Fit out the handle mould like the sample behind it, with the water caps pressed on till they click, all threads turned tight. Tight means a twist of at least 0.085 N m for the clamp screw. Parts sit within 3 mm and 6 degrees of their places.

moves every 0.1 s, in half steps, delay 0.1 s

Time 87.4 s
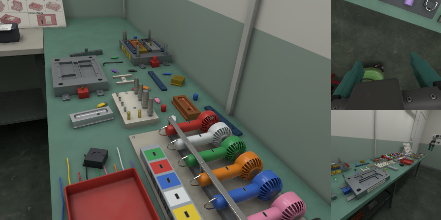C532 R483570194500600500577500436094e407517154

hold
B501501500
B502502499
B505505498
B507508497
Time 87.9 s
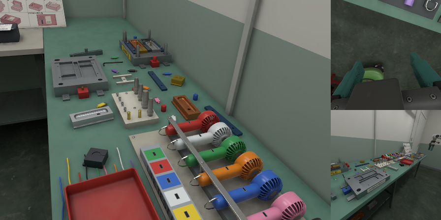C532 R483570194500600500576500436094e407517155

B509510496
B512512495
B515514494
B517517493
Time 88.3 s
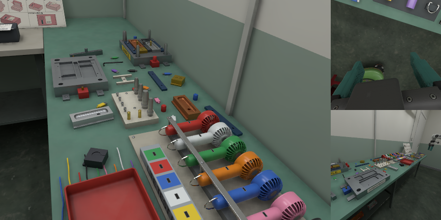C532 R484570199500600500575500434094e407517160

B518519492
B520521491
B523523491
B525526490
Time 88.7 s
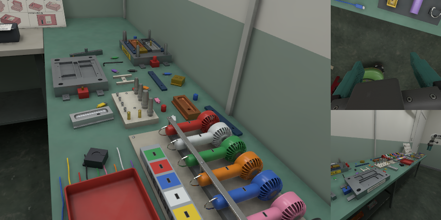C532 R485570205500600500574500433094e407517167

B527528489
B529529488
R500500500 B530530488
B532532487
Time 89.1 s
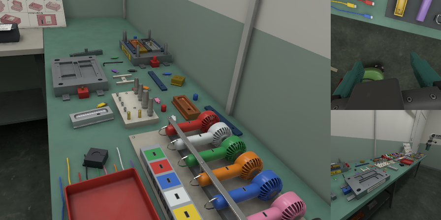C532 R487570216500600500571500430094e408517183

B534534486
B535536485
B536537485
B537537485
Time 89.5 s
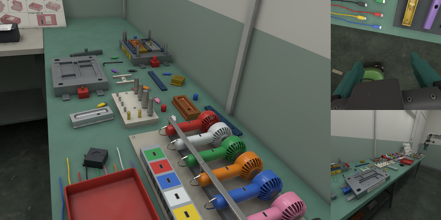C532 R489570227500600500568500427094e409517195

B538538485
B539540484
B540541483
B541541483
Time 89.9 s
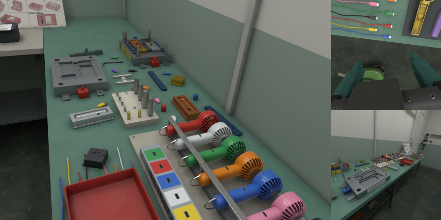C532 R493570243500600500564500423094e411517217

B542541483
B542542483
B541542483
B541542483
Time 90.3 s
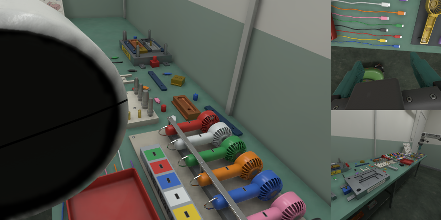C532 R497570257500600500560500420094e414517236

B542542483
B542542483
B541541483
B540540484
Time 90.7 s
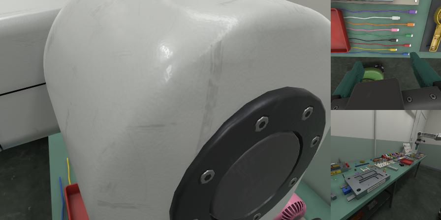C532 R503570271500600500556500417094e419517254

B540540484
B540540484
B538539484
B537537485
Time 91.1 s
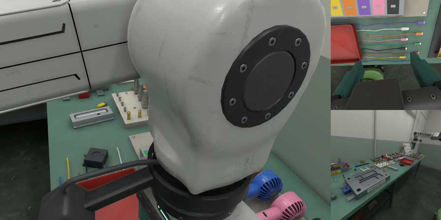C532 R508570283500600500552500415094e422517267

B536536485
B535535485
B533534486
B532532487
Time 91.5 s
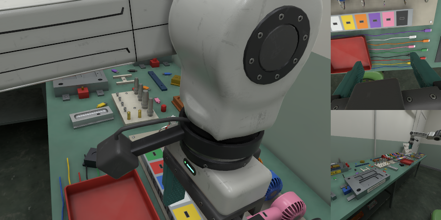C532 R513570294500600500548500412094e428517283

B530530488
B528529489
B527527489
B525525490
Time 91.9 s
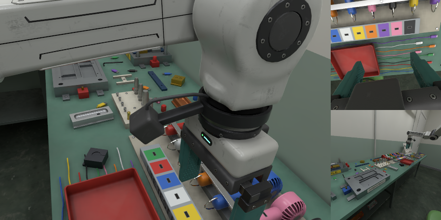C532 R519570305500600500544500410094e434517299

B522523491
B520521491
B519519492
B517517493
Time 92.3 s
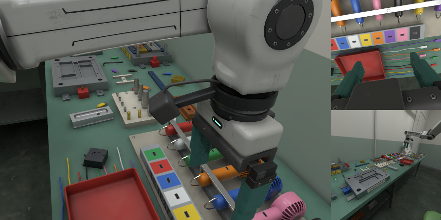C532 R523570311500600500542500409094e437517308

B514514494
B511512496
B509510497
B507507497
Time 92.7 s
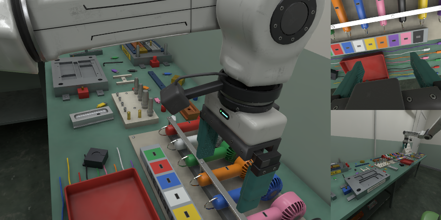C532 R525570316500600500540500409094e440517313

B504504498
B502502499
hold
hold
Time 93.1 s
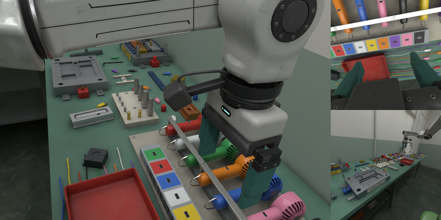C532 R526570316500600500540500408094e440517314

hold
R482508515500480500500
R462518531500456500468
R442528548500432500500
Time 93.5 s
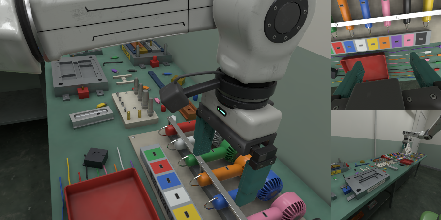C532 R522572319500600500554500416094e437520313

R429534560500416500500e444538473
R420540568500406500500e441534474
R418540567500404500500e444530477
R419540570501404503500e449526481
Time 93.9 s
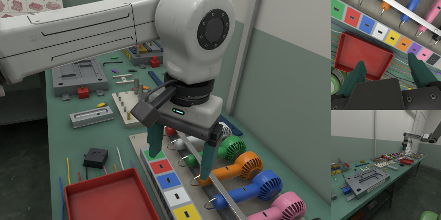C532 R506580333501600499595499468076e424528307

R419540570501404503500e457518483
R419540570499404502500e461512485
R420540568500404500500e465506484
R420540568502404501500
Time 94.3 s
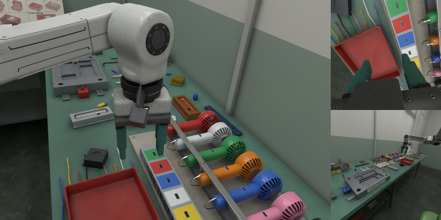C532 R491588347500600499595500530062e417530304

R420540568501404503500
R420540568499406502500
R423538567500408500500
R433532555500422500500
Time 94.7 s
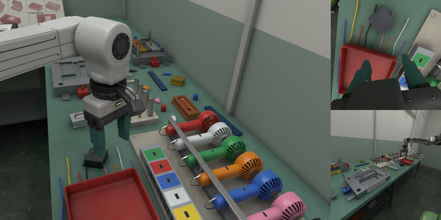C532 R471598363500600500545500589062e413529301

R447530543502438501500
R468532527502462501500
R485534514500480500500
R494524504
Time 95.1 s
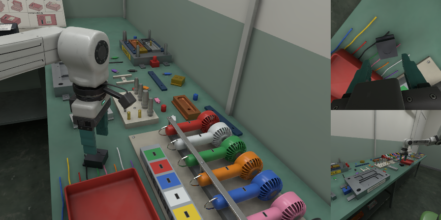C532 R463605370500600500514500599062e414529302

hold
hold
R500498500
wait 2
R499514502
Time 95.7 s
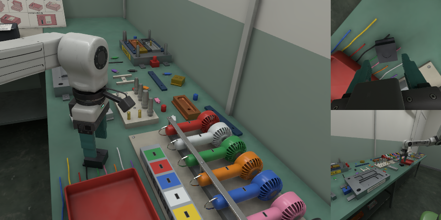C532 R463606370500600500514500599062e414529302

R497530503500498500500
R494538504
R494536504
R497530503
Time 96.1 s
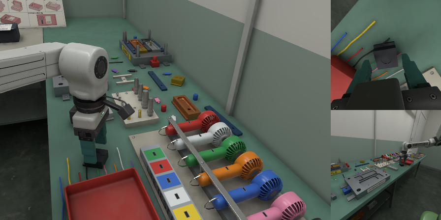C532 R462613371500600500513500599062e413532304

R499520502
R500510500
hold
hold
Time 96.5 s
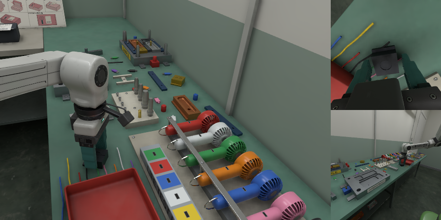C532 R462616371500600500513500599062e413533305

R500500500500500500468
hold
hold
hold
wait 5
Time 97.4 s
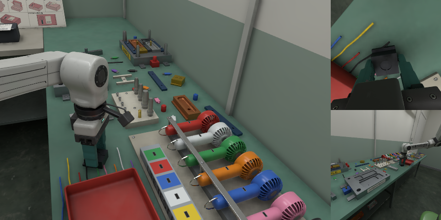C532 R462616371500600500513500599046e413533305

hold
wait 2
R500472500
R499442502e500484487
R496424511500508500500
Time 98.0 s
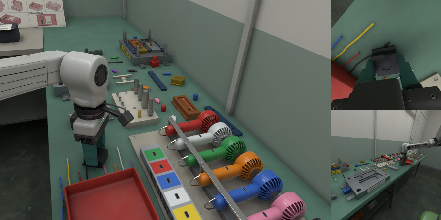C532 R462614371500600500513500599046e414532304

R490422528500516500500
R484440554500528500500
R477466575500540500500
R469486597500552500500
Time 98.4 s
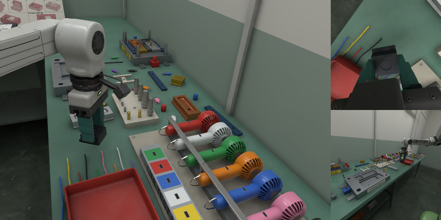C532 R460599379500600500528500596046e416535308

R464492612500562500500e505582592
R461496622500566500500e507578604
R461496622500568500500e534544594
R461496622502568501500e562514586
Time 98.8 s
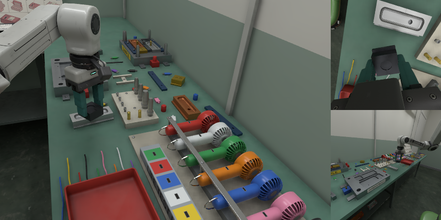C532 R453597400500600500563500577046e417547323

R461496622502570501500e570500587
R460496624502570501500e569492597
R460496624500568500500e566484605
R460496624500568500500e553488613
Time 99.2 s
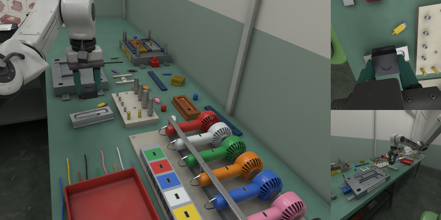C532 R445597427500600500593500536046e431549343

R460494624503570499500e530498618
R462492624503570499500e501514621
R462494624502570501500e479520624
R462496624502568501500e473512624
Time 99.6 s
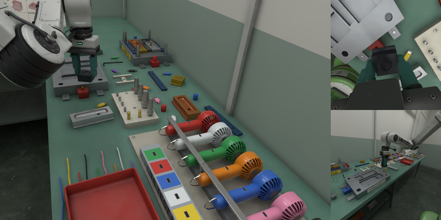C532 R435597457500600499598500480046e436550376

R462494624503568499500e474498622
R462494624503570499500e474488620
R463494623503570499500e472478619
R465494621502568501500e469468616
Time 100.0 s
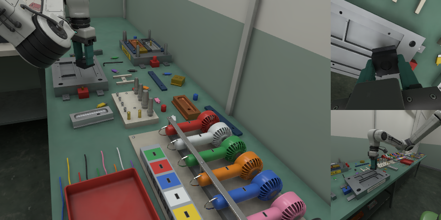C532 R427597483500600499575500434046e430548402

R467492616502562501500e467462609
R474492590503548499500e471466585
R483492562503534499500
R495494532503518499500
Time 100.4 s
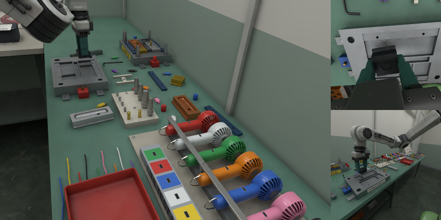C532 R419596504500600499543499410046e424541421

hold
R505494504
hold
R502496501
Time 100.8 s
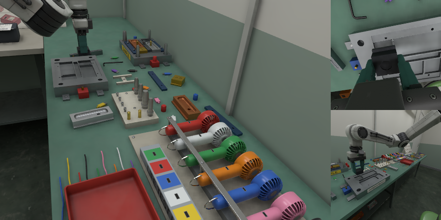C532 R419596507500600500538500408046e423540422

R500502500
R500506500
R500508500
R500508500
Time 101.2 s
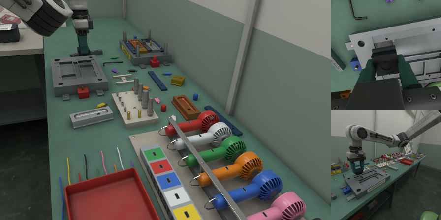C532 R419597507500600500538500408046e423541422

R498508499
R497508501
R499508502
R500508500
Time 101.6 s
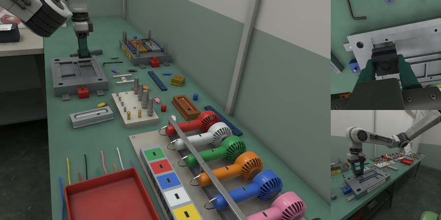C532 R419599508500600500538500408046e422541422

R498508499
R497508501
R497508501499500502500
R498508499
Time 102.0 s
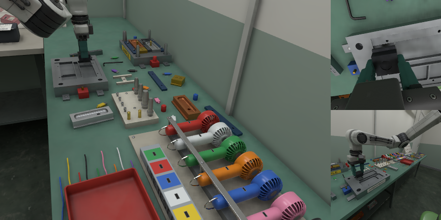C532 R419602508500600500538500408046e421541422

R500508500
R500508500
R500508500
R500508500
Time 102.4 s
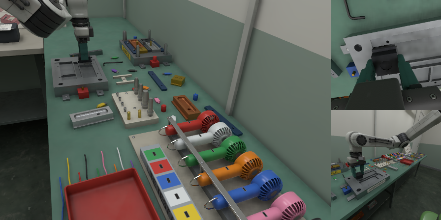C532 R419605508499600500538500408046e421542423

R500508500
R498508499
R498508499
R500508500
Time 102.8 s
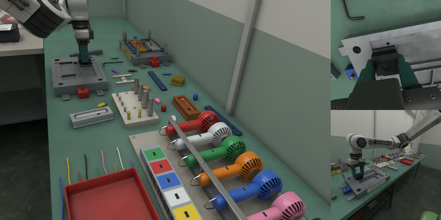C532 R419607508500600500538500408046e420542423

R500510500
R500498500500500500500
hold
hold
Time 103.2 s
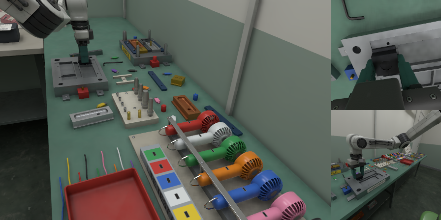C532 R419607508500600500538500408046e420542423

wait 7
R500500500500500500510
hold
hold
hold
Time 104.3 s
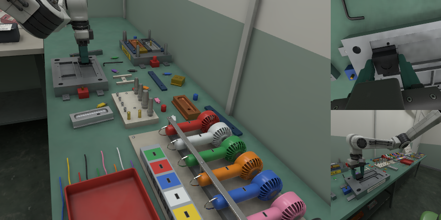C532 R419607508500600500538500408054e420542423

hold
hold
R502474494
R504452487500500500506
R511454466
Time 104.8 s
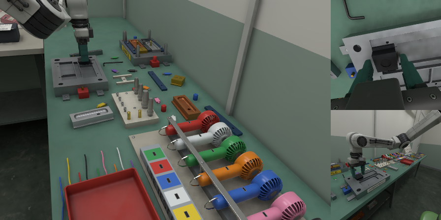C532 R419602507500600500538500408056e421542421

R517470443500498500500
R528484417500496500500e520536422
R534494398498496499500e515542406
R537500384498496499500e501548397
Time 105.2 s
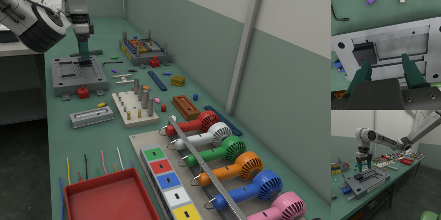C532 R425597490500600501540500408062e425550405

R539502378498496499500e486550392
R540502376497496501500e474546394
R540502376497494501500e464540399
R539500378e456536405
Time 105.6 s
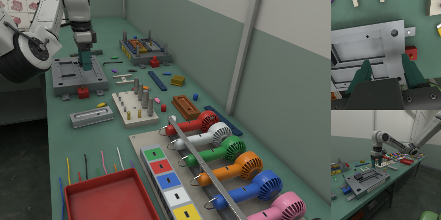C532 R432598467500600501543501410062e422558388

R540500381498496499500e451530414
R538502388498496499500e441528431
R533502395498496499500e449520438
R532502399498496499500e470508433
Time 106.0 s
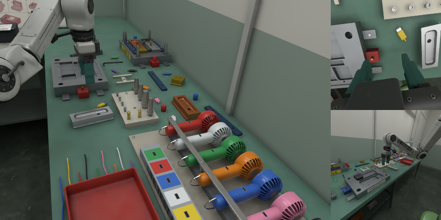C532 R441597440500600501546501411062e408566366

R534502400498496499500e507488411
R529512406497496501500e533470395
R525530420497496501500e536462400
R517544443e517472430
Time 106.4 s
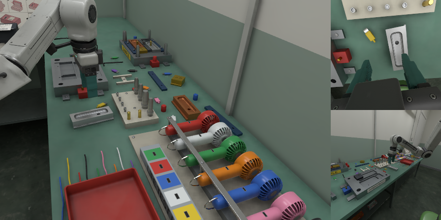C532 R447600421501600501548500412062e411561346

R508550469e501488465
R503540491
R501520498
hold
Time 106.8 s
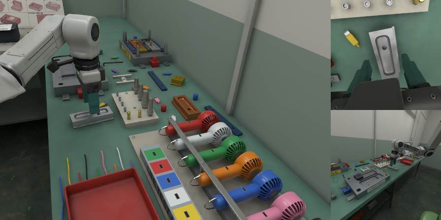C532 R449608417500600500548500412062e411560341

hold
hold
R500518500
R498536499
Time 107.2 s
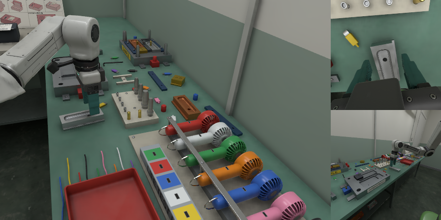C532 R449609417500600500548500412062e411560341

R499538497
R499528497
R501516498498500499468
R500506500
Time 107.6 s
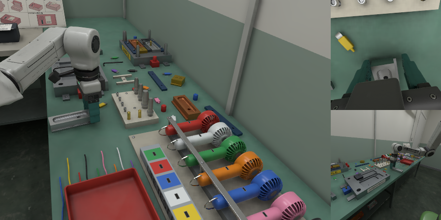C532 R448616417500600500549500413062e410560341

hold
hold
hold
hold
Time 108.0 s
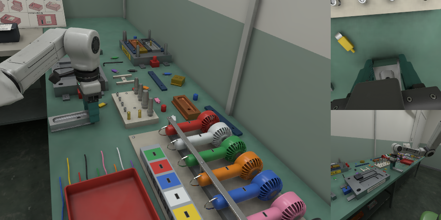C532 R448616417500600500548500413047e410560341

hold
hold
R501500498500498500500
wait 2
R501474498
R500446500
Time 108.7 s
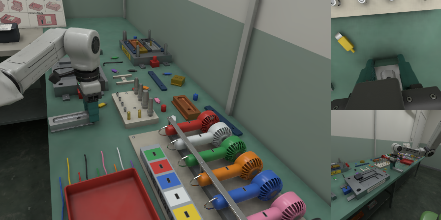C532 R448615417500600500549500413047e410560341

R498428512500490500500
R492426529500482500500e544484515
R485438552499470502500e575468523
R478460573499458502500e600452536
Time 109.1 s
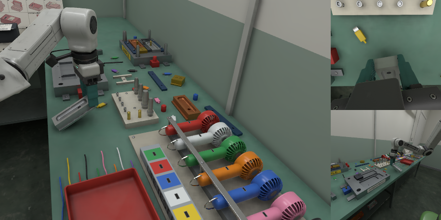C532 R447601423501600500560500420046e419556343

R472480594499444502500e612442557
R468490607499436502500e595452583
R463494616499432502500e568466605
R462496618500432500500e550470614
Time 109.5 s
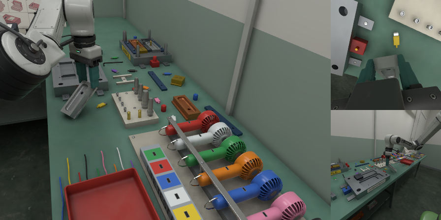C532 R440600445500600499589499455046e439547360

R462496618500430500500e541464617
R464496619502430501500e531460620
R465494617502432501500e520458621
R465494615502436501500e509458617
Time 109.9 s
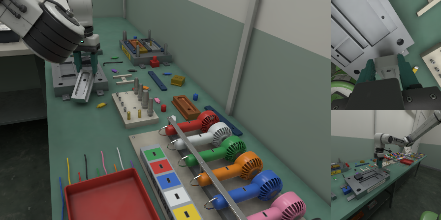C532 R432600470500600498600500505046e446538386

R471498598504446499500e493472595
R480502571504460499500e486488567
R488512540503476499500e487496540
R495520521501488498500
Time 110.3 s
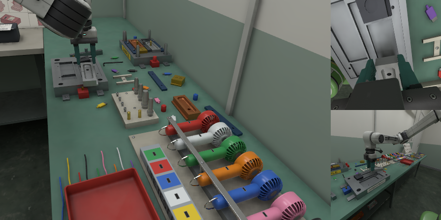C532 R427601486500600500593500536046e444534402

R499514508501494498500
hold
hold
hold
R504500493
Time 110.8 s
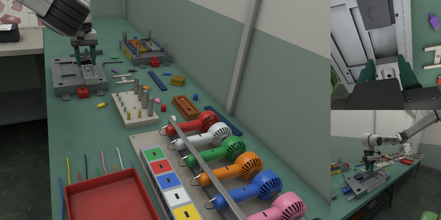C532 R427604487500600500593500538046e443534404

R507500485
R509500480
R506504481500500500516
R504504487
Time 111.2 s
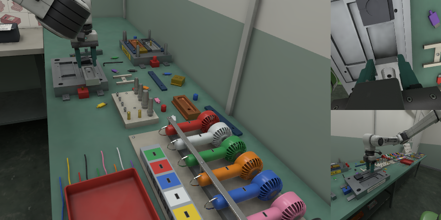C532 R428604485501600501592499538046e443535401

hold
hold
R498500499
hold
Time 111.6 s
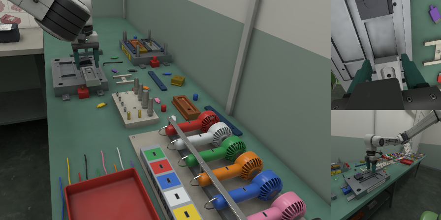C532 R429605483501600501592499538062e444536399

hold
hold
R508502482
R517504463
R520506452
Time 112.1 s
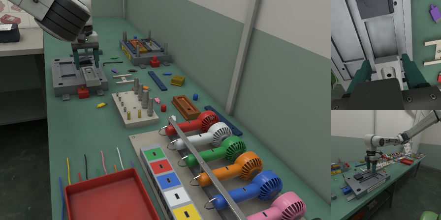C532 R429605482501600500592499538062e444536398

R519506449497498501500
R520506454e512500458
R517506463e511498466
R509502480
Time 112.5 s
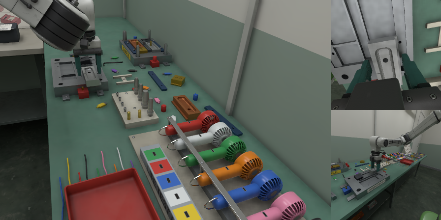C532 R434606471500600500592500539062e447537386

R502500494
hold
R500500500500500500468
hold
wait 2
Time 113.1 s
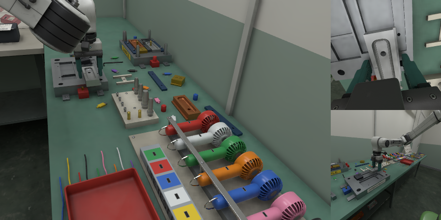C532 R435607469500600500592500539062e447537385

hold
hold
hold
hold
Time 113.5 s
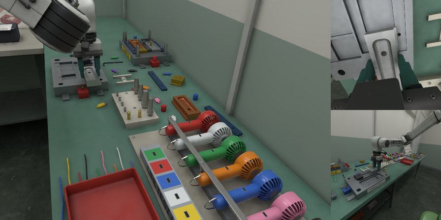C532 R435607469500600500592500539046e447537385

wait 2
R499488504
R494478511
R488478530
R481486544
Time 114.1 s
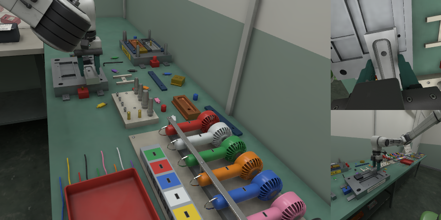C532 R434605472500600500592500539046e447537388

R476488553
R475490557
R476494553500502500500
R480496542
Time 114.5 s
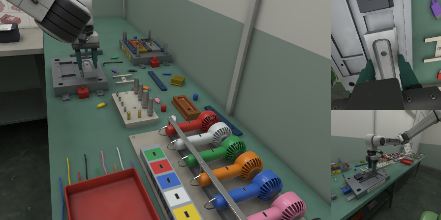C532 R428604484500600499592500539046e443536400

R490494522
hold
hold
hold
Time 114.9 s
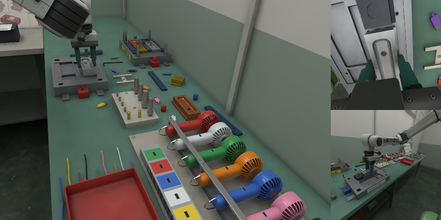C532 R427604487500600499592500538046e442536403

hold
R498498499e502496501
R498502499e502498501
R499502502502500501500
R499502502
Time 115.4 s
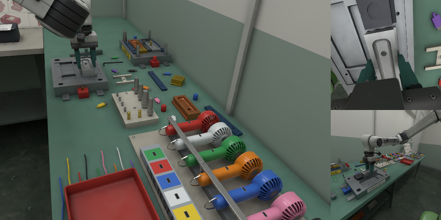C532 R427606487500600500592500538046e442536403

R500502500
R499504497
R499504497
R498506499
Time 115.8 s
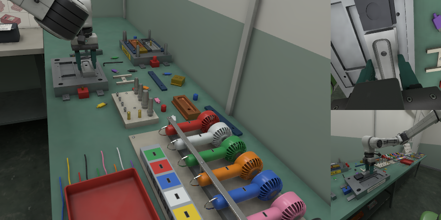C532 R427607487499600500592500538046e442536403

R500504500
R500500500
R500498500
R500504500500500500510
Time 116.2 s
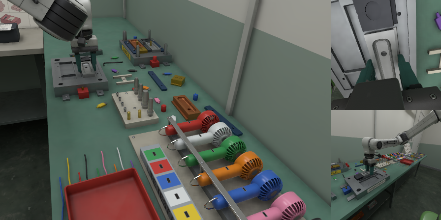C532 R427609487500600499592500538046e441537403

R500502500502498501509
hold
hold
hold
hold
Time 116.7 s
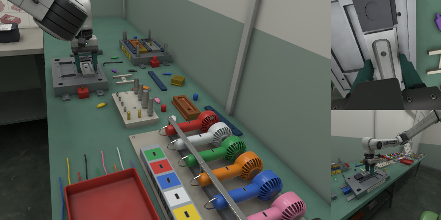C532 R427609487500600500592500539055e441537403

hold
hold
R497480503
R494464511501500498503
R488468530502500494500e501480530
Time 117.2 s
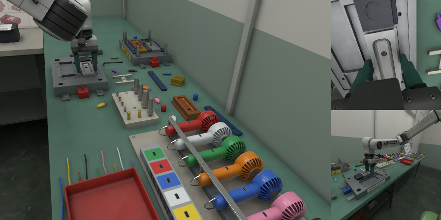C532 R427607487500600500592500539055e442536404

R478484547503500491500
R472490564504502489500
R468492571504500487500
R469494566506500489500
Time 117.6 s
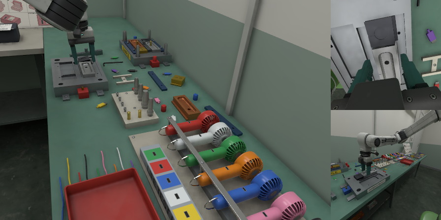C532 R422603499507600502592492538058e436533416

R476496551505500491500
R489496528
R495498509
hold
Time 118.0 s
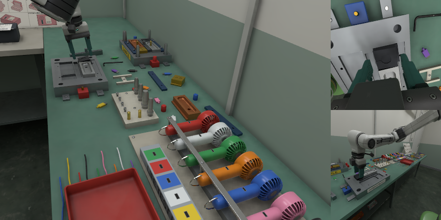C532 R418602507512599505591487538058e432531423

hold
hold
R502510501501500498500
R504520501
R502522501e497502501
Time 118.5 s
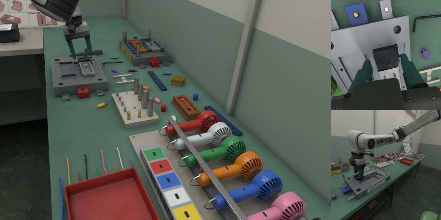C532 R418604508513599505591486538058e431532423

R502518501e499498502
R503510499e498500499
hold
R500500500
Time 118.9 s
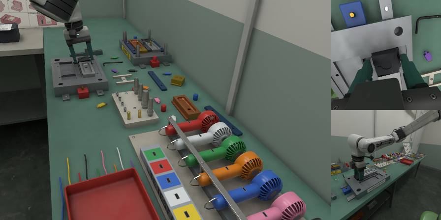C532 R418608507513599505591486538058e431532423

R500500500500500500472
hold
hold
hold
hold
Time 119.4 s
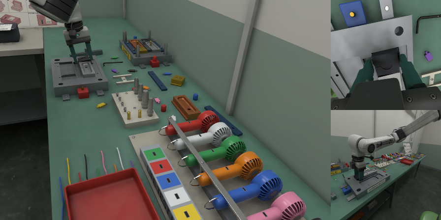C532 R419608508513599505591486538046e431532423

hold
hold
hold
R500492500498500506500
R500484500496500513500
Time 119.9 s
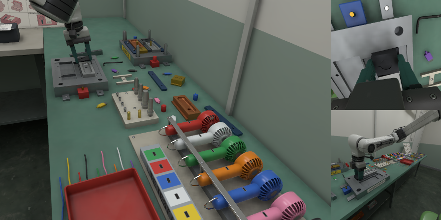C532 R418607507512599504591488539046e431532423

R502482501494500517500
R500486500492500516500
R498490499494500511500
hold
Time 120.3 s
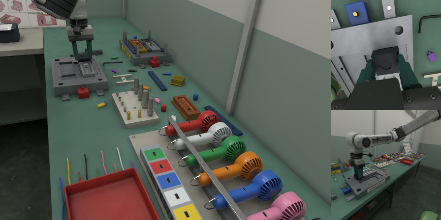C532 R418605508500600500592500539046e432530424

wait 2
R500500500
R502504501
R500508500
R500508500
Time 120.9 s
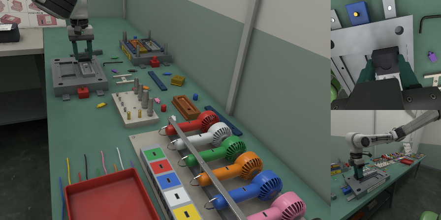C532 R419606508500600500592500539046e432530424

R500508500
R500510500
R500510500
R500496500500500500500
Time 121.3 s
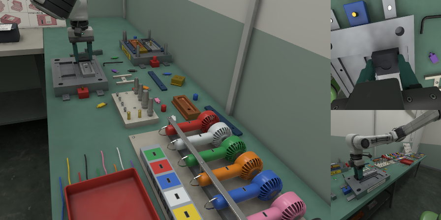C532 R418608507501600500592500538046e430531425

hold
hold
hold
hold
hold
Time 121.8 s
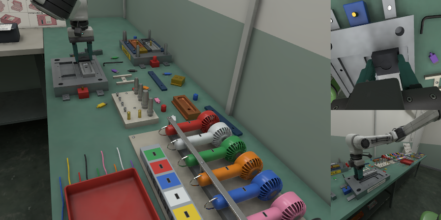C532 R419607508501600500592499538046e431531425

R500490500
R500482500
R500478500
R500480500
hold
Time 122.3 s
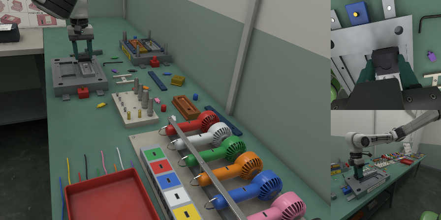C532 R418604508501600500592499539046e432530424

R500494500
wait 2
R500498500
R498502499
R499506497499500502500
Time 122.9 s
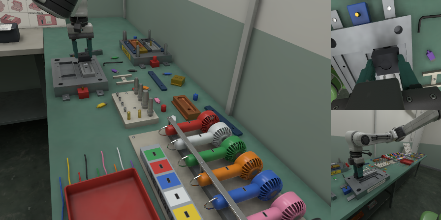C532 R419603508501600500592499538046e432530424

R499508497
R500506500
R500506500
R500506500
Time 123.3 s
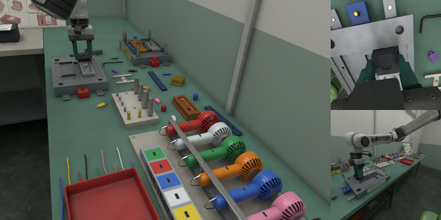C532 R418606507500600499592500538046e431531424

R498508499
R498506499
R500506500
R500504500
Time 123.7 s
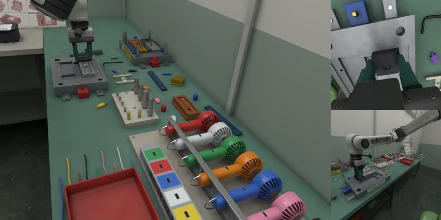C532 R418608507500600499592500538046e430531425

hold
R500500500500500500510
hold
hold
hold
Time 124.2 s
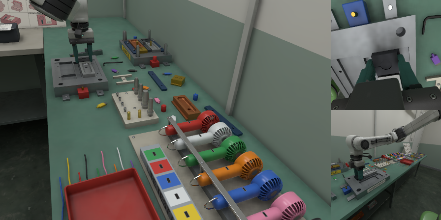C532 R418608508500600500592500538046e430531425

hold
hold
hold
hold
R500474500
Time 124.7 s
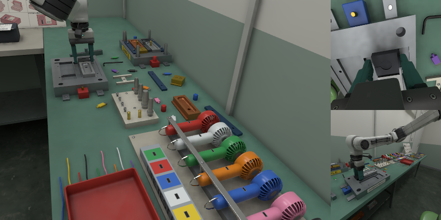C532 R418608508500600499592500538056e430531425

R500446500
R500422500e529472495
R499414497500500500500e530466498
R501424498
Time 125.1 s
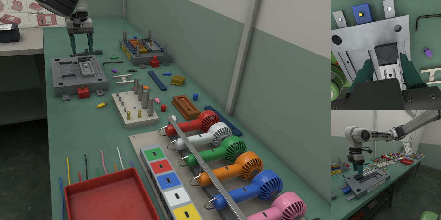C532 R418594508500600500592500538056e435526424

R500446500
R500472500
hold
hold
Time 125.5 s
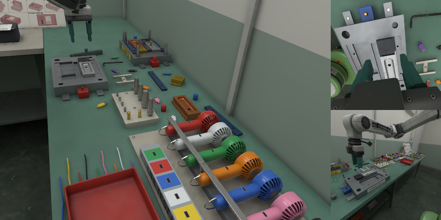C532 R418586507500600500592500539056e437524424

hold
B502501500
B507504500
B514508500
B522512501
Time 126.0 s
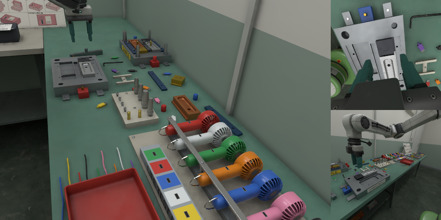C532 R420586509500600500592500538056e439524427

B527515501
B530518500
B532519500
B532518501
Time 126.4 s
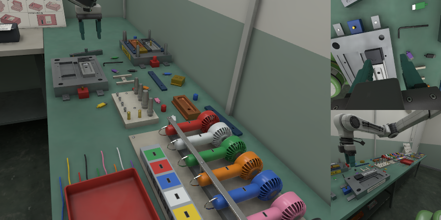C532 R428586521500600500592500539056e448524439

B530516501
B526514500
B520512500
B513508500
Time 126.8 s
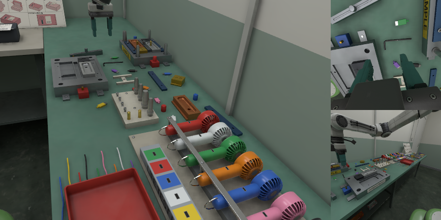C532 R436586532500600500592500539056e455524448

B506503500
hold
hold
hold
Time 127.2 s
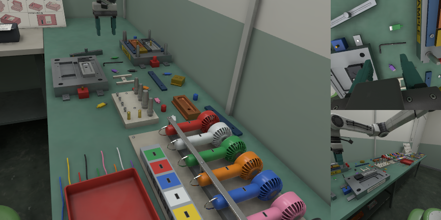C532 R438586535500600500592500539056e457524451

hold
R520504484500506500500
R545510467501514498500
R570516448501524498500
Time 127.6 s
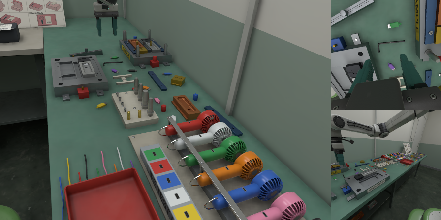C532 R441587533500600500593500536056e458524450

R585522436501528496500
R596524429503530497500e534522419
R596524427503532497500e530518417
R598522428503532497500
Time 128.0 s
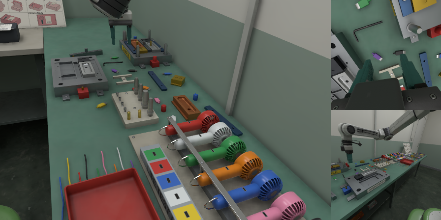C532 R463592517503600501599497512056e466531430

R596524427501532496500
R597524425501532496500
R596524427503532497500e510512434
R598522428503532497500e510508438
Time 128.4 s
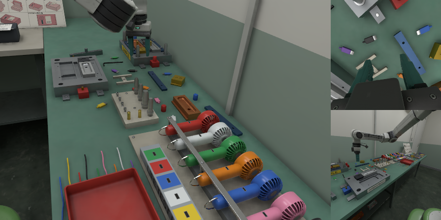C532 R481597503505600502599495491056e468534418

R596522429503530497500e507506448
R587520441503526499500
R580514455503522499500
R578510480501514498500
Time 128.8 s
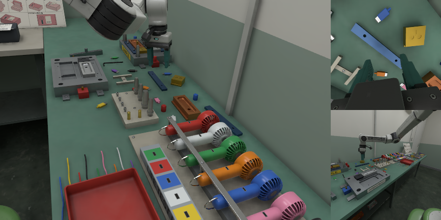C532 R503602488507600503595494468056e469535406

R580506502501508498500
R568508517
R554514520501502498500
R533526515
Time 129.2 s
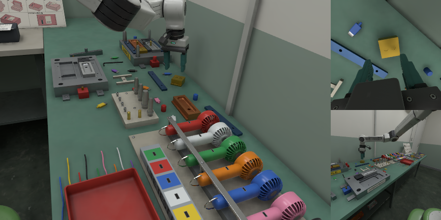C532 R516604489507600503593494465056e471531412

R518532508
R506524502
hold
hold
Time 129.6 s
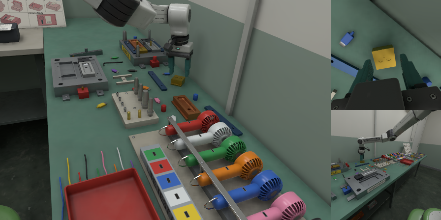C532 R520610491508600503593494464056e470531419

hold
R497516501499500502500
R496530501499502504500
R496530501
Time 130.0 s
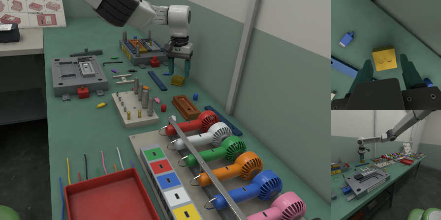C532 R520613491507600503593495464056e469531421

R500522500e499498510
R500512500e501496504
hold
hold
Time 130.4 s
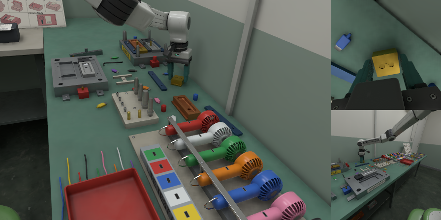C532 R519616491506600503593495464056e469531423

R501500498500500500474
hold
hold
hold
hold
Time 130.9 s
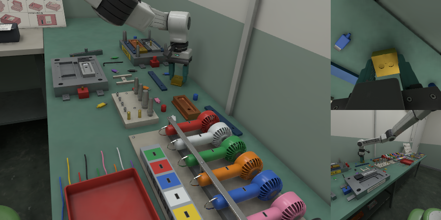C532 R520616491507600503593495464046e469531422

hold
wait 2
R500472500
R498444499
R498424499
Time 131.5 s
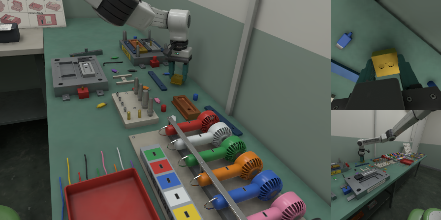C532 R519613491507600503593495464046e469531421

R489424496
R470440488
R448460480e501512446
R424482474499504502500e490528442
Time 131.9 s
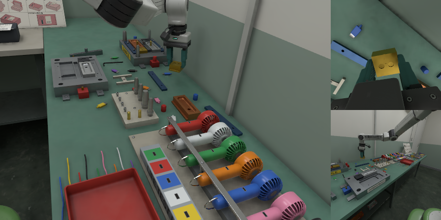C532 R513598488507600503593495464046e472530410

R406494471499510502500e476542441
R389500471499518502500e463552447
R379498476500526500500e453556459
R374498481499530502500e447558469
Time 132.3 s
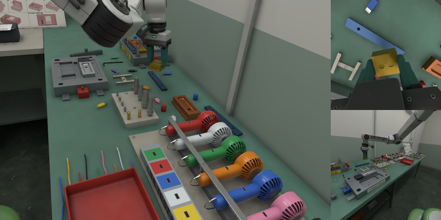C532 R494598483507600502589495455046e468538401

R374500481499532502500e440558478
R375500481499532502500e434558484
R373500483500532500500e430556489
R373498483500532500500e451536488
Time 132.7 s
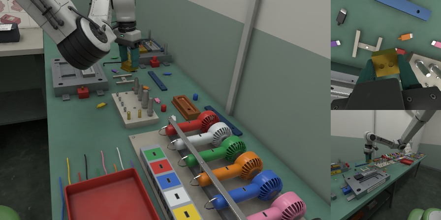C532 R468598479507600501576496435046e455550395

R373498483499532502500e487508487
R374500481499532502500e517488493
R374500481499532502500e528480505
R378500480499530502500e525482519
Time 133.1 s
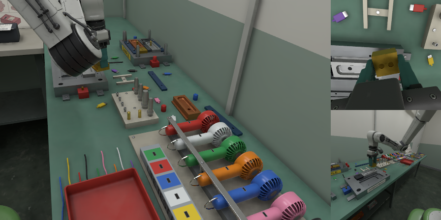C532 R441598475507600499558495419046e450554393

R386500483500528500500e520486530
R406504485500524500500e518486534
R430510489499518502500e516486533
R458524492499510502500e506494519
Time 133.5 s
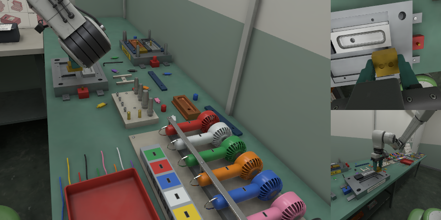C532 R418599471506600498540495409046e456550399

R478530497500504500500e496502505
R490522499e494504500
Re497502501
hold
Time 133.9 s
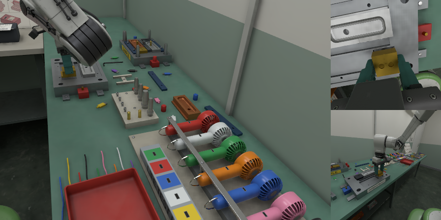C532 R415604471506600498539495408046e455550400

hold
hold
R500502500498502499500
R500506500497502501500
R500508500
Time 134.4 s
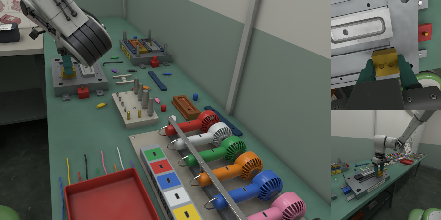C532 R415605471506600496538494408046e455551400

R500508500
R500510500
R500508500
R500508500
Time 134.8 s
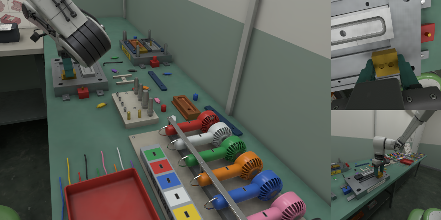C532 R415607471506600496538495408046e455551400

R500508500
hold
R501502498500500500510
R500500500500500500509
hold
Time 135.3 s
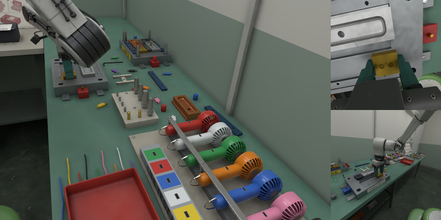C532 R415608471506600497538495408046e454551399

hold
hold
hold
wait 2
R503472499
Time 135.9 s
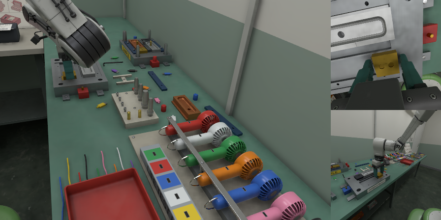C532 R415608471506600497538495408055e454551399

R508444496500496500507
R528434493500488500500e547458503
R551440486497480501500e575430498
R575462477497470501500e575422472
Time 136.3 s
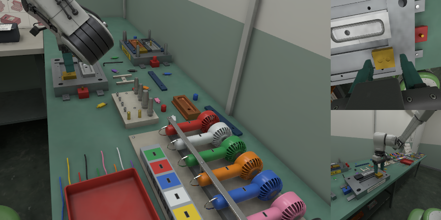C532 R419598470506600497544495410055e463543399

R592484472499460504500
R610496467499454504500e551428429
R624498464499450504500e541428423
R627500461499448504500e537422428
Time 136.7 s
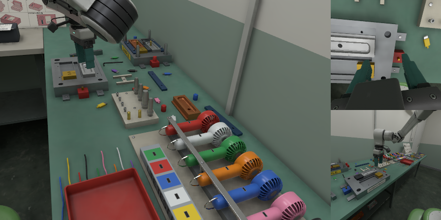C532 R437594465505600497565495424062e473531390

R627500461499446504500e533416439
R629500463499446502500e527418450
R629498463499446502500e522422459
R627498461499446502500e518428470
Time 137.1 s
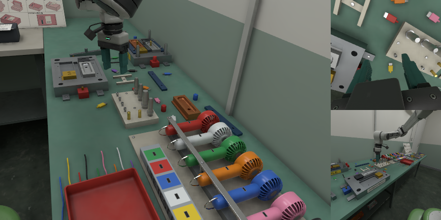C532 R464594456503600498589497455062e480513376

R627498462499448502500e515434475
R627498462501448503500e513442487
R627498462501446503500
R627498461499446502500
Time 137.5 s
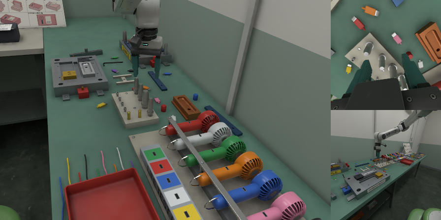C532 R492594448501600499600499493062e483499371

R622500463499448502500
R603500471502456501500
R579500478502466501500
R548504489500480500500
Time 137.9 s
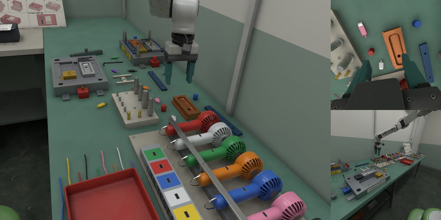C532 R520594440500600500595500532062e485494373

R526514498e502506518
R509540503501498498500e500524519
R502564501e497540520
R498568499
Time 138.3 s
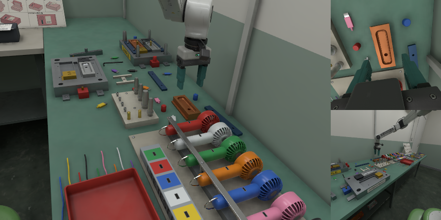C532 R525601439499600500593500538062e485499377

R500554500
R498532499
hold
hold
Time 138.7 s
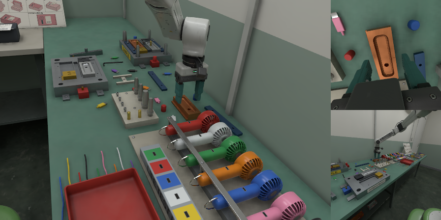C532 R525610439500600500593500538062e484504380

hold
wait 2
R498514499
R496528501
R496530501
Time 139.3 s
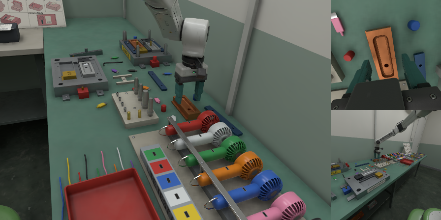C532 R525612439500600500593500538062e484506380

R500522500498500499500
R500512500
hold
hold
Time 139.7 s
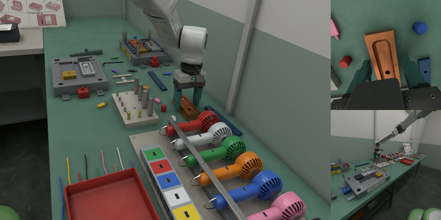C532 R524616439500600500593500538062e483508382

R500500500500500500468
hold
hold
hold
hold
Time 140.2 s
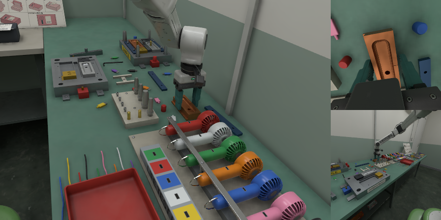C532 R524617439500600500593500538046e483509382

hold
hold
hold
R500470500
R500438500e511452480
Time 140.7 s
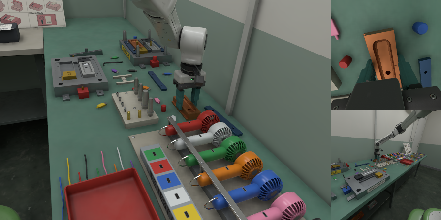C532 R524616439500600499593501538046e483509382

R504406499
R502390501
R502400501
R500424500e507452485
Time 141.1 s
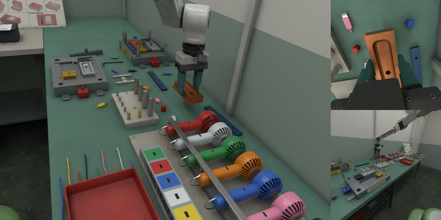C532 R524598439500600500593500538046e485498377

R491456501e503470491
R477478507e501484492
R449490521e499496496
R423494533e500500500
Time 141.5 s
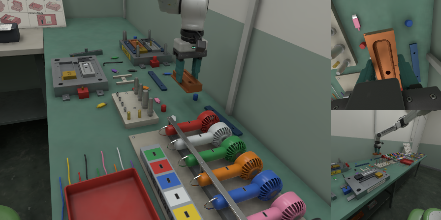C532 R519591441500600499593500538046e485491373

R401492545e503500509
R386494550e504504514
R381494553e504510520
R380494555e504518531
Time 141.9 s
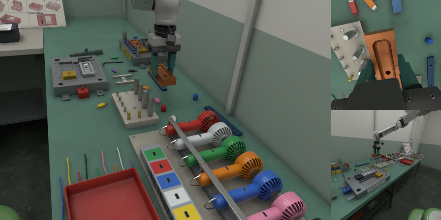C532 R496591451501600499593500538046e486492376

R378494554e504524539
R378494554e503528547
R381494553e502530556
R381494553e499536565
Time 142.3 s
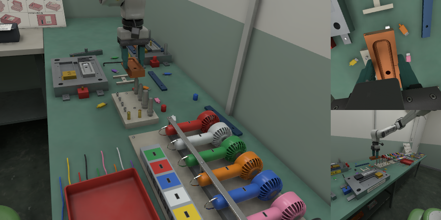C532 R470591463500600499593500538046e486499386

R380494555e496538575
R380494555e492538582
R381494553e485540588
R381492553e477542594
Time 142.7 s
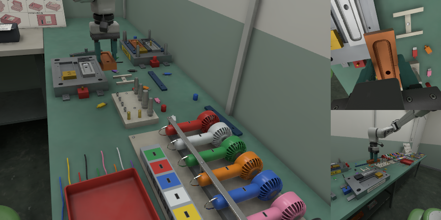C532 R444591475500600499593500538046e485508404

R381494553e471540598
R381494553501498503500e464536600
R391496548
R405500544
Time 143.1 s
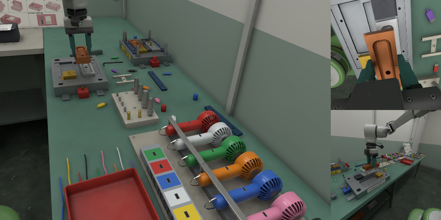C532 R419591486500600500592500538046e477517425

R423522533500500500500
R441542524
R468550514
R487544506e482520509
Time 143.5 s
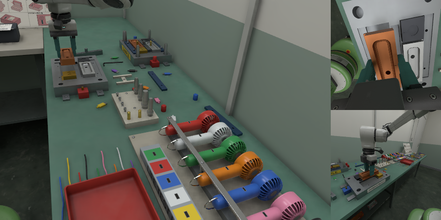C532 R406598492500600500592500538046e469523434

R498524499e493508502
R503504499
hold
hold
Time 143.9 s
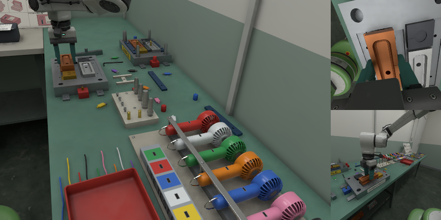C532 R406604492500600500592500538046e467526435

hold
R500496500
R500500500
R500504500
R500504500
R498502499
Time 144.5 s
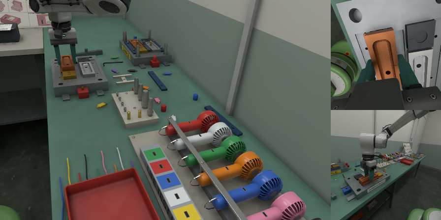C532 R406606492500600500592500538046e466527435

R498502499
R500502500
R500502500
R500502500
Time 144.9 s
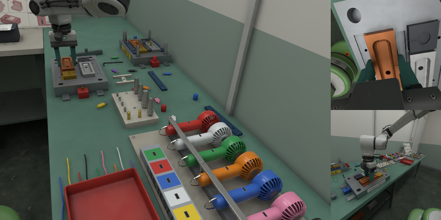C532 R406607492500600500592500538046e466528435

R500502500
hold
R500500500498500499510
R500500500500500500509
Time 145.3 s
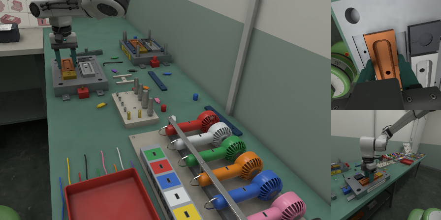C532 R406609492500600499592500538046e465529434

hold
hold
hold
hold
hold
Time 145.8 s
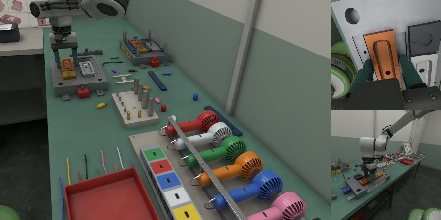C532 R406609492500600500592500538055e465529434

hold
R501476504
R501456515500498500475
R502458537500496500500e501472534
R503476560500494500500e490474549
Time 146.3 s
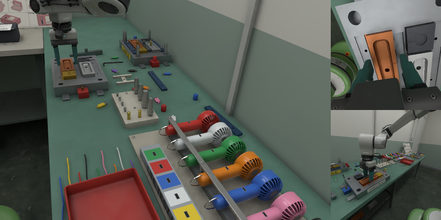C532 R406604494500600500592500539055e466527436

R504488588500490500500
R506496608500488500500
R506498620500486500500
R506498627502486501500e443472582
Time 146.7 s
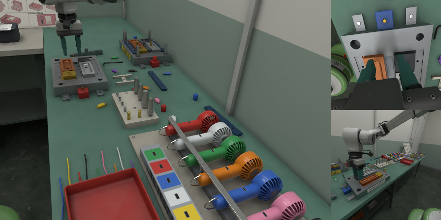C532 R407601511500600499589501545041e461522448

R506498627503486499500
R508500621503488499500
R507502599502490501500
R504506575502492501500
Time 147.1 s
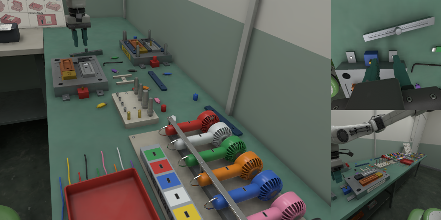C532 R409601541500600499584501554030e443516469

R503518547503494499500
R502528524
R502522507
hold
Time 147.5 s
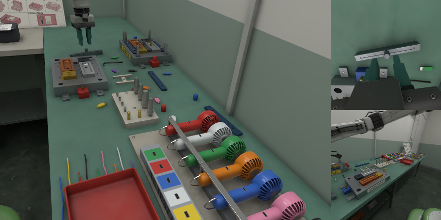C532 R409605550500600500582500557030e434518473

R502500501500500500500
hold
hold
R500514500
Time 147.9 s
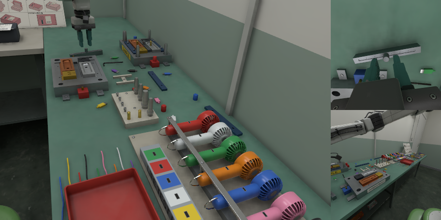C532 R409606550500600500582500557030e434518473

R502530501500498500500e482508504
R500534500e482508504
R500524500
R500514500
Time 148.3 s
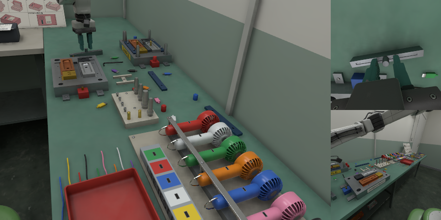C532 R410611550500600500581501558030e431519474

hold
hold
R499498497500500500470
hold
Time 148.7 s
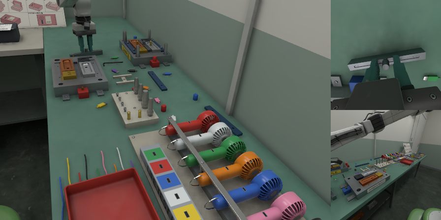C532 R410613550500600500581500558030e430520474

R500500500
hold
hold
hold
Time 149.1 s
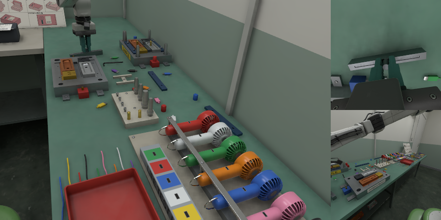C532 R409613550500600500581501558014e430520474

hold
hold
R500474500
R501446498
R504426489501492498500
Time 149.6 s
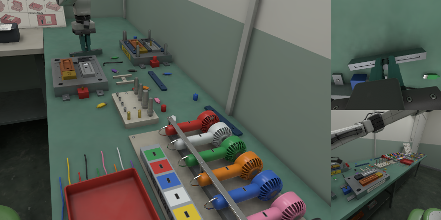C532 R409610550500600500581500558014e431519474

R505424472500482500500
R506442449500468500500e573470470
R509464429500454500500e575480460
R510486406500440500500e577490448
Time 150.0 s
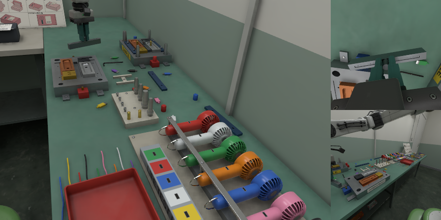C532 R411596540501600500566500575014e449512467

R513494393499432502500e580486438
R512498382497426501500e575482434
R514496378498424499500e569480433
R514496378498422499500e564472435
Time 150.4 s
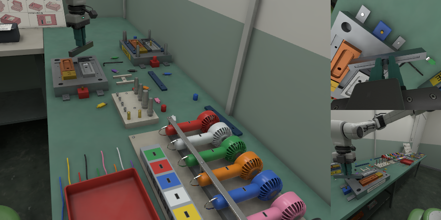C532 R414596515500600500518500598014e465509452

R513498380497424501500e556470439
R512498396499434502500e545470448
R509498417500446500500
R505504447498464499500
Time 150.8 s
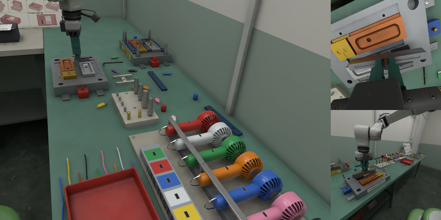C532 R416596493500600500469500595014e475503441

R503510472498482499500
R501508490500494500500
hold
R500496500
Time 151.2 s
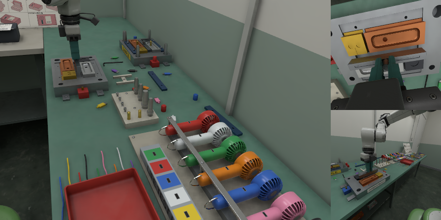C532 R417598489500600499461501592014e476503439

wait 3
R500498500
R500502500
R498506499
R498508499
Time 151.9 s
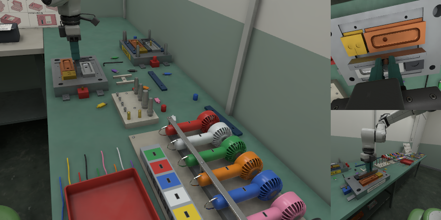C532 R417599489500600499462501592014e476504439

R500508500501500498500
R500506500
R498506499
R498506499
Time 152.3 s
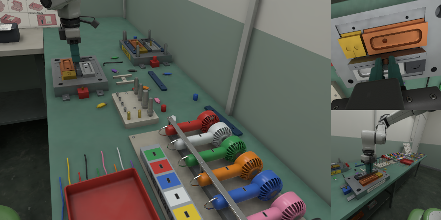C532 R416601489501600500462501592014e475506439

R500506500
R500506500
R500506500
R500506500
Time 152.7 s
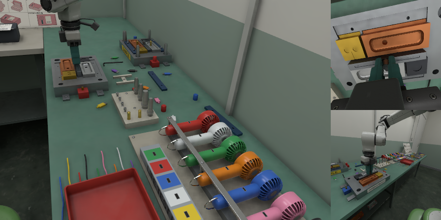C532 R416603489501600500462501592014e475507439

R500506500
R500508500
R500506500
hold
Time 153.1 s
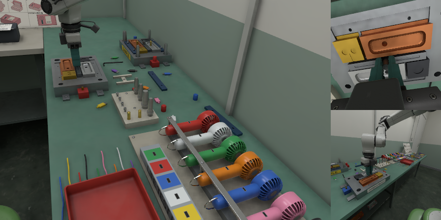C532 R416605489501600500462501592014e474508439

R500500500500500500511
hold
hold
hold
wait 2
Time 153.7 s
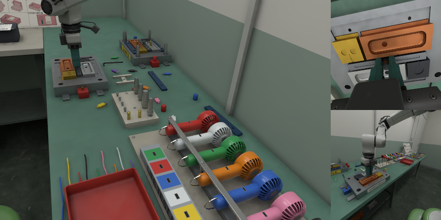C532 R416605489501600500462500592019e474508439

hold
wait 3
R498476499
R498454499
R500434500e515454501
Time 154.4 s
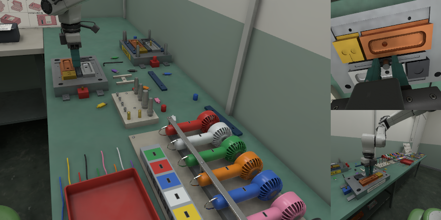C532 R416602489501600500462501592025e475506439

R500424500499500502500e517446499
R500434500e513454498
R501456498
R500478500
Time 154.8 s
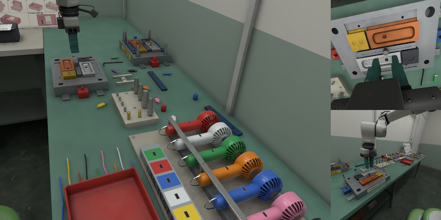C532 R416589489500600500462500592025e478498439

R498492499
hold
hold
B500499500
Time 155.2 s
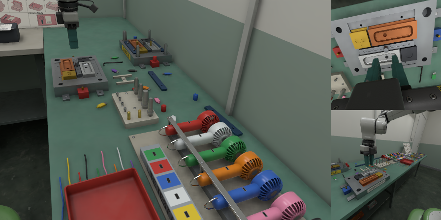C532 R416586489500600500462500592025e478496439

B500491500
R500500500 B500477500
B501465500
B501462500
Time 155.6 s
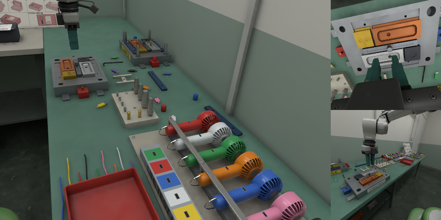C532 R419586483500600499462501592025e482496431

B500469501
B500482501
hold
hold
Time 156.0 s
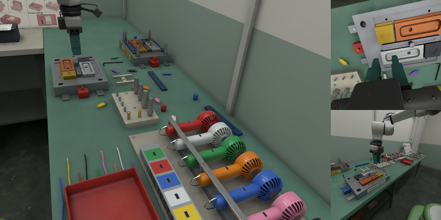C532 R424586473500600500461500592025e485496423

hold
hold
hold
R503500497500502500500
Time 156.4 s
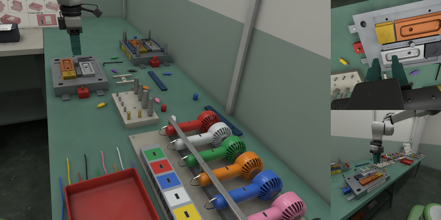C532 R424586473500600500461500592025e485496423

R526502486501510498500
R554504472501520498508
R584504457503532499500
R605506445503542497500
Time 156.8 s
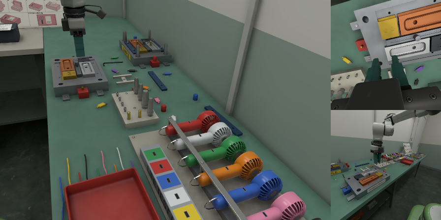C532 R432587469501600500471500596025e490496411

R615508440502546494500
R617508440501546496500e523486387
R618508438503546497500e517480387
R620508439506546496500
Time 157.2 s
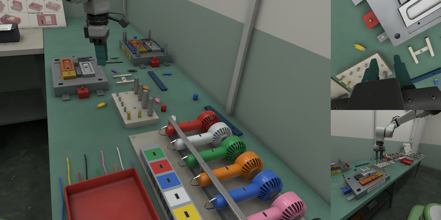C532 R456589456504600501505499600033e496493387

R618508438504544495500
R617506440503544497500
R617506440505546497500
R618506438506546496500
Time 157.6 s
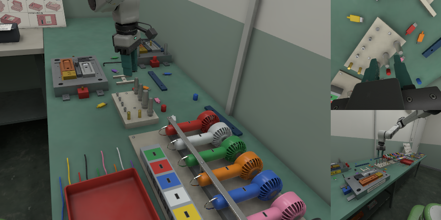C532 R479590445507600502534495594033e495491370

R618508438506546496500
R617508440505546497500e486494442
R617508440507546498500e486498453
R617506440508544496500e487502462
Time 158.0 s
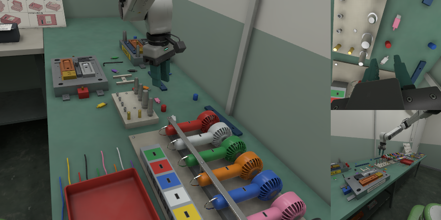C532 R508592430510599504567490573033e491491352

R613506445508542496500
R611504457505536497500
R610504480504526499500
R605504502503518499500
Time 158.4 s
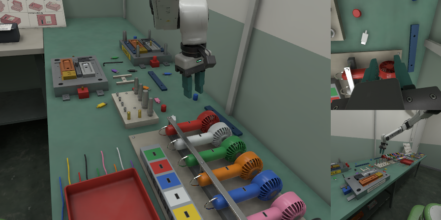C532 R532594419513599505585486550033e490493351

R592512521
R576524530501502498500e512526572
R551548524e507538568
R529568514e498550556
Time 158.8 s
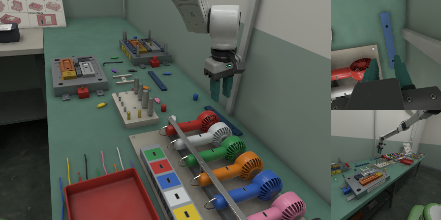C532 R550597422513599506588486545033e493497361

R510572508
R501556503
R500530500
R500510500
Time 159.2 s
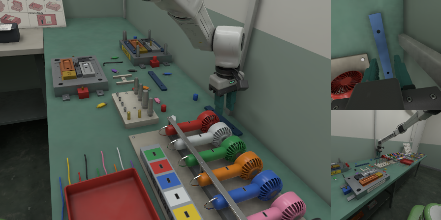C532 R554611424513599506588485545033e491508371

hold
hold
R497514501
R497530501
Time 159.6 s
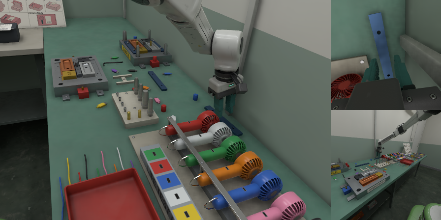C532 R554612424514599506588485545033e491509372

R497532501
R500522500
R499510502
hold
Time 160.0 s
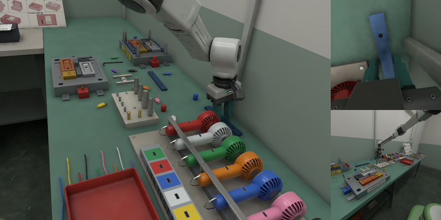C532 R553618424514599506588485545033e490513375

R500500500
R500500500500500500477
hold
hold
hold
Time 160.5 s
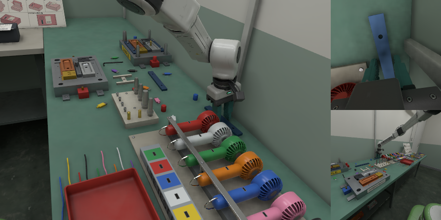C532 R553618425514599506588485545033e490513375

hold
hold
hold
hold
R501470498e510474489
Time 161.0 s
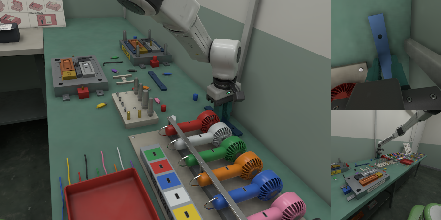C532 R553618425514599506588485545023e490513375

R501438498
R501412498
R494406500
R478414490e509434448
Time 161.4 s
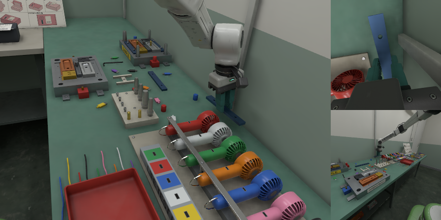C532 R553603424514599506588485545023e493502367

R456430481
R432458475
R417482476
R407496494e488488454
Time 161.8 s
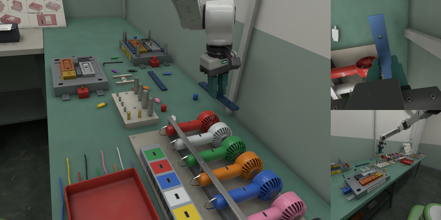C532 R540593420514599506588485545023e491493353

R403498518
R404498548
R405498569499502502500
R401500581
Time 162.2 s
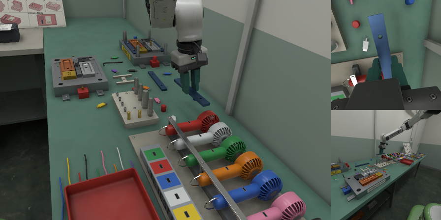C532 R522593426514599506588485545023e490494350

R398500584500502500500e509528554
R397498586500504500500e509530562
R397498586e507532568
R400498584502502501500e504532575
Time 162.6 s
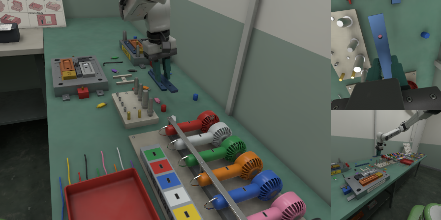C532 R497593447514599505589485542023e492502365

R398498584e502532583
R398498584500502500500e495538591
R398498584500502500500e490534600
R398498584502502501500e483532602
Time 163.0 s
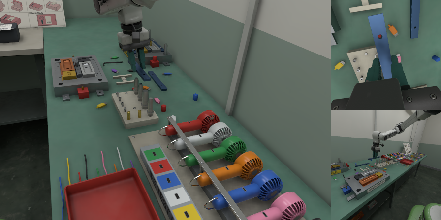C532 R475593465514599505590485541023e492509384

R398498584502502501500e476532604
R400498584500502500500e468530607
R400498584500502500500e461526609
R404498577e457522602
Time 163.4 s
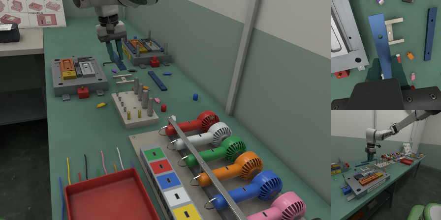C532 R453593484514599505591485539023e485515408

R413502570502502501500e455518588
R430518557
R447534543
R468546525500500500500
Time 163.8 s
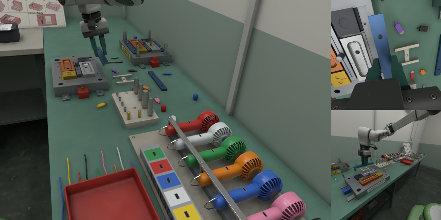C532 R438597496514599505591485538023e475520423

R486544510
R497528501
hold
hold
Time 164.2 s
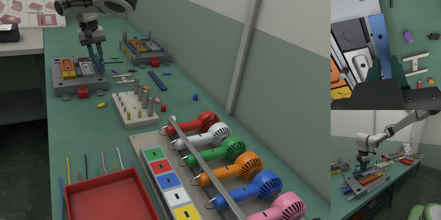C532 R436604498514599505591485538023e472524425

hold
hold
hold
R500496500
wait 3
R502510501501502496500
R501520503503502492500
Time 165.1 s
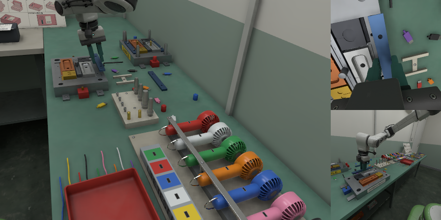C532 R436604498514599505591485538023e472524425

R499520502503500492500
R500514500503498497510
R501508498500500500505
R500500500500500500500
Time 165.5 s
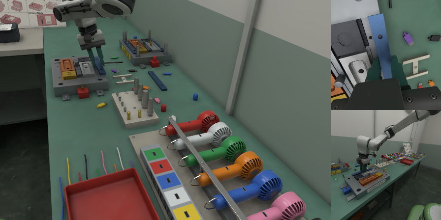C532 R436608498518598507591481538023e470526425

hold
hold
hold
R501500498
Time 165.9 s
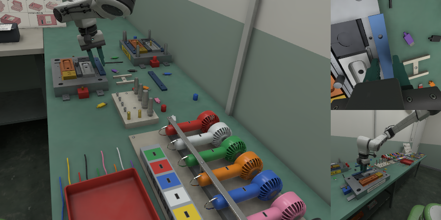C532 R436608498518598507591481538028e470526425

hold
hold
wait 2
R496486499496500513500e511486499
R494474498489500526500
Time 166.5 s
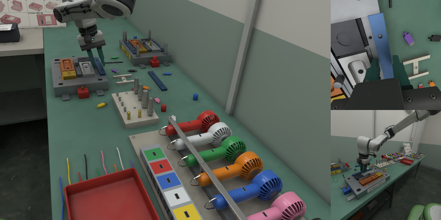C532 R436608498517598506591482538028e471525425

R504474501489500526500
R515482505494500519500
R532492513497500509500
R547502518
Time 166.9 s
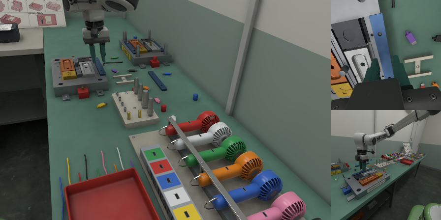C532 R437603498501600500592499539028e474523424

R539512515
R525518508
R508522503
R498522499
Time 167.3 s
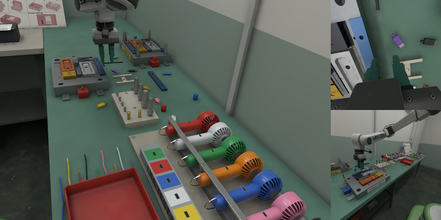C532 R445606501500600500592500538028e473523424

R491514495
R489504494
R487500494e503498499
R489500494e502496501
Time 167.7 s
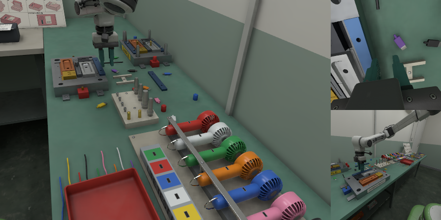C532 R444609501500600500592500539028e473524424

R491500497
R490500499
R490500499
R491498497
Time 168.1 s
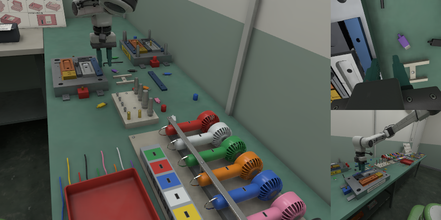C532 R442609500500600500592500539028e472524424

hold
hold
R506500502
R509498503
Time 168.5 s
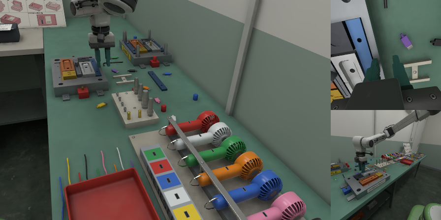C532 R441609500500600500592500539028e472524424

R508498503
R504498501
hold
hold
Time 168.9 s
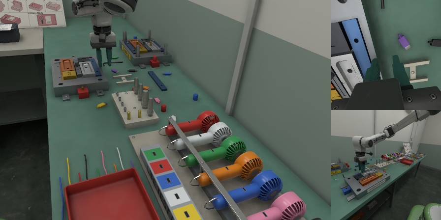C532 R442609500500600500592500539028e472524424

R500480500
R502462501500502500512
R513462498
R527476494
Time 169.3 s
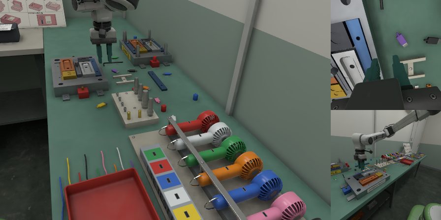C532 R443604500500600500593500538028e474522424

R551488492e521482482
R575494489e525480475
R600498485e526482467
R616500482e527482465
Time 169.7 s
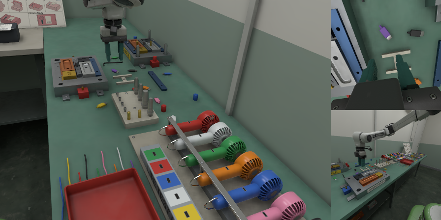C532 R459601498500600500593500538040e479518418

R622500482e524482468
R620500481e519484475
R611498483500502500500e514486484
R597504486e507490492
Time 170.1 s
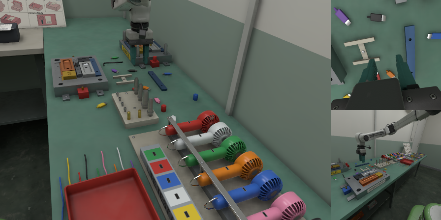C532 R484601494500600500593500537040e484514413

R578522488
R558540490
R532550494
R513546498
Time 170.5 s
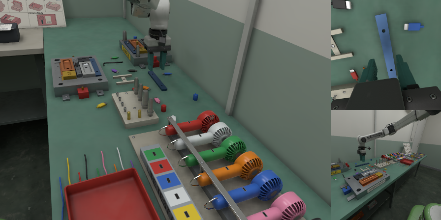C532 R497608492499600500593501537040e483516413

R502526501
R500508500
hold
hold
hold
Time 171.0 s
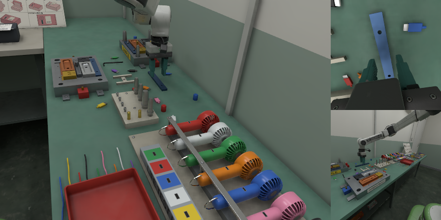C532 R498613492500600500593500537040e480519415

hold
R500514500
R497528501
R497532501
R499522502
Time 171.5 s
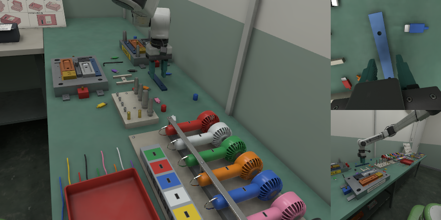C532 R497617492500600500593500537040e478522417

R500512500
hold
hold
R500498500500500500469
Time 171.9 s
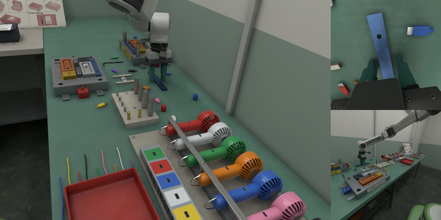C532 R498619492500600500593500537040e477523418

hold
hold
R498500499
hold
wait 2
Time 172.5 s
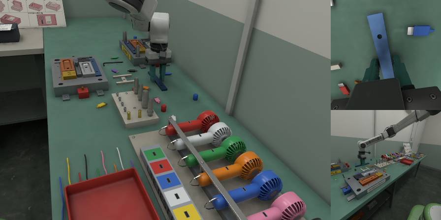C532 R497619492500600500593500537023e477523418

hold
hold
hold
R500470500e516480491
R500438500e528466480
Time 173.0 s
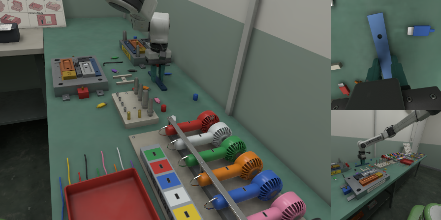C532 R497617492500600500593500537023e478521417

R496416499e534456474
R485412499e532456473
R461426495e526466473
R435446493e517480474
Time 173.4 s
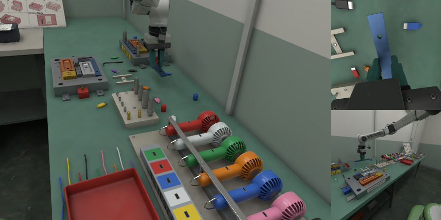C532 R495602492500600500593500537023e484514412

R408472490e508496482
R393490487e500510487
R378498486e493520496
R372498486e489522502
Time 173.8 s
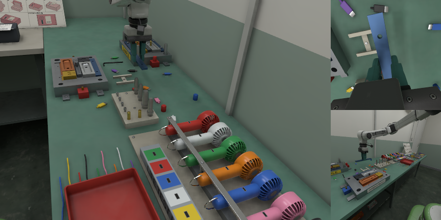C532 R471597489500600500593500537023e485514408

R367500487e485522512
R367500487500498500500
R370498486
R370498486e470530532
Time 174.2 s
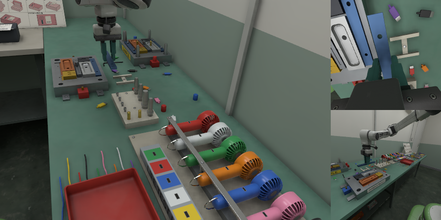C532 R446597487501600500593499538023e483518410

R368498485e465530541
R368498485e459530545
R372498486e452532547
R382500488e451530547
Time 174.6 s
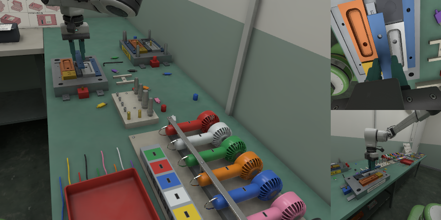C532 R414597483501600500593499538023e472527421

R402508490e454528537
R429516493e461524527
R457528496
R480536497
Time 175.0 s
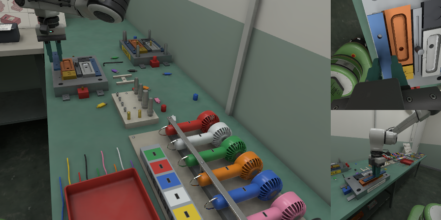C532 R398601482501600500593500538023e464532428

R494524498
R499508497
hold
hold
R500510500
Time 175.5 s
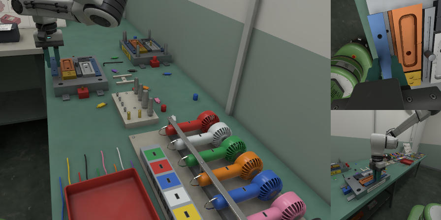C532 R397604481500600500593500538023e462534427

R500520500
R500520500
R500514500502498501510
R500508500501498503505
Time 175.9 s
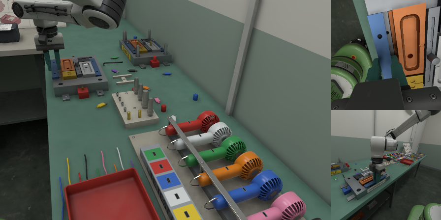C532 R397608481500600500593500538023e461536426

hold
R500498500
hold
hold
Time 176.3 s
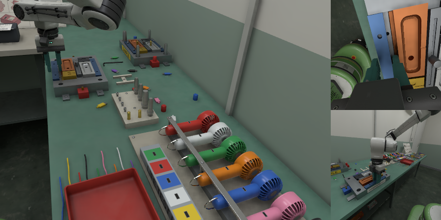C532 R397609481499600500592501538028e462536426

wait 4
R499500497
hold
hold
hold
R498482499
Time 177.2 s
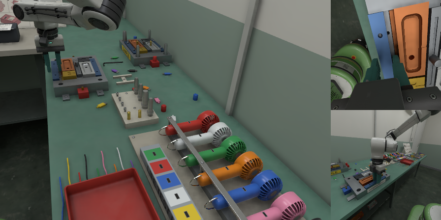C532 R397609481499600500592501538028e462536426

R494466498
R479472493
R465488486499500497500e486502516
R460502482e480508514
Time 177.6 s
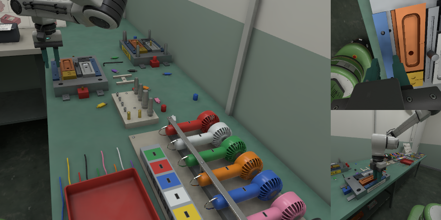C532 R394604480499600500592501539028e461535428

R463510483e480512508
R476520490e483514501
R492528497e491510497
R506522502
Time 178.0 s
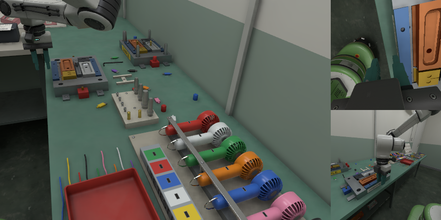C532 R388607477500600500592500538028e457538429

R511508504
R513500504
R511498504
R511500506
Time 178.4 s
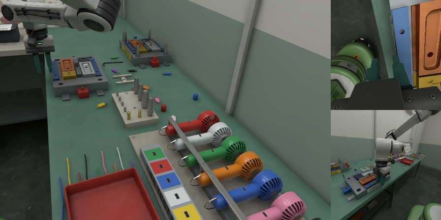C532 R390609478500600500592500538028e458538428

R510500508
R509500505
R509498503
hold
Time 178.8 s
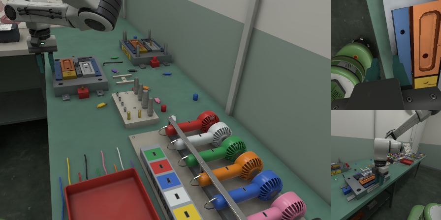C532 R391609479500600500592500538028e459537428

hold
R494498498
R491498497
hold
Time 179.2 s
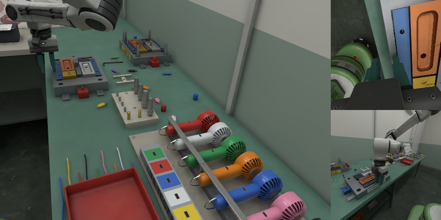C532 R392609479500600500592500538028e458537428

hold
hold
R498480499
R501460498500502500494
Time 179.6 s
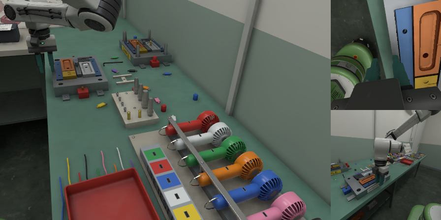C532 R391608479500600500592500538028e459537428

R515462494500510500500
R532476487500520500500e527494475
R559488476500536500500e539500448
R585496465500550500500e547508417
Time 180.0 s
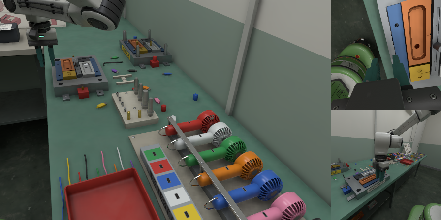C532 R394602477500600500595500531024e462536426

R606500455500564500500e547510391
R617500453500572500500e542508381
R622500450500574500500e535506379
R622500450498572499500e523504381
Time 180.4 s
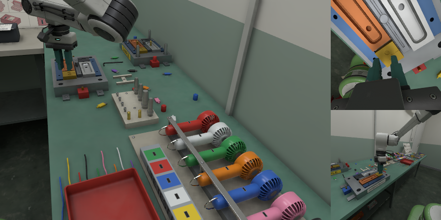C532 R419601467500600500598500480022e473538397

R624500451498572499500e512500388
R622500450500574500500e504500394
R620500452500572500500e497500404
R613500454498568499500e491502419
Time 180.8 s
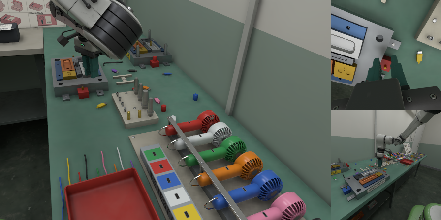C532 R446601457499600500573501431022e474538374

R593504462498556499500e488502441
R570510473501542498500e488504460
R543522485501526498500
R522532492500514500500
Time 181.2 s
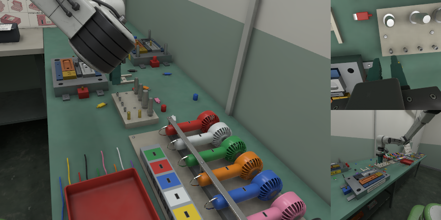C532 R464603449500600500542500409022e472539364

R508524496
hold
hold
hold
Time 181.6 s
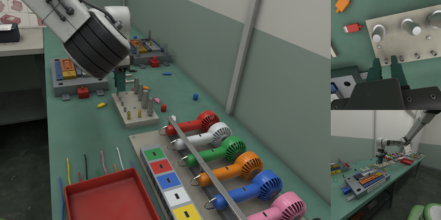C532 R466607449499600500538500408022e471540363

hold
R498510499
R496522501
R497524501
R500518500
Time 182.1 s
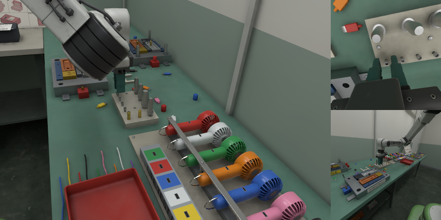C532 R465610449499600500538500408022e470541364

R500510500
hold
hold
R500498500498500499484
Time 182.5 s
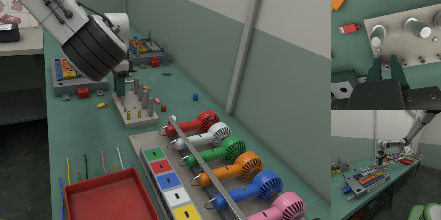C532 R465612449500600500538500408022e469542364

hold
hold
hold
hold
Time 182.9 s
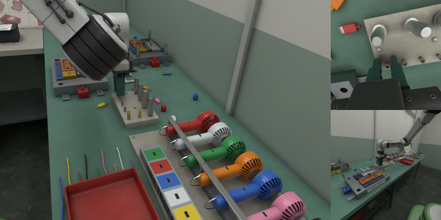C532 R465612449500600499538500408016e469542365

hold
hold
hold
hold
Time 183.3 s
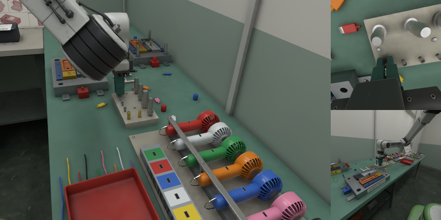C532 R465612449500600499538499408008e469542365

hold
R500484500
R500466500
R500448500e515484494
R497442503e517482499
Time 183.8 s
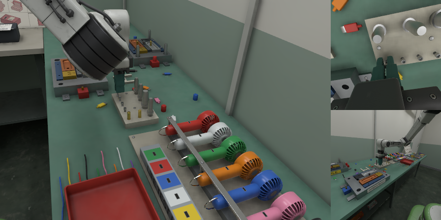C532 R465607449500600499538500408008e471540364

R487452519e513490517
R477468537500500500500e508500539
R464484562e502512564
R453494583e495518589
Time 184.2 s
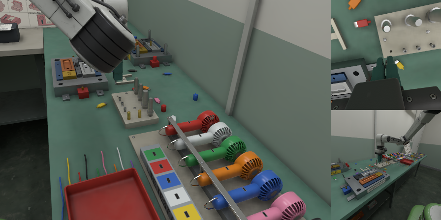C532 R462598454500600500538500408008e473539372

R441500598e489516608
R434500609e482510616
R433500612e476504621
R433500612e472498621
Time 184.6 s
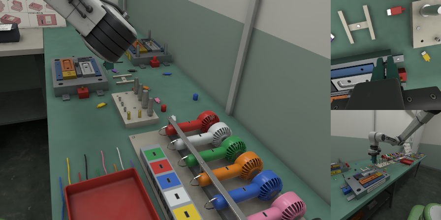C532 R449598476500600499538499408008e470542397

R434500613e468490620
R435500611e463482616
R444498597e462478601
R455500578e465480579
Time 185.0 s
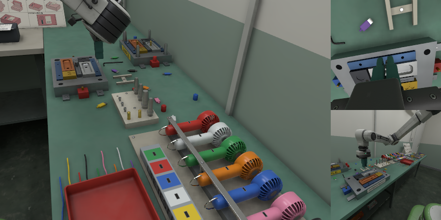C532 R437598497500600499538499408008e464540417

R472508552e475488551
R486516529
R494512511
R499504502
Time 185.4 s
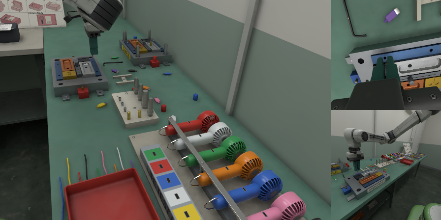C532 R430600510500600499538499408008e458537429

hold
hold
R500500500
R500504500502500501500
R498508499503500503500
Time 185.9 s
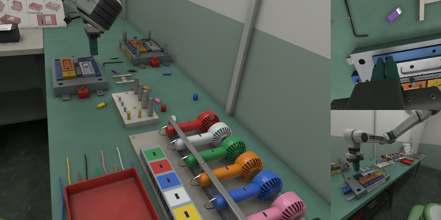C532 R430601510500600500538500408008e458537429

R498510499
R500510500
R502512501
R500512500
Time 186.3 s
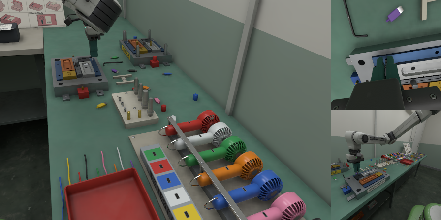C532 R429603510498600501538501408008e457538428

R500510500
R500510500
R500512500
R499512497
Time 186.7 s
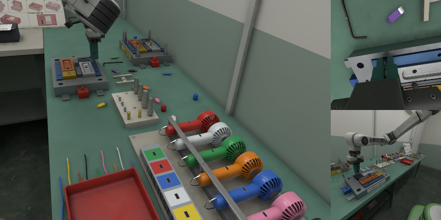C532 R430606510499600501538501408008e456539428

hold
R500504500500500500505
hold
R500502500
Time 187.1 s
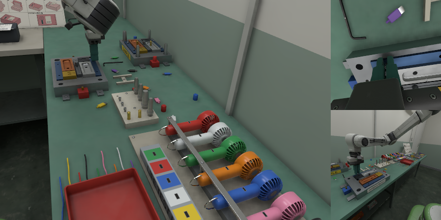C532 R429606510499600501538501408008e456539428

hold
hold
hold
R501502504499462497500
R501504509499426497500e515468524
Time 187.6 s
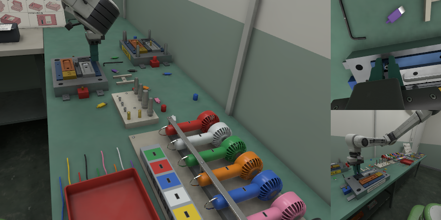C532 R429607510499600501541501409013e456539429

R499500510499412497500e519462525
R496498505501416498494e516468520
R495498503500446500500
hold
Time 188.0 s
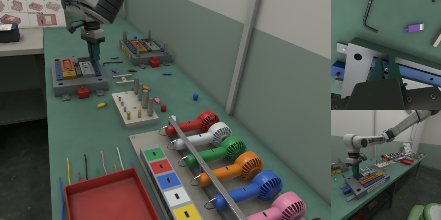C532 R429607511500600500583500445013e459533432

R500500500
hold
hold
hold
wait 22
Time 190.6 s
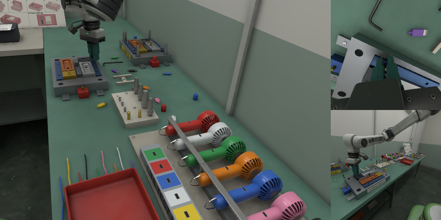C532 R429607511500600500587500451009e459532433

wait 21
R500500500500508500500
R503500497500550500500
R506500494500594500500e486532478
R508500490500616500500e481538475
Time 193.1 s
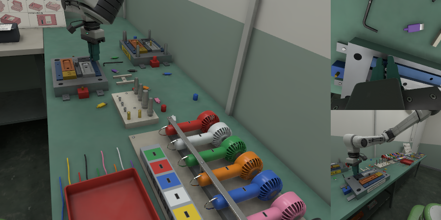C532 R430607511500600500565500424009e458536431

R506500489500620500500e475542473
R502500488500620500500e469544473
R499500489500612500504e470538477
R498500493500572500500
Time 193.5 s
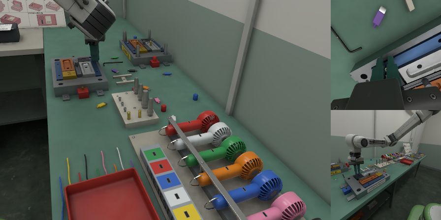C532 R430607508500600500484500401009e452544426

R499500497500518500500
R501500504500454500500
R501498511500406500500e530466518
R498500512500384500500e534456524
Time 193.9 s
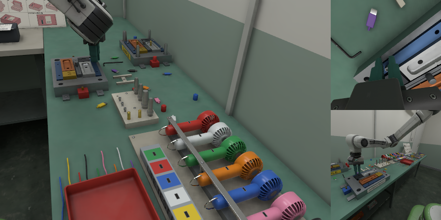C532 R430607509500600500508500400013e454542427

R496500511500380500500e530456525
R492498510500378500500e523456525
R491498508500388500493e520460523
R495500503500430500500
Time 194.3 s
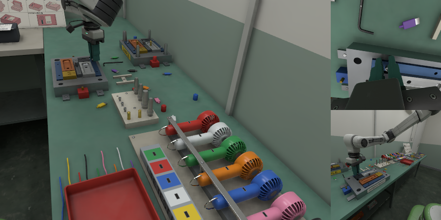C532 R429607511500600500576500435013e458535431

R497500501499474502500
R500498500
hold
hold
R502498501500510500500
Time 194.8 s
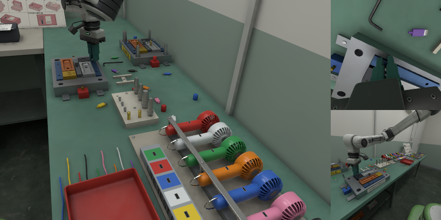C532 R429608511500600500588500452009e459532433

R505498497501550498500
R508498494501594498500e486532478
R507498492502616501500e481538475
R506498489502620501500e477540473
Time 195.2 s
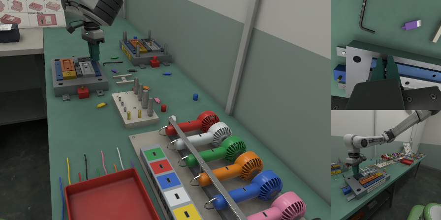C532 R430608510500600500556500417009e457538429

R502498488500620500500e470542475
R502498488500612500504e469540479
R500498494500572500500e479524487
hold
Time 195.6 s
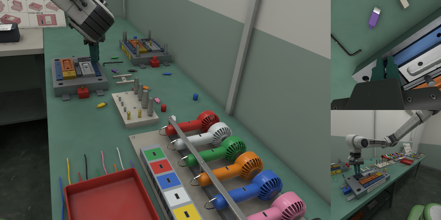C532 R430608508500600500484500401009e452544425

R500498500500504500500
R498498499500492500500
R499500504500448500500
R499500510500404500500e529464520
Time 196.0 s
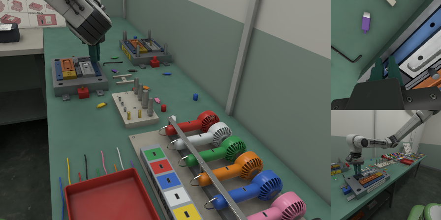C532 R430607508500600500478500402013e452544426

R498500512500384500500e533454526
R496498511500380500500e529456527
R493500508500380500500e525458525
R491500508500388500494e520462523
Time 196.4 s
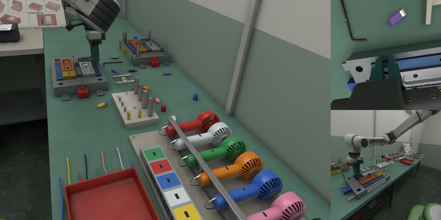C532 R430607510500600500550500414013e457537430

R494498504500430500500
R497498501499474502500
hold
hold
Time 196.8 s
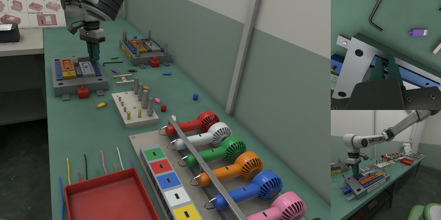C532 R429607511500600500588500452011e460532433

hold
R500498500501508498500
R503498497500550500500
R506500494500596500500e486532480
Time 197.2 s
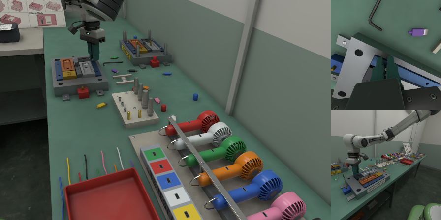C532 R429607511500600500584500446009e459534432

R508500490500618500500e480538477
R506498489500620500500e475542475
R502498488500620500500e470542475
R499498489500612500504e470538477
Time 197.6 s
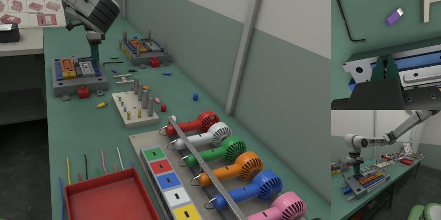C532 R430607509500600500526500403009e455540428

R500498494500570500500
R499498497500526500500
hold
R500498500
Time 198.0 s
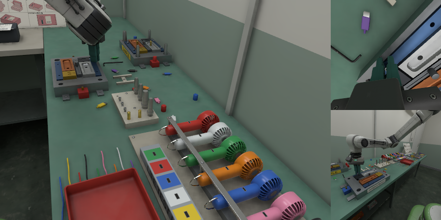C532 R430607508500600500472500404009e451545425

hold
hold
hold
R500500500500492500500
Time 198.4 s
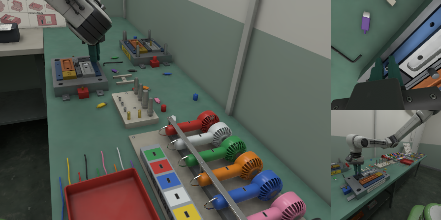C532 R430607508500600500472500404013e451545425

R501500504500450500500
R499500510500406500500e528466518
R496500511500384500500e534456524
R496500511500380500500e530454525
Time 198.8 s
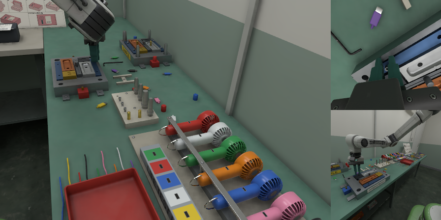C532 R430607509500600500519500402013e456539428

R495498509500380500500e525456525
R493498508500388500494e520460523
R494500504499430502500
R497500501499474502500
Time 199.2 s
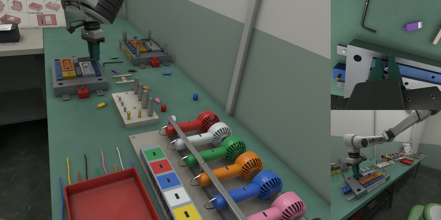C532 R429607511500600500585500447013e460532433

hold
hold
hold
R500498500500508500500
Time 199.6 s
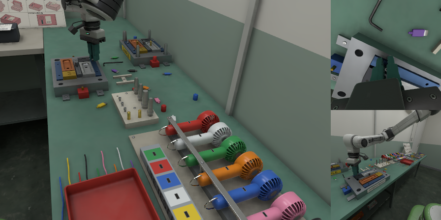C532 R429608511500600500588500452009e460532433

R503498497500550500500
R506498494500596500500e486532480
R506498489500616500500e480538477
R504498489500620500500e477542475
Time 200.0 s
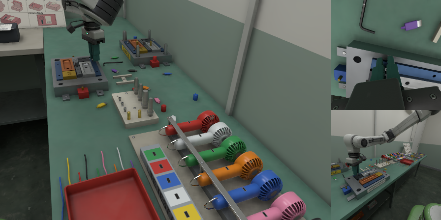C532 R430608510500600500556500417009e457537429

R502498488500620500500e470542475
R499498489500612500504e469540479
R498498493500572500500e479524487
R499498497
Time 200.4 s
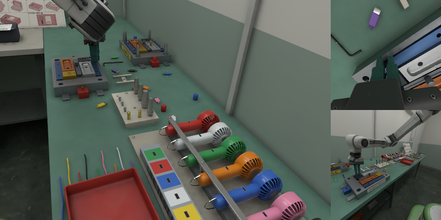C532 R430608508500600500477500403009e451545425

hold
hold
hold
R500498500500500500500
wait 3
R499500504500450500500
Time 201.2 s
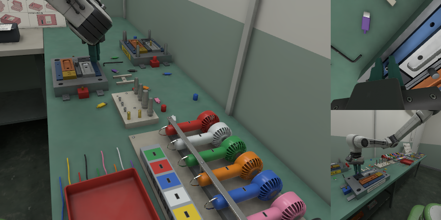C532 R430607508500600500472500404013e451545425

R499500510500400500500e527466520
R500500513500382500500e533456526
R496500511500380500500e529454527
R493498508500380500500e523458525
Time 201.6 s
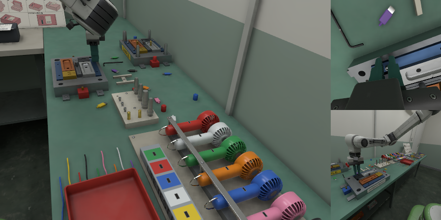C532 R430607510500600500540500408013e457537430

R493498508500388500493e520460523
R494500504500430500500
R497498501500474500500
hold
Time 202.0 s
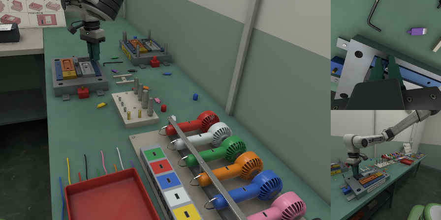C532 R429608511500600500587500451013e460531433

hold
hold
R500500500500508500500
R503500497499550502500
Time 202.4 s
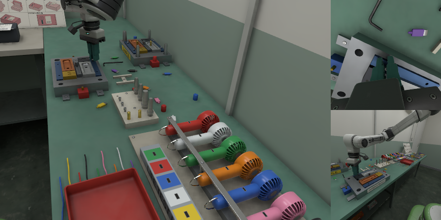C532 R429607511500600500588500452009e460531433

R506500494500596500500e486532480
R508500490500618500500e481538475
R506500489500620500500e475542473
R502500488500620500500e471544473
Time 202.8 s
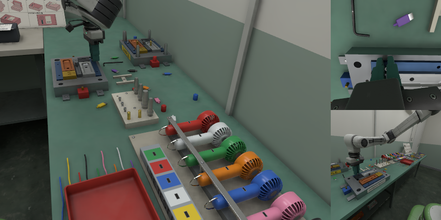C532 R430607510500600500536500407009e455540428

R499500489500612500504e470540477
R500500494500572500500
hold
R500498500
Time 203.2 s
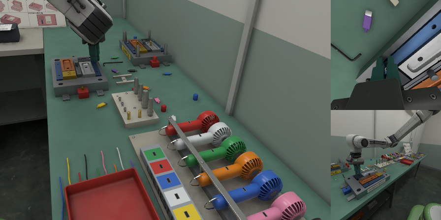C532 R430607508500600500472500404009e451545425

hold
R498500499500500500500
R500500500500492500500
R501500504500450500500
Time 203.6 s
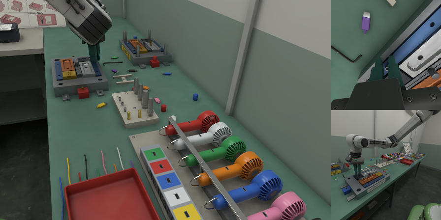C532 R430607508500600500473500404013e451545425

R499498508500404500500e530464518
R498498512500384500500e534454524
R496498511500380500500e530456525
R492500510500380500500e523458525
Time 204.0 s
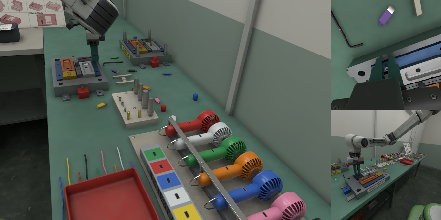C532 R430607510500600500540500408013e457537430

R493500508499388502494e520460523
R496500505499430502500
R497498501500474500500
hold
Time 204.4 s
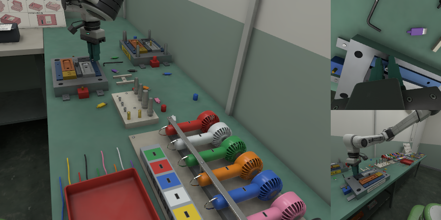C532 R429607511500600500587500451013e460531433

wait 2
R500500500500502500497
R500500500500500500497
R501500498500508500497
R503500497500550500497
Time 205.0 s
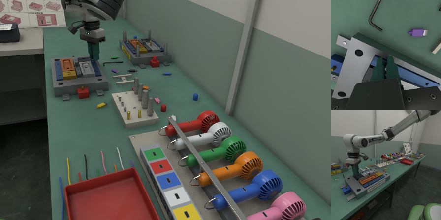C532 R429607511500600500587500451009e460532433

R506500494500596500497e486532480
R506500489500616500497e481538475
R504500489500620500497e475542473
R502500488500620500497e471542473
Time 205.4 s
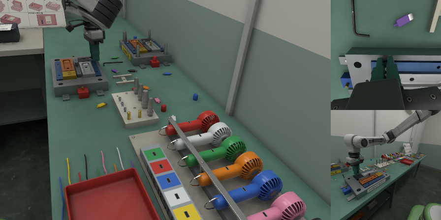C532 R430607510500600500537500407009e456539428

R499500489500612500505e470540477
R498500493500572500500e480526485
R499500497
R500500500500504500500
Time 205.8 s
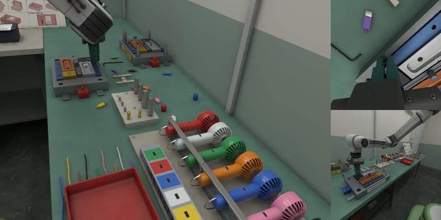C532 R430607508500600500473500404009e451545425

hold
hold
R498498499500492500500
R499498504500450500500
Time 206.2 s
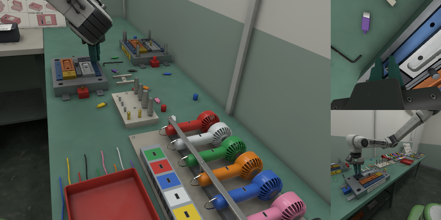C532 R430607508500600500474500403014e452545425

R499500510500404500500e528464518
R500498513500384500500e532454524
R498498512500380500500e528456524
R492500510499380502500e523458525
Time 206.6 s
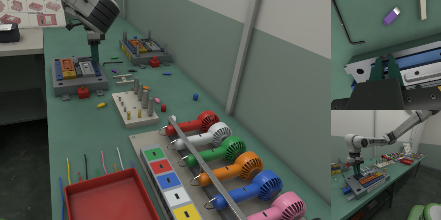C532 R430607510501600500550500414014e457537430

R491500508499388502493e520460523
R496498505500430500500
R499498502500474500500
hold
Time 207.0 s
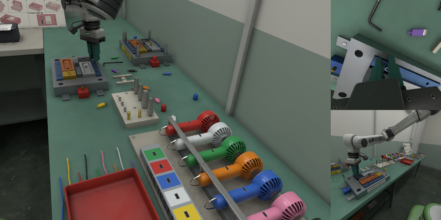C532 R429607511500600500587500451014e460531433

hold
hold
R501498498500510500500
R503498497500550500500
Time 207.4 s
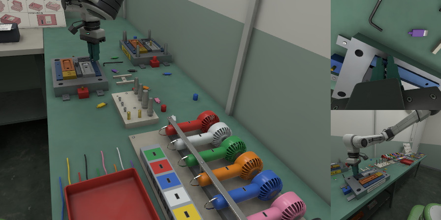C532 R429607511500600500586500450009e460532433

R506498494500594500500e486532480
R506498489500616500500e483538475
R504498489500620500500e477542473
R502498488500620500500e471542473
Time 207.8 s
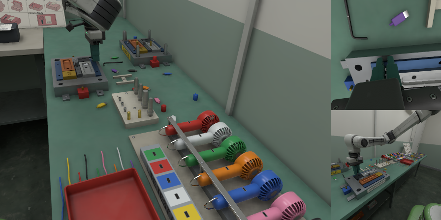C532 R431607510500600500526500403009e456539428

R500498487500612500504e470540477
R498498493500572500500e479524487
R499498497
R498498499500504500500
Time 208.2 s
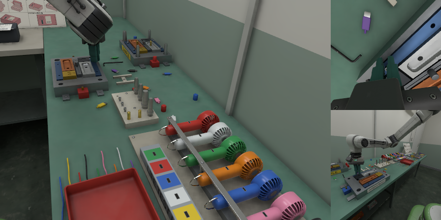C532 R431607508500600500472500404013e452545425

R498500499500492500500
R499500504500450500500
R501500511500404500500e527466520
R500500513500384500500e533454526
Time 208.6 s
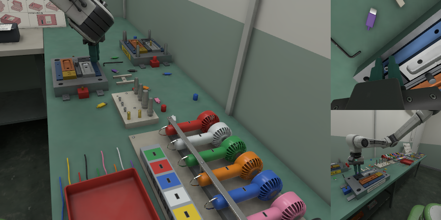C532 R430607509500600500508500400013e454541427

R496498511500380500500e529454527
R492498510500380500500e523458525
R493498508500388500494e520462523
R497500503499430502500e512476515
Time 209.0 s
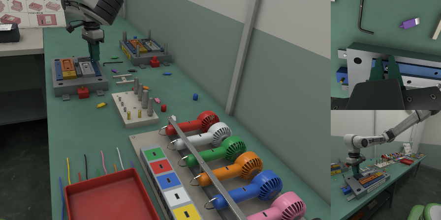C532 R429607511501600500581500442013e460532433

R497500501499474502500
hold
hold
hold
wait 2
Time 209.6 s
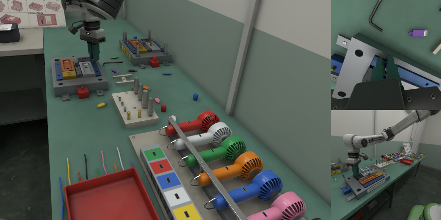C532 R429607511500600500588500452009e460531433

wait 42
R501498498500508500500
R503498497500550500500
R507498492500594500500e486532480
R506498489500616500500e480538477
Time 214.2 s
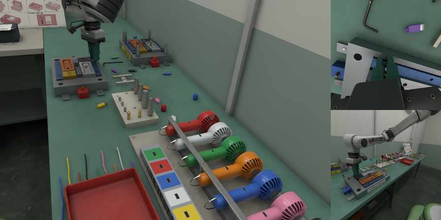C532 R430607511500600500565500424009e458535431

R504498489500622500500e475542475
R500498487500622500500e470544475
R500498487500614500504e470540477
R498498493500572500500
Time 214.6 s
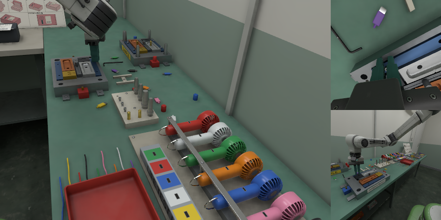C532 R431607509500600500493500400009e454542427

R499498497
hold
hold
hold
R500500500500502500500
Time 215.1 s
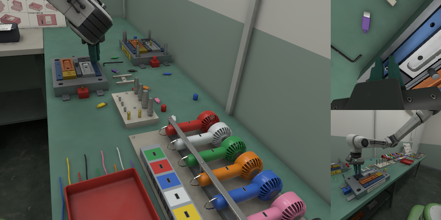C532 R430607508500600500473500404013e452545425

hold
hold
R499498504500450500500
R499498510500400500500e529464520
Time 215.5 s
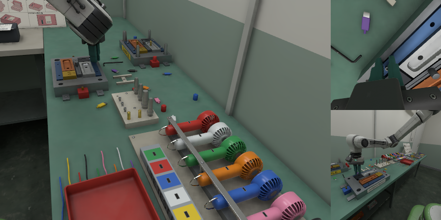C532 R430607508500600500476500403013e451545425

R500498513500380500500e535454527
R498500512500380500500e529454527
R493500508499380502500e523458527
R491498508499388502493e517462525
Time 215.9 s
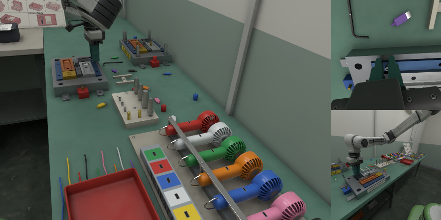C532 R430607511500600500568500427013e459534431

R494498504500430500500e509476516
R499498502500474500500
hold
hold
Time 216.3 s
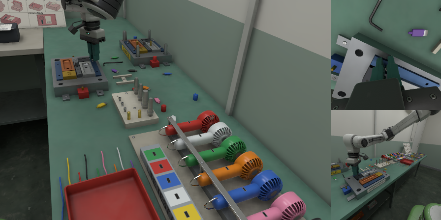C532 R429607511500600500588500452009e460531433

hold
R501500498500510500500
R503500497500550500500
R506500494500594500500e486532480
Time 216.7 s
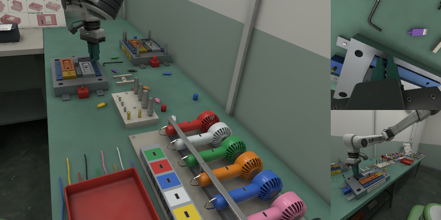C532 R429607511500600500579500439009e459533432

R506500489500616500500e481540475
R504500489500620500500e477542473
R502500488500620500500e472544476
R500500487500612500504e470540477
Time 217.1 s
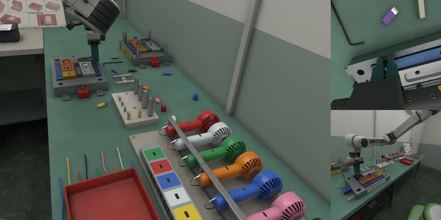C532 R431607509500600500504500400009e454541427

R498500493500572500500
R499500497
R500500500500504500500
hold
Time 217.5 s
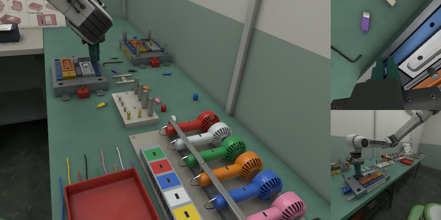C532 R431607508500600500472500404013e452545425

R498498499
R498498499500492500500
R499500504500450500500
R501500511500404500500e527466520
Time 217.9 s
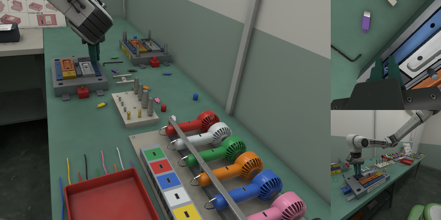C532 R430607508500600500487500401013e452544426

R500498513500384500500e533454526
R496498511500380500500e529454527
R492498510500380500500e523456525
R493498508500388500494e520460523
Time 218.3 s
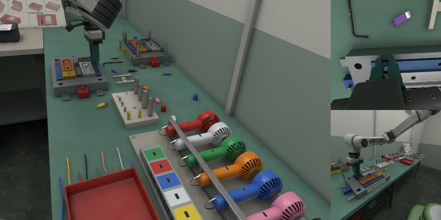C532 R429607511500600500568500427013e459534432

R497500503500430500500
R498500499500474500500
hold
hold
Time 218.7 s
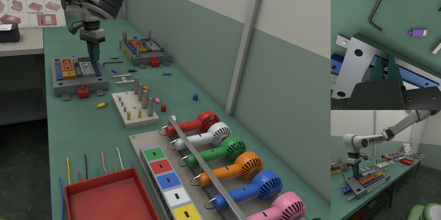C532 R429607511500600500588500452010e460531433

hold
R502500501500510500500
R505500497500550500500
R506500494500594500500e486532480
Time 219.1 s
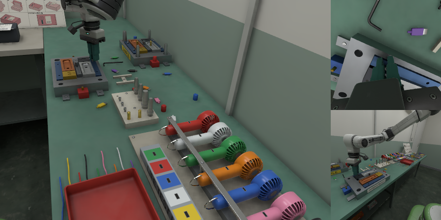C532 R429607511500600500579500439009e459533432

R507498492500616500500e480538477
R506498489500620500500e477542475
R502498488500622500500e473542474
R502498488500614500504e470540477
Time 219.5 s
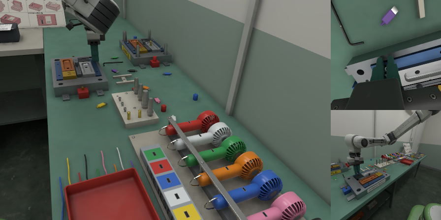C532 R430607509500600500503500400009e454541427

R500498494500570500500e480524485
R501498498500526500500
hold
hold
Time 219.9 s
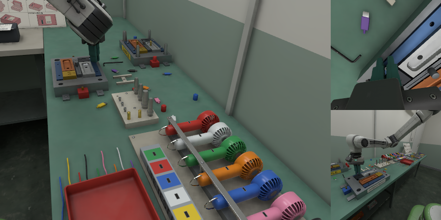C532 R431607508500600500471500404013e452545425

hold
R498500499500490500500
R499500504500448500500
R499500510500404500500e528466518
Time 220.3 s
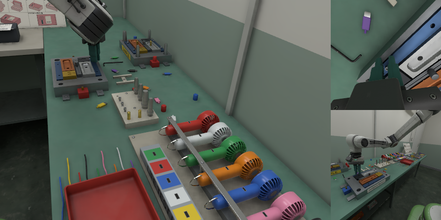C532 R430607508500600500487500401013e453543426

R498500512500384500500e533454526
R496500511500380500500e529454527
R492498510500380500500e523456525
R493498508500388500494e518460523
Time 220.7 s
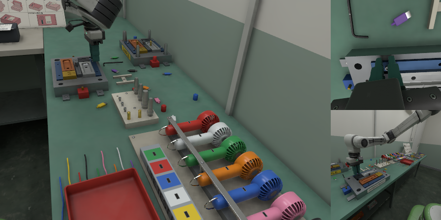C532 R429607511500600500568500427013e459534432

R497498503500430500500
R498500499500474500500
R498500499
hold
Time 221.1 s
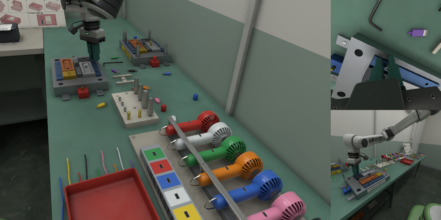C532 R429607511500600500588500452010e460531433

hold
R500498500500510500500
R503498497500550500500
R506498494500594500500e487532481
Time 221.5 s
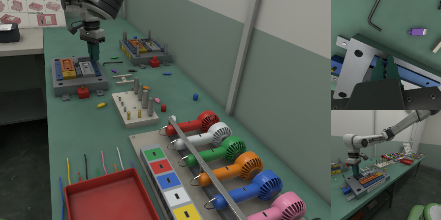C532 R429607511500600500584500446009e460531433

R508498490500616500500e483538475
R506498489500620500500e477540473
R502498488500620500500e473542474
R499498489500612500504e472538478
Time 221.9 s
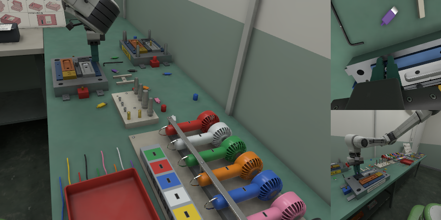C532 R430607509500600500504500400009e454541427

R500498494500572500500
R501498498500518500500
R501498504500454500500
R499500510500404500500e528466518
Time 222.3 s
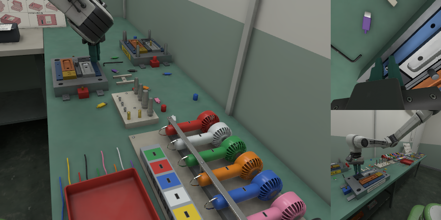C532 R431607508500600500487500401013e453543426

R498500512500384500500e532456524
R494500511500380500500e528456524
R491500508499380502500e523456525
R493498508499388502494e520460523
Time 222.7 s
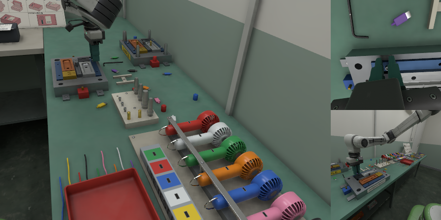C532 R429607511500600500568500427013e459534432

R496498505500430500500e510476514
R497500501500474500500
R498500499
R500500500500500500500
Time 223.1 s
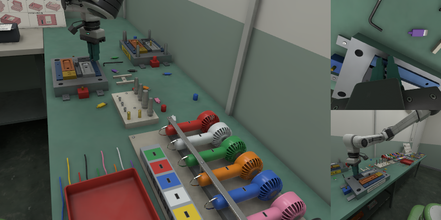C532 R429607511500600500588500452010e460531434

hold
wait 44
R500498500500508500500
R503498497500550500500
R506498494500594500500e488532479
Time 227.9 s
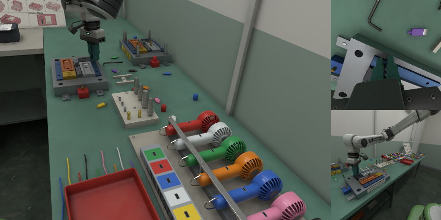C532 R429607511500600500579500439009e459532433

R506498489500616500500e483538475
R504498489500620500500e477542473
R502498488500622500500e471544473
R499498489500614500504e470540475
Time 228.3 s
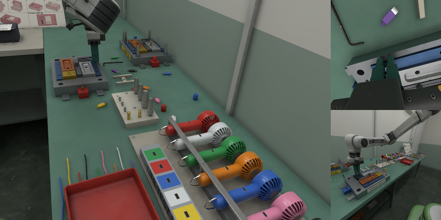C532 R431607509500600500504500400009e455541427

R498498493500572500500e480524485
R499498497
hold
hold
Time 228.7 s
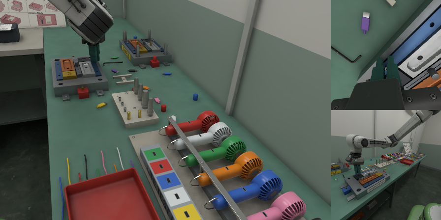C532 R430607508500600500472500404009e452544425

hold
hold
hold
hold
R501500504500450500500
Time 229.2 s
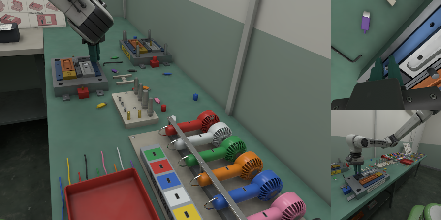C532 R430607508500600500473500404013e452544425

R501500511500400500500e527466520
R498500512500382500500e533454526
R494500511500380500500e528454524
R493498508500380500500e521458524
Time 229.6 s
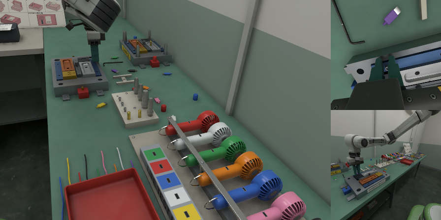C532 R430607510500600500540500409013e457538429

R494498506500388500493e518462523
R496500505500430500500e512476515
R499500502500474500500
hold
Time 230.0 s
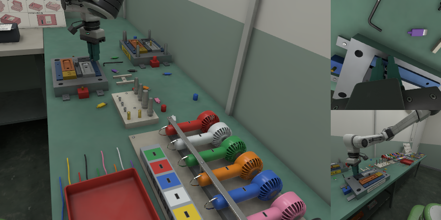C532 R429607511500600500587500452009e460531434

R501498498500510500500
R504498495500552500500
R507498492500594500497e486532478
R506498489500616500497e481538475
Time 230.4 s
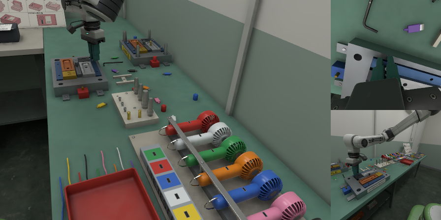C532 R430607511500600500565500424009e459534431

R504498489500622500497e475542473
R500498487499622502497e471544473
R499498489500612500505e470540475
R498498493500572500500e482524485
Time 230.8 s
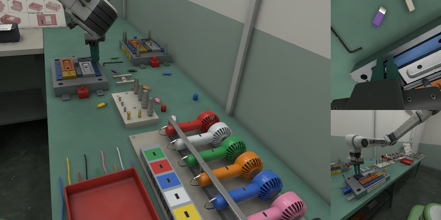C532 R431607508500600500484500401009e453543426

hold
hold
R500498500500492500500
R501500504500450500500
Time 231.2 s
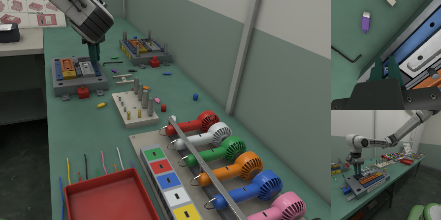C532 R430607508500600500474500403014e452544426

R499500510500406500500e526466517
R496500511500384500500e530456523
R496498511500380500500e528456524
R495498509499380502500e523458525
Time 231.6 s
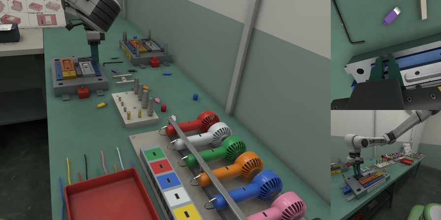C532 R430607510501600500550500414014e458536430

R493498508499388502493e518460523
R494500504500430500500e509474516
R497500501500474500500
hold
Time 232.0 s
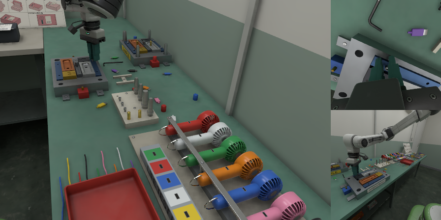C532 R429608511500600500588500452014e460530434

hold
R500498500
R501498498500508500500
R503498497500550500500
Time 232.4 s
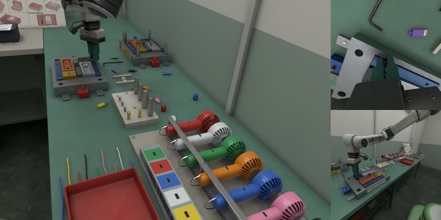C532 R429607511500600500587500451009e460530434

R506498494500596500500
R508498490500616500500e481540475
R504498489500620500500e480538477
R502498488500620500500e475540475
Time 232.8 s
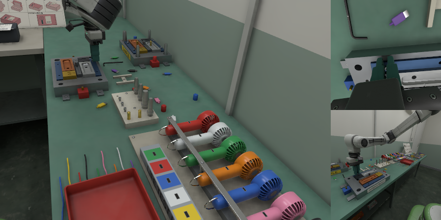C532 R430607509500600500526500403009e456539429

R499498489500612500504e470540477
R498498493500572500500e480526485
R499498497
R500498500500504500500
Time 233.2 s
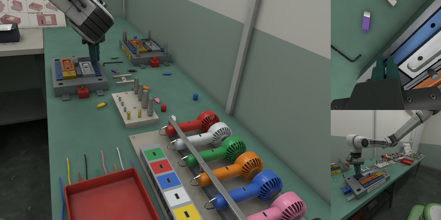C532 R430607508500600500472500404009e452544425

hold
R500498500
hold
hold
R500500500500492500500
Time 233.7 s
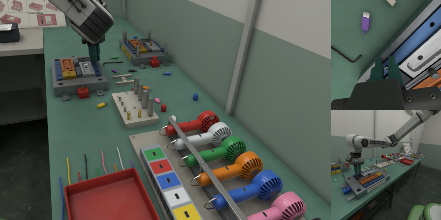C532 R430607508500600500472500404013e452544425

R501500504500450500500
R499500510500404500500e527464520
R496500511500384500500e532454525
R496498511500380500500e527454526
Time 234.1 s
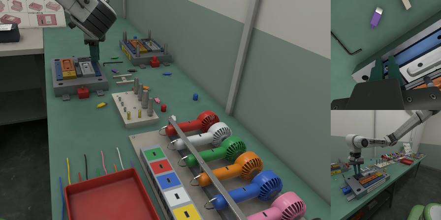C532 R430607509500600500519500402013e457538429

R493498508500380500500e521458526
R493498508500388500494e517462525
R496500505500430500500e509476516
R500500500500474500500
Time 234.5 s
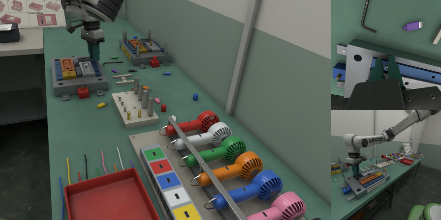C532 R429607511500600500582500442013e460531433

hold
hold
hold
R500498500500508500500
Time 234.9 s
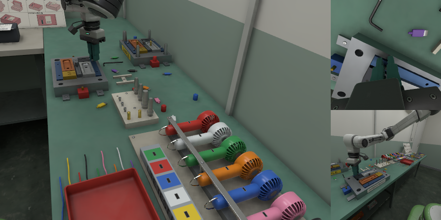C532 R429607511500600500588500452009e460530433

R503498497500550500500
R506498494500596500500e486532480
R506498489500616500500e482538477
R504498489500620500500e479542476
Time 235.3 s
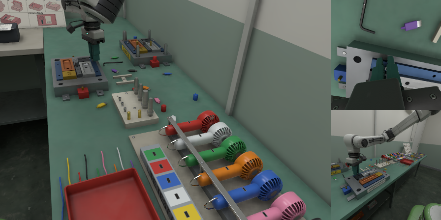C532 R430607510500600500556500417009e458536430

R502498488499620502500e473544474
R499498489499612502504e470540477
R498498493500570500500e480524485
R499498497500518500500
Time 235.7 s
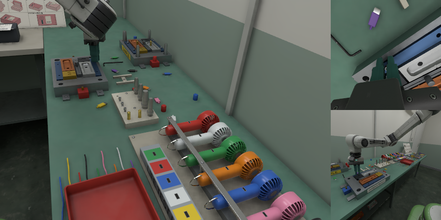C532 R431607508500600500483500401009e453543426

R501498504500454500500
R499498510500404500500e527464520
R496500511500384500500e532456525
R496500511500380500500e527456526
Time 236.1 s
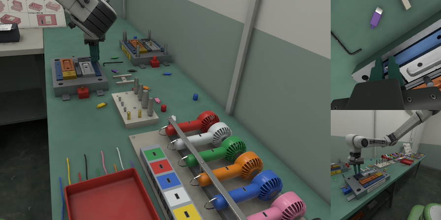C532 R430607509500600500519500402013e457538429

R495500509500380500500e523456525
R493498508500388500493e518460523
R494498504500430500500e509476516
R497500501499474502500
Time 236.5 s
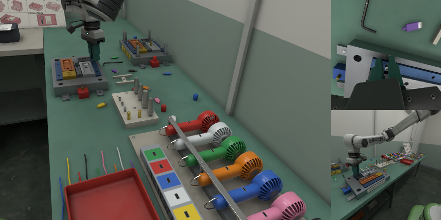C532 R429607511501600500585500448013e460530434

hold
hold
hold
R501500498501510498500
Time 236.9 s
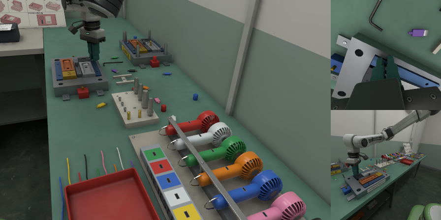C532 R429607511500600500588500452009e461530434

R503500497501550498500
R506500494500594500500e486532480
R506500489499616502500e483538475
R504500489500622500500e477542473
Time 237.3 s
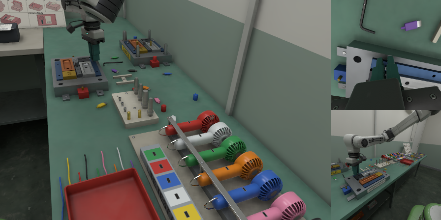C532 R430607511500600500565500424009e459534431

R502500488500622500500e471546473
R499500489500612500504e470542475
R498498493500570500500e480526485
R499498497500526500500
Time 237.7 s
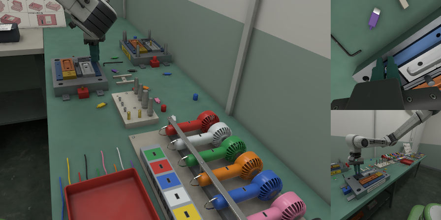C532 R431607508500600500483500401009e453543426

hold
hold
hold
hold
hold
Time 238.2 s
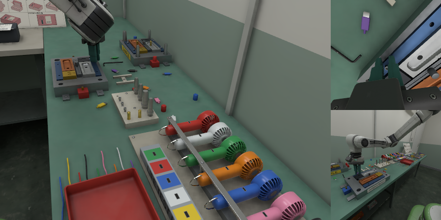C532 R430607508500600499472500404013e452544426

R501500504502450501500
R501500511500400500500e530462518
R498500512500382500500e533452528
R496498511500380500500e527454526
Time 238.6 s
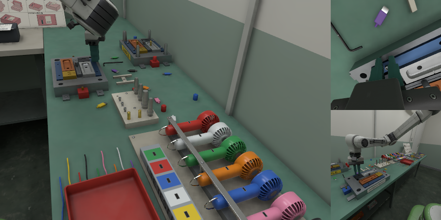C532 R430607510500600500530500404013e457538429

R493500508500380500500e521458526
R493500508500388500494e517460525
R494498504500430500500
R497498501500474500500
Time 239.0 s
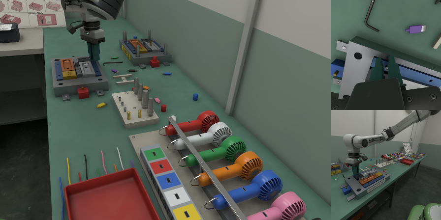C532 R429607511500600500585500448013e460531433

hold
hold
R500500500500502500497
hold
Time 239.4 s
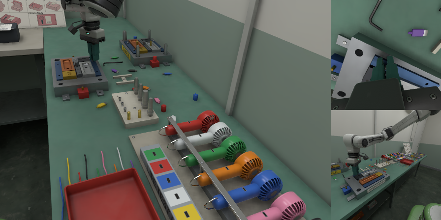C532 R429607511500600500588500452008e461530434

hold
R500500500500508500500
R503500497500550500500
R506500494500594500500e488532479
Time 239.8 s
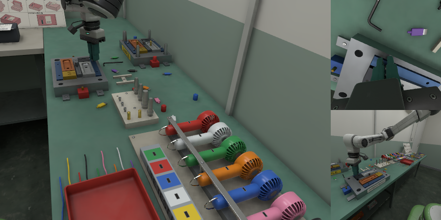C532 R429607511500600500579500439008e460532433

R508500490500616500500e483538475
R504500489500620500500e477542473
R502500488502620501500e474544472
R499500489502612501505e470542475
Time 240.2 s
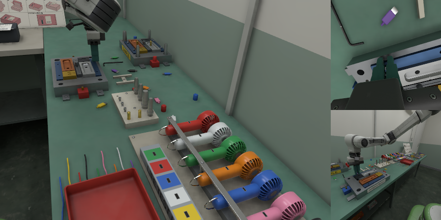C532 R430607509500600500515500401008e457538429

R498500493500572500500e480526485
hold
R500500500500504500500
hold
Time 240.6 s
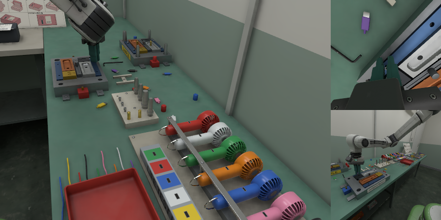C532 R430607508500600500472500404013e453544425

hold
R500498500500490500500
R501498504500450500500
R499500510500406500500e525466519
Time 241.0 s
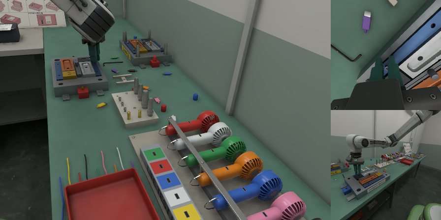C532 R431607508500600500487500401013e454543426

R496500511500384500500e529456527
R496498511500380500500e527454526
R495498509500380500500e523456527
R493500508500388500494e517460525
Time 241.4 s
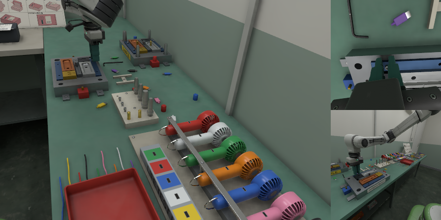C532 R430607511500600500568500427013e459533432

R494500504500430500500
R497498501500474500500
hold
hold
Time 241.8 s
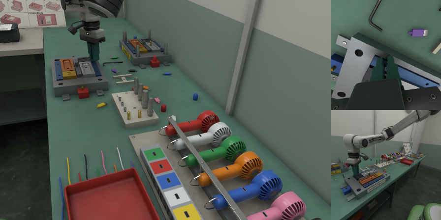C532 R429608511500600500588500452009e461530434

hold
R500498500499508502500
R503498497499550502500
R506498494500596500500e487532481
R508498490500616500500e483538475
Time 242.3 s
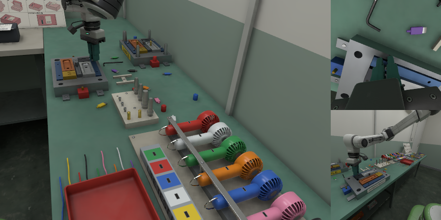C532 R429608511500600500579500439009e460532433

R506498489500620500500e477542473
R502498488500620500500e473544474
R499498489500612500504e472540478
R498498493500572500500e482524485
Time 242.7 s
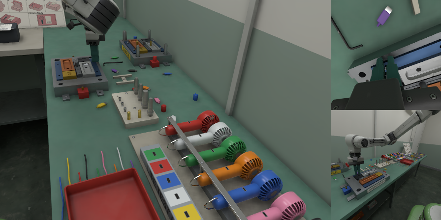C532 R430608509500600500493500400009e454543426

hold
hold
R500500500500492500500
R501500504500450500500
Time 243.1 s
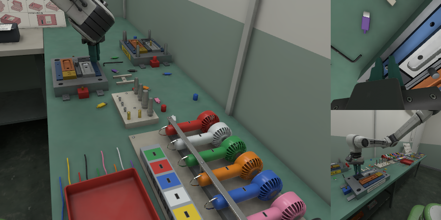C532 R430607508500600500473500404013e453543426

R501500509500404500500e525466519
R498500512500384500500e532456525
R494498511500380500500e526454528
R492498510500380500500e521456526
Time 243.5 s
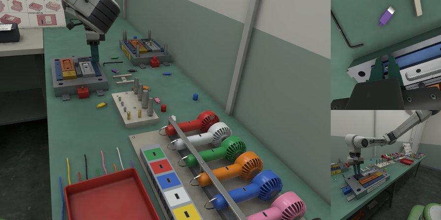C532 R430608510500600500540500408013e458535430

R493498508500388500494e517460525
R494500504500430500500
R497498501499474502500
hold
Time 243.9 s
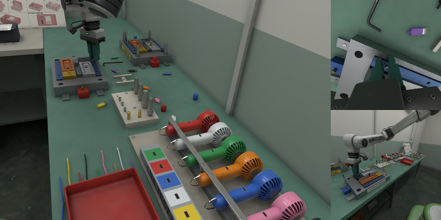C532 R429607511500600500587500451010e461530434

hold
hold
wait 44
R500498500500508500500
R503498497500550500500
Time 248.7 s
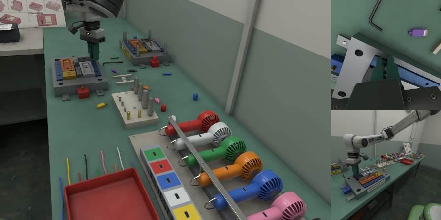C532 R429607511500600500587500451009e461530434

R506498494500594500500e488532479
R506498489500616500500e483538475
R504498489500620500500e477542473
R502498488500622500500e473544474
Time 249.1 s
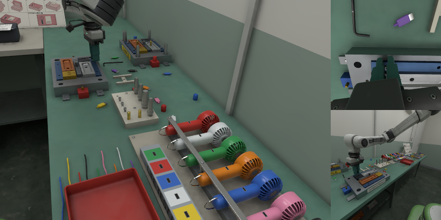C532 R430607510500600500547500412009e458536430

R499498489500614500504e472540476
R498498493500570500500
R499498497500518500500
R499500504500458500500
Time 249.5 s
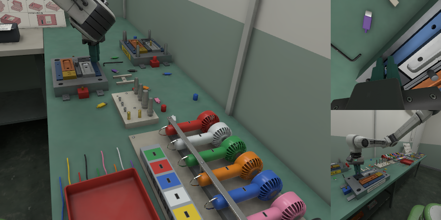C532 R430607508500600500473500404009e453543426

R497500509500412500500e523468518
R494500511500392500500e528458522
R495500509499388502500e526458523
R496500507499388502500e522460522
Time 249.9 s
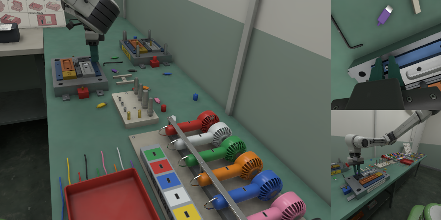C532 R430608510501600500536500407013e458536430

R496500505500396500487e518464521
R497498503500434500500
hold
hold
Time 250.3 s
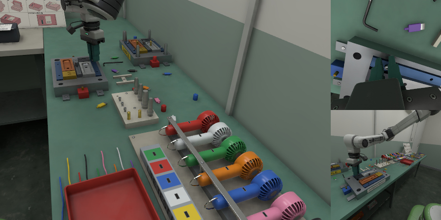C532 R429608511500600500582500442011e460531433

R501500498500506500500
R501500496500536500500
R504500495500568500500
R504500495500580500500e489526484
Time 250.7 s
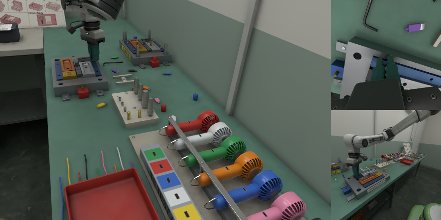C532 R429608511500600500576500435009e460532432

R502500494500576500500
R502500494500562500500
R499500496500546500500
R501500498500532500500
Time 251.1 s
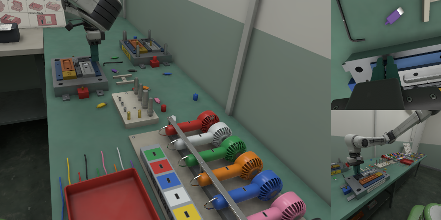C532 R430607509500600500528500404008e457539429

R501500498500522500500e497504497
R501500498500518500500
R501500498500514500500
R500500500500508500500
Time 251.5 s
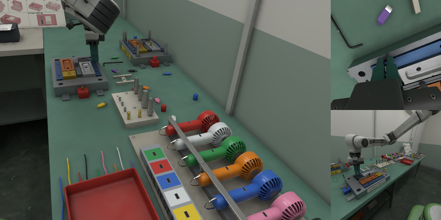C532 R430607509500600500513500401008e456540428

hold
hold
R500500500500502500510
R500500500500502500505
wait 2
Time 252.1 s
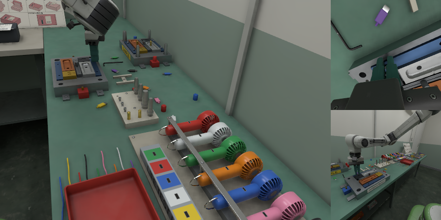C532 R430607509500600500510500401008e456540428

hold
hold
R498490499
R501472498
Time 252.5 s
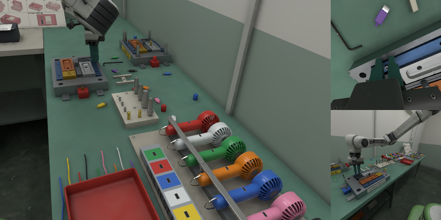C532 R430607509500600500510500401013e456540428

R506464489500498500509
R515474473500496500500e523496476
R527488452500494500500e531506453
R542496426500492500500e536514425
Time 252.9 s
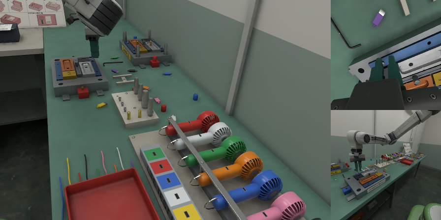C532 R432602505500600500512500401013e459539425

R553500406500488500500e539518403
R560500396500486500500e538512393
R562500390498486499500e536506388
R562500390498488499500e533498384
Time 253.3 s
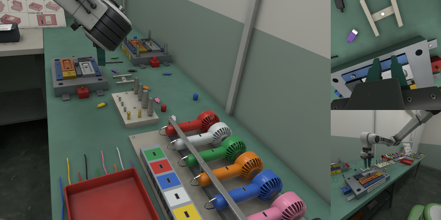C532 R444601485500600501521501402022e467542405

R562500390498488499500e529490383
R563500388498486499500e526480384
R562500390498486499500e522472385
R562500392498486499500e516466389
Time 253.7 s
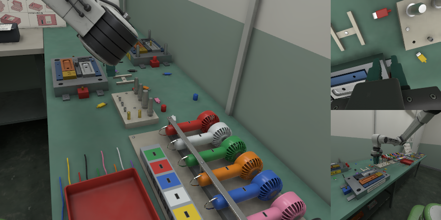C532 R459601458500600501531500405022e474539374

R553502406497488501500e510466406
R541506427499492502500e503474429
R527518452500494500500e498486455
R515530473
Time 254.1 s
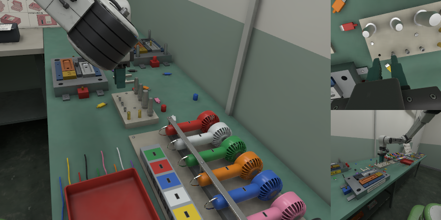C532 R468603442500600501538501407022e475533357

R506528489
R503514497
hold
hold
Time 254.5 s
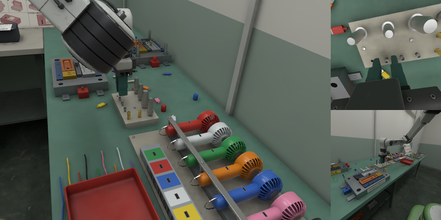C532 R469607441500600500538500408022e474534356

hold
R500512500
R500522500
R500524500
R498518499
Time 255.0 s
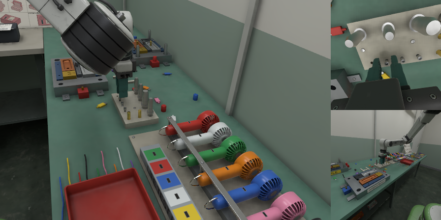C532 R469610441500600500538500408022e473536357

R500510500
R500502500
hold
R500498500500500500484
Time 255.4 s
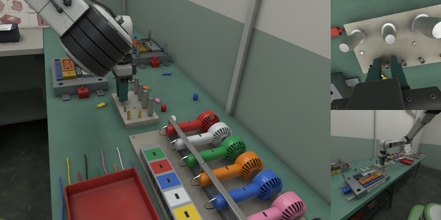C532 R469612441500600500538500408022e472536357

R500500500
hold
hold
hold
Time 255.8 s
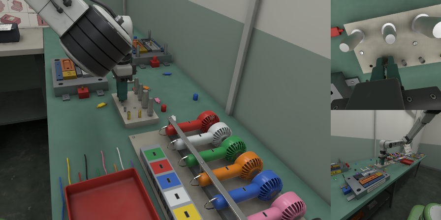C532 R469612441500600500538500408009e472536357

hold
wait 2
R500482500
R500466500
R500452500
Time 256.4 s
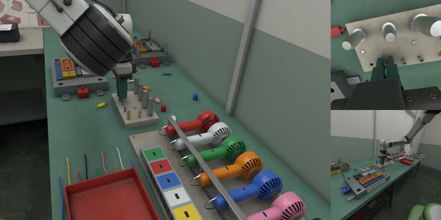C532 R469610441500600500538500408009e473536357

R497446503e516478501
R489452515
R479466531
R466482552
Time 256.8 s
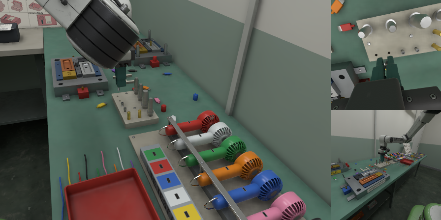C532 R466599444500600500538500408009e476533359

R455494571
R441500588e497526598
R433500598e492522611
R431500603e486520618
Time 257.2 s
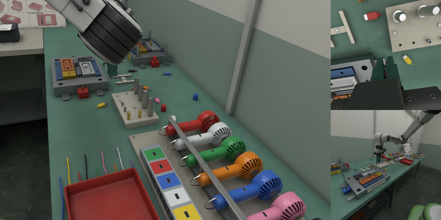C532 R455598462500600500538500408009e475538379

R432500602e479516613
R441500588e476510595
R454500569e479504575
R473508544
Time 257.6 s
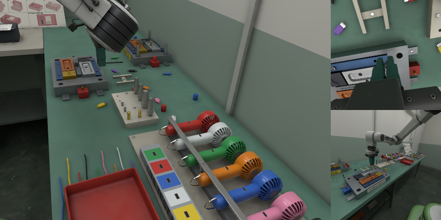C532 R443598479500600500538500408009e472540397

R486516523
R495512509
hold
hold
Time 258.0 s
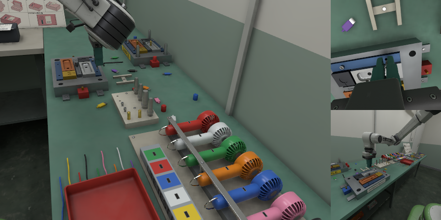C532 R440601484500600500538500408009e469541404

hold
R500502500502500501500
R498506499503500503500
R498510499503500503500
R500510500
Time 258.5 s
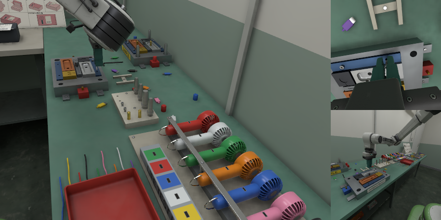C532 R440602484499600502538502408009e469541403

R500510500
R500510500
R500512500
R500512500
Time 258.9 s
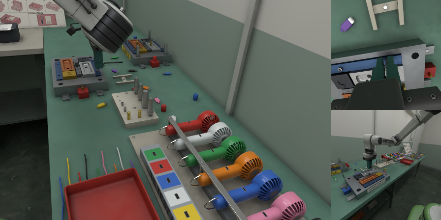C532 R440605484499600502538502408009e468542402

R500512500
R500510500
R498508499
hold
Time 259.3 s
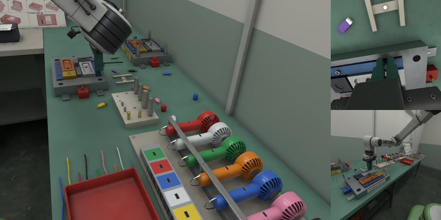C532 R440607484499600502538502408009e467543402

R500502500500500500505
hold
hold
hold
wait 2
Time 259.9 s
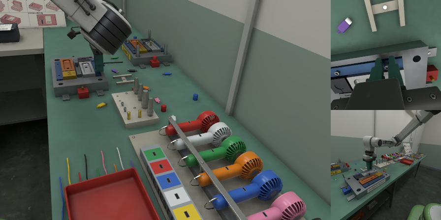C532 R440607484499600502538502408014e467543402

hold
R500498500
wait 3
R501500504499462497500e520476517
R501502509497426497500
R499500508497412497500e532450536
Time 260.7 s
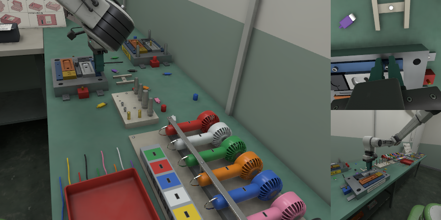C532 R440607485500600501561501421014e470539405

R494500504498416499493e526454528
R495498503500446500500
hold
hold
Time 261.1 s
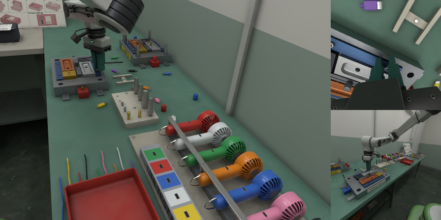C532 R439607486500600500588500452010e474533409

hold
hold
R500500500500508500500
R503500497500550500500
R506500494500594500500e472546471
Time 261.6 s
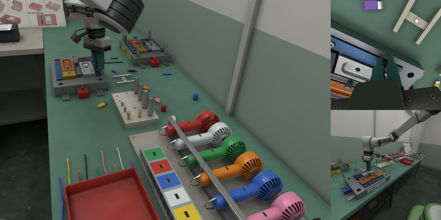C532 R440607486500600500584500446009e472535408

R506500489500616500500e462556468
R504500489500622500500e454558468
R502500488500622500500e445560469
R500500487500612500504e442556472
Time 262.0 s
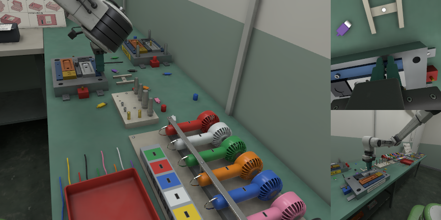C532 R441607484500600500515500401009e463547401

R499500491500572500500e461534483
hold
R500500500500504500500
R499500502500492500500
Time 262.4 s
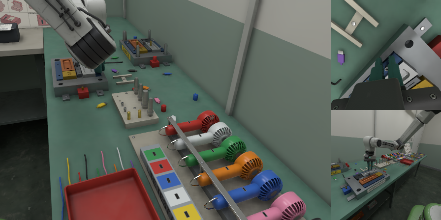C532 R441607482500600500473500404013e458551399

R498498506500450500500
R499498510500406500500e551454519
R500498513500384500500e560440529
R497500509499380502500e553438531
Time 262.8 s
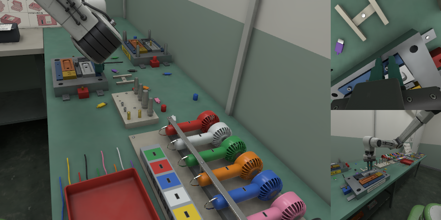C532 R441607484501600500519500402013e466543403

R493500508499380502500e544440532
R493498508500388500494e536446531
R494498504500430500500e520466522
R497498501500474500500
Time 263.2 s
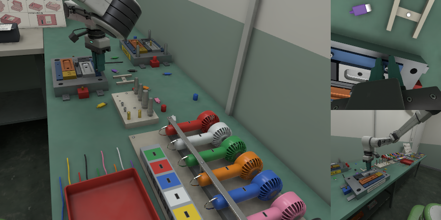C532 R440607486501600500585500448013e474533409

hold
hold
hold
hold
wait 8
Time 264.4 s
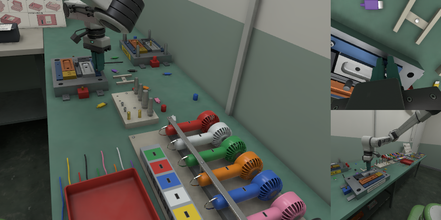C532 R439607486500600500588500452009e474532409

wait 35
R500500500500508500500
R503500497500550500500
R506500494502594501500e472548471
R507500492502616501500e463556466
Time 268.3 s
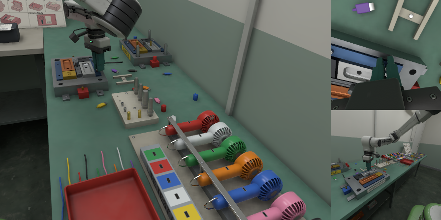C532 R440607485500600500565500424009e471538406

R506500489500622500500e454560468
R502500488500622500500e445560469
R499500489500612500504e444554473
R498500493500570500500
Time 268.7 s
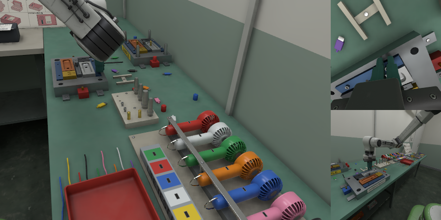C532 R441607483500600500493500400009e463547401

R499500497500526500500
hold
R500500500500492500500
R501498504500450500500
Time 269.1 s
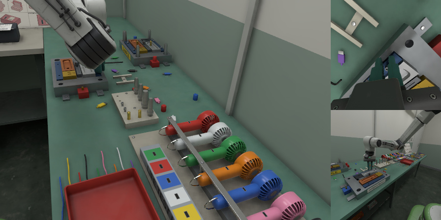C532 R441607483500600500474500403013e458551399

R501498509500404500500e552452520
R498500512500384500500e560438529
R494500511499380502500e552438532
R492498510499380502500e544440534
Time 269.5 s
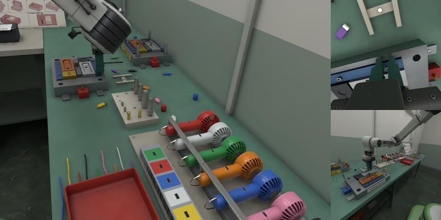C532 R441607485501600500540500408013e467543403

R493498508500388500494e536444531
R494498504500430500500
R497498501500474500500
hold
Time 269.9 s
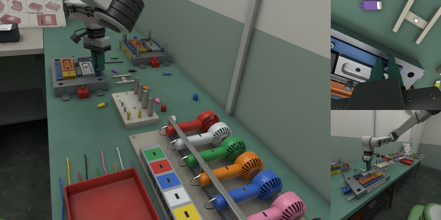C532 R439607486500600500588500452009e474532409

hold
R500500500
R500500500500510500500
R503500497500550500500
R506500494502594501500e472546470
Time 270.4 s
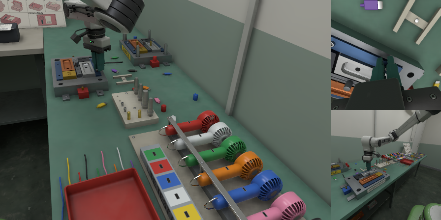C532 R440607486500600500586499450009e474533409

R506500489502616501500e463556466
R504500489500622500500e455560466
R502500488499622502500e445560469
R499500489500612500504e444556473
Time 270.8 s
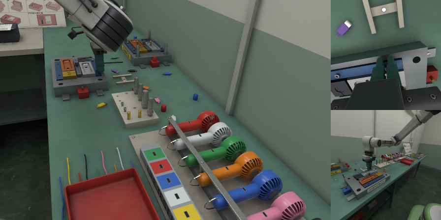C532 R441607484500600500515500401009e463547401

R499500491500572500500e463534483
Re485512493
R500500500500504500500
R500500500
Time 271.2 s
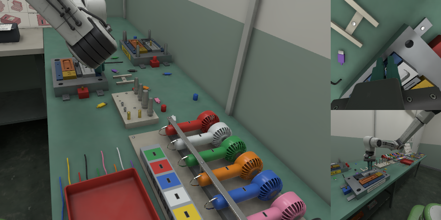C532 R441607482500600500472500404013e458551399

hold
R500498500500492500500
R501498504500450500500
R499498510500404500500e550454521
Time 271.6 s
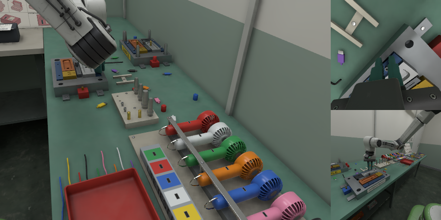C532 R441607483500600500479500402013e460549400

R498500512500384500500e559440531
R496500511500380500500e552438532
R492498510500380500500e544440534
R491498508499388502494e535444533
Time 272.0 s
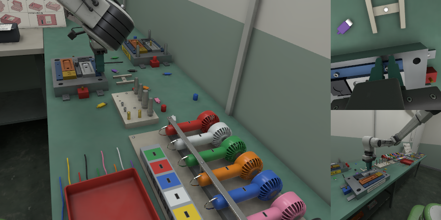C532 R440607485501600500560500420013e472536407

R494500504499430502500
R499500502500474500500
hold
R500498500
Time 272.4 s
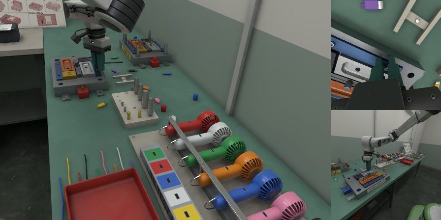C532 R439607486500600500588500452010e474532409

hold
R500498500500510500500
R503498497500550500500
R506498494500594500500e474546472
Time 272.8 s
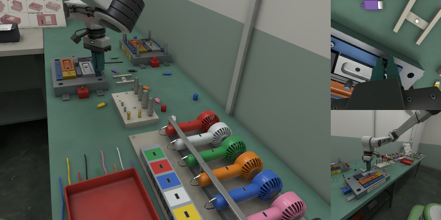C532 R440607486500600500584500446009e473535408

R506498489500616500500e463554466
R504498489500622500500e455558466
R502498488500622500500e448560468
R499498489500614500504e444556473
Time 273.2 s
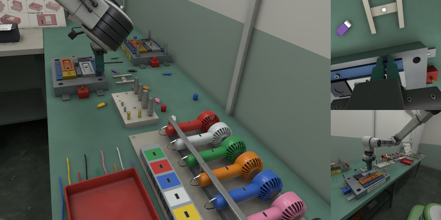C532 R441607484500600500515500401009e463547401

R498498493500572500500e461534483
hold
R498498499500504500500
hold
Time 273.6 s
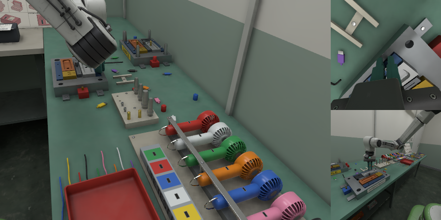C532 R441607483500600500473500404011e458551399

R500498500
hold
hold
hold
R501500504500450500500
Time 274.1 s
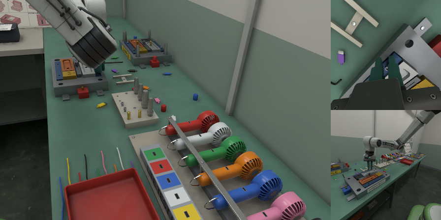C532 R441607483500600500472500404013e458551399

R499500510500400500500e552452520
R498500512500382500500e560438529
R496498511499380502500e553438531
R493498508499380502500e544440534
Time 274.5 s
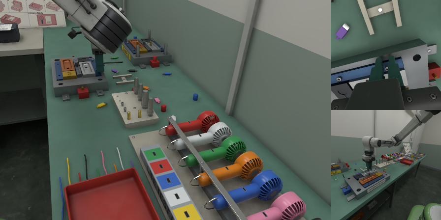C532 R440607485500600500550500414013e469539405

R491500508500388500493e536444531
R494500504500430500500
R497498501499474502500
R500498500
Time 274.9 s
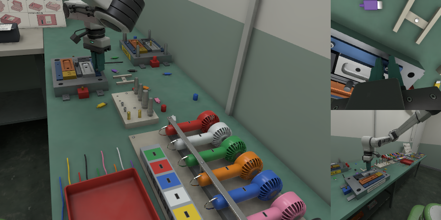C532 R439607486500600500588500452013e474532410

hold
hold
R500498500501510498500
R503498497501550498500
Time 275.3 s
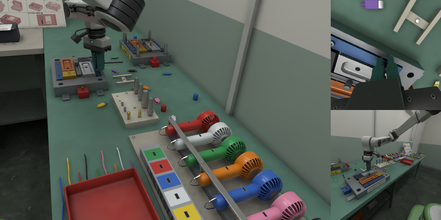C532 R439607486500600500586500450009e474532409

R506498494500594500500e472546471
R507498492500616500500e463556466
R506498489500622500500e455560466
R502498488502622501500e448560468
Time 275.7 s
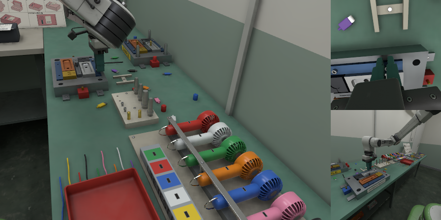C532 R441607484500600499537499407009e469540405

R499498489502612501504e446554471
R498498493500570500500e463532483
R499498497500526500500
hold
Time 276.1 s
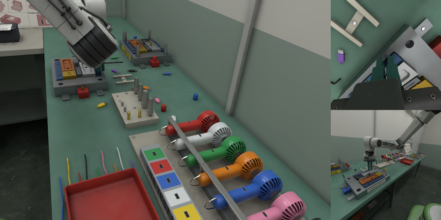C532 R441607483500600500472500404013e459551399

R500500500500492500500
R501500504500450500500
R501500509500404500500e551452524
R498500512500382500500e559438531
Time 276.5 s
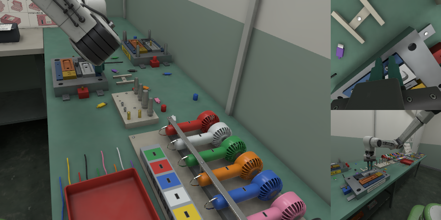C532 R441607484500600500508500400013e464546401

R494500511500380500500e552438534
R492498510500380500500e543440536
R493498508499388502494e535446535
R494498504499430502500e520466522
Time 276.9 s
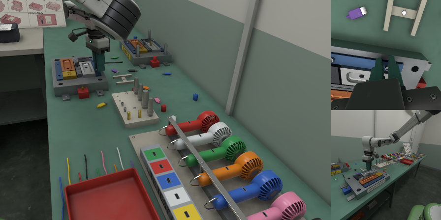C532 R440607486500600500582500442013e474533409

R498500499500476500500
R498498499500496500500
hold
hold
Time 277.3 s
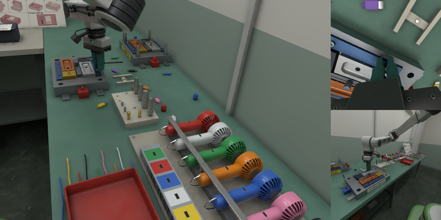C532 R439607486500600500588500452009e475532410

hold
R500498500500500500497
R500498500500500500497
R500498500500502500497
R500498500500510500497
R503498497500550500497
R506498494500594500497e472546471
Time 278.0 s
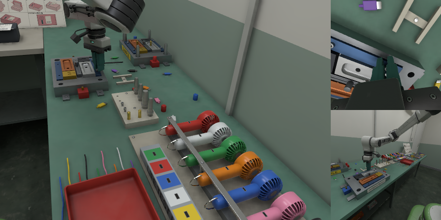C532 R440607486500600500584500446009e474532409

R506498489500616500497e463556466
R504498489500620500497e455558466
R502498488500620500497e447560469
R499498489500612500505e446554473
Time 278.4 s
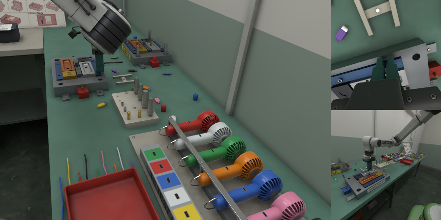C532 R441607483500600500504500400009e464546401

R498498493500572500500e463534483
hold
R500498500500504500500
hold
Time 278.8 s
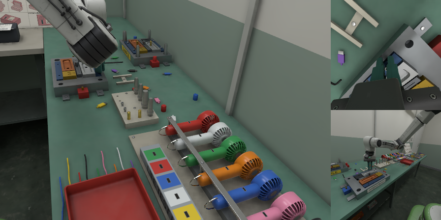C532 R441607483500600500472500404014e459551399

hold
R498500499500492500500
R499500504500450500500
R499500510500404500500e550452521
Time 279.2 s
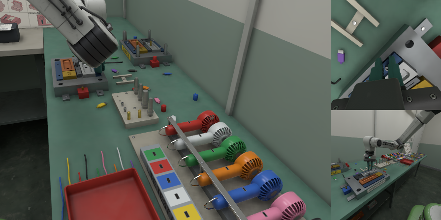C532 R441607483500600500487500401014e461549400

R498500512500384500500e559438531
R496498511499380502500e552438532
R493498508499380502500e544440534
R493500508500388500493e533444532
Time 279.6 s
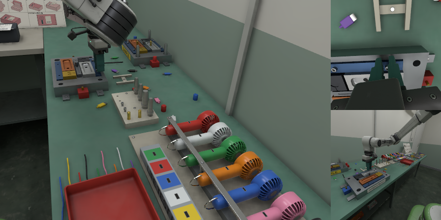C532 R440607485500600500560500420014e470539405

R494500504500430500500e518466521
hold
R500498500500496500500
hold
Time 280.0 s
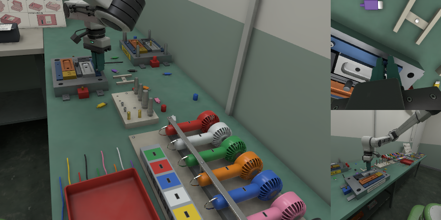C532 R439607486500600500587500452009e475531410

hold
R500498500500510500500
R503498497500550500500
R506498494500594500500e474546470
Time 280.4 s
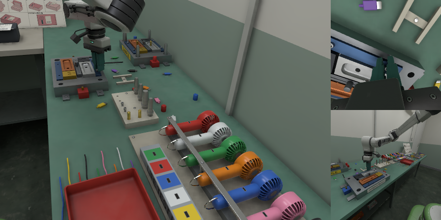C532 R440607486501600500579499439009e473534408

R506498489502616501500e463556464
R504498489502622501500e455560464
R502498488499622502500e448560468
R499498489499612502504e446554473
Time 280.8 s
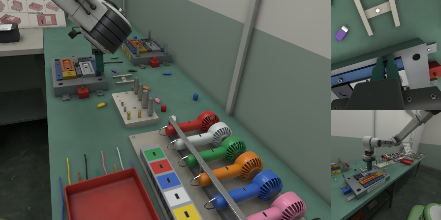C532 R441607483500600500504500400009e464546401

R498498493500570500500e463534483
R499498497500526500500
hold
R500498500500492500500
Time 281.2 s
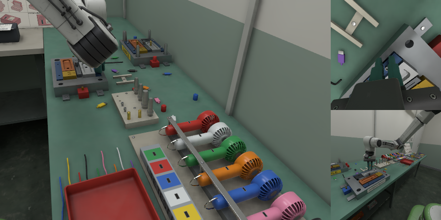C532 R441607483500600500472500404013e459551399

R499500504500450500500
R499500510500406500500e549452523
R498500512500384500500e559438531
R496498511500380500500e552438532
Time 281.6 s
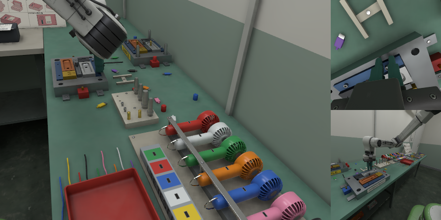C532 R441607484500600500519500402013e464546402

R493498508499380502500e542440533
R493498508499388502494e533444532
R494500504500430500500e520466522
R497500501500474500500
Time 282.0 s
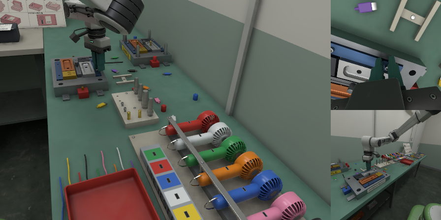C532 R439607486500600500587500450013e475531410

hold
hold
hold
hold
hold
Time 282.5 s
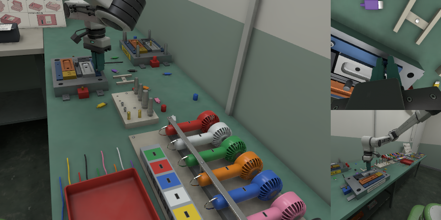C532 R439607486500600500588500452009e475531410

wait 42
R500498500500508500500
R503498497500550500500
R506498494500594500500e472546470
R505498491500616500500e463556464
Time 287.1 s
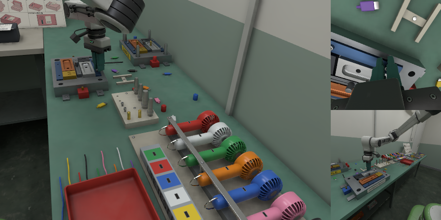C532 R440607485500600500573500431009e472537407

R504498489500620500500e455558466
R502498488500620500500e448560468
R499498489500612500504e446556471
R498498493500572500500e464534482
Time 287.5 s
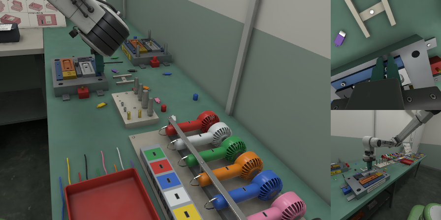C532 R441607483500600500493500400009e461549400

R499498497
R500498500500504500500
hold
hold
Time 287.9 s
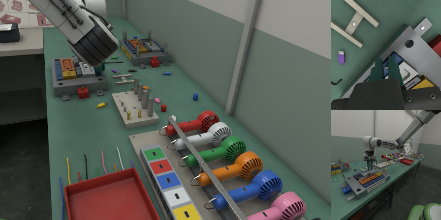C532 R441607483500600500472500404013e459550399

R499500497
hold
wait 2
R500500506500450500500
R501500511500400500500e551450524
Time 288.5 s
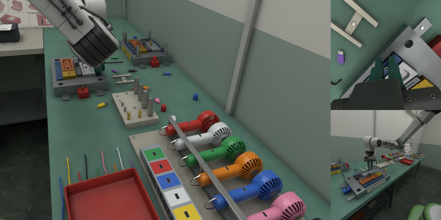C532 R441607482500600500472500404013e459550399

R498498512500382500500e559438531
R496498511500380500500e550438532
R492498510500380500500e543440536
R493498508499388502493e535444533
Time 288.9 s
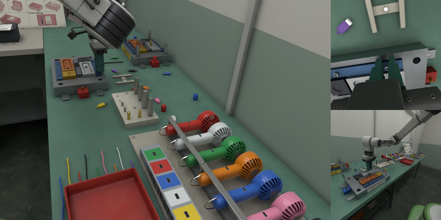C532 R440607485501600500550500414013e470539405

R494500504499430502500e518466521
R497500501500474500500
hold
hold
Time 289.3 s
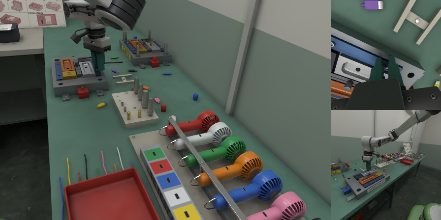C532 R439607486500600500588500452013e475531410

hold
R500498500500510500500
R503498497500550500500
R506498494502594501500e474546470
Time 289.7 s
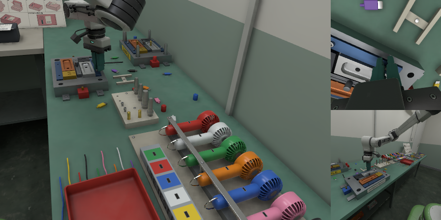C532 R440607486500600500584499446009e473533408

R506498489502616501500e465556465
R504498489500620500500e456560466
R502498488500620500500e447560469
R499498489500614500504e446554473
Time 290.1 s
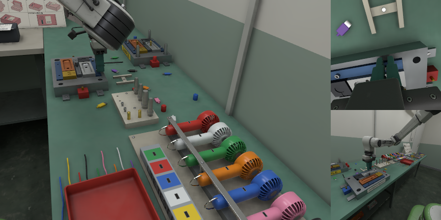C532 R441607484500600500515500401009e464546401

R498498493499572502500
R499498497500526500500
hold
hold
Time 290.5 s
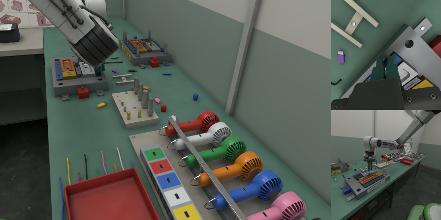C532 R441607483500600500472500404009e460550399

hold
R500500500499492502500
R501500504499450502500
R499500510500404500500e550452521
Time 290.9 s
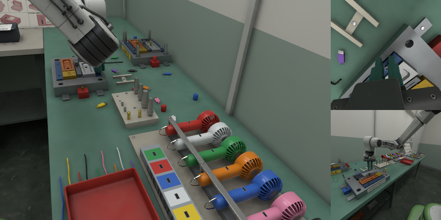C532 R441607483500600500479499402013e461548400

R498498512502384501500e557438530
R496498511500380500500e550438532
R492500510500380500500e541440535
R491500508500388500494e533446532
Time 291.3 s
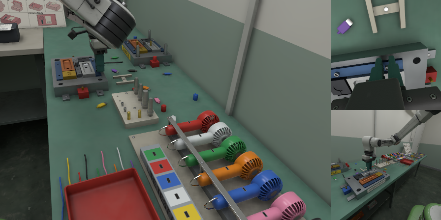C532 R440607485500600500560500420013e472535407

R495498503499430502500e521466520
R497498501499474502500
hold
hold
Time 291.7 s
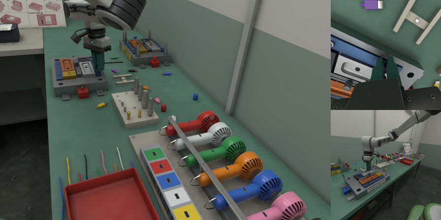C532 R439607486500600500588500452009e475531410

hold
R500498500500510500500
R503498497500550500500
R506498494500596500500e472546470
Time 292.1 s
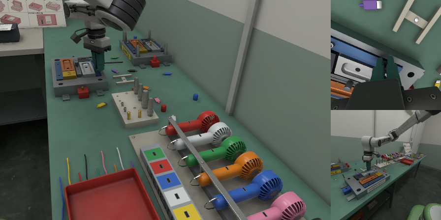C532 R440607486500600499579500439009e474533409

R507498492500618500500e463556464
R506498489500620500500e455560464
R502498488501620498500e448560466
R499498489501612498504e446554471
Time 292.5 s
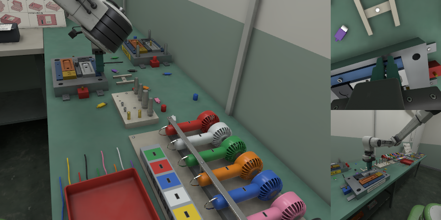C532 R441607484500600500515500401009e467543403

R498498493500572500500e466534482
hold
hold
R500500500500492500500
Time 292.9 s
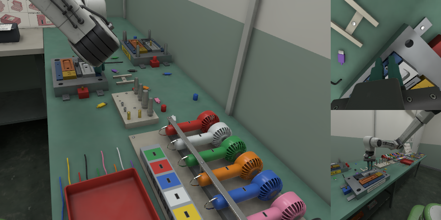C532 R441607483500600500472500404013e460550399

R501500504500450500500
R501500509500404500500e547452522
R498500512500384500500e556440529
R496500511500380500500e550438534
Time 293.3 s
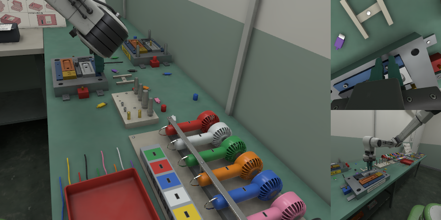C532 R441607484501600500530500405013e468542403

R492498510499380502500e541440535
R493498508499388502494e533444532
R494498504500430500500e518466521
R497498501500474500500
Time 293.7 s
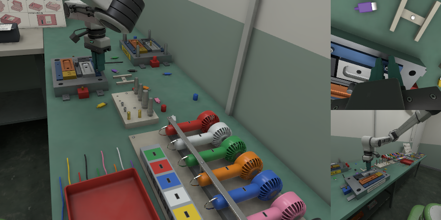C532 R440607486500600500587500450013e475531410

hold
hold
hold
R500500500500510500500
R503500497500550500500
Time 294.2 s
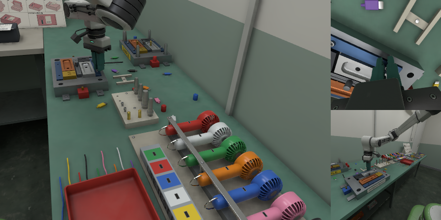C532 R440607486500600500587500451009e475531410

R506500494500594500500e474546470
R506500489500616500500e465556465
R504500489502622501500e457560464
R502500488502622501500e448562466
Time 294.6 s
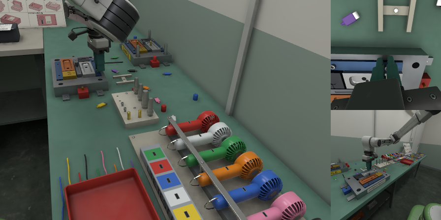C532 R441607484500600500537500407009e468542403

R499500489500612500504e446556473
R498500493500572500500e463534485
R499500497500518500500
R499500504500454500500
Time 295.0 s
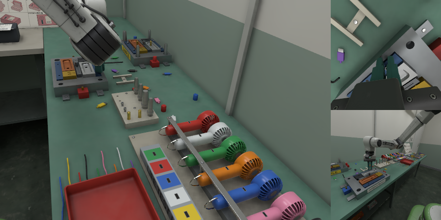C532 R441607483500600500473500404009e460549399

R499500510500406500500e547454522
R500498513500384500500e555440531
R496498511499380502500e550438534
R492498510499380502500e541440535
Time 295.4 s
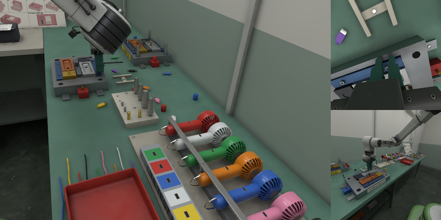C532 R441607485500600500540500408013e470538405

R493498508500388500493e533444534
R494500504500430500500e520464522
R497500501500474500500
hold
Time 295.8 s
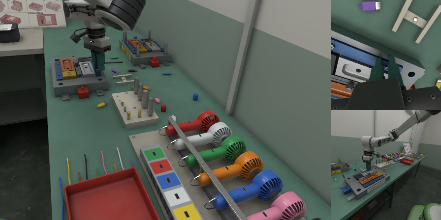C532 R440607486500600500587500451010e475530410

R500498500500508500500
R503498497500550500500
R506498494500596500500e473548468
R506498489500618500500e464558463
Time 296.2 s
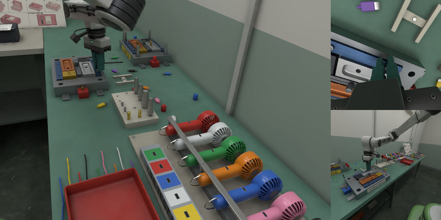C532 R440607486500600500573499432009e472536407

R504498489502622501500e456560462
R500498487502622501500e448562466
R499498489500614500504e446556471
R498498493499572502500e463536483
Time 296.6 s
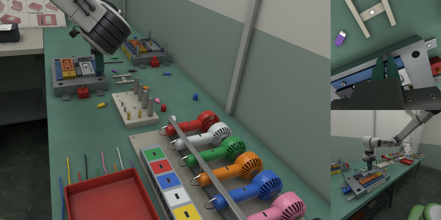C532 R441607483500600500504500400009e465545401

hold
R498498499500506500500
hold
hold
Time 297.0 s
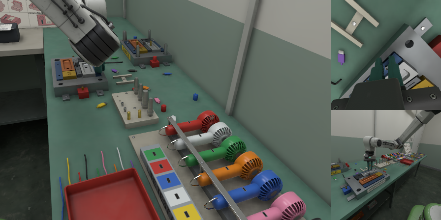C532 R441607483500600500472500404013e460550399

hold
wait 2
R501500504500450500500
R501500511500400500500e551448524
R500498513500380500500e559436532
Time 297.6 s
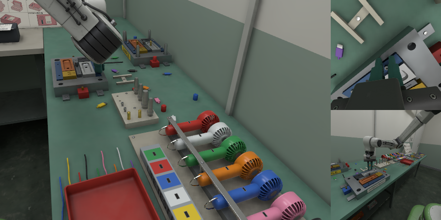C532 R441607484500600500508500400013e465545402

R496498511500380500500e550438534
R492500510499380502500e541440535
R493498508499388502494e533444532
R494498504500430500500e518466521
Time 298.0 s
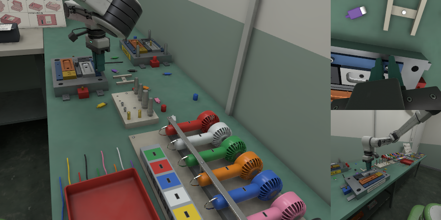C532 R440607486500600500576500435013e473535408

R496498501500474500500
hold
hold
hold
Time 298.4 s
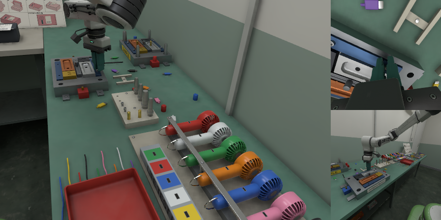C532 R439607486500600500588500452009e475530410

R500500500
R500500500500502500497
hold
hold
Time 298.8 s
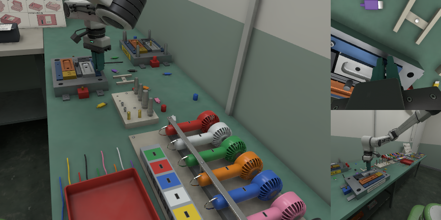C532 R439607486500600500587500451008e475530410

R500500500500508500500
R503500497502550501500
R506500494502594501500e474546470
R505500491500616500500e465554467
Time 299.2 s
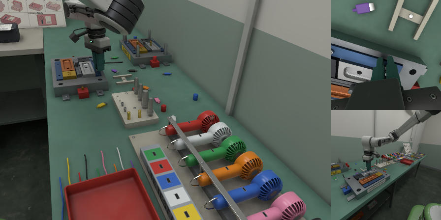C532 R440607485500600500565500424008e472536407

R504500489500622500500e456560466
R502500488500622500500e448562466
R500500487500612500505e446556471
R498500493500572500500e464536482
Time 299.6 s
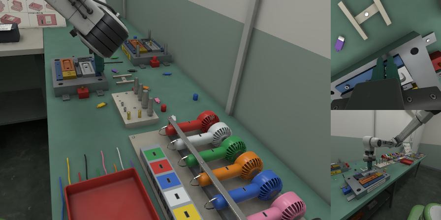C532 R441607483500600500484500401008e462548400

R499500497500528500500
hold
R500500500500492500500
R501500504500450500500
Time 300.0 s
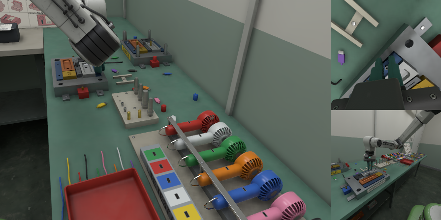C532 R441607483500600500474500403013e461549400

R501498511500404500500e547450522
R500498513500384500500e555436531
R496500511500380500500e550438534
R492500510499380502500e541440535
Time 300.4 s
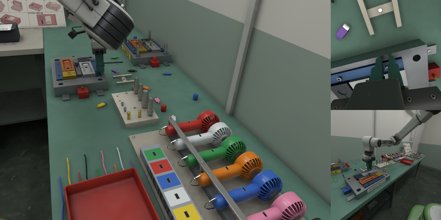C532 R441607485500600500540500409013e468541404

R491498508499388502494e533444534
R494498504500430500500
R497498501500474500500
hold
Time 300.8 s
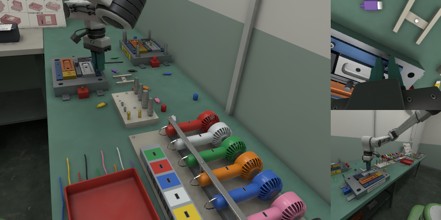C532 R439607486500600500587500452013e475530410

hold
hold
R500500500500510500500
R503500497500550500500
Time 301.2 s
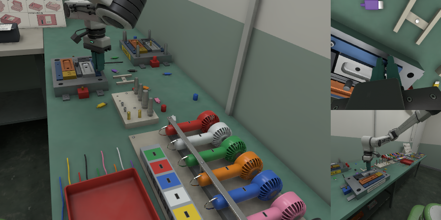C532 R440607486500600500586500450009e475530410

R506500494500594500500e475546468
R506500489500618500500e466556463
R504500489500622500500e458560463
R502498488500622500500e450562466
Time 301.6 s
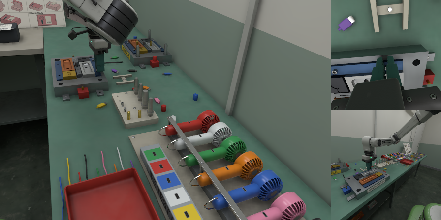C532 R441607484500600500526500403009e468542403

R499498489500614500504e447556469
R498498493500572500500
hold
hold
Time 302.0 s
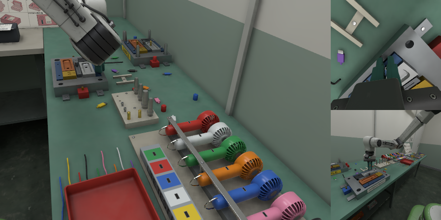C532 R441607483500600499473499404009e461549400

hold
hold
R500500500500492500500
R501500504500452500500
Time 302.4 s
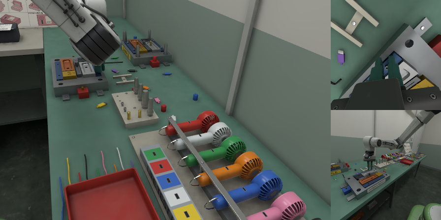C532 R441607483500600500473499404013e461549400

R499500508500406500500e547452522
R498500512500384500500e556438529
R496498511500380500500e550438534
R492498510500380500500e541440535
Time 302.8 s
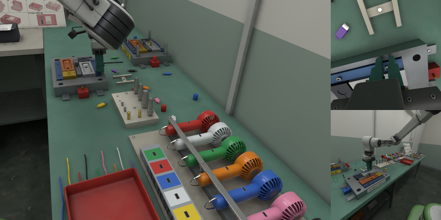C532 R440607485500600500550499414013e471538406

R493498508499388502494e533444532
R496498505499430502500e519466519
R497500501500474500500
hold
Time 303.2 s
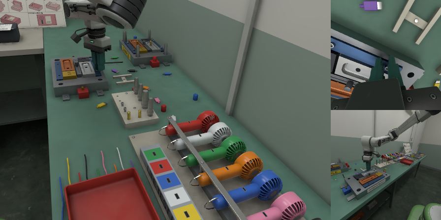C532 R439607486500600500588500452010e475530411

hold
hold
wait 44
R500500500502508501500
R503500497502550501500
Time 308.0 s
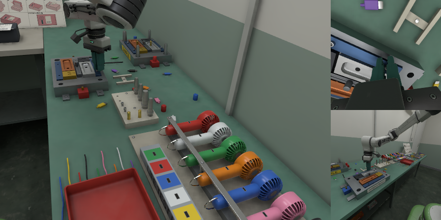C532 R440607486500600500587500450009e475530410

R506500494500596500500e474546470
R506500489499616502500e465554467
R504500489500620500500e457558464
R502500488500622500500e450562466
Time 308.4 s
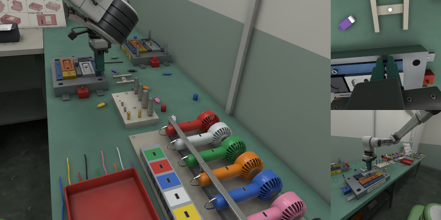C532 R441607484500600500537500407009e471538405

R500500487500614500504e447558469
R498500493500572500500e464536482
R499500497500520500500
R499500504500456500500
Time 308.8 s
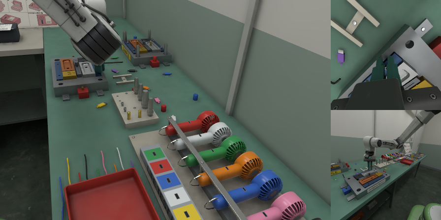C532 R441607483500600500474500403009e461549400

R499500510500406500500e547452522
R500498513500384500500e557436532
R498498512499380502500e550436534
R493498508499380502500e541440535
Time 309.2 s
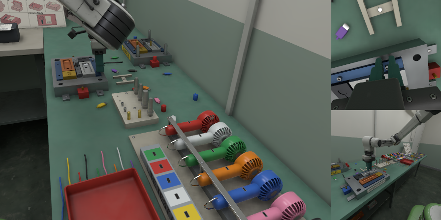C532 R440607485500600500550500413013e471537406

R493498508500388500493e533444534
R496498505500430500500
R499500502500474500500
hold
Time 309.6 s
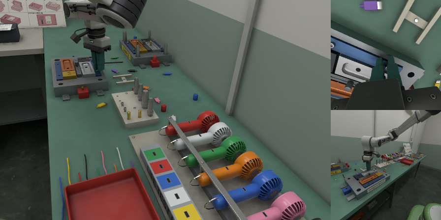C532 R440607486500600500588500452009e476530410

R500500500500508500500
R503500497500550500500
R506500494500596500497e474546470
R506500489500618500497e465556465
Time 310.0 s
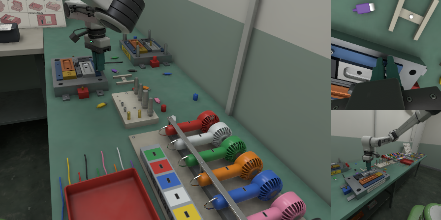C532 R440607486500600500573500432009e474532409

R504500489500622500497e458560463
R500500487500622500497e448562466
R499500489500614500505e447558469
R498500493500572500500e464536482
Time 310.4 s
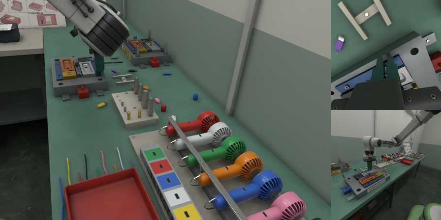C532 R441607483500600500494500400009e466544402

R499500497500528500500
hold
hold
hold
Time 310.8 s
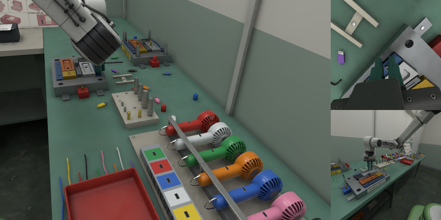C532 R441607483500600500472500404014e461549400

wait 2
R501498504500450500500
R499498510500400500500e549450523
R498500512500380500500e557436532
R496500511500380500500e548438533
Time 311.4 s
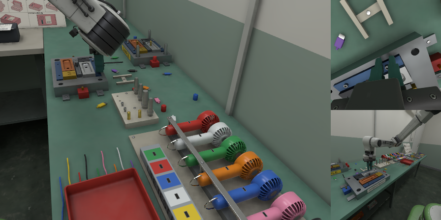C532 R441607484500600500530500405014e469540404

R492498510500380500500e541440535
R493498508499388502493e533444534
R494498504499430502500
R497498501500474500500
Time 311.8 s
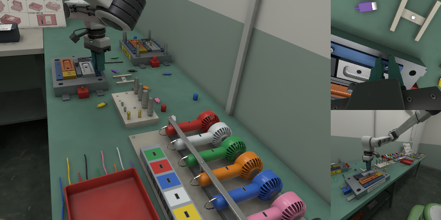C532 R440607486500600500585500448014e475531410

hold
hold
hold
R500500500500510500497
R503500497500550500500
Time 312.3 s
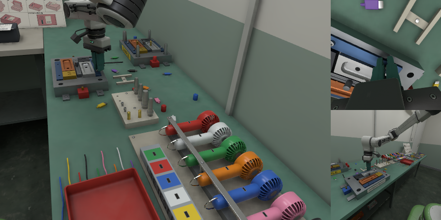C532 R439607486500600500587500451008e475530410

R506500494502596501500e477546469
R507500492502618501500e466556463
R506500489500622500500e457560464
R502500488500622500500e450562466
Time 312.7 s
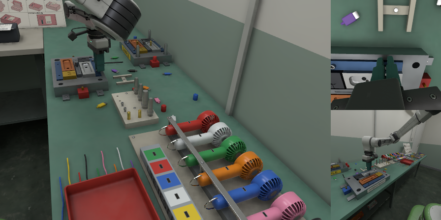C532 R441607485500600500547500412008e471538405

R499500489500614500505e447558469
R498500493500572500500e464536482
hold
R500500500500504500500
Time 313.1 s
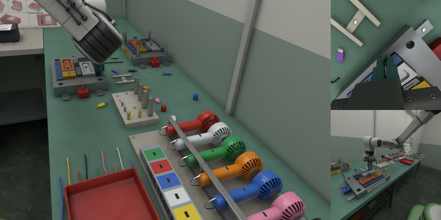C532 R441607483500600500473500404008e461549400

hold
hold
R500498500500492500500
R501498504500450500500
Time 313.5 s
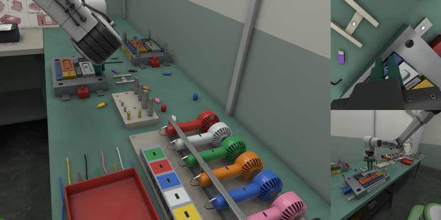C532 R441607483500600500472500404013e461549400

R499498508500406500500e545452522
R499500510500384500500e555438531
R496500511500380500500e547438535
R492498510499380502500e538440536
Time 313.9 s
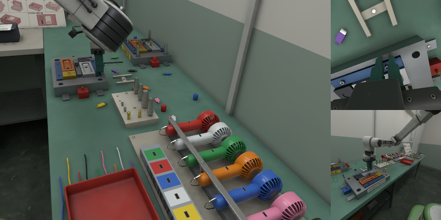C532 R441607484501600500540500409013e471537406

R493498508499388502494e531444534
R496500505500430500500e518466521
R497498501500474500500
R498498499
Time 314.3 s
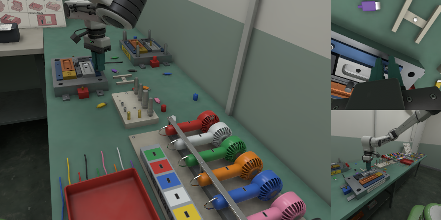C532 R439607486500600500587500451013e476529411

hold
hold
R500500500500510500500
R503500497500550500500
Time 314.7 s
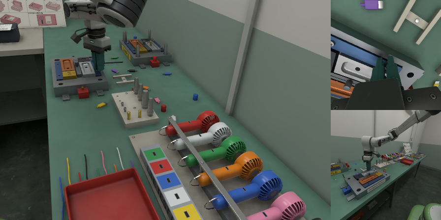C532 R439607486500600500587500451009e475530410

R506500494500594500497e475546468
R506500489500616500497e466556463
R504500489500620500497e460560463
R502500488500620500500e452562467
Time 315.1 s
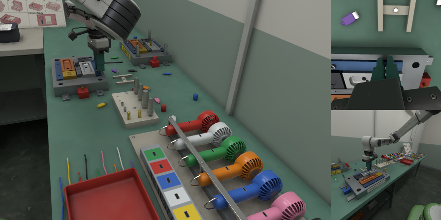C532 R441607484500600500537500407008e469541404

R499500489500612500505e449556470
R498500493500572500500e464534482
hold
R500500500500504500500
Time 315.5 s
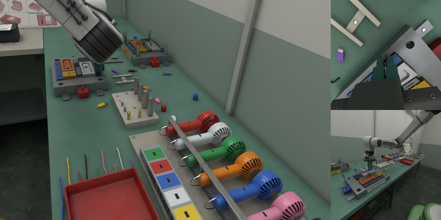C532 R441607483500600500473500404010e461549400

R500500500500492500500
R499500504500450500500
R499498510500404500500e547452524
R498498512500384500500e554438533
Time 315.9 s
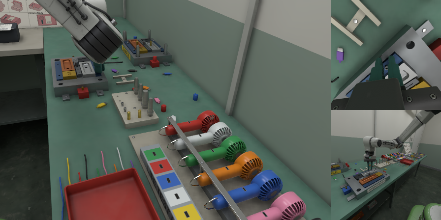C532 R441607483500600500497500400013e466544402

R496498511500380500500e547436535
R492500510500380500500e541438535
R493500508500388500494e533444534
R496498505499430502500
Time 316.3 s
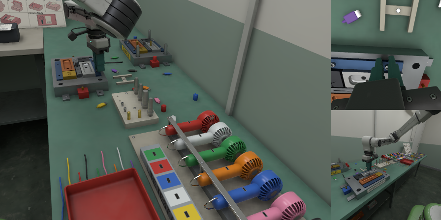C532 R440607486501600500576499434013e475531410

R497498501499474502500
hold
hold
hold
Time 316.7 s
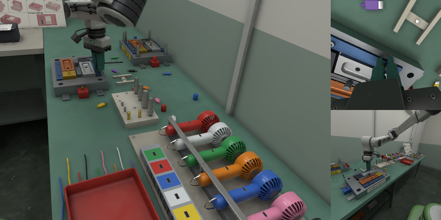C532 R440607486500600500588500452009e476529411

R500498500500508500500
R503500497500550500500
R506500494500596500500e475546468
R506500489500618500497e466556463
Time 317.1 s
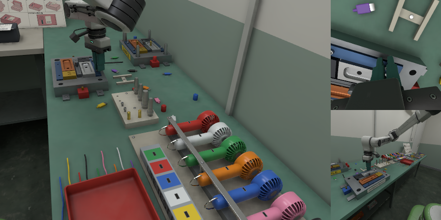C532 R440607485500600500565500424008e473534408

R504500489500622500497e458560463
R500500487500622500500e451562464
R498500489500614500505e449558470
R496500492500572500500
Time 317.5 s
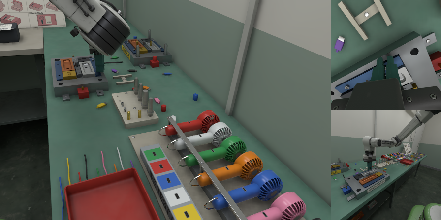C532 R441607483500600500484500401008e463547401

R497500497500528500500
hold
R502498501500492500500
R499500504500454500500
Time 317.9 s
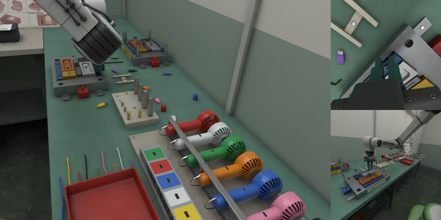C532 R441607483500600500475500403013e462548400

R497502509500412500500e542456520
R497500509500392500500e552442528
R497498509500390500500e547440531
R493498508499390502500e538444532
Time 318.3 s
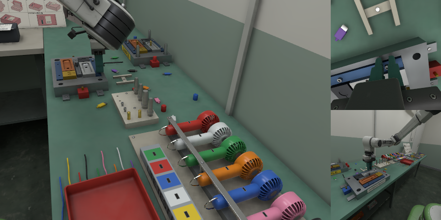C532 R440607485501600500545500411013e471538406

R496500507499396502487e530448529
R497500503500434500500e520468517
R497498501500476500500
hold
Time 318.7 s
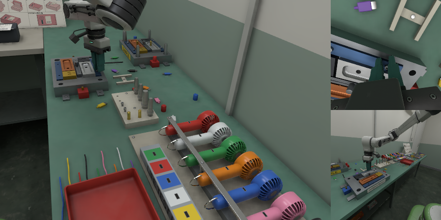C532 R439608485500600500583500444012e475531410

hold
hold
R500498500500506500500
R503500499500536500500
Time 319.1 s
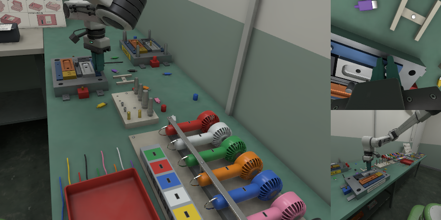C532 R439607485500600500582500442008e475531410

R503500497502568501500
R504500495502580501500e477538473
R504500495500576500500
R502500494500562500500
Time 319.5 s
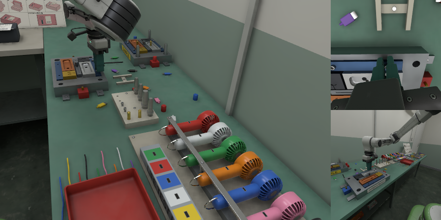C532 R440607484500600500542500409008e471538405

R501500496500548500500
R501500498500534500500
R501500498500524500500e493508496
R501500498500516500500
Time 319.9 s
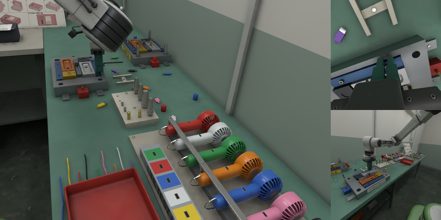C532 R440607484500600500516500401008e467542403

R501500498500512500500
R500500500500508500500
hold
hold
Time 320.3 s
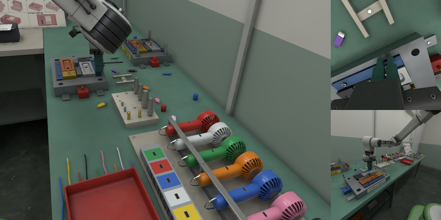C532 R440607484500600500511500401008e467543403

R500500500500502500510
R500500500500502500505
hold
hold
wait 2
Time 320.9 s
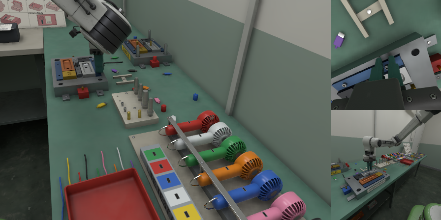C532 R441608484500600500510500401013e467543402

R498490499
R501472498
R506466489500498500509
R512474477500496500500
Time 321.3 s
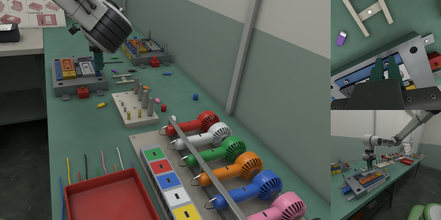C532 R441604483500600500510500401013e467543402

R523486457500492500500e521490456
R535496434500490500500e527488433
R546500414500488500500e528486410
R550500401500484500500e526480397
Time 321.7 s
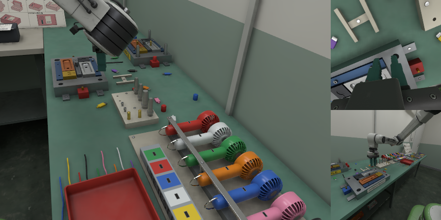C532 R446602472500600500516500401022e472541393

R554498396500482500500e524470390
R555500394498484499500e520462391
R554500396498484499500e514458395
R550500401498484499500e509456399
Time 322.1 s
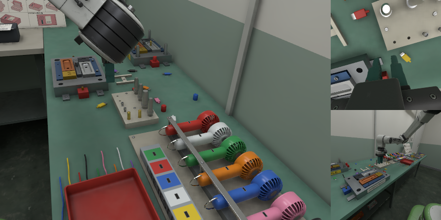C532 R460601447500600500530500405022e477532364

R544502413500486500500e503458417
R535508434499490502500
R523518457497494501500
R514528477498496499500
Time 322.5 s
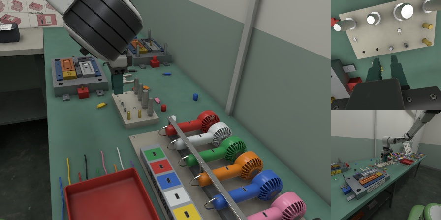C532 R467603433500600500537500407022e477526351

R505526491
R501514496
hold
hold
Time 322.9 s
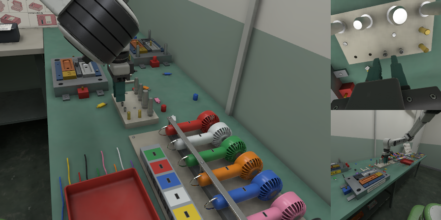C532 R468607431500600500538500408022e476527348

hold
R499510502
R500522500
R500524500
R500518500
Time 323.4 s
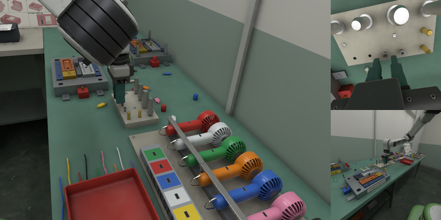C532 R468610431500600500538500408022e475528349

R500510500
hold
hold
R500498500500500500484
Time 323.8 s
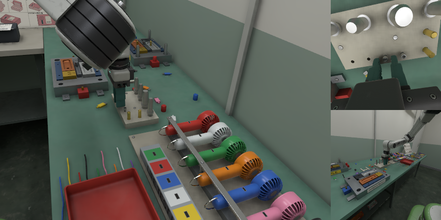C532 R468612431500600500538500408022e475529349

hold
R500500500
hold
hold
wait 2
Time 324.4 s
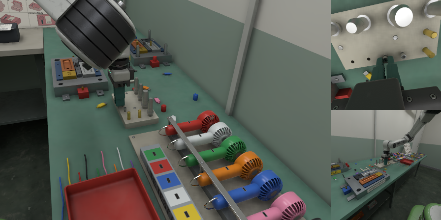C532 R468612431500600500539500408009e475529349

hold
R500482500
R500464500
R500450500
R494444504e516476497
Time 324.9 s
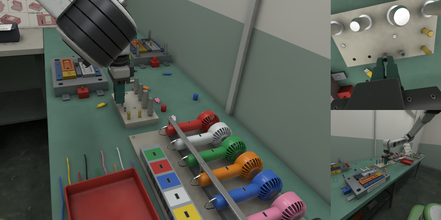C532 R468607431500600500538500408009e476527348

R483452513e516484510
R468468527e510502527
R447484545e502524549
R428494562e499538571
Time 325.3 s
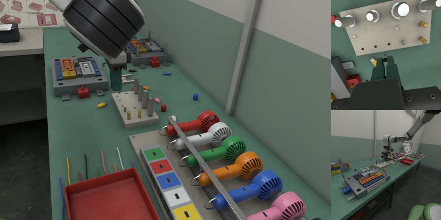C532 R463598435500600500538500408009e478527354

R412500574e493548590
R403500581e484552602
R400500584e476552610
R400500584e469548612
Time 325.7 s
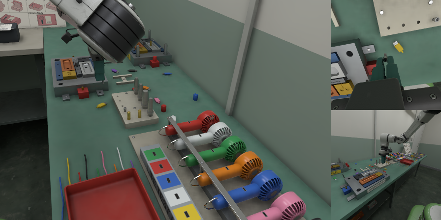C532 R447598449500600500538500408009e476535369

R400500583e460542611
R400500583e452536611
R400500584e446530611
R400498584e442522609
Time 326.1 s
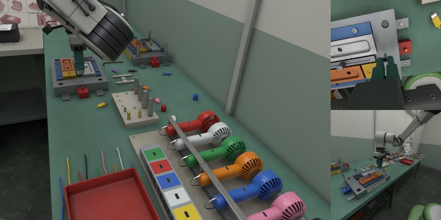C532 R422598470500600499538499408009e465545400

R400498584e438512608
R403500581e438502604
R417500571e443494586
R432500557e454490569
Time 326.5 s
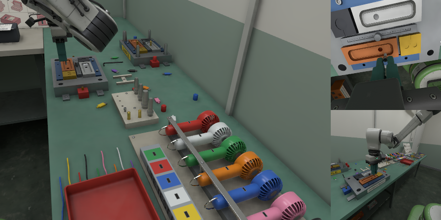C532 R401598487500600499538499408009e452546422

R457508538
R480516523
R494510511
hold
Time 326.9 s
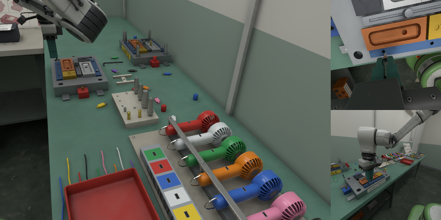C532 R393601494500600499538499408009e447546429

R500500500
hold
hold
R500504500
R500508500
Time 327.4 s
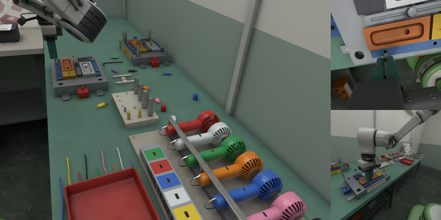C532 R393601494500600500539500408009e447546428

R501512498
R501512498
R500510500
R500510500
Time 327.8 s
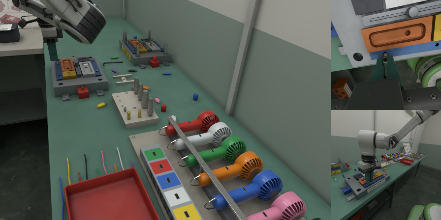C532 R393603494500600500538500408009e446547428

R500510500
R502512501
R500512500
R500510500
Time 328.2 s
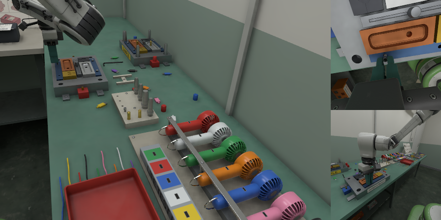C532 R393606494500600500539500408009e445547427

hold
R500502500500500500504
hold
hold
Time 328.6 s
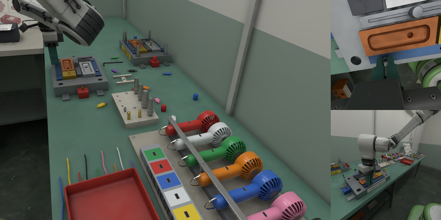C532 R393607494500600500539500408009e445548427

hold
hold
hold
R499500496500464500500e518482510
R499500491500426500500
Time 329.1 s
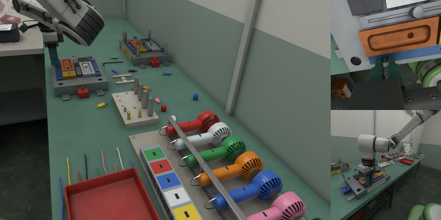C532 R393607494500600500541500409013e447546428

R503500492502410501500e535460520
R504500493500416500494e533462520
R504500495500448500500e521474513
hold
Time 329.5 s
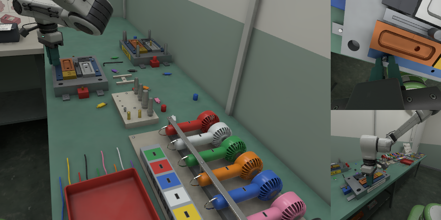C532 R394607493501600500586500449013e453539432

R500498500
hold
R500498500500500500500
R499498502500508500500
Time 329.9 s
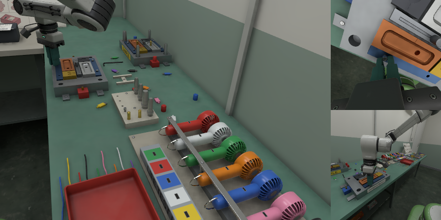C532 R393607492500600500587500452009e453539432

R496498505500550500500
R493498508500594500500e463544477
R492498510500616500500e456548475
R494498513500620500500e451546475
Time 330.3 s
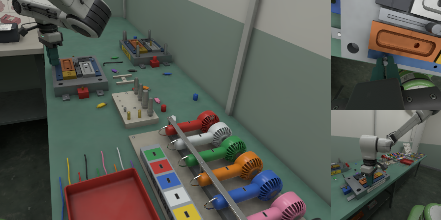C532 R392607493500600500556500417009e446546428

R498498512502620501500e449544476
R500498513502612501504e453536478
R502498507500572500500e470522488
R499498502500518500500
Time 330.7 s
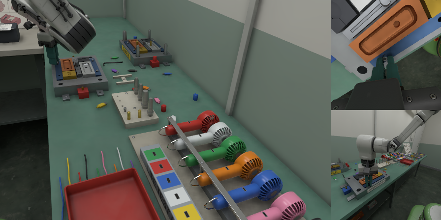C532 R392607496500600500477500403009e437554424

R499500496500454500500
R499500489502404501500e542470514
R502500488500382500500e554458522
R504500489500380500500e552452526
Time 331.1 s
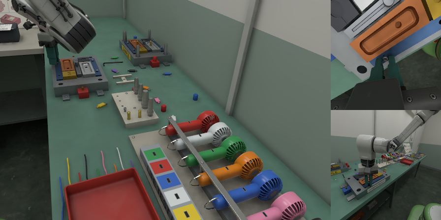C532 R392607495500600500519500402013e444548427

R504500489500380500500e550450527
R508498490500388500494e544450525
R506498494498430499500e526468517
Re508488507
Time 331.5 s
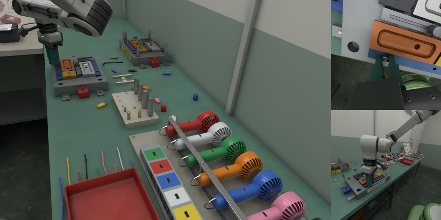C532 R394607493501600500585500448013e453539432

R498500499499496502500
hold
hold
hold
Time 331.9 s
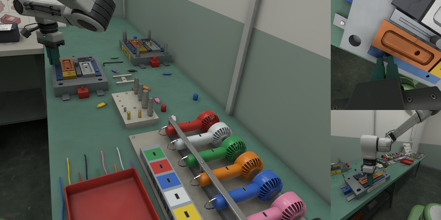C532 R394607493500600500588500452009e453539432

hold
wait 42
R498500499500508500500
R495500503500550500500
R491500508500594500500e463542477
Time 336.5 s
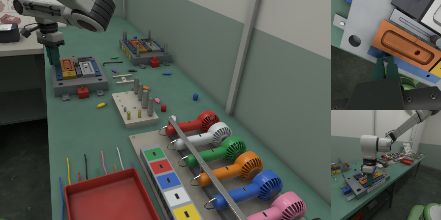C532 R393607493500600500586500450009e453539431

R492500510500616500500e455546476
R494500511500622500500e449546475
R498500512502622501500e448546474
R498500512502614501504e453538478
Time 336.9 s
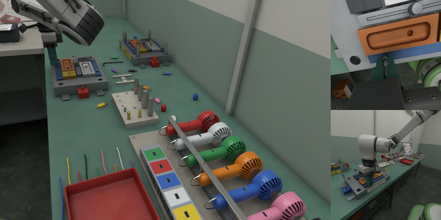C532 R392607495501600500515500401009e441551425

R500500506499572502500
R499500502499526502500
hold
R502498501502492501500
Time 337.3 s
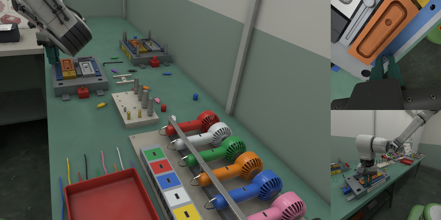C532 R392607496500600500473499404013e437554424

R501498496500452500500
R501498492501406498500e540470518
R502500488500384500500e554458522
R504500487500380500500e553452524
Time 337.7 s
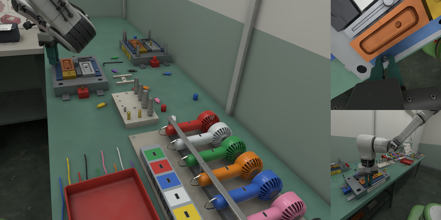C532 R392607495500600500519500402013e444548427

R506500489500380500500e548450527
R507498492500388500494e544450527
R506498496498430499500
R503498499497474501500
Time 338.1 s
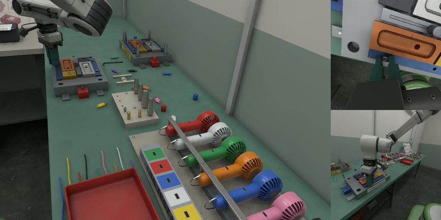C532 R393607493501600501585500448013e453539432

R500500500499496502500
hold
hold
R498500499500508500500
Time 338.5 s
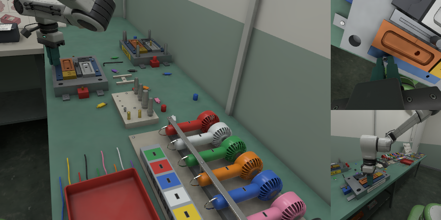C532 R394607493500600500588500452009e453539432

R495500503500550500500
R492500506500596500500e463542477
R492500510500616500500e454548474
R494500511500620500500e449548475
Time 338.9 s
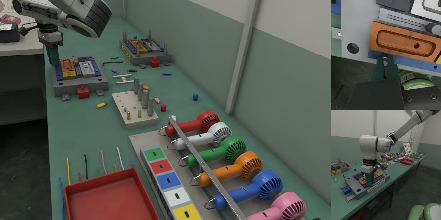C532 R393607493500600500565500424009e449544429

R496500511500622500500e449544476
R498500512500614500504e452536480
R500500506502570501500
R499500502502524501500
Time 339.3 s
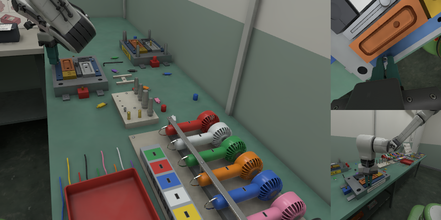C532 R392607496500600499477500403009e437554424

R500500500500504500500
R500498500500492500500
R499498496500450500500
R499498491500404500500e543470517
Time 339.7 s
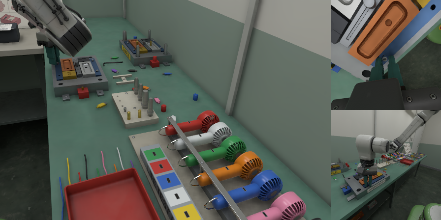C532 R392607496500600500479500402013e438553424

R502500488500384500500e555456525
R504500489500380500500e555452525
R506498489500380500500e548450527
R508498490500388500494e544450525
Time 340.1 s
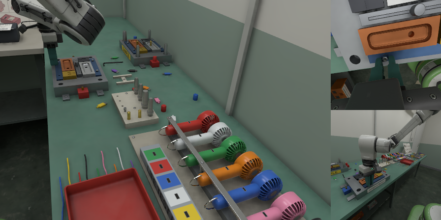C532 R392607494500600500560500420013e450543430

R506500494500430500500
R503500499497474501500
hold
R500498500500500500500
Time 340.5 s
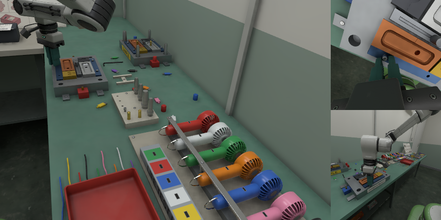C532 R394607493500600500588500452011e453539432

hold
R498498499500510500500
R495498503500550500500
R491498508500594500500e463542477
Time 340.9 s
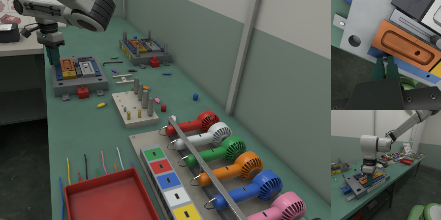C532 R393607493500600500586500450009e453539432

R492498510500616500500e456548475
R494498511500622500500e451548475
R496498511502622501500e449544476
R498498512502612501504e452536480
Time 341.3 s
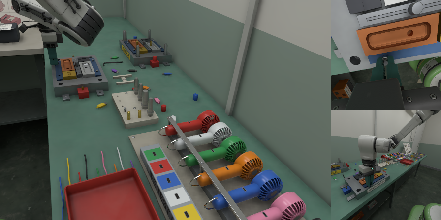C532 R392607495500600499515499401009e441551425

R500498506500570500500
R499498502500526500500
hold
hold
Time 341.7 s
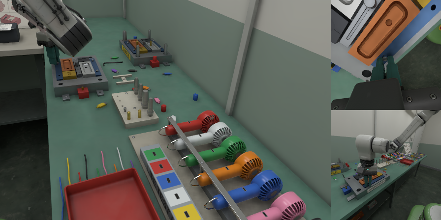C532 R392607496500600500472500404013e437554424

hold
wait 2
R499500496500450500500
R499500491500400500500e543468517
R504498489500382500500e556456523
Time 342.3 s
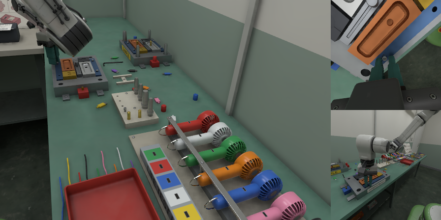C532 R392607496500600500486500401013e438553424

R506498487500382500500e553452524
R506500489500380500500e550450527
R507500492500388500493e544450527
R506498494498430499500
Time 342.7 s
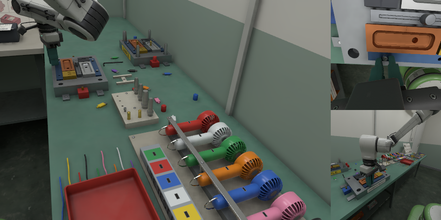C532 R393607493500600501576500435013e452540431

R501498498497474501500
R498500499499496502500
hold
hold
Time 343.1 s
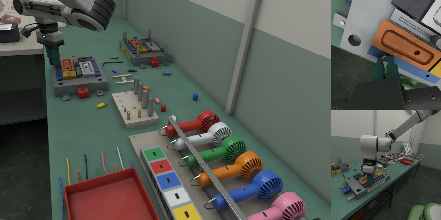C532 R393607492500600500588500452009e453539432

R499500502500508500500
R496500505500550500500
R493500508500596500500e463544477
R492500510500618500500e456548475
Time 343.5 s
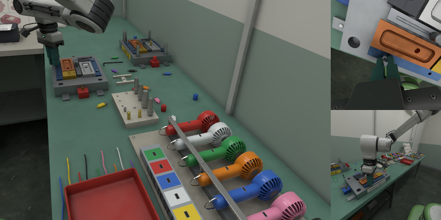C532 R393607493500600500579500439009e451541431

R494500513500620500500e449546475
R498500512502620501500e447544476
R500500513503612499504e453538478
R502500507500570500500e470522488
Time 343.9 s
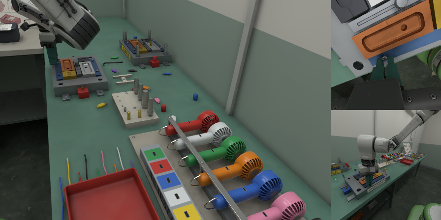C532 R392607495500600500504500400009e441551425

R501500503500526500500
hold
R499500497500492500500
R497498495500448500500
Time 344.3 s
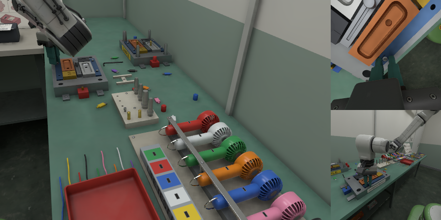C532 R392607496500600500472500404013e437554424

R499498491500404500500e543470517
R502500488500384500500e556458523
R504500489500380500500e555452525
R506498489500380500500e550448527
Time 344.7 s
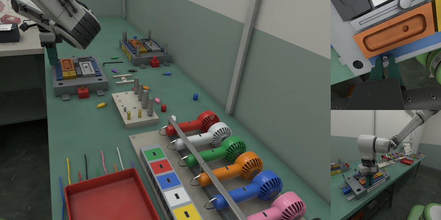C532 R392607494500600500530500405013e444548427

R508498490499388502494e542450525
R506500494497430501500
R503500499500474500500
R500498500500496500500
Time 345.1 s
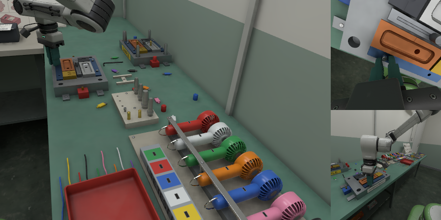C532 R393607492500600500587500450013e453539432

R500498500
hold
hold
hold
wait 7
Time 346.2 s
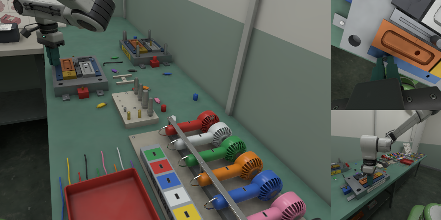C532 R393607493500600500588500452009e453539432

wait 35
R499498502500508500500
R494498504500550500500
R493498508500594500500e465542478
R492498510502616501500e458548475
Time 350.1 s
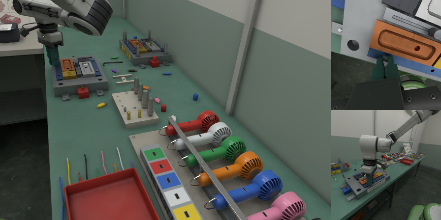C532 R393607493500600499573500432009e451541430

R494498511503622499500e451546475
R498498512500622500500e449544476
R500498513500612500504e452536480
R500498506500570500500e470522488
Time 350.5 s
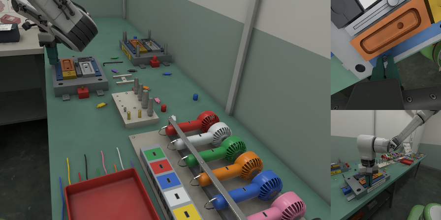C532 R392607496500600499483499401009e438553424

hold
R500498500502504501500
hold
hold
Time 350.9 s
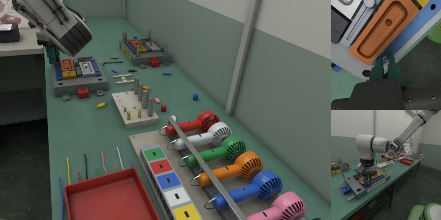C532 R392607496500600500472500404013e437554424

R499500497500490500500
R497500495500450500500
R499500491501406498500e540468520
R502498488501384498500e554456527
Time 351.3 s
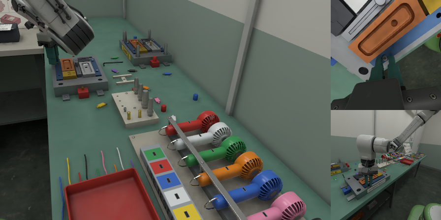C532 R392607495500600501508501400013e441551425

R506498487498380499500e554452527
R506500489497380501500e548450527
R507500492499388502494e542448527
R506500494500430500500
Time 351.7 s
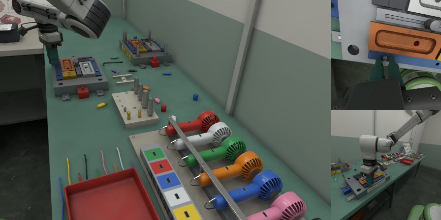C532 R393607493500600500581500442013e452540431

R503498497500474500500
hold
hold
hold
R499498502500508500500
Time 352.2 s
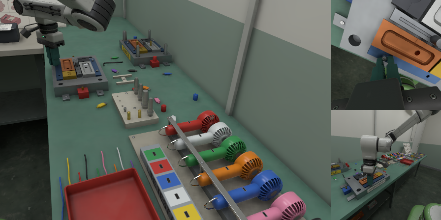C532 R393607492500600500588500452009e453539432

R496498505500550500500
R493498508500596500500e463544479
R492498510500616500500e455548476
R494498513500620500500e451546475
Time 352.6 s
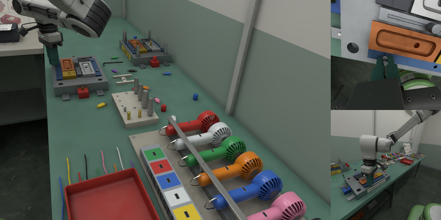C532 R392607493500600500556500417009e446546428

R498498512500622500500e449544476
R500498513502612501504e453536478
R502498507503570499500
R501498503501526498500
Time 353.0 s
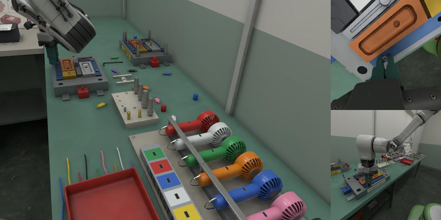C532 R392607496500600500477500403009e437554424

R500498500500504500500
hold
hold
R499500497500490500500
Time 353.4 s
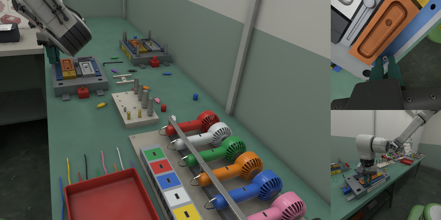C532 R392607496500600500472500404013e437554424

R500500494500450500500
R499500491500406500500e542470518
R501500490500384500500e554456527
R504498489500380500500e554452527
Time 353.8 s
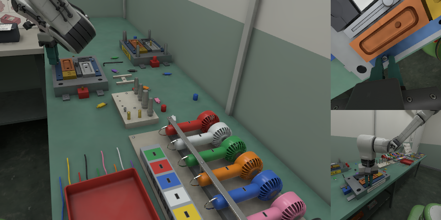C532 R392607495500600500519500402013e444548427

R506498487500380500500e550450527
R508500490500388500494e542450527
R506500496498430499500
R503498499498474499500
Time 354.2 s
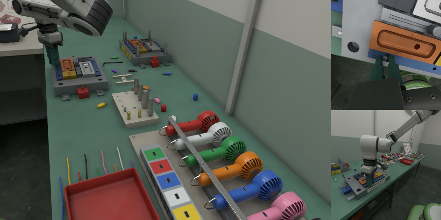C532 R393607493500600501581500442013e452540431

hold
hold
hold
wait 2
R498498499502508501500
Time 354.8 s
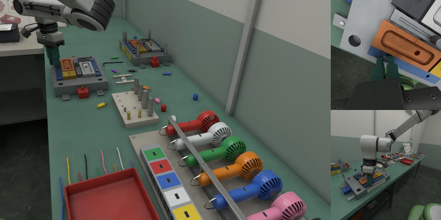C532 R394607493500600500588499452009e453539432

R495498503502550501500
R491498508499594502500e465544478
R492498510499616502500e455548476
R494498511500620500500e451546475
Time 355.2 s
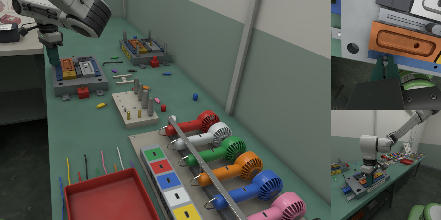C532 R392607494500600500557500418009e447546428

R496498511500622500500e449544476
R498498512502612501504e452536480
R500498506502570501500
R499498502500526500500
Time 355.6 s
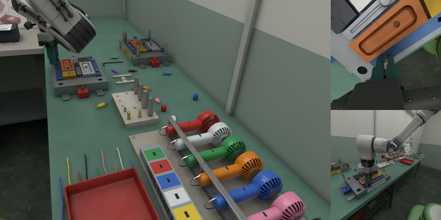C532 R392607496500600500477500403009e437554424

hold
hold
hold
hold
hold
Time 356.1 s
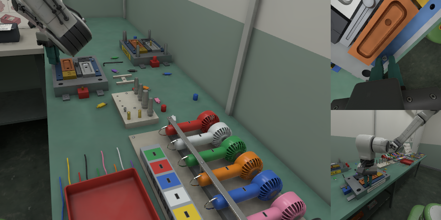C532 R392607496500600500472500404013e437554424

R499500496500450500500
R499500489500400500500e543470517
R502498488500382500500e556458523
R504498489500380500500e555452525
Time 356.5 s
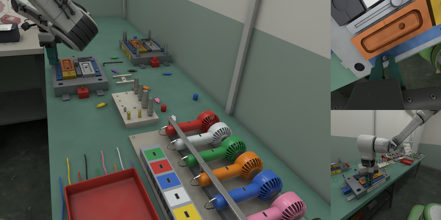C532 R392607495500600500519500402013e441551425

R508500490500380500500e550448527
R510500491500388500493e544450525
R506498494499430502500
R501498498499474502500
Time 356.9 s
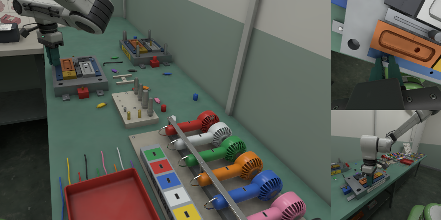C532 R394607493500600500587500450013e453539431

hold
hold
hold
R499500502500508500500
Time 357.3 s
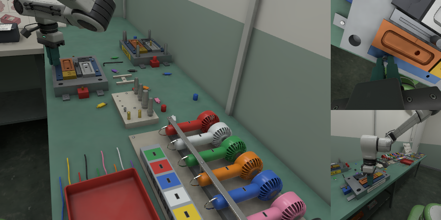C532 R393607493500600500588500452009e453539432

R496500505500550500500
R493500508500596500500e463542479
R492500510500618500500e453548476
R494500511500620500500e449548475
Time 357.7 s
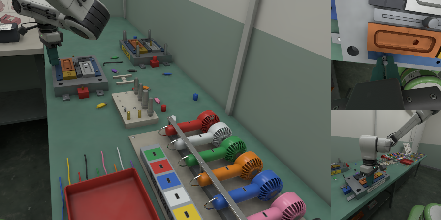C532 R392607494500600500547500412009e447546428

R498500512500620500500e449544476
R500500513500612500504e452536480
R500500506500572500500e470522488
hold
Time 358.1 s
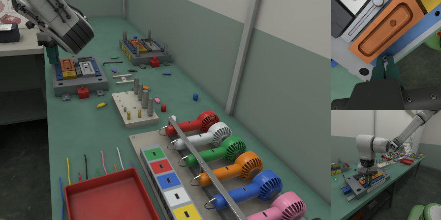C532 R392607496500600499474499404012e437554424

hold
R500498500502492501500
R499498496500450500500
R499500491500404500500e540470518
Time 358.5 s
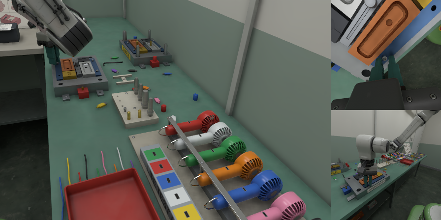C532 R392607496500600500487500401013e439553424

R502500488500384500500e552458522
R504498487500380500500e553452524
R506498489500380500500e550448527
R509500492500388500494e544450527
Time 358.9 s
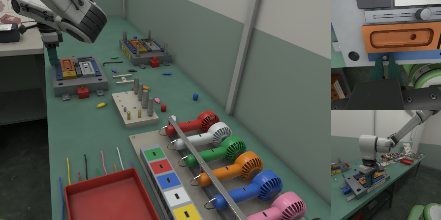C532 R392607493500600500560500420013e447546428

R506500496500430500500
R501498498500474500500
hold
hold
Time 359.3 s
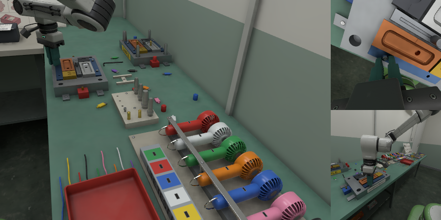C532 R394607493500600500588500452009e453539432

hold
R500500500
R500500500500500500497
R500500500500500500497
R500500500500500500497
R497500501500508500497
R494500504499550502497
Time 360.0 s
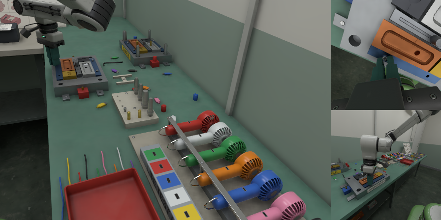C532 R393607493501600500587500450009e453539432

R491500508499596502497e465542478
R492500510500616500500e456546475
R494500511502620501500e450548473
R498500512502622501500e448546474
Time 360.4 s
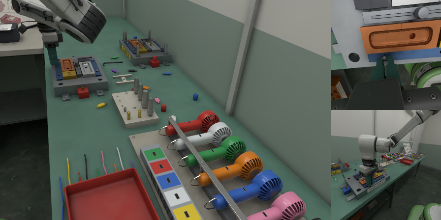C532 R392607494500600500526500403009e444549427

R500500513500612500510e452538480
R500500506500570500505e470522488
R499500502502526501500
hold
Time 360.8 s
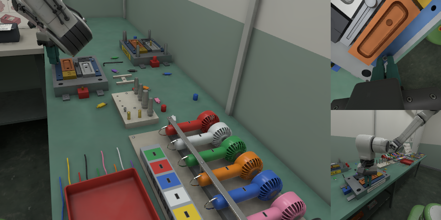C532 R392607496500600500473500404009e437554424

hold
hold
R500498500500492500500
R499498496500450500500
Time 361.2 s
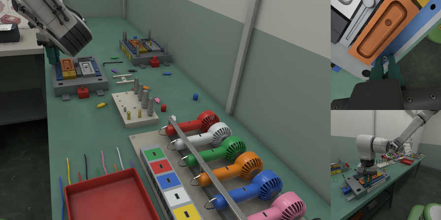C532 R392607496500600500474500403014e437554424

R499500491500404500500e540468518
R502500488500384500500e553456524
R506498487500380500500e552452526
R506498489500380500500e550450527
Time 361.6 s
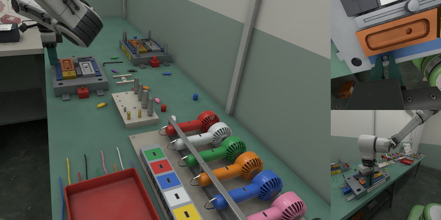C532 R392607494500600500551500414014e447546428

R507498492500388500493e544450527
R506500494498430499500e525468519
hold
R498500499500496500500
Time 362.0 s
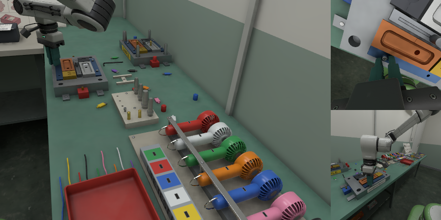C532 R393607492500600500588500452014e453539432

hold
hold
R499500502500510500500
R496498505500550500500
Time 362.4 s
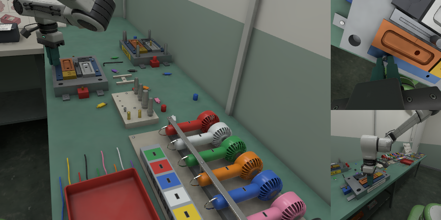C532 R393607493500600500586500450009e453539432

R493498508500594500500e464542475
R492498510502616501500e456548473
R494498513502620501500e452546473
R498498512500620500500e449544476
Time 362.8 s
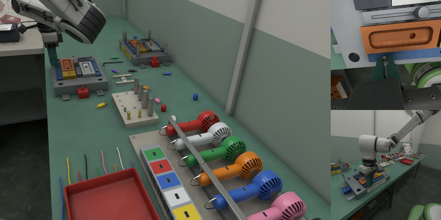C532 R392607494500600500526500403009e444549427

R500498513500612500504e452536480
R502500507502572501500e471520486
hold
R500500500500504500500
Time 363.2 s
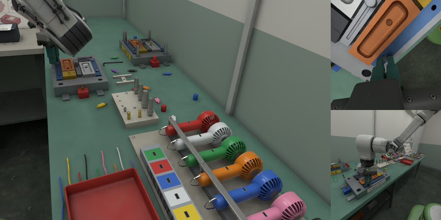C532 R392607496500600500472500404009e437554424

hold
hold
R499498497500490500500
R499498496500450500500
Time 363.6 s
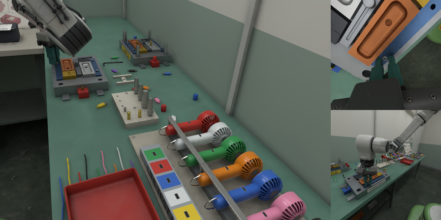C532 R392607496500600500474500403013e437553424

R499498491500406500500e541472516
R502500488500384500500e554460522
R504500487500380500500e555454525
R506498489500380500500e550450527
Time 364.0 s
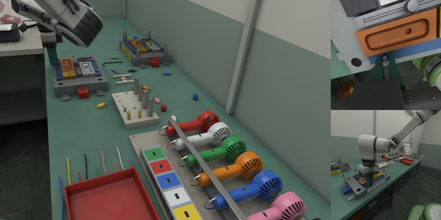C532 R392607494500600500550500414013e447546428

R507498492500388500494e542450527
R506500496500430500500e526466517
R503500497499474502500
hold
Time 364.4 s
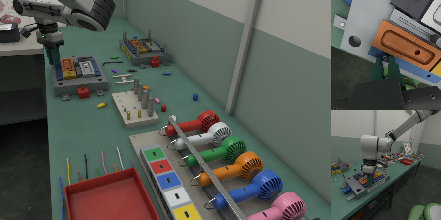C532 R393607492500600500588500452013e453539432

hold
hold
hold
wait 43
R499498502501508498500
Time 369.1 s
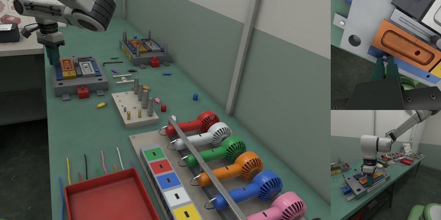C532 R393607492499600500588501452009e453539432

R496498505501550498500
R493498508500594500500e463544479
R492498510500616500500e454548474
R494498511500620500500e449546475
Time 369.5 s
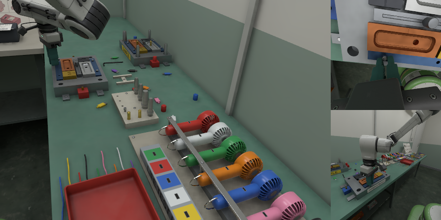C532 R392607494500600500547500412009e446546428

R498498512502620501500e449544476
R500498513502612501504e452538480
R502498507500572500500e470522488
R501498503
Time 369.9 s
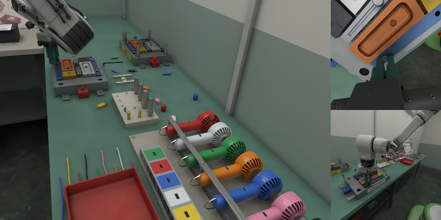C532 R392607496500600500474500404009e437554424

R500498500
hold
hold
R498500499500500500500
hold
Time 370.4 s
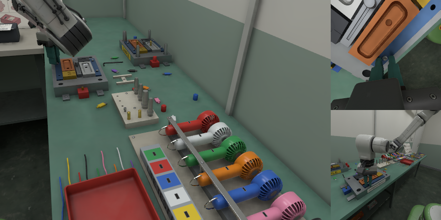C532 R392607496500600500472500404013e437554424

hold
hold
R500500494500450500500
R499500489500400500500e544468515
R502498488500382500500e556456523
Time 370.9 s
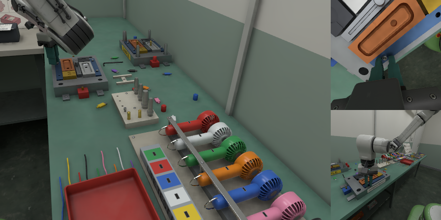C532 R392607495500600500508500400013e441551425

R504498489500380500500e555452525
R506500489500380500500e550450527
R509500492500388500493e544450525
R506498494497430501500
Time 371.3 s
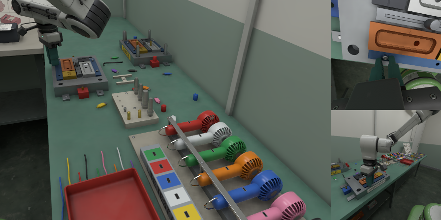C532 R393607493500600501582500442013e452540431

R501498496497474501500
hold
hold
hold
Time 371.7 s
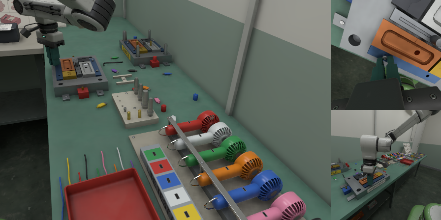C532 R393607492500600500588500452009e453539432

R499500502500508500497
R496500505500550500500
R493500508500596500500e463544477
R492500510502618501500e456548475
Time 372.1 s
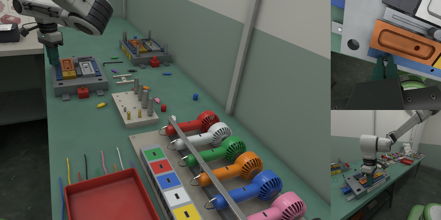C532 R393607493500600499573500432008e451541431

R496500513503620499500e451546475
R497500514500620500500e447544476
R500500513500612500505e450538479
R502500507502570501500e471522486
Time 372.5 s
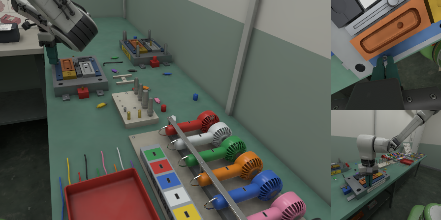C532 R392607495500600499493499400008e441551426

R501500503502526501500
hold
hold
hold
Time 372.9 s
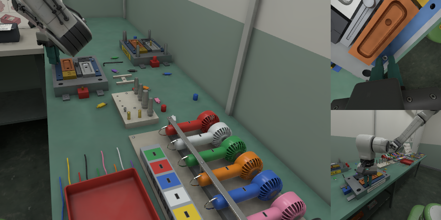C532 R392607496500600500472500404013e437554424

R499500497500490500500
R499500496500450500500
R499498491500406500500e540468518
R502498488500384500500e553456524
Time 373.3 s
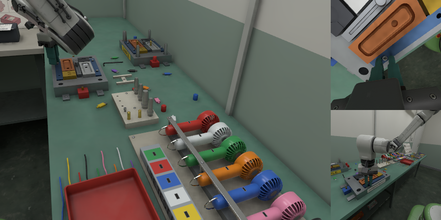C532 R392607495500600500497500400013e439553424

R504500487500380500500e554452527
R506500489500380500500e550450527
R509498492500388500494e542450527
R506498496498430499500e526468517
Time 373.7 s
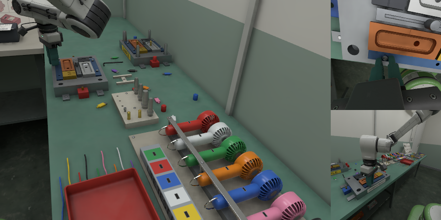C532 R393607493500600500581500442013e452540431

R501500496498474499500
hold
R498500499500508500500
R495500503500550500500
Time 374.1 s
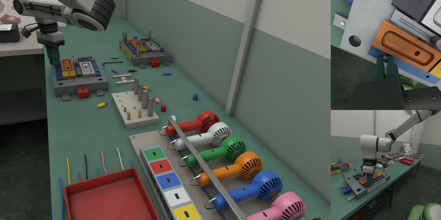C532 R394607493500600500588500452009e453539432

R492500506499596502500e464544475
R490500509499618502500e455548472
R492500510500622500500e449548475
R496500511502622501500e448546474
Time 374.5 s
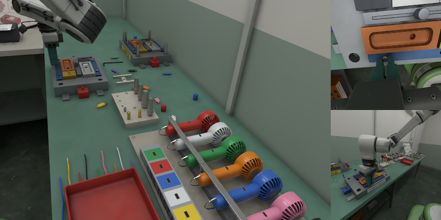C532 R392607494500600499537499407009e447546428

R498500512502614501504e451538477
R500500506500574500500
hold
hold
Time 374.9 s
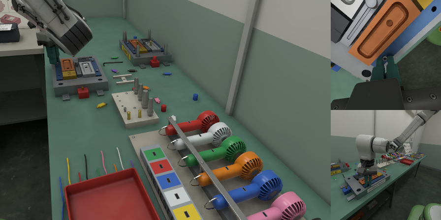C532 R392607496500600500473500404013e437554424

R498498499502494501500
R499498496500452500500
R501498492500406500500e542470518
R501500490500384500500e555458525
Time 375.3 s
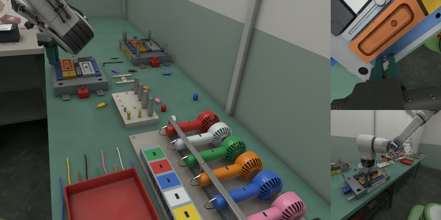C532 R392607495500600500508500400013e441551425

R504500489500380500500e555452525
R506498489500380500500e550448527
R510498491498388499494e542450525
R506500494497430501500e524468517
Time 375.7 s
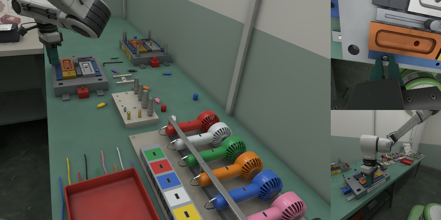C532 R393607493501600500581500442013e452540431

R501500498499474502500
hold
hold
hold
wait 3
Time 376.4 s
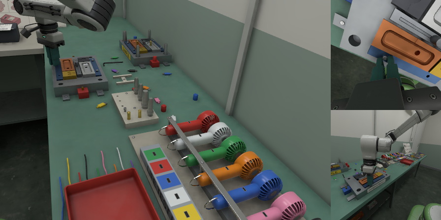C532 R393607492500600500587500452009e453539432

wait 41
R499498502500508500500
R496498505500550500500
R493498508500594500500e465544478
R492498510500616500500e456548475
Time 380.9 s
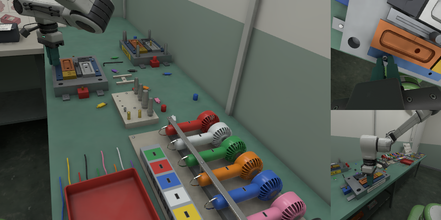C532 R393607493500600500573500432009e449544429

R494498513500620500500e451546475
R498498512502622501500e449544476
R500498513503612499504e453538478
R500498506501570498500e470522488
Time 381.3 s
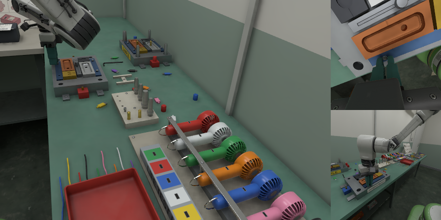C532 R392607495500600500503500400009e441551425

R499498502500518500500
R499498496500454500500
R499498489500404500500e542470514
R502500488500384500500e554458520
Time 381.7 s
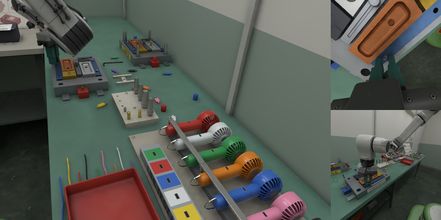C532 R392607496500600500487500401013e439553425

R504500489500380500500e553452524
R506500489499380502500e550448527
R508500490497388501493e544450525
R506500494498430499500e526468517
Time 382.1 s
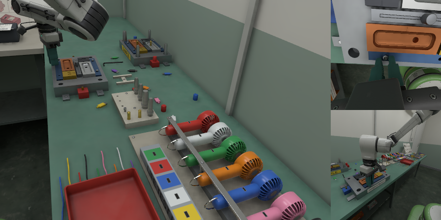C532 R393607493500600500576500434013e452540431

R501498498500474500500
hold
hold
hold
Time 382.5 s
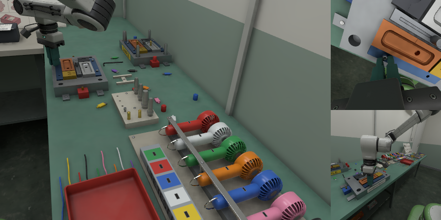C532 R393607492500600500588500452009e453539432

R499498502500508500500
R496498505500550500500
R493498508500596500500e466544476
R492498510502618501500e456548473
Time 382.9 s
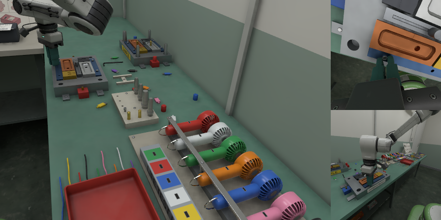C532 R393607493500600499573500432009e451541431

R494498513502620501500e452546473
R498498512500620500500e449544476
R500498513500612500504e452538480
R502498507500570500500e470522488
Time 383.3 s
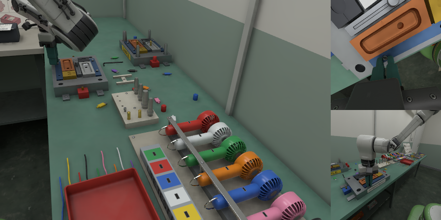C532 R392607495500600499493499400009e441551425

R501498503503526499500
R500498500
hold
hold
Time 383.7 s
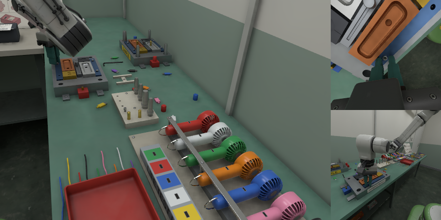C532 R392607496500600500472500404013e437554424

R499500496500450500500
R499500489500400500500e544466519
R502498488500380500500e555454525
R504498487498380499500e552452526
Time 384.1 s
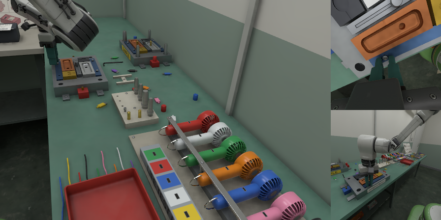C532 R392607495500600501530501405013e445548427

R506500489498380499500e548450527
R509500492497388501494e544450527
R506498494499430502500e526468517
R501498496500474500500
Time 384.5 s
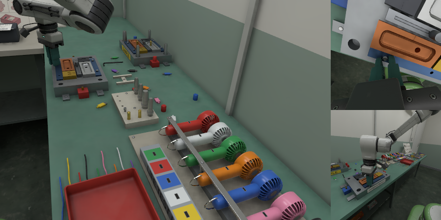C532 R394607493500600500587500450013e453539432

R498498499500496500500
R500500500
R500500500500502500497
hold
R500500500500500500500
R499500502500508500500
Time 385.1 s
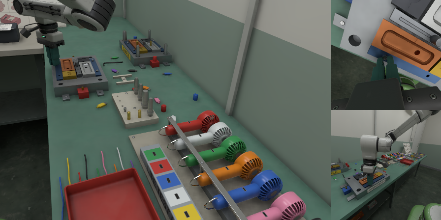C532 R393607492500600500587500452008e453539432

R496500505500550500500
R493500508500594500500e465542478
R492500510500616500500e456548475
R494500513500622500500e449548475
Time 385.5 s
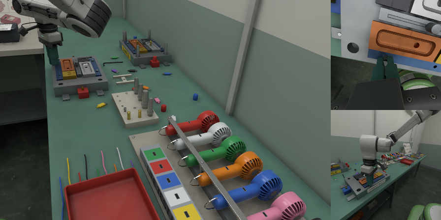C532 R393607493500600500565500424008e449544429

R497500514502622501500e449544475
R500500513502612501505e453536478
R502500507500570500500
R501500503500526500500
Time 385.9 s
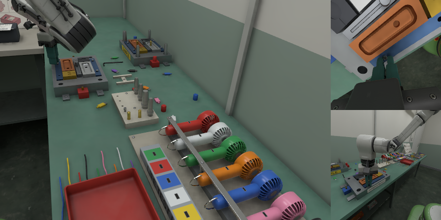C532 R392607496500600500477500403008e437553424

hold
R499500497500490500500
R497500495500448500500
R499498491502404501500e543470517
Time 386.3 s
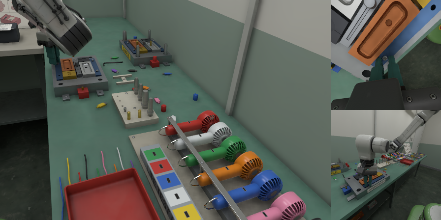C532 R392607496500600500479500402013e438553424

R502498488500384500500e556458523
R504498487500380500500e552452526
R506500489500380500500e548450527
R509500492500388500494e544450527
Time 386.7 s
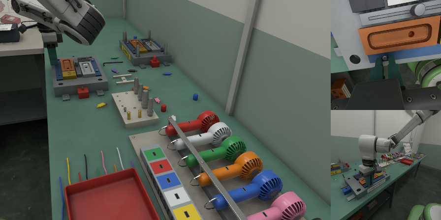C532 R392607493500600500560500420013e450543430

R506500496498430499500
hold
R499498497499496502500
hold
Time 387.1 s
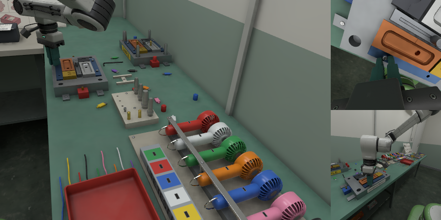C532 R394607493500600500588500452009e453539432

hold
R498498499500510500500
R495498503500550500500
R491498508500594500500e465542480
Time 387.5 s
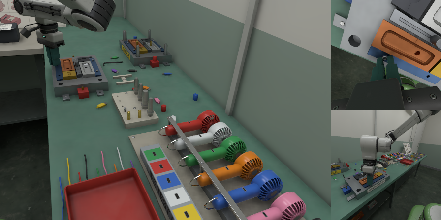C532 R393607493500600500584500446009e451541430

R492498510500616500497e455546476
R494498511500620500500e449546475
R498498512500622500500e447544476
R500500513502614501505e452536480
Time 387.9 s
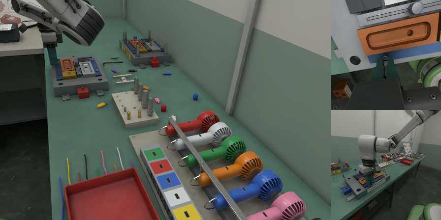C532 R392607494500600500526500403008e444549427

R500500506502570501500
R501500503500526500500
hold
hold
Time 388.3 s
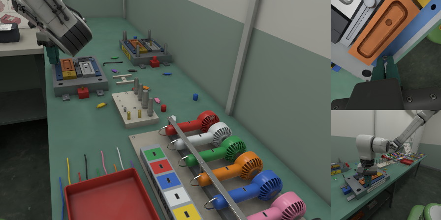C532 R392607496500600500472500404011e437554424

hold
R498498499500490500500
R497498495500450500500
R499498491500406500500e541472516
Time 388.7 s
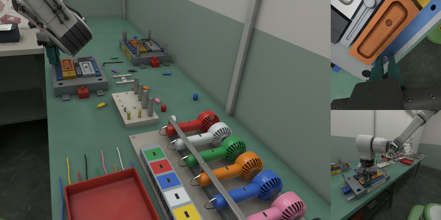C532 R392607496500600500479500402013e439553424

R502500488500384500500e554458522
R506500487500380500500e555452525
R508498490500380500500e551450525
R507498492500388500494e544450527
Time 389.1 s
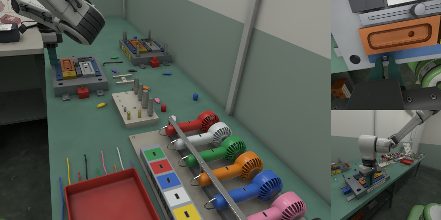C532 R393607493501600500560500420013e450543430

R504500495499430502500
R501500496497474501500
hold
R500498500
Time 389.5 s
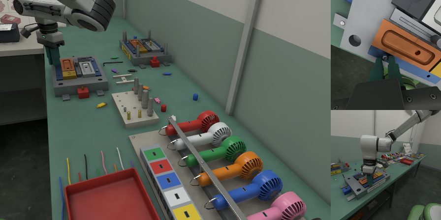C532 R393607492500600500588500452010e453539432

hold
hold
hold
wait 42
R499498502502508501500
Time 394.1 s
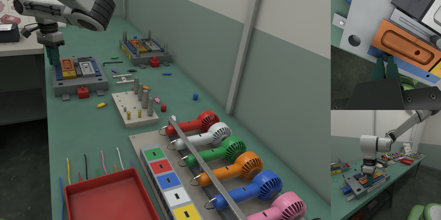C532 R393607492500600499587500452009e453539432

R496498505502550501500
R493498508501594498500e463542477
R492498510500616500497e455546476
R494498511502620501497e451546475
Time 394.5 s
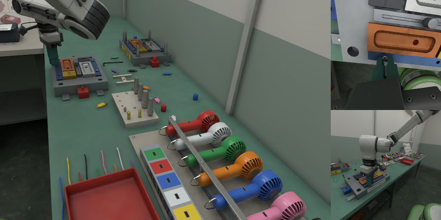C532 R392607494500600500546500411008e447546428

R496498511502620501500e449544476
R498500512500612500505e452536480
R500500506500570500500
hold
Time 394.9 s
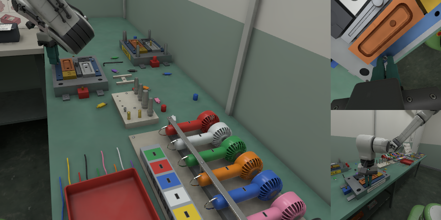C532 R392607496500600500474500404008e437553424

R500500500500504500500
hold
hold
R498498499502490501500
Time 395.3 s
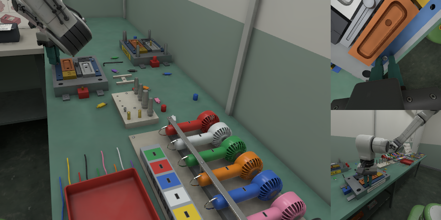C532 R392607496500600499472500404013e437554424

R499500496502452501500
R503500492500412500500e542472514
R506500489498394499500e551460524
R506500489500390500500e549456525
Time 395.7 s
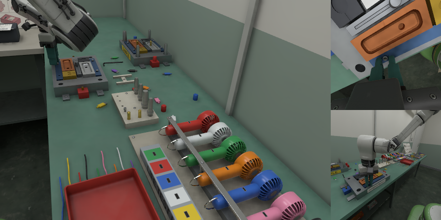C532 R393607495500600500526500403013e444549427

R503500491500388500500e544454525
R504498493500396500487e540454526
R504498495497434501500
hold
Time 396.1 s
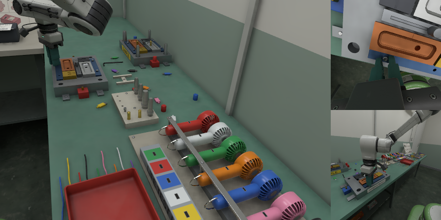C532 R394607493500600500582500442013e452540431

hold
hold
hold
R499500502501506498500
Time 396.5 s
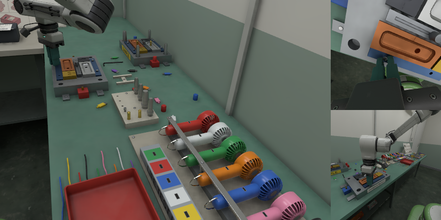C532 R393607493500600499582500443009e452540431

R497500503501536498500
R496500505502566501500e477530482
R496500507502578501500
R498500506500576500500
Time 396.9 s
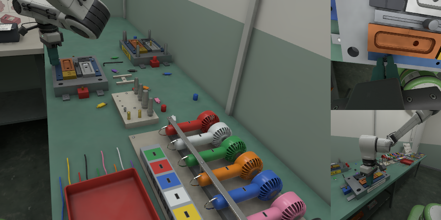C532 R393607494500600500554500416008e448545428

R498500506500562500500e475524485
R499500504502546501500
R499500502502532501500
R499500502500524500500
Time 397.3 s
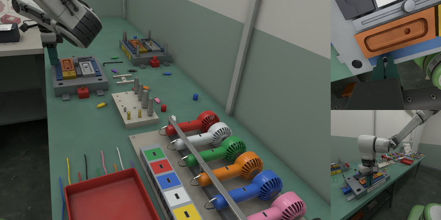C532 R392607495500600500520500402008e443550426

R499500502500518500500
R500500500500512500500
R500500500500508500500
hold
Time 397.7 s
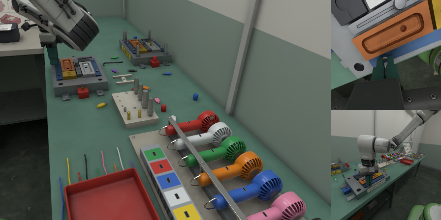C532 R392607495500600500512500401008e442551425

hold
R500500500500500500510
R500500500500500500505
hold
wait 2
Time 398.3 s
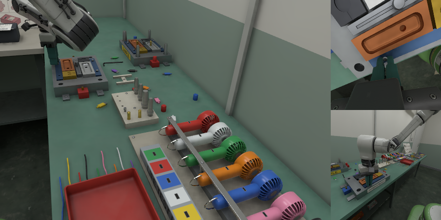C532 R392607495500600500511500401013e442551425

hold
R498496499
R501480498e509494505
R504466495500500500509e513492504
R515470486e518496489
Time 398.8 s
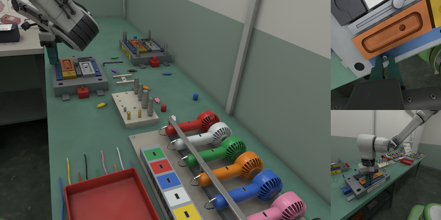C532 R393605495500600500511500401013e443550426

R530482472500496500500
R554492453500494500500
R573498434500492500500e548512419
R586500421500492500500e557504405
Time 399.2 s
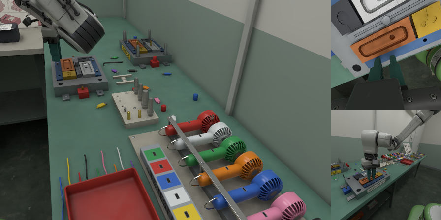C532 R401601487500600500514500401022e451552414

R592500415498490499500e562494398
R595500414498490499500e562484396
R595500414498490499500e560472396
R595500412498490499500e559462395
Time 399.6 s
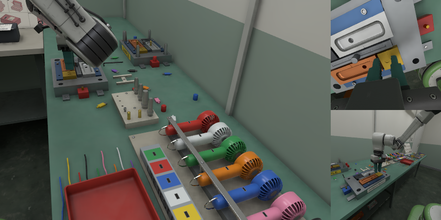C532 R421601469500600501521501402022e464549391

R595500412498490499500e555454394
R596500414498490499500e547450393
R596498414498490499500e540444395
R595500414500490500500e531440396
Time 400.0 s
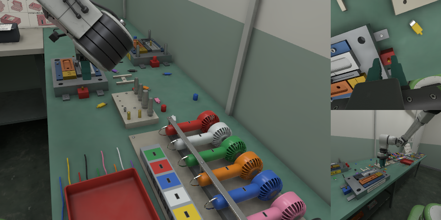C532 R441601450500600500528500404022e474538368

R593500413499490502500e521438400
R591500417498490499500e514436408
R585500423498492499500e508440418
R570504437500494500500e502452437
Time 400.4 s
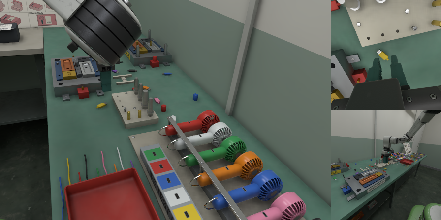C532 R461602432500600500535500406022e477524348

R552510452500496500500
R531522470500496500500
R515532486
R506524496
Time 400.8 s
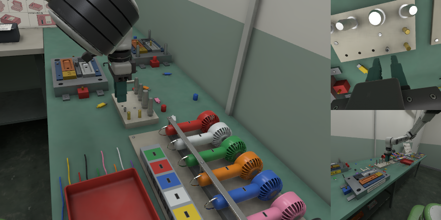C532 R471605423500600500538500408022e476521341

hold
hold
hold
R499510502
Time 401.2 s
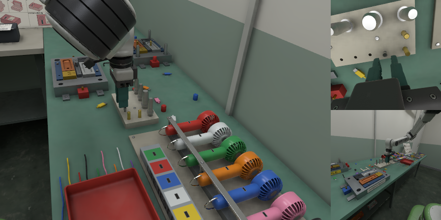C532 R471607423500600500538500408022e476522341

R500522500
R498524499
R498518499
hold
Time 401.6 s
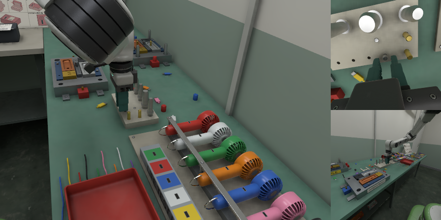C532 R471612423500600500538500408022e474524342

hold
hold
R500500500500500500484
hold
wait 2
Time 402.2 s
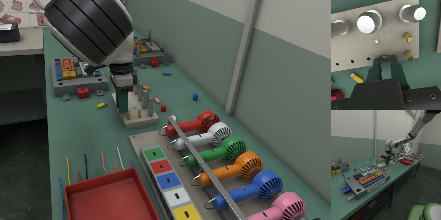C532 R471612423500600500538500408018e474524342

hold
hold
hold
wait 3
R500482500
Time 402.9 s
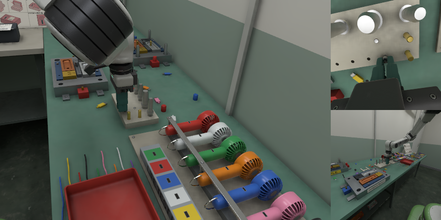C532 R471612423500600500538500408009e474524342

R500464500
R500450500
R495446503e516472497
R484452511
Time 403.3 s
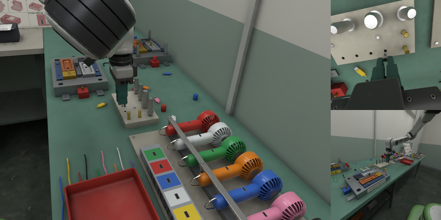C532 R471602423500600500538500408009e476520341

R467466523
R445482537
R424496550
R407500564
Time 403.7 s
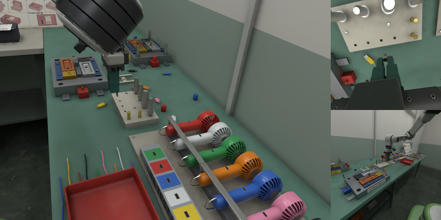C532 R460598431500600500538500408009e478524348

R399500569e495558591
R394500572e487558601
R392500571e478560604
R394500572e466560607
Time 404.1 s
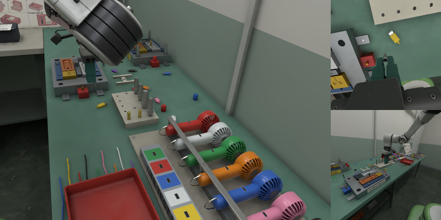C532 R437598446500600500538500408009e475537369

R394500572e455558607
R394500572e445552606
R396500570e438546602
R410500560e443536586
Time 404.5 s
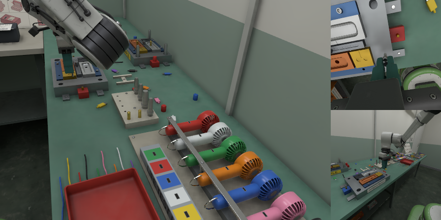C532 R415598461500600500538500408009e464548392

R430502546e465512573
R456508531e492492554
R475516517e500490532
R489512507
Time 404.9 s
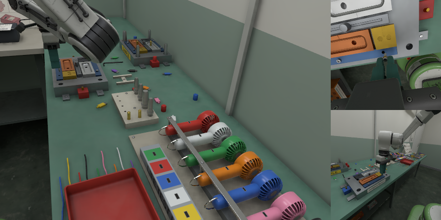C532 R404599469500600500538500408009e459549403

hold
hold
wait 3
R503504499
R503510499
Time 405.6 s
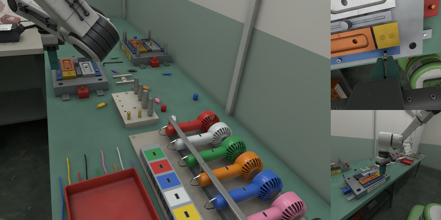C532 R403601469500600500538500408009e459549404

R500512500498500499500
R498510499
R500510500
R500512500
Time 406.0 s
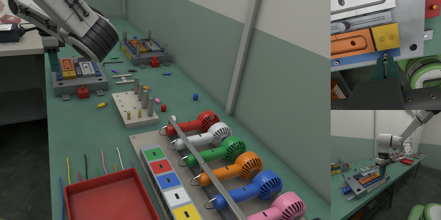C532 R403603469500600499538499408009e459549404

R500512500
R500510500
R500510500
R500510500
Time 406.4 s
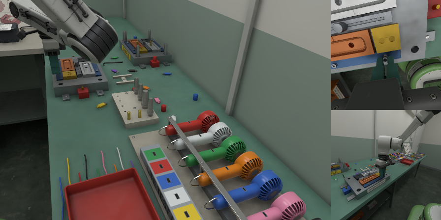C532 R403606469500600499538499408009e458550404

hold
R501502498500500500504
hold
hold
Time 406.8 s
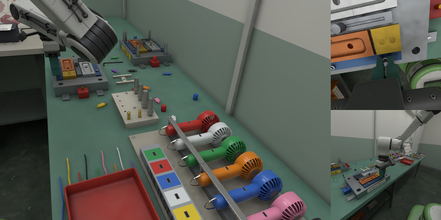C532 R403607469500600499538500408009e458550404

R500500500
hold
hold
hold
R497500495500462500500e524476517
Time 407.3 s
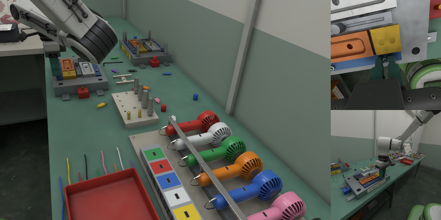C532 R404607469500600499538499408013e458550404

R499502491502426501500
R503502492502412501500
R504500493500416500494e540446537
R503498497500446500500
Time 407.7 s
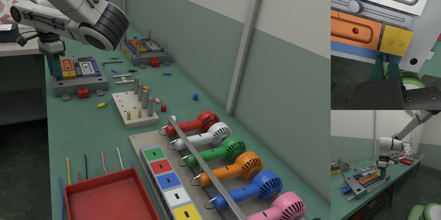C532 R404607467500600500583500445013e467540410

hold
hold
hold
hold
R500500500500508500500
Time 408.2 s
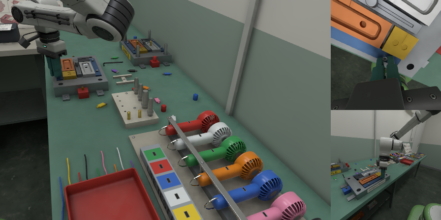C532 R404607467500600500588500452009e468538411

R495500503500550500500
R494500506500594500500e454560461
R492500510500616500500e439568456
R494500511500622500500e431568455
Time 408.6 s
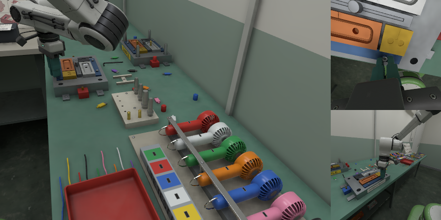C532 R403607468500600500565500424009e463545407

R498500512500622500500e422564457
R501500511500612500504e422556463
R500500506500570500500
R500500500502518501500
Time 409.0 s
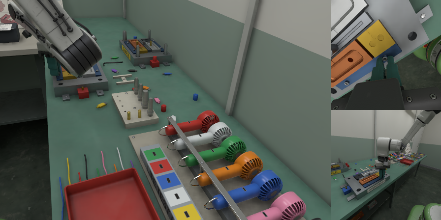C532 R403607471500600499477500403009e445560398

R500500494502454501500
R499500489500404500500e572452531
R501498490500382500500e584436545
R504498489500378500500e577430547
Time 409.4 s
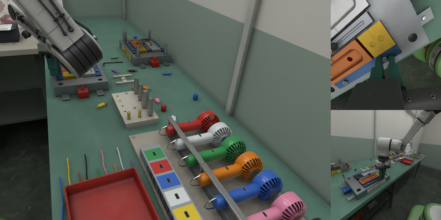C532 R403607469500600500519500402013e457552403

R506500489497380501500e568428548
R507500492497388501494e556430546
R504498495500430500500e533454528
R501498498500474500500
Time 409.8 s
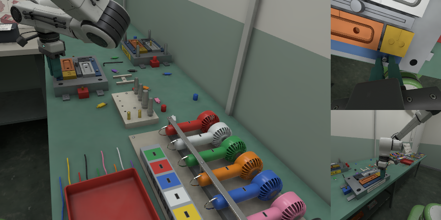C532 R404607467500600500582500442013e467540410

hold
hold
hold
hold
hold
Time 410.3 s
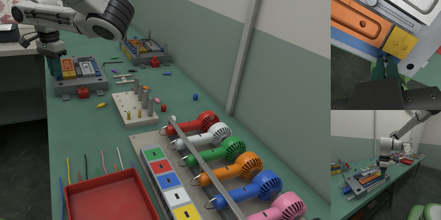C532 R404607467500600499588499452009e468538412

hold
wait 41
R500498500502508501500
R497500503502550501500
R494500506500594500500e454560461
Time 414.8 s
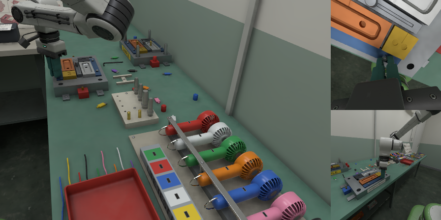C532 R404607467500600500584500446009e466541409

R492500510500616500500e439570456
R494500511500620500500e431570455
R498498512500620500500e422564457
R501498511500612500504e422554463
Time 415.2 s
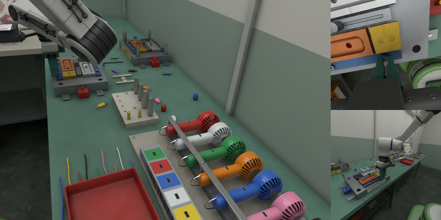C532 R402607469500600500515500401009e451556400

R502498507500572500500e450532479
hold
hold
hold
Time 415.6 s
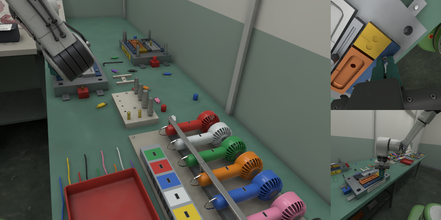C532 R402607471500600500472499404010e445560398

hold
R499500497500492500500
R497500495500450500500
R499500491500404500500e568454529
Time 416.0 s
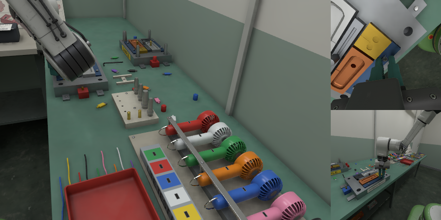C532 R403607470500600500479500402013e448558399

R501500490500384500500e583436541
R504500489500380500500e578430543
R506498489500380500500e569428546
R508498490499388502494e557430544
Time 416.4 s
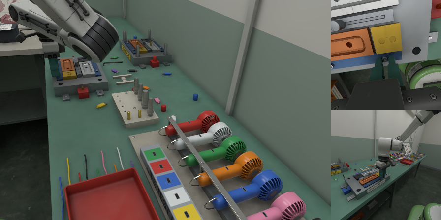C532 R403607468501600500560500420013e464544408

R504500493499430502500
R501500498500474500500
hold
hold
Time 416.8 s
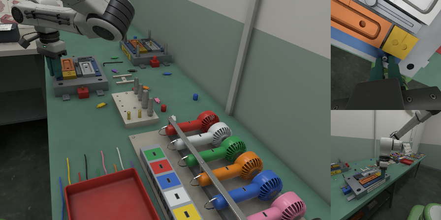C532 R404607467500600500588500452013e468538412

hold
R499498502500510500500
R497498503500550500500
R494498506500594500500e456558460
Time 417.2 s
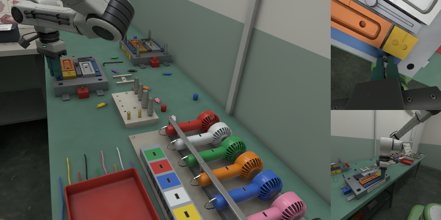C532 R404607467500600500586500450009e468538412

R494498511500616500500e441568455
R496498511502620501500e431568454
R498498512502620501500e424564455
R501498511500612500504e424554464
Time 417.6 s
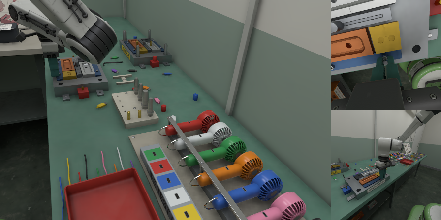C532 R402607469500600500515500401009e451556400

R502498507500572500500
hold
hold
R499500497500490500500
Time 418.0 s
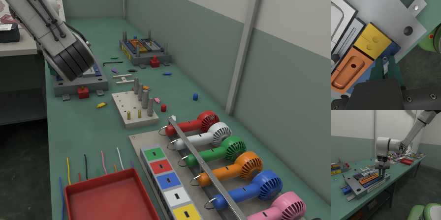C532 R403607471500600500472500404013e445560397

R497500495500450500500
R499500491500404500500e569454532
R501500490500384500500e583436543
R504500489500380500500e578430545
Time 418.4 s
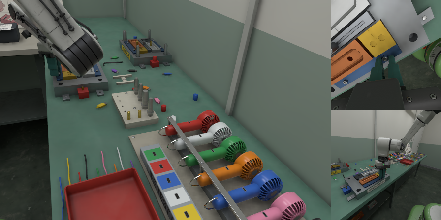C532 R403607469500600500519500402013e457551403

R504498489500380500500e569426546
R508498490500388500494e556430546
R506498494499430502500e533454528
R501500498499474502500
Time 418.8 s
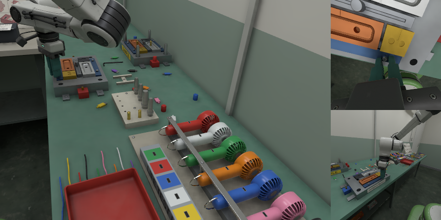C532 R404607467501600501582500442013e467540411

hold
R500500500
hold
R500498500500510500500
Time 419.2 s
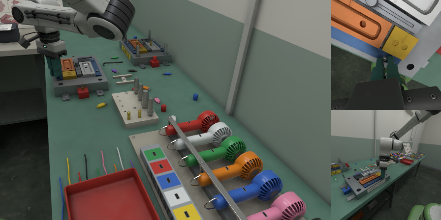C532 R404607467500600500588500452009e468538412

R497498503500550500500
R494498506500594500500e454560461
R492498510500616500500e439570456
R494498511500620500500e430568457
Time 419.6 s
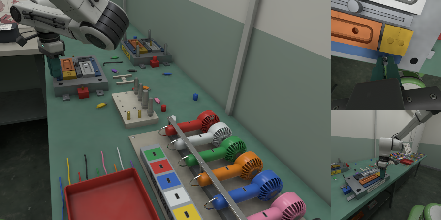C532 R403607468500600500556500417009e460548405

R498498512500620500500e424564457
R501498511500612500504e424556464
R502498507500572500500
hold
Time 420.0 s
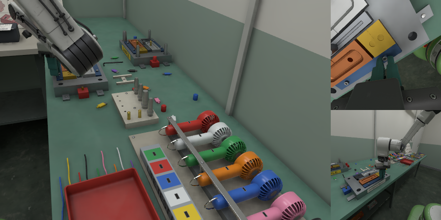C532 R402607471500600500477500403009e445560398

hold
hold
hold
hold
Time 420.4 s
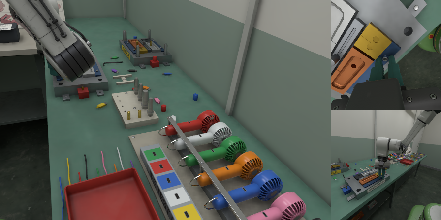C532 R403607471500600500472500404013e445560398

R497500495500450500500
R498500489500400500500e572450531
R502500488500380500500e585434541
R504500489500380500500e578430545
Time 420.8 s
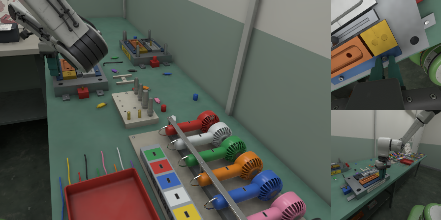C532 R403607469500600500530500405013e457551403

R506498489500380500500e569428546
R507498492500388500493e557428544
R506500496499430502500
hold
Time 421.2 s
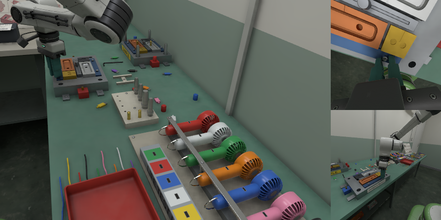C532 R404607467501600500585500448013e467540411

hold
R500498500500500500500
hold
R500498500500508500500
R497498503500550500500
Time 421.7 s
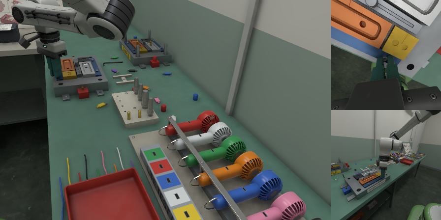C532 R404607467500600500587500451009e468538411

R494498506500596500500e455560464
R492498510500616500500e441570457
R494498511500620500500e430568457
R498498512500620500500e422564457
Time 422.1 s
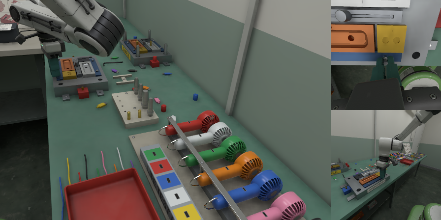C532 R403607469500600500536500407009e456552403

R501498511500612500504e422556463
R502498507500570500500e450534479
R501498503500526500500
hold
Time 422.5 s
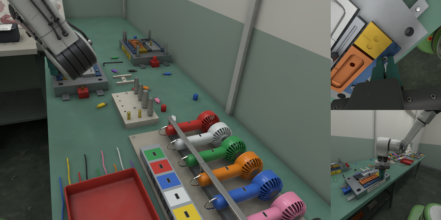C532 R402607471500600500472500404009e445560398

hold
hold
hold
hold
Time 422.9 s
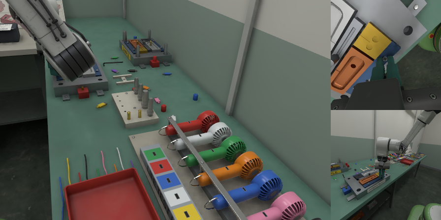C532 R403607471500600500472500404013e445560398

R499500497500490500500
R498500493500450500500
R497500491500404500500e569452532
R501498490500384500500e583434543
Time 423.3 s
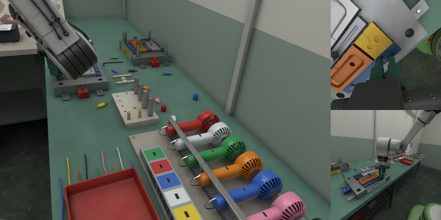C532 R403607470500600500497500400013e453555401

R504498489500380500500e576428545
R506500489500380500500e567426546
R508500490500388500494e556430546
R506498496499430502500
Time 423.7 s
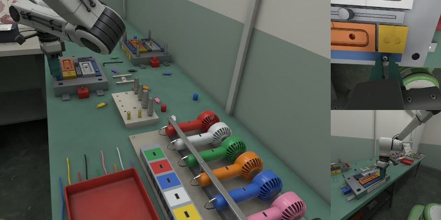C532 R404607468501600500576500434013e467539411

R501498498499474502500
hold
hold
hold
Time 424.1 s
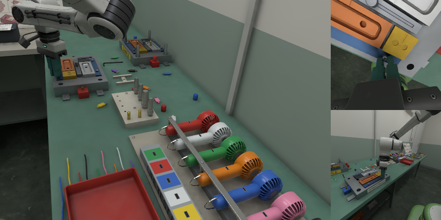C532 R404607467500600500588500452009e469537412

hold
R500500500500500500497
R500500500500500500497
R500500500500500500497
R500500500500508500497
R497500503500550500497
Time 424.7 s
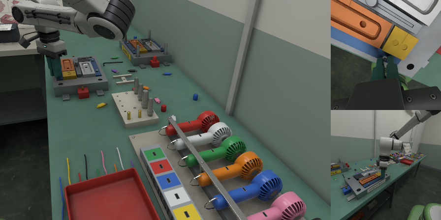C532 R404607467500600500587500450009e468538412

R494500506500596500497e454560461
R492500510500616500497e441568457
R494500511500620500497e431568455
R498500512500620500500e424566457
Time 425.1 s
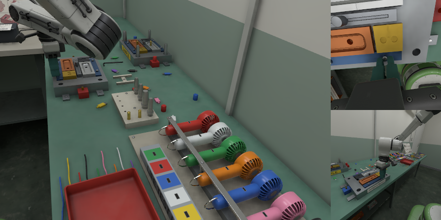C532 R403607469500600500526500403009e456552403

R501500511500612500510e424556464
R500500506500570500505
R501500503500526500500
hold
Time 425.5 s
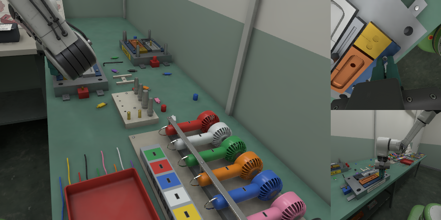C532 R403607471500600500472500404009e445559398

hold
hold
R499500497500490500500
R498500493500448500500
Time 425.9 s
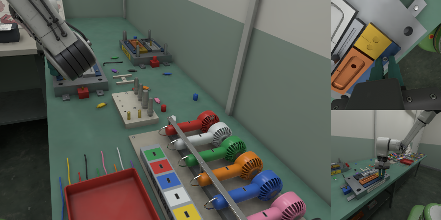C532 R403607471500600500474500403014e446559398

R499498491500404500500e570452530
R501498490500384500500e583436543
R504498489500380500500e576430545
R506498489499380502500e567428546
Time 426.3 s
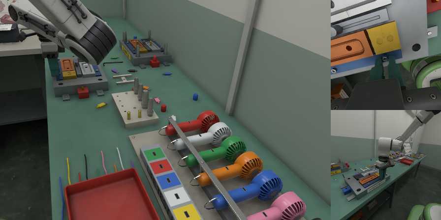C532 R403607468501600500551500414014e461547406

R507500492499390502493e555430544
R504500495500430500500
R501498498500474500500
hold
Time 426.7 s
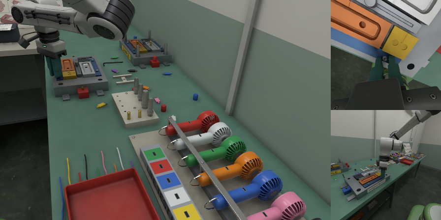C532 R404607467500600500588500452010e469537412

hold
hold
R500500500500508500500
R497500503500550500500
R493500508500596500500e456560460
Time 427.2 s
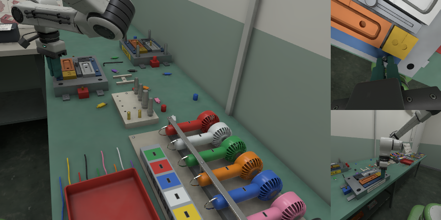C532 R404607467500600500584500446009e466540410

R492500510500616500500e441568455
R496500511502620501500e433568454
R498500512502620501500e424566455
R501500511500612500504e424558462
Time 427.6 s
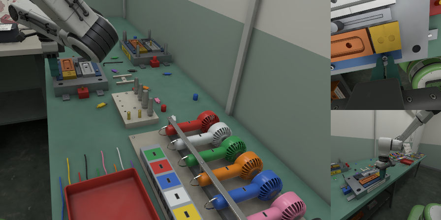C532 R402607469500600500515500401009e452555401

R502500507500570500500e450534479
R501500503500526500500
hold
R499500497500490500500
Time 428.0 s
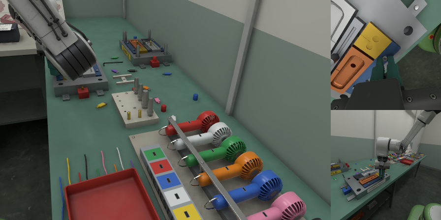C532 R403607471500600500472500404013e446560398

R498498493500448500500
R499498491500404500500e568450531
R501498490500384500500e581434542
R504500489500380500500e576430545
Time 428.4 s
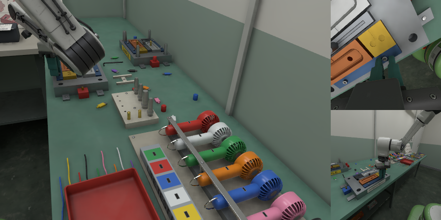C532 R403607469501600500519500402013e457551404

R506500489499380502500e567428546
R508498490499388502494e554428546
R504498495500430500500
R501500498
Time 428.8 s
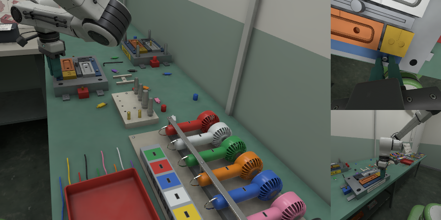C532 R404607467500600500582500442013e467539411

hold
hold
R500498500500500500500
hold
hold
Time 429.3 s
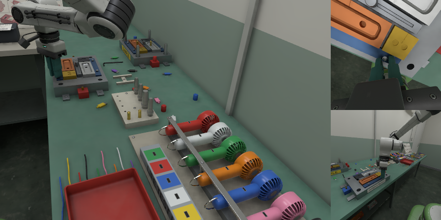C532 R404607467500600500588500452013e469537412

hold
hold
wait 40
R500500500500508500500
R497500503500550500500
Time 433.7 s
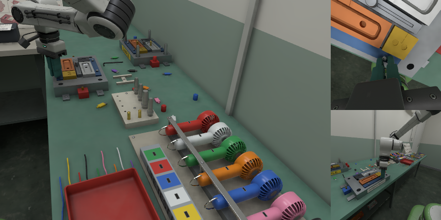C532 R404607467500600500587500451009e468538412

R494500506500594500500e456560462
R492500510500616500500e443568457
R494500511500620500500e432568456
R498500512500620500500e424566455
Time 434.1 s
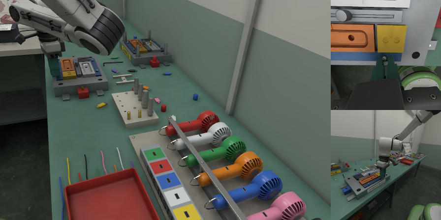C532 R403607469500600500536500407009e457551403

R501500511500612500504e424558462
R502500507502570501500e451534477
R501500503502526501500
hold
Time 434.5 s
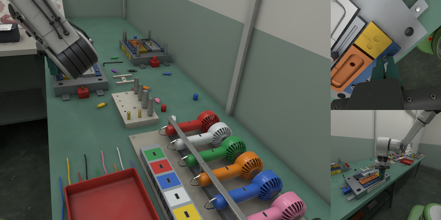C532 R402607471500600500474500403009e446559398

hold
hold
hold
hold
R497498495500450500500
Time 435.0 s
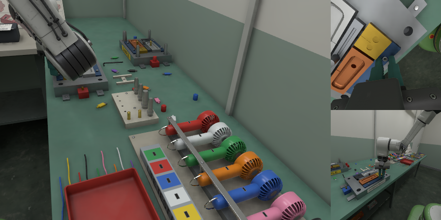C532 R403607471500600500472500404013e446559398

R498498489500400500500e573448535
R502500488500380500500e584432545
R506500489498380499500e575430546
R508498490500380500500e564428547
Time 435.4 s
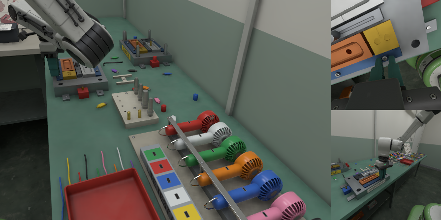C532 R403607469500600500530500405013e458550404

R508498490500388500493e554428546
R504500493499430502500
R501500498499474502500
hold
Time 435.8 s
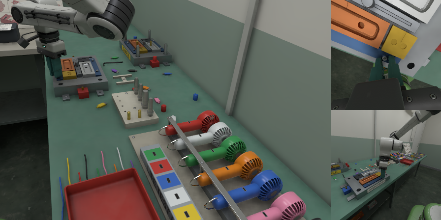C532 R404607467500600500587500452013e469537412

hold
hold
R499498502500510500500
R496498505500550500497
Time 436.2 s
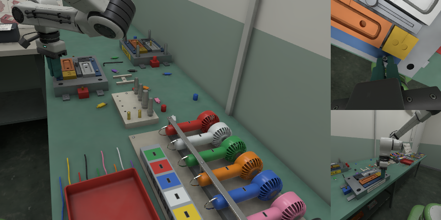C532 R404607467500600500587500451009e469537412

R493498508500594500497e456560462
R494498511501616498497e441570457
R496498511500622500497e432570456
R498498512500622500497e426566458
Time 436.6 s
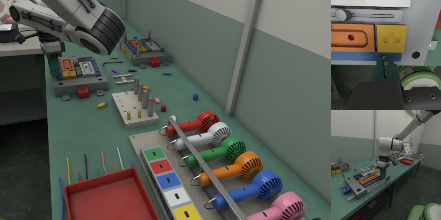C532 R402607469500600500537500407009e457551403

R501498511500612500505e424556464
R502498507501570498500
hold
R503498499500504500500
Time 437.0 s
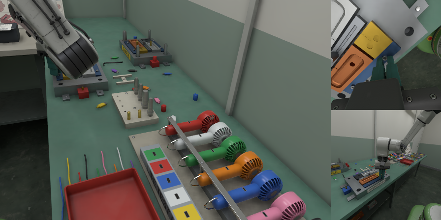C532 R402607471500600500472500404009e446559398

R499500497500490500500
R497500495500448500500
R497500491500404500500e569450532
R502500488500384500500e581434542
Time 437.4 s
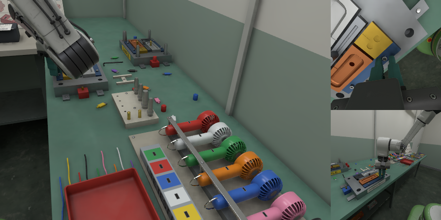C532 R403607470500600500497500400014e453554401

R504500489500380500500e576430545
R506498489499380502500e566428548
R507498492497388501493e554428546
R506498496500430500500e530454529
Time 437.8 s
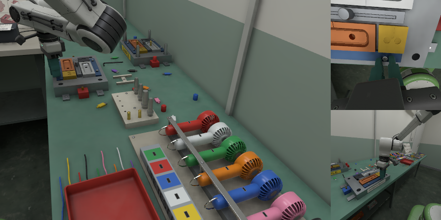C532 R404607468500600500576500435014e468539411

R501500498500474500500
hold
hold
hold
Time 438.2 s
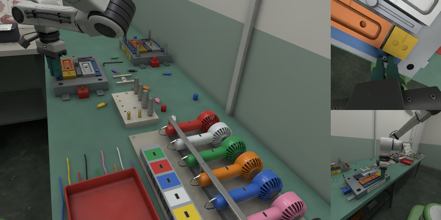C532 R404607467500600500588500452009e469537413

R500498500500510500500
R495498503500550500500
R494500506500594500500e456560460
R492500510500616500500e442570453
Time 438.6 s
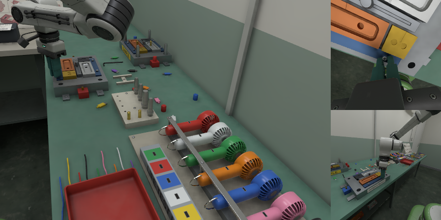C532 R404607467500600500579500439009e467540411

R494498511500622500500e433570454
R498498512502622501500e426566456
R501498511502612501504e427556461
R502498507500570500500
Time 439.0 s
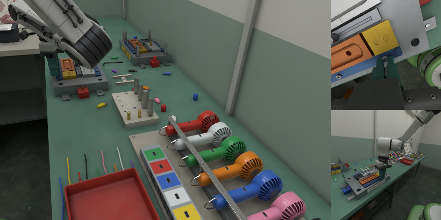C532 R402607470500600500503500400009e453555401

hold
hold
hold
R498500499500500500500
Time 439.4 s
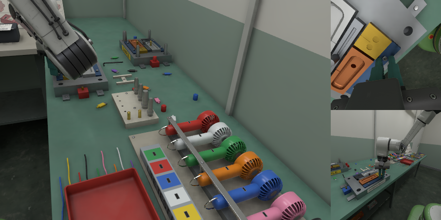C532 R403607471500600500472500404013e446559398

R498500499500492500500
R497500495500450500500
R499500489500404500500e568452529
R502500488500384500500e581434540
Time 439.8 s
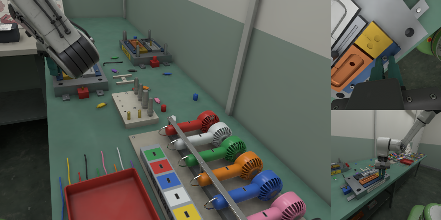C532 R402607470500600500497500400013e453554402

R504500489500380500500e576428545
R506498489499380502500e566426548
R507498492499388502494e554430546
R506498496500430500500
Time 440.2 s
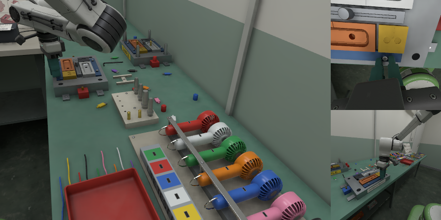C532 R404607468500600500576500435013e468539412

hold
hold
R500500500499500502500
hold
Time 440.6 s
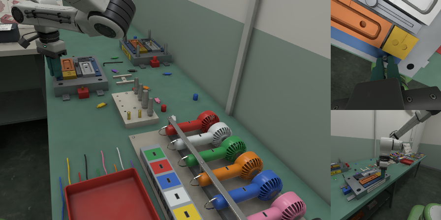C532 R404607467500600500587500452009e469537413

R500500500500508500500
R497500503500550500500
R494500506500596500500e456560462
R492500510500616500500e441570457
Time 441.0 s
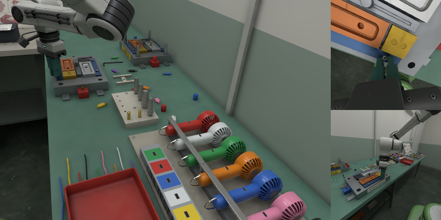C532 R404607467500600500579500439009e467540410

R494500511500620500500e432570456
R498500512500620500500e424566457
R501500511500612500504e424556462
R502500507500570500500e451534477
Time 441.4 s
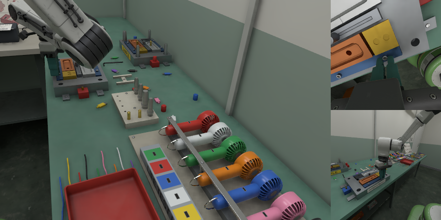C532 R402607470500600500504500400009e453555401

R502500501500518500500
R499500496500454500500
R497500491500404500500e569450532
R500498487500382500500e581434542
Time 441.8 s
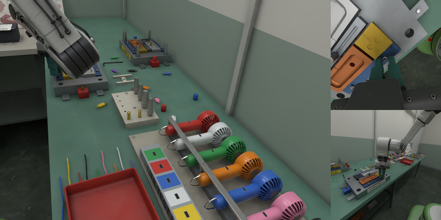C532 R403607470500600500497500400013e454554402

R504498489500380500500e576428545
R506500489499380502500e566426548
R507500492499388502493e554428546
R506498496500430500500
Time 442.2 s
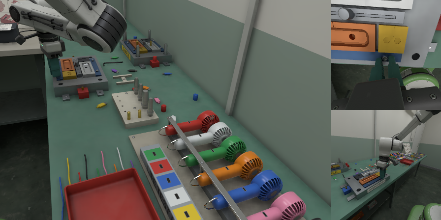C532 R403607468500600500568500427013e465542409

R501498498500474500500
hold
hold
hold
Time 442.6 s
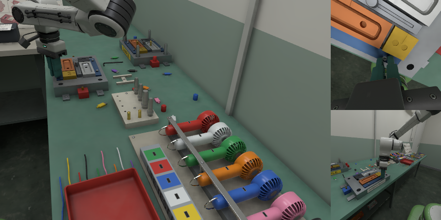C532 R404607467500600500588500452009e469536413

R498500499500510500500
R495500503500550500500
R492500506500594500500e458560461
R493500508499616502500e444570454
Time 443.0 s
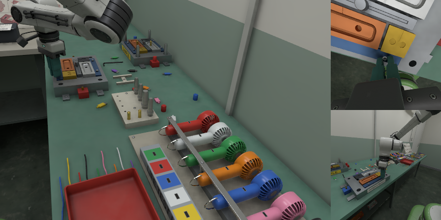C532 R403607468501600500566500425009e464543409

R494500511499622502500e432570452
R496500511500622500500e424568455
R499500510500614500504e424560462
R500500506500572500500
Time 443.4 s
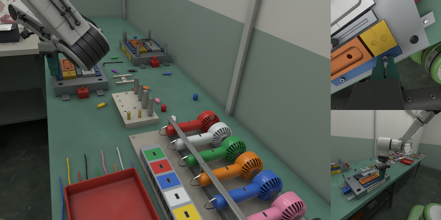C532 R403607470500600500484500401009e449557400

R499500502500528500500
hold
hold
hold
R501498496500450500500
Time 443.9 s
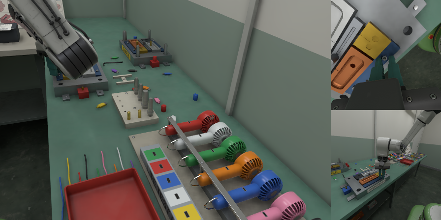C532 R402607471500600500472500404013e447559399

R501498490500400500500e572448531
R502500488500382500500e583432541
R502500488500380500500e574428544
R506498489499380502500e564426547
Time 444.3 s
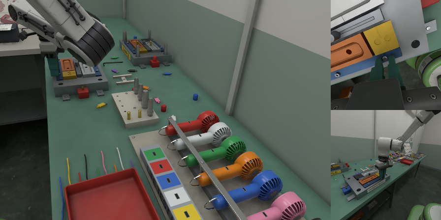C532 R403607469501600500540500409013e462546407

R509498492499388502494e554428546
R506500496500430500500
hold
hold
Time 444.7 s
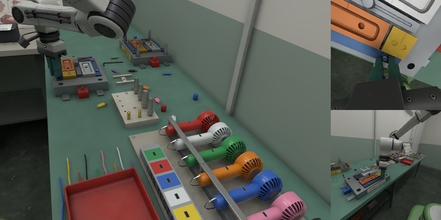C532 R404607467500600500588500452011e469536413

hold
R500498500
R500498500500500500497
R500498500500500500497
R500498500500508500497
R495498503500550500497
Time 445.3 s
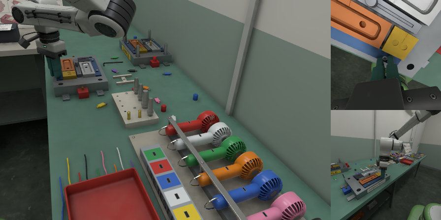C532 R404607467500600500587500451009e469537413

R494498506500594500497e458560461
R492498510500616500497e443570456
R494498511500620500497e433570454
R498498512502620501500e426566456
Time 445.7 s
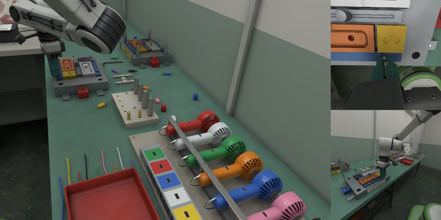C532 R403607468500600500547500411009e461547406

R501498511502612501505e427556461
R502498507500570500500
R501498503500526500500
hold
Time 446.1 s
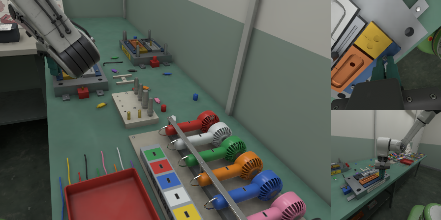C532 R403607471500600500473500404009e447559399

hold
hold
R499500497500490500500
R498500493500450500500
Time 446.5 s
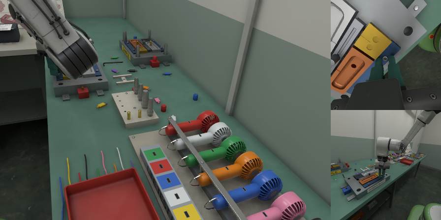C532 R403607471500600500473500404014e447558399

R499500491500406500500e567452533
R501500490500384500500e580434544
R504498489500380500500e573428546
R506498489500380500500e564426547
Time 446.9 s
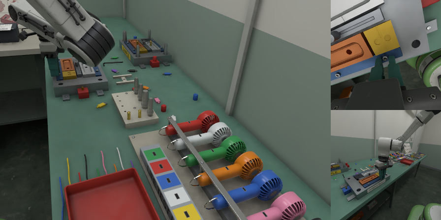C532 R403607469501600500540500408014e462546407

R507500492497388501493e554428548
R506498496497430501500
R503498499500474500500
hold
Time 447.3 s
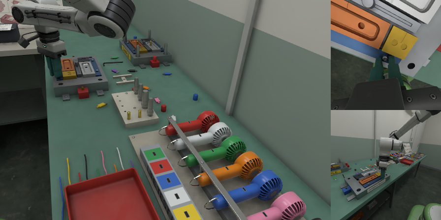C532 R404607467500600500587500451013e469536413

hold
hold
R498500499500510500500
R495500503500550500500
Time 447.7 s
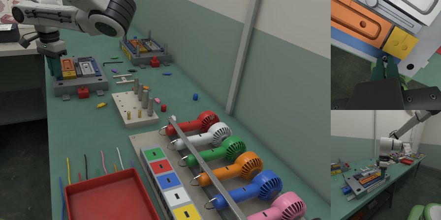C532 R404607467500600500587500451009e469536413

R492500506500594500500e458560461
R492500510500616500500e444570454
R494500511500622500500e434570452
R498500512502622501500e425568454
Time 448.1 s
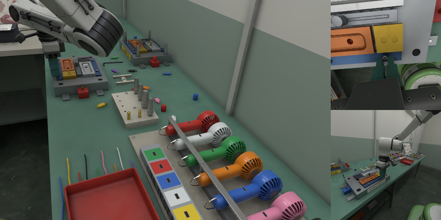C532 R403607469501600500526499403008e458550404

R501500511502614501505e426560458
R500500506500572500500e451536475
R499500502500526500500
R500500500
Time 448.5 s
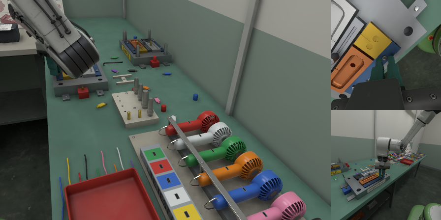C532 R402607471500600500472500404013e447558399

R501500498500492500500
R499500496500450500500
R499500491500404500500e566452531
R502498488500384500500e579434541
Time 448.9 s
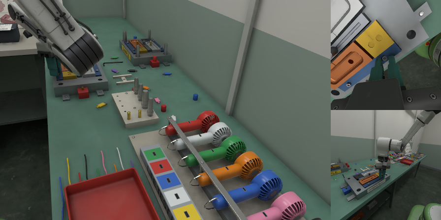C532 R402607470501600500508500400013e454553402

R504498489499380502500e573428546
R506498489499380502500e564426547
R509500492500388500493e552430547
R506500496500430500500e530454531
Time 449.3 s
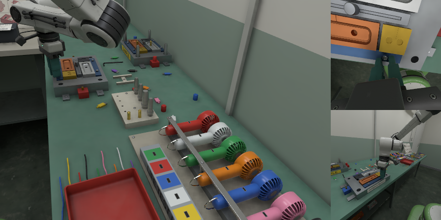C532 R404607467500600501582500442013e468538412

R501498498
hold
R500500500498500499500
R500500500
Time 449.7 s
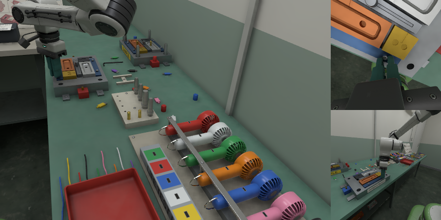C532 R404607467500600500588500452009e469536413

R499500502500508500500
R496500505502550501500
R493500508502596501497e457562458
R494500511500618500500e442572453
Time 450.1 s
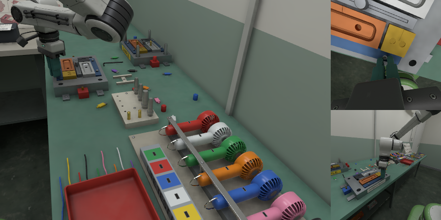C532 R403607468500600500565500424008e465543409

R496500511500620500500e433572454
R500500513500620500500e426568456
R501500511500612500505e427558461
R502500507500570500500
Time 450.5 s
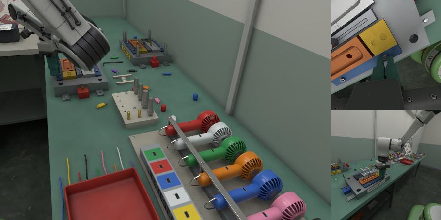C532 R402607470500600500493499400008e453554402

R502500501501526498500
hold
hold
hold
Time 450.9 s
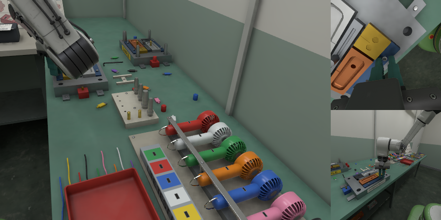C532 R403607470501600500472500404013e447558399

R498500499500490500500
R497500495500450500500
R499498491499404502500e568450531
R504498489499384502500e581432542
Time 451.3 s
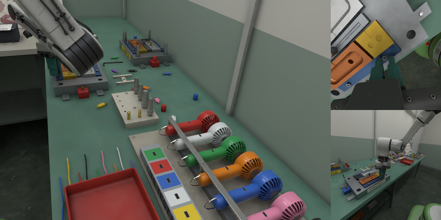C532 R402607469500600500508500400013e454553402

R504500489500380500500e573428546
R506500489500380500500e564426549
R507498492499388502494e552428547
R506498496499430502500
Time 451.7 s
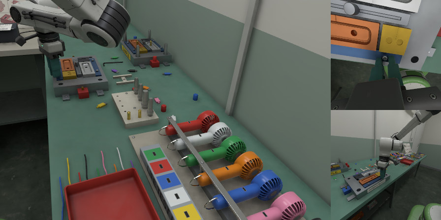C532 R404607467500600500582500442013e468538412

R501498498500474500500
hold
R500500500
hold
R500500500500510500500
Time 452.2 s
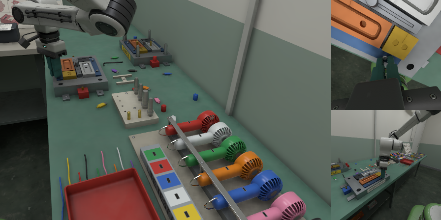C532 R404607467500600500588500452009e469536413

R497500503500550500500
R494500506500594500500e458560461
R492500510500618500500e443570456
R494500511500622500500e435570455
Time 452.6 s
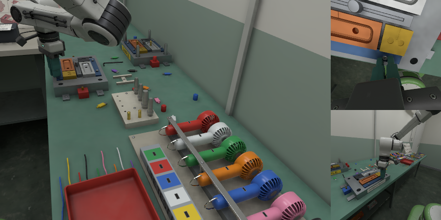C532 R403607468500600500565500424009e465543409

R498500512500620500500e427568454
R501500511500612500504e427558461
R502500507500570500500
R501500503502524501500
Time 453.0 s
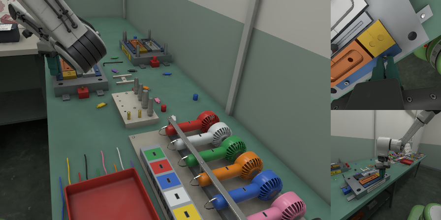C532 R402607471500600499476500403008e448558399

hold
R501500498500500500500
hold
hold
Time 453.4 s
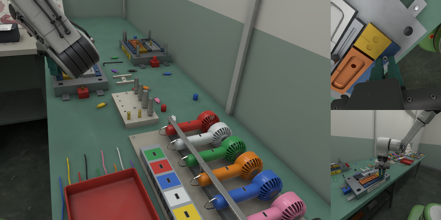C532 R403607470500600500472500404013e447558399

hold
R499498496500450500500
R499500491500400500500e568448536
R502500488500380500500e581432546
R504500489500380500500e573430548
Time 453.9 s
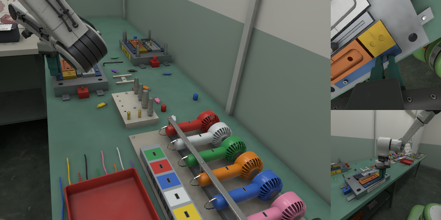C532 R403607469500600500519500402013e459549405

R506498489500380500500e562426548
R507498492499388502494e550428546
R506498496499430502500
hold
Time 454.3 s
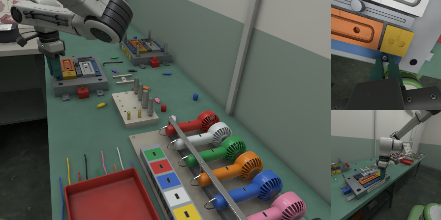C532 R404607467500600500585500448013e469536413

R498500499500496500500
hold
hold
R500500500500510500500
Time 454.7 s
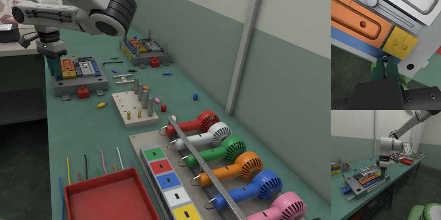C532 R404607467500600500588500452009e469536413

R495500503500550500500
R494500506500594500500e458560461
R492500510500616500500e446570454
R494500511500622500497e435570455
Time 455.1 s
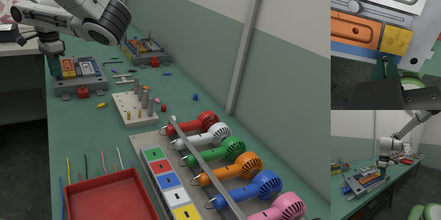C532 R403607468500600500557500418008e462546407

R498500512500622500497e427568454
R501500511502612501505e427558459
R500500506502570501500
R501500503500526500500
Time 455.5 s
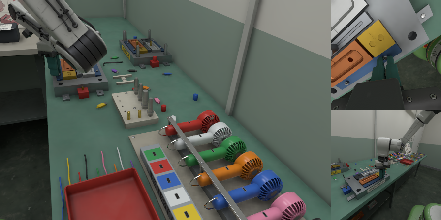C532 R402607471500600500477500403008e448558399

hold
R498500499500490500500
R497500495500448500500
R499498489500404500500e568450531
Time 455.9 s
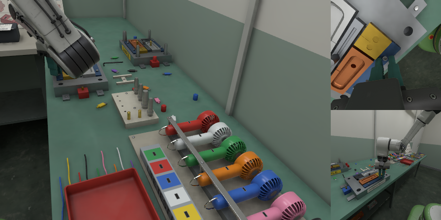C532 R402607470500600500479500402013e450556400

R502498488500384500500e579434541
R504500489499380502500e573428546
R506500489499380502500e564426549
R509498492500388500494e552428547
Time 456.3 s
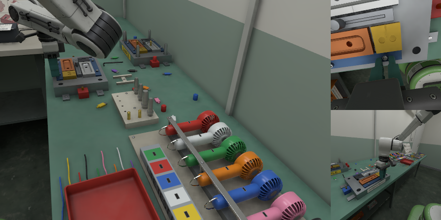C532 R403607468500600500560500420013e466541410

R506498496500430500500e528454529
hold
hold
R500500500500500500500
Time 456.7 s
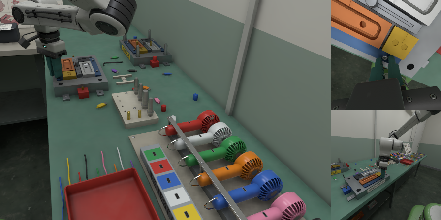C532 R404607467500600500588500452012e469535414

hold
hold
hold
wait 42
R500500500500508500500
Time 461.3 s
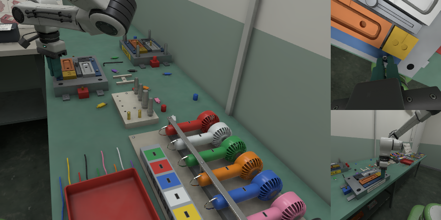C532 R404607467500600500588500452009e469535414

R497500503500550500500
R494500506500594500497e458560461
R493500508500616500497e446570454
R494500511500620500497e435570455
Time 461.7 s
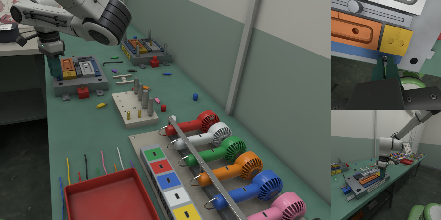C532 R403607468500600500556500417008e462546407

R498500512500620500500e427568454
R501500511502612501505e427558461
R500500506502572501500e453536476
R501500503500526500500
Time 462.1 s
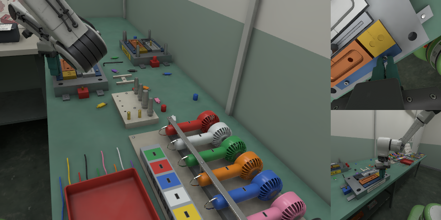C532 R403607471500600500477500403008e448558399

hold
R498498499500490500500
R497498495500450500500
R499500489500406500500e566450531
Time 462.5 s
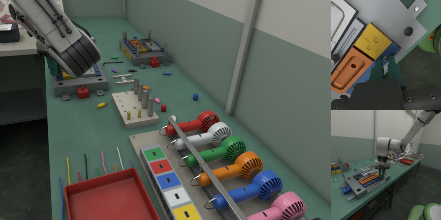C532 R403607471500600500474500403013e448558399

R502500488500384500500e579432541
R504500489499380502500e571428545
R506498489499378502500e562426548
R507498492499388502494e552428547
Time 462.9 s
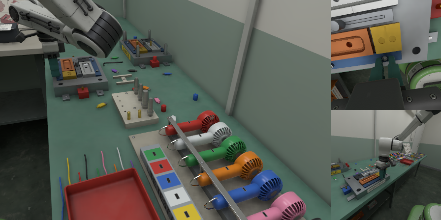C532 R403607468500600500560500420013e466541410

R504498495500430500500
hold
R500500500500496500500
R500500500
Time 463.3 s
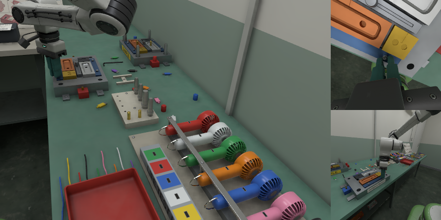C532 R404607467500600500588500452009e470535414

hold
R499500502500510500497
R497500503500550500497
R494500506500594500497e458560461
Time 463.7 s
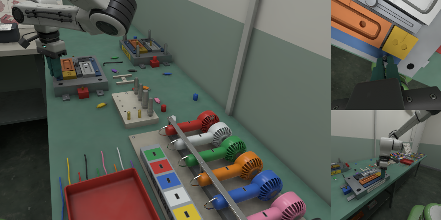C532 R404607467500600500584500446009e468538412

R492500510500616500497e444570454
R494500511500620500500e436570453
R498500512500620500500e429568455
R501500511502612501505e429560461
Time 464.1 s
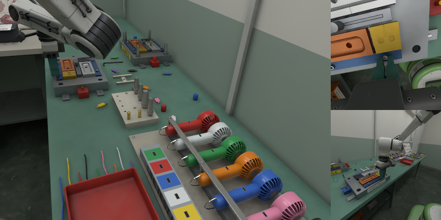C532 R402607469500600500515500401008e454553402

R502500507502572501500e453534476
R501500503500526500500
hold
hold
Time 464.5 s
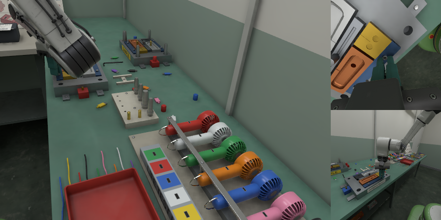C532 R403607471500600500472500404010e448558399

hold
R499500497500492500500
R500500494500454500500
R503500492500412500500e562454529
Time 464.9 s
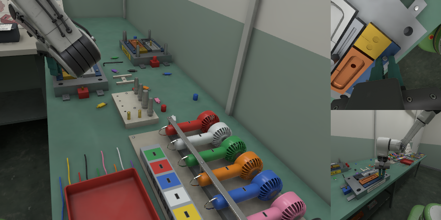C532 R403607470500600500478500402013e451556400

R503500491500392500500e573438539
R503500491499388502500e568434544
R503498492499388502500e559432545
R504498493500396500487e547436543
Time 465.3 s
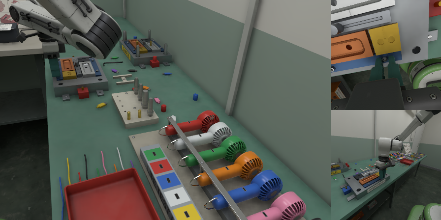C532 R403608468500600500554500416013e465542409

R504500495500436500500e526458528
R503500499499476502500
hold
hold
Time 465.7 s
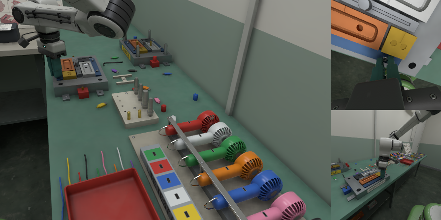C532 R404608468500600500583500444009e469536413

hold
R500498500501508498500
R497498501501536498500
R496498505500568500500
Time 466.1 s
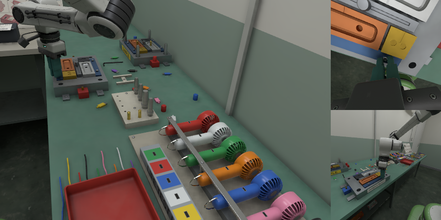C532 R404608468500600500576500435009e467539411

R496498505500580500500e465550467
R498498506500576500500
R499498504500560500500
R499498504500544500500
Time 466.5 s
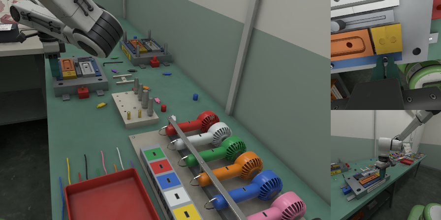C532 R403608469500600500532500405009e459549405

R499498502500532500500e484514490
R499498502500522500500
R500498500500516500500
R500498500500512500500
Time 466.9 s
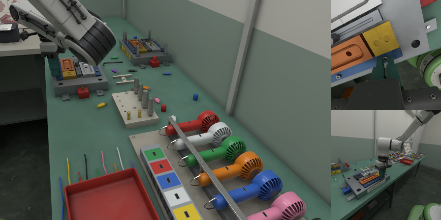C532 R403608469500600500513500401009e456552403

hold
hold
R501498498501500498510
R501498498501500498504
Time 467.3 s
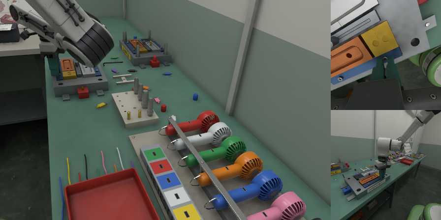C532 R403608470500600500510500401009e456552403

hold
hold
R500500500500492500500
R501500496500452500500
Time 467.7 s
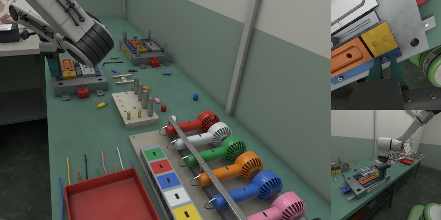C532 R403607469500600500512500401013e456552403

R503500492500408500500e553446537
R504498493500388500500e561428550
R504498493498392499487e551430549
R504500495498432499500e528456529
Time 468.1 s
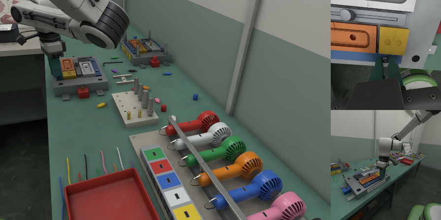C532 R404607468501600500576500435009e467539412

R501500498499476502500
hold
R498500499500506500500
R496500501500536500500
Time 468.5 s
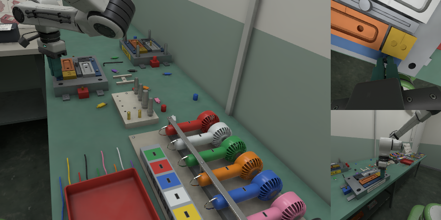C532 R404607468500600500582500443008e469537413

R495500503500568500500e472544471
R494500504500580500500
R494500504500576500500
R497500503499564502500e468536475
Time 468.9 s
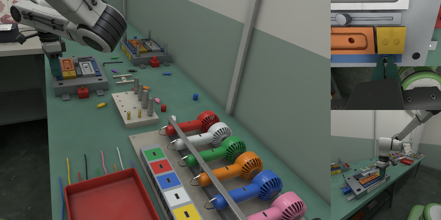C532 R403607469501600500543500409008e461547406

R497500503499548502500
R497500501500534500500
R497500501500524500500
R498500499500518500500
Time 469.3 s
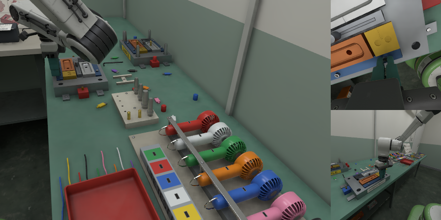C532 R403607469500600500519500402008e458550404

R498500499500514500500
hold
R498500499499506502500
hold
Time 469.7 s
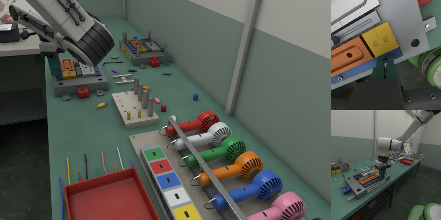C532 R403607470500600500511500401008e456552403

R498500499500502500500
hold
hold
R498500499500506500500
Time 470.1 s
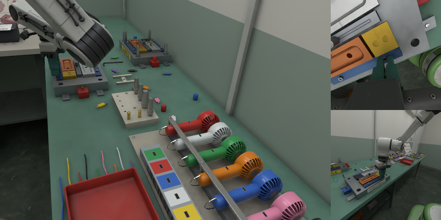C532 R403607470501600500511500401008e456552403

R498500499500510500500
R500500500499512502500
R500500500499512502500
R500500500500510500500
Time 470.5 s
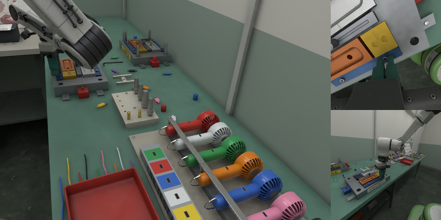C532 R403607470500600500504500400008e454553402

hold
R500500500500502500500
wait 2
R500500500500506500500
R500500500500510500500
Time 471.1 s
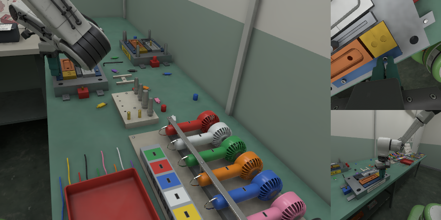C532 R403607470500600500501500400008e454554402

R500500500500512500500e497502497
R500500500500512500500
R500500500500508500500
hold
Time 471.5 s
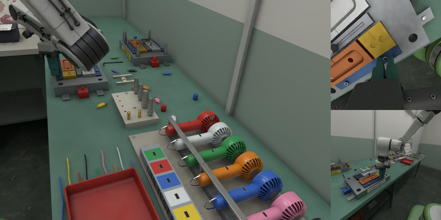C532 R403607470500600500494500400008e453554401

hold
R500500500500502500510
R500500500500502500505
hold
hold
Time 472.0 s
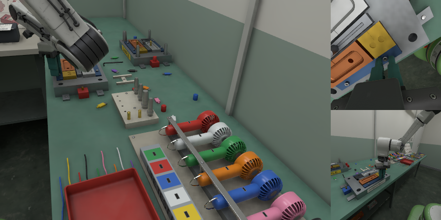C532 R403607470500600500493500400016e453555401

R501490498
R501472498
R511466493500498500509
R524474485500496500500
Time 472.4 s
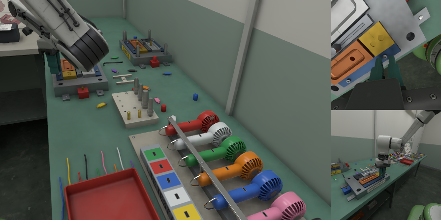C532 R404603469500600500494500400013e454554401

R546488469500492500500e541480465
R568496453500488500500e559468444
R591498444500486500500e567456426
R601498437500484500500e569446414
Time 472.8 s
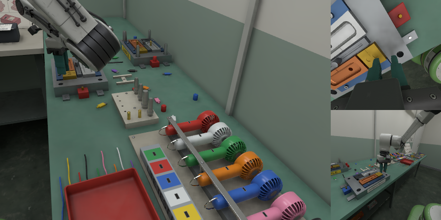C532 R415601462500600501500501400022e461550394

R603500431498482499500e565440408
R604500430497482501500e555436407
R604500430499482502500e545432405
R603500427500482500500e538428405
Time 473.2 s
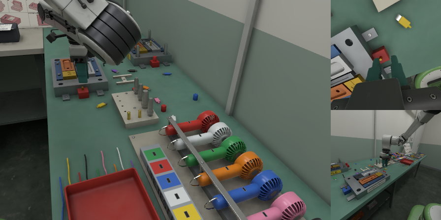C532 R440601446500600500515500401022e477534368

R600498424498482499500e529426408
R596498421498482499500e517426411
R593500417500482500500e510424413
R593500417500482500500e504426419
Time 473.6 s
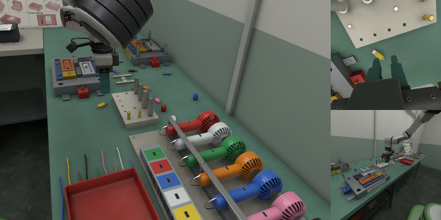C532 R462601428500600500528500404022e481518349

R582498424500484500500e500434432
R565498439500488500500e496448450
R544506458500492500500e495470471
R527518475e496492488
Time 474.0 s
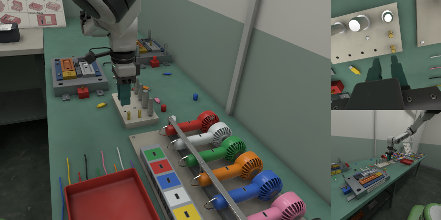C532 R475601416500600500537500407022e481508339

R513520487498498499500
R504510495
R500502500
hold
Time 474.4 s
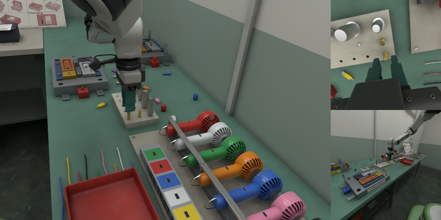C532 R478605413500600499538500408022e480507337

hold
R499516502
R499532502
R500534500
R501526498
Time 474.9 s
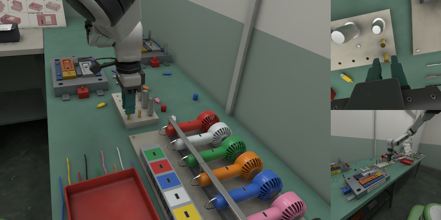C532 R478609413500600499538500408022e480511338

hold
R500504500
R500500500
R500500500502500501478
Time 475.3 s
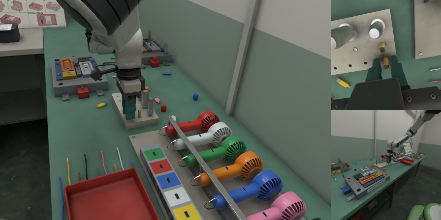C532 R478612413500600499538500408022e479512338

hold
hold
hold
hold
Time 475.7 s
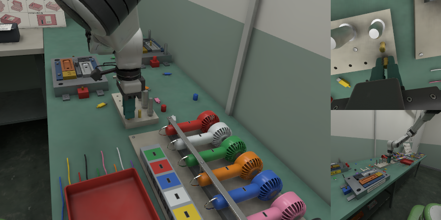C532 R478612413500600500538500408010e479512338

hold
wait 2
R500482500
R500462500
R497446501e511464493
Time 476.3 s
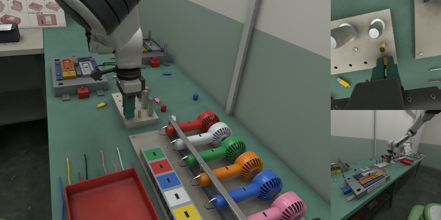C532 R478609413500600500538500408009e479510337

R494442504e513462498
R484450516
R471466530
R450484553
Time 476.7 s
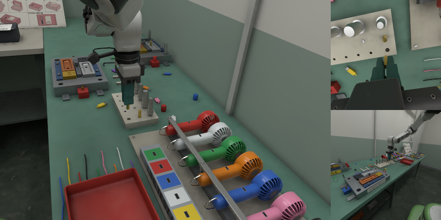C532 R476599415500600500538500408009e481504337

R431496572e517544569
R418500586e518552591
R411500595
R408500598
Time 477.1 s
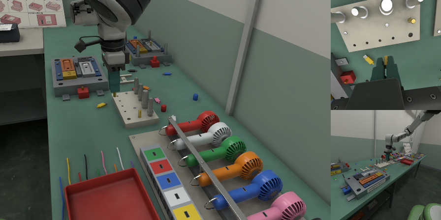C532 R460597432500600500538500408009e485516356

R407500595e494560618
R409500596e486554622
R409498596e475552625
R409498596e465546623
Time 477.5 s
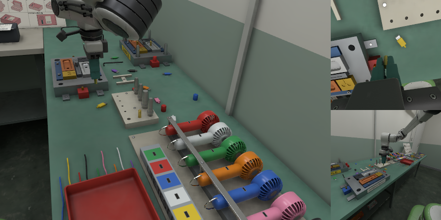C532 R443597450500600500538500408009e484526376

R409500596e457540623
R406500597e449532620
R409500594e444524616
R422498581e446516598
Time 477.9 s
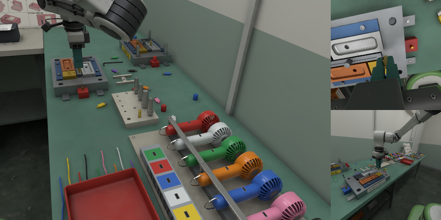C532 R423597471500600500538500408009e475534403

R435500567e453510577
R460508544
R479516525
R492512510
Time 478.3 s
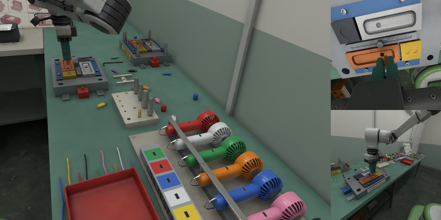C532 R409599486500600500538500408009e464537421

hold
hold
hold
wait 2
R500504500
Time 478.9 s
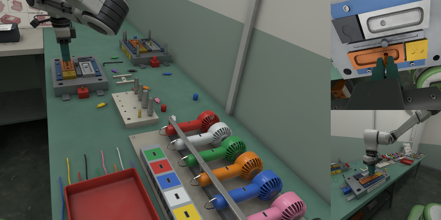C532 R408600487500600500538500408009e463538421

R500508500
R500510500
R502510501
R502512501
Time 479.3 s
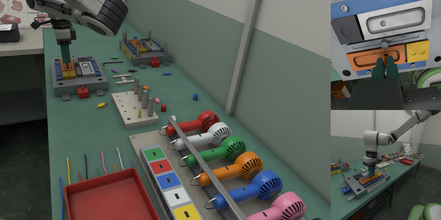C532 R408601487500600500538500408009e463538421

R500512500
R501510498
R501510498
R500510500
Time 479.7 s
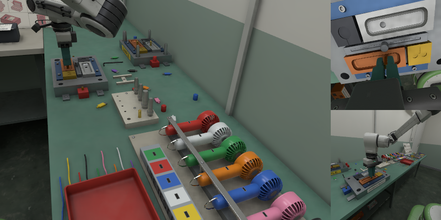C532 R408604487500600500538500408009e462539420

R500510500
R500506500
R500502500500500500512
hold
hold
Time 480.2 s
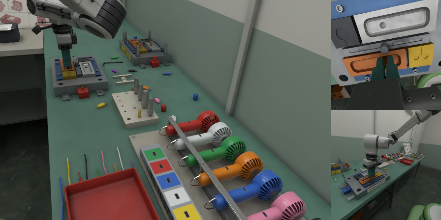C532 R408606487500600500538500408009e462540420

hold
hold
hold
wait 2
R503474497e512488502
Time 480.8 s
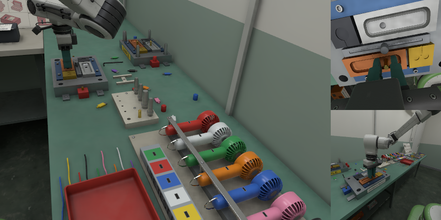C532 R408606487500600500538500408021e462540420

R510452491e522480499
R525452477e530482480
R540464463e537486460
R558480446e543488436
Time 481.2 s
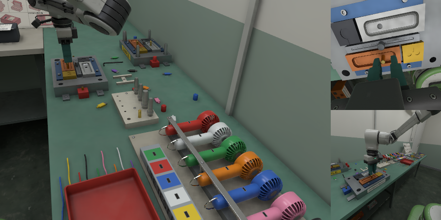C532 R412598483500600500538501408021e468536416

R573492434e547486417
R582500424e550480403
R588500420e548474396
R593500417e541468389
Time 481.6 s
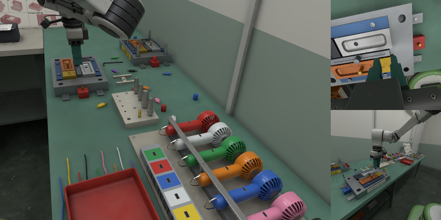C532 R428596469499600501538501408021e478532395

R593500417e535462389
R591500417e528458391
R591498417e519454393
R591498417e512450394
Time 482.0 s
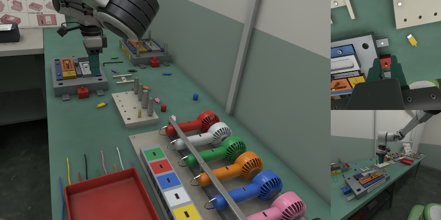C532 R448596451499600501538501408021e485523371

R591500417e505448398
R591500417e498450404
R591500417e494448411
R585500423e491452425
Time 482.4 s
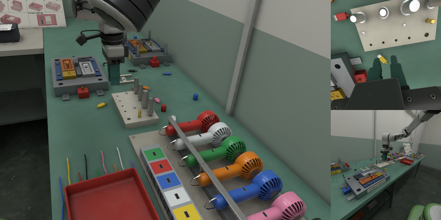C532 R468596433499600500538501408021e484512349

R576502431e489458439
R563514445
R548526457
R527538475
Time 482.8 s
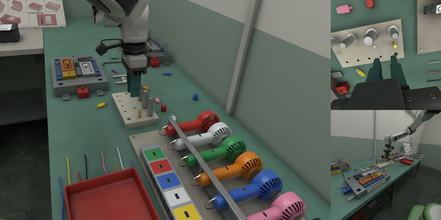C532 R483598419499600500538501408021e482506339

R512540489499500497500
R503526499
R500508500
hold
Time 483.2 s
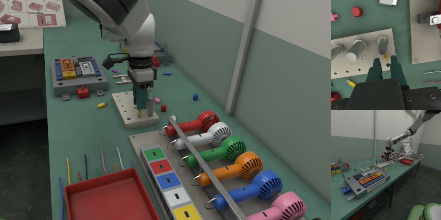C532 R486605417500600500538500408021e481509339

hold
R498516499
R498532499
R500534500
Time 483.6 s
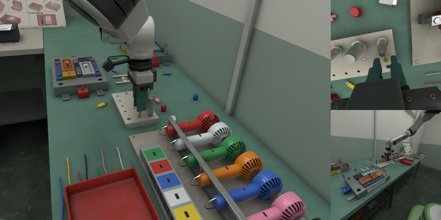C532 R486608417500600500538500408021e480512340

R500524500e500510506
R500512500
hold
R500500500
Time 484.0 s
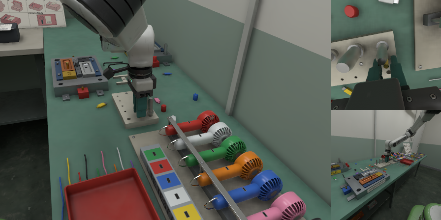C532 R486612417500600500538500408021e480513341

R498500499500500500479
hold
R500500500
hold
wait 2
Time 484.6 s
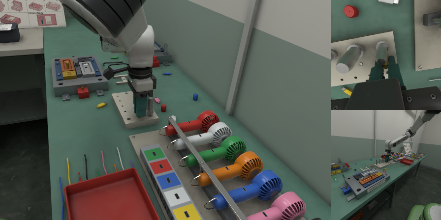C532 R486612417500600500538500408009e480513341

hold
hold
R500482500
R500464500
R500448500
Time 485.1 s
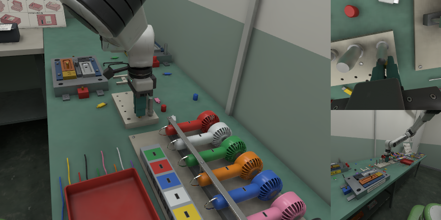C532 R486610417500600500538500408009e480513340

R497442503
R487450515e512472502
R475464532e514488520
R457482553e516512541
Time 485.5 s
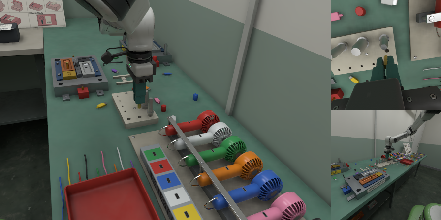C532 R485599418501600500538500408009e482507339

R442494571e518530561
R428500588e517542582
R421500596e512548595
R420500600e507548604
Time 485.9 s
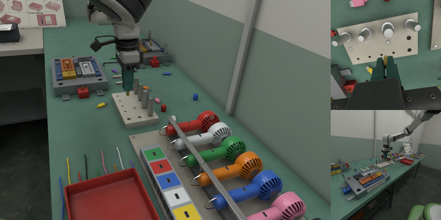C532 R471597435500600500538500408009e486515357

R417500601e501546610
R417498601e493544614
R417498601e484540615
R420500600e477534617
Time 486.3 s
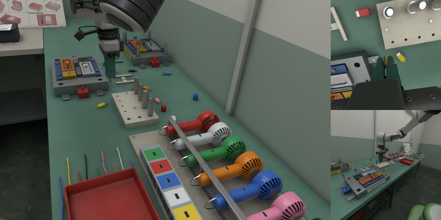C532 R453597457500600499538499408009e485524382

R418500599e471528619
R418500599e462524618
R421498598e456518612
R431498585e457512595
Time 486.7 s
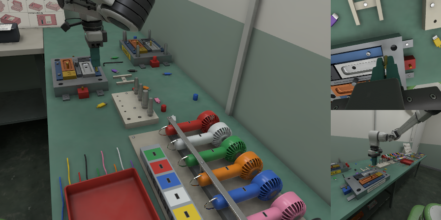C532 R436597478501600499538499408009e477529408

R445500568e462506574
R464510545e472506545
R482516523
R493512508
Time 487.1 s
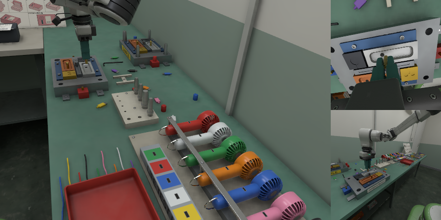C532 R425599491500600499538499408009e470531420

hold
hold
hold
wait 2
R500504500
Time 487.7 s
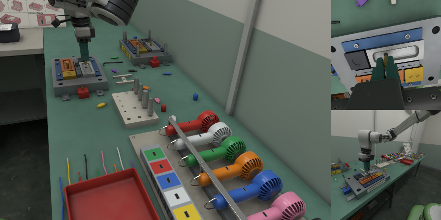C532 R425600492500600500538500408009e470531420

R500508500
R500510500
R500510500
R500512500
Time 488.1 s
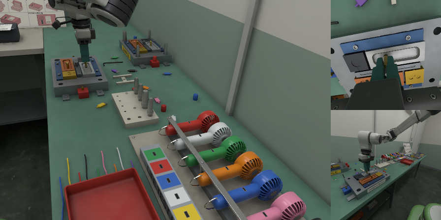C532 R425602492501600500538500408009e469532420

R500512500
R500510500
R500510500
R500510500
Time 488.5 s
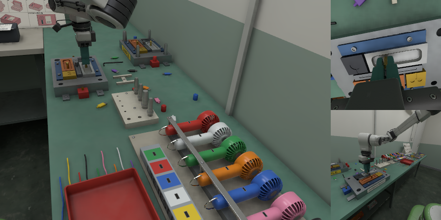C532 R425604492500600500538500408009e469533419

R500510500
hold
R500502500500500500512
hold
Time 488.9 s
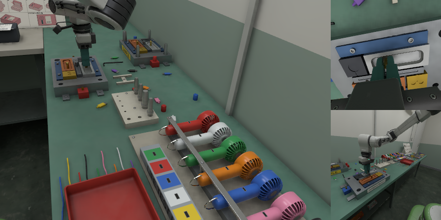C532 R425606492500600500538500408009e468534419

hold
R500500500
hold
hold
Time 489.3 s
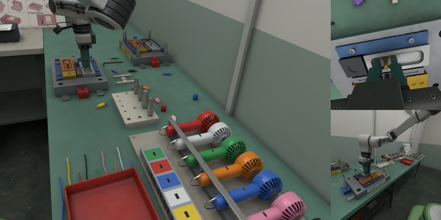C532 R425606492500600500538500408021e468534419

hold
hold
R505474497500498500500e513484500
R513450492500494500514e525472496
R535450484500484500500
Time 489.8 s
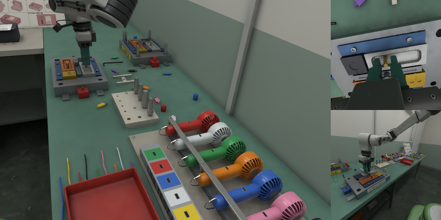C532 R426600491501600500540500408021e471531419

R557466475500472500500
R584482463500460500500
R602494454500450500500e555452436
R614498450498444499500e555444432
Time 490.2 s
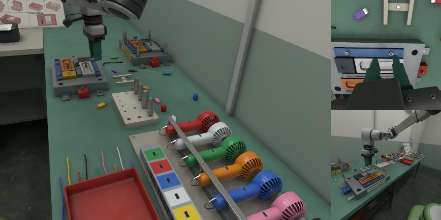C532 R443596484501600500564500423035e481522408

R619500447497442501500e550440432
R622500446499440502500
R624500447500440500500
R624498447500440500500
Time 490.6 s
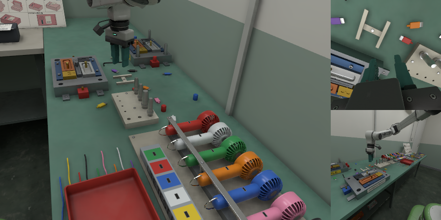C532 R469596472500600500591500458035e490510393

R622498446500440500500e524446449
R622498446500440500500e519448456
R622498446501440498500e513456460
R621498448501442498500
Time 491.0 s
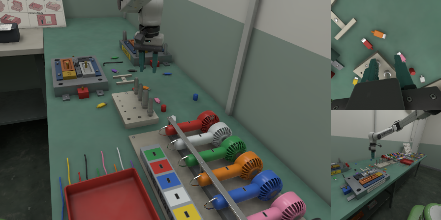C532 R493596462500600500600500496035e494502385

R618500451498444499500
R612500468498452499500
R606498487500464500500
R594502509500480500500e497504539
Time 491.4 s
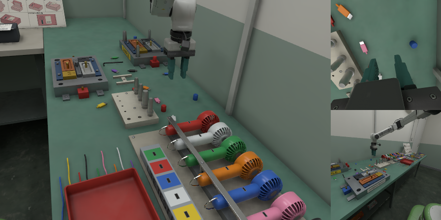C532 R521596453500600500594500535035e495497382

R579512522e493514557
R557536524501498498500e488532559
R537558515
R516562508
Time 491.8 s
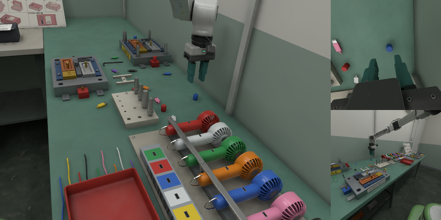C532 R534603457499600500592500538035e493503394

R503554503
R497532501
hold
R500500500
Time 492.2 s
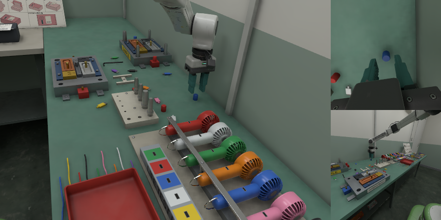C532 R534611458500600500592500538035e490509397

hold
R500502500
R500516500
R499532502
R499534502
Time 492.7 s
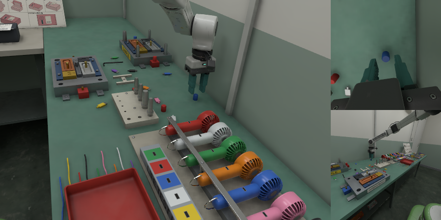C532 R535613458500600500592500538035e489512399

R500526500
R501514498
hold
hold
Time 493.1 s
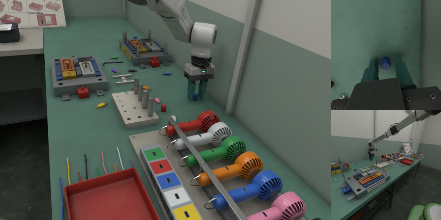C532 R535618458500600500592500538035e487514401

R500498500500500500465
hold
hold
hold
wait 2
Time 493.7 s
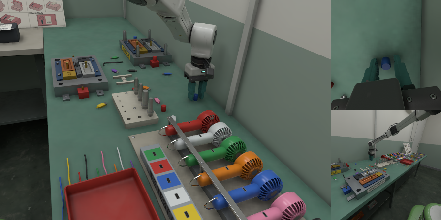C532 R535618458500600500592500538023e487514401

R500500500
hold
hold
hold
R500472500e513474492
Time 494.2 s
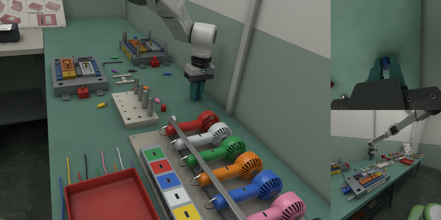C532 R535618458500600500592500538017e487514401

R498444499
R491428497
R476434490
R456450481
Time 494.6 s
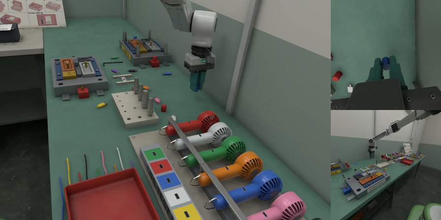C532 R532605457500600500592499538017e492504393

R434474476e515466444
R417490485e509476454
R408496503e504492476
R404500527e499502502
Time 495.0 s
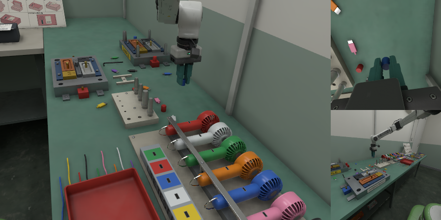C532 R516601455500600500592500538017e495499383

R402500547e497506527
R397500562e495512545
R392500569e492516556
R390500570e488518561
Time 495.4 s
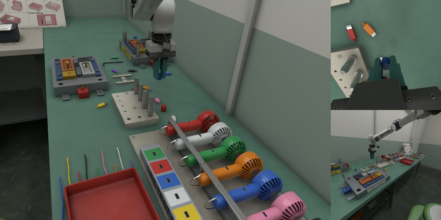C532 R494601467500600500592500538017e493501391

R390500569e484520566
R390500569e480520573
R390500569
R390498570
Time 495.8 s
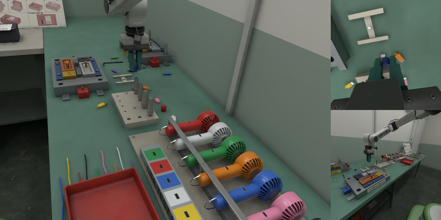C532 R470601482500600500592500538017e489506407

R390500570
R392500569e456518587
R390500569e452512587
R390498569e443514586
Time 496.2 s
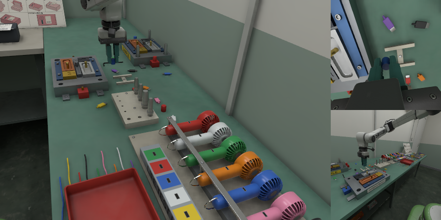C532 R446601497500600500592500538017e480510425

R390498569e436516584
R390498569e428514581
R390500569e419512583
R393500567e415508577
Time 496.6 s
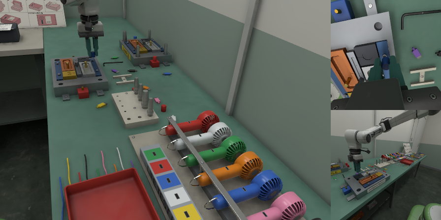C532 R423601512500600500592500538017e464513443

R398500565e413506570
R416500554e423504554
R438504540e436506540
R462518525e454510523
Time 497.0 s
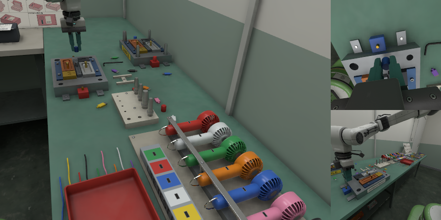C532 R406602523500600500592500538017e450514454

R479530512
R492522504
hold
hold
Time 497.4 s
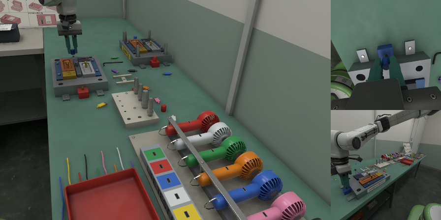C532 R401606526500600500592500538017e443516457

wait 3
R500502500
R499508502498500499500
R499510502
R500510500
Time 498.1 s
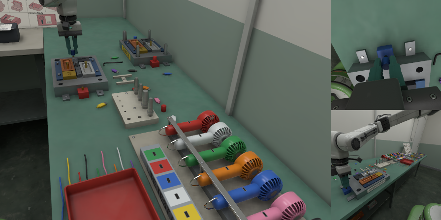C532 R401608526500600499592500538017e442517457

R500510500
R500510500
R500510500
R500512500
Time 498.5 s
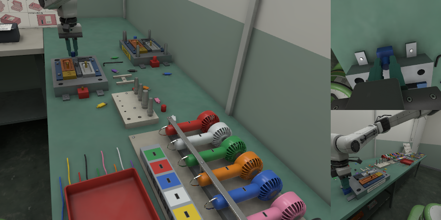C532 R402610526500600499592500538017e440518457

R500510500
R500510500
R500510500
R500516500
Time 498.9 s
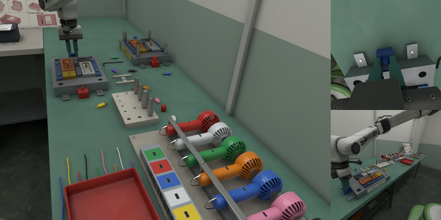C532 R402611526500600499592500538017e440519457

R500520500
R502522501
R502528501
R500500500
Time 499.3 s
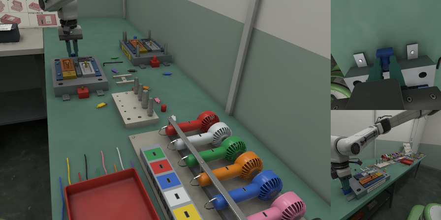C532 R401612526500600499592500539018e439519457

hold
hold
hold
hold
hold
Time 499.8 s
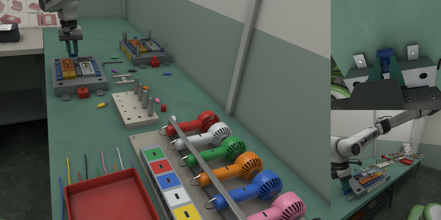C532 R401612526500600500592500538017e440520457

R502494501
R502492501
hold
hold
R500498500500500500500
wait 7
R500500500500500500510
hold
hold
hold
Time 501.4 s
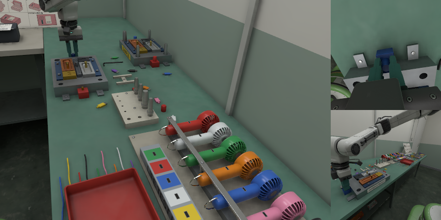C532 R402612526500600500592500538025e440520457

hold
hold
R501492498
R501464498
R505436497501502498500
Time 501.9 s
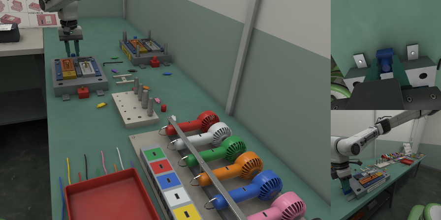C532 R402611526500600500592500538027e441519456

R514424490501504498500e546462494
R527430477500510500507e555466487
R545450460498516499500e567480465
R561474445497522501500e574494449
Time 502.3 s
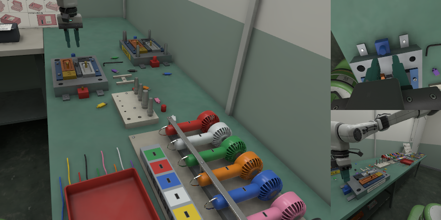C532 R406596522501600500594499533027e453512453

R579490429499528502500e584502431
R590498421500534500500e586508415
R596500416500536500500e580510407
R596500414500534500500e573506402
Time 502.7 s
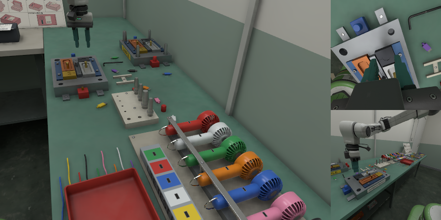C532 R423594507500600500599500511034e471513435

R596500414500534500500e566502398
R596500414498536499500e557502395
R598500415498536499500e549500392
R598500415500534500500e541498391
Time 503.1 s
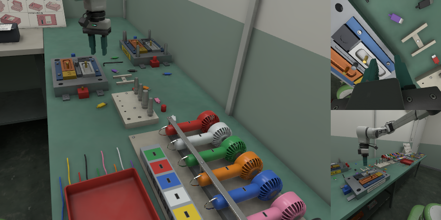C532 R444594488500600500599500485034e484514412

R596500414500534500500e535494391
R596500414498536499500e526492393
R596500416498536499500e517492394
R596500416500534500500e510492396
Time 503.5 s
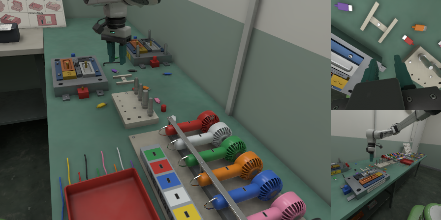C532 R465594470500600500591500459034e490512388

R596500414500534500500e506488401
R598498415500536500500e500486407
R596498416500536500500e495486414
R590502421500534500500e491488425
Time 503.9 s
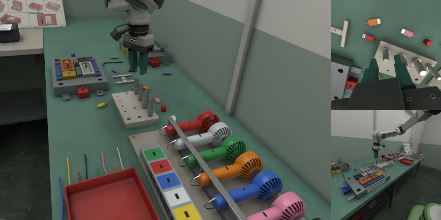C532 R484594454500600500580500440034e491510371

R579510429498528499500
R566520442498522499500
R545546460500516500500
R529566476500510500500
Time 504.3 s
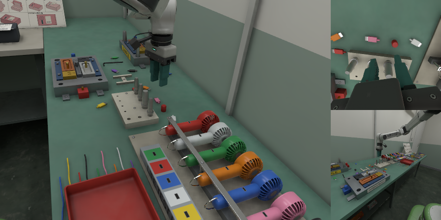C532 R502597437500600500564500423034e487511357

R512566489500506500500e489532509
R503552497
R500526500
R498508499
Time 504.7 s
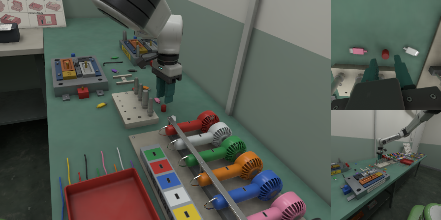C532 R505609435499600500560500420034e486516359

hold
hold
R499518502501498498500
R501536504
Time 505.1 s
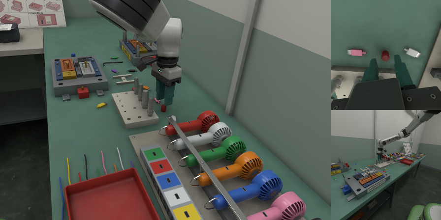C532 R505610435500600500561500421034e485518359

R499538504
R500526500
R500514500
hold
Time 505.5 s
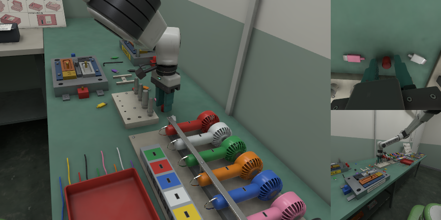C532 R505617435500600500561500421034e484521361

hold
R501498498500500500466
hold
R500500500
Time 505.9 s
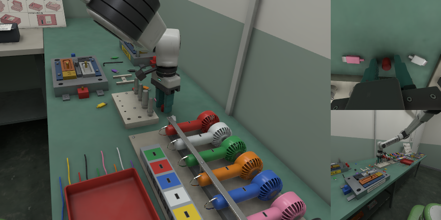C532 R505618435500600500561500421034e483522361

hold
hold
hold
hold
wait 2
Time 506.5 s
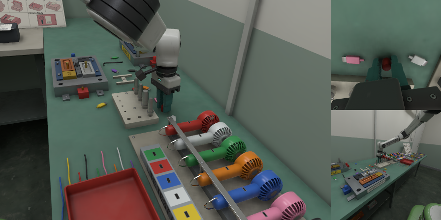C532 R505618436500600500561500421018e483522361

hold
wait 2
R500470500e509480492
R498440499e516464484
R498418499e517454480
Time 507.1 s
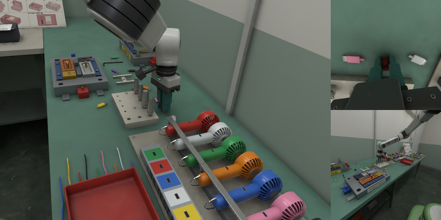C532 R505616436501600500561500421017e484520361

R493412502500498500500e515452480
R475418506500488500500
R454434510499476502500
R432460515499464502500
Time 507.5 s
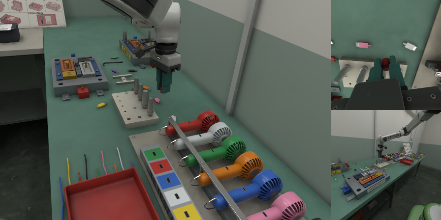C532 R501596436501600501566500425017e488509356

R411482521500454500500
R392496527500446500500e509496528
R380500529500438500500e513496544
R374500529500436500500e511502554
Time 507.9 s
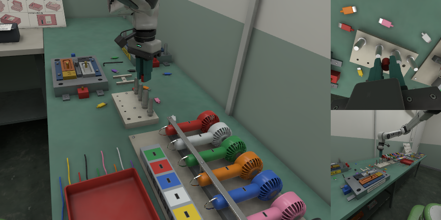C532 R481593441501600501588500453017e490507361

R374500529500436500500e510508565
R374500529500436500500e507512574
R377502528500436500500e502514587
R386504525499442502500
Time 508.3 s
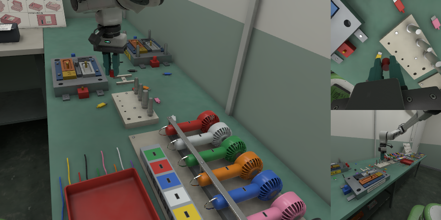C532 R457593447501600501600499494017e491509372

R402510522499450502500
R424530519500462500500
R442552514500472500500
R468558508500484500500
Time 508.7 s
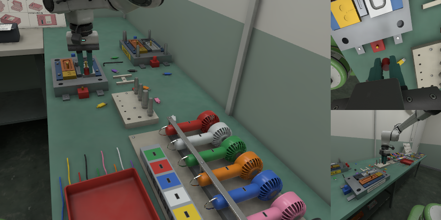C532 R434598452500600500594499534017e488516392

R489550502500494500500
R500530500
hold
R500500500
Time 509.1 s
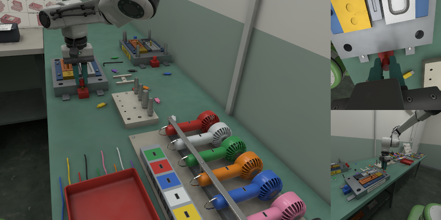C532 R431606453500600500592500539017e486520393

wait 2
R500502500
R501508503
R501510503e500498506
R500510500
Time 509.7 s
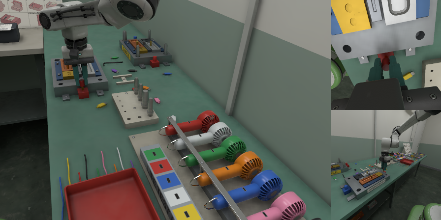C532 R432607453500600500592499538017e486520393

R498510499
R498510499
R500510500
R500510500
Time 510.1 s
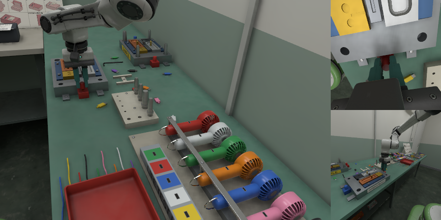C532 R431610453500600500592499538017e485521394

R500510500
R500508500
R500512500
R500516500
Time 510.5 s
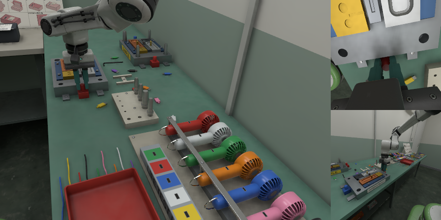C532 R431611453501600500592499538017e485522394

R500520500
R500524500
R500500500
hold
hold
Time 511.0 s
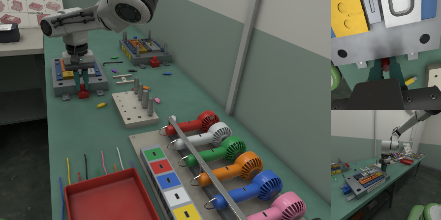C532 R431612453500600500592500538017e485522394

hold
hold
hold
R500494500
R500492500
hold
hold
R500500500500500500500
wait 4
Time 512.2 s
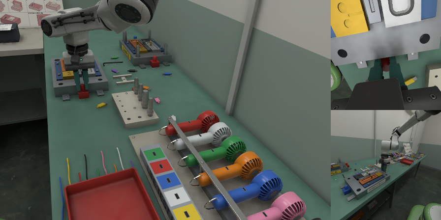C532 R431612453500600501592500538017e485522393

hold
hold
hold
R500500500500500500510
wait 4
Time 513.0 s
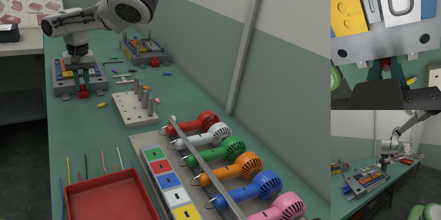C532 R431612453500600501592500538027e485522393

hold
R500492500
R500462500
R504434499499504497500
R520422498499518497500
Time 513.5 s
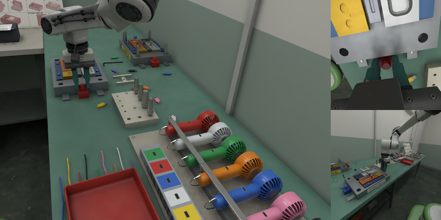C532 R432608453500600501592500538027e486521393

R540426501500536500503
R561452501499556502500e512482451
R579480503499574502500e503500442
R594496504500590500500e494516437
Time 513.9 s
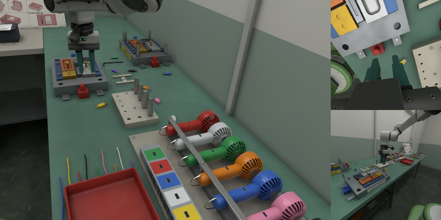C532 R442594453500600500600500506027e489515383

R602500503500598500500e489522439
R609500503500600500500e484526446
R605500502500598500500e482528458
R594500502500590500500e484524471
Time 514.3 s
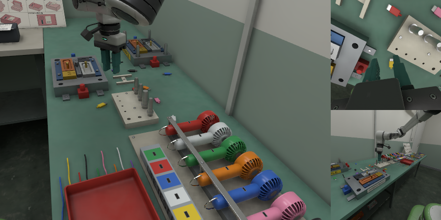C532 R464594454500600500579500438030e486520372

R579500503501576498500e486522485
R552508503501550498500e490516492
R527514501500526500500
R511510499500510500500
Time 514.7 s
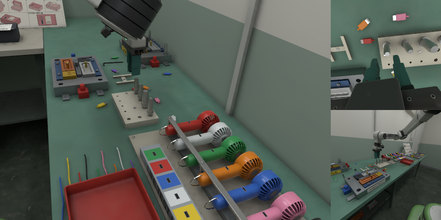C532 R478594455500600500543500410030e484524370

hold
R500498500
hold
hold
R500504500
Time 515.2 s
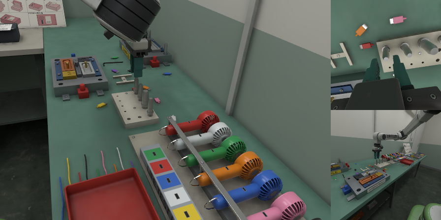C532 R479596455500600500539500408030e484524370

R500520500
R500536500500502500500
R500546500
R498548499
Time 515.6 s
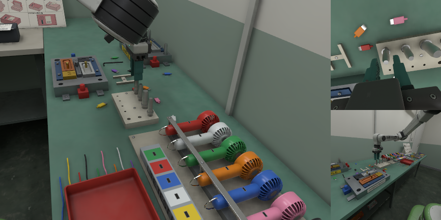C532 R480601455500600500538500407030e482528370

R498540499
R500530500
R502516501
hold
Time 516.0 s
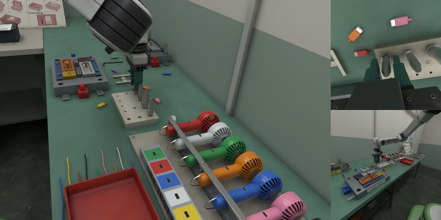C532 R480609455500600500538500407030e480531371

hold
R498498499498500499477
hold
R500500500
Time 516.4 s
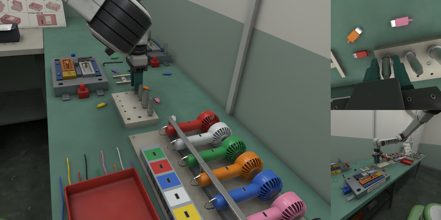C532 R479609455500600499538499407030e480531372

hold
hold
hold
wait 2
R500484500e508488496
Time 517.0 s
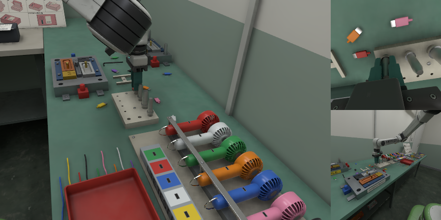C532 R480609455500600499538499407015e480531372

R500466500e513482494
R500448500e515476492
R497442503e515476494
R489448513
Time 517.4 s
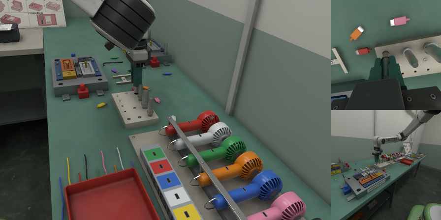C532 R480603455500600500538500407015e482528371

R476462528
R459480545
R447494562e497510565
R433500579e492514586
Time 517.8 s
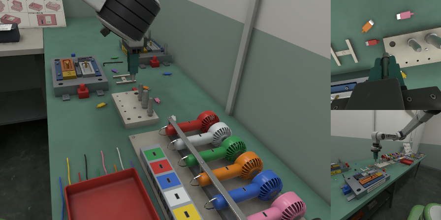C532 R473595462500600499538499407015e483527380

R423498590e484516598
R419498595e476514604
R419498595e471508606
R419500595e464506606
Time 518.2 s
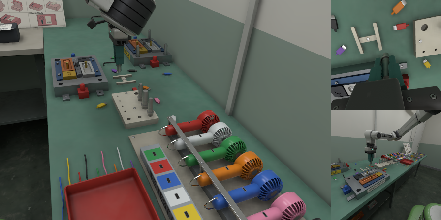C532 R457595482500600499538499407015e479529403

R419500595e458502606
R419498595e452496604
R419498595e446490604
R420498593e439488600
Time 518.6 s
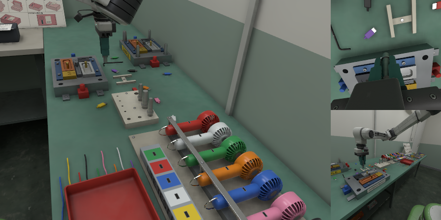C532 R439595502500600499538499407015e468528426

R423498590e435484594
R437500574e443484576
R454504556
R473514535
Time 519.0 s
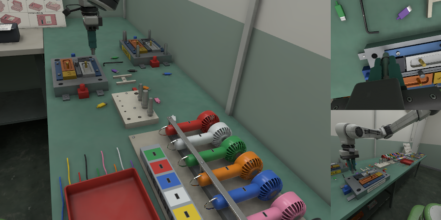C532 R424595520500600499538499407015e455526443

R487522519
R496516507
R499506502
hold
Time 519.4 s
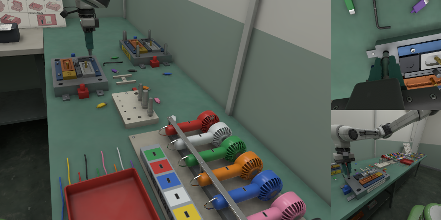C532 R421599524500600499538499407015e452526445

hold
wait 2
R499500497
R499504497
R498508499
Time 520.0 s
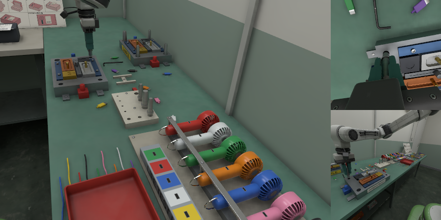C532 R421599523500600499538499407015e452527445

R500510500
R500510500
R500508500501500503500
R500508500
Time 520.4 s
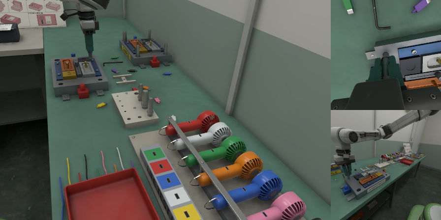C532 R422602523500600499538499407015e451527445

R500510500500500500500
R500510500
R500508500
R500508500
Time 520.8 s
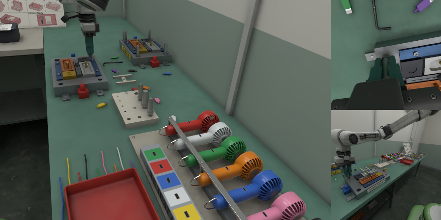C532 R422604523500600499538500407015e450529444

R500510500
R500510500
R498508499
R498506499
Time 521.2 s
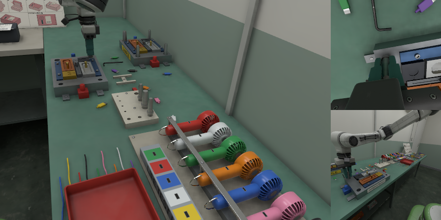C532 R422606523500600499538500407015e449529444

hold
R500502500500500500515
hold
hold
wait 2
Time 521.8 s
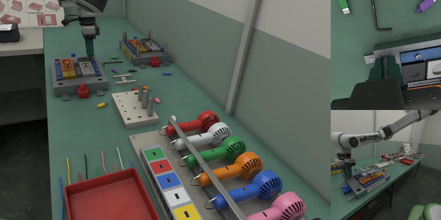C532 R421607523500600500538500407019e449530444

hold
R501498498
hold
hold
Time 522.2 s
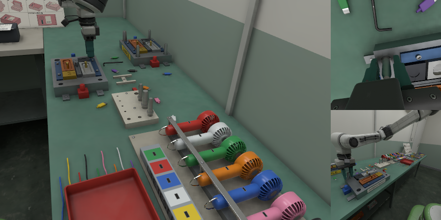C532 R422607523500600500538500407030e449530444

hold
R500472500e514484503
R501444498
R506430494
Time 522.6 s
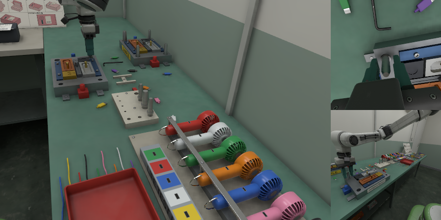C532 R422603523500600500538500407030e450528444

R513434481
R527452465
R541474446e553500450
R559492425e562508428
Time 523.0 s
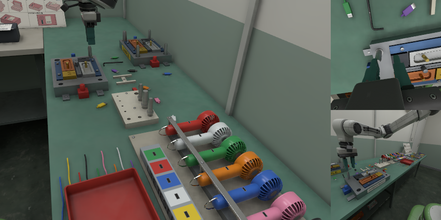C532 R427591516500600500538500408030e461526437

R572498410e565514408
R576500401e559516395
R578500400e554512389
R581500398e548506388
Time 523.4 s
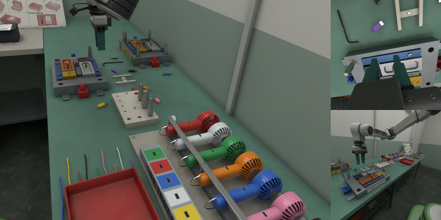C532 R441590498500600500538500407030e471528421

R581500397e541502385
R581500397e535496385
R579502398e528492385
R581500398e521486387
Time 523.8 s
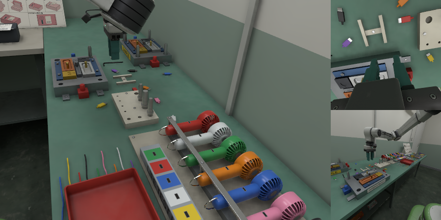C532 R460591473499600500538500408030e482528390

R581498398e514480389
R578500400e507478393
R574500407501500498500e502476401
R560504423
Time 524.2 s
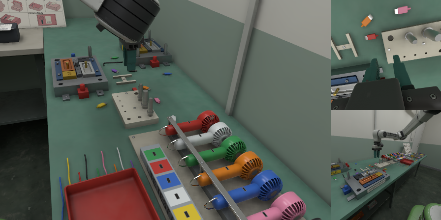C532 R477591452500600501538500407030e483524366

R545508441
R527522465
R514532484
R506524494
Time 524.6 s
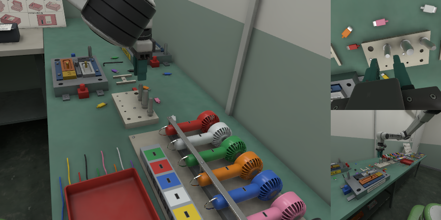C532 R484595443500600501538500408030e481524358

hold
hold
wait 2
R499518502
R499536502
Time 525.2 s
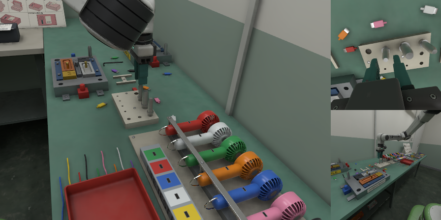C532 R484596443500600501538500407030e481525358

R498546499e495514509
R498546499e495512509
R500538500e493514508
R500528500500498500500e492514506
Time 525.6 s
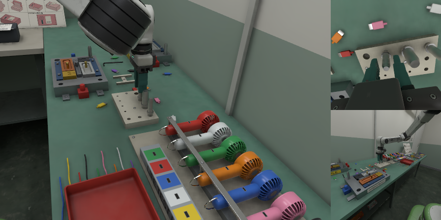C532 R484606443500600500538500407030e479528360

R500514500
R500504500500500500500
hold
R500498500500500500476
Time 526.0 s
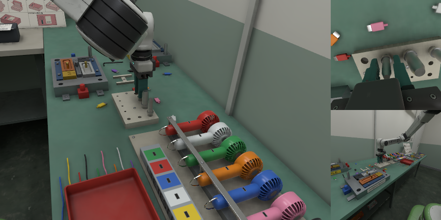C532 R484609443500600500539500408030e479529360

hold
hold
hold
hold
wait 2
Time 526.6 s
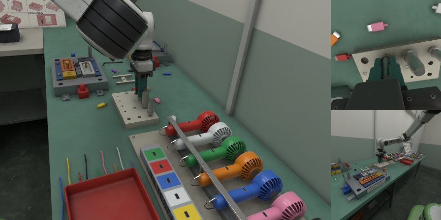C532 R484609443500600500539500408016e479529360

hold
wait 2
R498484499
R498468499
R500452500
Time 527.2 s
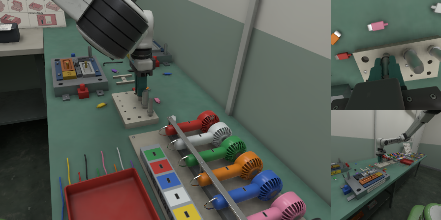C532 R484606443500600500539500408015e479528360

R498444499
R485446501e511478498
R468458506e508488503
R446478509e501504509
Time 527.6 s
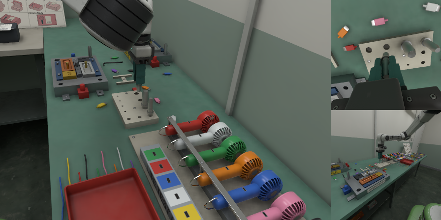C532 R482596443500600500539500408015e481525358

R426492513e493518515
R404498516e488528523
R386500519e485536533
R377500520e482542542
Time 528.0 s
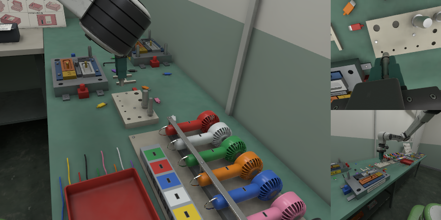C532 R461594447501600500539500408015e479530363

R377500520e477544549
R379500520e473544556
R379500520e469546561
R379498520e463548566
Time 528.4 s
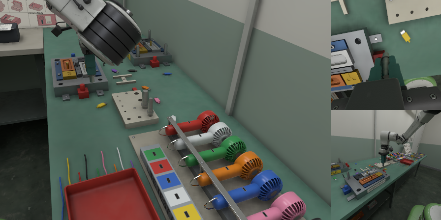C532 R435594451501600500539500408015e473540375

R386500519e457546566
R406500515e459538554
R431504511e466528539
R459516507e478518520
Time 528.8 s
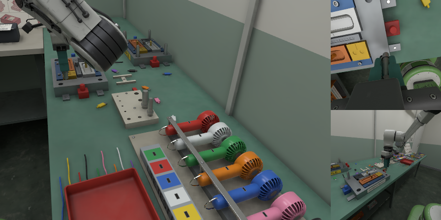C532 R415595455500600500539500408015e465548387

R478524503e487510506
R491518501e496504501
hold
hold
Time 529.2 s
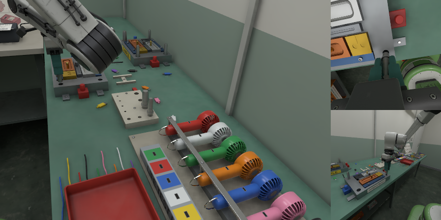C532 R412599455500600500539500408015e463549388

hold
R500500500
R500504500499500502500
R500508500
R500510500
R500510500
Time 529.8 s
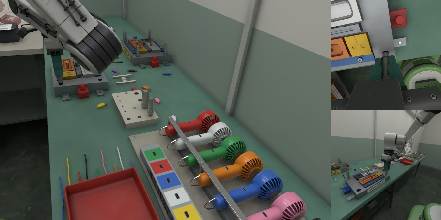C532 R412600455499600500539500408015e463549388

R500510500
R500510500
R500508500
R500508500
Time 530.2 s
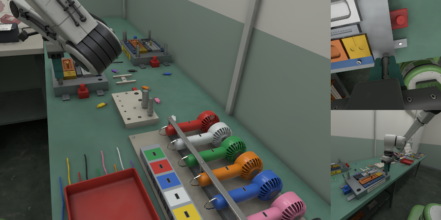C532 R412602455499600500539500408015e463550387

R500510500
R500510500
R498508499
R498508499
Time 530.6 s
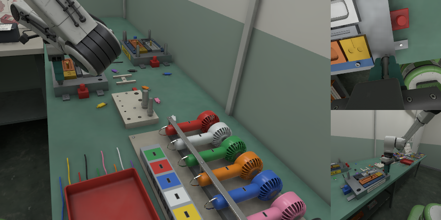C532 R412605455499600500539500408015e462550387

R500510500
R500508500
hold
R500500500500500500515
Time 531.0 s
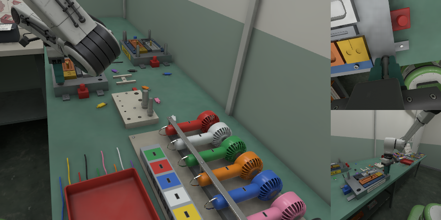C532 R412606455499600500539500408015e462550387

hold
hold
hold
hold
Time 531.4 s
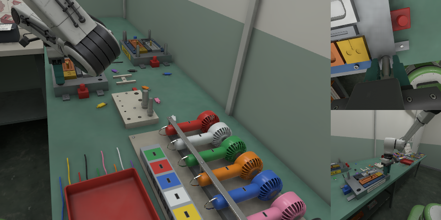C532 R412606455499600500539500408030e462550387

hold
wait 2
R500474500
R503446499
R510430495e522480510
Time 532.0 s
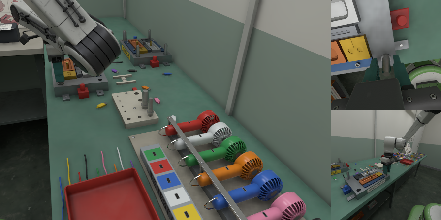C532 R412601455499600500539500408030e463550387

R523430493500500500506e546458513
R545446486e553452494
R566466480e544458462
R587484474e540458438
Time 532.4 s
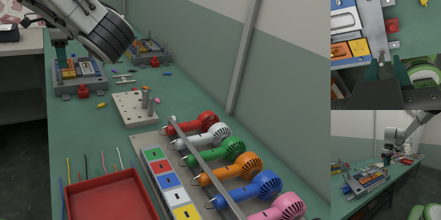C532 R421589453499600500539500408036e472541385

R601494469e538452424
R611500466e533450416
R613500464e526448418
R616500463e520448422
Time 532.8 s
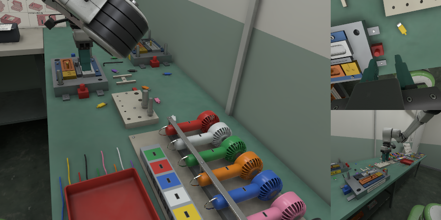C532 R444589445499600500539500408036e480530367

R618500464e515450429
R618500464e510454438
R615498465e507456448
R608498467501500498500e506460458
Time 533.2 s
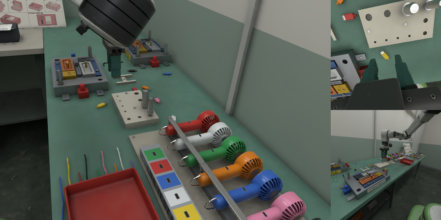C532 R466589438499600500539500408036e482522356

R599500470
R580510476
R559520482
R533530490
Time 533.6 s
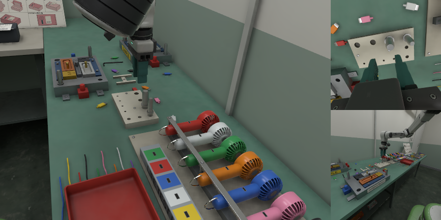C532 R487591432499600500539500408036e482516348

R515536494
R504524499
R501508498
hold
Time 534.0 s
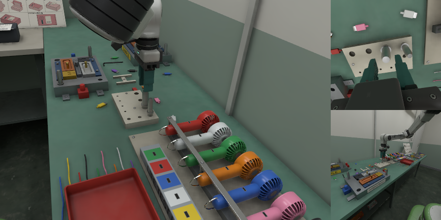C532 R489596431500600500539500408036e481518348

hold
R499518502
R499536502
R500546500e494518511
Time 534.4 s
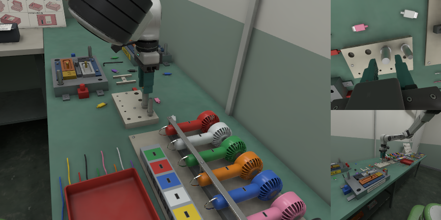C532 R489600432500600500539500408036e480520349

R498546499e495516509
R500538500
R500528500
R500514500
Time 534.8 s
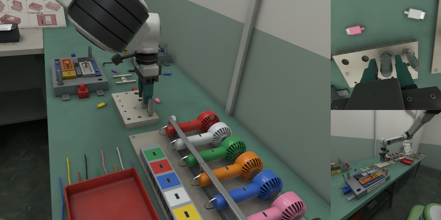C532 R489608432500600500539500408036e479523350

hold
hold
R501500498500502500473
hold
hold
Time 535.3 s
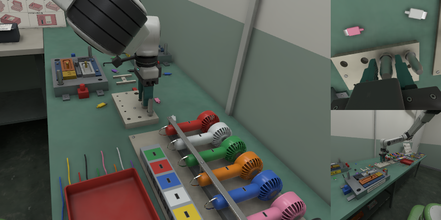C532 R489609431500600500538500408036e479524350

hold
hold
hold
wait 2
R499482502
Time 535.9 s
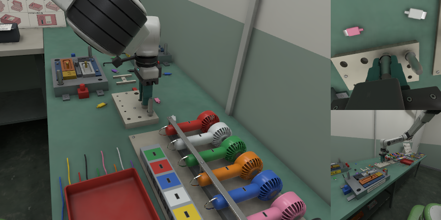C532 R489609431500600500538500407022e479524350

R499464502
R500444500
R498430499
R489428507e518464498
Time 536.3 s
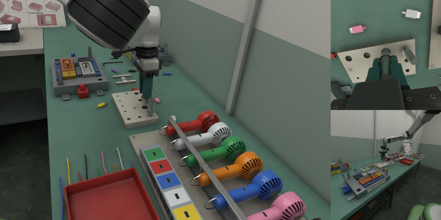C532 R489598432500600500538500407022e480519348

R477436518
R459458533
R443482544
R423494560
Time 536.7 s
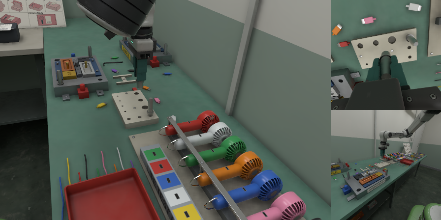C532 R481589438500600500538500407022e483518353

R408498572e507530578
R400500576
R400498578
R400498578
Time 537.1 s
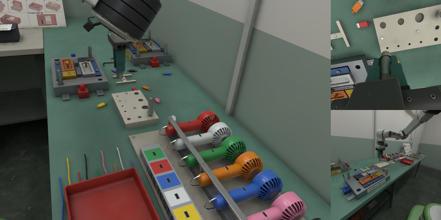C532 R460589454500600500538500407022e484525372

R400498578e483532608
R400498578e477526611
R399498580e469526612
R398500577e460524611
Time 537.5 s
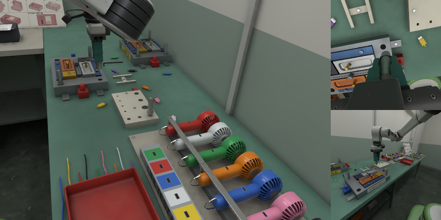C532 R439589471500600500538500407022e479532396

R398498577e453518609
R400498578e447512607
R400498578e441506605
R400498578e436502603
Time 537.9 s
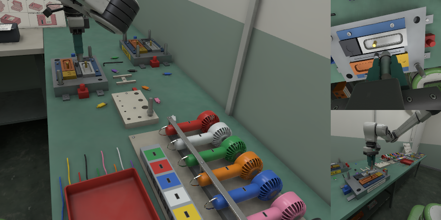C532 R417589488500600499538500407022e467535419

R400498578e431496599
R407498574e432490589
R416500567e434486577
R433512554e442490559
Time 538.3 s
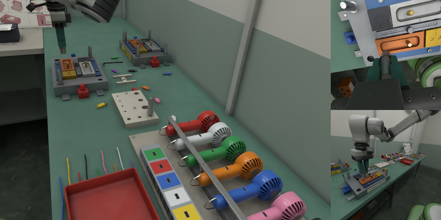C532 R396590504500600499538499407022e452533439

R450528542
R473538525
R490540511
R501526504
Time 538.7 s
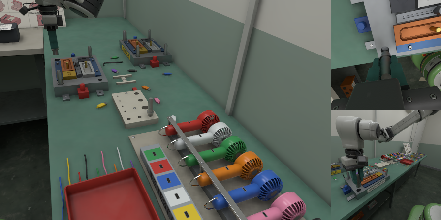C532 R389597510500600500538500407022e444534444

hold
hold
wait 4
R502498501
hold
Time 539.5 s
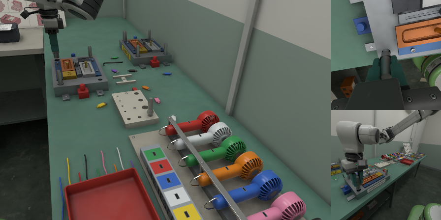C532 R389598510500600500538500407022e444535444

hold
hold
R498500499
R498504499
R499508497
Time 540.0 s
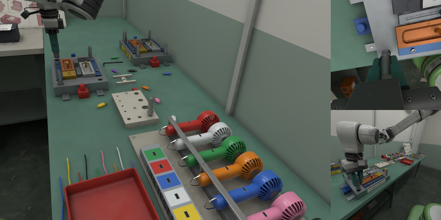C532 R389599510500600500538500407022e443535444

R499510497
R500510500499500502500
R500508500
R500508500
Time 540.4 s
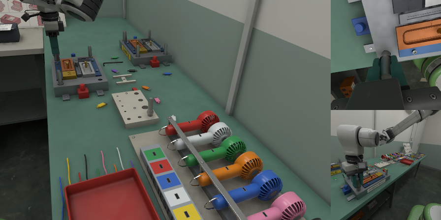C532 R389601510499600500538500407022e443536443

R500508500
R500510500
R500508500
R498508499e499496504
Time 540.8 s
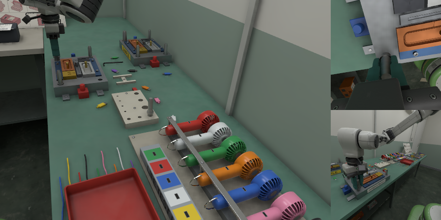C532 R389604510499600500538500407022e442536443

R500508500
R500510500
R500510500
R500506500
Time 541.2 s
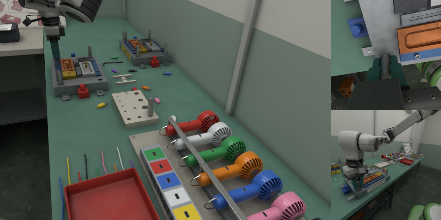C532 R389606510499600500538500407022e442536443

hold
R500500500500500500514
hold
hold
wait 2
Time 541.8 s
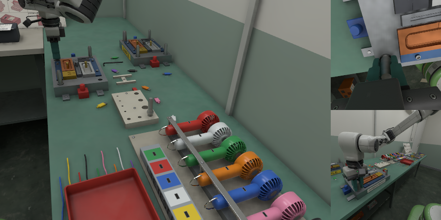C532 R389607510499600500538500407026e442537443

hold
hold
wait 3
R498470499
R501440498
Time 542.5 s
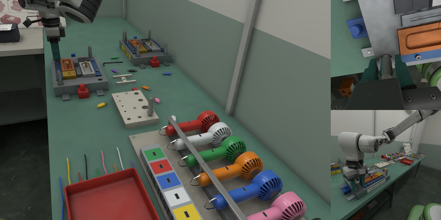C532 R389606510499600500538500407036e442536443

R512424489e531478502
R527426477500500500494e543480491
R547446461e553492469
R565472446e558504446
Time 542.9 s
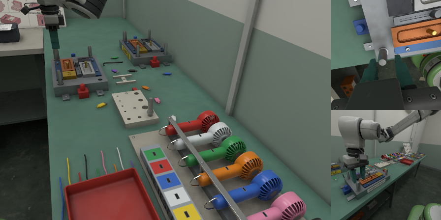C532 R393591507499600500538501407036e451533440

R583490429498500499500e567512421
R595498418e572514406
R601500412e571508395
R601500412e567502390
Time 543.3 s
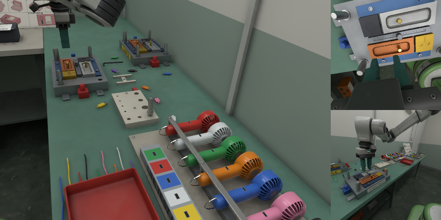C532 R411589491499600500538501407030e466535420

R603500412e560494385
R603502412e554486383
R603500412e547478381
R604500411e538472380
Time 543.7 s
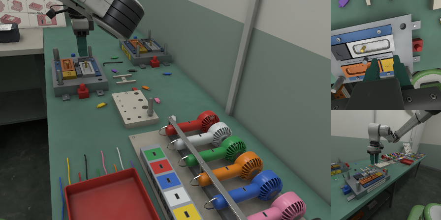C532 R433589472499600500538501407030e478533394

R604500411e532468380
R603500412e524464384
R601500414e515460387
R601500412e505456390
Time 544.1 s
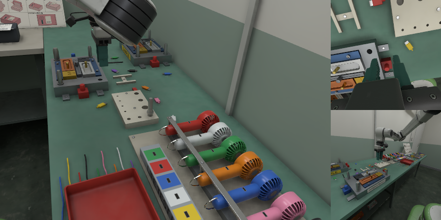C532 R456589453499600500538500407030e483525368

R601500412e499454396
R603500412e495454403
R600500416501500498500e489456414
R594500422
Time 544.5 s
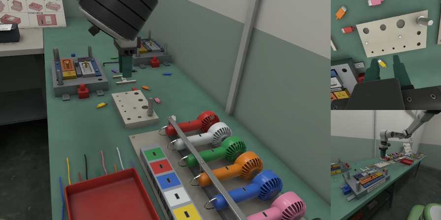C532 R478589434499600500538500407030e482516347

R577506435
R557516450
R533530471498500499500
R517538487
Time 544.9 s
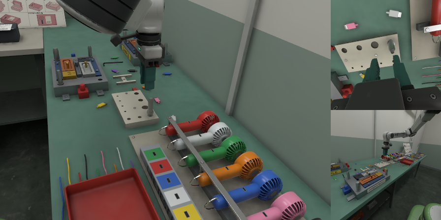C532 R492591422500600501538501408030e479512339

R506526496
hold
R500500500
hold
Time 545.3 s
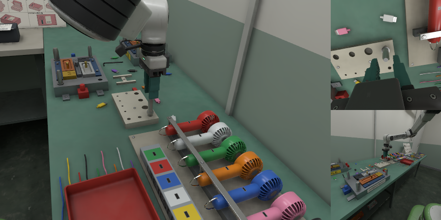C532 R494596420500600500538500408030e478514339

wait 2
R500518500
R498536499
R497546501e495520509
R500546500e497518509
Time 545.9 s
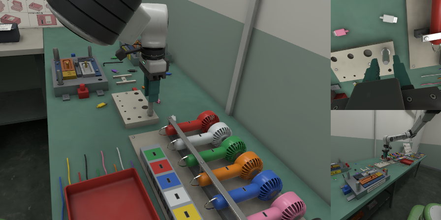C532 R494601420500600500538500408030e477518340

R500540500
R498528499
R499514502
R500504500
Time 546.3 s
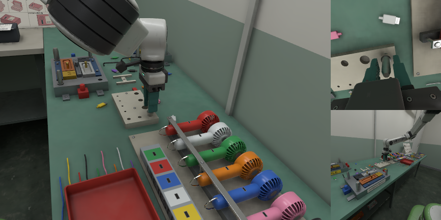C532 R494609420500600500538500408030e476521342

hold
R500498500500500500477
hold
R500500500
hold
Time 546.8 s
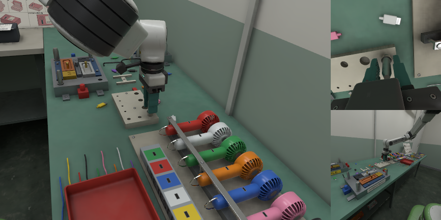C532 R494609420500600500538500408030e476521342

hold
hold
hold
hold
R500482500
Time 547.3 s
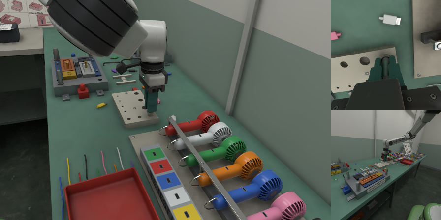C532 R494609420500600500538500408015e476521342

R500464500
R500446500
R495438503
R485448514e513476500
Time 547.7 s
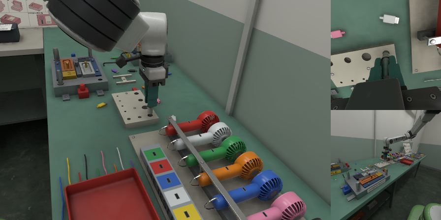C532 R494601420500600500538500408015e478516339

R469466530e513490517
R449482552e513510536
R430492569e513526555
R416498581e512538572
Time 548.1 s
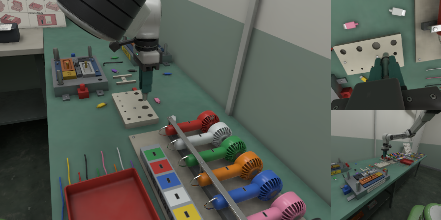C532 R485594428500600500538500408015e480518347

R409500590e509542585
R405500593e505544597
R404500592e500542601
R405500593e493540607
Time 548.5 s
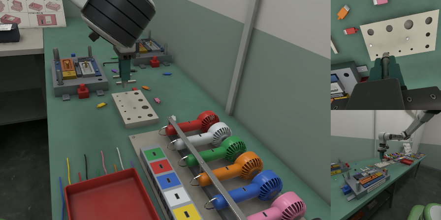C532 R466594448500600499538499408015e482527367

R409498590e487536607
R423500573e482528591
R441504556e483520568
R464514537
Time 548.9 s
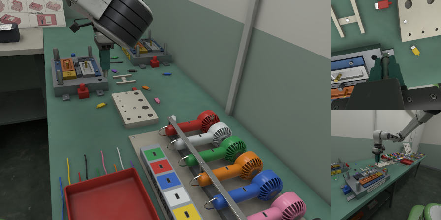C532 R448595465500600499538499408015e479533387

R481524519
R494518506
R497506501
hold
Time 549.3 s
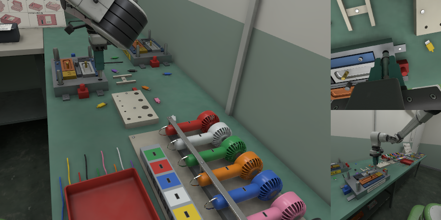C532 R444598469500600500538500408015e477535390

hold
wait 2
R500504500
R500508500
R498510499
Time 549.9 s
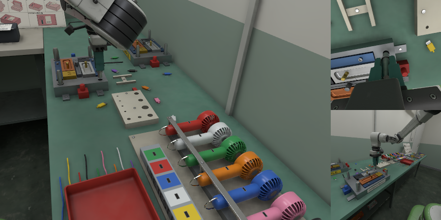C532 R444599469500600500538500408015e476536390

R498510499
R501510498
R501508498499500502500
R500508500
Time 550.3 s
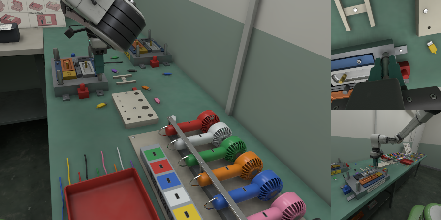C532 R444602469500600500538500408015e476536390

R500510500
R500510500
R500510500
R500510500
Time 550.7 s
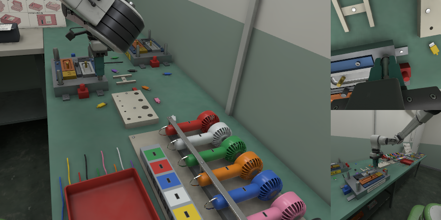C532 R444604469499600499538500408015e475537390

R500510500
R498508499
R498508499
hold
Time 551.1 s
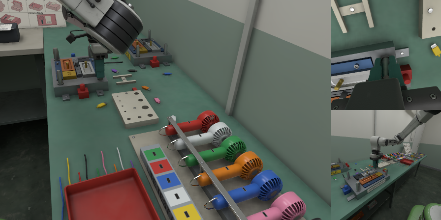C532 R444606469499600499538500408015e474538389

R500502500500500500515
hold
hold
hold
hold
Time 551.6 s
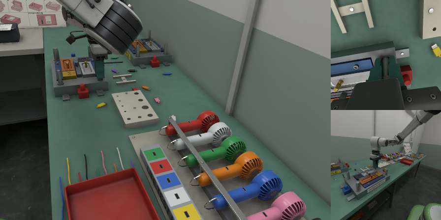C532 R444607469499600499538500408017e474538389

hold
hold
hold
R500474500e510488501
R500448500e516480503
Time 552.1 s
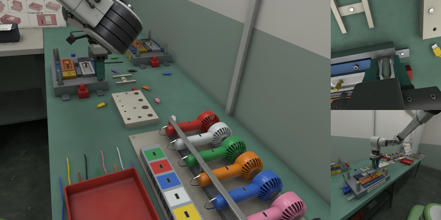C532 R444606469499600499538500408030e475537390

R500428500e518476504
R499424497501500498500e518476504
R495434490e515480499
R490450480500500500530e512486489
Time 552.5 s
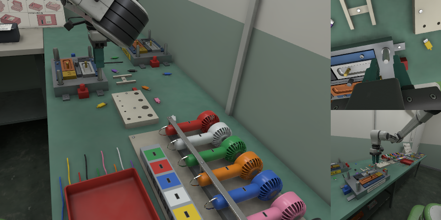C532 R444591468500600500538500408030e479533390

R482466460
R476478446
R476486447
R481492458
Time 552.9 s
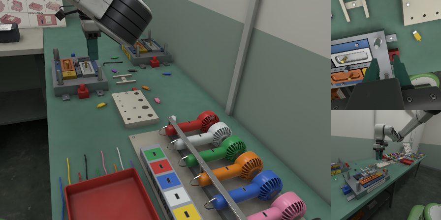C532 R440584459500600500538500408037e479532383

R489496477
R496498492
hold
hold
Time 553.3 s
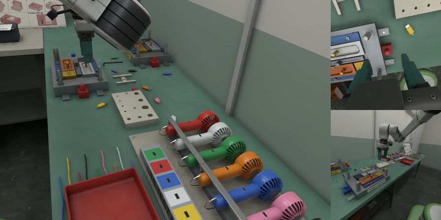C532 R438584455500600500538500408060e479533380

hold
hold
hold
hold
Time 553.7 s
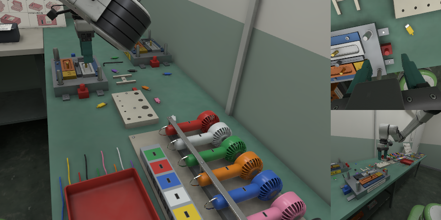C532 R438584455500600500538500407060e479533380

hold
hold
hold
hold
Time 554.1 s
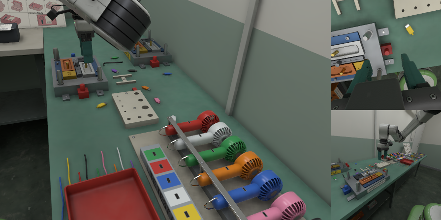C532 R438584455500600500538500408060e479533380

done
